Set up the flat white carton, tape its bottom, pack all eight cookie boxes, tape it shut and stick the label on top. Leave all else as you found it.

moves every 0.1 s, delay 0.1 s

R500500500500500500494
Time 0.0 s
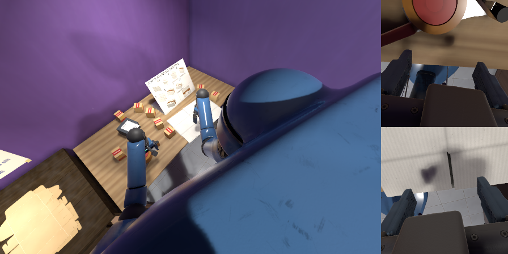C556 R518692394500600500572500569094e525647315 L437687323500600500572500569094e446645245 E455557

R488499490500493500500 L493501490501501500500
R468498474501483501489 L481502474502502500500
R456497463501476501500 L474502463502502500500
R454496460501474501487 L473502461502502500500
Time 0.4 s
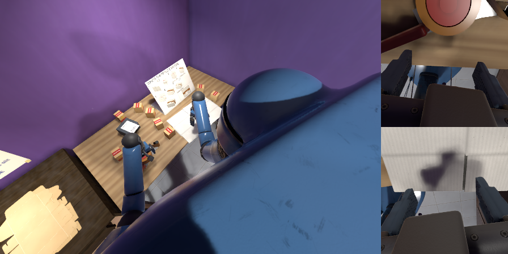C556 R506691384499600501555500583083e522650307 L430687313500600502574499568094e444648235 E455557

R454497461501474501500 L474502461502501501500
R454498462501474501494 L475501462502501501500
R455498462501474501500 L476500462502500502500
R456498462501474501494 L476500461502500502500
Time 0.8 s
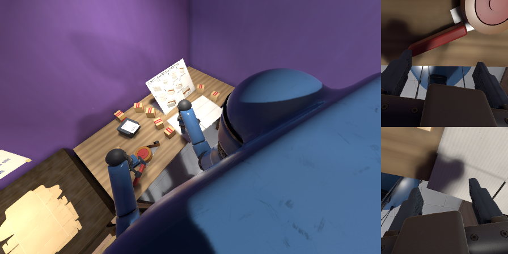C556 R486690368498600502518498598071e520652296 L419688297499600506574497567094e445652221 E455557

R455497461501474501500 L476499460502499502500
R454496460501474501494 L477498460502498503500
R455496461501474501500 L478498459501498503500
R456497461501473501497 L478497459501498503500
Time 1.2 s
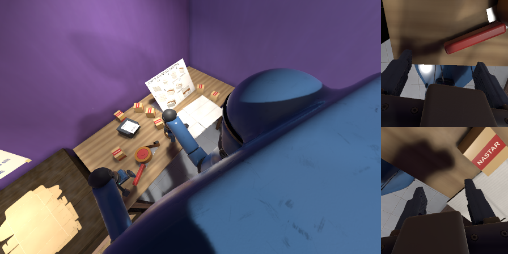C556 R466689351496600503479496598059e519653291 L408687279495599509573497568094e449654208 E455557

R455497461501473501500 L485497470501498503500
R455497460501473501500 L494499487
R456498460500473500500
R456498460500473499500
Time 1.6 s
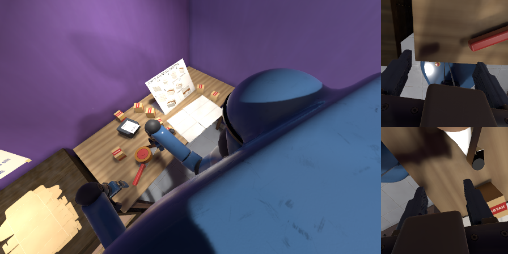C556 R449688335495600503445494583056e515652290 L404687271493599511572498569094e452654203 E455557

R456500460500472499500
R456504459500471498500
R460513460499469497500
R465524464499468497500
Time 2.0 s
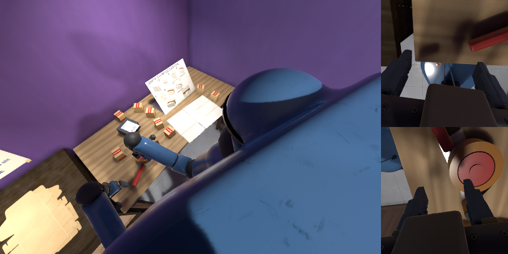C556 R428690315498600501412497547056e502650289 L404687271493599510572498569094e452654203 E455557

R476522476499476498500
R489511490499489499500
hold
hold
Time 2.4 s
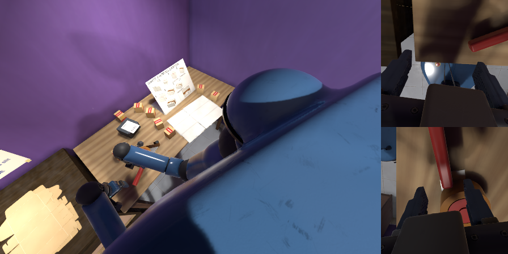C556 R421696309500600500403500526056e498648288 L404687271493599510572498569094e452654203 E455557

hold
hold
R500511500
R500523501
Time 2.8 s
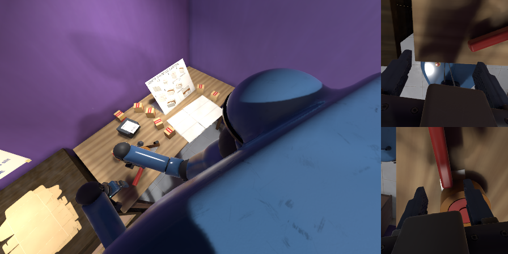C556 R421697309500600500404500526056e498648289 L404687271493599510572498569094e452654203 E455557

R500525501500499500500
R500522501500499500460
R500521500500500500460
R500518500500500500460
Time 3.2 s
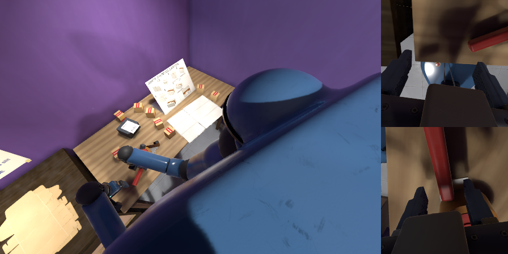C556 R421709310500600500403500526052e498648288 L404687271493599510572498569094e452654203 E455557

R500511499500500500460
R500503500500500500462
R500500500
R500500500
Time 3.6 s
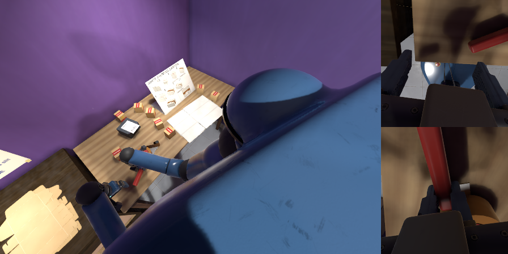C556 R421711310500600500403500526022e498648289 L404687271493599510572498569094e452654203 E455557

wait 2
R500486500
R501473501500503500500
R504469506501519501500
R508472510501537501500
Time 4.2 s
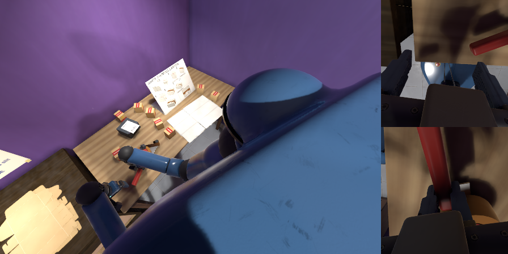C556 R422704310500600499405500531022e499649289 L404687271493599510572498569094e452654203 E455557

R511477514501544501500
R514482518501546500500
R516487520501546500500
R517489522501546500500
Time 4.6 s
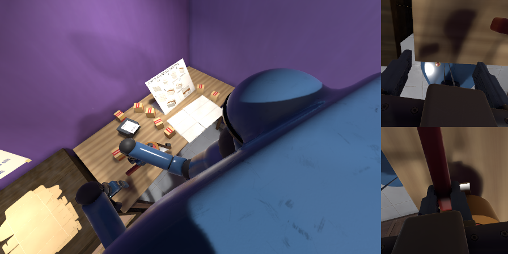C556 R427696317499600500446500584022e502650290 L404687271493599510572498569094e452654203 E455557

R519490524500546500500
R520492524500545500500
R521493525501545500500
R522494526501546499500
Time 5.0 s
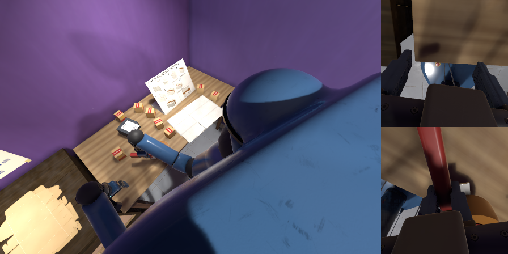C556 R434693325498600500505501600022e506650291 L404687271493599510572498569094e452654203 E455557

R522495526500546499500
R522496526500546500500
R522495526500546500500
R523496526500546500500
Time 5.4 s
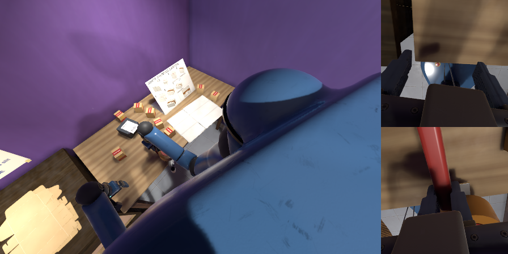C556 R444691337497600501570501572022e510651292 L404687271493599510572498569094e452654203 E455557

R523496526499545499500
R523496526499545499500
R523496527499545500500
R524496527499545500500
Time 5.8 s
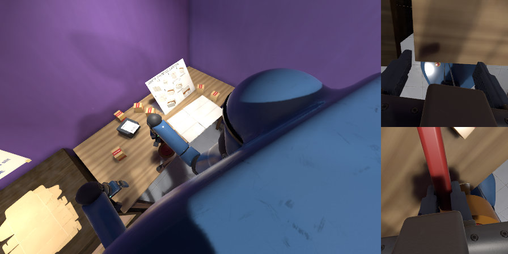C556 R456689350498600502600502500022e513651296 L404687271493599510572498569094e452654203 E455557

R524496527499546500500
R523496526499546501500
R523496526499545501500
R524496526499546501500
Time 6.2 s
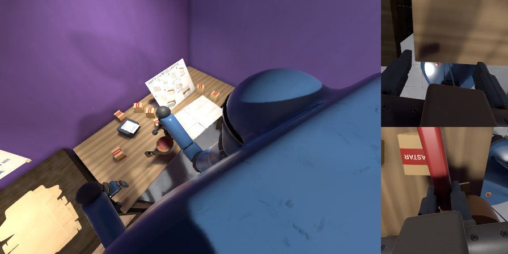C556 R465689361498600503581503442022e514651298 L404687271493599510572498569094e452654203 E455557

R524496526499546501500
R524496526499546501500
R524495526499546501500
R524495526500545501500
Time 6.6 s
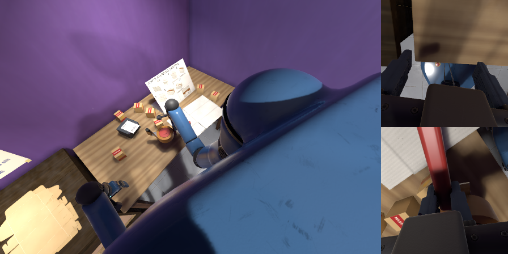C556 R476688372499600503523503403022e515650304 L404687271493599510572498569094e452654203 E455557

R524495526500545501500
R523495525499546502500
R523494525500546502500
R522495524500542502500
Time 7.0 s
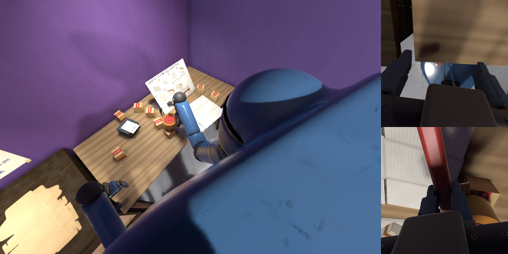C556 R488686385500600502446502416022e516647313 L404687271493599510572498569094e452654203 E455557

R513497514500526501500
R504497504
hold
R499497499502500502500
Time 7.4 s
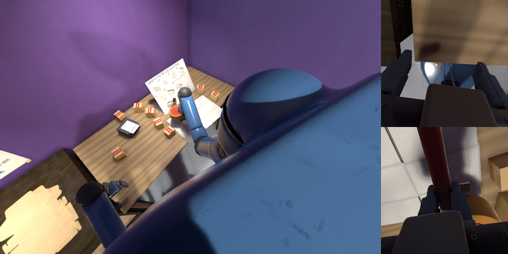C556 R493685390501600501422501437022e516646315 L404687271493599510572498569094e452654203 E455557

R499498499
hold
hold
B502495499
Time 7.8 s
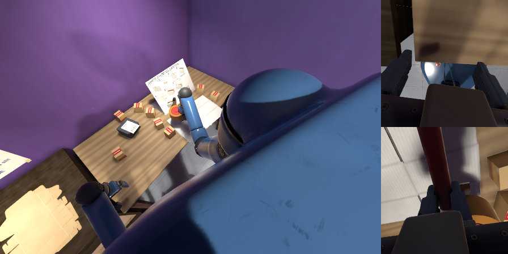C556 R493685390500600502422501437022e517646315 L404687271493599510572498569094e452654203 E455557

B506487497
B510477495
R501501503500500502500 B513468492
B516460490
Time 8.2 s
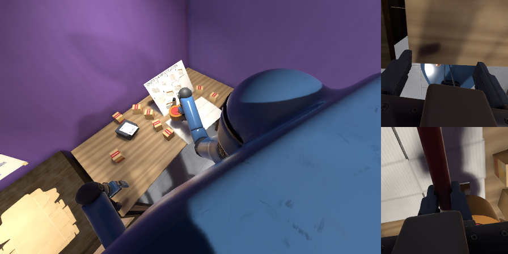C556 R493685391500600503422502437022e518646317 L404687272493599511572498569094e453654205 E455557

B519453489
B522448488
B523443487
B524441486
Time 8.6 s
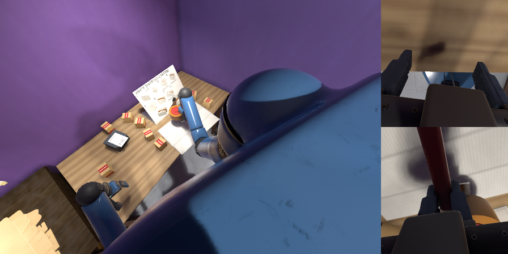C556 R493685390499600502422501437022e519646318 L404687271493599510572498569094e453654207 E455557

B525439485
B525439485
B524440486
B523443486
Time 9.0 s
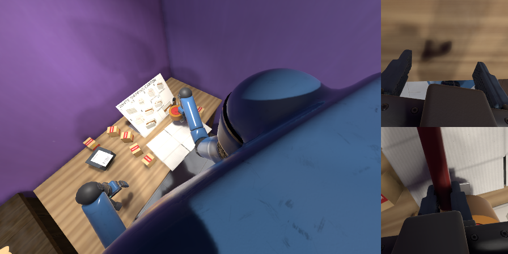C556 R493685390499600502422501437022e517646315 L404687271493599510572498569094e452654203 E455557

B522447487
B519453489
B517460491
B514467492
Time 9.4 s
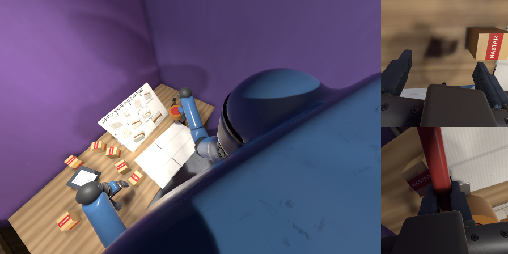C556 R493686390499600502422500437022e518646316 L404687271493599510572499569094e452654204 E455557

B510476494
B506484496
hold
hold
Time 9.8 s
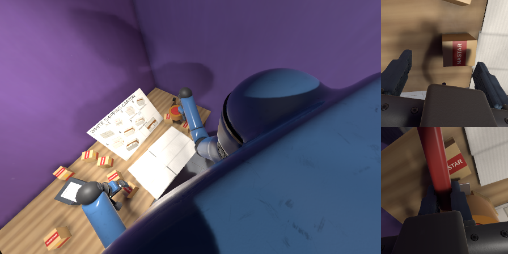C556 R492686390499600502422500437022e517646314 L404687271492599510572499569094e452654202 E455557

hold
hold
hold
hold
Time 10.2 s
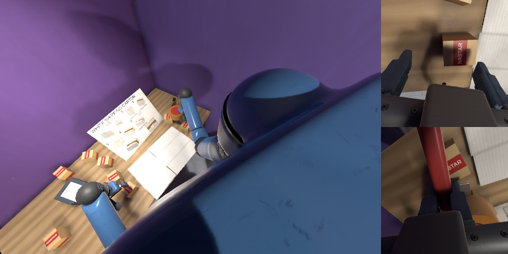C556 R493685391499600502422501437022e517646316 L404687272493599510572498569094e453654204 E455557

hold
hold
R500497499
hold
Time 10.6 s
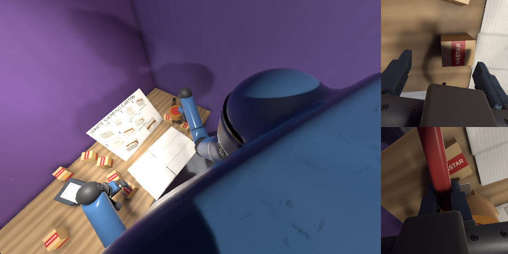C556 R493686390499600502422500437022e517646314 L404687271493599510572498569094e452654203 E455557

R502499501
R515506514
R531514530500500500500
R538519538499501500500
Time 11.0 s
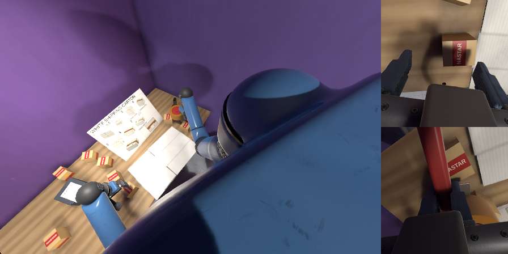C556 R498688395499600502422501437022e519644320 L404687271493599510572498569094e452654204 E455557

R538521537
R532525530
R523529521501499501500
R512529511
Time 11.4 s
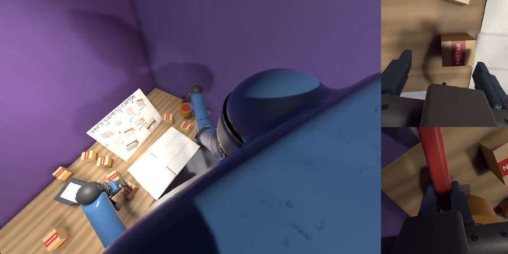C556 R511697407500600500422500438022e522640328 L404687271493599510572498569094e452654203 E455557

R503527504
R499520500
R499513499501500500534
R499505500
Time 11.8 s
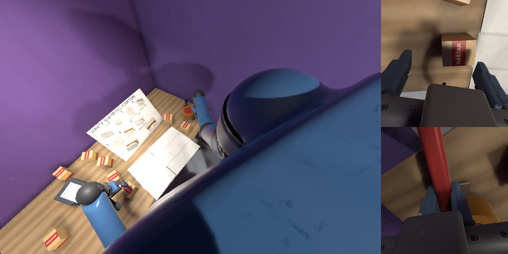C556 R515710410500600500422500437022e523637332 L404687271493599510572498569094e452654203 E455557

R499500500
hold
hold
hold
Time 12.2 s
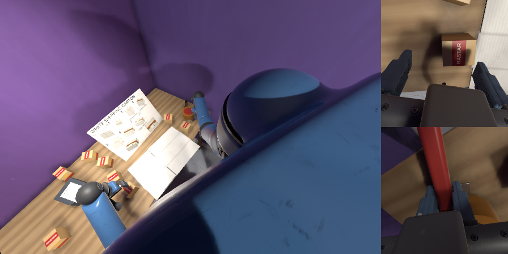C556 R515711411500600500422500437040e523637333 L404687271493599510572498569094e452654203 E455557

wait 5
R500500500
hold
R500500500
hold
E501500
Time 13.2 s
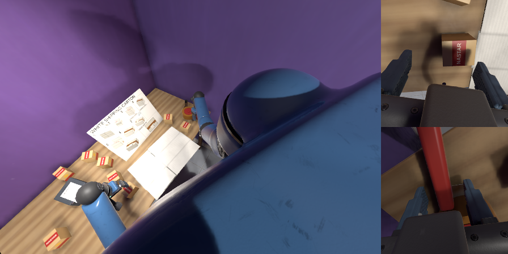C556 R515712411500600500422500437056e523637332 L404687271493599510572498569094e452654203 E455557

E516500
E544500
E578500
E606500
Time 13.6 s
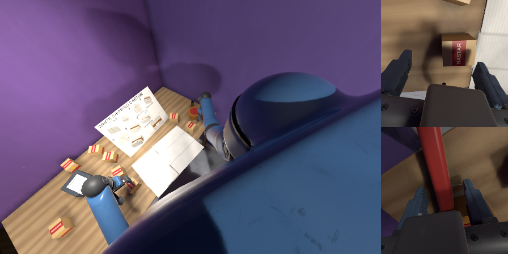C556 R542712406500600500413500450056e538637327 L411687285494599511582498557094e448654211 E464557

E621500
E619500
E600500
E567500
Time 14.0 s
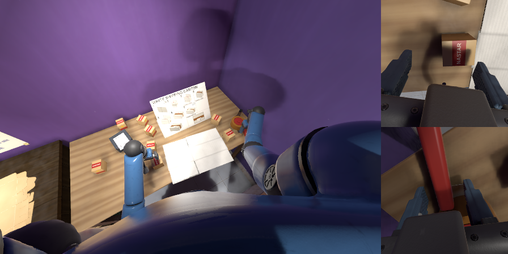C556 R620712363500600500400500498056e578637297 L447687321500599513599498510094e443654238 E493557

hold
hold
hold
hold
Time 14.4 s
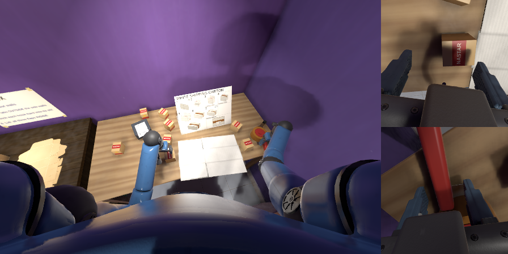C556 R635712348500600500401500510056e585637286 L458687327502599512600498498094e444654245 E500557

hold
hold
R500486500 L502500499501518503500
R500473500 L503501498502536507495
R499468499 L504502498503541509500
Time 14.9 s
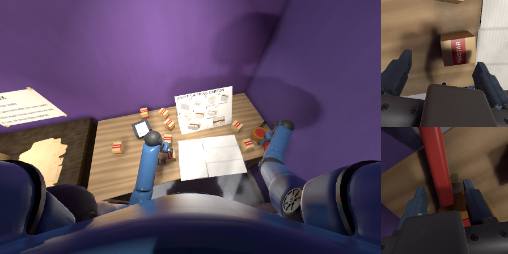C556 R635706348500600501401500510056e584638285 L458687326500599514596503472094e444654244 E500557

R499471499 L504502498503541509492
R500482500 L504501498502542509500
L504501498501542509500
L504502499502541509500
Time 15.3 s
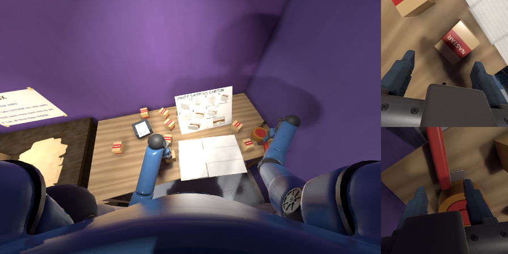C556 R635698348500600501401500510056e584638285 L460688326497598518559516421086e443654241 E500557

L504502499502542510495
L504501498501542510500
L504501498501541511500
L504502499501541511500
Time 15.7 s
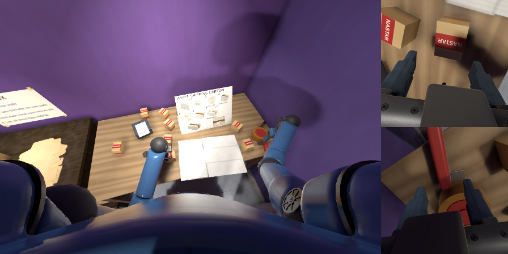C556 R635698347500600500401500510056e584638285 L462688325495597522505523403081e442653239 E500557

L505502499501541511500
L504502498501541512500
L504501499501541512500
L504501499501541512500
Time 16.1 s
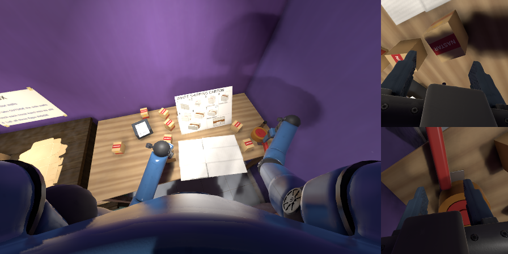C556 R635698347500600500401500510056e584638285 L464689324494596528443519420081e440653236 E500557

L503502499500541513500
L503503499500540513500
L503504500500537512500
L501503500500523508500
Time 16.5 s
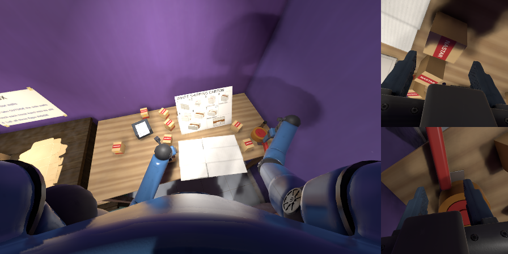C556 R635698348500600500401500510056e584638285 L465690324494594532405504468081e439653234 E500557

L500500500500508503500
hold
hold
L499513503
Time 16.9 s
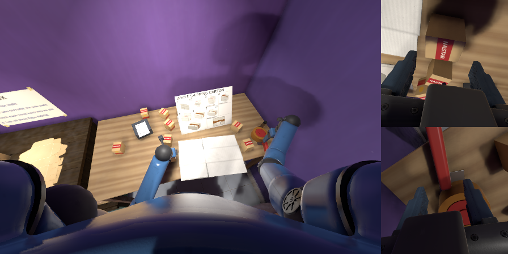C556 R635698347500600500401500510056e584638285 L465691324493594533402500482081e438653233 E500557

L498526506500499500500
L498530507
L499527507501499500482
L500516504
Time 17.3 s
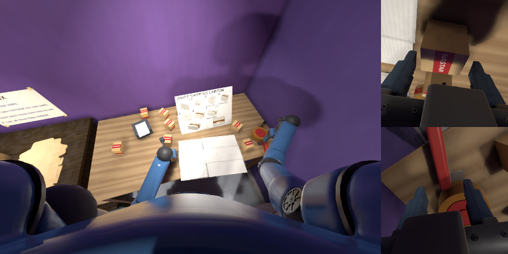C556 R635698347500600500401500510056e584638285 L465701327493594533402500481081e439653234 E500557

hold
hold
L500498499
L499489500
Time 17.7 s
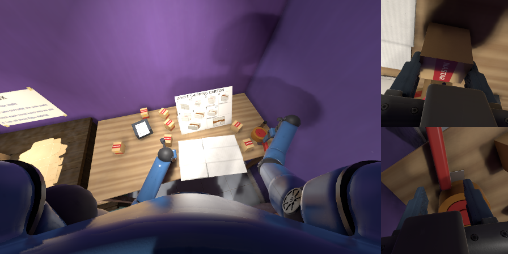C556 R635698348500600500401500510056e584638285 L465704327493594534402500480064e439653234 E500557

L496479502500499500500
L479477508499492500500
L461480515498484501500
L452488520499482501500
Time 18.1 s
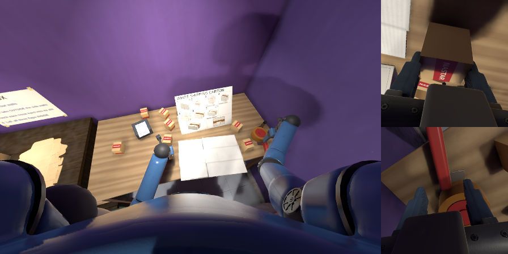C556 R635698348500600500401500510056e584638285 L456695331489594531405499469064e441653237 E500557

L450495524500482501500
L451499528500482501500
L455502531501482500500
L463511527501484500500
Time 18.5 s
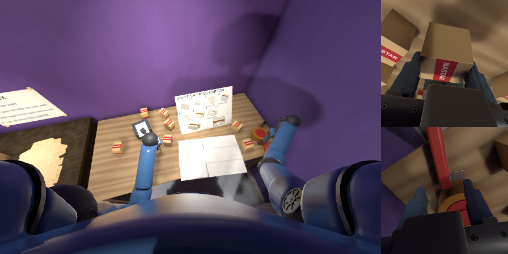C556 R635698347500600500401500510056e584638285 L435694343481594527417499445064e444654249 E500557

L472519521501487500500
L485522512501492500500
L496520503501497500516
L500512499
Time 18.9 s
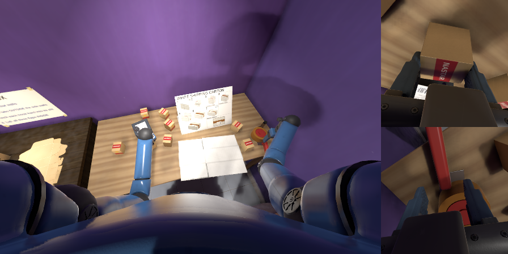C556 R635698347500600500401500510056e584638285 L428703349478594526425500434064e444654254 E500557

hold
hold
hold
hold
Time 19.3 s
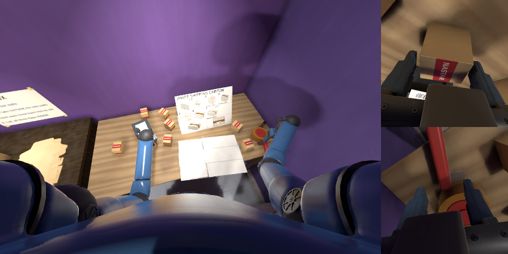C556 R635698348500600500401500510056e584638285 L428704349478594526425500434080e444654254 E500557

L504480497
L510462495500498499500
L522466501498486493500
L535479509496474487500
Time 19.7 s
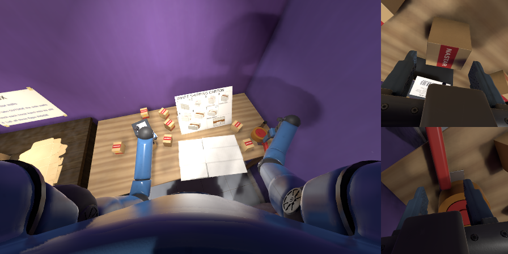C556 R635698348500600500401500510056e584638285 L433693349480595523431503428080e444653257 E500557

L545489516494469485500
L549496519492467485500
L546503518491467486500
L539508514491469488500
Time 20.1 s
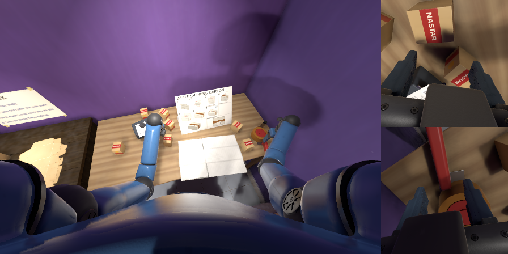C556 R635698347500600500401500510056e584638285 L453691355494600506474504403080e447650274 E500557

L523505507494481492500
L507501502
L500500500500499499500
hold
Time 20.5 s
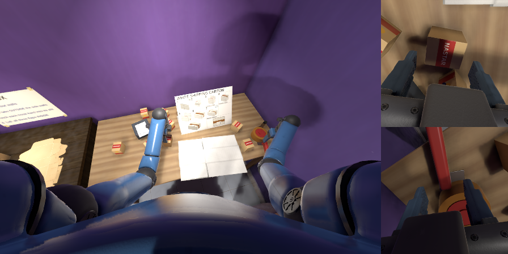C556 R635698347500600500401500510056e584638285 L459692357500600500491500400080e448648280 E500557

hold
L500513499
L500527499
L500531499
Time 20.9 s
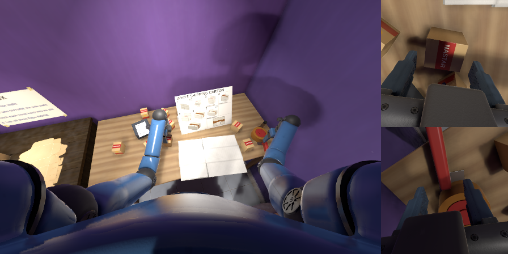C556 R635698347500600500401500510056e584638285 L459698357500600500491500400080e448648279 E500557

L500527499500500500482
L500517499
hold
hold
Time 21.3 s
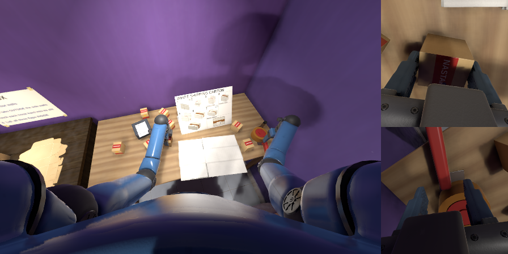C556 R635698347500600500401500510056e584638285 L459706357500600499491499400065e448648278 E500557

L500497500
L499486500501500500500
L496472501502500500500
L485460500504499500500
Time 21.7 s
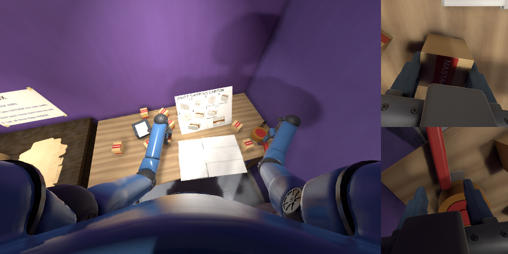C556 R635698347500600500401500510056e584638285 L458700357500600501491501400064e448649277 E500557

L472453499507497500500
L459459495507496500500
L450470491505497500500
L445483487504497501500
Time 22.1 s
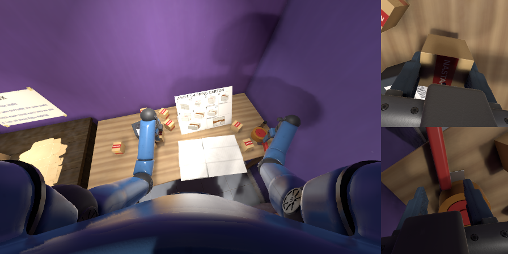C556 R635698348500600500401500510056e584638285 L441683356500599511496511401064e443650274 E500557

L443494483502497502500
L443502479499497502500
L444509477498498501500
L448520475496501500500
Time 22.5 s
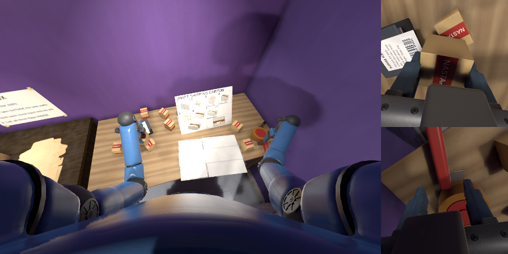C556 R635698347500600500401500510056e584638285 L416683347499599511499511401064e438651268 E500557

L455530474494503500500
L468539477492505500500
L480544482492506499500
L490538490495505500500
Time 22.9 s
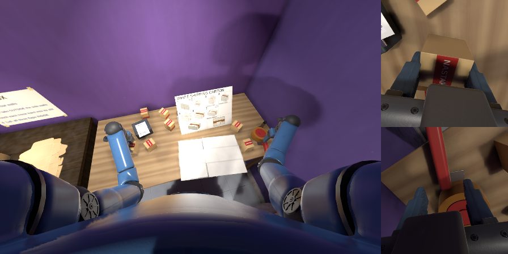C556 R635698348500600500401500510056e584638285 L402699338500600501493501400064e436652266 E500557

L497527496499502500516
L500514499
hold
L501500500
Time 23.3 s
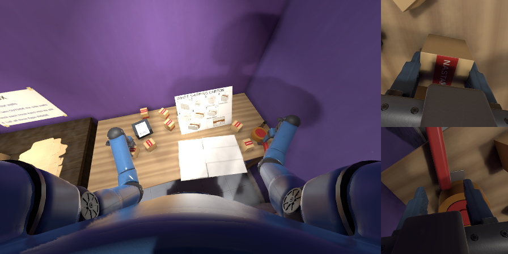C556 R635698348500600500401500510056e584638285 L401706337500600500491500400064e435652265 E500557

hold
L500500500
hold
hold
R489496501499481499500 L501476500
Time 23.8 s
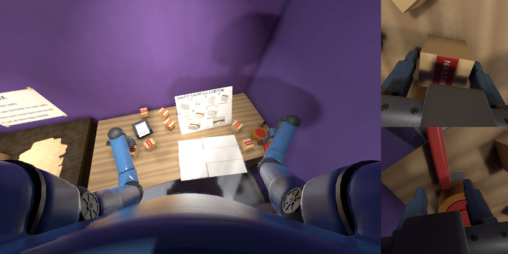C556 R635698347500600500401500510056e584638285 L401706337500600500491500400080e436652265 E500557

R477493503498462499500 L505456500500498501491
R472493504498455499500 L524461502502493501500
R472494503499455499500 L546477503503489501483
R473494503498455499500 L558491503502488500500
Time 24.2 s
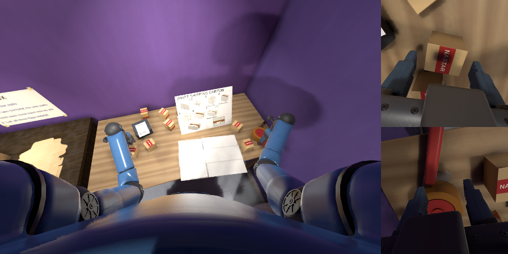C556 R625695349502600499410502457056e578642283 L408692337499600502498502400067e439652263 E500557

R473496503498455499500 L562500502500489500494
R472497504498455499500 L563506502500491499500
R472498504497455499500 L562510502500491499497
R472498504497455499500 L561513501499491499500
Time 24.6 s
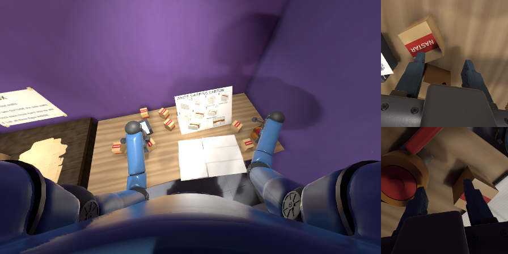C556 R614694351505600499450501413056e572644282 L431692338498600503512503401057e442653260 E500557

R471499504497456499500 L561514501499492498500
R471500504497456499500 L562514501499492498500
R472501503497455500500 L562515500499491499500
R472501504496455500500 L561516500499491499500
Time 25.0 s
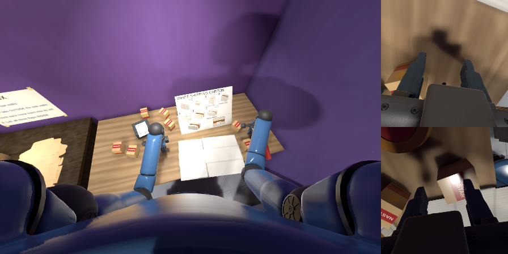C556 R600693353508600499525496403056e565646280 L462699338499600501526501404054e448653261 E500557

R472501504496455499500 L557515501499492498500
R472502503496456499500 L536509501
R472503503496456498500 L512503500500498499500
R471502503496455498500
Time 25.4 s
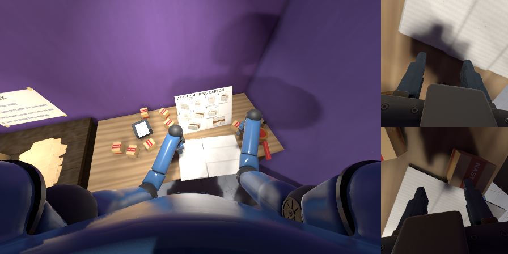C556 R589694354510599499575491434056e561647279 L480704338499600500535500406054e451652264 E500557

R471503503495455499500
R472504503495456499500
R472504503495456498500
R472504504495455498500
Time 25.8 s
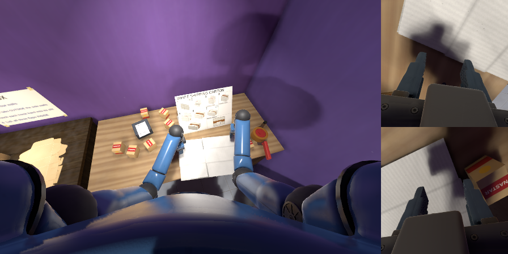C556 R577695356513599500599487497056e557648278 L481704338500600500536500407054e451652264 E500557

R472505504494455498500
R472505503494456497500
R472505503495456497500
R472505503494456498500
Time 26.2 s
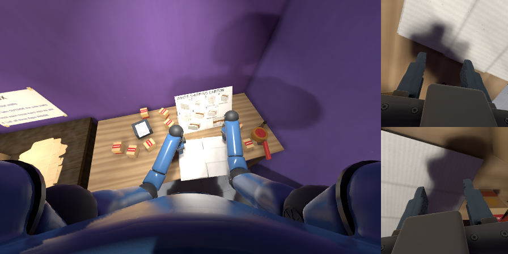C556 R562698358517598502572486568056e552648277 L481704338500600500536500407054e451652264 E500557

R472505503494456498500
R472505503494456497500
R472505503494456497500
R472504503494456497500
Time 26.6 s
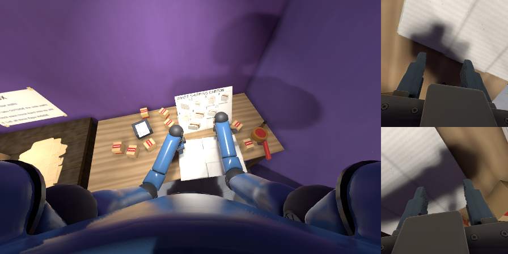C556 R552700359519598505521492597056e549648277 L481704338500600500536500407054e451652264 E500557

R474504503494459497500
R485502502496474498500
R495501500
R500500500500499500500
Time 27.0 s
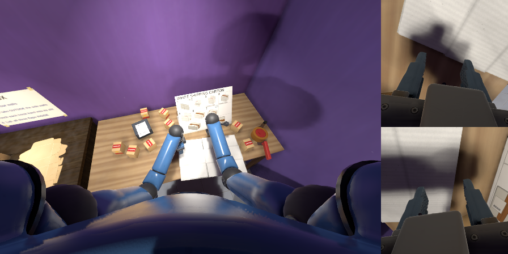C556 R541702361520598507464500593056e546648278 L481704338500600500536500407054e451652264 E500557

hold
B500500499
B497502490
B491505473
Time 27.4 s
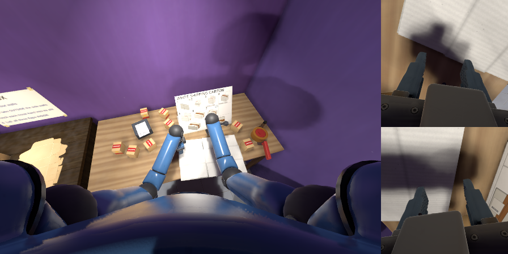C556 R541702361519598507464500593056e545647278 L481704338500600500536500407054e451652264 E500557

B485508455
B481510444
B479511441
B481510445
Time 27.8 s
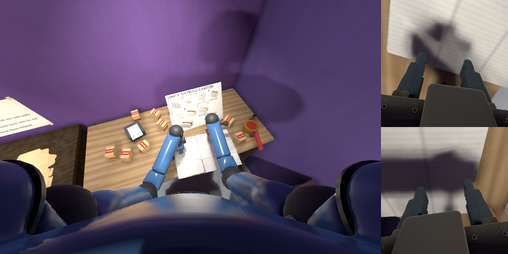C556 R541702361519598507465500594056e546647276 L481704338500600500536500407054e451652264 E500557

B485508455
B491506470
hold
hold
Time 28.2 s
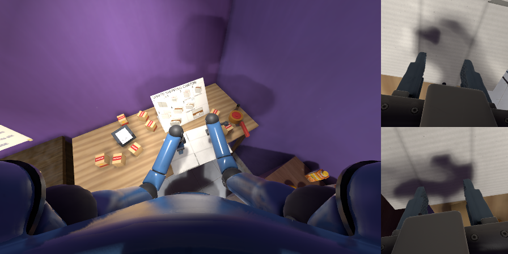C556 R541702361519598507465500593056e546648279 L481704339500600500536500407054e451652265 E500557

hold
hold
hold
hold
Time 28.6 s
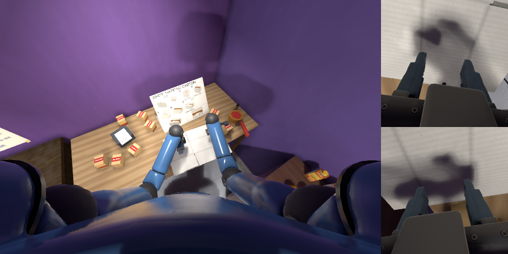C556 R541702360519598507465500594056e545647277 L481704338500600500536500407054e451652263 E500557

hold
hold
hold
hold
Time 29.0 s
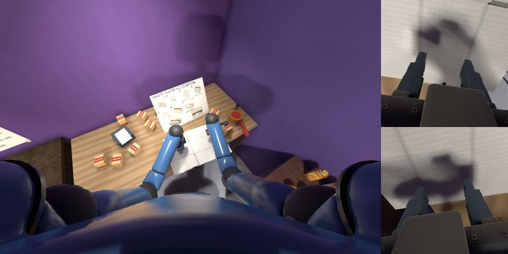C556 R541702361519598507465500594056e546648278 L481704338500600500536500407054e451652264 E500557

R500517500 L500516500
R500532500 L500531499
R500530500 L499529499
R500519501 L500518500
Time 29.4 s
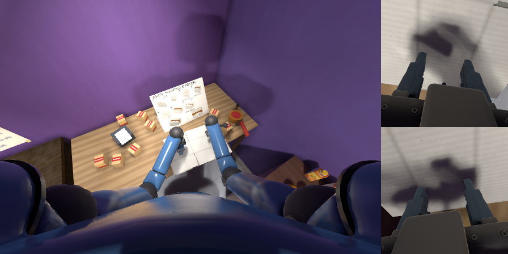C556 R541709361520598507465500594056e545647279 L481711338500600500536500407054e451652264 E500557

R500509501 L500508500
L500504500
hold
hold
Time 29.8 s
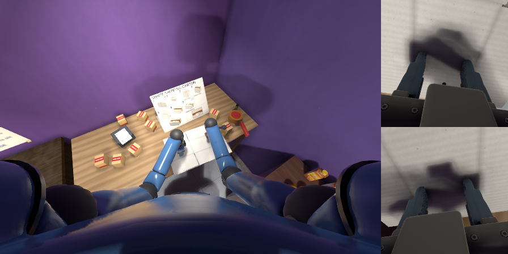C556 R542713362520598508465500593055e546647280 L481715339500600500536500407054e451652265 E500557

R495504503 L495503503
R489503507 L489503508
R482503513 L482503513
R478503516 L478503515
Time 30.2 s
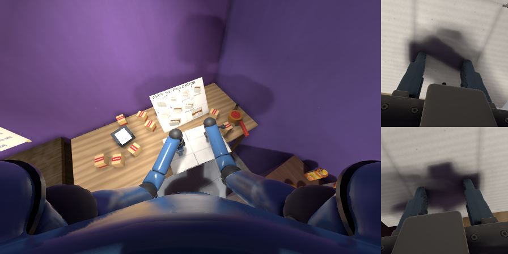C556 R539713364520598507465500594056e544646282 L478715340501600500535500406054e450652266 E500557

R480504515 L479503514
R485503510 L484503511
R492503505 L491502506
R497502502 L497501502
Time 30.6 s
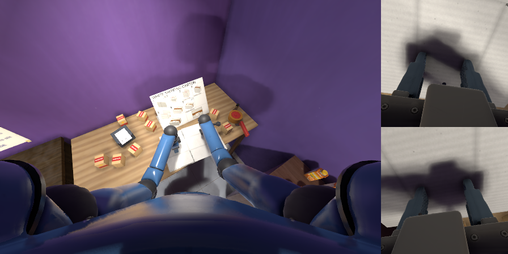C556 R532713369520598507465500594056e541642289 L471715346501600500535500406054e450651269 E500557

hold
hold
R508483502500499500500 L494483496
R519466504 L487466491
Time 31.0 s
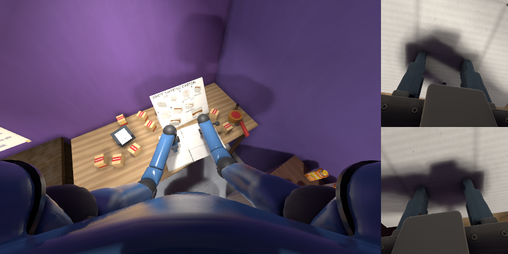C556 R531713369519598507465500594056e540642289 L470715346500600500535500406054e450651269 E500557

R534469511500499500500 L472469486
R546482518500499500500 L457482481
R552492521 L450492479
R549499519500501500500 L452497481
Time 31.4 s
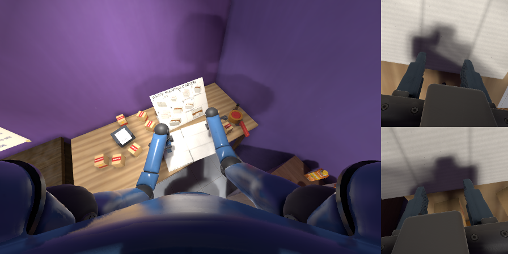C556 R545702374519598508463500593056e545642290 L459703340500600500536500407054e446653261 E500557

R530501512 L470499489
R510500504 L490500496
hold
hold
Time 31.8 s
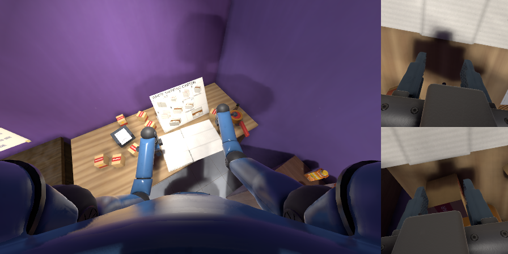C556 R559702378519598507464500593056e550640294 L445703335500600500536500407054e444653255 E500557

hold
hold
R500511499 L500510500
R501522497500501500500 L501522499
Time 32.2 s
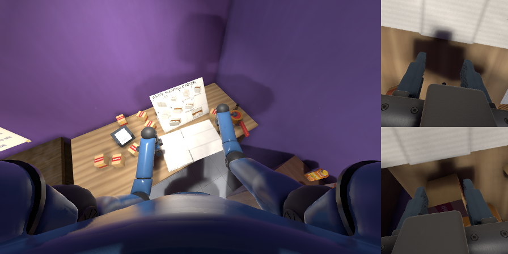C556 R559702379519598508464500593056e550640294 L446703335500600500536500407054e444653256 E500557

R501527498 L502527499
R500526499 L501526500
R499520499 L501520500
R498513499 L502513501
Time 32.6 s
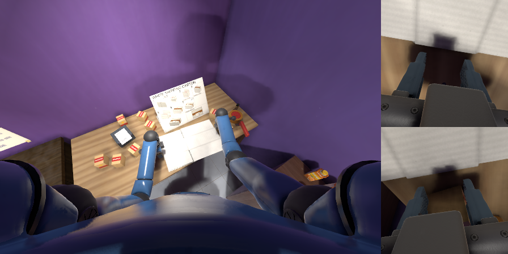C556 R559714378519598507465500594056e550639295 L446715335500600500536500407054e444654255 E500557

R496506499 L504506501
R495501498 L505501502
R496496498 L505499502
R497493498 L505499502
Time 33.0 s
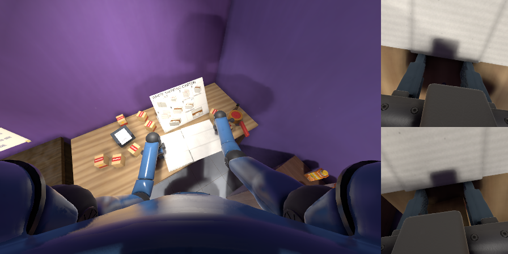C556 R557716377519598507465500594056e550639295 L448717335500600500536500407054e445653256 E500557

R497487498 L505499502
R497481498 L506499503
R496474498 L507499503
R494469497 L509499504
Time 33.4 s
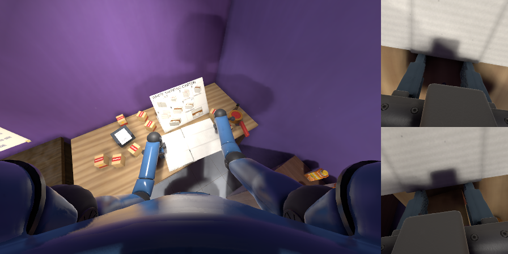C556 R558709377520598508465500594056e550640293 L449717335499600499536500407054e445653256 E500557

R490466496501499505500 L510499505
R487466495502499508500 L512499506
R488466495503500510500 L515499506501500497500
R489467495503499511500 L518498507502500494500
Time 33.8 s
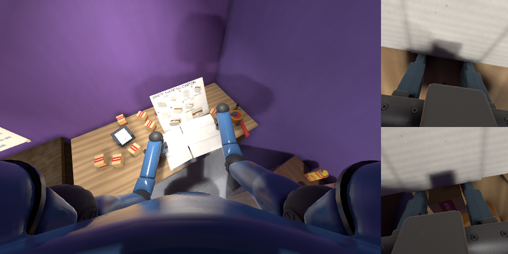C556 R556695377516598510464496593056e550642291 L451717337499600499536500407054e445653257 E500557

R487471494502499511500 L521497509504500490500
R486476494502500510500 L523496510506500487500
R483481493503500510500 L526496511508501486500
R482485492503499509500 L526495512511502487500
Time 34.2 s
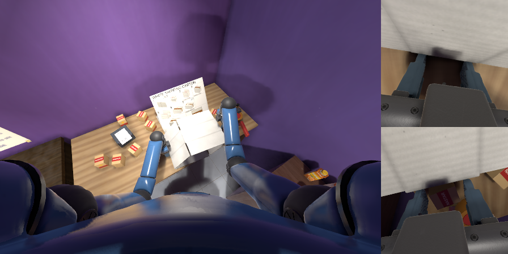C556 R550680375500599516465485592056e552644288 L460716340513599506536501407054e445653257 E500557

R480487492503499506500 L523495510512502488500
R477491490 L520495508513501487500
R474494489501499501500 L515495506514500486500
R472498489500497501500 L510495504514499485500
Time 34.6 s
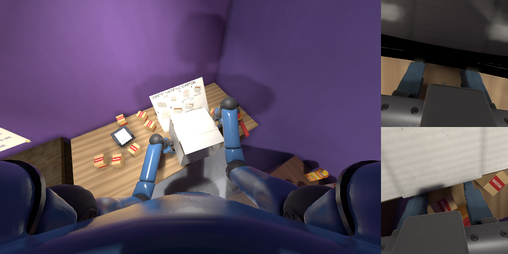C556 R542676371493598519465480591056e550645285 L468715343529593520534509407054e444654252 E500557

R471503489499496500500 L505495502514499484500
R471507489499496499500 L502496500513498483500
R473509490499495499500 L499496499512498484500
R476511490499495500500 L497496499511498485500
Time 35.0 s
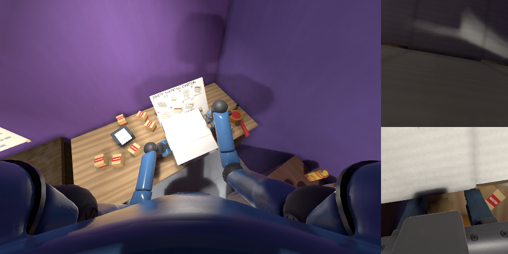C556 R530677367493598518460480590056e546646282 L472713345550578538540519410054e445654243 E500557

R479512491499497500500 L496498498508498487500
R482511493499497499500 L496499499505499488500
R489507496 L498499499503500492500
hold
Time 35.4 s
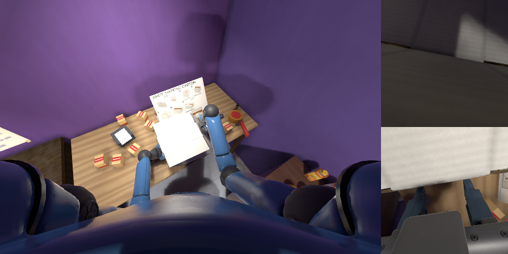C556 R520682363493598516455482587056e543647279 L469712344564560549547520414054e446654240 E500557

R506496503500501501500 L501499499500500501500
R516490506501502501500 L501499500499500504500
R523487508501503501500 L502498500497500507500
R528487510501504501500 L502497500496501510500
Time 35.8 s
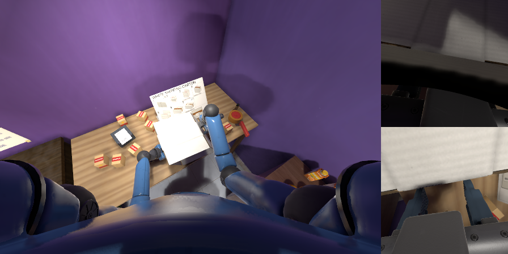C556 R524680365493598517456481588056e545646281 L470712344562562548546521414054e446654240 E500557

R530488512501505501500 L502497500494502511500
R530492511501505501500 L501498501492502512500
R529496511501504501500 L500497500490502513500
R527499511500503500500 L496493499489502514500
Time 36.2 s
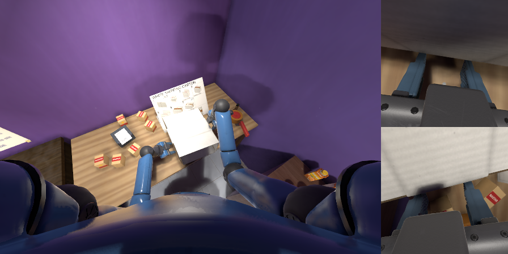C556 R535676369492598519462479590056e548646283 L470711344553574541541520411054e445654241 E500557

R524502509500502500500 L486485494489502514500
R522505508500501499500 L476476491489498511508
R519506507498501497500 L475468496489483503500
R515504506497501496500 L479463505490468496516
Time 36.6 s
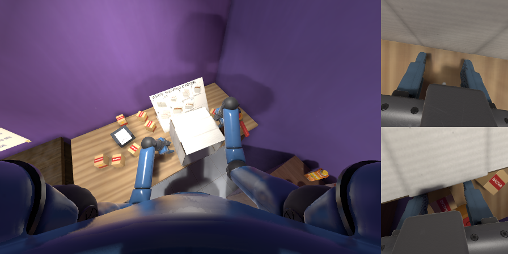C556 R547677373493598519465480592056e552644287 L463703342535590527541511409054e444654246 E500557

R508493503498500497500 L482462512491461492500
R504482499500499500490 L484462516492459491512
R507477487506495508500 L486463519493458490500
R513478473512491515482 L487464521493459489508
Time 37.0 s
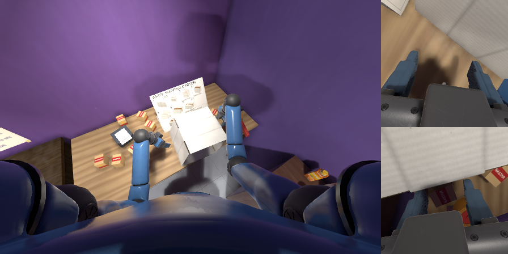C556 R551673374494598518464481591056e554644286 L456686348527590534585494447078e444654252 E500557

R517483463513490517500 L490464521493459488500
R519489460513491517479 L493464523494459488507
R519495459513492517500 L494466525495459488500
R519500460513494517500 L495467525495459487500
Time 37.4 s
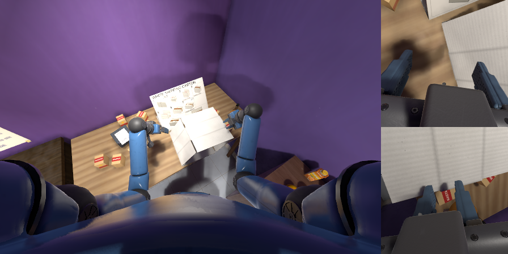C556 R558666358467588534460454579031e559651267 L451670358520589540596475508093e443652265 E500557

R518507462514495518500 L496467526496459486500
R517514463514495518500 L496467526497459486500
R515521466514496518500 L497467525498460486500
R513524471514498517500 L498467525498460485500
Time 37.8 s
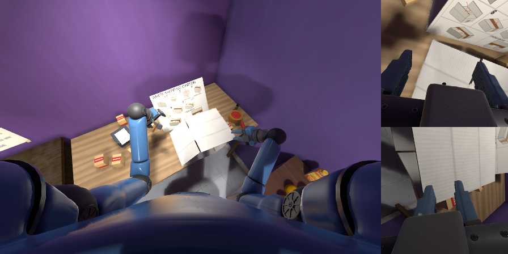C556 R566670341443567548470429563031e555654249 L450655369512589545566459563093e444648279 E500557

R508516483509499511500 L497467525499460484500
L497469524500462485500
L498481515500477491500
L499494505500492497500
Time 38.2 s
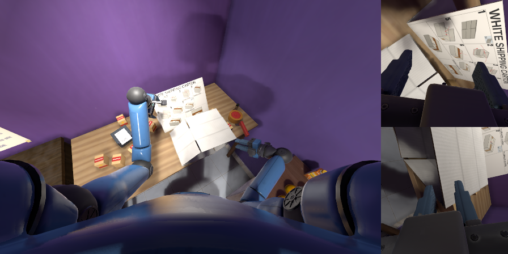C556 R569676335434552554480418554031e552654246 L449643379505588548516452586093e445643290 E500557

hold
hold
R500500499
hold
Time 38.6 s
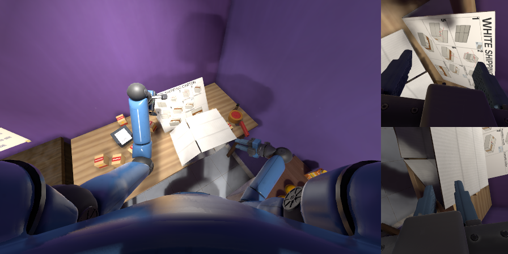C556 R569676335434553554479419555031e553654246 L448641380504588548509452587093e445642292 E500557

R500501500
hold
hold
hold
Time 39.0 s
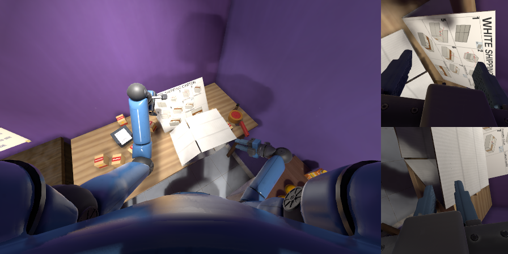C556 R569676335434553553479419555031e553654246 L448641380504588548509452587093e445642291 E500557

R502508513
R502516526500499500500
R496518528
R490516522
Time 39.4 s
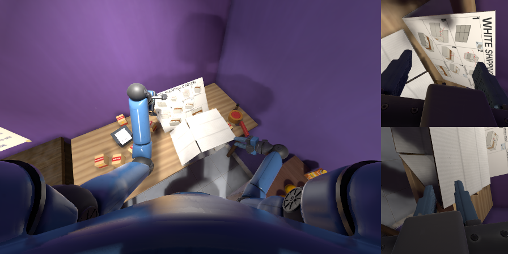C556 R569681343433553553479419554031e557654251 L448641380504588548509452587093e445642292 E500557

R486512516
R485507513
R484505512500500500500
R485504511500500500469
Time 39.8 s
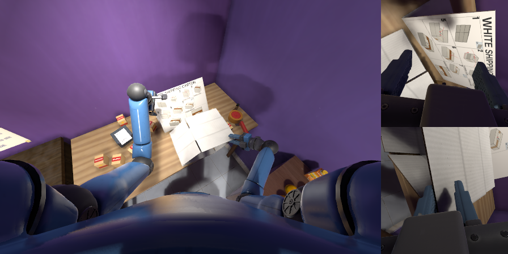C556 R562686350433553553478419554031e557653253 L449641380504588548509452587093e445642292 E500557

R491499508
R497493505
R499488504
R498486503
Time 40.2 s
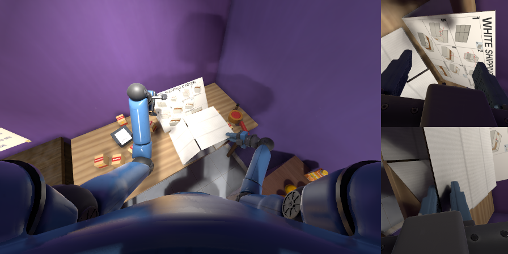C556 R560683353434553553479419554011e557653254 L448641380504588548509452587093e445642291 E500557

R498487502
R499489503
R499493503
R500498501
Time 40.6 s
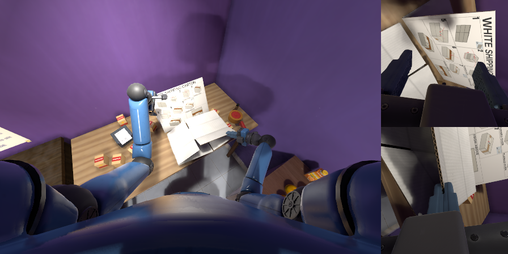C556 R559678354433552553479418554003e558653255 L449641380504588548509452587093e445642292 E500557

hold
hold
R500486500
R500471500
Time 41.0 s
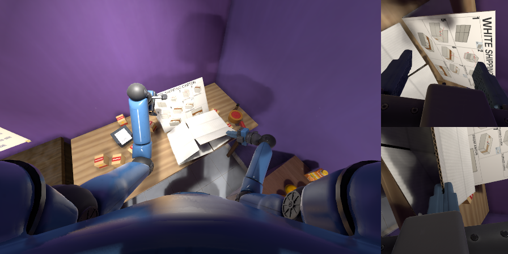C556 R559678354433552553479418554003e558653255 L448641380504588548509452587093e445642292 E500557

R500466500
R500466500
R500466500
R500466500
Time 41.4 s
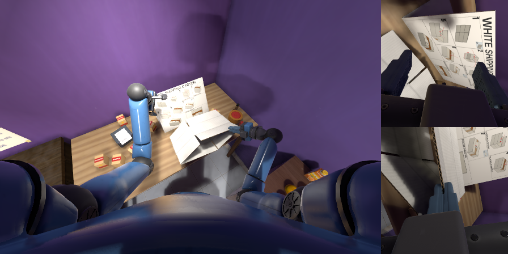C556 R559661354434553553478419555003e559653257 L448641380504588548509452587093e445642291 E500557

R500466500
R500465500
R500460500
R500459500
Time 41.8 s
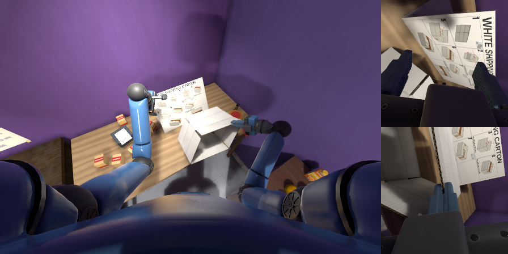C556 R559645354434554553478419555003e562652263 L448641380504588548509452587093e445642291 E500557

R500474500
hold
hold
R500499499
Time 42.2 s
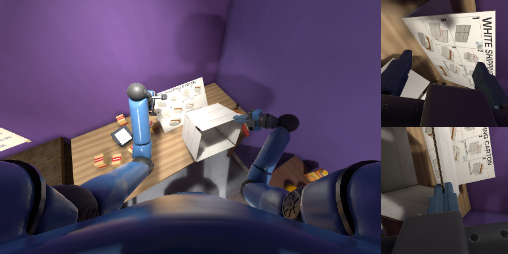C556 R559639354434554552478419555003e564651266 L448641380504588548509452587093e445642291 E500557

hold
R500495500e500496500 L500496500e500496499
R500490500e500490500 L500490500e500491499
R500489500e500489500 L500489499e500489499
R500493499e500493500 L500493499e500494499
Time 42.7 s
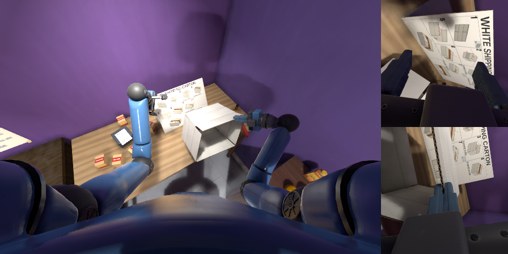C556 R559638354434554552478419555003e564650266 L448641380504588548509452587093e445642291 E500557

hold
hold
hold
hold
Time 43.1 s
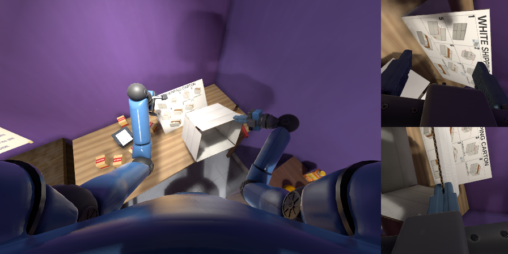C556 R559639354434554552478419555003e564651266 L449641380504588548509452587093e445642291 E500557

B499499504
B496496515
B493492528
B490488541
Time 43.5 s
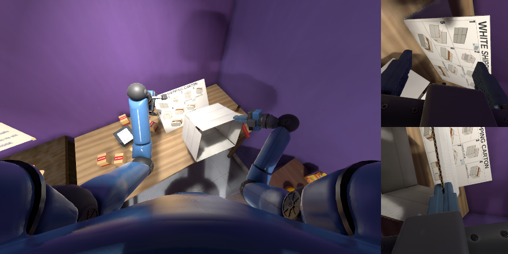C556 R560639354434554552478419555003e564651265 L449642380504588548509452587093e445642291 E500557

B487484552
B485481560
R500499499 B484480567
B484479572
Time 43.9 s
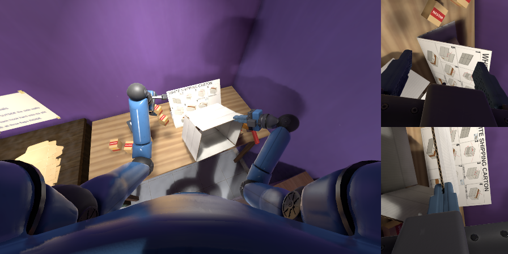C556 R559639354434554553478419555003e564651266 L448641380504588548509452587093e445642292 E500557

B483478574
R500500500500500501500 B483478573
B484479570
B486481564
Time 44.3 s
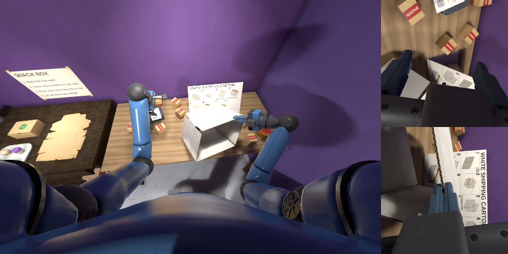C556 R559639354434553552478419555003e564651266 L449641380505588548509452587093e445642292 E500557

B487483556
B489486547
B491490536
B495494523
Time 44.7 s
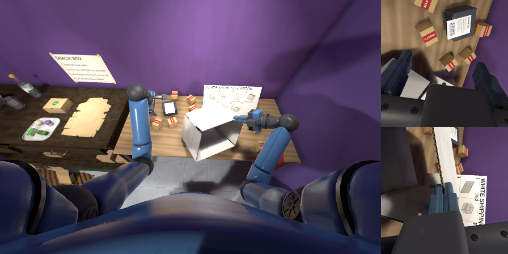C556 R559639354434553552478419555003e564651266 L448641380504588548509452587093e445642292 E500557

hold
R499499501
hold
hold
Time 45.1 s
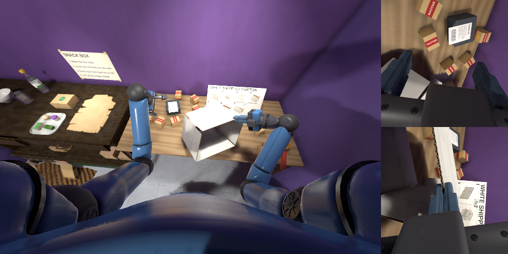C556 R559639354434553552478419555003e564651266 L449641380504588548509452587093e445642291 E500557

hold
hold
R500500496492511504500
R499501494483521507500
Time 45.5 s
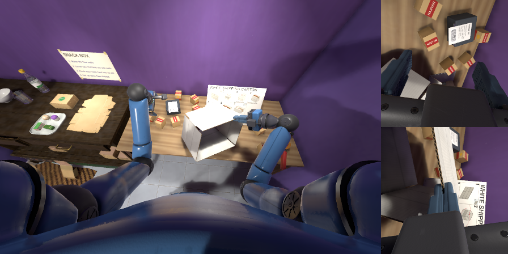C556 R559639354436555554484422560003e563651265 L448641380504588548509452587093e445642292 E500557

R498501493481525508500
R498501493482525509500
R498501493483526510500
R497501493484526511500
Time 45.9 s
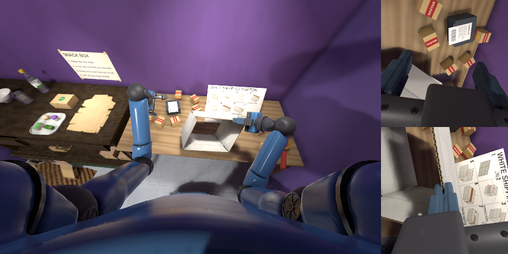C556 R559640351452564560521442579003e559652260 L449641380504588548509452587093e445642291 E500557

R496502493485527511500
R495503493486528511500
R492504493487528511500
R489505493487528512500
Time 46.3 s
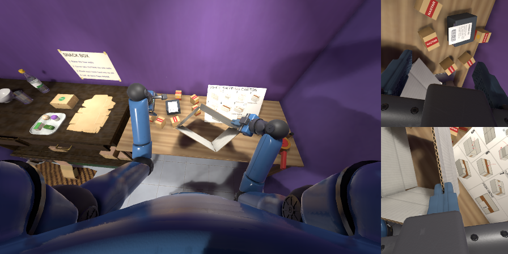C556 R557641348466570563557463573003e556653256 L448641380504588548509452587093e445642291 E500557

R485505492487528512500
R481506491487528512500 L503500501
R477506492488528512500 L521499505498500500500
R472507493488528512500 L539497510496500500500
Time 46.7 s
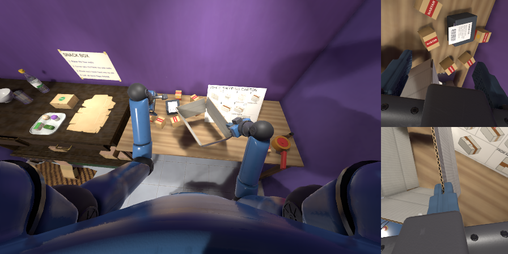C556 R548644345483578560591490540003e553654253 L452641381504588547509453588093e447642293 E500557

R466509496487527513500 L548497513496500500500
R462511500487526513500 L549498514496501500500
R466516503487523510500 L548498513496501500500
R473519505489519506500 L547497512496500500500
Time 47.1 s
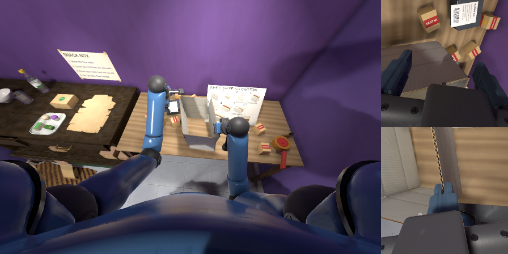C556 R534649344490586550600508505003e550653257 L471641386504591542510458590093e454637299 E500557

R483514504494511500500 L547499512495500500500
R492507501498503494500 L548500511495500500500
R497503500499500493500 L548504511497500501500
R498502500500500493500 L547508511497500500500
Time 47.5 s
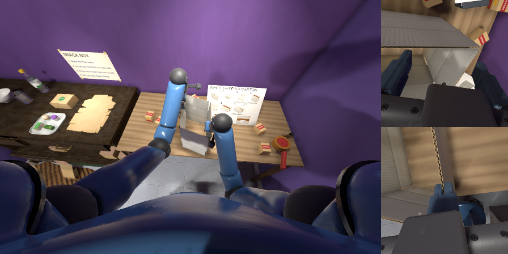C556 R528654346500591542599504490003e547652262 L495641392503594534510465593093e468627307 E500557

L546512511
R499500500 L545516512499500500500
L544518511499501500500
L541517510499501500500
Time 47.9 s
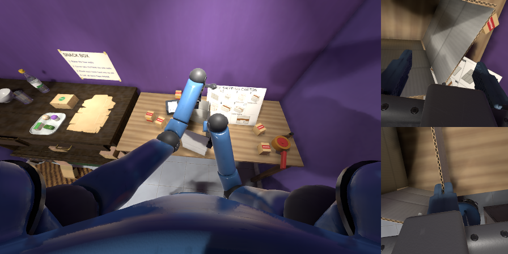C556 R528654346503591542600501490003e546652263 L513647396503595532510468594093e476621310 E500557

L525511506
hold
L499500500
L498499500500500499500
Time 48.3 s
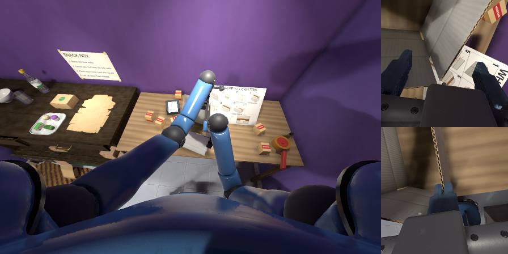C556 R527654346503591542600501490003e546652263 L522651398503595531511469594093e481615312 E500557

hold
L499501499499500500500
L497511494495500500500
L494518489492499501500
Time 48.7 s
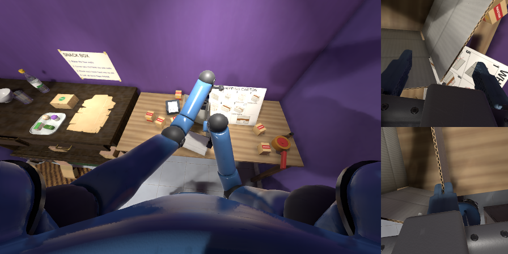C556 R527654346503591542600501490003e546652263 L521653397503596528510472596093e481615313 E500557

R500500500501501499500 L494513488494499501500
L497504490
L497501489
L497500487
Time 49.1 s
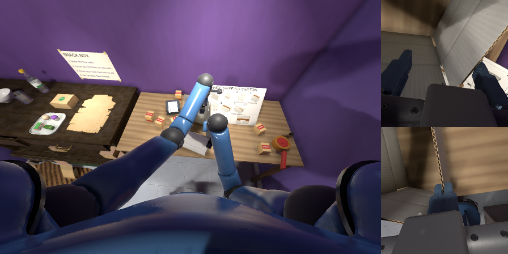C556 R528654346504591542599501490003e546652263 L519656392502597523510477597094e480618311 E500557

L497499484499500500500
L498499481498500500500
L498501480497500500500
L498502479497500499500
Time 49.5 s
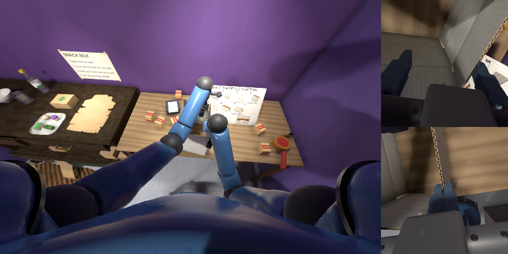C556 R528654345504591542599500489003e546652263 L518656384502598521510479597094e478623306 E500557

L498504478497500494500
L498506479496500488500
L497508480494501486500
L497510480493501485500
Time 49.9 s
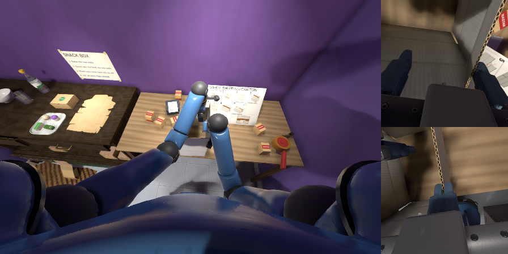C556 R527654345503591542600501490003e546652263 L517658376514598517508482598094e474629302 E500557

L497513482493501485500
R500500501500501499520 L498514485494501486500
L498510492496500492500
L499505498
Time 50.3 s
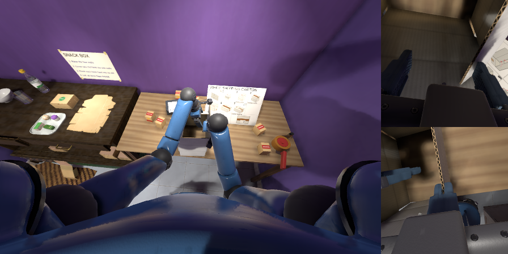C556 R527654346503591542600501490003e546652263 L516662369534594508507489599094e467636297 E500557

hold
L500502500499500500500
hold
hold
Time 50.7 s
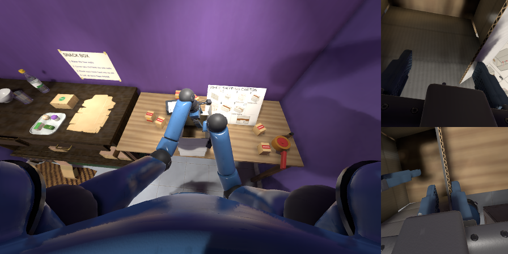C556 R527655346504591542599500490023e546652263 L516663369535593508507489599094e466637296 E500557

hold
hold
hold
R500499501
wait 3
R499487492507499502507
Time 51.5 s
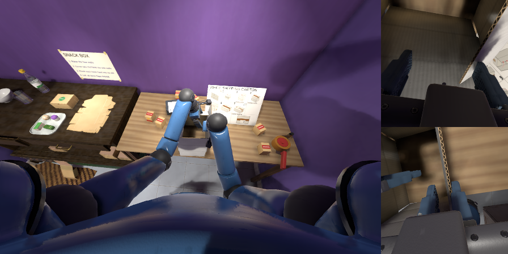C556 R527654346504591542599500490023e546652263 L516663369535593508507489599094e466637296 E500557

R498477484515498503524
R498481480517499501500
R498490480517500499540
R498497480518500498538
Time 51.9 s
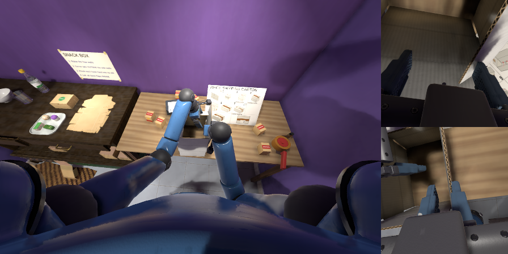C556 R527647339502580560600504492034e551654248 L516663369535593508507489599094e466637296 E500557

R499500479518501497540
R499501479517501497528
R499502480517500497524
R499506484514500497500
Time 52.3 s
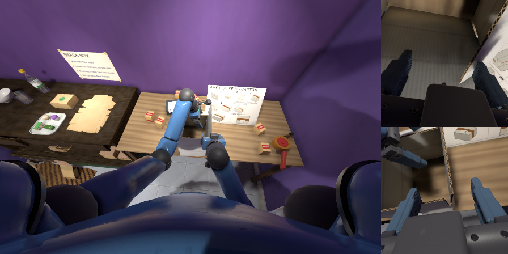C556 R526647330506562579600501491090e567651228 L516663369535593508507489599093e466637296 E500557

R499512488511500498500
R499521494 L500501501
R500527500502500500500
R501518509
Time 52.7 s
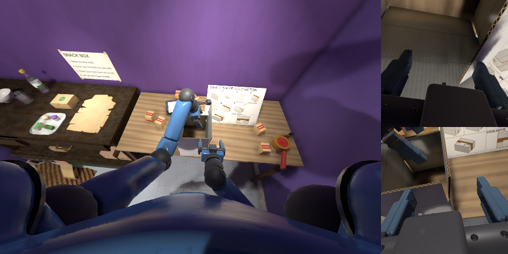C556 R525654326508550586600500491094e577647222 L516663369535593508507489599093e466637296 E500557

R501506517
R501502522
R502505525 L500501500499500500500
R502508525
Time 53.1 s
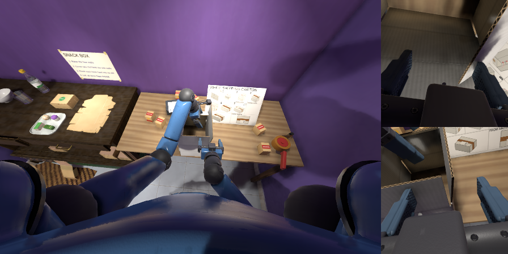C556 R526657332508550586600500491094e572649223 L516663369535593508507489599094e466637296 E500557

R502512523
R502515519 L500501500
R502516515
R501517511
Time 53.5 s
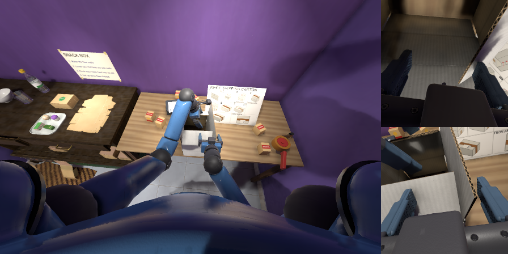C556 R527663342507550586600500492094e565651226 L516663369535593508507489599094e466636297 E500557

R501517508 L500502499499500499500
R501515506 L499509495497500494500
R501512503 L498515491495500489500
R500511501 L498518491494501487500
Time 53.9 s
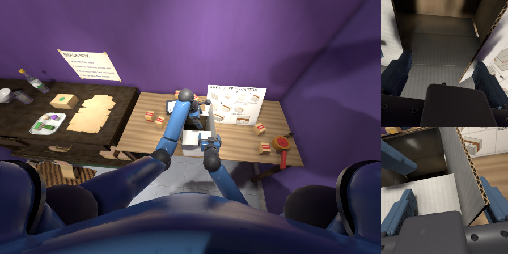C556 R527668346507549587600501491094e563651227 L516665368541591506506491599094e463639295 E500557

R500510500 L498518494494502487500
L498517497495501489500
R501504499499500498493 L499514499497500492500
R501493499502500498500 L500509500499500495500
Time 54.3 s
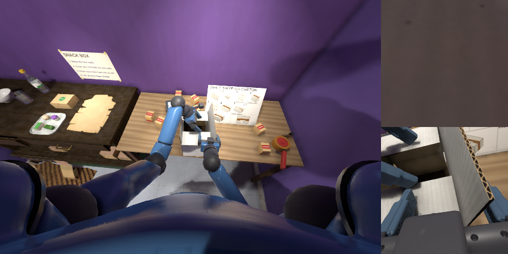C556 R527671345507549587600501491094e564651226 L515671366556583499507497600093e459641292 E500557

R500484498505500499474
R500483497509500499500
R500485497514501499464
R500487496515500499500
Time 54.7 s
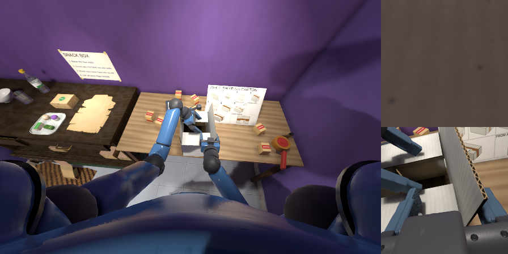C556 R527665344509540591600500491064e567650224 L515673366559581498507497600093e458641292 E500557

R499486495515500499475
R499486495516500499500
R499486495516500498477
R499487495515500498500
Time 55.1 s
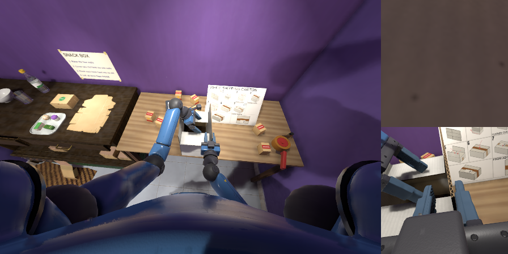C556 R527660343509520598600500491032e570649222 L515672366559581498508497600093e458641292 E500557

R498487495515500499500
R499492497509500500500
R499497499503500500500
hold
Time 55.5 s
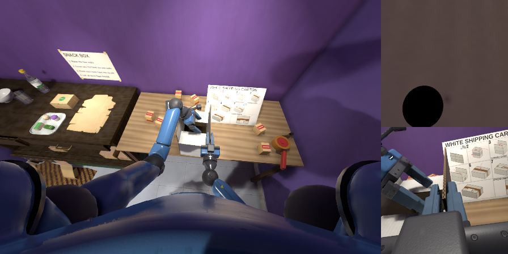C556 R527655341509500600600500491013e573648221 L515673366559581498508497600093e458641292 E500557

R500500501500500500487
hold
hold
hold
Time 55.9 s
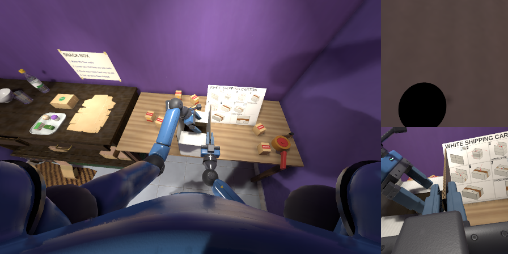C556 R527655341509500600600500491008e573648221 L515673366559581498507497600093e458641292 E500557

hold
hold
R498499501
hold
hold
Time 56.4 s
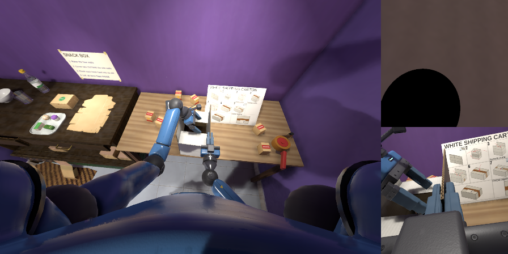C556 R527655341510500599599500490007e573648222 L515673366559581498507497600093e458641292 E500557

hold
R495500501500499494500
R491501501499499488500
R488501501499499483500
R486503501498499479500
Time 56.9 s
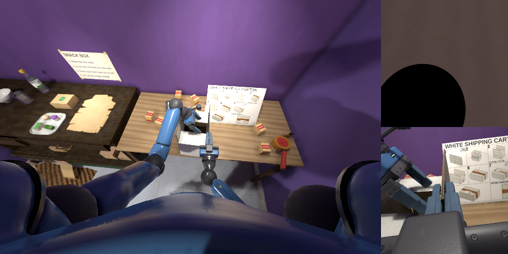C556 R525655341510500599599491490007e572649223 L515673366559581498507497600093e458641292 E500557

R485504502498499476500
R484505502498498475500
R485507501498498475500
R485508501499498474500
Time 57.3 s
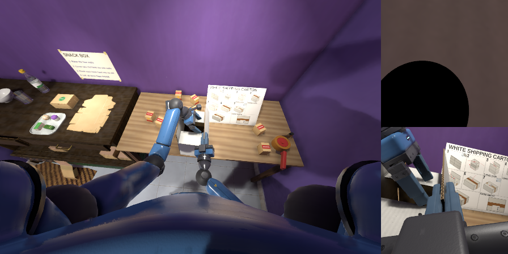C556 R519657341510501599588454491007e570650229 L515673366559581498507497600093e458641292 E500557

R487509501499498475500
R489509501499498478500 L499499500501499501486
R491508501499498482500 L490487501504498505500
R493507500499499485500 L480474501508498511467
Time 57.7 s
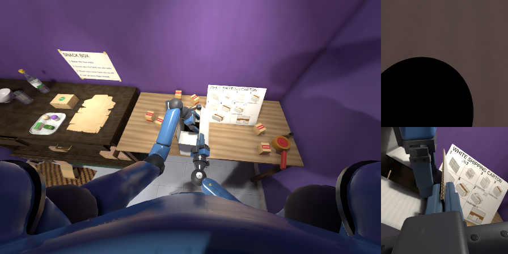C556 R514660342510500599570429493007e568651231 L515672365558581499507497600093e458641291 E500557

R496506499499500487500 L474466499517503517500
R497505499499500489500 L474462496526512521500
R498504500499500492500 L477460494530523525500
R498503500499500494500 L482461494531532530500
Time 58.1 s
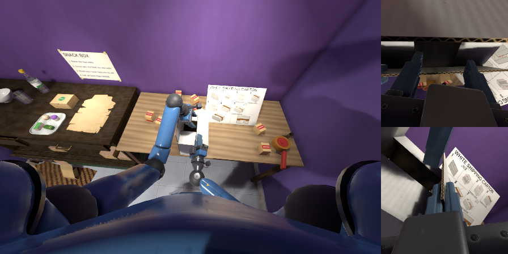C556 R512663342510500600556417494007e567652233 L505659365539590518516474595060e459643287 E500557

R499503500500499495500 L484467495529537532500
R499502500500499497500 L484475495525538532500
R500502500499500498500 L480485496519539531500
R499501499499500497500 L476494496513539530500
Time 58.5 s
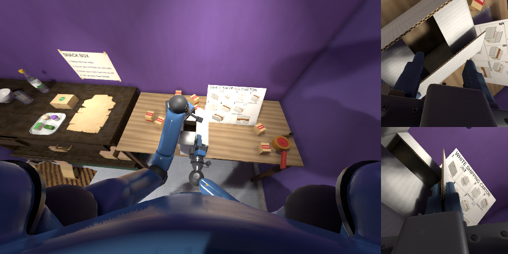C556 R511664342509500600551414495007e567652233 L497645363515588545574460554060e461645282 E500557

R499501499 L474502497507539529500
R499501500 L475508497501536527500
R499501500500500498500 L483516496497523517500
L492522496494508506500
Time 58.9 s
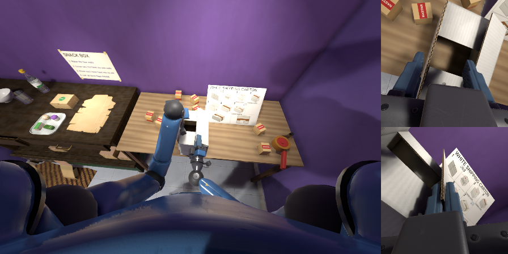C556 R511664342510500600549413495007e567652234 L486645361506586550600495498060e458648278 E500557

R500501500500499498500 L502521497493501501500
L510517498493500500500
R500501500500500498500 L519511498495500500500
R499501499 L525506498497499500500
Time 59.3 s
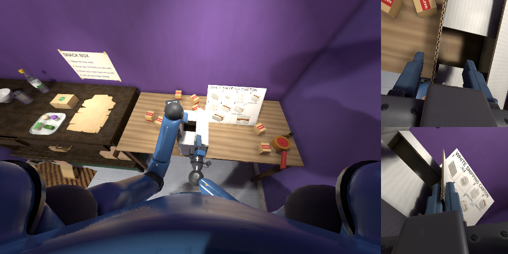C556 R511664342509500600548412495007e567652234 L487654360504591541600500490060e459648277 E500557

R499501499500500498500 L527506498497499501500
R499501500500499498500 L528509498496500500500
R498500500 L527512498495501499500
R497500500500498499511 L524515498495501499500
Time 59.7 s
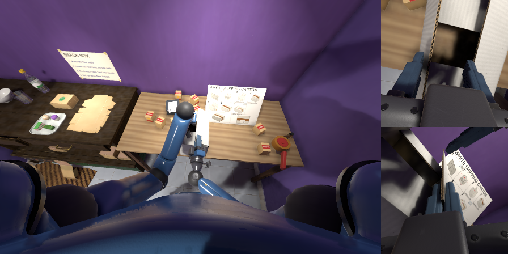C556 R511665342511500599545411495007e566652234 L497657359502593537600501492061e463646280 E500557

L518515499496500499500
R497499499501497499500 L513514499
R497499499501497499500 L507510500
R498500500501497499500 L502509500499500499500
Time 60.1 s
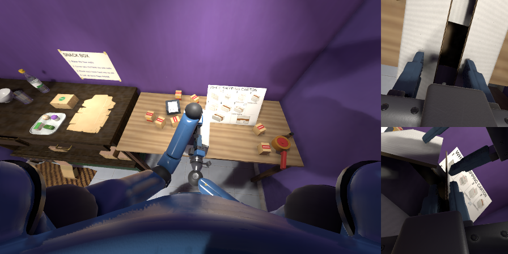C556 R511665342509500600544410496018e567652234 L505662358502595532600501491060e466645281 E500557

R499500500502497500500 L501509500
R500499499502496502500 L500509500
R499497494504492502500
R497496486506489502500 L499507500
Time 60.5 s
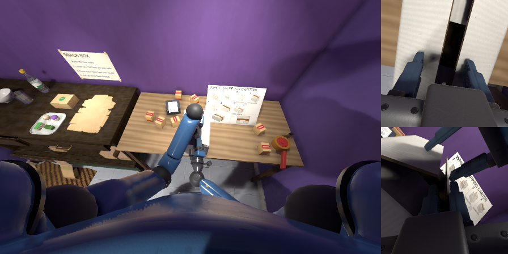C556 R510665341504497600545411496018e569651231 L506663358503595531600500491060e466645281 E500557

R496497478507487503500 L499508500
R496496474508486504500 L499509500
R497495475508486504500 L499513500
R500495480507488506504 L499517500
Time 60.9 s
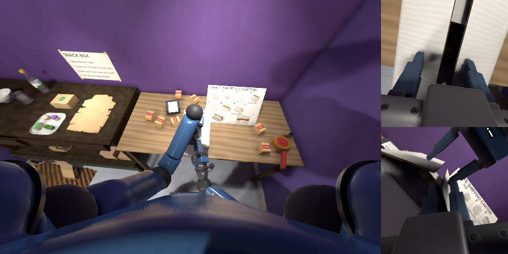C556 R509663333487487598549413495018e576649227 L506664359503595532600500491060e466645281 E500557

R518495489499496518500 L499519500
R538495498489505531508 L499520500
R548496503486510536500 L499518500
R550498505487513536504 L499515500
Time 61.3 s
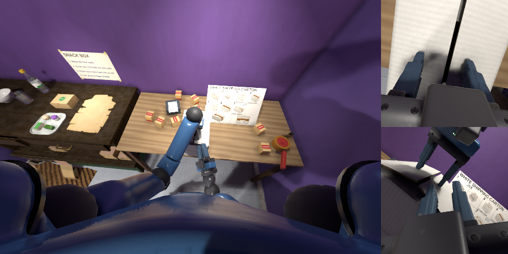C556 R519660327488486598576435500026e583644217 L506669359503595532600500491060e464646279 E500557

R550500506489515535500 L499511500
R549502506491517534503
R549504507493519533500
R549506507494520532504
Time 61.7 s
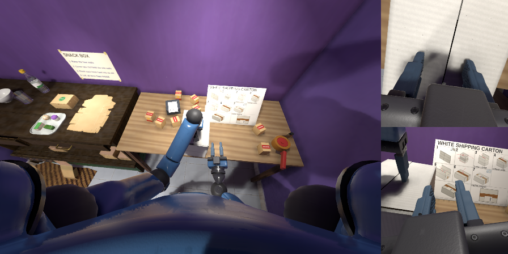C556 R538660328512499599596476489033e582641211 L506671358503595531600500491059e464646278 E500557

R548506506495521531500
R548507506496522531504
R548508506498524530500
R548508506500525529504
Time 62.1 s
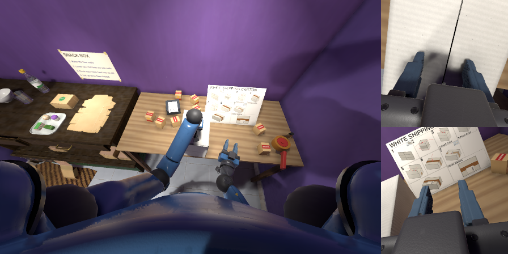C556 R560663330538518591589521459041e571642205 L506671358503595531600500491059e464646278 E500557

R549509505501525528500
R550509504502526528504
R550510504503527528500
R551511504503528527505
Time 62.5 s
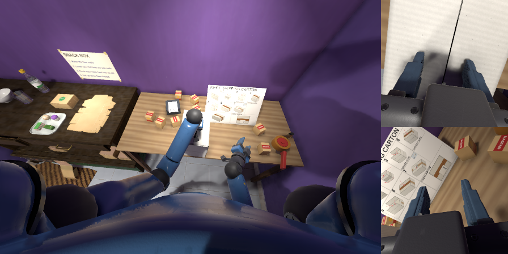C556 R582667332557538573550555433049e555646210 L506671358503595531600500491060e464646278 E500557

R552512504504528527500
R552513503505528527500
R553513502505528526500
R553513502504529526500
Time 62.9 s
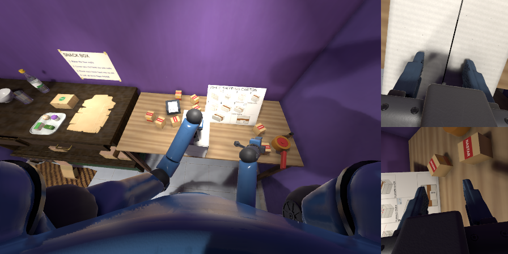C556 R608673333563562548485570430054e547653233 L506671358503595531600500491060e464646278 E500557

R553514501504530526500
R552514500504530526503
R550514499503530525500
R548514498502530524500
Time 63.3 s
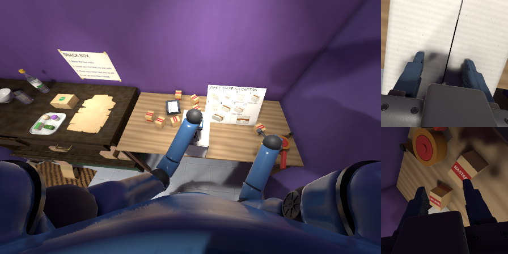C556 R628678332553580529437560450054e555654251 L506671358503595531600500491060e464646278 E500557

R546516498501530523500
R543518498500531522500
R539520498499532521500
R534521498499530520500
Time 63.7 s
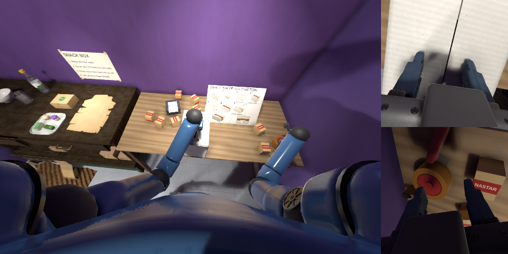C556 R649686331530595512406531490057e576648269 L506671358503595531600500491060e464646278 E500557

R519513499499519512500
R506504500
hold
hold
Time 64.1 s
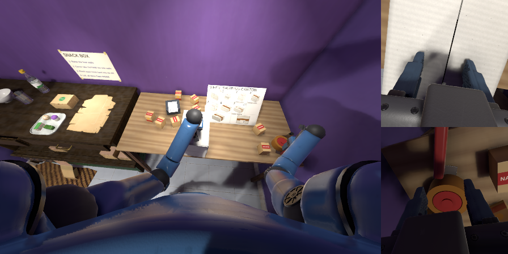C556 R658692330514599504403513518057e589640277 L506671358503595531600500491060e464646278 E500557

hold
hold
R500501501
hold
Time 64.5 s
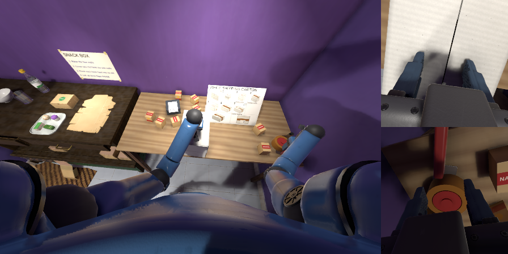C556 R658691330514599504403513518057e589640277 L506671358503595531600500491060e464646278 E500557

R499501501
hold
hold
hold
R508511499499511506500
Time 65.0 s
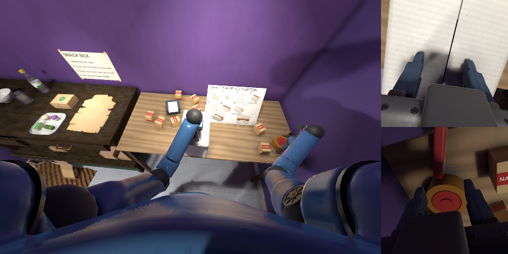C556 R658692331514599504403513518057e589640277 L506671358503595531600500491060e464646278 E500557

R516523498498522512500
R516522498498522512500
R508511499499512507500
R502502500
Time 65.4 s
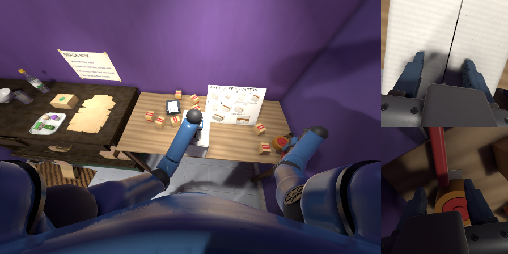C556 R663699330500600500410500543057e600631282 L506671358503595531600500491060e464646278 E500557

hold
hold
hold
hold
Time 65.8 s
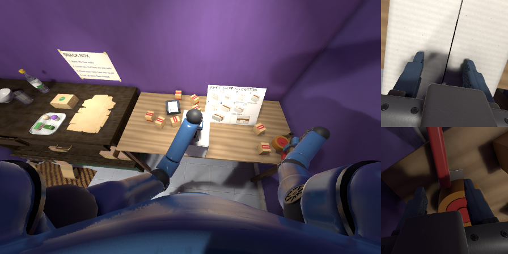C556 R663699330500600500410500543057e600631282 L506671358503595531600500491060e464646278 E500557

R501512500
R502523500
R502525501
R501523501500499500460
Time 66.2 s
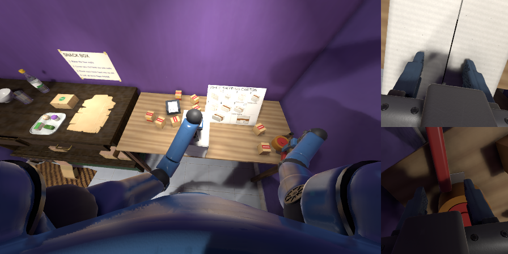C556 R664704330500600500410500543057e601630283 L506671358503595531600500491060e464646278 E500557

R500521501500499499460
R500518500500500499460
R500511500500500500460
R500504500500500500461
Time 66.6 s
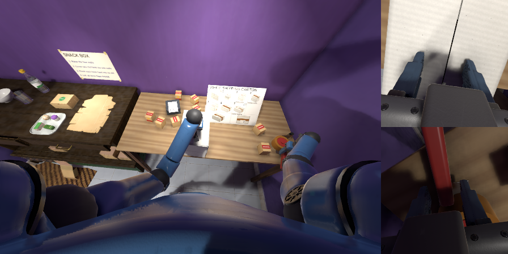C556 R664714330500600500410500543032e605626285 L506671358503595531600500491060e464646278 E500557

hold
hold
hold
hold
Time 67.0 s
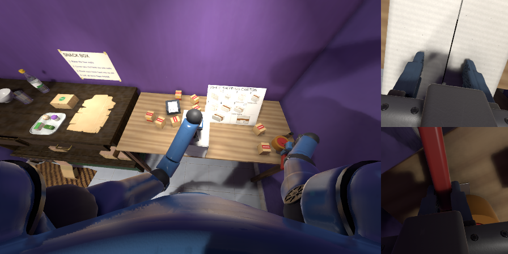C556 R664715330500600500410500543022e605626286 L506671358503595531600500491060e464646278 E500557

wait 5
R500486501
R499472502501498500500
R494463507506484502500
R487461511510470504500
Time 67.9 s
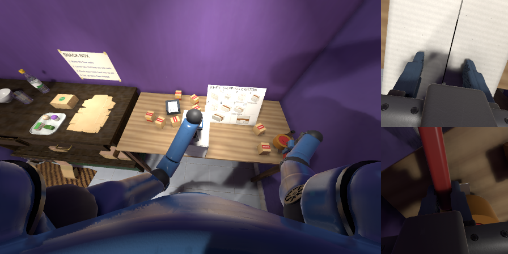C556 R662705331498600503406498533022e600631282 L505672358503595531600500491060e464646278 E500557

R482463515513463504500
R478466518514461503500
R474470520515460501500
R472472522516461499500
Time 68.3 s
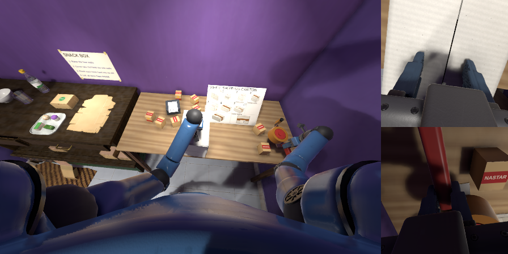C556 R653691338489598519404494474022e596635279 L506672358503595531600500491060e464646278 E500557

R469474523516461498500
R468475524517461497500
R466477525519462496500
R465477525520463496500
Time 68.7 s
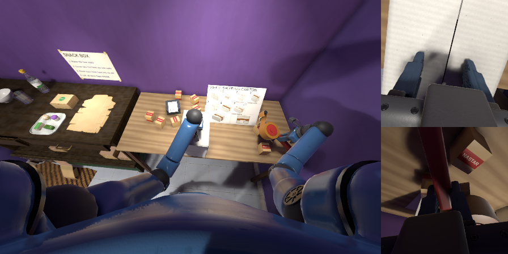C556 R640680348479592533435512425022e591638278 L506672358503595531600500491060e464646278 E500557

R464478525520463495500
R464478526521464493500
R463479525522465493500
R462479524522466493500
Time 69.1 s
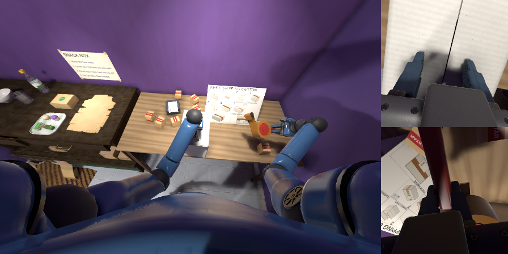C556 R626672358469584544480540410022e588640279 L506672358503595531600500491060e464646278 E500557

R462478524523467492500
R461479524524468491500
R460479524526469491500
R460480524526469491500
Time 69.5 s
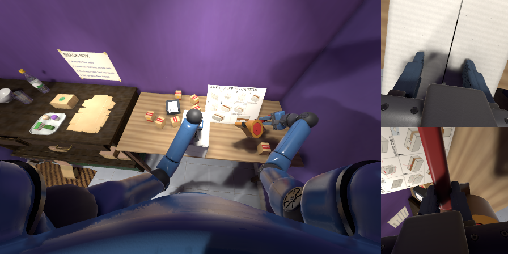C556 R607662370454570554535571439022e583641280 L506672358503595531600500491060e464646278 E500557

R461479523527470491500
R461479522527472491500
R460480522528473491500
R460480521529473491500
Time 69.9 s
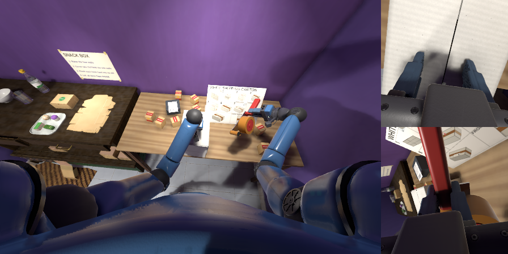C556 R589653381439555557564577494022e580641284 L506672358503595531600500491060e464646278 E500557

R460479520530474490500
R460479520531475490500
R459480519531476491500
R458481517531477492500
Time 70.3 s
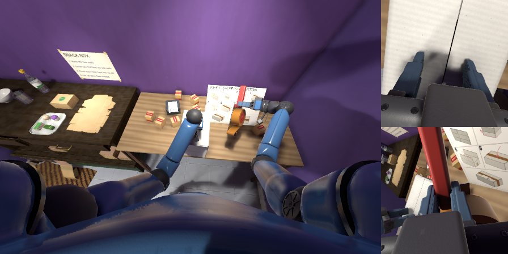C556 R574646389426541554566559546022e578639289 L506672358503595531600500491060e464646278 E500557

R456480516533478492500
R454480515533479493500
R451480514533479495500
R448480512533479497500
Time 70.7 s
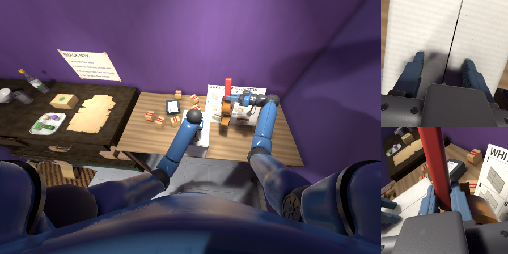C556 R554637396414525544548517586022e574635296 L506672358503595531600500491060e464646278 E500557

R445480508530481500500
R443481505527482503500
R442482501520483506500
R445484498513484507500
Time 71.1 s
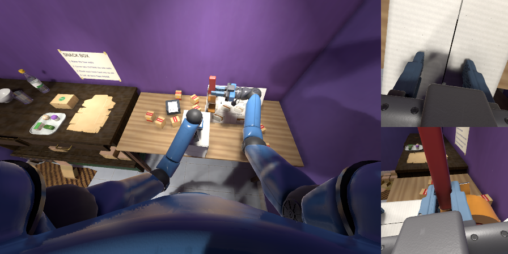C556 R529629400403507524522476595022e568628307 L506672358503595531600500491060e464646278 E500557

R466491497507490505500
R490497499
R501499500
hold
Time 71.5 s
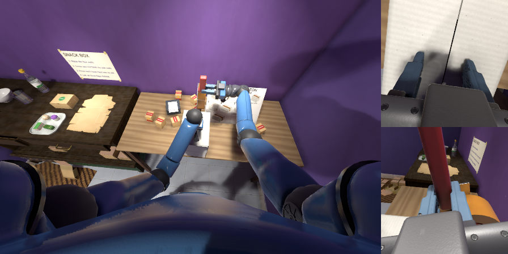C556 R517626399401500513512469594022e563623313 L506672358503595531600500491060e464646278 E500557

hold
hold
R500499500501500501500
R497505500500500501500
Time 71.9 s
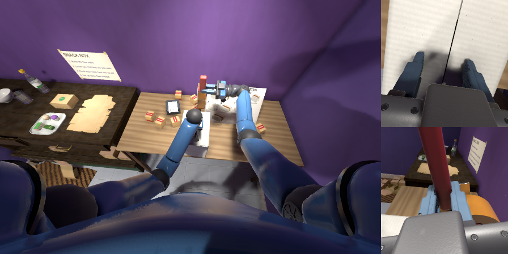C556 R517626399401500513512469594022e563623313 L506672358503595531600500491060e464646278 E500557

R492516500498500501500
R487523500496500501500
R486523499496500500500
R489518497497501500500
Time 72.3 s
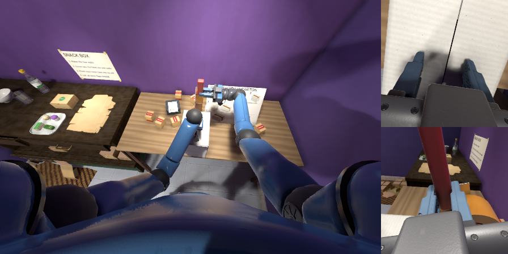C556 R512635399401500513512474596022e561623313 L506672358503595531600500491060e464646278 E500557

R494510494
R498504492
R499501490
R499500491
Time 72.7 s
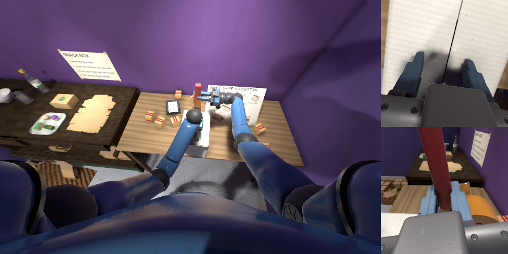C556 R511638397401500514514474596022e560626310 L506672358503595531600500491060e464646278 E500557

hold
hold
hold
R499490497
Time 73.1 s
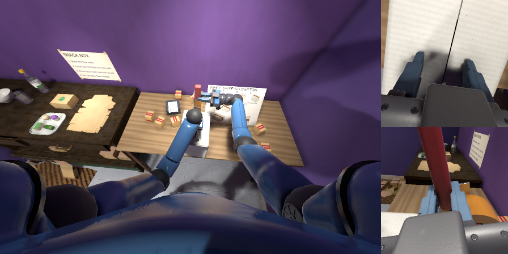C556 R511638395401500515515472595022e559629307 L506672358503595531600500491060e464646278 E500557

R499479496
R499476496497498501500
R499478497
R499481498
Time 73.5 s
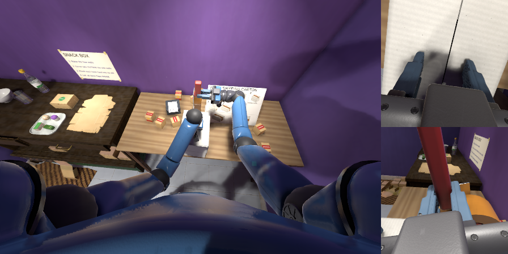C556 R511629395401500514514472595022e559629307 L506672358503595531600500491060e464646278 E500557

R499484496
R499488493497499501500
R498492488500499500500
R497496478505499500500
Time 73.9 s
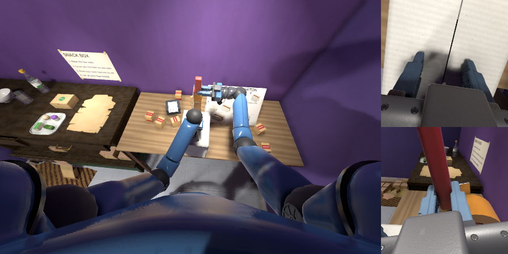C556 R510624393401500514513472595022e559630306 L506672358503595531600500491060e464646278 E500557

R496500467509499499500
R495505458513499498500
R495507457516500498500
R496505472510500499500
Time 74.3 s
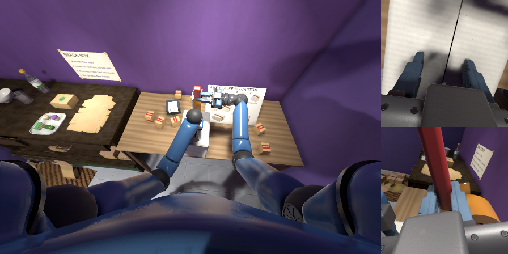C556 R508624378401500514512456589022e558639295 L506672358503595531600500491060e464646278 E500557

hold
R500500501500499500500
hold
R500501500 L499502500500501500534
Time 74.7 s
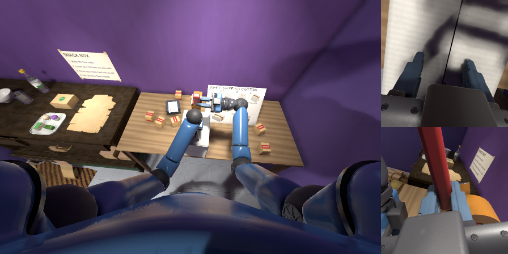C556 R507625373401500513512451586022e557643288 L506672358503595531600500491060e464646278 E500557

R499501493502500500500 L501496499500506500500
R498502486504500500500 L501489500501514499500
R498502481504500500500 L495485504503527496500
R498502479504500499500 L487486507504540495500
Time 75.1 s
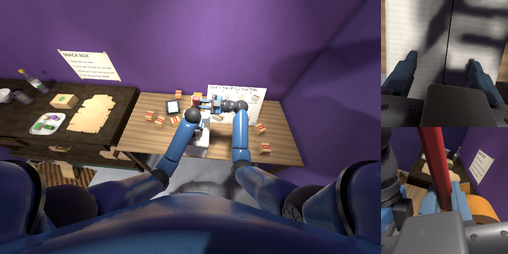C556 R507626368401499513512447584022e556646282 L505668358512594531595498468093e462647277 E500557

R497502478504500499500 L483489509505548494500
R496503478504499500500 L483494510505550494500
R496504475505499500500 L484499511505551494500
R497505472506500499500 L484504511505551494500
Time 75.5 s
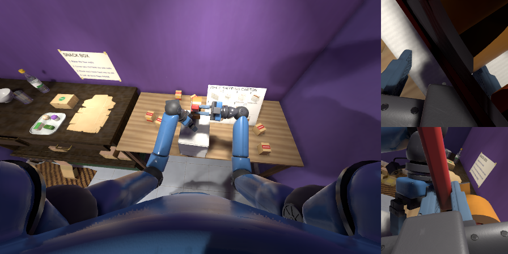C556 R506627358401500513511441580022e555649274 L498665363540590517547495412094e455646283 E500557

R497507468507500499500 L485508510505549493500
R496508465508500499500 L486511508505545494500
R495510461509499499500 L491511505503527497500
R495511458509499499500 L497510501501509499500
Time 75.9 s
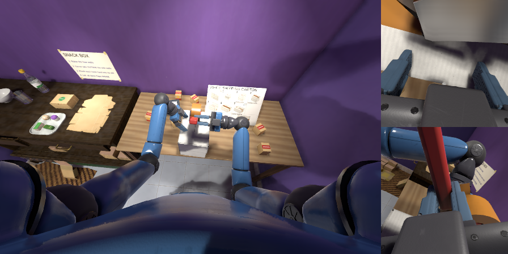C556 R503631342401500514510430570022e553653258 L492670367551585493488499401094e451640294 E500557

R495513453510500498500 L500508499
R495515449511500498500 L500506499
R494516449511499499500 L500507499
R494517451511499498500
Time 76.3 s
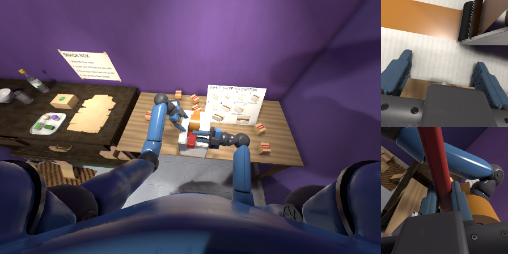C556 R501637321401499514508417555022e551653236 L492671368552585493486500401094e451640295 E500557

R494517453510499498500
R494516455509499499500
R495512459506499499500
R496508466502500499500
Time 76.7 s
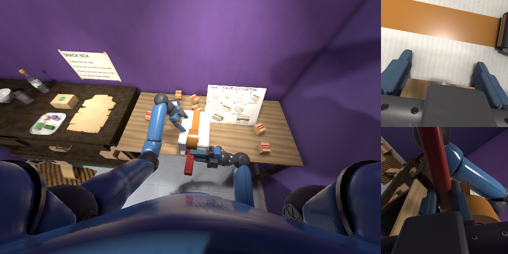C556 R498644301401500513506408540022e549648214 L492671368552585493486500401094e451640295 E500557

R497504481
hold
R500501501
hold
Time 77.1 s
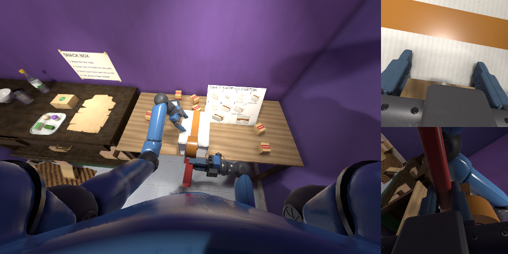C556 R497644296401500514505408538022e549646208 L492671368552585493486500401094e451640295 E500557

R500501500
R499502492
R498502484
R497502483497500500500
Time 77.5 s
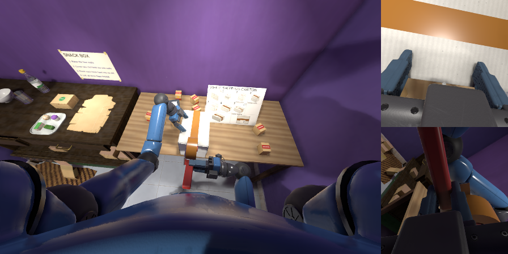C556 R497645293401500514505407537022e549645206 L492671368552585493486500401094e451640295 E500557

R498501486
R499503493
R500506499
R500505505
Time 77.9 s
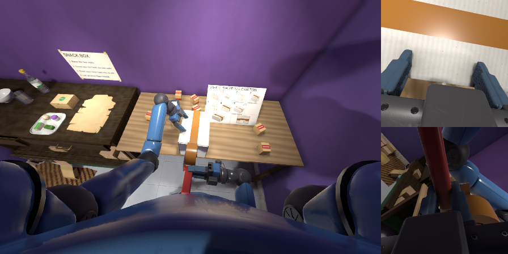C556 R496647288401500514505409541022e549642200 L492671368552585493486500401094e451640295 E500557

R500504509
R501505508
R501507506502500500500
R500511504
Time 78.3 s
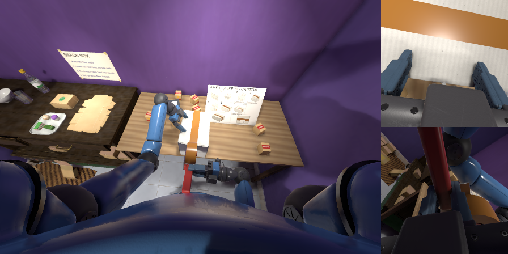C556 R496649290401500513505409541022e549643203 L492671368552585493486500401094e451640295 E500557

R500515503
R500517503
R500515504501500501500
R501500511495500501500
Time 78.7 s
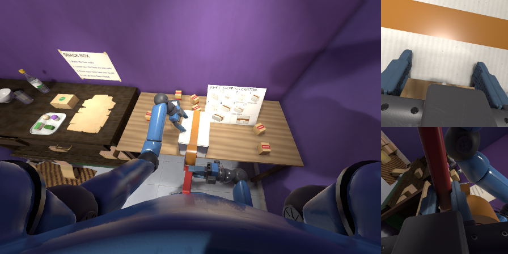C556 R496657291401500513506409542022e549644205 L492671368552585493486500401094e451640295 E500557

R502485518488500501500
R503478522485501502500
R503477523485501503500
R502480522486501502500
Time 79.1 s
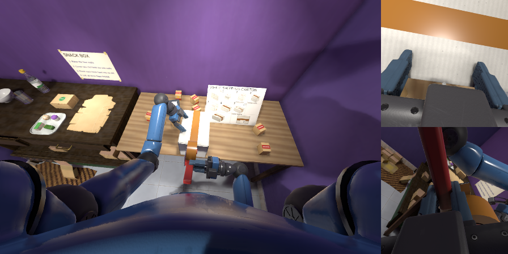C556 R498650298401500513508423563022e549647211 L492671368552585493486500401094e451640295 E500557

R502483521488500502500
R502485520488500502500
R502487518489500502500
R501492511494501502500
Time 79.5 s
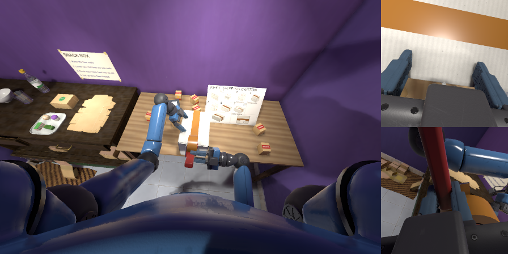C556 R499643306401501513510439578022e550650220 L492671368552585493486500401094e451640295 E500557

hold
R499499501502500500500
hold
R500498500 L499504499
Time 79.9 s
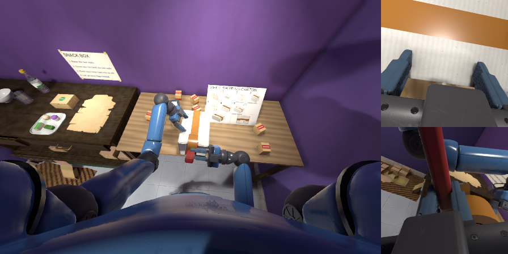C556 R499643307401500514511440579022e550650220 L492671368552585493486500401094e451640295 E500557

R499492490505500500500 L491492500500500499500
R499483480507500500500 L483480503500500496500
R503468479506500500500 L481482507500501488500
R510458486503500499500 L483494508498502480500
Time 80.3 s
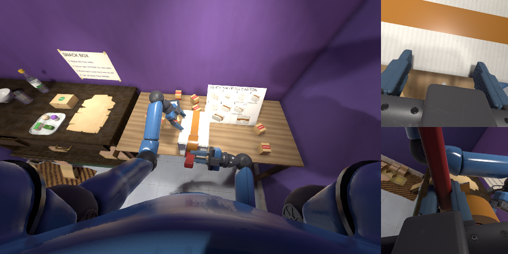C556 R499635300401500514510435575022e548648214 L486665369559580492486501401094e447639296 E500557

R518466502492502493500 L483505507495502476500
R525482519479505488500 L483510506494502475500
R533501533472509487500 L487513503495501475500
R539516540471513488500 L491515499497499475500
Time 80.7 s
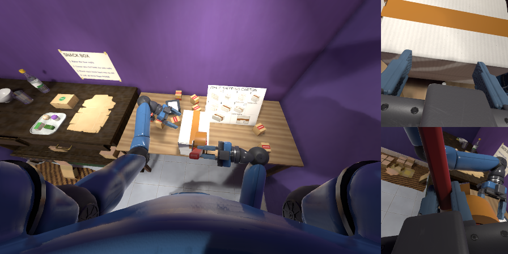C556 R510627306404520519508456590022e547652227 L480669371584552484483499402094e439636301 E500557

R542526541471516489500 L494516494497497475500
R542531539473518490500 L497515491498496477500
R542533537475519491500 L499509493499497487500
R543534536476520492500 L499502497499499496500
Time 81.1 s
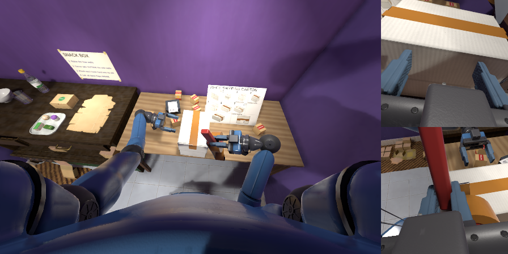C556 R528640323415544529529494596022e551654242 L478675369597522487487500401094e434635302 E500557

R544535536477521492500
R545536536478521491500
R546536535479521491500
R546535533480521491500
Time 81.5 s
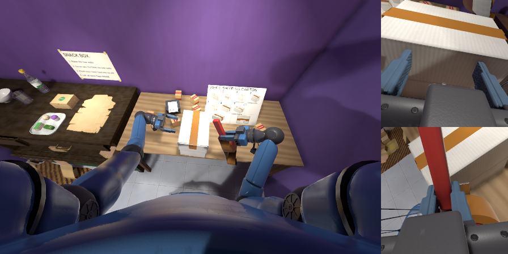C556 R548656338431563534557519580022e556653253 L478675369597522487487500401094e434635302 E500557

R547534532480521490500 L500500499
R548534531480521490500
R548535529480522489500
R548535528480522488500
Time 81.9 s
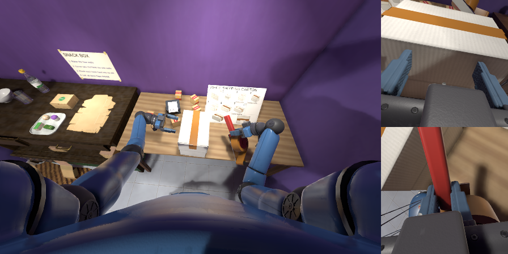C556 R566669350448579532578529555022e561652263 L478675369597522487487500401094e434635302 E500557

R548535527480522486500
R548537526480522485500
R545540523481522484500
R542542520483521483500
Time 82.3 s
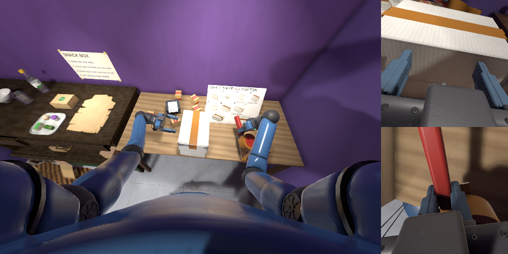C556 R589688362477596516597521514022e569645281 L478675369597522487487500401094e434635302 E500557

R535545515485518482500
R526545510487515484500
R514540505492510490500
R505532501
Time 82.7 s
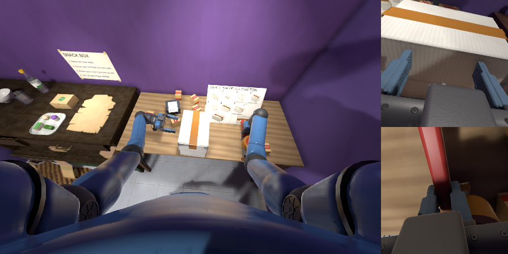C556 R600708367499600502600502490022e571638292 L478675369597522487487500401094e434635302 E500557

R501521498
R500512498498500499534
R500505499
hold
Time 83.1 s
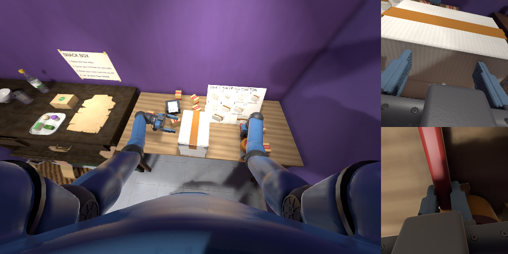C556 R600715368500600501599500489026e572637295 L478675369597522487487500401094e434635302 E500557

hold
R500501499
hold
hold
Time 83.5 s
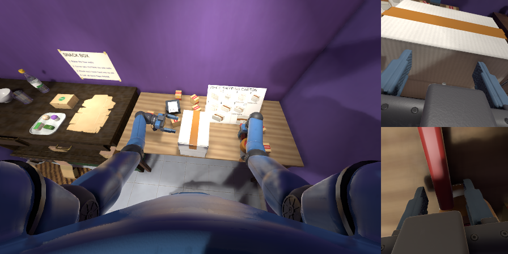C556 R601715367500600500599500490056e572637295 L478675369597522487487500401094e434635302 E500557

hold
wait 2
R499478500
R498457500500499501507 L501499500
R492456500503493508500
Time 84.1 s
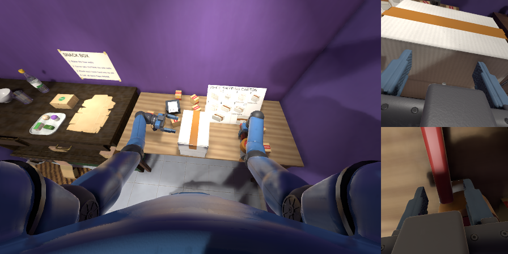C556 R600709367500600500599500490056e571637294 L478675369597522487487500401094e434635302 E500557

R484466499505487515514
R476474498508483519500
R470480498510480521518
R466484497512479522500
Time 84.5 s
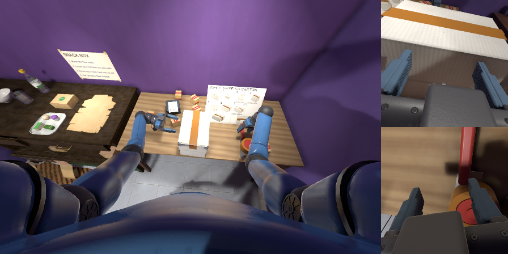C556 R590694367473596509595526516078e572640289 L478675369597522487487500401094e434635302 E500557

R463486497513478522508
R461486496515479521500
R460487495517479520508
R461487495518479519500
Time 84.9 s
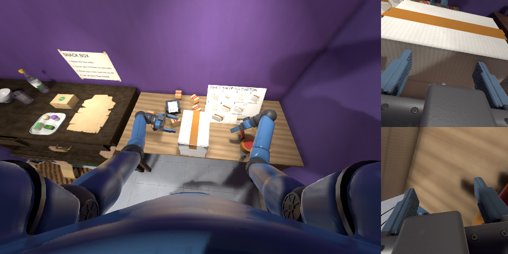C556 R573688366441579515572544553094e572642285 L478675369597522487487500401094e434635302 E500557

R461486495520480519500
R461486495522481518500
R461486494523482518500
R461486494524483518500
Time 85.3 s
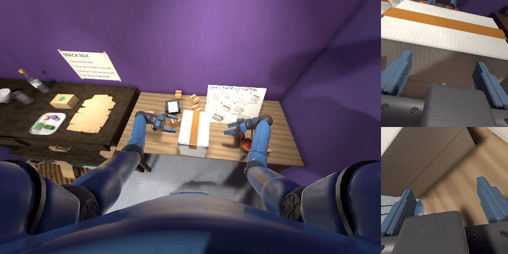C556 R556682364418554516540536584094e570644282 L478675369597522487487500401094e434635302 E500557

R462485494526484517500
R462485493528486517500
R465486493527489516500
R479491496516494510500
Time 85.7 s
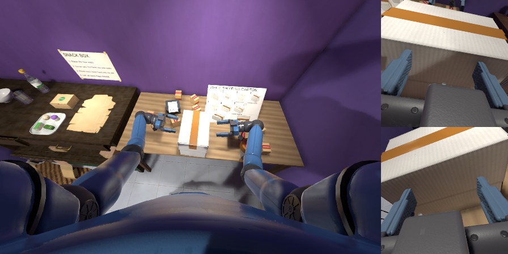C556 R539675361404526513515504599094e566646280 L478675369597522487487500401094e434635302 E500557

R494497499505498503500
hold
hold
hold
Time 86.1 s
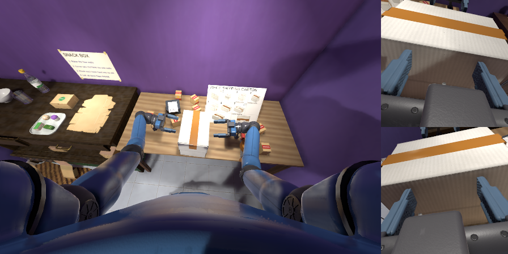C556 R538675361403523513513500599094e566646280 L478675369597522487487500401094e434635302 E500557

hold
R500501500 L499502500
R500508500e500509499 L500508500e500508500
R500517500e500518499 L500516500e500518499
R500523500e500522499 L500523500e500522500
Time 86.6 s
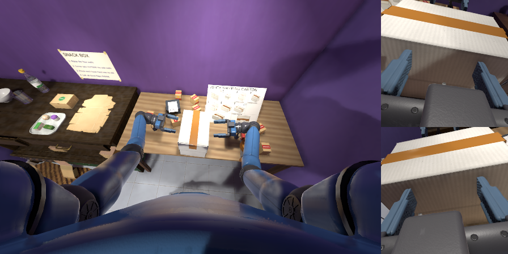C556 R538675361404523513513500599094e566647281 L478675369597522487487500401094e435636303 E500557

R500525500e500521500 L500526500e499519502
R500524500e500520500 L500524500e500519502
R500521500e500520500 L500520500e500520500
R500516499e500521499 L500516500e500522498
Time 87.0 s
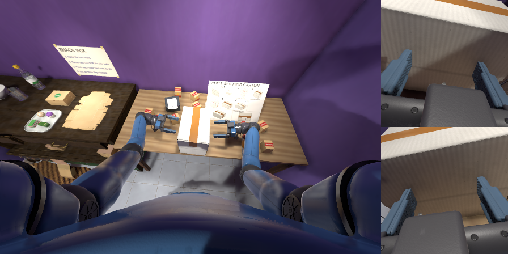C556 R538676361403523513513500599094e566647280 L478677369597522487487500401094e434635303 E500557

R500510499e499519498 L500510499e501521496
hold
L500500500
hold
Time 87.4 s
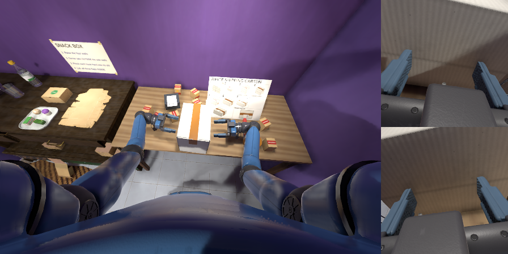C556 R538674361403523513513500599094e566646280 L478674369597522487487500401094e434635302 E500557

hold
hold
R490502499 L508502496
R481504498 L514504492501500500500
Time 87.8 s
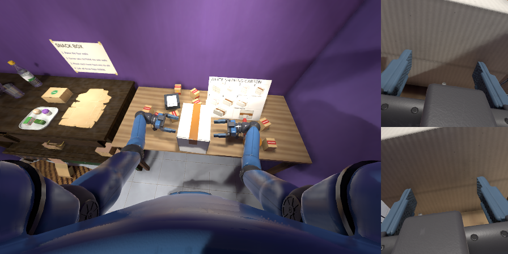C556 R537675361404523513513500599094e565646280 L478675369597522487487500401094e435635301 E500557

R483503498500499501500 L513503493
R491501500 L508500497
R495500501 L506499500
R497498501 L504498500
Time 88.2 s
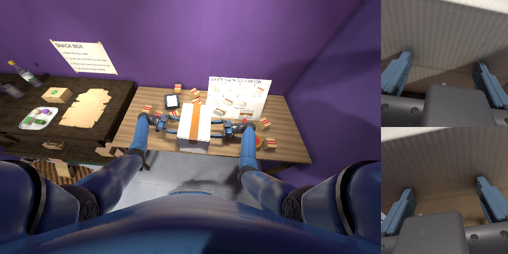C556 R531676361403522512513500599094e563647279 L483676367597522487487501401094e437638299 E500557

R497489499 L504489499
R497479499 L503479498499500500500
R496475499498500500500 L503476498497500501500
R496476499493500501500 L503477499493500501500
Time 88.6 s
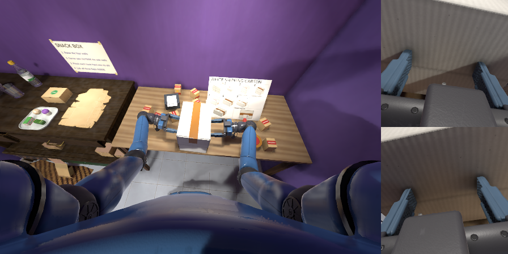C556 R531670361403522512513501599094e563647278 L483670366597523488487500401094e437639296 E500557

R497480500483500503500 L504480500483500501500
R497484502474500504500 L504483501473500501500
R496485502470500505500 L503485501469500501500
R496485501470500506500 L503486500469499501500
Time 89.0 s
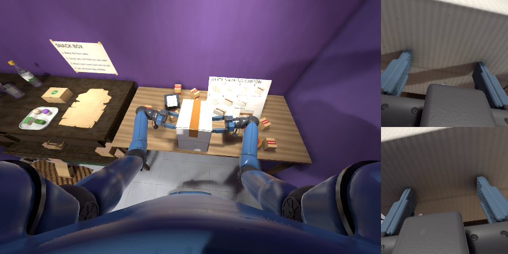C556 R531661361402520506512530595094e564645282 L483661367596520481488470405094e437636300 E500557

R496487501470501506500 L503487499469498501500
R496490500469502506500 L503490499468498500500
R496492500469503507500 L504491500468497500500
R496493501470504507500 L504493500468496500500
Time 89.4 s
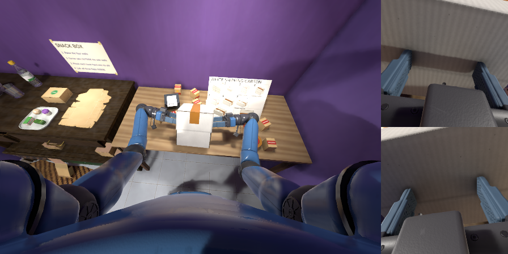C556 R531656361401511501509570570094e565644285 L483657367597511477491430429094e437634303 E500557

R495497501469505506500 L504497500468495500500
R495501501469505506500 L503501499468494500500
R495503501469506505500 L504503499469494501500
R496503501470506504500 L504503499469494502500
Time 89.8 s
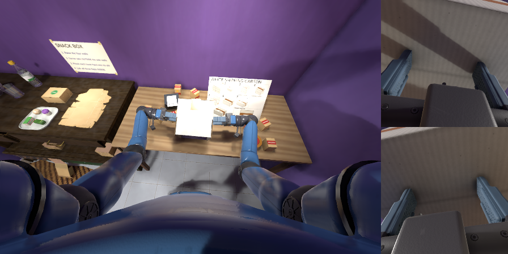C556 R530656362400502506504595530094e564645282 L483656367598502482496405469094e437636300 E500557

R496503500469507504500 L504503500469493502500
R496503501469507503500 L503503500469493503500
R497503501469506502500 L502503499469493504500
R497503501469506501500 L503503500469493505500
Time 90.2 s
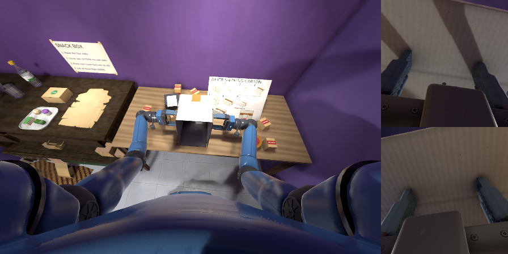C556 R530657362401500514499599490094e563647279 L483657368600500491501400510094e437639296 E500557

R497504501469506501500 L503503500469494506500
R497504500469506500500 L503504500469494506500
R497507501468505499500 L503507500469495506500
R497511501468504499500 L502511500469496506500
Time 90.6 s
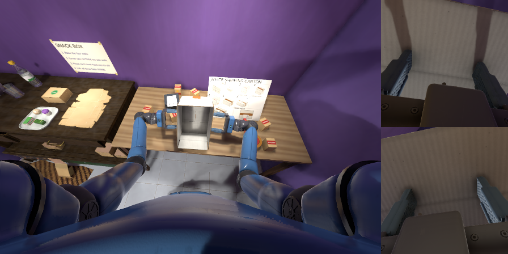C556 R530659363403508522494581441094e562649274 L483659368600508500506419559094e437643290 E500557

R497513501469503499500 L502513501469496507500
R497514501469502499500 L503514501469497507500
R497518501469501500500 L503517501469498506500
R496522501469501500500 L503522501469499506500
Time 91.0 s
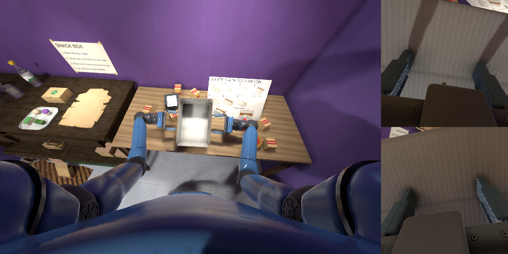C556 R531664363404517520491550414094e562648276 L483664368599516499509450586094e437643291 E500557

R496526500469500500500 L503526500469499505500
R497529500471500501500 L503528499471500504500
R497527500482500501500 L503526499482500503500
R497522500493500500500 L503522499
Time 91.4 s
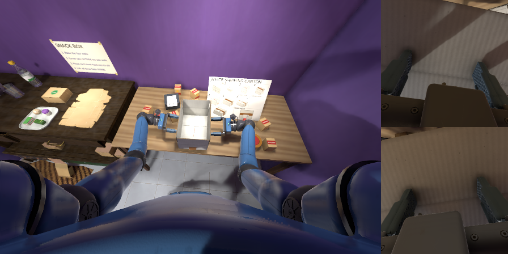C556 R531676364403522511489503401094e564645283 L482676368597522490510497599094e436637300 E500557

R497516499 L503517499
R497512499500500499500 L503512499500500500500
R497507499 L503507499
R498503499 L501504500
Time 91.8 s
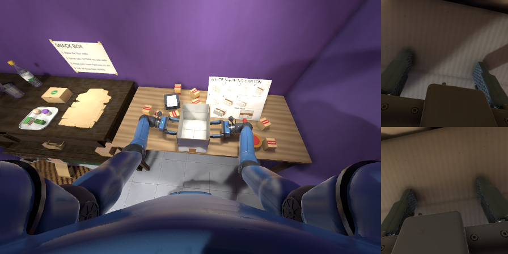C556 R531682364403522510490500401094e565644285 L482682368597522490510500599094e436634303 E500557

R504503499 L496502501
R510502499 L491501501
R509500499 L491500501
hold
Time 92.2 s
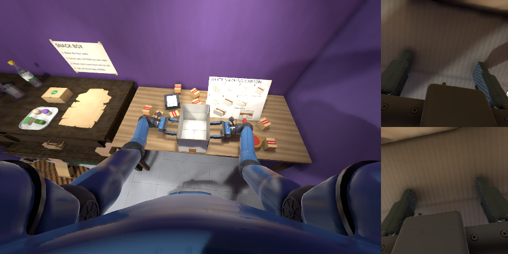C556 R533683363403523510490500401094e566643286 L480683369597522490510500599094e434632305 E500557

hold
hold
hold
R516491499 L483491501503502501500
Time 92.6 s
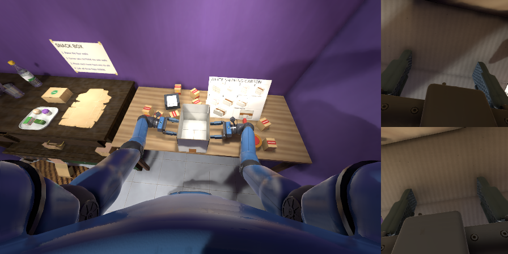C556 R533683363403523510490500401094e566643286 L480683369597522490510500599094e434632305 E500557

R530483498 L468484502508504503497
R522487498 L471489501518509507500
L482500498528515510495
L487505498532518511500
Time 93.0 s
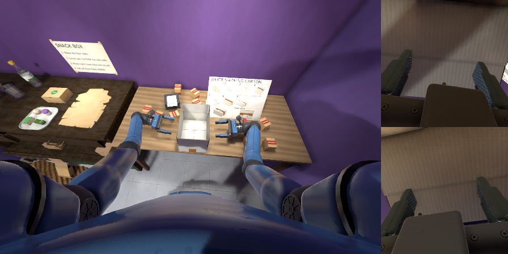C556 R542679362403523510489500401094e569643285 L469680369594532486521481596089e431632305 E500557

R500500500 L488508498532520511497
L487509497530522512500
L486509497528523512500
L486510498527524512500
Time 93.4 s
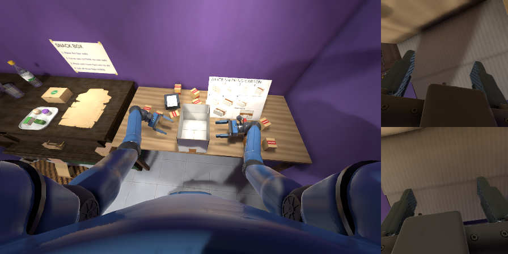C556 R542679362403523510490500401094e569643285 L463683368581555479554447566086e432633304 E500557

L486510498526525512495
L486510498524526513500
L486510499523527513500
L486510499522528513500
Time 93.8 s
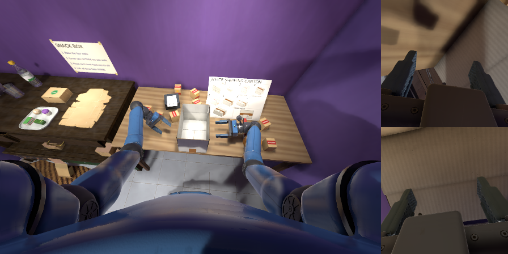C556 R542679362403523510490500401094e569643285 L457688368559577477581443517081e436635302 E500557

L485509499520528513500
L485509499519529514500
L484509500518530514500
L484508500516530515500
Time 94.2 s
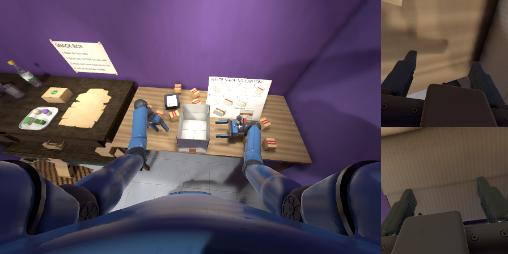C556 R542679362403523510490500401094e569643285 L451691368536592483587460470081e438638298 E500557

L484507501515531515500
L485507500513532515500
L486507500511530515500
L492504501507518510500
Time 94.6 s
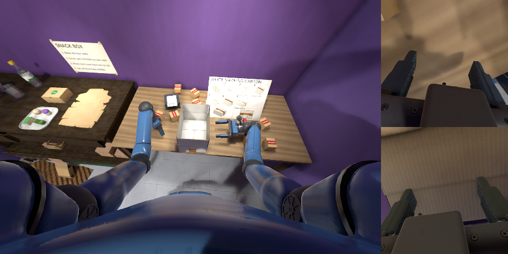C556 R542679362403523510490500401094e569643285 L444695368509599494567490426081e442642292 E500557

hold
L500500500500501500500
hold
hold
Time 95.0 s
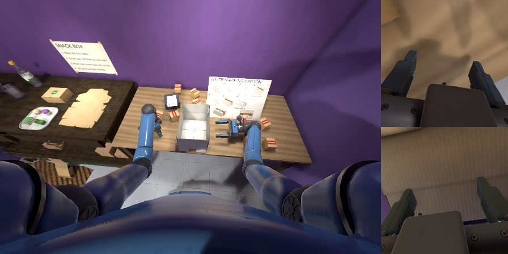C556 R542679362403523510490500401094e569643285 L441696368500600500554500416081e443644289 E500557

R500499500 L500499499
R500494500e500495500 L500494499e500495500
R500486500e500487500 L500487500e500487500
R500479499e500481499 L500480500e500481500
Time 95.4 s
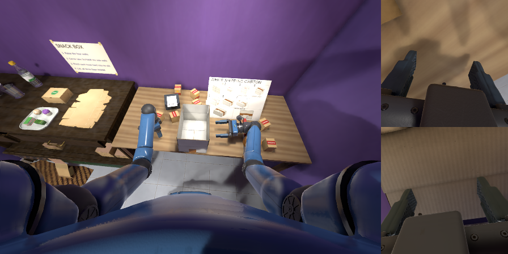C556 R542678362403523510490500401094e569643285 L441696368500600500554500416081e443644289 E500557

R500475499e499480498 L500475499e500479500
R500476499e500480499 L500475499e500479500
R500478500e500480500 L500477500e500479500
R500480500e500480500 L500480500e500480500
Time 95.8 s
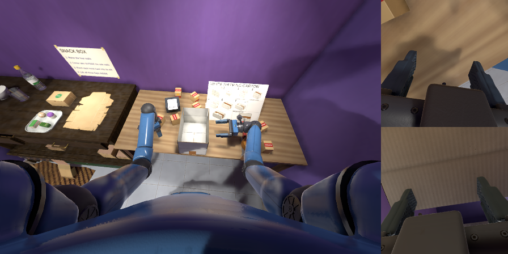C556 R542677362403523510490500401094e569644285 L441694368500600500554500416081e443645289 E500557

R500484500e501479501 L500485500e500480500
Re501485502 L500493500e500486499
R500498500
hold
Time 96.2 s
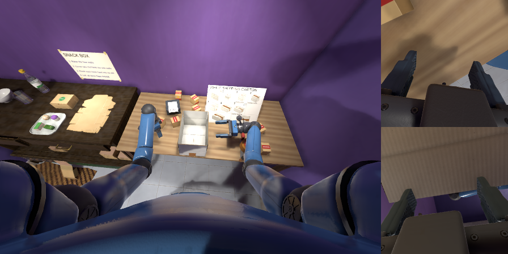C556 R542679362403523510490500401094e569643286 L441696368500600500554499416081e443644289 E500557

hold
hold
hold
B502503497
B506507490
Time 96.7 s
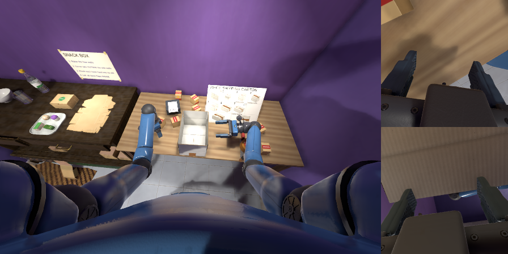C556 R542679362403523510490500401094e569643286 L441696368500600500554500416081e443644289 E500557

B511513483
B516518476
R498501502 B521523470
B525527464
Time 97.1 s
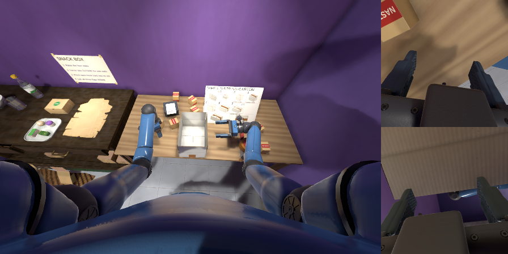C556 R542679363403523510490500401094e568643287 L441696369500600500554500416081e442644292 E500557

B528530459
B530533454
B532535450
B534537448
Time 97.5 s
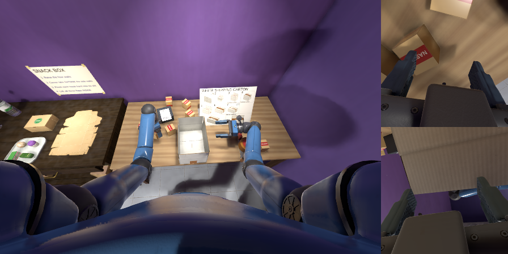C556 R542679362403523510490500401094e569643286 L441696368500600500554500416081e443644289 E500557

B536538446
B537538446
B536538446
B534537448
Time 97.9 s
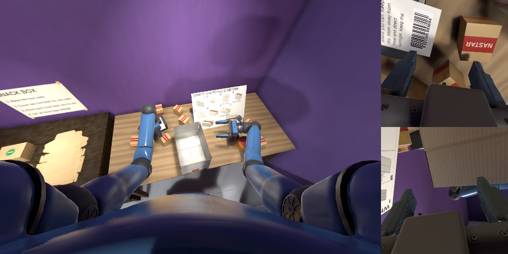C556 R542679362403523510490500401094e568643286 L442696368500600500554500416081e443644292 E500557

B533535450
B531533454
B528530458
B524527463
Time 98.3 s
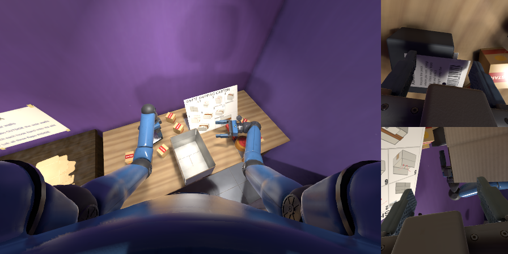C556 R542679362403523510490500401094e569643285 L442696368500600499554499416081e444644289 E500557

B520523469
B516518475
B511513482
B507508489
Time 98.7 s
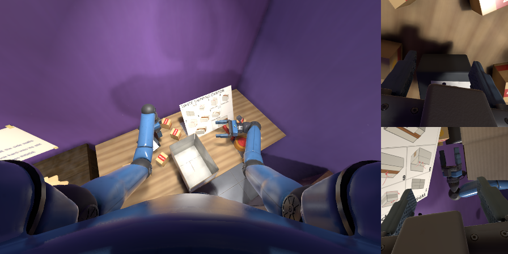C556 R542679362403523510490500401094e569643285 L442696368500600499554499416081e444644288 E500557

hold
hold
L497498500
L480496506
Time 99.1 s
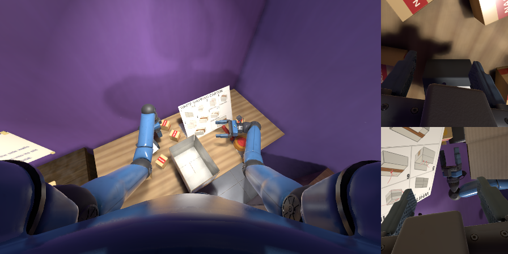C556 R542679362403523510490500401094e569643285 L441696368500600499554499416081e443644289 E500557

L461495513
L452495517500499500500
L452496519
L456501523501500500500
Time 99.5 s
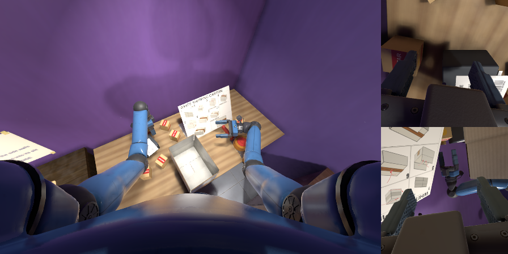C556 R542679362403523510490500401094e569643285 L425694374500600499555499416081e436639297 E500557

L463505524
L479504515
L494501505
hold
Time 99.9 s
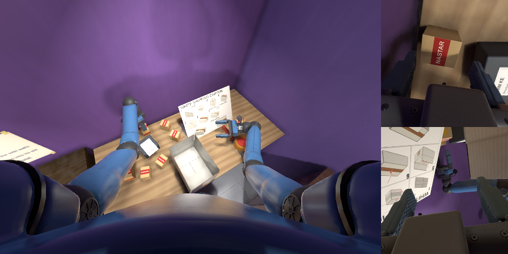C556 R542679362403523510490500401094e569643285 L412696382501600500555499416081e430632305 E500557

hold
L500500500
L500502500500501500500
L499514502500502500500
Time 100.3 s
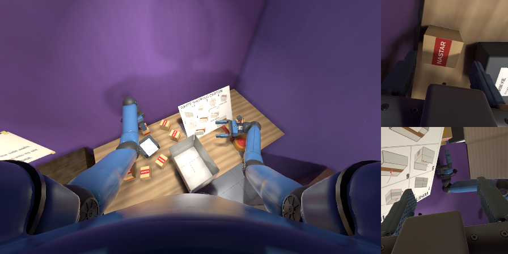C556 R542679362403523510490500401094e569643286 L412696383500600500554500416081e430632305 E500557

L498526503500502500500
L498530502
L499528501500500501482
L499517500
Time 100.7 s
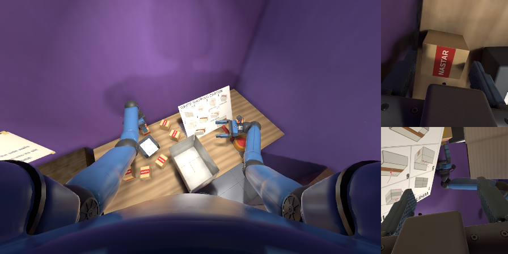C556 R542679362403523510490500401094e569643285 L411705383500600500553500415081e430630307 E500557

hold
hold
L501497500
L502485500501502499500
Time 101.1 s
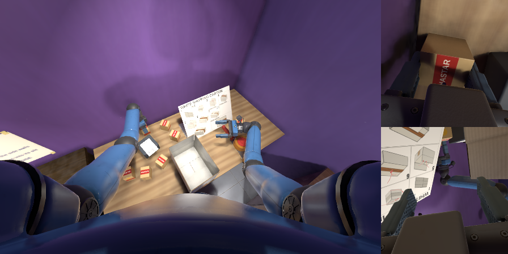C556 R542679362403523510490500401094e569643285 L411710383500600500553500415064e430628309 E500557

L504472499501505499500
L514463495503512499500
L525458491505518498500
L534458486506522498500
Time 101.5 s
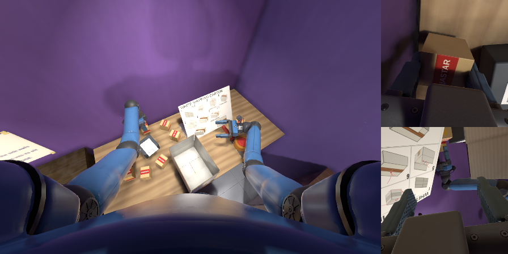C556 R542679362403523510490500401094e569643285 L414699383501600503544502410064e432633303 E500557

L543459482508524498500
L550463478510525499500
L553466476510524500500
L553469474510523500500
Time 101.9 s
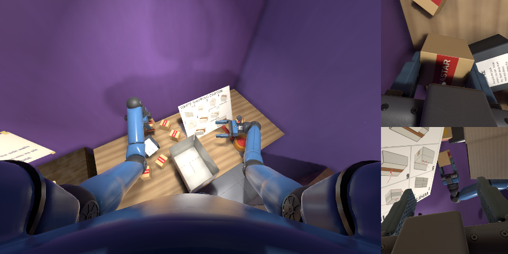C556 R542679362403523510490500401094e569643285 L435679374506599516507515401064e441645286 E500557

L553470473511523500500
L554471472511523501500
L555472472510523501500
L555474471510523501500
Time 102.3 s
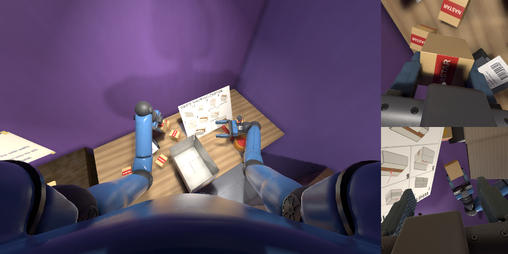C556 R542679362403523510490500401094e569643285 L458666361513595528473531409064e447650274 E500557

L555475469510523501500
L555477468510523502500
L555480466510523502500
L555487464509525502500
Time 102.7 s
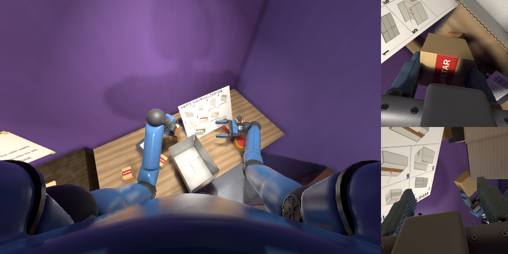C556 R542679362403523510490500401094e569643285 L479657349520591536447541426064e450652266 E500557

L555496462509529503500
L543501470508524502500
L521502486
L505501497501503500500
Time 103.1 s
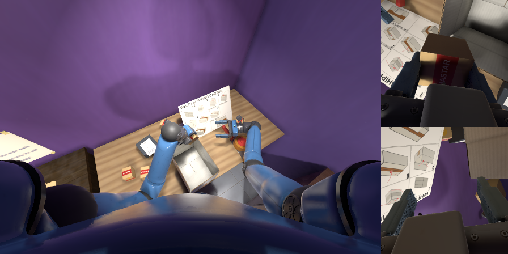C556 R542679362403523510490500401094e569643286 L501654333531587539422547459064e450653257 E500557

hold
hold
L499519502493500504500
L498539504487500508500
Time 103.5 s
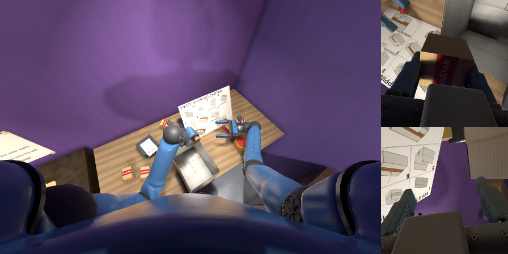C556 R542679362403523510490500401094e569643285 L502654333531587539421547460064e450653257 E500557

L498546505485501509500
L497545505485501509500
L497545504486500510500
L497544503487500509500
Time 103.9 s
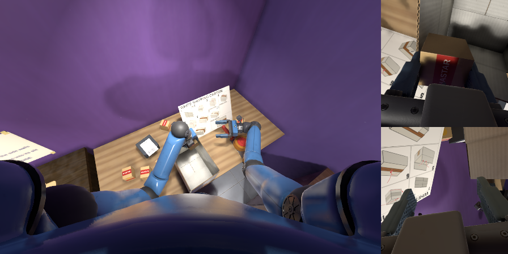C556 R542679362403523510490500401094e569643285 L500676335517597516415523452064e454652264 E500557

L498543502492501506500
L498542502497501502500
L498542502
L498540502
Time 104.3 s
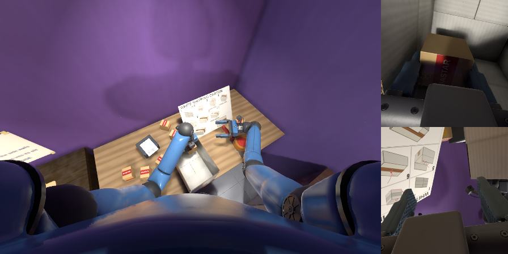C556 R542679362403523510490500401094e569643285 L499695336510599505414511451064e454652265 E500557

L498529502
L499517501501499500512
L500508501
L500502500500500500500
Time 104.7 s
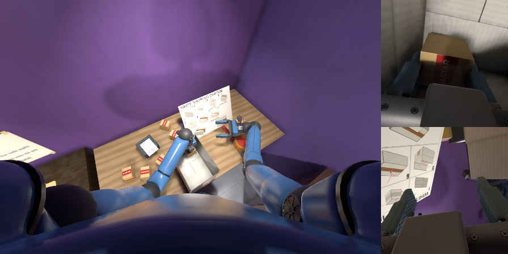C556 R542679362403523510490500401094e569643285 L499707337510599506414511450064e454652264 E500557

hold
L500497500
L500489500
L500478499
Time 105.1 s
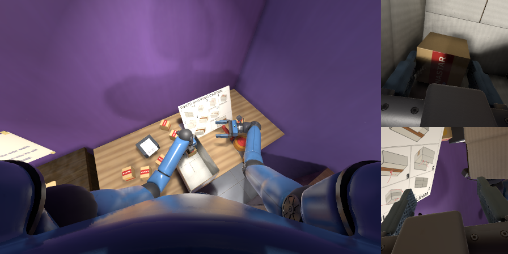C556 R542679362403523510490500401094e569643285 L499706337510599505414511450076e454652264 E500557

L501464498502500499500
L502452496505500497500
L502443493509500494500
L503439491512499492500
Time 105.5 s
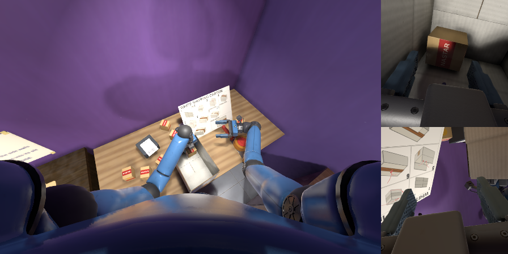C556 R542679362403523510490500401094e569643285 L499689336514598511415517451076e453652262 E500557

L503439489513499490500
R496499500502499498497 L503442489510498488500
R479496503513494491500 L503453487501495482500
R461494507524488483500 L502465484491494476500
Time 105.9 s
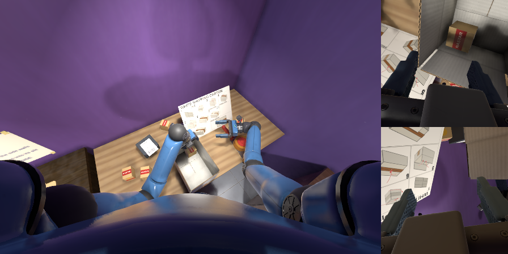C556 R540678363404526509491504400093e567644285 L501663332530592527421539453076e450653258 E500557

R452493508528484479497 L499471482485493473500
R452493507528482478494 L497472481483493473500
R453493506527481479500 L497472479481493473500
R454494505526480479497 L497473478480493474500
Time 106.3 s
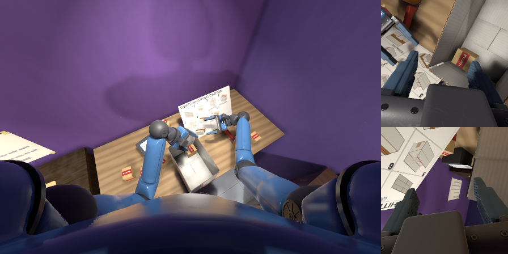C556 R520676366415553502524542412085e557644286 L501650323562578513446553435076e447653255 E500557

R455496503525479479500 L497474478479494476500
R456499501523479479500 L496474477477495477500
R455506499521481477500 L494474477475497477500
R455511498519484475500 L492474477474498478500
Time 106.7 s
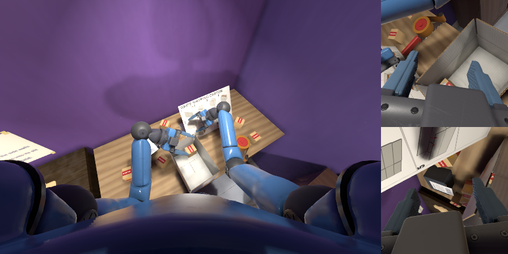C556 R502675368434575502560554441082e548643288 L498639315583556499469545416076e444654251 E500557

R457516496517489474500 L491474477474500479500
R460520496515493474500 L491473476474502479500
R465524496513497473500 L490474476473504480500
R469525497512500472500 L489474476473506481500
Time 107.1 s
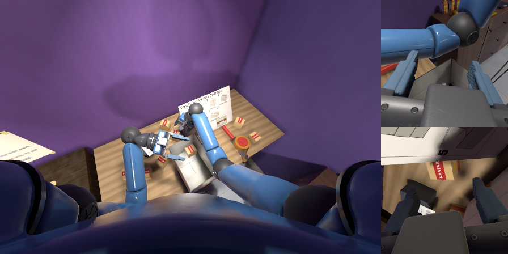C556 R481683366471595516589532468082e530641286 L494626303597519482480511403076e445654243 E500557

R475527500512503473500 L488474476474509482500
R482526501511504475500 L486474476475511482500
R492516501507503485500 L484475477476512482500
L482476476477514482500
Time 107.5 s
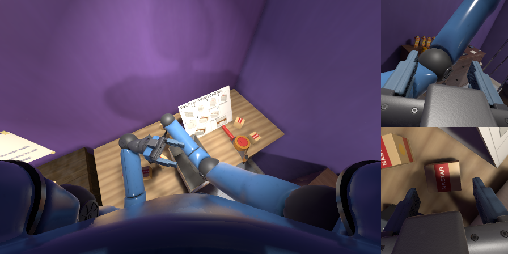C556 R470694366510595531595501468082e516635287 L488615293593483468465480408076e446653237 E500557

R502500500 L481477475479516483500
L480478475481518483500
R501500500500500500500 L477480474483519482500
L475483476486519483500
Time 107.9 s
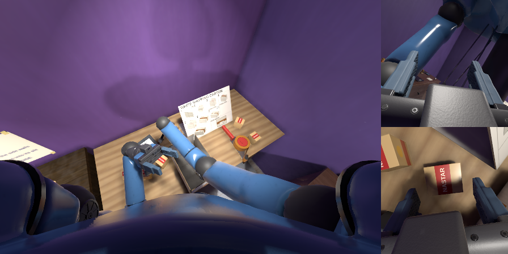C556 R470695366511594532594500467082e516635287 L478605282575449458437466430076e447652228 E500557

L483490486492512490500
L494496495
L500499499500501499500
hold
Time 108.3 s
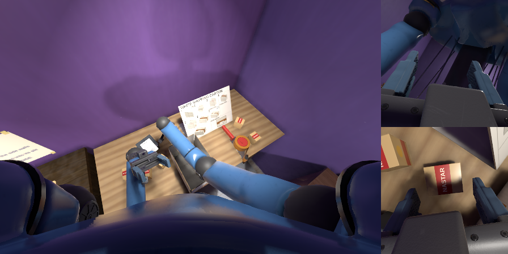C556 R470695366511594532594500467082e516635287 L473602277562436455424467443076e448651225 E500557

hold
L500500500
hold
R500506501500501500500
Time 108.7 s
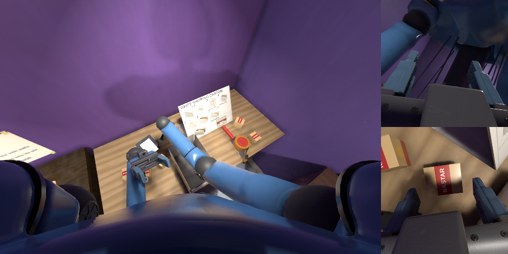C556 R470695366511594532594500467082e516635287 L473602277561435454424468444076e447651225 E500557

R501519504500503500500
R501528507500503500500
R502529507500502500500
R502521505500501500481
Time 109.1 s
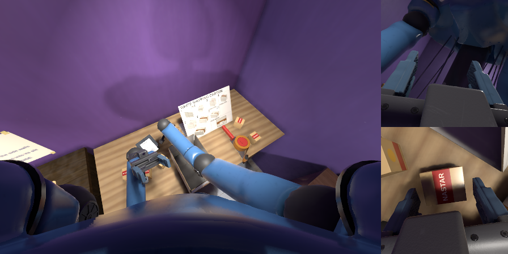C556 R471704368513594531593500464082e514633290 L473602277561435454424468444076e447651226 E500557

R501510502
hold
hold
hold
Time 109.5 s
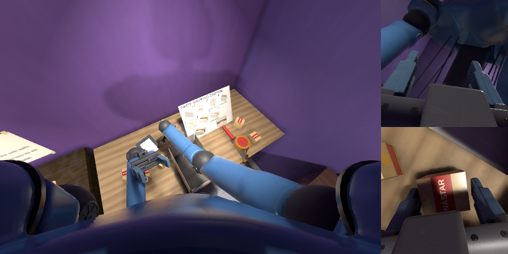C556 R471708369513594531593500463066e513631292 L473602277561435454424468444076e447651226 E500557

hold
R500494500
R500483499
R500471497501496501500
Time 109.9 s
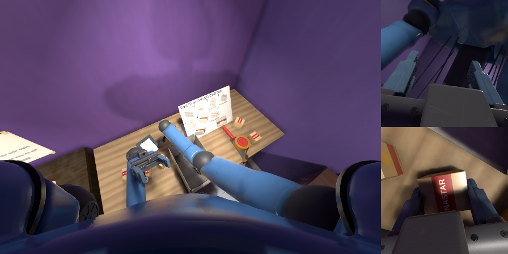C556 R471705369513594531593500463064e514632291 L473602277561435454424468444076e447651225 E500557

R500460492502491503500
R502454488503489504500
R504450483504486505500
R505448479504484505500
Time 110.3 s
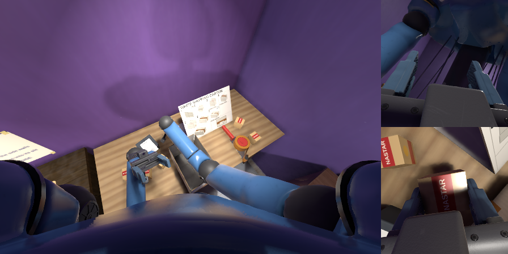C556 R472688365503593536597506476064e520638284 L473602277561435454424468444076e447651225 E500557

R506448476504483504500
R507449474505482504500
R510451470505481503500
R512455465504480503500
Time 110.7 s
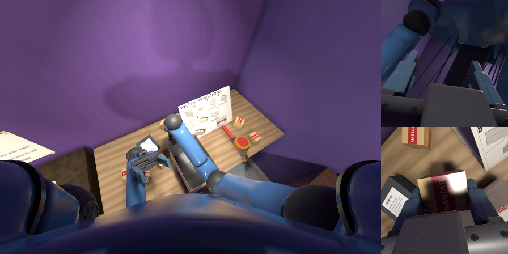C556 R474665354486590541599513504064e528645275 L473602277561435454424468444076e447651225 E500557

R516465459503480502500
R519476453503479501500
R521490449503478500500
R521501452502478500500
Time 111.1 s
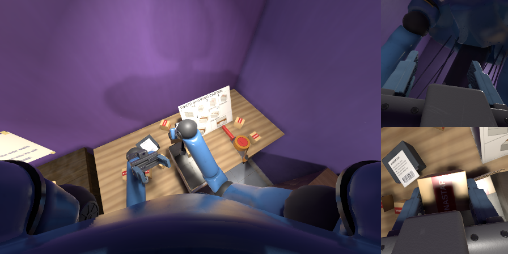C556 R483652332470587539591514539064e539651261 L473602277561435454424468444076e447651225 E500557

R514504470501486500500
R505502490500495500500
hold
hold
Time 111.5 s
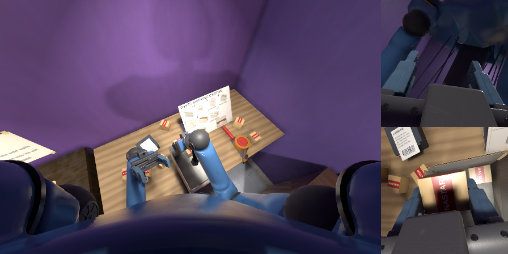C556 R486653324465587535585514551064e544653255 L473602277561435454424468444076e447651226 E500557

hold
R497521501498500498500 L503511524496494511500
R495541502495500496500 L506522548491489522500
R494548504494500495500 L505528557490487525500
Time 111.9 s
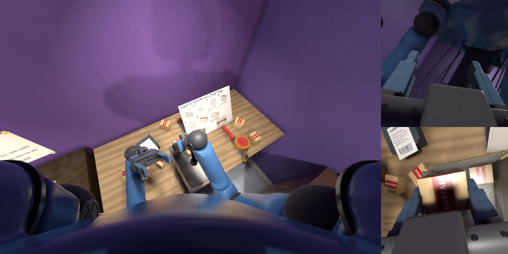C556 R485662325468589532586513550064e545653255 L474606288574444464435453440076e448653233 E500557

R493548505495500496500 L502531558490487525500
R493547504495500496500 L499533557490487526500
R494546502496500496500 L498534555491488527503
R497543501 L497536554492488527500
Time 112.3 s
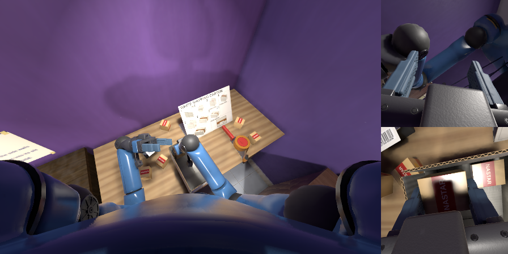C556 R482683326473593525586512549064e546653253 L474621312595474485471426440076e445654247 E500557

R499541501 L495538554492488527500
R500539502500500500500 L492539553492489528500
R499536503 L490539552492489528500
R499527502 L488539552493490528500
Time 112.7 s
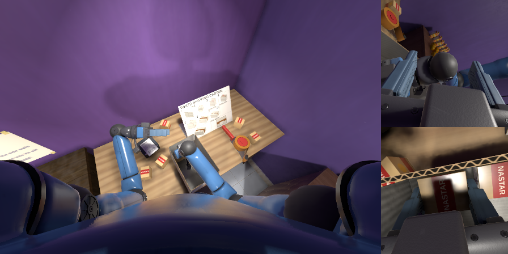C556 R481701328474593524586511549064e547653252 L471638335599514502513416448079e439652262 E500557

R499517501500500500510 L486540550494490529500
R500507500 L485540548495491529500
R500501500 L485540548495491529500
L484540547496491529500
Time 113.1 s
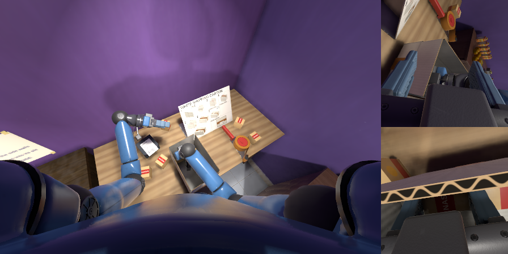C556 R481705328474593524586511549074e547653252 L466653355586549511549424457079e437650273 E500557

L483540545496492529500
L482540544497493529500
R500498500 L482540542498493530500
R501489500 L483542539498494530500
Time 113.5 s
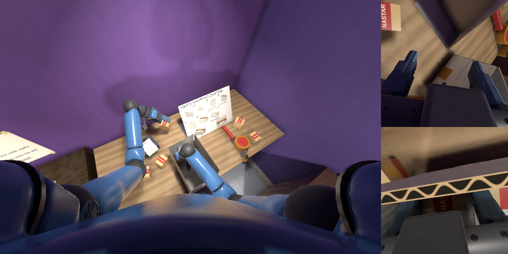C556 R481705328474593524586511549074e547653252 L458673376551584516584455469079e438643290 E500557

R501476499 L484543536499495530500
R502461498 L485546531499497530500
R504449497 L487545525500498528500
R507442496501500501500 L493528514500499518500
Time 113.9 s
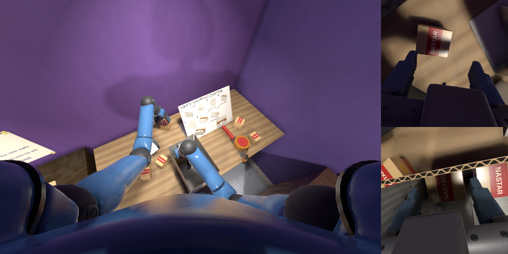C556 R482689327474593524586511549074e546653253 L451693390511598516596494474079e444636301 E500557

R510438494 L498509504501500507500
R515438493500503502500 L500501500501500502500
R522444495499507504500
R539463502497515507500
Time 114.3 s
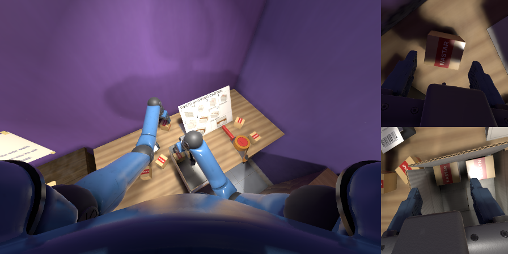C556 R489663325471592527588515545074e545653256 L450695392504598517597500475079e446636302 E500557

R556484509495523510500 L501500500
R565500511493526509500
R567509510493526507500
R566515509492526505500
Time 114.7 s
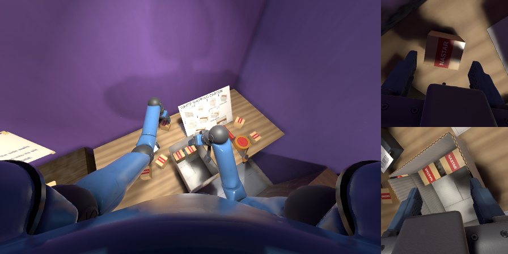C556 R515661328469590530595529509074e551654249 L450695392504598517597500475079e445636302 E500557

R565518509492526503500
R564520508491527501500
R565521507491527500500
R566522507491526500500
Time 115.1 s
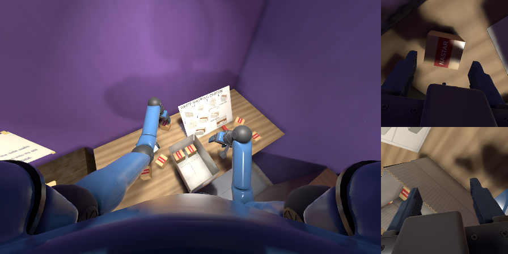C556 R544669332477593528589532468074e552654246 L450695392504598517597500475079e446636302 E500557

R566523506491526500500
R566523505491526500500
R566522505492526499500
R566521504491525499500
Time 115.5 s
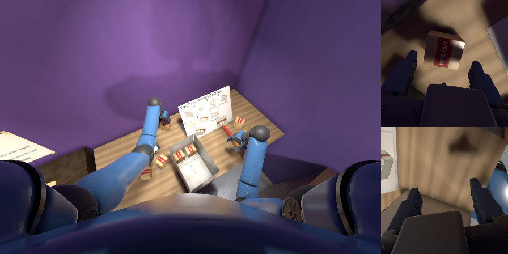C556 R572678334486596523569526433074e554654252 L450695392504598517597500475079e446636302 E500557

R566520503491525499500
R566520503491525498500
R566520503491524498500
R567520502491524498500
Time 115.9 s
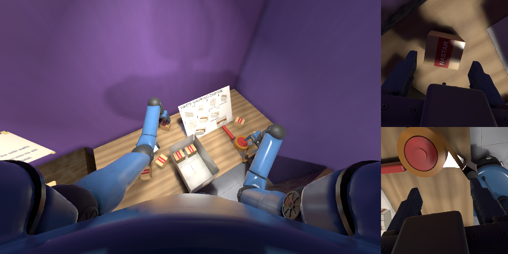C556 R601687335493599513540515410074e563652263 L450695392504598517597500475079e446636302 E500557

R567519502491524497500
R566518502491523497500
R561517501492521497500
R538510500496513497500
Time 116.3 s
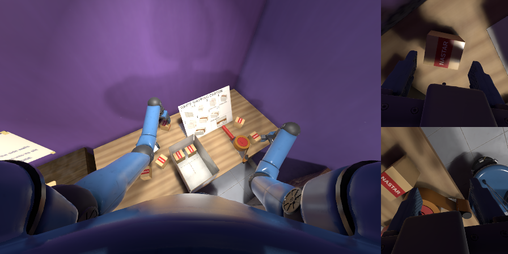C556 R629695335498600501507501400074e577645274 L450695392504598517597500475079e446636302 E500557

R513503500499505498500
hold
hold
hold
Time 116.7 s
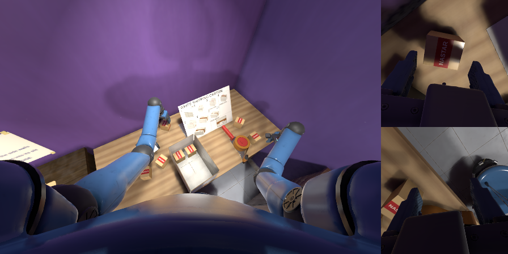C556 R632696335500600500503500400074e579644276 L450695392504598517597500475079e446636302 E500557

hold
R501501500
L501499501
hold
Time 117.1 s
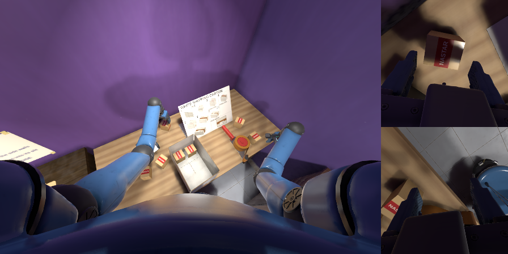C556 R632696335500600500503500400074e579644275 L450695392504598517597500475079e446636302 E500557

hold
hold
L499513500500501500500
L499527502
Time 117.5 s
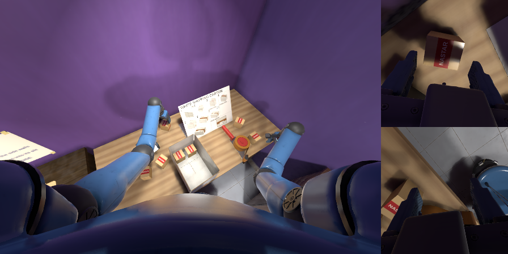C556 R632696335500600500503500400074e579644276 L450698392504598517597500474079e446635302 E500557

L500531503500501500500
R500500500 L500527503500501500483
L500516501
hold
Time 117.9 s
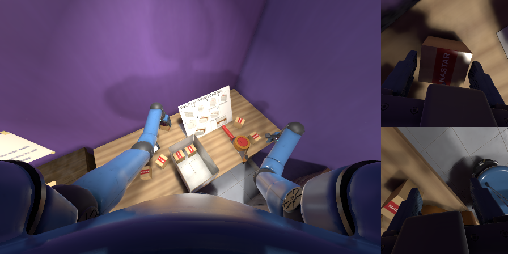C556 R632696335500600500503500400074e579644275 L450709393504599516596500473079e446633305 E500557

hold
hold
hold
L500498500
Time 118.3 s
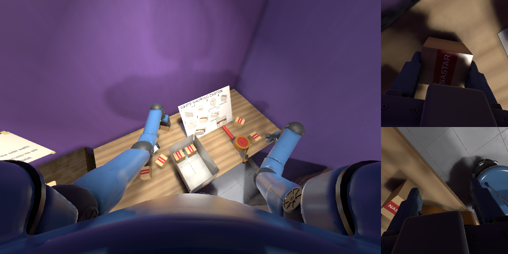C556 R632696335500600500503500400074e579644276 L450709393504599516596500473064e446633305 E500557

L500488500501499500500
L502475498501498499500
L509464491502494498500
L515457483504490497500
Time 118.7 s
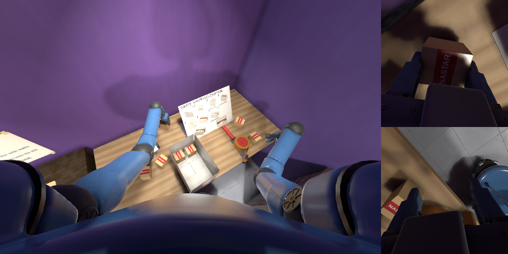C556 R632696335500600500503500400074e579644275 L452699391505598519597499477064e446637300 E500557

L521456475505488496500
L527457470505487495500
L530459466504487495500
L531461465504488495500
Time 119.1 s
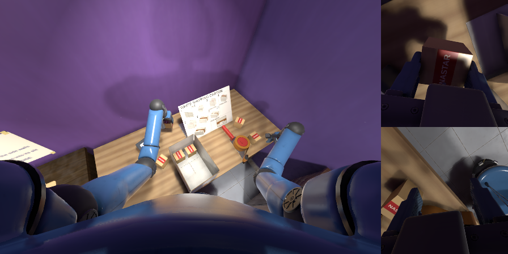C556 R632696335500600500503500400074e579644276 L461682381507596526600494494064e448643290 E500557

L532464464505490494500
L532465462505490494500
L533466461504490494500
L533467460504491493500
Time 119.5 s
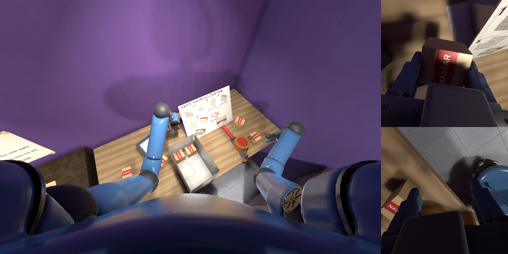C556 R632696335500600500503500400074e579644276 L476664362510593536598485511064e452649274 E500557

L534471459504491492500
L536474458503491492500
L536479456503491492500
L537485454503491491500
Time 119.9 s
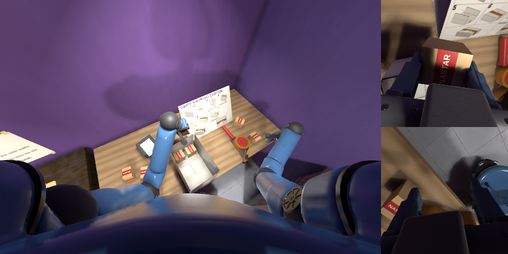C556 R632696335500600500503500400074e579644275 L491653343516589543593472523064e453652264 E500557

L537495453502489488500
L537505454501488486500
L525507467500491490500
L510503486
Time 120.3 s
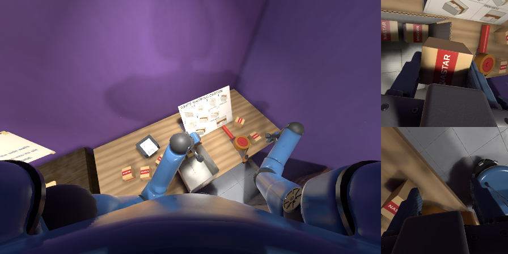C556 R632696335500600500503500400074e579644276 L505653325523585548583457536064e449654252 E500557

hold
L501501501
L501501501
L502515499496499503500
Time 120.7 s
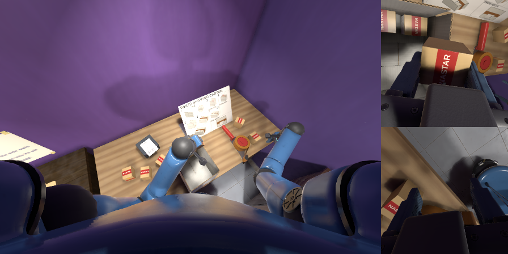C556 R632696335500600500503500400074e579644275 L506653324523585547582457537064e449654252 E500557

L503535496491499507500
L504546495487499509500
L504548496486498510500
L504548496487498510500
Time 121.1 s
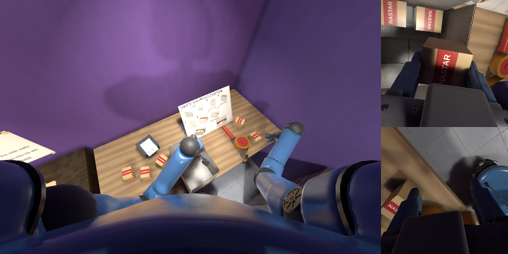C556 R632696335500600500503500400074e579644276 L507669323512593535586472544064e450654253 E500557

L504547496488499509500
L502544498492499505500
L499541502
L495539506
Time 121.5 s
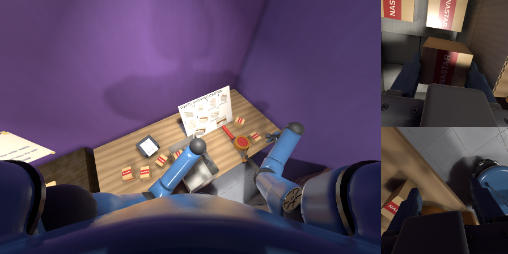C556 R632696335500600500503500400074e579644275 L508690322501598521587489549064e453653256 E500557

L493537509500500500500
L494530509
L497519506500500500512
L499509503
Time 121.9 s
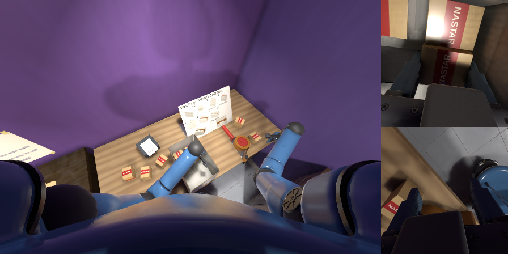C556 R632696335500600500503500400074e579644275 L506706326501598520587489549064e452653255 E500557

hold
hold
hold
L500500500
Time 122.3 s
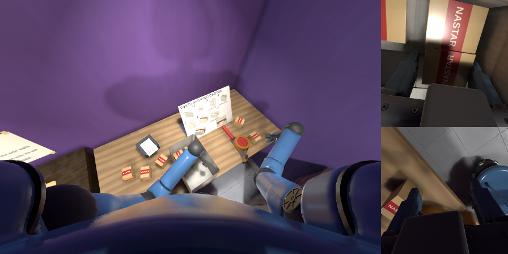C556 R632696335500600500503500400074e579644276 L506706326501598520587489549076e452653256 E500557

hold
L500493500
L500483500
L500468500502500499500
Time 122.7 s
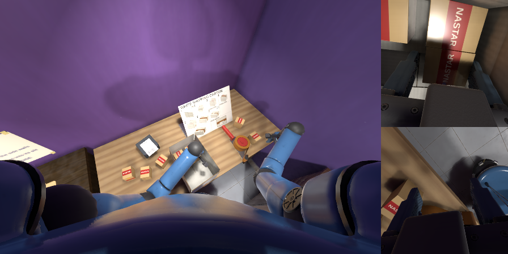C556 R632696335500600500503500400074e579644276 L506703326501598520587489549076e452653255 E500557

L500455499503501498500
L500446498505501496500
L499440497509501493500
L498438497511501492500
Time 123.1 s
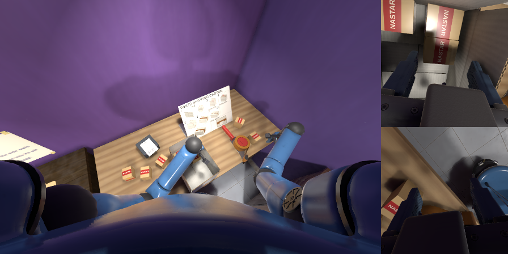C556 R632696335500600500503500400074e579644275 L506680325508595529586479546076e450653254 E500557

L497439498511501492500
L486453512506495494500
L471474532500487496500
L462493544496484498500
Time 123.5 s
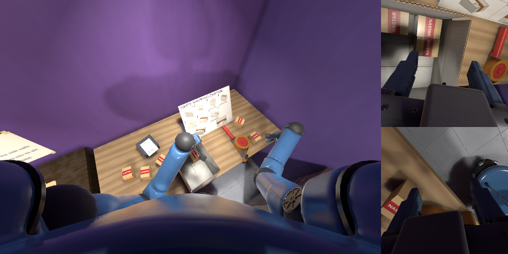C556 R632696335500600500503500400074e579644276 L499660332514591538579466551076e452653258 E500557

L458507546494484499500
L456516543492484500500
L455521539491484500500
L455525535490484500500
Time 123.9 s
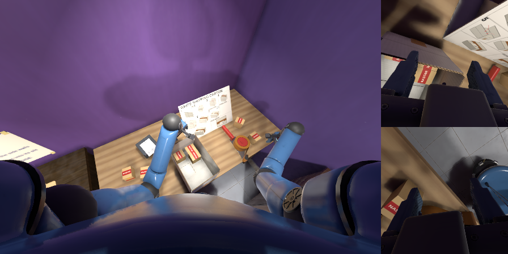C556 R632696335500600500503500400074e579644275 L481666351507595530564473572076e452651269 E500557

L455528531489485500500
L454531529490486500500
L454533528491487500500
L453534527491489500500
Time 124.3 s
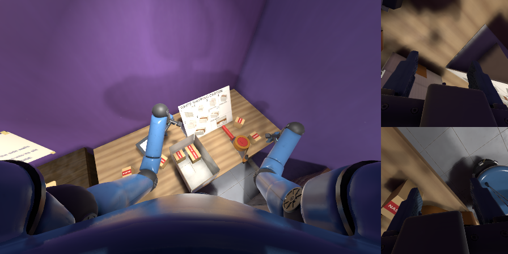C556 R632696335500600500503500400074e579644275 L461679364502599515547486587076e449647281 E500557

L453534525491491500500
L453533524492492501500
L453533524492493502500
L467524516495495501500
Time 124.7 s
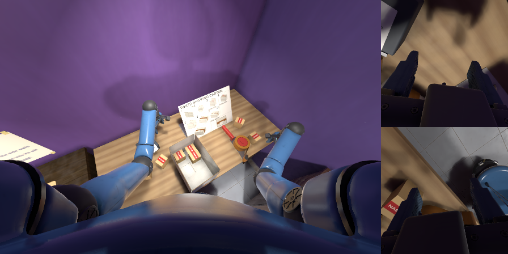C556 R632696335500600500503500400074e579644276 L440694376500600501535499594076e443640295 E500557

L487509506
L499502500500500501500
L501499499
R501500499500500500506 L501499499500500500504
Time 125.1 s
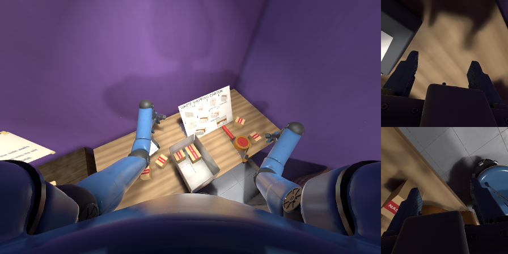C556 R632696335500600500503500400074e579644276 L437696377500600500534500594076e441639298 E500557

R500499500
L500500501
hold
R500499500 L500499501
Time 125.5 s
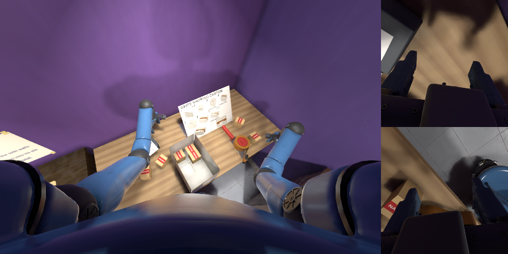C556 R632696335500600500503500400080e579644275 L437696377500600500534500594080e441639297 E500557

L500499500
hold
hold
hold
hold
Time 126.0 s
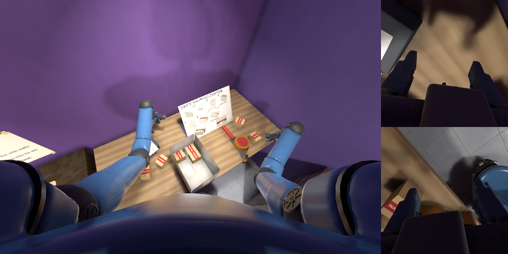C556 R632696335500600500503500400080e579644276 L437696377500600500534500594080e441638298 E500557

hold
R499499499
hold
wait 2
B499498502
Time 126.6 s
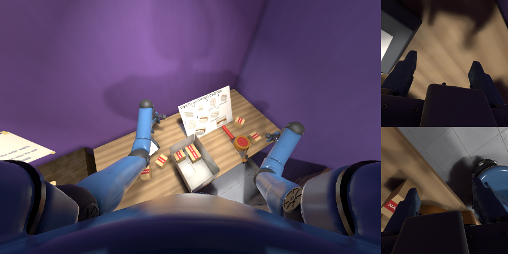C556 R632696335500600500503500400080e579644275 L437696377500600500534500594080e441638298 E500557

B495493510
B489486520
B484479530
B480473537
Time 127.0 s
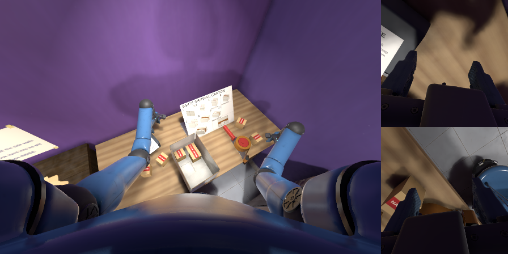C556 R633696334500600500503500400080e580644274 L437696377500600499534501594080e442638297 E500557

B477469544
B475465549
B473462554
B472460556
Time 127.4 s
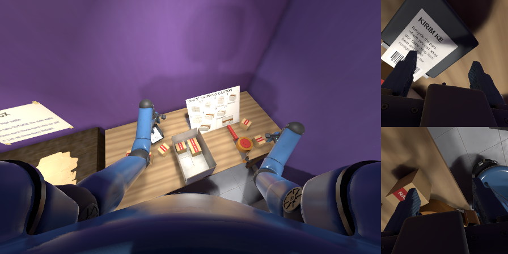C556 R632696335500600500503500400080e579644276 L437696378500600500534500594080e442638298 E500557

B472460557
B473460556
B474462553
B475465549
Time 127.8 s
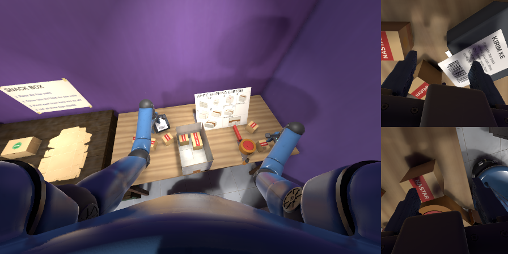C556 R632696335500600500503500400080e578645276 L437696378500600500534500594080e441639301 E500557

B478470543
B482475536
B486481528
B490487519
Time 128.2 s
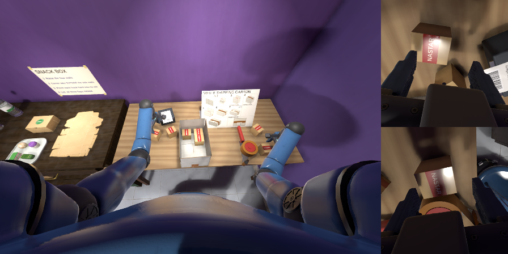C556 R632696335500600500503500400080e578645276 L436696378500600500534500594080e440639300 E500557

B495494510
hold
hold
hold
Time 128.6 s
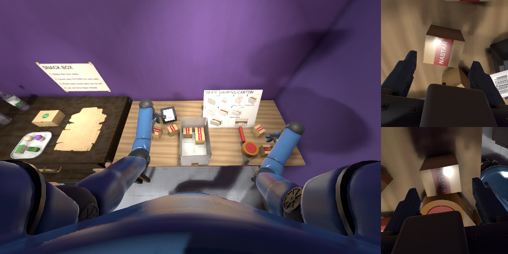C556 R632696335500600500503500400080e579644276 L436696378500600500534500594080e441639298 E500557

hold
hold
L501501499
L501513497
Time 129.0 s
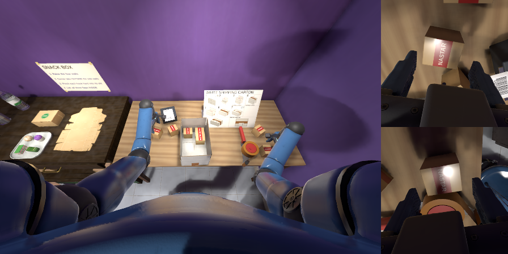C556 R632696335500600500503500400080e579644276 L437696378500600500534500594080e441638298 E500557

L501525496
L501530497
L500527499501500500483
L500516500
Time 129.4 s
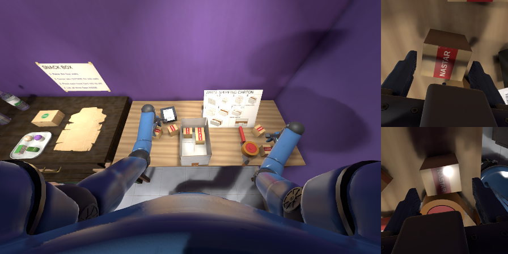C556 R632696335500600500503500400080e579644275 L437707376500600500534500594080e442639297 E500557

L500505499
hold
hold
hold
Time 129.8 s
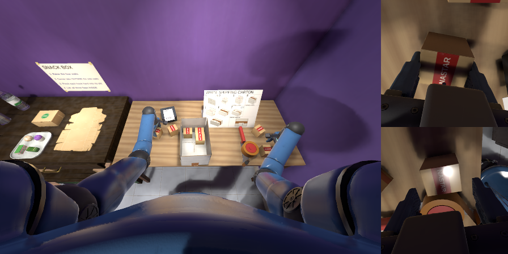C556 R632696335500600500503500400080e579644276 L437709376500600500534500594064e441639297 E500557

L500497500
L501487500
L503474499501502500500
L510459495505508499500
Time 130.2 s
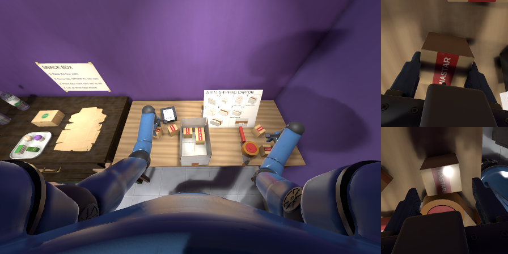C556 R632696335500600500503500400080e579644275 L437705376500600501534499594064e442639296 E500557

L519450490510513498500
L526448485512516498500
L531449482512517499500
L535452479512518499500
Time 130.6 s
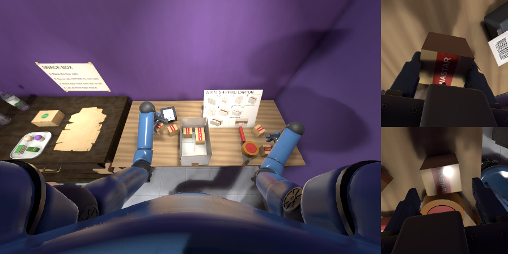C556 R632696335500600500503500400080e579644276 L448681370505598517555483582064e445646283 E500557

L537455478512518500500
L539458476512519501500
L541461474512520501500
L545466472511521501500
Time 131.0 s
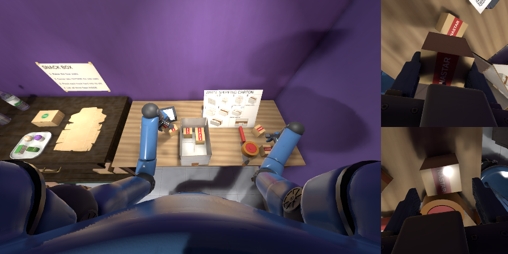C556 R632696335500600500503500400080e579644275 L465663359511594533575470559064e448650272 E500557

L549471471509521501500
L553478471507520501500
L555485471506520500500
L557491471504520500500
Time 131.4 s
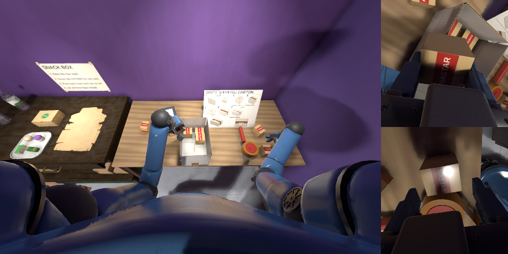C556 R632696335500600500503500400080e579644276 L484653348520590539588466533064e451651268 E500557

L558495472502519499500
L559502472500520499500
L556508473498522498500
L536507482498515498500
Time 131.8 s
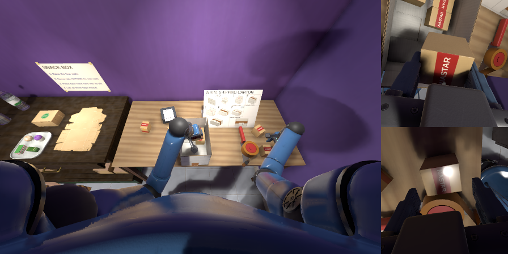C556 R632696335500600500503500400080e579644276 L512653333533589532594465500064e456651264 E500557

L513503494
L502500499
hold
hold
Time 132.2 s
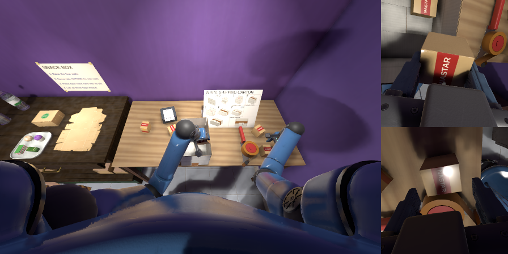C556 R632696335500600500503500400080e579644275 L515654332535589529593464496064e457651264 E500557

L501500500500501500500
R500506500 L501509498498501502500
R500519502 L502527494492500506500
R500528503 L503541490488500510500
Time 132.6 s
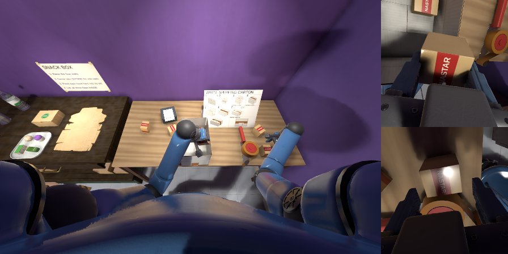C556 R632700335500600500503500400080e579644276 L516660330532592524595468498064e457651264 E500557

R501530502 L503545489487501511500
R501524501500500500483 L503545488487501511500
R500512500 L503545489487500511500
L502544491490500508500
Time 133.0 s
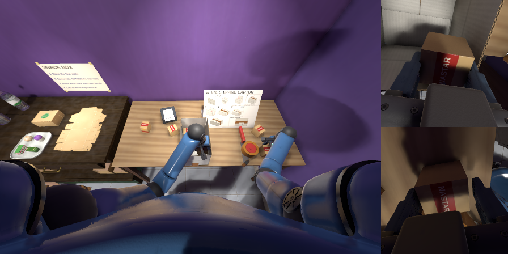C556 R632710336500600500503500400080e579644276 L517680325515599505599485502064e460651266 E500557

L501542494495500504500
L500541496
L499540496
L499535496
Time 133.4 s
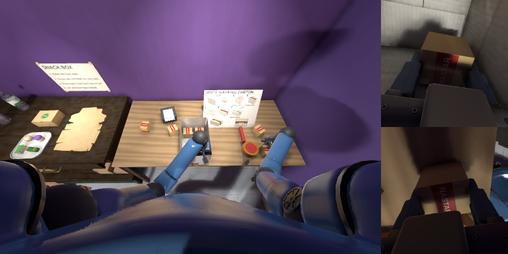C556 R632710336500600500503500400065e579644276 L517699323511599500599489502064e459651264 E500557

R500500500 L500523498
R500494500 L500513499500500500512
R500482500501499500500 L500505499
R496468500503497498500
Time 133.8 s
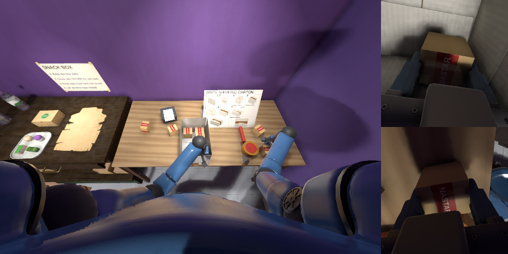C556 R632708336500600500503500400065e579644276 L517706323511599500599489502064e458651263 E500557

R489454501507494495500
R478449501509491495500
R464453500510487496500
R454460500509484497500 L500496499
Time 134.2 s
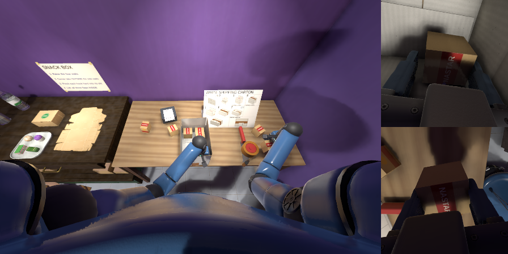C556 R623686336506599514517512402065e571649268 L517706323511599500599489502076e458651263 E500557

R448468500508483498500 L500486499
R445473499507483499500 L500472501501500499500
R442477499507483499500 L499458504503500498500
R440479499507482500500 L498448508506500495500
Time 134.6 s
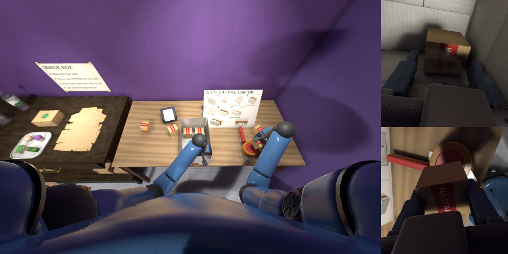C556 R599673336505596526542522412065e560652259 L517695323513599502599487502076e458651263 E500557

R439480498506482500500 L497442513509499492500
R439481498506482500500 L496440516511499491500
R439482499506482500500 L495440518512501491500
R439482498506482500500 L490449521514510495500
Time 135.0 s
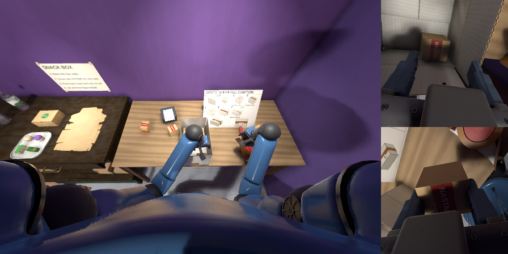C556 R573665336497593536564529429065e554654252 L516669330526595517597474499076e458651264 E500557

R439483498506481500500 L480467526516526503500
R439484498506481500500 L470483531516537510500
R438484497505481500500 L462493535515540514500
R437485497505481500500 L457499537514540516503
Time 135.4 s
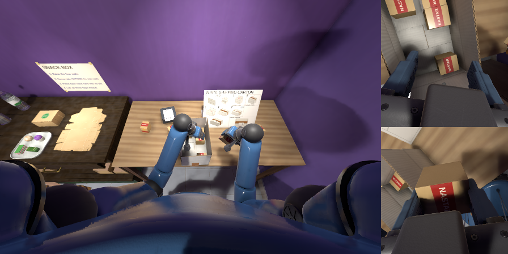C556 R546657335487590541581533452065e552654248 L503659343527593526585490449076e456650270 E500557

R437486496505480500500 L455503537512541517500
R437489495504480500500 L454506536510541518500
R436491495503480500500 L455509535507541519500
R436496495503479500500 L457515534505541519500
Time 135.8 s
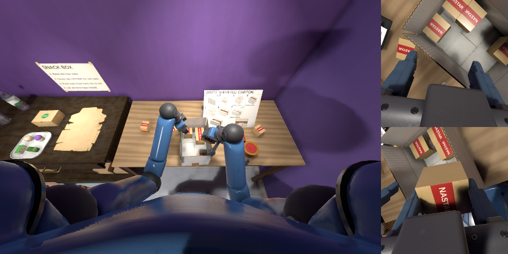C556 R518652333476588541592534480065e550654252 L484662360519595526537518409079e454648279 E500557

R437504494503476500500 L461522533503540519500
R449507495503479500500 L466530531501540519500
R474504497 L473536527499540519500
R493501499500497501500 L481540523499541518500
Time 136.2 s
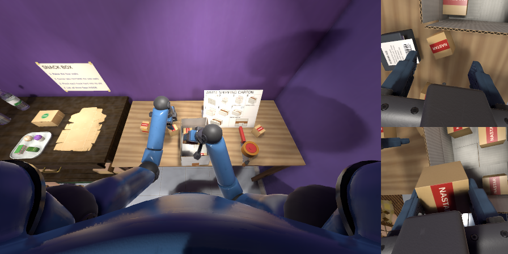C556 R499654331467587537594533506065e548653255 L469674373506598520473521406079e452644287 E500557

L490541518498542517500
L497540513497542515500
L502537509497543514500
L503529504498535511500
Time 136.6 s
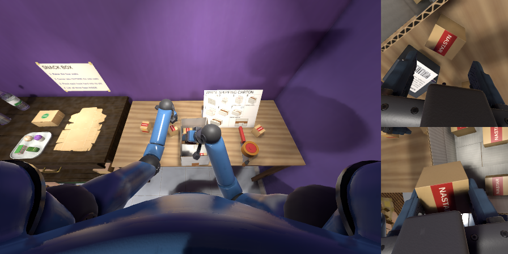C556 R498654332466587536594534506065e547653255 L466692380495599515418505442079e453641293 E500557

L502514501499518505500
hold
L501500500
hold
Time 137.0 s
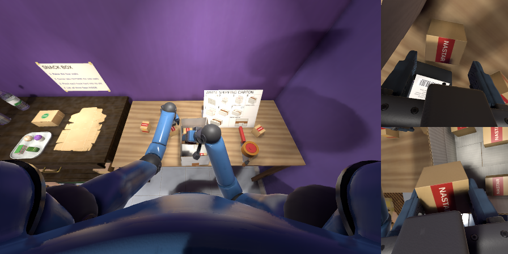C556 R498654332466587536594534506065e547653255 L466695380493599515410500456079e454641293 E500557

hold
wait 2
R499499500 L499500499
hold
hold
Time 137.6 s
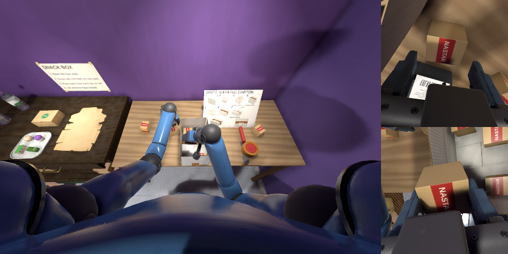C556 R498654332466587536594534506065e547653255 L466695380493599516410500456079e454641293 E500557

hold
R500519496494499496500
R499538491487498491500
R499543489485498489500
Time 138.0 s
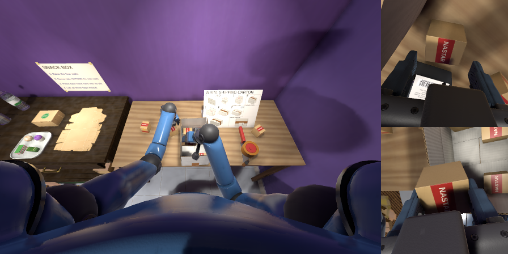C556 R498660331469590530595531505065e547653255 L466695380493599516410500456079e454641293 E500557

R499542489485498490500 L499502500
R499542489485498490500 L499513501
R500542490486498490500 L499525502
R500543492490499493500 L499529503
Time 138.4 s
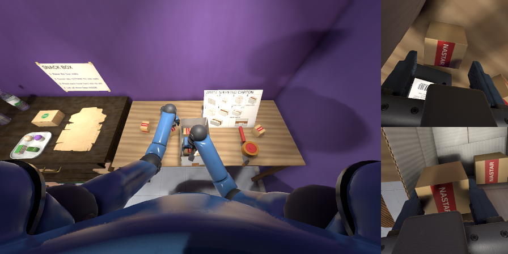C556 R497682325486599505599514503065e544653259 L466701381493599515410500456079e454641293 E500557

R500544495495500497500 L499527503500500500483
R500544496498500499500 L499516502
R501542495 L500505500
R501531496
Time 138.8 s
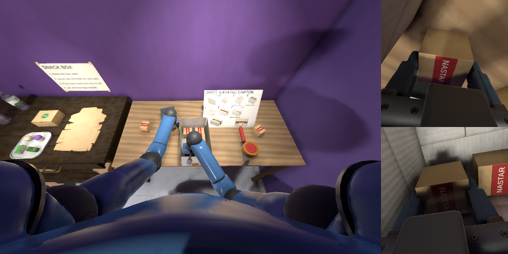C556 R497702323489599499599511502065e545653256 L466709381493599515410500456065e454640295 E500557

R500519498501500500510
R500509499
hold
hold
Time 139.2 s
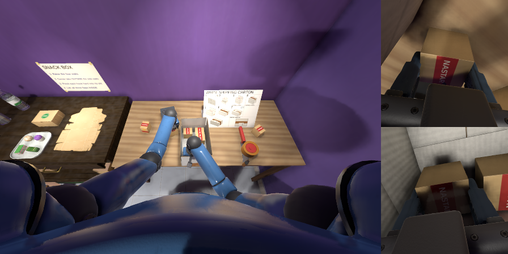C556 R497707323489599500599511502074e546653255 L466709381493599515410500456064e454640295 E500557

hold
hold
L500497501
L499486501501499500500
R500498500 L499472502502499499500
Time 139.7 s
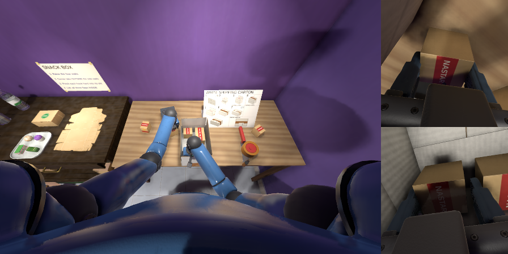C556 R497707323489599500599511502075e546653255 L466708382493599515410500456064e454640294 E500557

R500489500 L499455507506498497500
R500477500 L500442513511498495500
R500462502502500502500 L506439515513499496500
R500450506506501504500 L513439515512501500500
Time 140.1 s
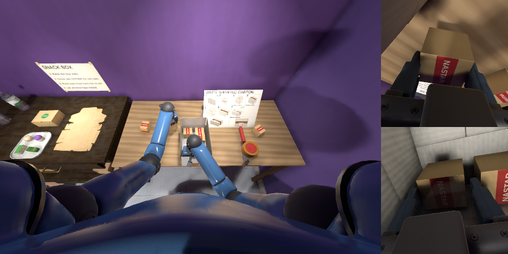C556 R497700323488599500599512502075e546653255 L466687386497596527412511454064e453642292 E500557

R502443511511501507500 L520440510511503503500
R504439515514501509500 L527443502510506504500
R506437517516500509500 L533452487507509505500
R511440520517496507500 L536461473504512506500
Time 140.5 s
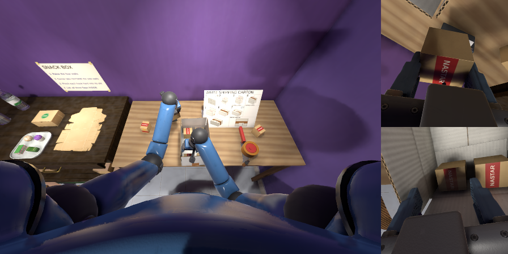C556 R499674328478596518597522504075e547653255 L476661388496590543408514462064e458641292 E500557

R528457524516485499500 L538476461501515507500
R546475527515476491503 L539489454498517506500
R556491528512474487500 L540500451497520506500
R561502528510475486500 L537506453497521505500
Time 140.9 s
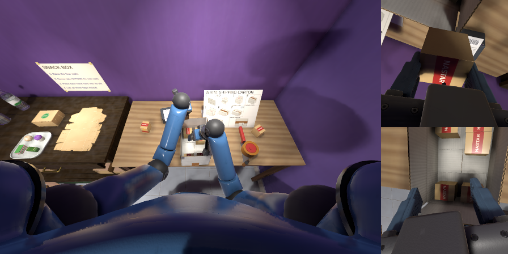C556 R514658339475591533593514533075e548653259 L492652370498590544401505485064e464644283 E500557

R562509526507477486500 L522506470497514503500
R562511524505478485500
R562513523503478485500 L500501499
R563514523501478485500
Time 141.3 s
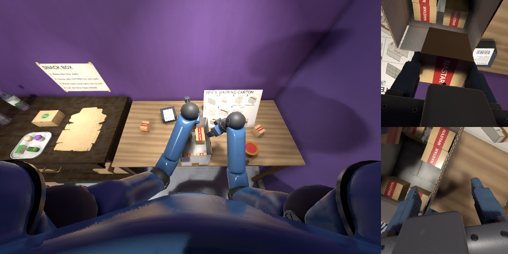C556 R537661348481592534579494561078e551652263 L500653360502591542400501502064e464646279 E500557

R563514521500478486500
R563514520499478487503
R563514520499478487500
R563515520498478487500
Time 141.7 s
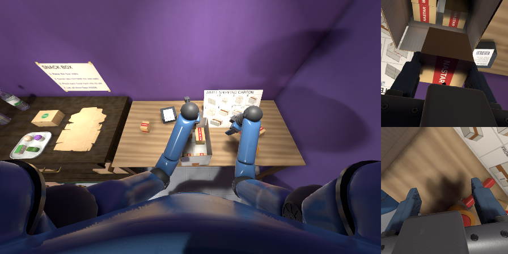C556 R565667357488595529552481584078e557650271 L500654359502591542400501502064e464646279 E500557

R563516519497477487500 L500500500
R563517519496476487500
R563518519495476487500
R562520518495476488500
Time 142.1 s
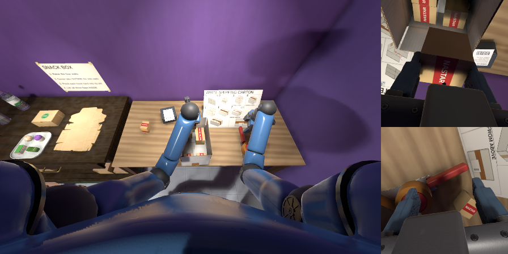C556 R596675366498598521511480597081e569643286 L500654359502591542400501501064e464646279 E500557

R560523517494474488500
R558527516493473488500
R550532514493474488500
R540536511494475489500
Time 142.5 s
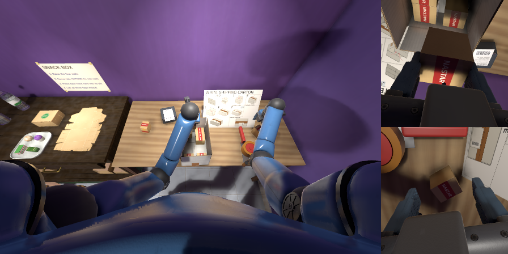C556 R621686373508599512470491595081e580633297 L500654359502591542400501501064e464646279 E500557

R527529507495481492500
R513513503498491496500
hold
hold
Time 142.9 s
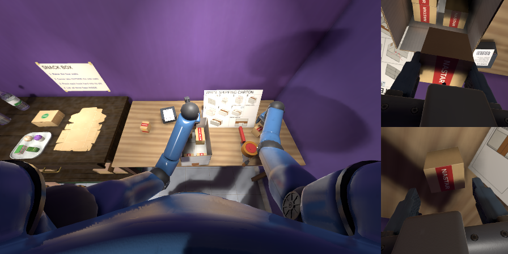C556 R631695375514599508450500586081e583627301 L500654359502591542400501501064e464646279 E500557

hold
hold
R501514502 L497520498495499503500
R502528504500501500500 L495541496490497505500
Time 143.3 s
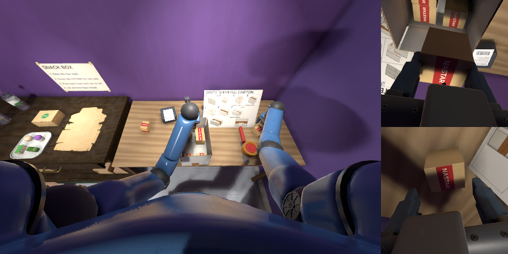C556 R631695376515598509449500586081e583628301 L500654360502591542400501501064e464646279 E500557

R502531504 L494548495489497505500
R503527503500500500482 L494545495489497505500
R502517501 L494544494489497504500
L495544494490498504500
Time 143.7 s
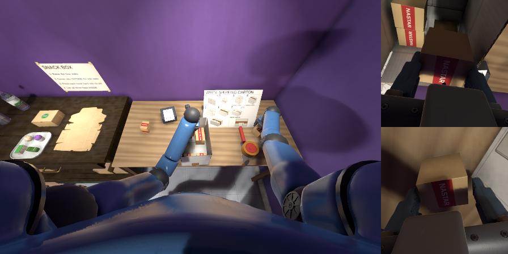C556 R632709377515599508450500587081e588618309 L497676357492597524400492497064e463646279 E500557

L496543497494499503500
L498540502
L499539506
L500537508
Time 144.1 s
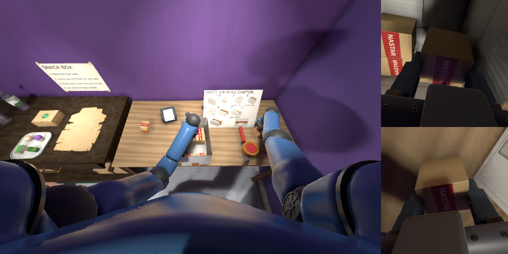C556 R632709377515599509450500587065e588618309 L496695357488598517401488496064e463646279 E500557

R500500500 L500528507
L500517504500500500510
R499490499 L500508502
R498478499500499500500
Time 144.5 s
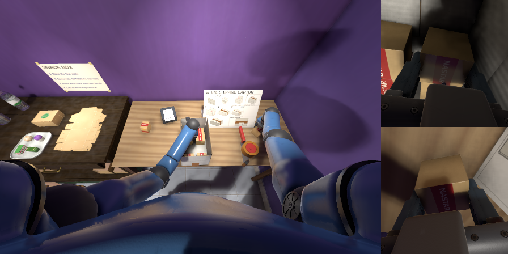C556 R632709377515599509450500587064e588617309 L496706360488598516401488496064e463645281 E500557

R491471498501497500500
R482468496502494500500
R476469493502492500500
R469468491502491500500
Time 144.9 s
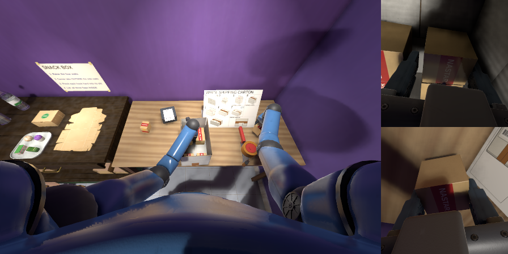C556 R627696376514598512444498583064e580632298 L496707360488598516401488496074e463645281 E500557

R458467489503489500500
R450468486504488500500 L500493500
R447471485504487500500 L500483500
R446474484504487500500 L500469499501500499500
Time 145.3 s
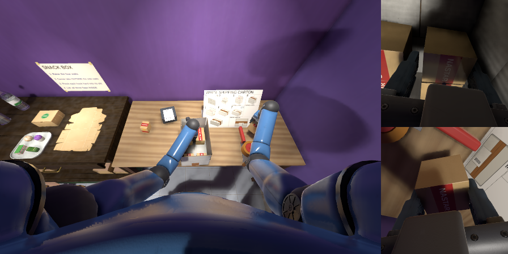C556 R608682371512597519431494573064e569642286 L496704360488598516401488496074e463645281 E500557

R444476484504487499500 L501455499503500499500
R444477484505487499500 L504445499505501498500
R444477483505487499500 L506440498507502496500
R444478483504487499500 L505438497509500495500
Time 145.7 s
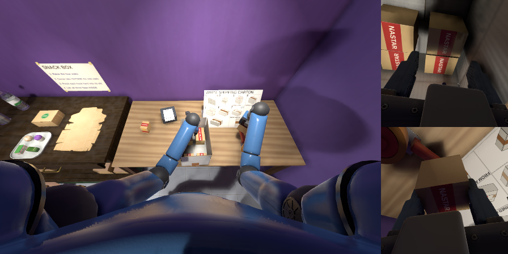C556 R584671364510595528418491557064e559648275 L497684360491597522400492497074e463646279 E500557

R444479483504487499500 L503438498510498495503
R443480483505486498500 L487453506508489494500
R443480483505486498500 L462478516504477492500
R442481483505486498500 L445499522500471492500
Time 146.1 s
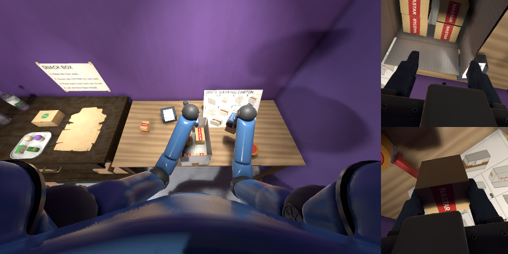C556 R562663358507593536409491541064e553651269 L496662360497594534401500490077e463646280 E500557

R441482483505485498500 L440511523498472494500
R441484482505485497500 L440516521496474496500
R442485481505484496500 L441518520496475497503
R442491481506482495500 L442519519496476498500
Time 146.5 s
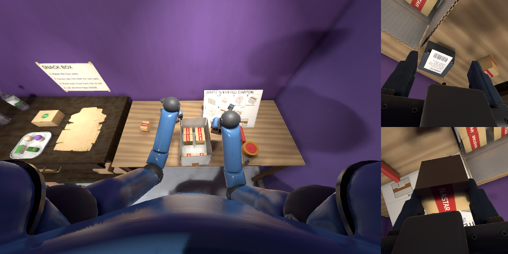C556 R534654349502589545402493517064e548652262 L468666371492596527417509445080e454645286 E500557

R443500481506480494500 L443520518496477498500
R457503486505484495500 L443521518496477498500
R480502494 L443523518496477499500
L443525518496477500500
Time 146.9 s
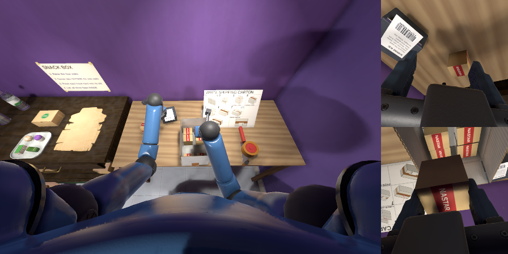C556 R514653343497586551400501494064e546653258 L446674379488598518438507422080e447642292 E500557

L445527518497477500500
L451531515497477500500
L458536511497478500500
L468532508498482500500
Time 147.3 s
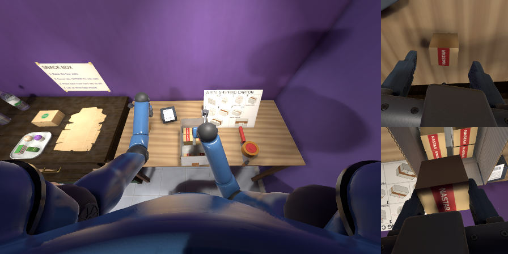C556 R513654342497586551400501492064e545653257 L419689387484599506474501403080e437632305 E500557

L484517504499491501500
hold
hold
hold
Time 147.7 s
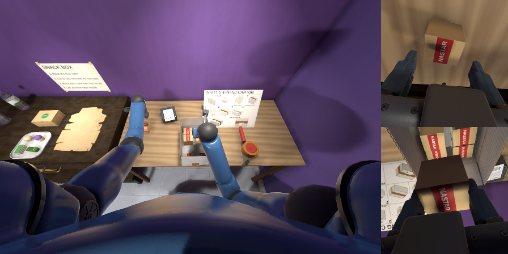C556 R513654342497586551400501492064e546653257 L413695388483599502486499401080e435629309 E500557

L501500500
R500501500
R502516499494501498500
R505536498488502495500
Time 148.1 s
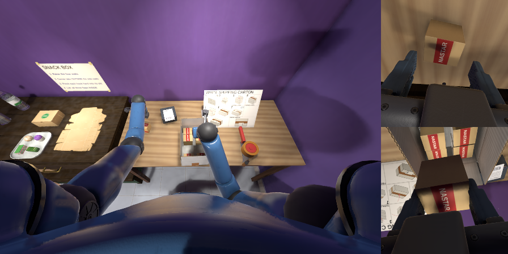C556 R513654342497586551400501492064e546653257 L413695389483598502486500401080e435629309 E500557

R506545498485503494500
R506547498484503495500
R506546497485503495500
R506546497486503494500
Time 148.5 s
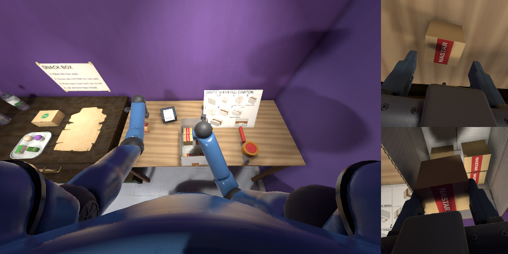C556 R516675342506596529400507496064e545652260 L413695389483598502486500401080e435629309 E500557

R504543497491502496500
R502541497 L500500500
R500540496499500500500 L499510501500501500500
R500539494 L497523502500502500500
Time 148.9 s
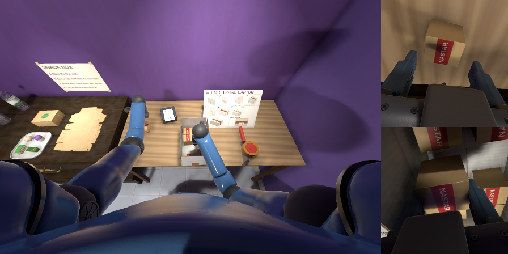C556 R517695340511598518401512497064e546653259 L413696389483598502485500401080e435629309 E500557

R500530495 L496529501
R500519498501500500512 L496529501500501500483
R500509500 L497518501
L499506500
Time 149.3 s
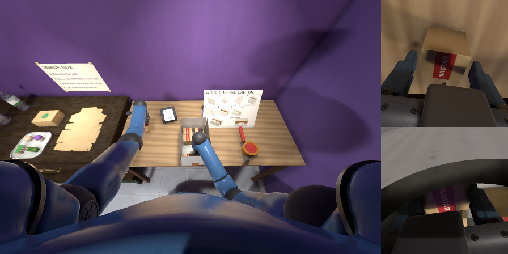C556 R517707339511598518401512497065e546653257 L412708389483598502483499401080e434624314 E500557

hold
hold
hold
R500499499
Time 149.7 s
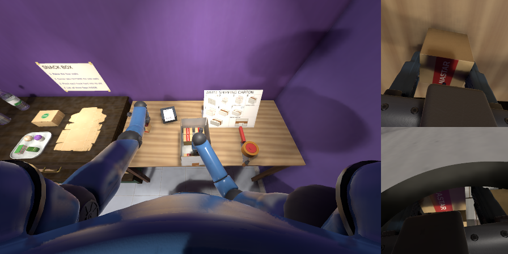C556 R517707339511598518401512497076e546653257 L412709390483598503483500401065e434624314 E500557

R500491499
R501480499
R500465501502499501500 L501489500
R498453502504499502500 L503474499501502500500
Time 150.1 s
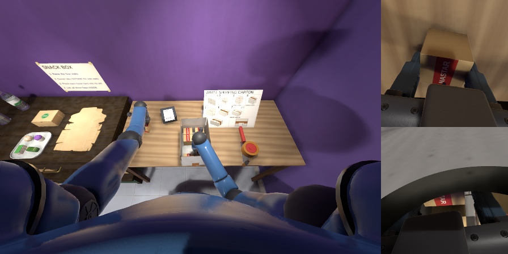C556 R517701339511598518401511497076e546653257 L412708389483598502483499401064e434625313 E500557

R496450502506499503500 L510465495502506499500
R495452502508499503500 L519463490503510499500
R495454503510499504500 L525463488504513500500
R495451503512500505500 L534462484505515500500
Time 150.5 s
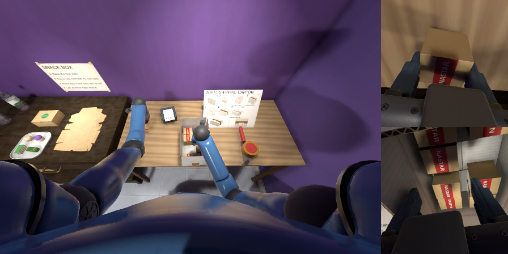C556 R516679340506596529400507497076e546653257 L417693387484598508473504404064e438636301 E500557

R495449504513504507500 L543460480506518500500
R499462502512518511500 L548461476506519500500
R505480499510532516500 L550464474506519500500
R510491497509538520500 L551466474507519500500
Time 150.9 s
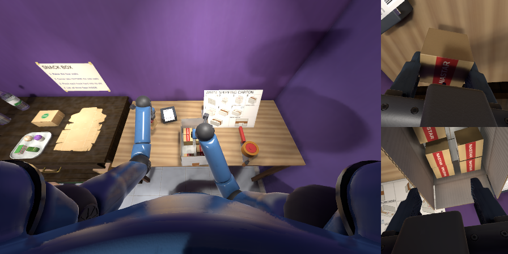C556 R515661341501589546401493516076e547653255 L436677377488597521448512415064e445645287 E500557

R512494495508539521500 L552467474507519501500
R514496495508539522500 L553469473507520501500
R515497495509538523500 L554471472507521502500
R516497494510537524500 L556475471507522503500
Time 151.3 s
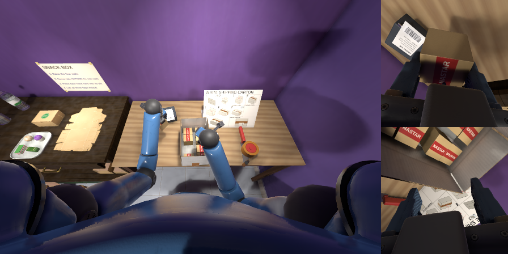C556 R520659339503583556434459563076e552654246 L458662365495594534426519436064e450649276 E500557

R516498493511537524500 L558478471507523503500
R516498493511536525500 L558482470506524504500
R517498494511535526500 L558487470505525506500
R518498494512534527500 L558494470505529510500
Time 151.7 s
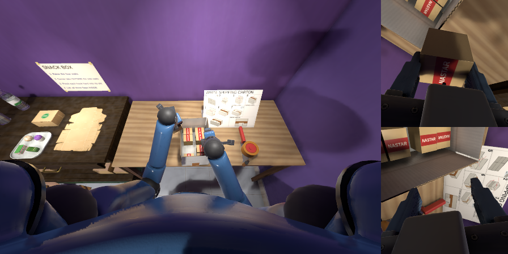C556 R527658336508574567495433574076e558653236 L483653352503590544407519467064e455651268 E500557

R518499493512533527500 L555501470505532512500
R518499493513533528500 L536503480503522508500
R519498493513532529500 L513501493501508502500
R519498493514531529500
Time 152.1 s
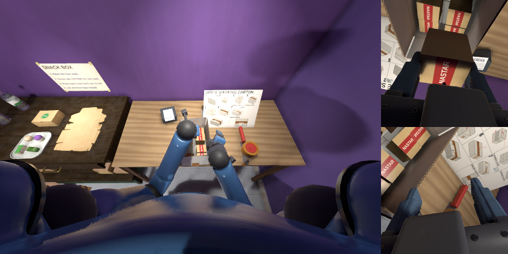C556 R534657334514566574550431552076e562651227 L501653342507587548400507502064e457651264 E500557

R518499493514531530500
R518499492515530531500
R520499492515530531500 L501500500
R520499492516529531500
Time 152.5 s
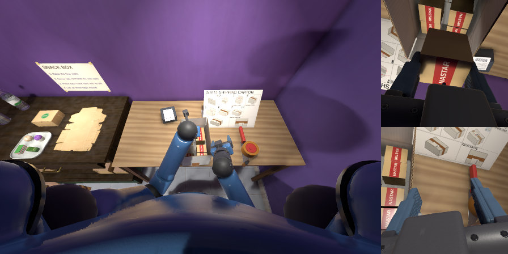C556 R543657330522557579590458505076e569648218 L501653341508588548400507503064e458651264 E500557

R519499492516527530500
R512499495511517520500
hold
R500500500500501501500
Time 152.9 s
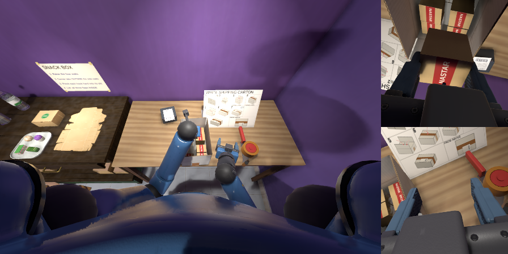C556 R550656327530550581594499465076e571645212 L501654341508588548400507503064e457651264 E500557

hold
L500502500500500501500
L498518499495499503500
L495537498489498506500
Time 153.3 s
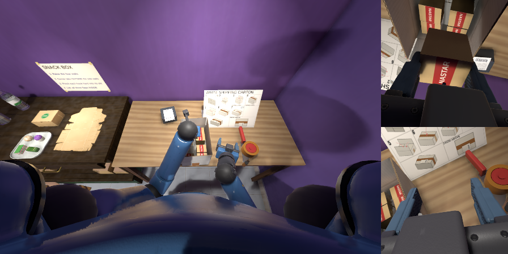C556 R550656327531550581593500465076e571645212 L501655341507588547400506503064e457651264 E500557

L493546498486497508500
L492546498485497508500
L492545497485497507500
L494545497487497507500
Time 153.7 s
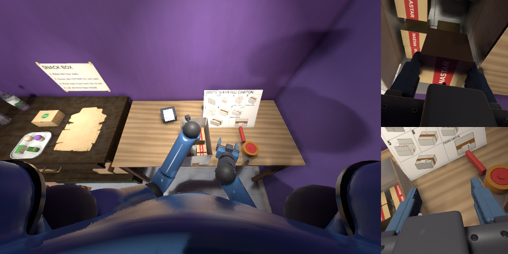C556 R550656327531550581594500465076e571645213 L499673341496595530400496499064e458651265 E500557

L497544497492498505500
L499542497
L499540495
L499538494
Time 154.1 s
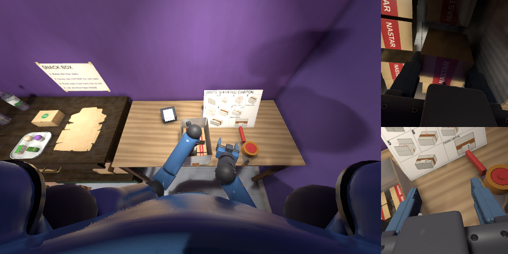C556 R550656327531550581594500465076e571645212 L497693340488598517401488497064e458651266 E500557

L500528496
L501518498500500500510
L501508499
L500502499
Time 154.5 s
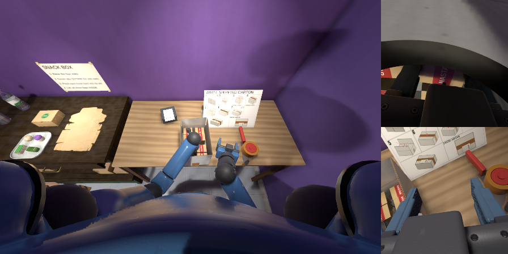C556 R550656327531550581594500465076e572645213 L497706338488598517401488497064e457652264 E500557

hold
L500498500
L500490500
L500479500
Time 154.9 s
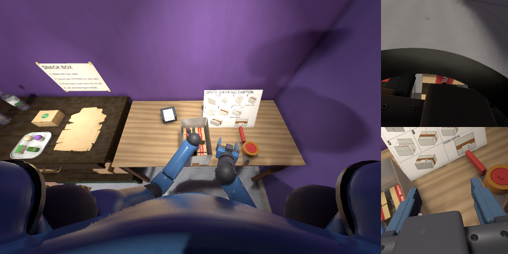C556 R550656327531550581594500465076e571645212 L497706338488598517401488497074e456652264 E500557

L501464501502500498500
L502451502504501497500
L505442504508502496500
L507438506512502494500
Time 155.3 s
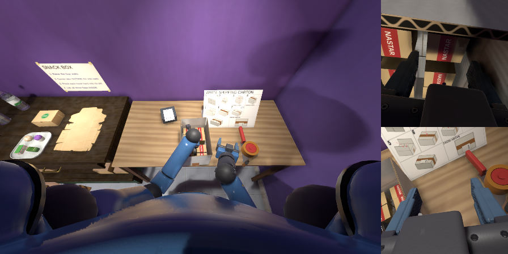C556 R550656327531550581594500465076e571645212 L497691338491598520400491497074e456652264 E500557

L508439506513500492500
L508444507512496491500
L506460510507481487500
L505478513502465483500
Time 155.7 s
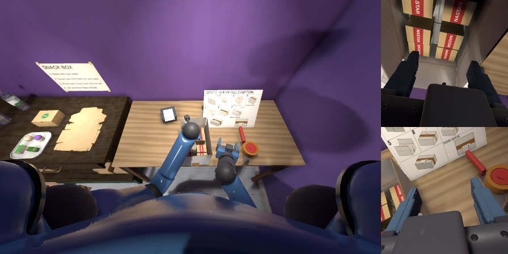C556 R550656327531550581594500465076e571645213 L501665341501593537400503496074e458651264 E500557

L505487515500459482500
L505490517499458482500
L505491518499457481500
L505491519499457481500
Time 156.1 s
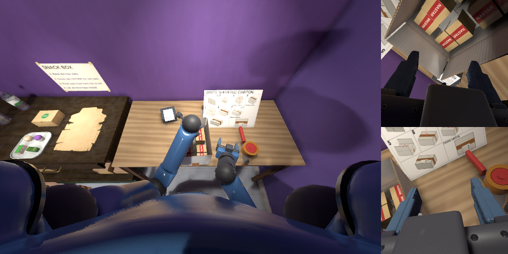C556 R550656327531550581594500465076e571645212 L503657348503592540429530436074e463648272 E500557

L505491519499458481500
L504492518499457481500
L504493518498457482500
L504492519498458482500
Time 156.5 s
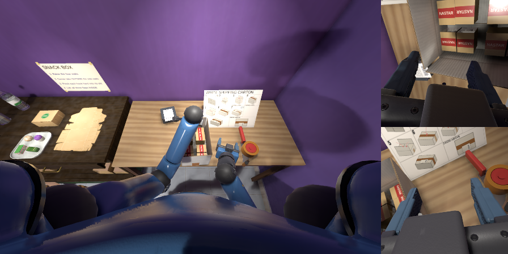C556 R550656327531550581594500465076e571645213 L505654355504591540484540410074e465646278 E500557

L504491518499458481500
L504491518499457481500
L503492517498457482500
L503491517498457482500
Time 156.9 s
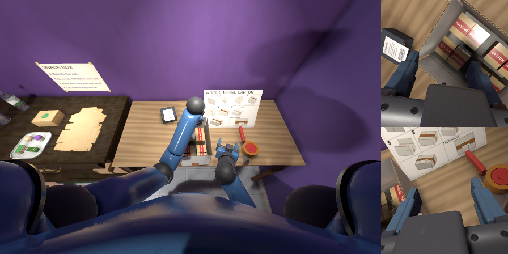C556 R550656327531550581594500465076e571645212 L507650364503592540552532421074e469642285 E500557

L503491517498457482500
L503491517498457482500
L502490516499457482500
L502490516499457482500
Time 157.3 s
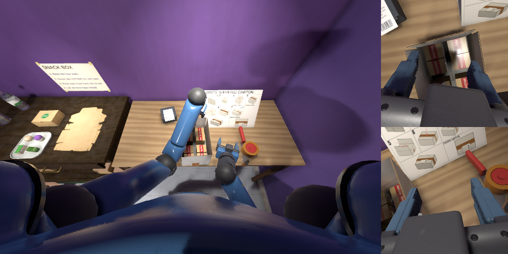C556 R550656327531550581594500465076e571645212 L508646372503592538598506479074e473636294 E500557

L502490515498457482500
L502489515498457483500
L501489515499457483500
L501490515499457483500
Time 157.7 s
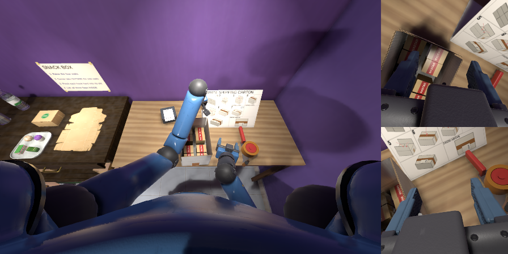C556 R550656327531550581594500465076e571645212 L510642379502593537588480544074e475630300 E500557

L501490514499457482500
L501489514499457482500
L501489514498457483500
L501489513498459484500
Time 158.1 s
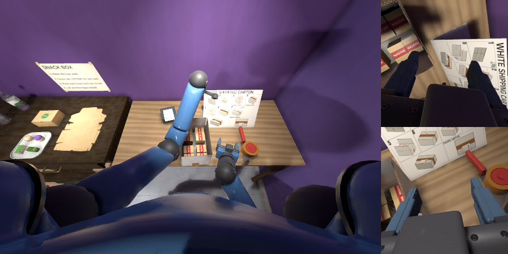C556 R550656327531550581594500465076e571645212 L510638385503593537543466583074e476626304 E500557

L500493508499473490500
L500497503500490496500
hold
hold
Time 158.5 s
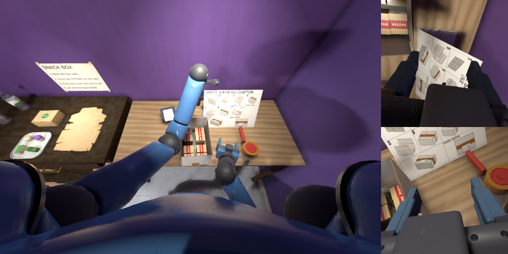C556 R550656327531550581594500465076e571645212 L510635389503593536501464593074e477622308 E500557

hold
hold
B498499501
B488495505
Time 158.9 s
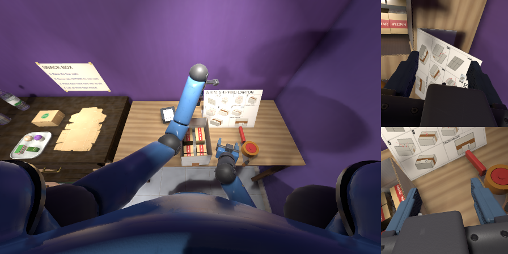C556 R550656327531550581594500465076e571645212 L510635389503593536501464593074e477623308 E500557

L500500499 B475489509
B466485512
B464484513
B469486511
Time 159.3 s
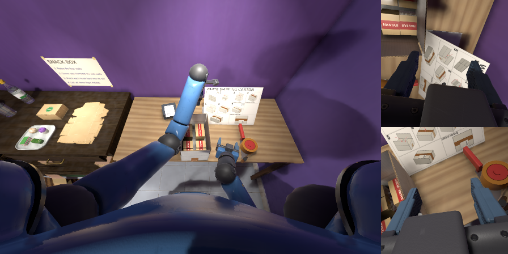C556 R550656327531550581594500465076e572645213 L510635389503593536501464593074e477623308 E500557

B480491507
hold
hold
hold
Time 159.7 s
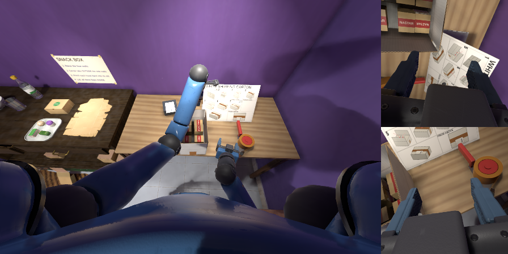C556 R550656327530550581594500465076e571645213 L510635389503593536501464593074e476623309 E500557

hold
hold
hold
hold
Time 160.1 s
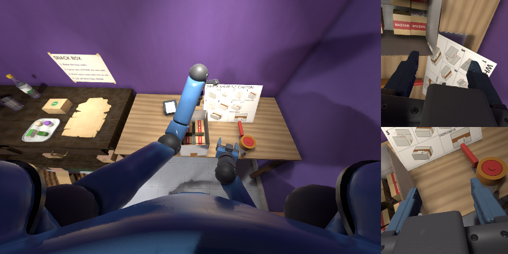C556 R550656327531550581594500465076e572645212 L510635388503593536501464593074e477623307 E500557

hold
hold
hold
R500501500 L500501500
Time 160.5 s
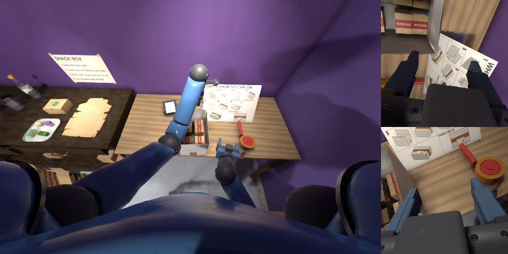C556 R550656327531550581594500465076e572645212 L510635388503593536501464593074e477623307 E500557

R501505498e500506500 L501504498e500506500
R501512498e500514500 L501512498e500514500
R500519499e500519500 L500519499e500520500
R499525501e501520499 L500525501e499522499
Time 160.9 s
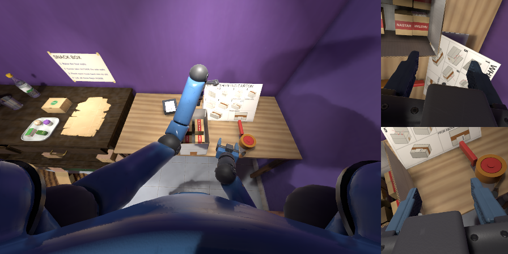C556 R550657327531550581594500465076e571644213 L510635389503593536501464593074e477622308 E500557

R499525501e501520499 L499525501e499522499
R500522500e500520499 L499522500e500521499
R500519499e500520500 L500518500e500520500
R500519499e500520500 L501518499e500520500
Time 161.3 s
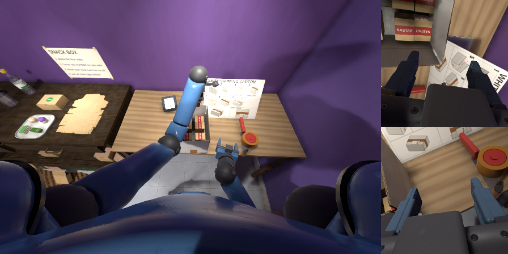C556 R550658327531550581594500465076e572644212 L510637388503593536501464593074e476622307 E500557

R500519500e499520500 L501518499e500520500
R500520500e499520500 L500520500e500520500
R500519500e500520500 L499519501e500520501
R500515500e499521501 L499515501e501518502
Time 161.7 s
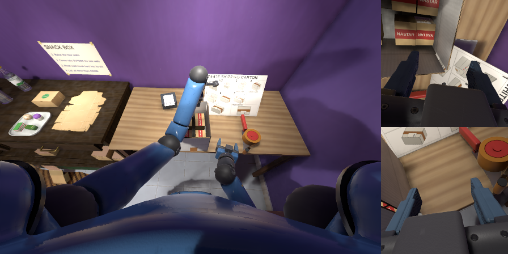C556 R550658327531550581594500465076e572645212 L510637388503593536501464593074e476623307 E500557

R500507500e499515502 L500507500e501511502
hold
hold
hold
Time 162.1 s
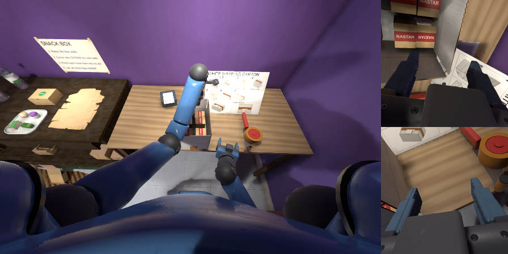C556 R550656327531550581594500465076e571645213 L510635389503593536501464593074e477622308 E500557

hold
R480501493499490497514 L509520504497500501520
R459500487498481495518 L518538507494499502500
R452497493499480498500 L514541502491499502500
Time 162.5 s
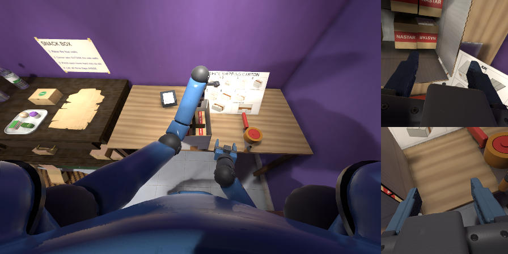C556 R542656324521550584597496478076e577644214 L514643390501595531501469595074e479621308 E500557

R456494502500483501500 L506533496490500501500
R470493508501487503500 L501519496
R485493512501492504500 L499506497498500499500
R496495516500496503500 L500500491
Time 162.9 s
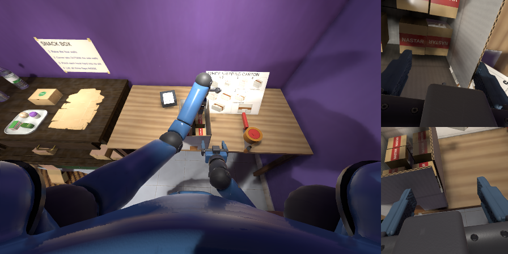C556 R529654326504550586600498496094e577646217 L515652389500597523501477597094e479620309 E500557

R500498517 L500499485498500500500
R501500511 L501500489
hold
R500500500
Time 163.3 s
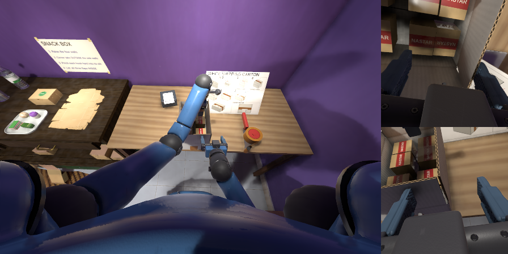C556 R528653332501550586600500499094e571648218 L516652385500598521501479598094e478622307 E500557

L500500499
hold
hold
R500500499
R501500498
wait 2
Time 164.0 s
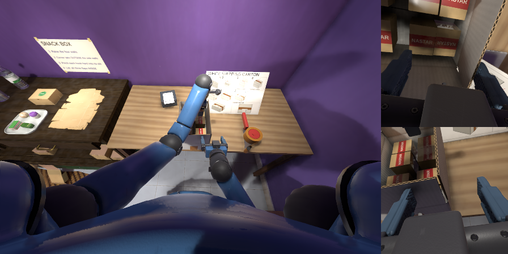C556 R529653332501550586600500499094e571648218 L515652385500598521501479598094e478622307 E500557

hold
R499502511 L500501492499500500500
R499504521 L500502484498500499500
R499507523 L500504480498501494500
R500511521 L500505479497501488500
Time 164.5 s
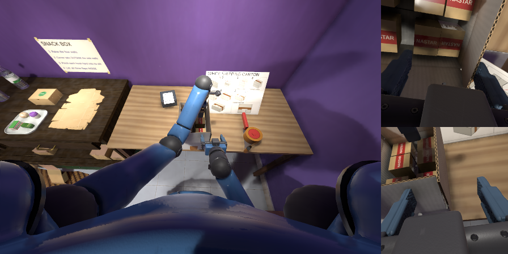C556 R528654336501550586600500499094e567649220 L515653382501598520501480598094e478624305 E500557

R500515518 L500507479496501485500
R500517515 L499509480495500484500
R500519511 L499512482495500485500
R500519507 L499514485495501485500
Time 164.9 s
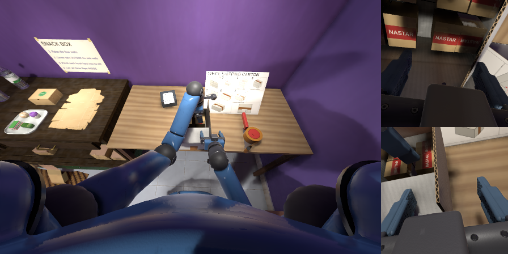C556 R528660345500550587600501499094e562651225 L515656372524596514498486599094e468635298 E500557

R500516504 L499515487495502485500
R500513501 L499516489495501485500
R500510500 L499517492494501486500
R501508499 L499516494495502487500
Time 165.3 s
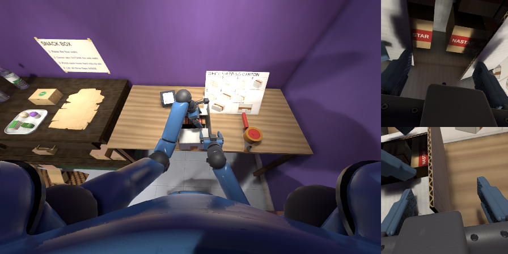C556 R528665347501550587600501499094e562651225 L515662367543590508498492600094e463639294 E500557

L499515497497501489500
R500502500500500499492 L499514499498500491500
R500493499502500499500 L499508500499500495500
R500484498506500499474
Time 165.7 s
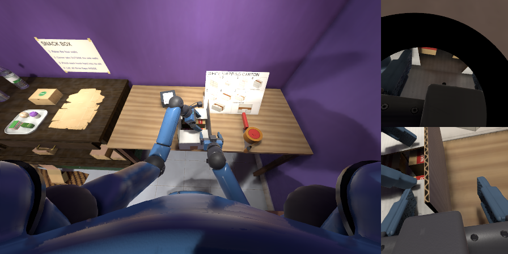C556 R528667347501550587600501498094e562651225 L515668366558581503500497600094e458642291 E500557

R501483497510500499500 L500502500
R501485496514500500460
R500486496515500500473
R499487496515500500469
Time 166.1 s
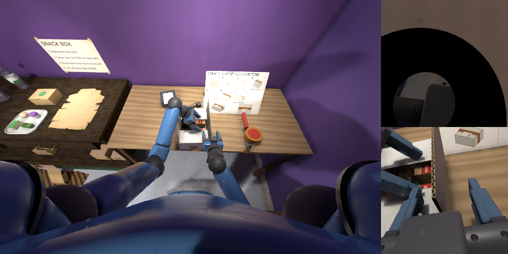C556 R529659345501534594600500498056e567649220 L515668366559581503500497600094e458642291 E500557

R499487496516500500500
R500488495516500500477
R500487495515500500500
R500488495514500500500
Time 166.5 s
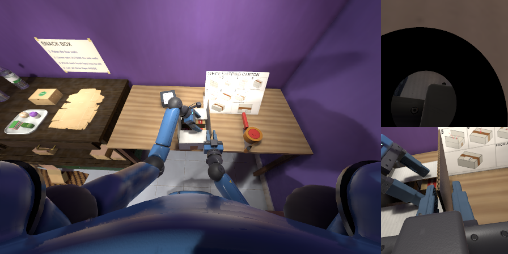C556 R528654343502511599600500498013e571647217 L515668366559581502500497600094e458642291 E500557

R500492497509500500500
hold
R500499500
R500499500500500500487
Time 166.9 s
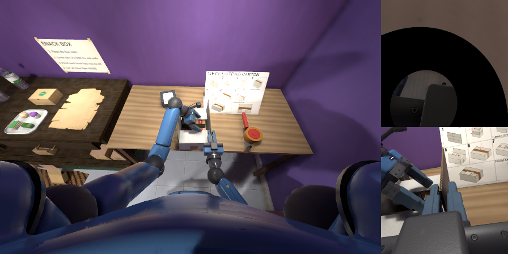C556 R528651342502500600600500498013e571647217 L515668366559581502500497600094e458642291 E500557

hold
hold
hold
hold
hold
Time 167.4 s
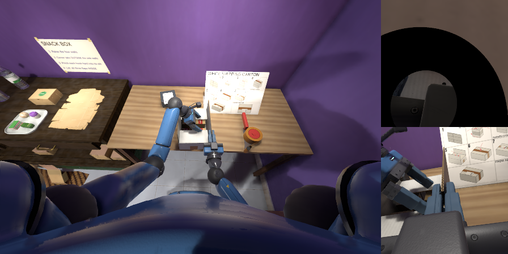C556 R528651342501500600600500499008e571647216 L515668366559581502500497600094e458642291 E500557

hold
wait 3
R497500500500500494500
R493501500500500487500
R490502500500500482500
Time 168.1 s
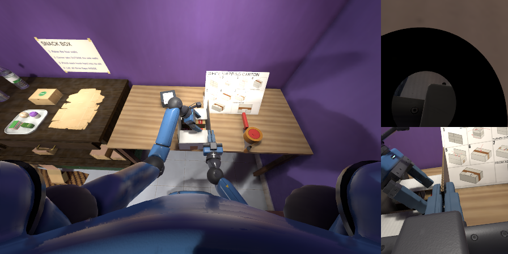C556 R527651342502500600600492498007e572647218 L515668366559581502500497600094e458642291 E500557

R488503500500500478500
R486505500501499475500
R486506500501499474500
R486508500501499474500
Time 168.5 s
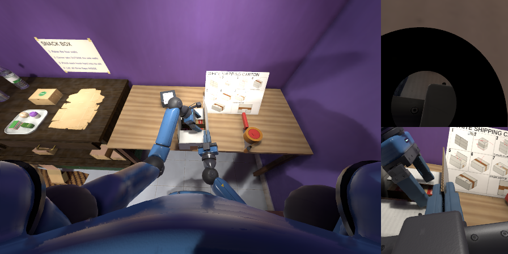C556 R521652342502501600593463499007e572648221 L515668366559581502500497600094e458642291 E500557

R487509500501499474500
R489510500501499476500
R491509500501499478500 L498499500501499501486
R493509500501499481500 L489487499503498506500
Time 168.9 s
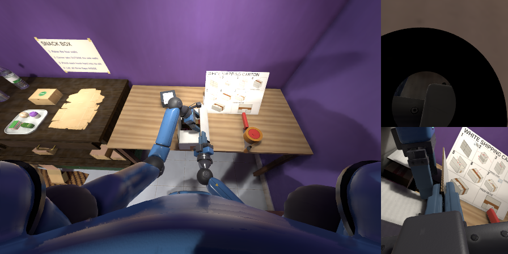C556 R516656342502501600571430499007e571650227 L515668366559581503499497600094e458642290 E500557

R495508500501499484500 L479474499507497513466
R496507500501499487500 L474466497516503518500
R497506500500499489500 L474462495524512523500
R498505500500499492500 L478460494528523528500
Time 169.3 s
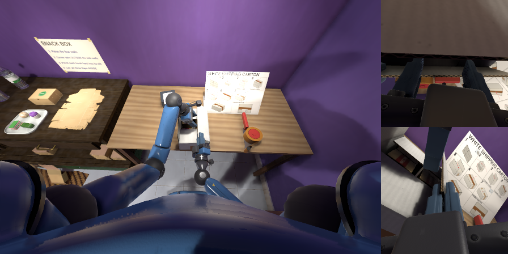C556 R514658342502500600558418499007e570650228 L506657365542589517504479598060e458643289 E500557

R499504500500499494500 L482461494529532533500
R499503500500499495500 L485468494527537534500
L485475494523538534500
R500502500501499498500 L481485494516538533500
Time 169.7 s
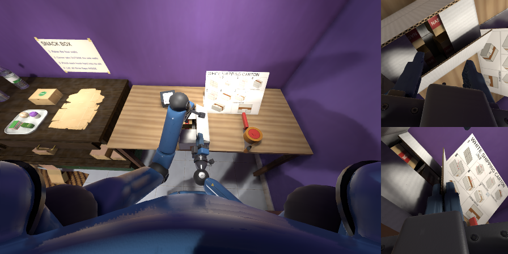C556 R513660342502501600551414499007e570651229 L497641361512588546570460559060e463644283 E500557

R500502500501499497500 L476494495510539532500
L474502496504539530500
R500501500500499498500 L476508496499536526500
R500501500 L484516495496523516500
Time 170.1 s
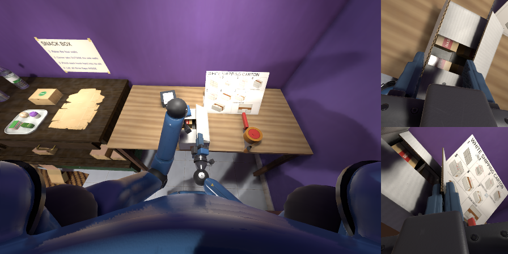C556 R513660342502500600549413499007e570651229 L486641359501586550600495505060e460647279 E500557

R500501500500499498500 L493521495494508505500
L503521497493501501500
R500501500500500498500 L511517499493500500500
R500502500 L519511500495500500500
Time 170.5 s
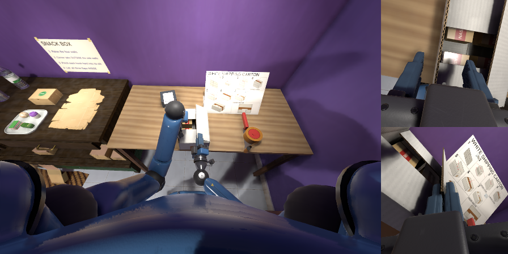C556 R513660342502500600548412500007e570651229 L486649358500590543600500498060e459647278 E500557

R500501500500500498500 L525507500497500500500
R500501500500499498500 L527506500497500500500
R500501500 L528508500496500500500
R500501500500500498500 L527512500495500499500
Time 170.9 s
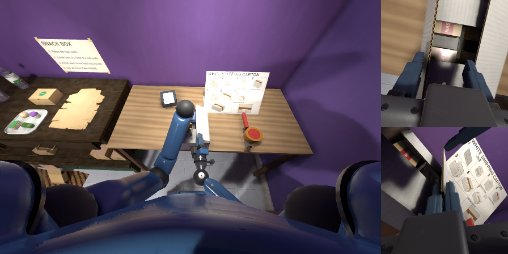C556 R513660342502500600546411500007e570651230 L496652358499593538600501498061e463646280 E500557

R500501500500500498511 L525514500495500498500
L520514500497500499500
L514513500498500499500
R499500500501498499500 L508510499
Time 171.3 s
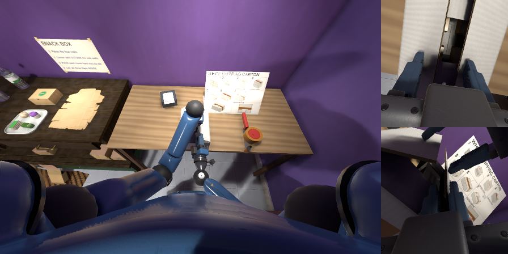C556 R513661342502501600545410500018e570651229 L504657358499595532600502499060e467644282 E500557

R499500500 L503509499
R500500500501497501500 L502508499
R500499499502495502500
R500497493504493502500 L500507499
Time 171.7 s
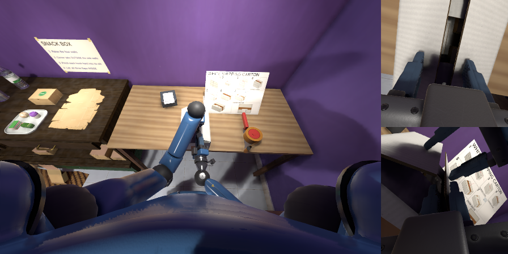C556 R512661342497498600545411500018e571650228 L506659358500595532600501499060e468644282 E500557

R498496485506490502500
R498496477507487503500 L500507499
R498496473508486504500 L500509499
R499495475508486505500 L499513499
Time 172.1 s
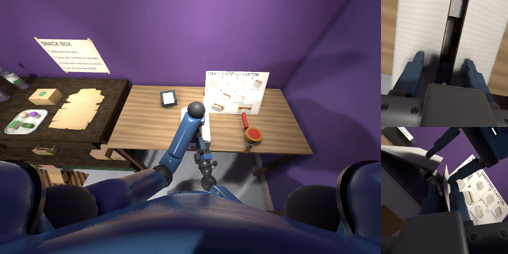C556 R511659334482489598548412499018e575648222 L506659358500595532600500499060e467644282 E500557

R502494481506488505506 L499516499
R523489498498499506500 L498518500
R544484516490511508512 L498519500
R547487522487515509500 L498517500
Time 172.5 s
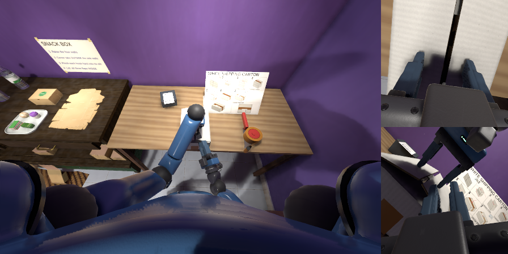C556 R518655330476485596556417501019e578643213 L506664358500595532600500499059e466645281 E500557

R541494521488515509500 L499514500
R537497521489514509507 L499511500
R536500522488514510500 L499508500499500500500
R534502521488514510500
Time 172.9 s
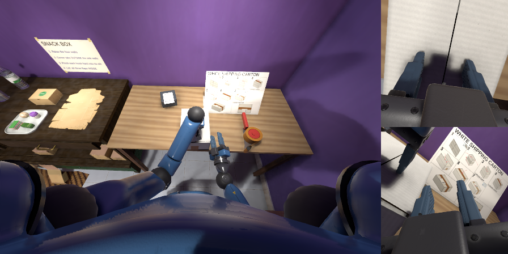C556 R536652338498501600568426502037e570643207 L506667358500595532600500499059e466645280 E500557

R533504521487514510507
R533506522485514511500
R532508522484513511500
R533509524481512511506
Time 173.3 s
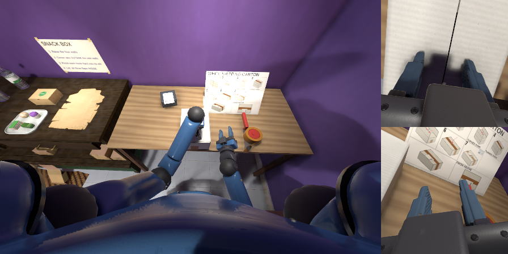C556 R553655349519526595580440500044e559648215 L506667358500595531600500499059e466645280 E500557

R536510526478511511500
R538510526476510512506
R538510525475509512500
R537510524474507512500
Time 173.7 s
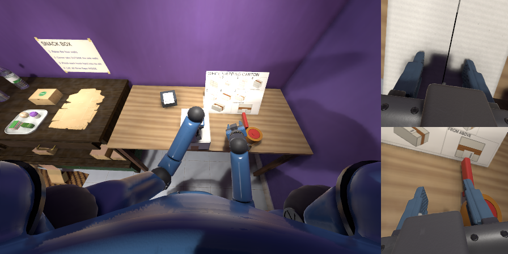C556 R570659360524560577590457505056e552654241 L506667358500595531600500499059e466645280 E500557

R536510522474507512500
R535510520475508512500
R533510518475508512500
R531511516474508512500 L498505500
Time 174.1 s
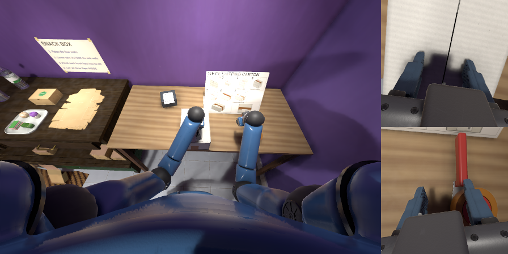C556 R586663369516587546597478508056e559649273 L506667358500595531600500499059e466645279 E500557

R529513515474509511500
R525517512475510511500
R519521508476510510500
R513519505481508507500
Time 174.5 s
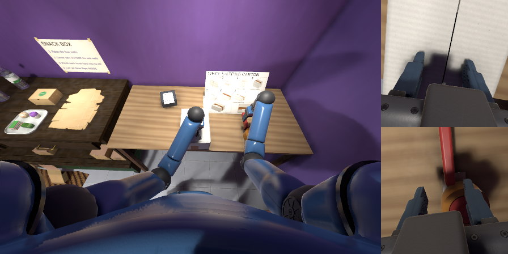C556 R597671374503600508600497498056e570636297 L506667358500595531600500499059e465645279 E500557

R505510502490504504500
hold
hold
R500500500
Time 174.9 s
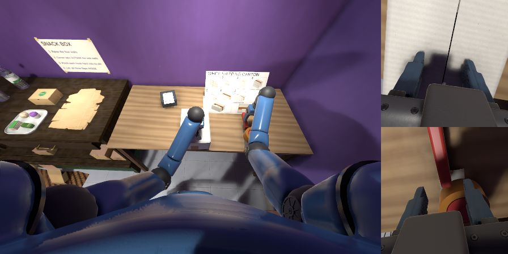C556 R598673374499600499600500495056e572632301 L506667358500595531600500499059e466645279 E500557

R500506500
R500517500
R499524500
R499524500
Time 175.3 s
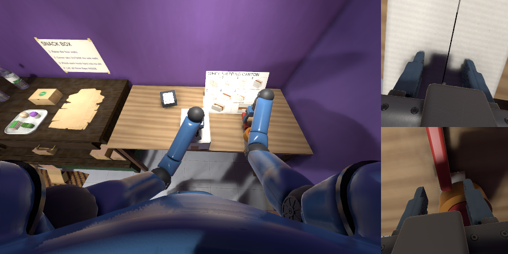C556 R598679374500600499600500495056e571633300 L506667358500595531600500499059e465645279 E500557

R499522500501500499460
R500520500501500499460
R500516501500500500460
hold
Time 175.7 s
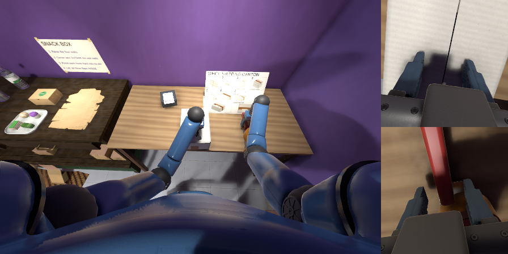C556 R598687374500600500600500495051e571634299 L506667358500595531600500499059e465645279 E500557

R500502500500500500460
R500500500500500500471
hold
hold
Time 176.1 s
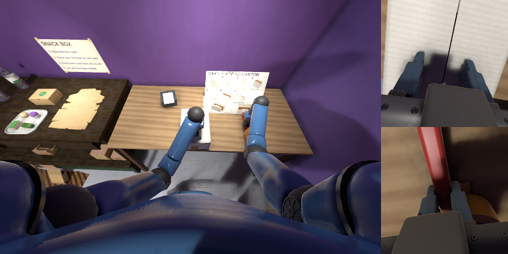C556 R598688374500600500600500495022e571634299 L506667358500595531600500499059e465645279 E500557

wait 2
R499487500
R497472501501498502500
R489463506504489509500
R480461511507479516500
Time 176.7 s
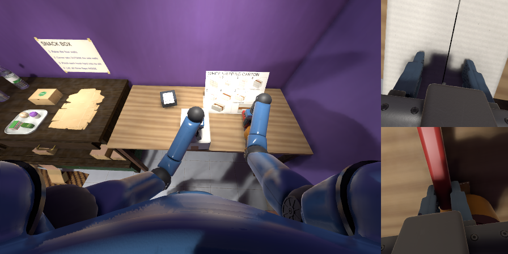C556 R596679375494600504600506502022e572634299 L506667358500595531600500499059e465645279 E500557

R472464515510474519500
R467467517512473519500
R463470517514473519500
R460470518515472518500
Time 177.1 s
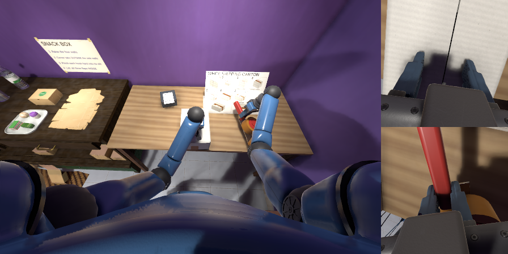C556 R582665382462591514585529544022e575630302 L506667358500595531600500499059e465645279 E500557

R458471518517472517500
R457471518519473516500
R456472517520474516500
R455471517522475516500
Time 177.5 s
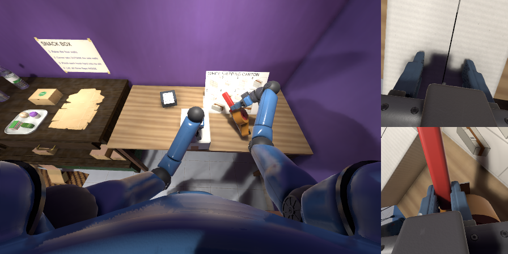C556 R566654389437576516556529578022e575627306 L506667358500595531600500499059e465645279 E500557

R455471516524476516500
R455470516526478516500
R454470516527480516500
R453469515527482517500
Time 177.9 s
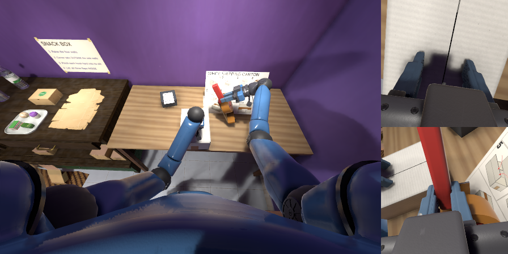C556 R546642396416552515519503598022e573623311 L506667358500595531600500499059e465645279 E500557

R450469513524485519500
R448468511521488522500
R446468507514491525500
R448470504506493524500
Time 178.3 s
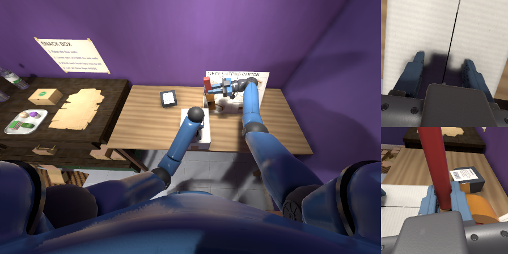C556 R521626401401514506502470595022e565615319 L506667358500595531600500499059e465645279 E500557

R467482502502496515500
R489493501
hold
hold
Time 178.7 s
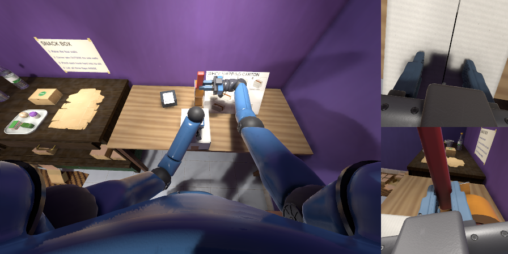C556 R513622402400501503502469595022e562612322 L506667358501595531600500498059e466645279 E500557

R494510499499500501500
R488521497497501501500
R486525495496501501500
R489522494496501500500
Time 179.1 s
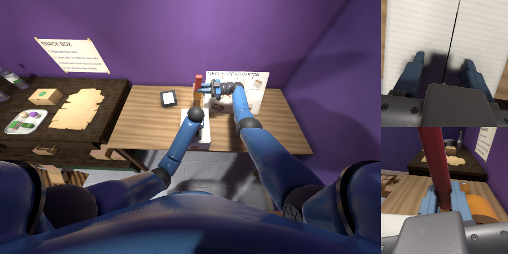C556 R509629401400500504503473596022e560614321 L506667358500595531600500498059e466645279 E500557

R493514494
R497506493
R499502491
R499501490
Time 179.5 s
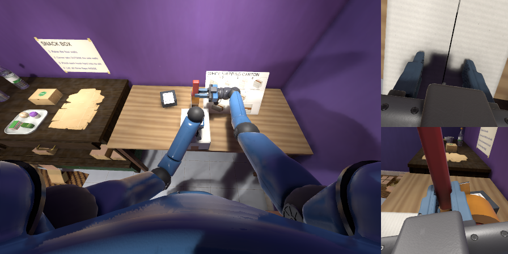C556 R507634398400501505504473596022e558619317 L506667358500595531600500498059e465645279 E500557

R500501492
hold
hold
hold
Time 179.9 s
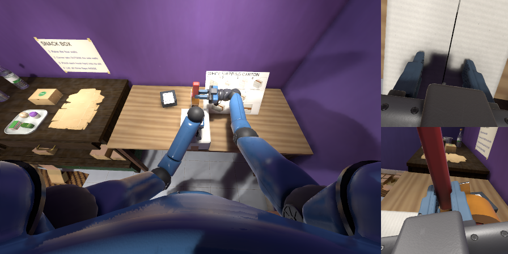C556 R507634396400500505505471596022e558622314 L506667357500595531600500498059e465645279 E500557

R499490498
R499479499
R500475499495499501500
R500478498
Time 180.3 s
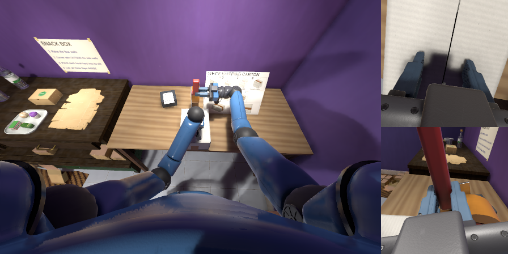C556 R507627397400500505504472596022e558622314 L506667357501595531600500498059e466645279 E500557

R500482498
R499485497
R499488493497499500500
R499491488499499500500
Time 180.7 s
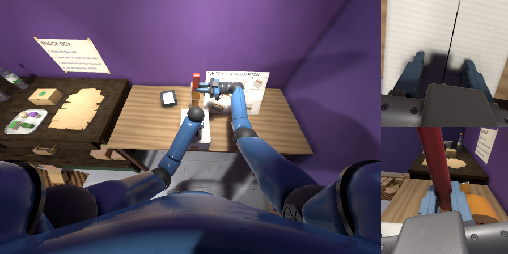C556 R507621396400500504504472596022e558622314 L506667357500595531600500498059e465645279 E500557

R500496477505500501500
R499500466509500501500
R499506457512499500500
R499508456514499500500
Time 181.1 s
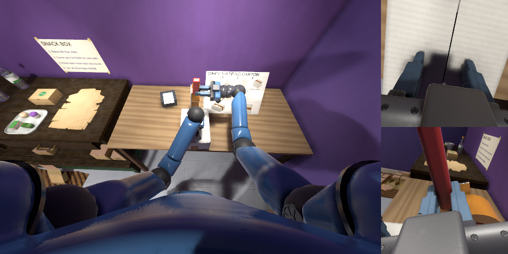C556 R506620382400500504504459591022e557634302 L506667358500595531600500498060e465645279 E500557

R499506472509500500500
R500503490
R500501500500499500500
hold
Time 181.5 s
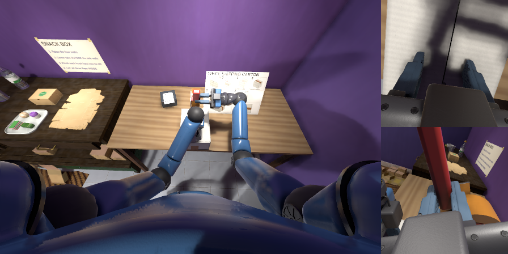C556 R506621375400500504504451587022e557639295 L506667358500595531600500498060e465645279 E500557

hold
R500501491501500500500 L500497501500505500534
R500502482503500500500 L501490503501512499500
R499502479504500500500 L495484506503526497500
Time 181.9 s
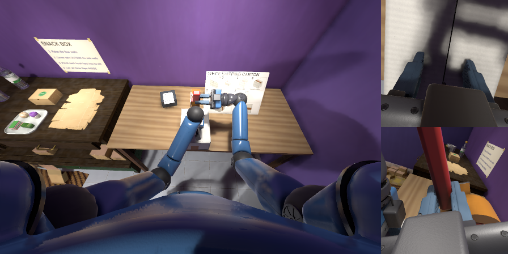C556 R506621372400500504504449586022e557640294 L506666358502595531600500493060e465645279 E500557

R499502478504500500500 L487485507504540495500
R499502478504500500500 L483490508505548494500
R499503477504500500500 L482495509506551494500
R499504475505499500500 L482499509506551494500
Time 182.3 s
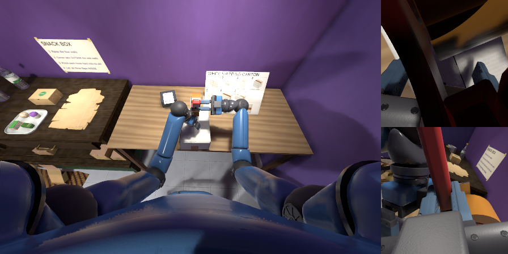C556 R506623361400500505504443582022e556646283 L500661362532591525570495429094e457646281 E500557

R499506472506499500500 L483503509506550494500
R500507468507500500500 L484508508506549495500
R500508465508500500500 L486511507506545495500
R499510461509500500500 L491511504503527497500
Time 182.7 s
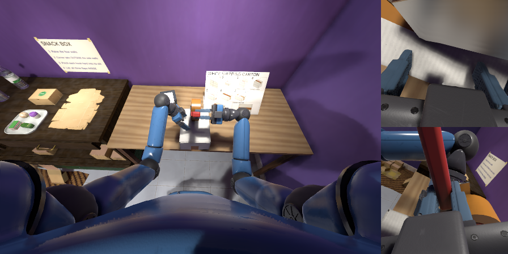C556 R505625350400500505504434575022e555649273 L493663365550587504512498401094e452644288 E500557

R498511457510499499500 L497510501501509499500
R499513453510499499500 L500508499
R499514450511500500500 L500507499
R499516449511500500500
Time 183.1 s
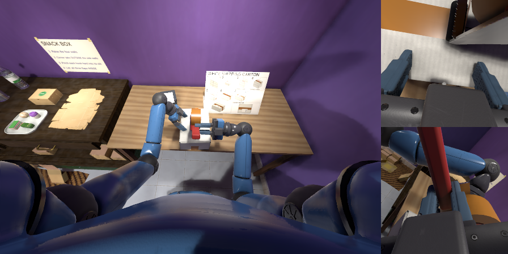C556 R504631327400499505503420560022e552654249 L492667367552585498495500400093e451642293 E500557

R499517450511499499500
R498517452511499499500
R498516454509499500500
R499512459506499500500
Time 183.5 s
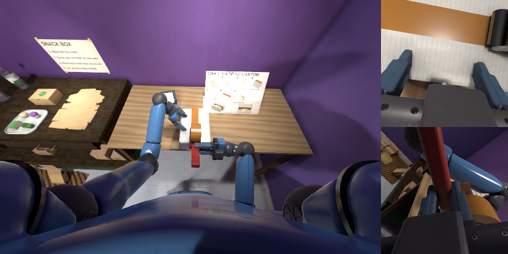C556 R503638306400499505503410543022e548651225 L492667367552585498495500400093e451642293 E500557

R499508466503499499500
R499504481
R499501494498500500500
hold
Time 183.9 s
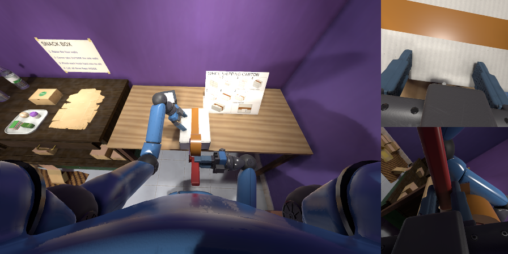C556 R503640296400500504502408538022e546648216 L492667367552585498495500400093e451642293 E500557

R500501502
R500501500
R500502493
R499502486
R499501484
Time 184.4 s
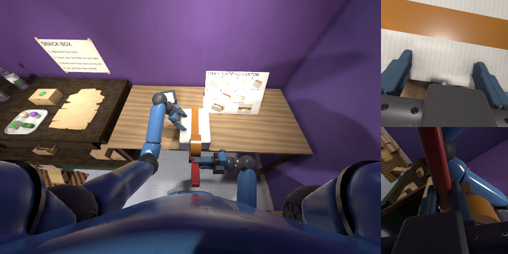C556 R503641294400500504502407537022e545648214 L492667367552585498495500400093e451642293 E500557

R499500486
R500503492
R500506499
R500506505
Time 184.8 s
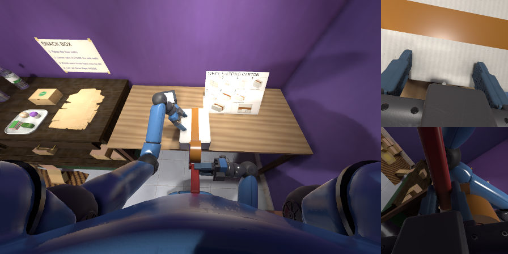C556 R503642288400500504502409541022e543645208 L492667367552585498496500400093e451642293 E500557

R500504509
R500505508
R500507506
R500511503
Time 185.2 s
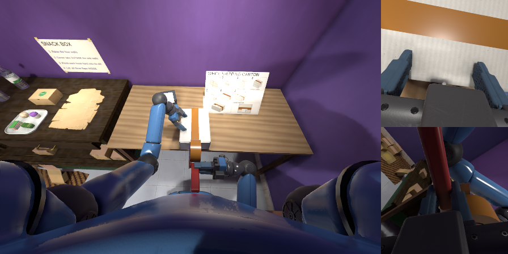C556 R503645291400500504502409541022e544646210 L492667367552585498495500400093e451642293 E500557

R500515502
R500518501
R500515503501500500500
R500500509494500500500
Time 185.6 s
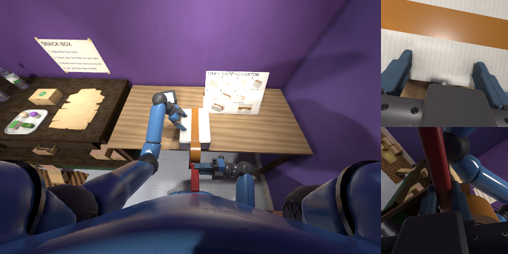C556 R503651291400500504502409541022e544647211 L492667367552585498496500400093e451642293 E500557

R500484517487500500500
R500478521484500501500
R500478522484501501500
R500480521486501501500
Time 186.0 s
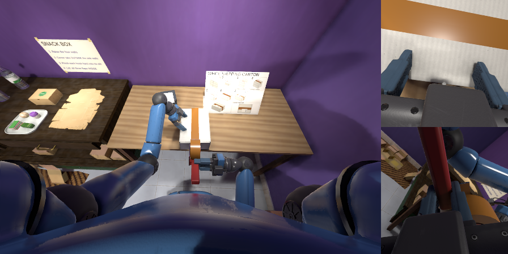C556 R503647298400500504502420561022e547650219 L492667367552585498495500400093e451642293 E500557

R500483520487500501500
R500485519487500501500
R500487518488501501500
R500492511493501501500
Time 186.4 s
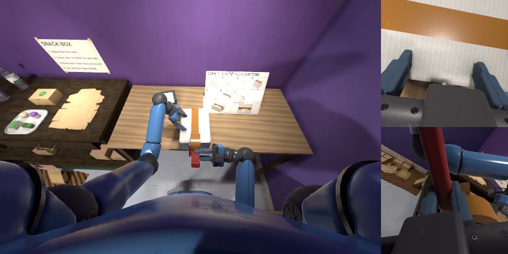C556 R503640306400501504502434575022e549652226 L492667367552585498496500400093e451642293 E500557

hold
hold
hold
hold
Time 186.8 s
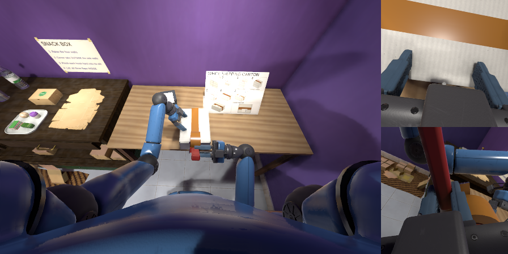C556 R503638308400500504503440580022e549652228 L492667367552585498496500400093e451642293 E500557

R500500502
hold
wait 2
R499495493504500500500 L489487500503498499500
R500490484505500500500 L479466502506496497500
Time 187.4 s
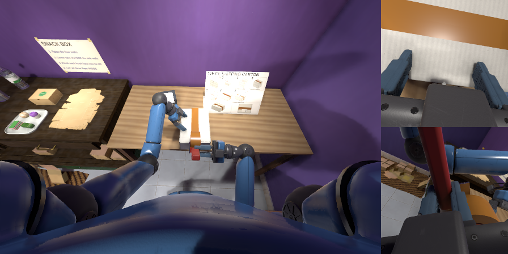C556 R503638308400500504503440580022e549652227 L491666366552585498496500400094e450642292 E500557

R501482481505500500500 L475450506512493493500
R504475483505500501500 L476445506517490489500
R507469488505500501500 L476442504516491489500
R508468492 L476440504513492490500
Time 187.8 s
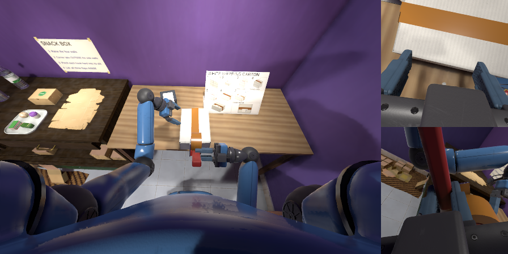C556 R505630301400500505503435576022e547651223 L481644369561576521509520402094e444643290 E500557

R505479497502499500500 L476441504511493491500
R502493500 L476441504510494492500
R500498500 L475440502510494492500
L475440501510494492500
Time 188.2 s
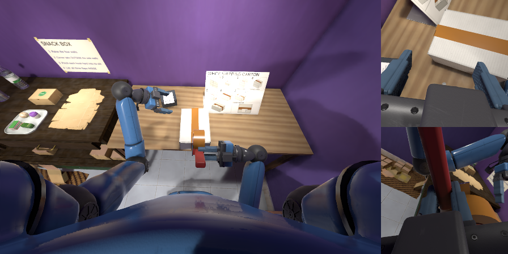C556 R507623299400501504502433574022e547651225 L471621370567564537520532408094e438641293 E500557

L475440500509495492500
L477444500508495492500
L486466500505497495500
L495489501
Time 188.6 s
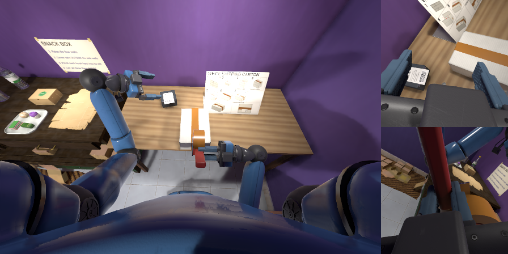C556 R507623299400501504502433574022e547651225 L459594371570549552534542416094e429634302 E500557

hold
L501501500
hold
L500500499
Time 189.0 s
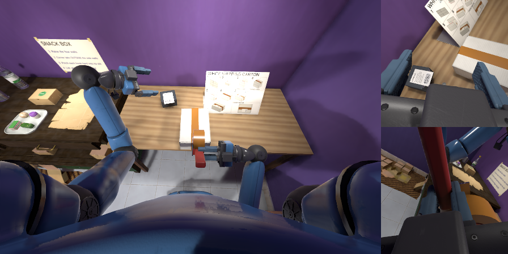C556 R507623299400501504502433574022e547651225 L459593371570548552534542416094e428634302 E500557

R500499499 L500500498
R500498499501500501500 L501500498
hold
R500499499
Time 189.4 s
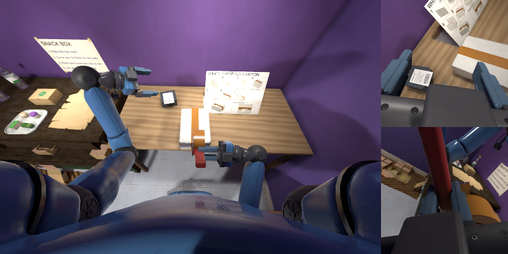C556 R507622299400500504503433574022e547651224 L459593370570548552534542416094e429634302 E500557

hold
hold
B499503499
B499511495
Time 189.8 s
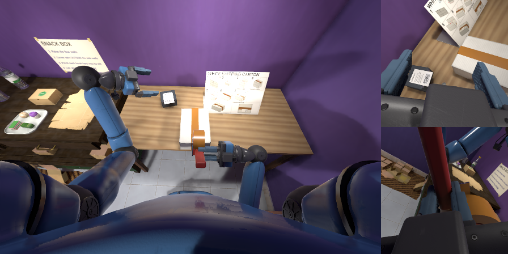C556 R506622299400500504503433574022e546651224 L459593370570548552534542416094e428634302 E500557

B498522490
B498533486
B498542482
B498548480
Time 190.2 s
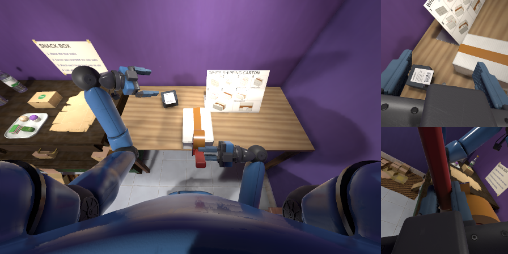C556 R506622299400500504503433574022e548651225 L459593370570549552533542416094e429634301 E500557

B498550479
B498549479
B498545480
B498538483
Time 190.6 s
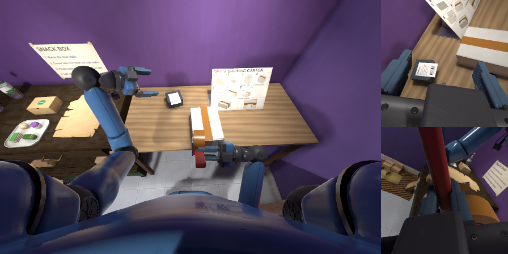C556 R507622299400500504503433574022e547651224 L459593370571548552534542416094e429634302 E500557

B498529487
B499518492
hold
hold
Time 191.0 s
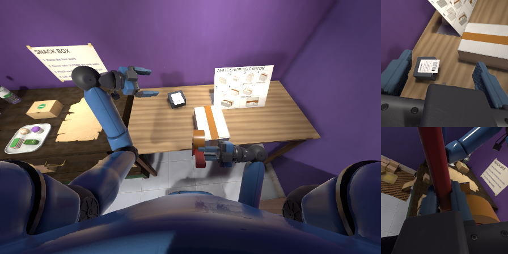C556 R507622299400500504503433574022e548651224 L459593370571548552534542416094e430634302 E500557

hold
hold
hold
hold
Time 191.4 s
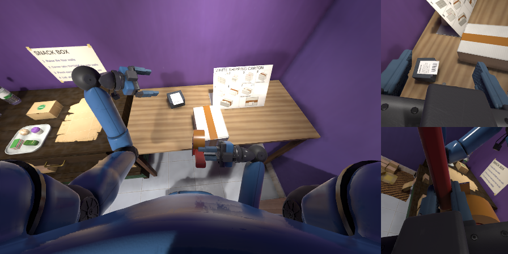C556 R506622299400500504503433574022e546651224 L459593370570548552533542416094e428634302 E500557

hold
hold
hold
hold
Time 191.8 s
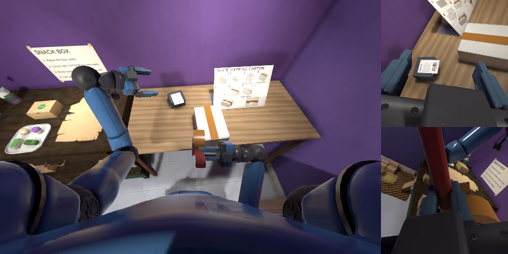C556 R507622299400500504503433574022e547651224 L459593370570548552534542416094e429634302 E500557

R481508515509499489500
R461518530516497477500
R455524537516497473500
R458528539512499473500
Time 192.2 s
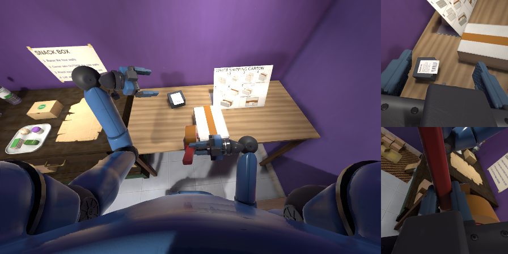C556 R493630310404527502480425563022e552654239 L459593370570548552534542416094e429634302 E500557

R459531537508501473500
R460533534506503474500
R461534533504504474500
R461535533502506474500
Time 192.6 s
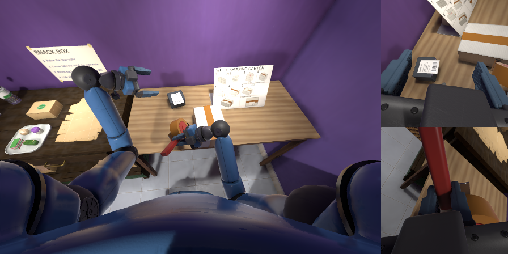C556 R478643323419558506456432559022e549653255 L459593370570548552534542416094e429634302 E500557

R461535534502509475500
R462536534501511475500
R463535533499512475500
R465533531498513475500
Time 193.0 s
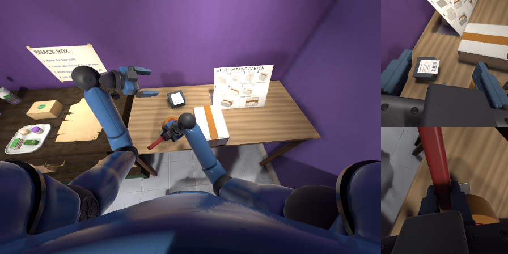C556 R459662340453587514441457569022e530646275 L459593370570548552534542416094e429634302 E500557

R472527528497512478500
R478521525495511480500
R483517522494510482500
R489514516494509485500
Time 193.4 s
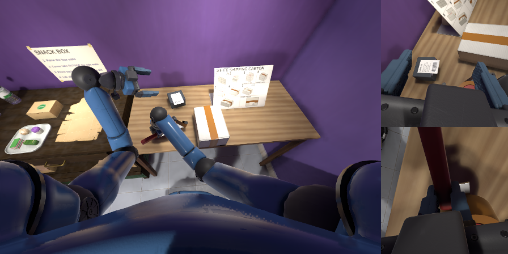C556 R449672351481597511443480580022e516636285 L459593370570548552534542416094e429634302 E500557

R494513513493508488500
R496513511493507490500
R498518507496505493500
R500525502
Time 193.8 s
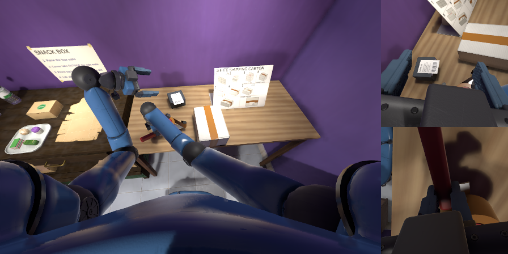C556 R446681356498600500451499587022e502617298 L459593370570548552534542416094e429634302 E500557

R501523499
R501515499501500499534
R500507500
hold
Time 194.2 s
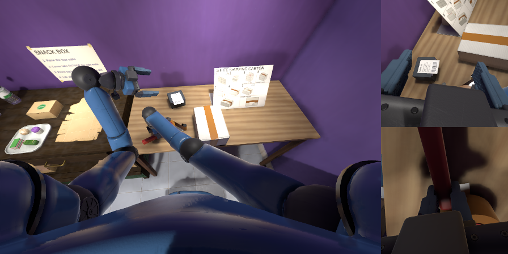C556 R446688356500600500451500587024e501615299 L459593370570548552534542416094e429634302 E500557

hold
hold
hold
hold
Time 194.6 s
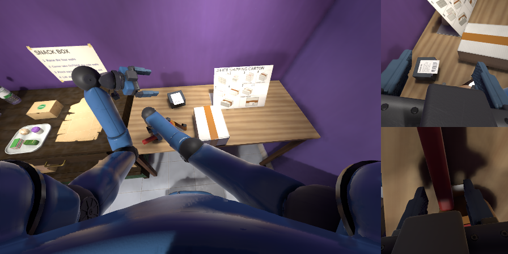C556 R446689356500600500451499587056e501615299 L459593370570548552534542416094e429634302 E500557

hold
hold
R500500500
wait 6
R500500501
hold
R500499500
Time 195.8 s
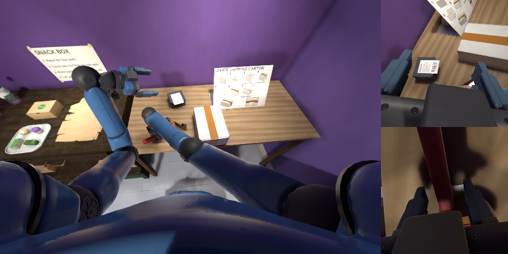C556 R446689357500600500451500587056e500615300 L459593370570548552534542416094e429634302 E500557

hold
R500491500
R500470500
R501460498502500500500 L501504502500499501488
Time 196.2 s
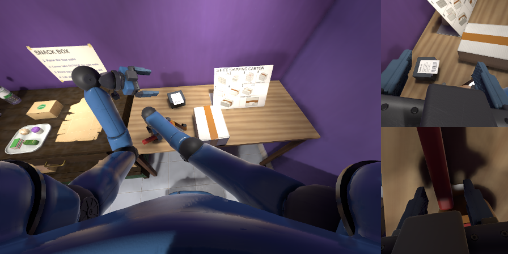C556 R446687357500600500451500587056e501615299 L459593370570548552534542416094e429634302 E500557

R506473492507500502500 L504515509500495504500
R510488487511499503500 L507524514501492506500
R514494484512499503500 L508527516501491506500
R522498480512499505500 L509532519501490508500
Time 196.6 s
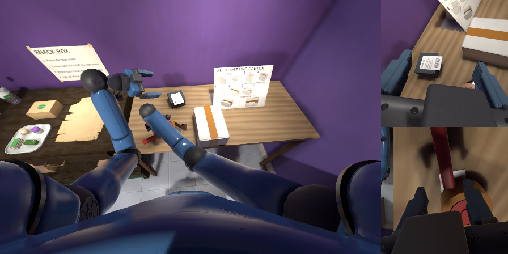C556 R449675353496599512451487586056e509630288 L461601375563552558538544419085e434638298 E500557

R531504475511498507500 L510539523502488510476
R538506472507497507500 L511543525503487512500
R543504472502498506500 L512545526503486513477
R545503472499498505500 L512546527504487514500
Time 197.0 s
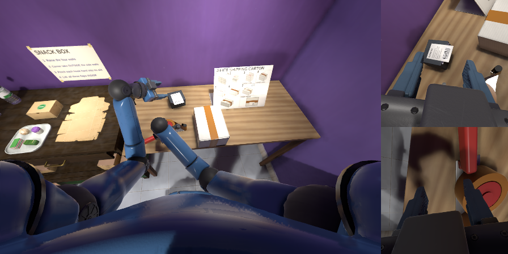C556 R463676342486596525450471582056e527646272 L466618385543558569544553428051e444643290 E500557

R546503471497499503500 L512546526504488516500
R545502469496500502500 L512545525504488517500
R543501468497500502500 L513545524504488518500
R541500466499501502500 L516544523505488520500
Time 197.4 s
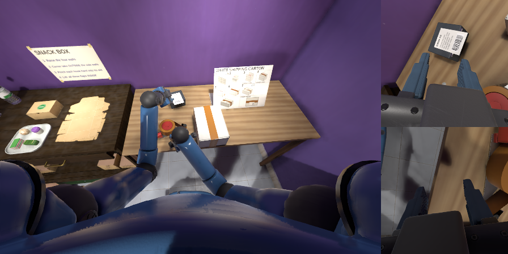C556 R482676328481596522451471582056e542653257 L471639397515561578541568439045e452646284 E500557

R541499464500502501500 L519543521505488522500
R540497463501502499500 L523540518504489524500
R537495462501503498500 L525537516504490525500
R525496473 L519525510503493518500
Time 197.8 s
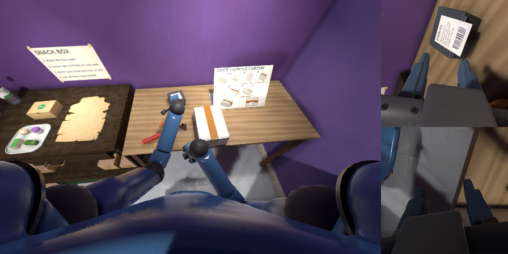C556 R499675312480595523453470583056e557654240 L480657406481555581524583450045e462643287 E500557

R510499490 L508509504502497508500
R501500499
hold
R499500500 L499500500
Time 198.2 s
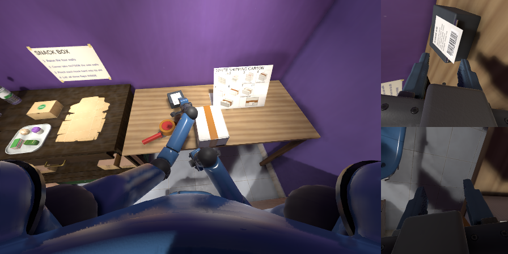C556 R504674307481595523454471584056e559653237 L483662407471550582516587453045e465642288 E500557

hold
hold
R501501500 L501499501
hold
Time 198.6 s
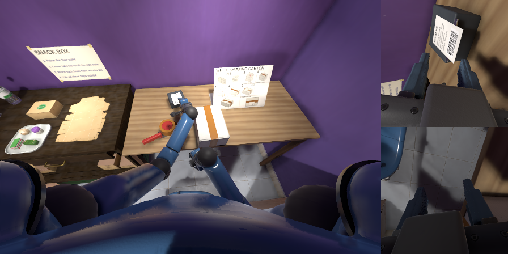C556 R504674307482595523454471584056e559653237 L483662407471550582516587453045e465642288 E500557

hold
hold
hold
L497513507500500500497
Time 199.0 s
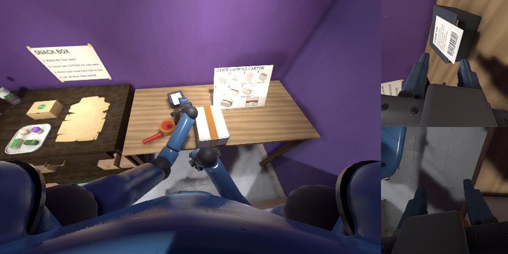C556 R504675307482596523454471584056e559653237 L484662407471550582516587453045e465641288 E500557

L493527515
L492527519
L493520520500501499500
L492510521
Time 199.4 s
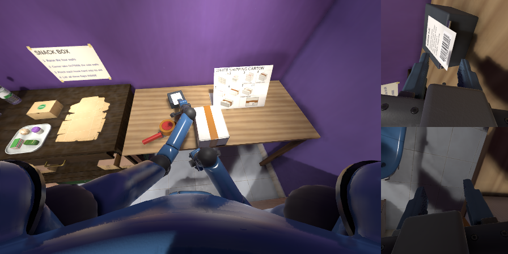C556 R504675307482595523454471584056e559653237 L481671414471550582516587453042e465638294 E500557

L493502519
L495499512
hold
hold
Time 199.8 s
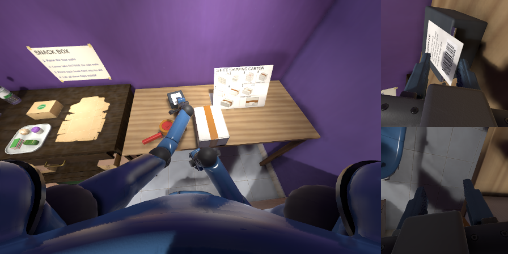C556 R504675307482595523454471584056e559653237 L478673421472550582517587453042e465635299 E500557

L501499499500500500460
L501500499500500500460
L500500500500500500460
hold
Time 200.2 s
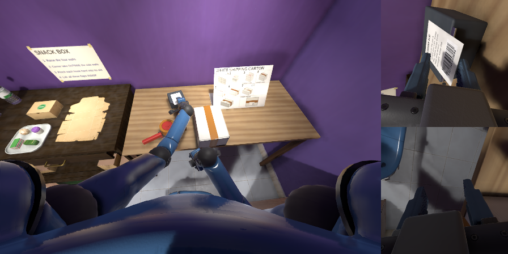C556 R504675307482595523454471584056e559653237 L478673421472550582517587453042e465635299 E500557

L500499500500500500462
hold
hold
hold
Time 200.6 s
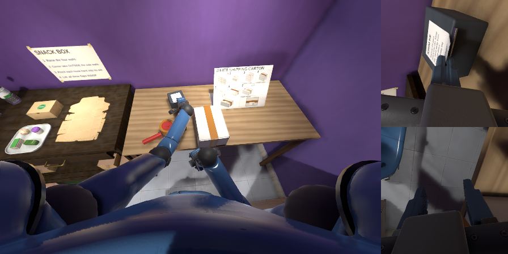C556 R504675307482595523454471584056e559653237 L478673421472550582516587453000e465635299 E500557

hold
hold
hold
hold
R500487499496503512500 L502492493
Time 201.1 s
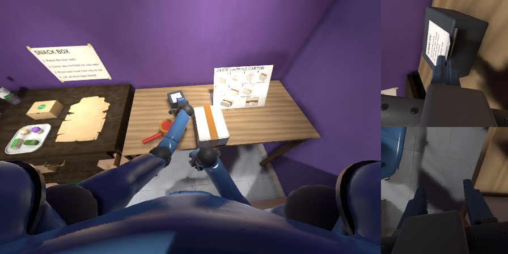C556 R504675307482595523454471584056e559653237 L478673421472549582516587453000e465635299 E500557

R500474498492507524500 L505484486
R500468498490508527500 L507480482
R500467497489507527500 L505479484
R501467497488507527500 L504477486
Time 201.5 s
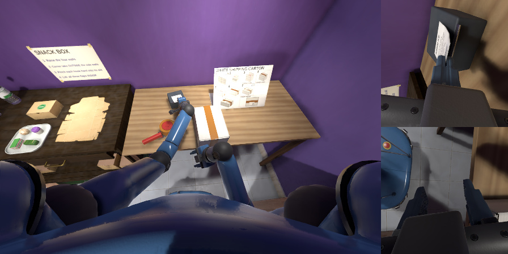C556 R504662307448584515476469592056e556653233 L480665415472550582516587453000e464639294 E500557

R502466497487506527500 L505474487
R503464496486505527500 L509469485499502496500
R504462494486505526500 L516465482498505492500
R506460492487503526500 L528472475496510488500
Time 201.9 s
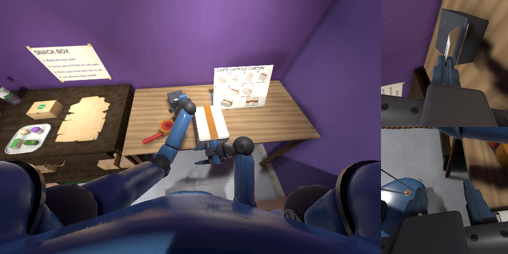C556 R506646305419559506495483598056e552653232 L485652407478553582520585451000e464641289 E500557

R508459491487502527500 L538483467494514487500
R509459490486500527500 L542490465496512493500
R511458489486498526500 L541495465500509500500
R515458489487497526500 L541499466503505505500
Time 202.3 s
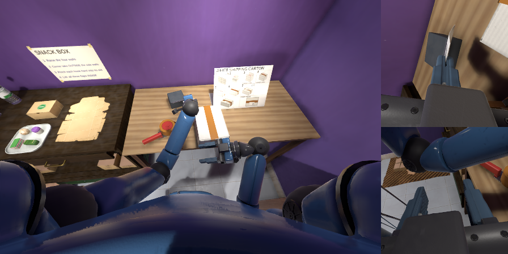C556 R510630301404528500500499600056e550653233 L500646394497559581520580443000e465644284 E500557

R518458487487495526500 L541500467505503508500
R522458485488491526500 L541501468506501510500
R526459483489489525500 L538502471506500510500
R529461481491488524500 L523501483503500506500
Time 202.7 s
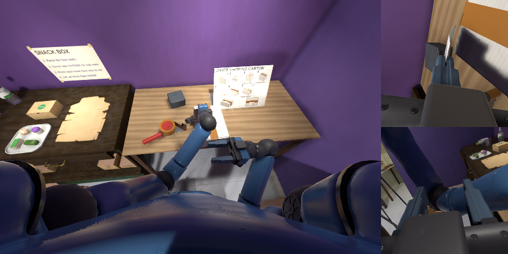C556 R520609294402484488485516598056e548653236 L519647378493550586506586450000e471646274 E500557

R530465481493487523500 L507500495
R519479488495491514500 L500500500
R505493496498496505500
hold
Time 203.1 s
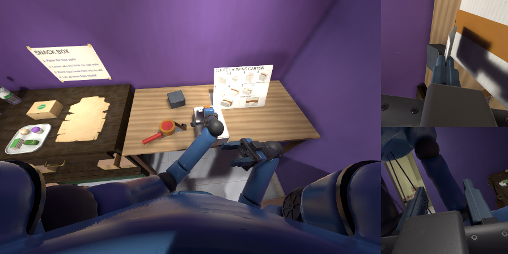C556 R529600288410462478470518594056e547653236 L522647376492550586505587450000e472645274 E500557

hold
R500500500
hold
L499500501
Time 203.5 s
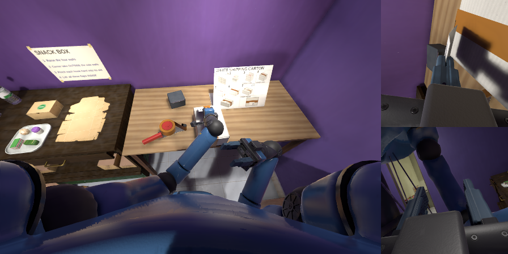C556 R528600288410462478469517594056e547653236 L521647376492550586505587450000e472645274 E500557

R499499501
hold
hold
hold
L499510500
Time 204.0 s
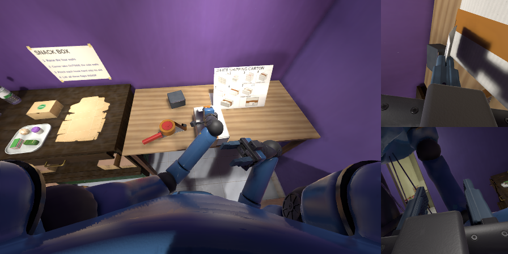C556 R528599289410462478469518593056e547653236 L521647376492550586505587450000e472645274 E500557

L499520500
L499522497
L500519493
L501518491
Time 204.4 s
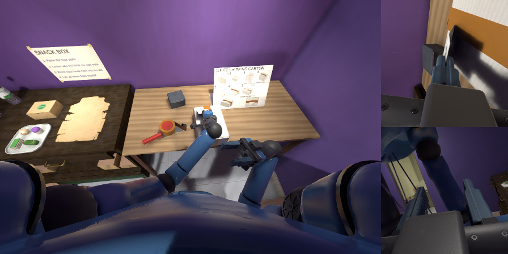C556 R528599289410462478469518593056e547653236 L521655376492550586505587450000e470647271 E500557

L501517491
L500516493
L501515495
L501513497
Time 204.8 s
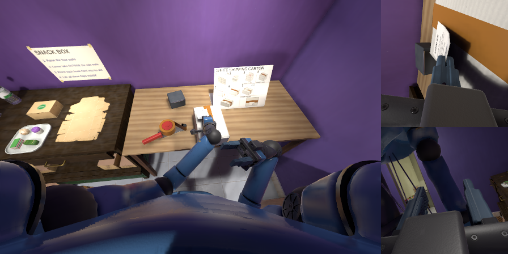C556 R528599289410462478469518593056e547653236 L521662372492550586505587450000e468648269 E500557

L500511498500500500515
hold
L500502499
L500500499
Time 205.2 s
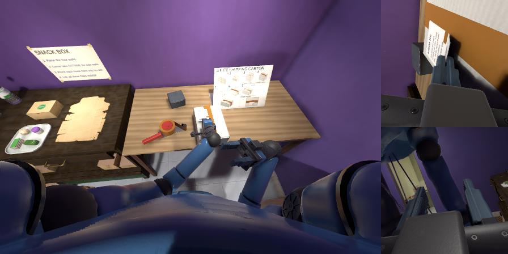C556 R528599289410462478469517594056e547653236 L521665372492549587505587451000e467648268 E500557

L500499499
L500500498
hold
L500501498
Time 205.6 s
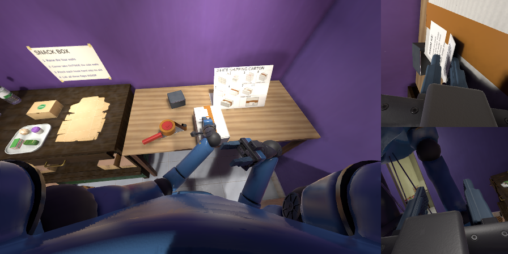C556 R528599289410462478469518593056e548653236 L521664372492549587505587451014e468648268 E500557

hold
hold
hold
L501500490
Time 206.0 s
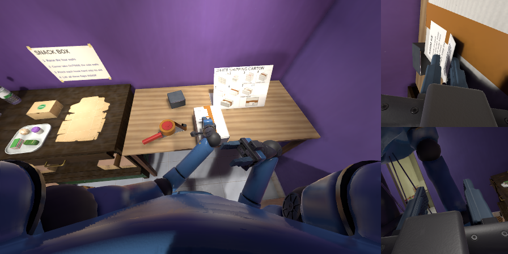C556 R528599289410462478469518593056e547653236 L521664372492549587505587451015e468648268 E500557

L502499482498499500505
L501496483493499500500
L501492490487500499513
L500489498481500498500
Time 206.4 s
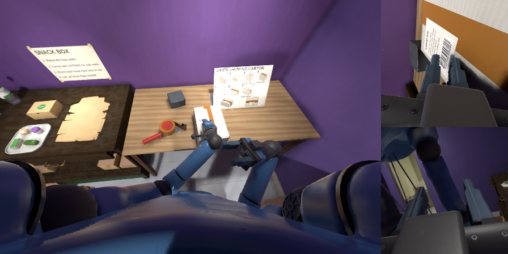C556 R528599289410462478469518593056e547653236 L522664367491553584505585447020e467649267 E500557

L500488504476500497500
L500492509474500497500
L499496511474500497500
L498498513474500497500
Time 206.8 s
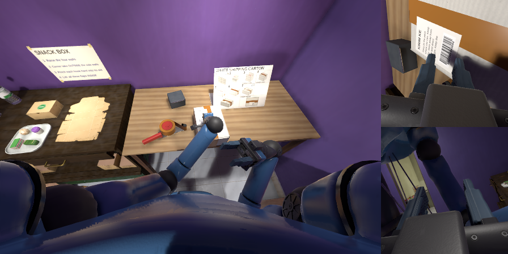C556 R528599289410462478469518594056e547653236 L522660368494581558508558419028e476641282 E500557

L498499514475500497500
L498502513475500497500
L498505512476500497500
L499511510478500497500
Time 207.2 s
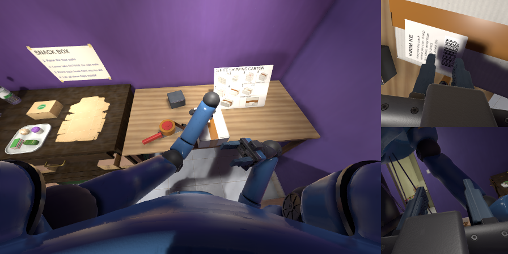C556 R528599289410462478469518594056e547653236 L521660373497596527509527404028e479631296 E500557

L499517507481500498500
L499517503489500499500
L500514500
L500510499
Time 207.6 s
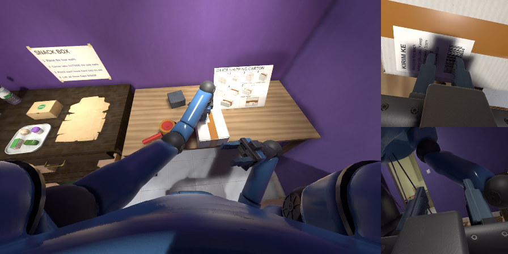C556 R528599289410462478469518593056e547653236 L521667377500600500510500400028e481620308 E500557

L500507499
hold
L500503500
R500500501 L500498501
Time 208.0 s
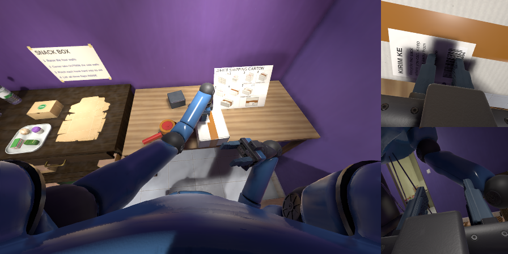C556 R528599289410462478469517594056e548653237 L521668377500600501510501400028e481620309 E500557

L499492503
L499489509
L498491515
L497497518
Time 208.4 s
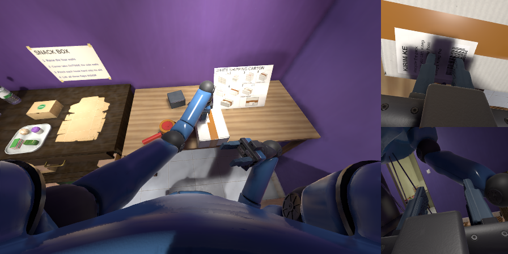C556 R528599289410462478469518593056e547653236 L521665380500600500510500400028e481616311 E500557

L497503518
L499507512
L500509506
L500509501
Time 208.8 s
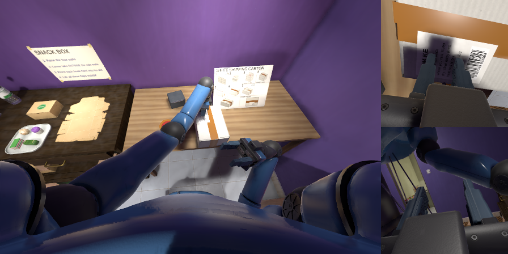C556 R528599288410462478469518593056e547653236 L520667386500600500510500400028e482610315 E500557

L500506500
hold
hold
hold
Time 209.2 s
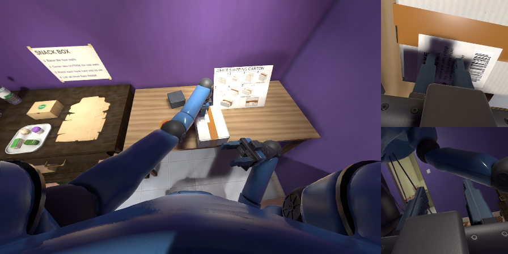C556 R528599289410462478469517594056e548653237 L520668387500600501510501400028e482609316 E500557

L500490496503500498506
L500475491506500496500
L500466487509500495519
L499465483511500493500
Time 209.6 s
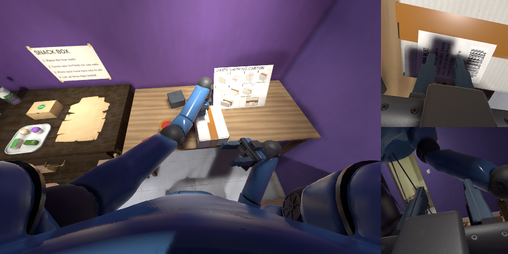C556 R528599288410462478469518593056e547653236 L520661384504600507510506401028e479619309 E500557

L499466480513500492528
L500463478515500491500
L499458475517500490500
L499466480514500492500
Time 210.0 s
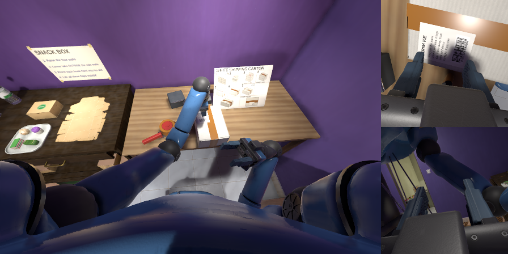C556 R528599289410462478469518593056e547653236 L519645375517595528512526404060e474632298 E500557

L499484490
L500496498501500499500
hold
hold
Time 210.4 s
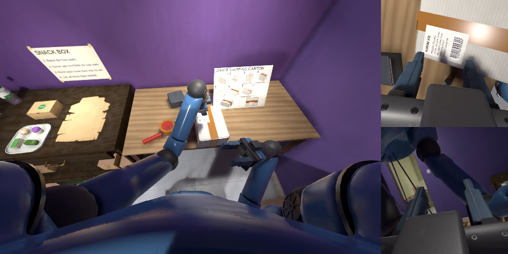C556 R528599289410462478469517594056e547653236 L519639372522591536514534407060e474634296 E500557

L500500499
hold
hold
L501500499
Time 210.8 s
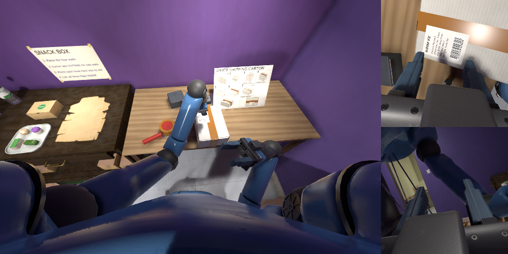C556 R528599289410462478469518594056e547653236 L519639371522591536514534407060e474634296 E500557

hold
hold
hold
hold
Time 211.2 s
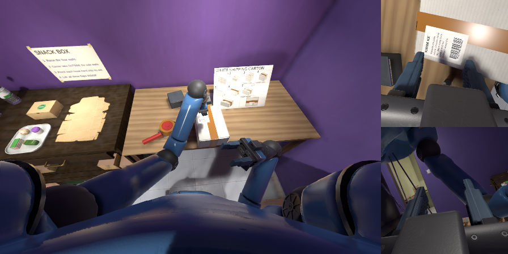C556 R528599289410462478469518593056e547653236 L519639371522591536514534407060e474634296 E500557

hold
hold
hold
hold
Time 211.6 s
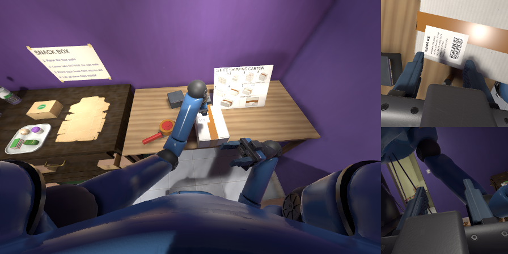C556 R528599289410462478469518593056e547653236 L519639371522591536514534407060e474634296 E500557

hold
hold
hold
hold
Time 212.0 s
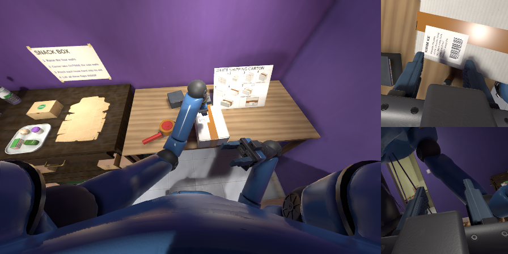C556 R528599289410462478469518593056e547653236 L519639371522591536514534407060e474634296 E500557

done
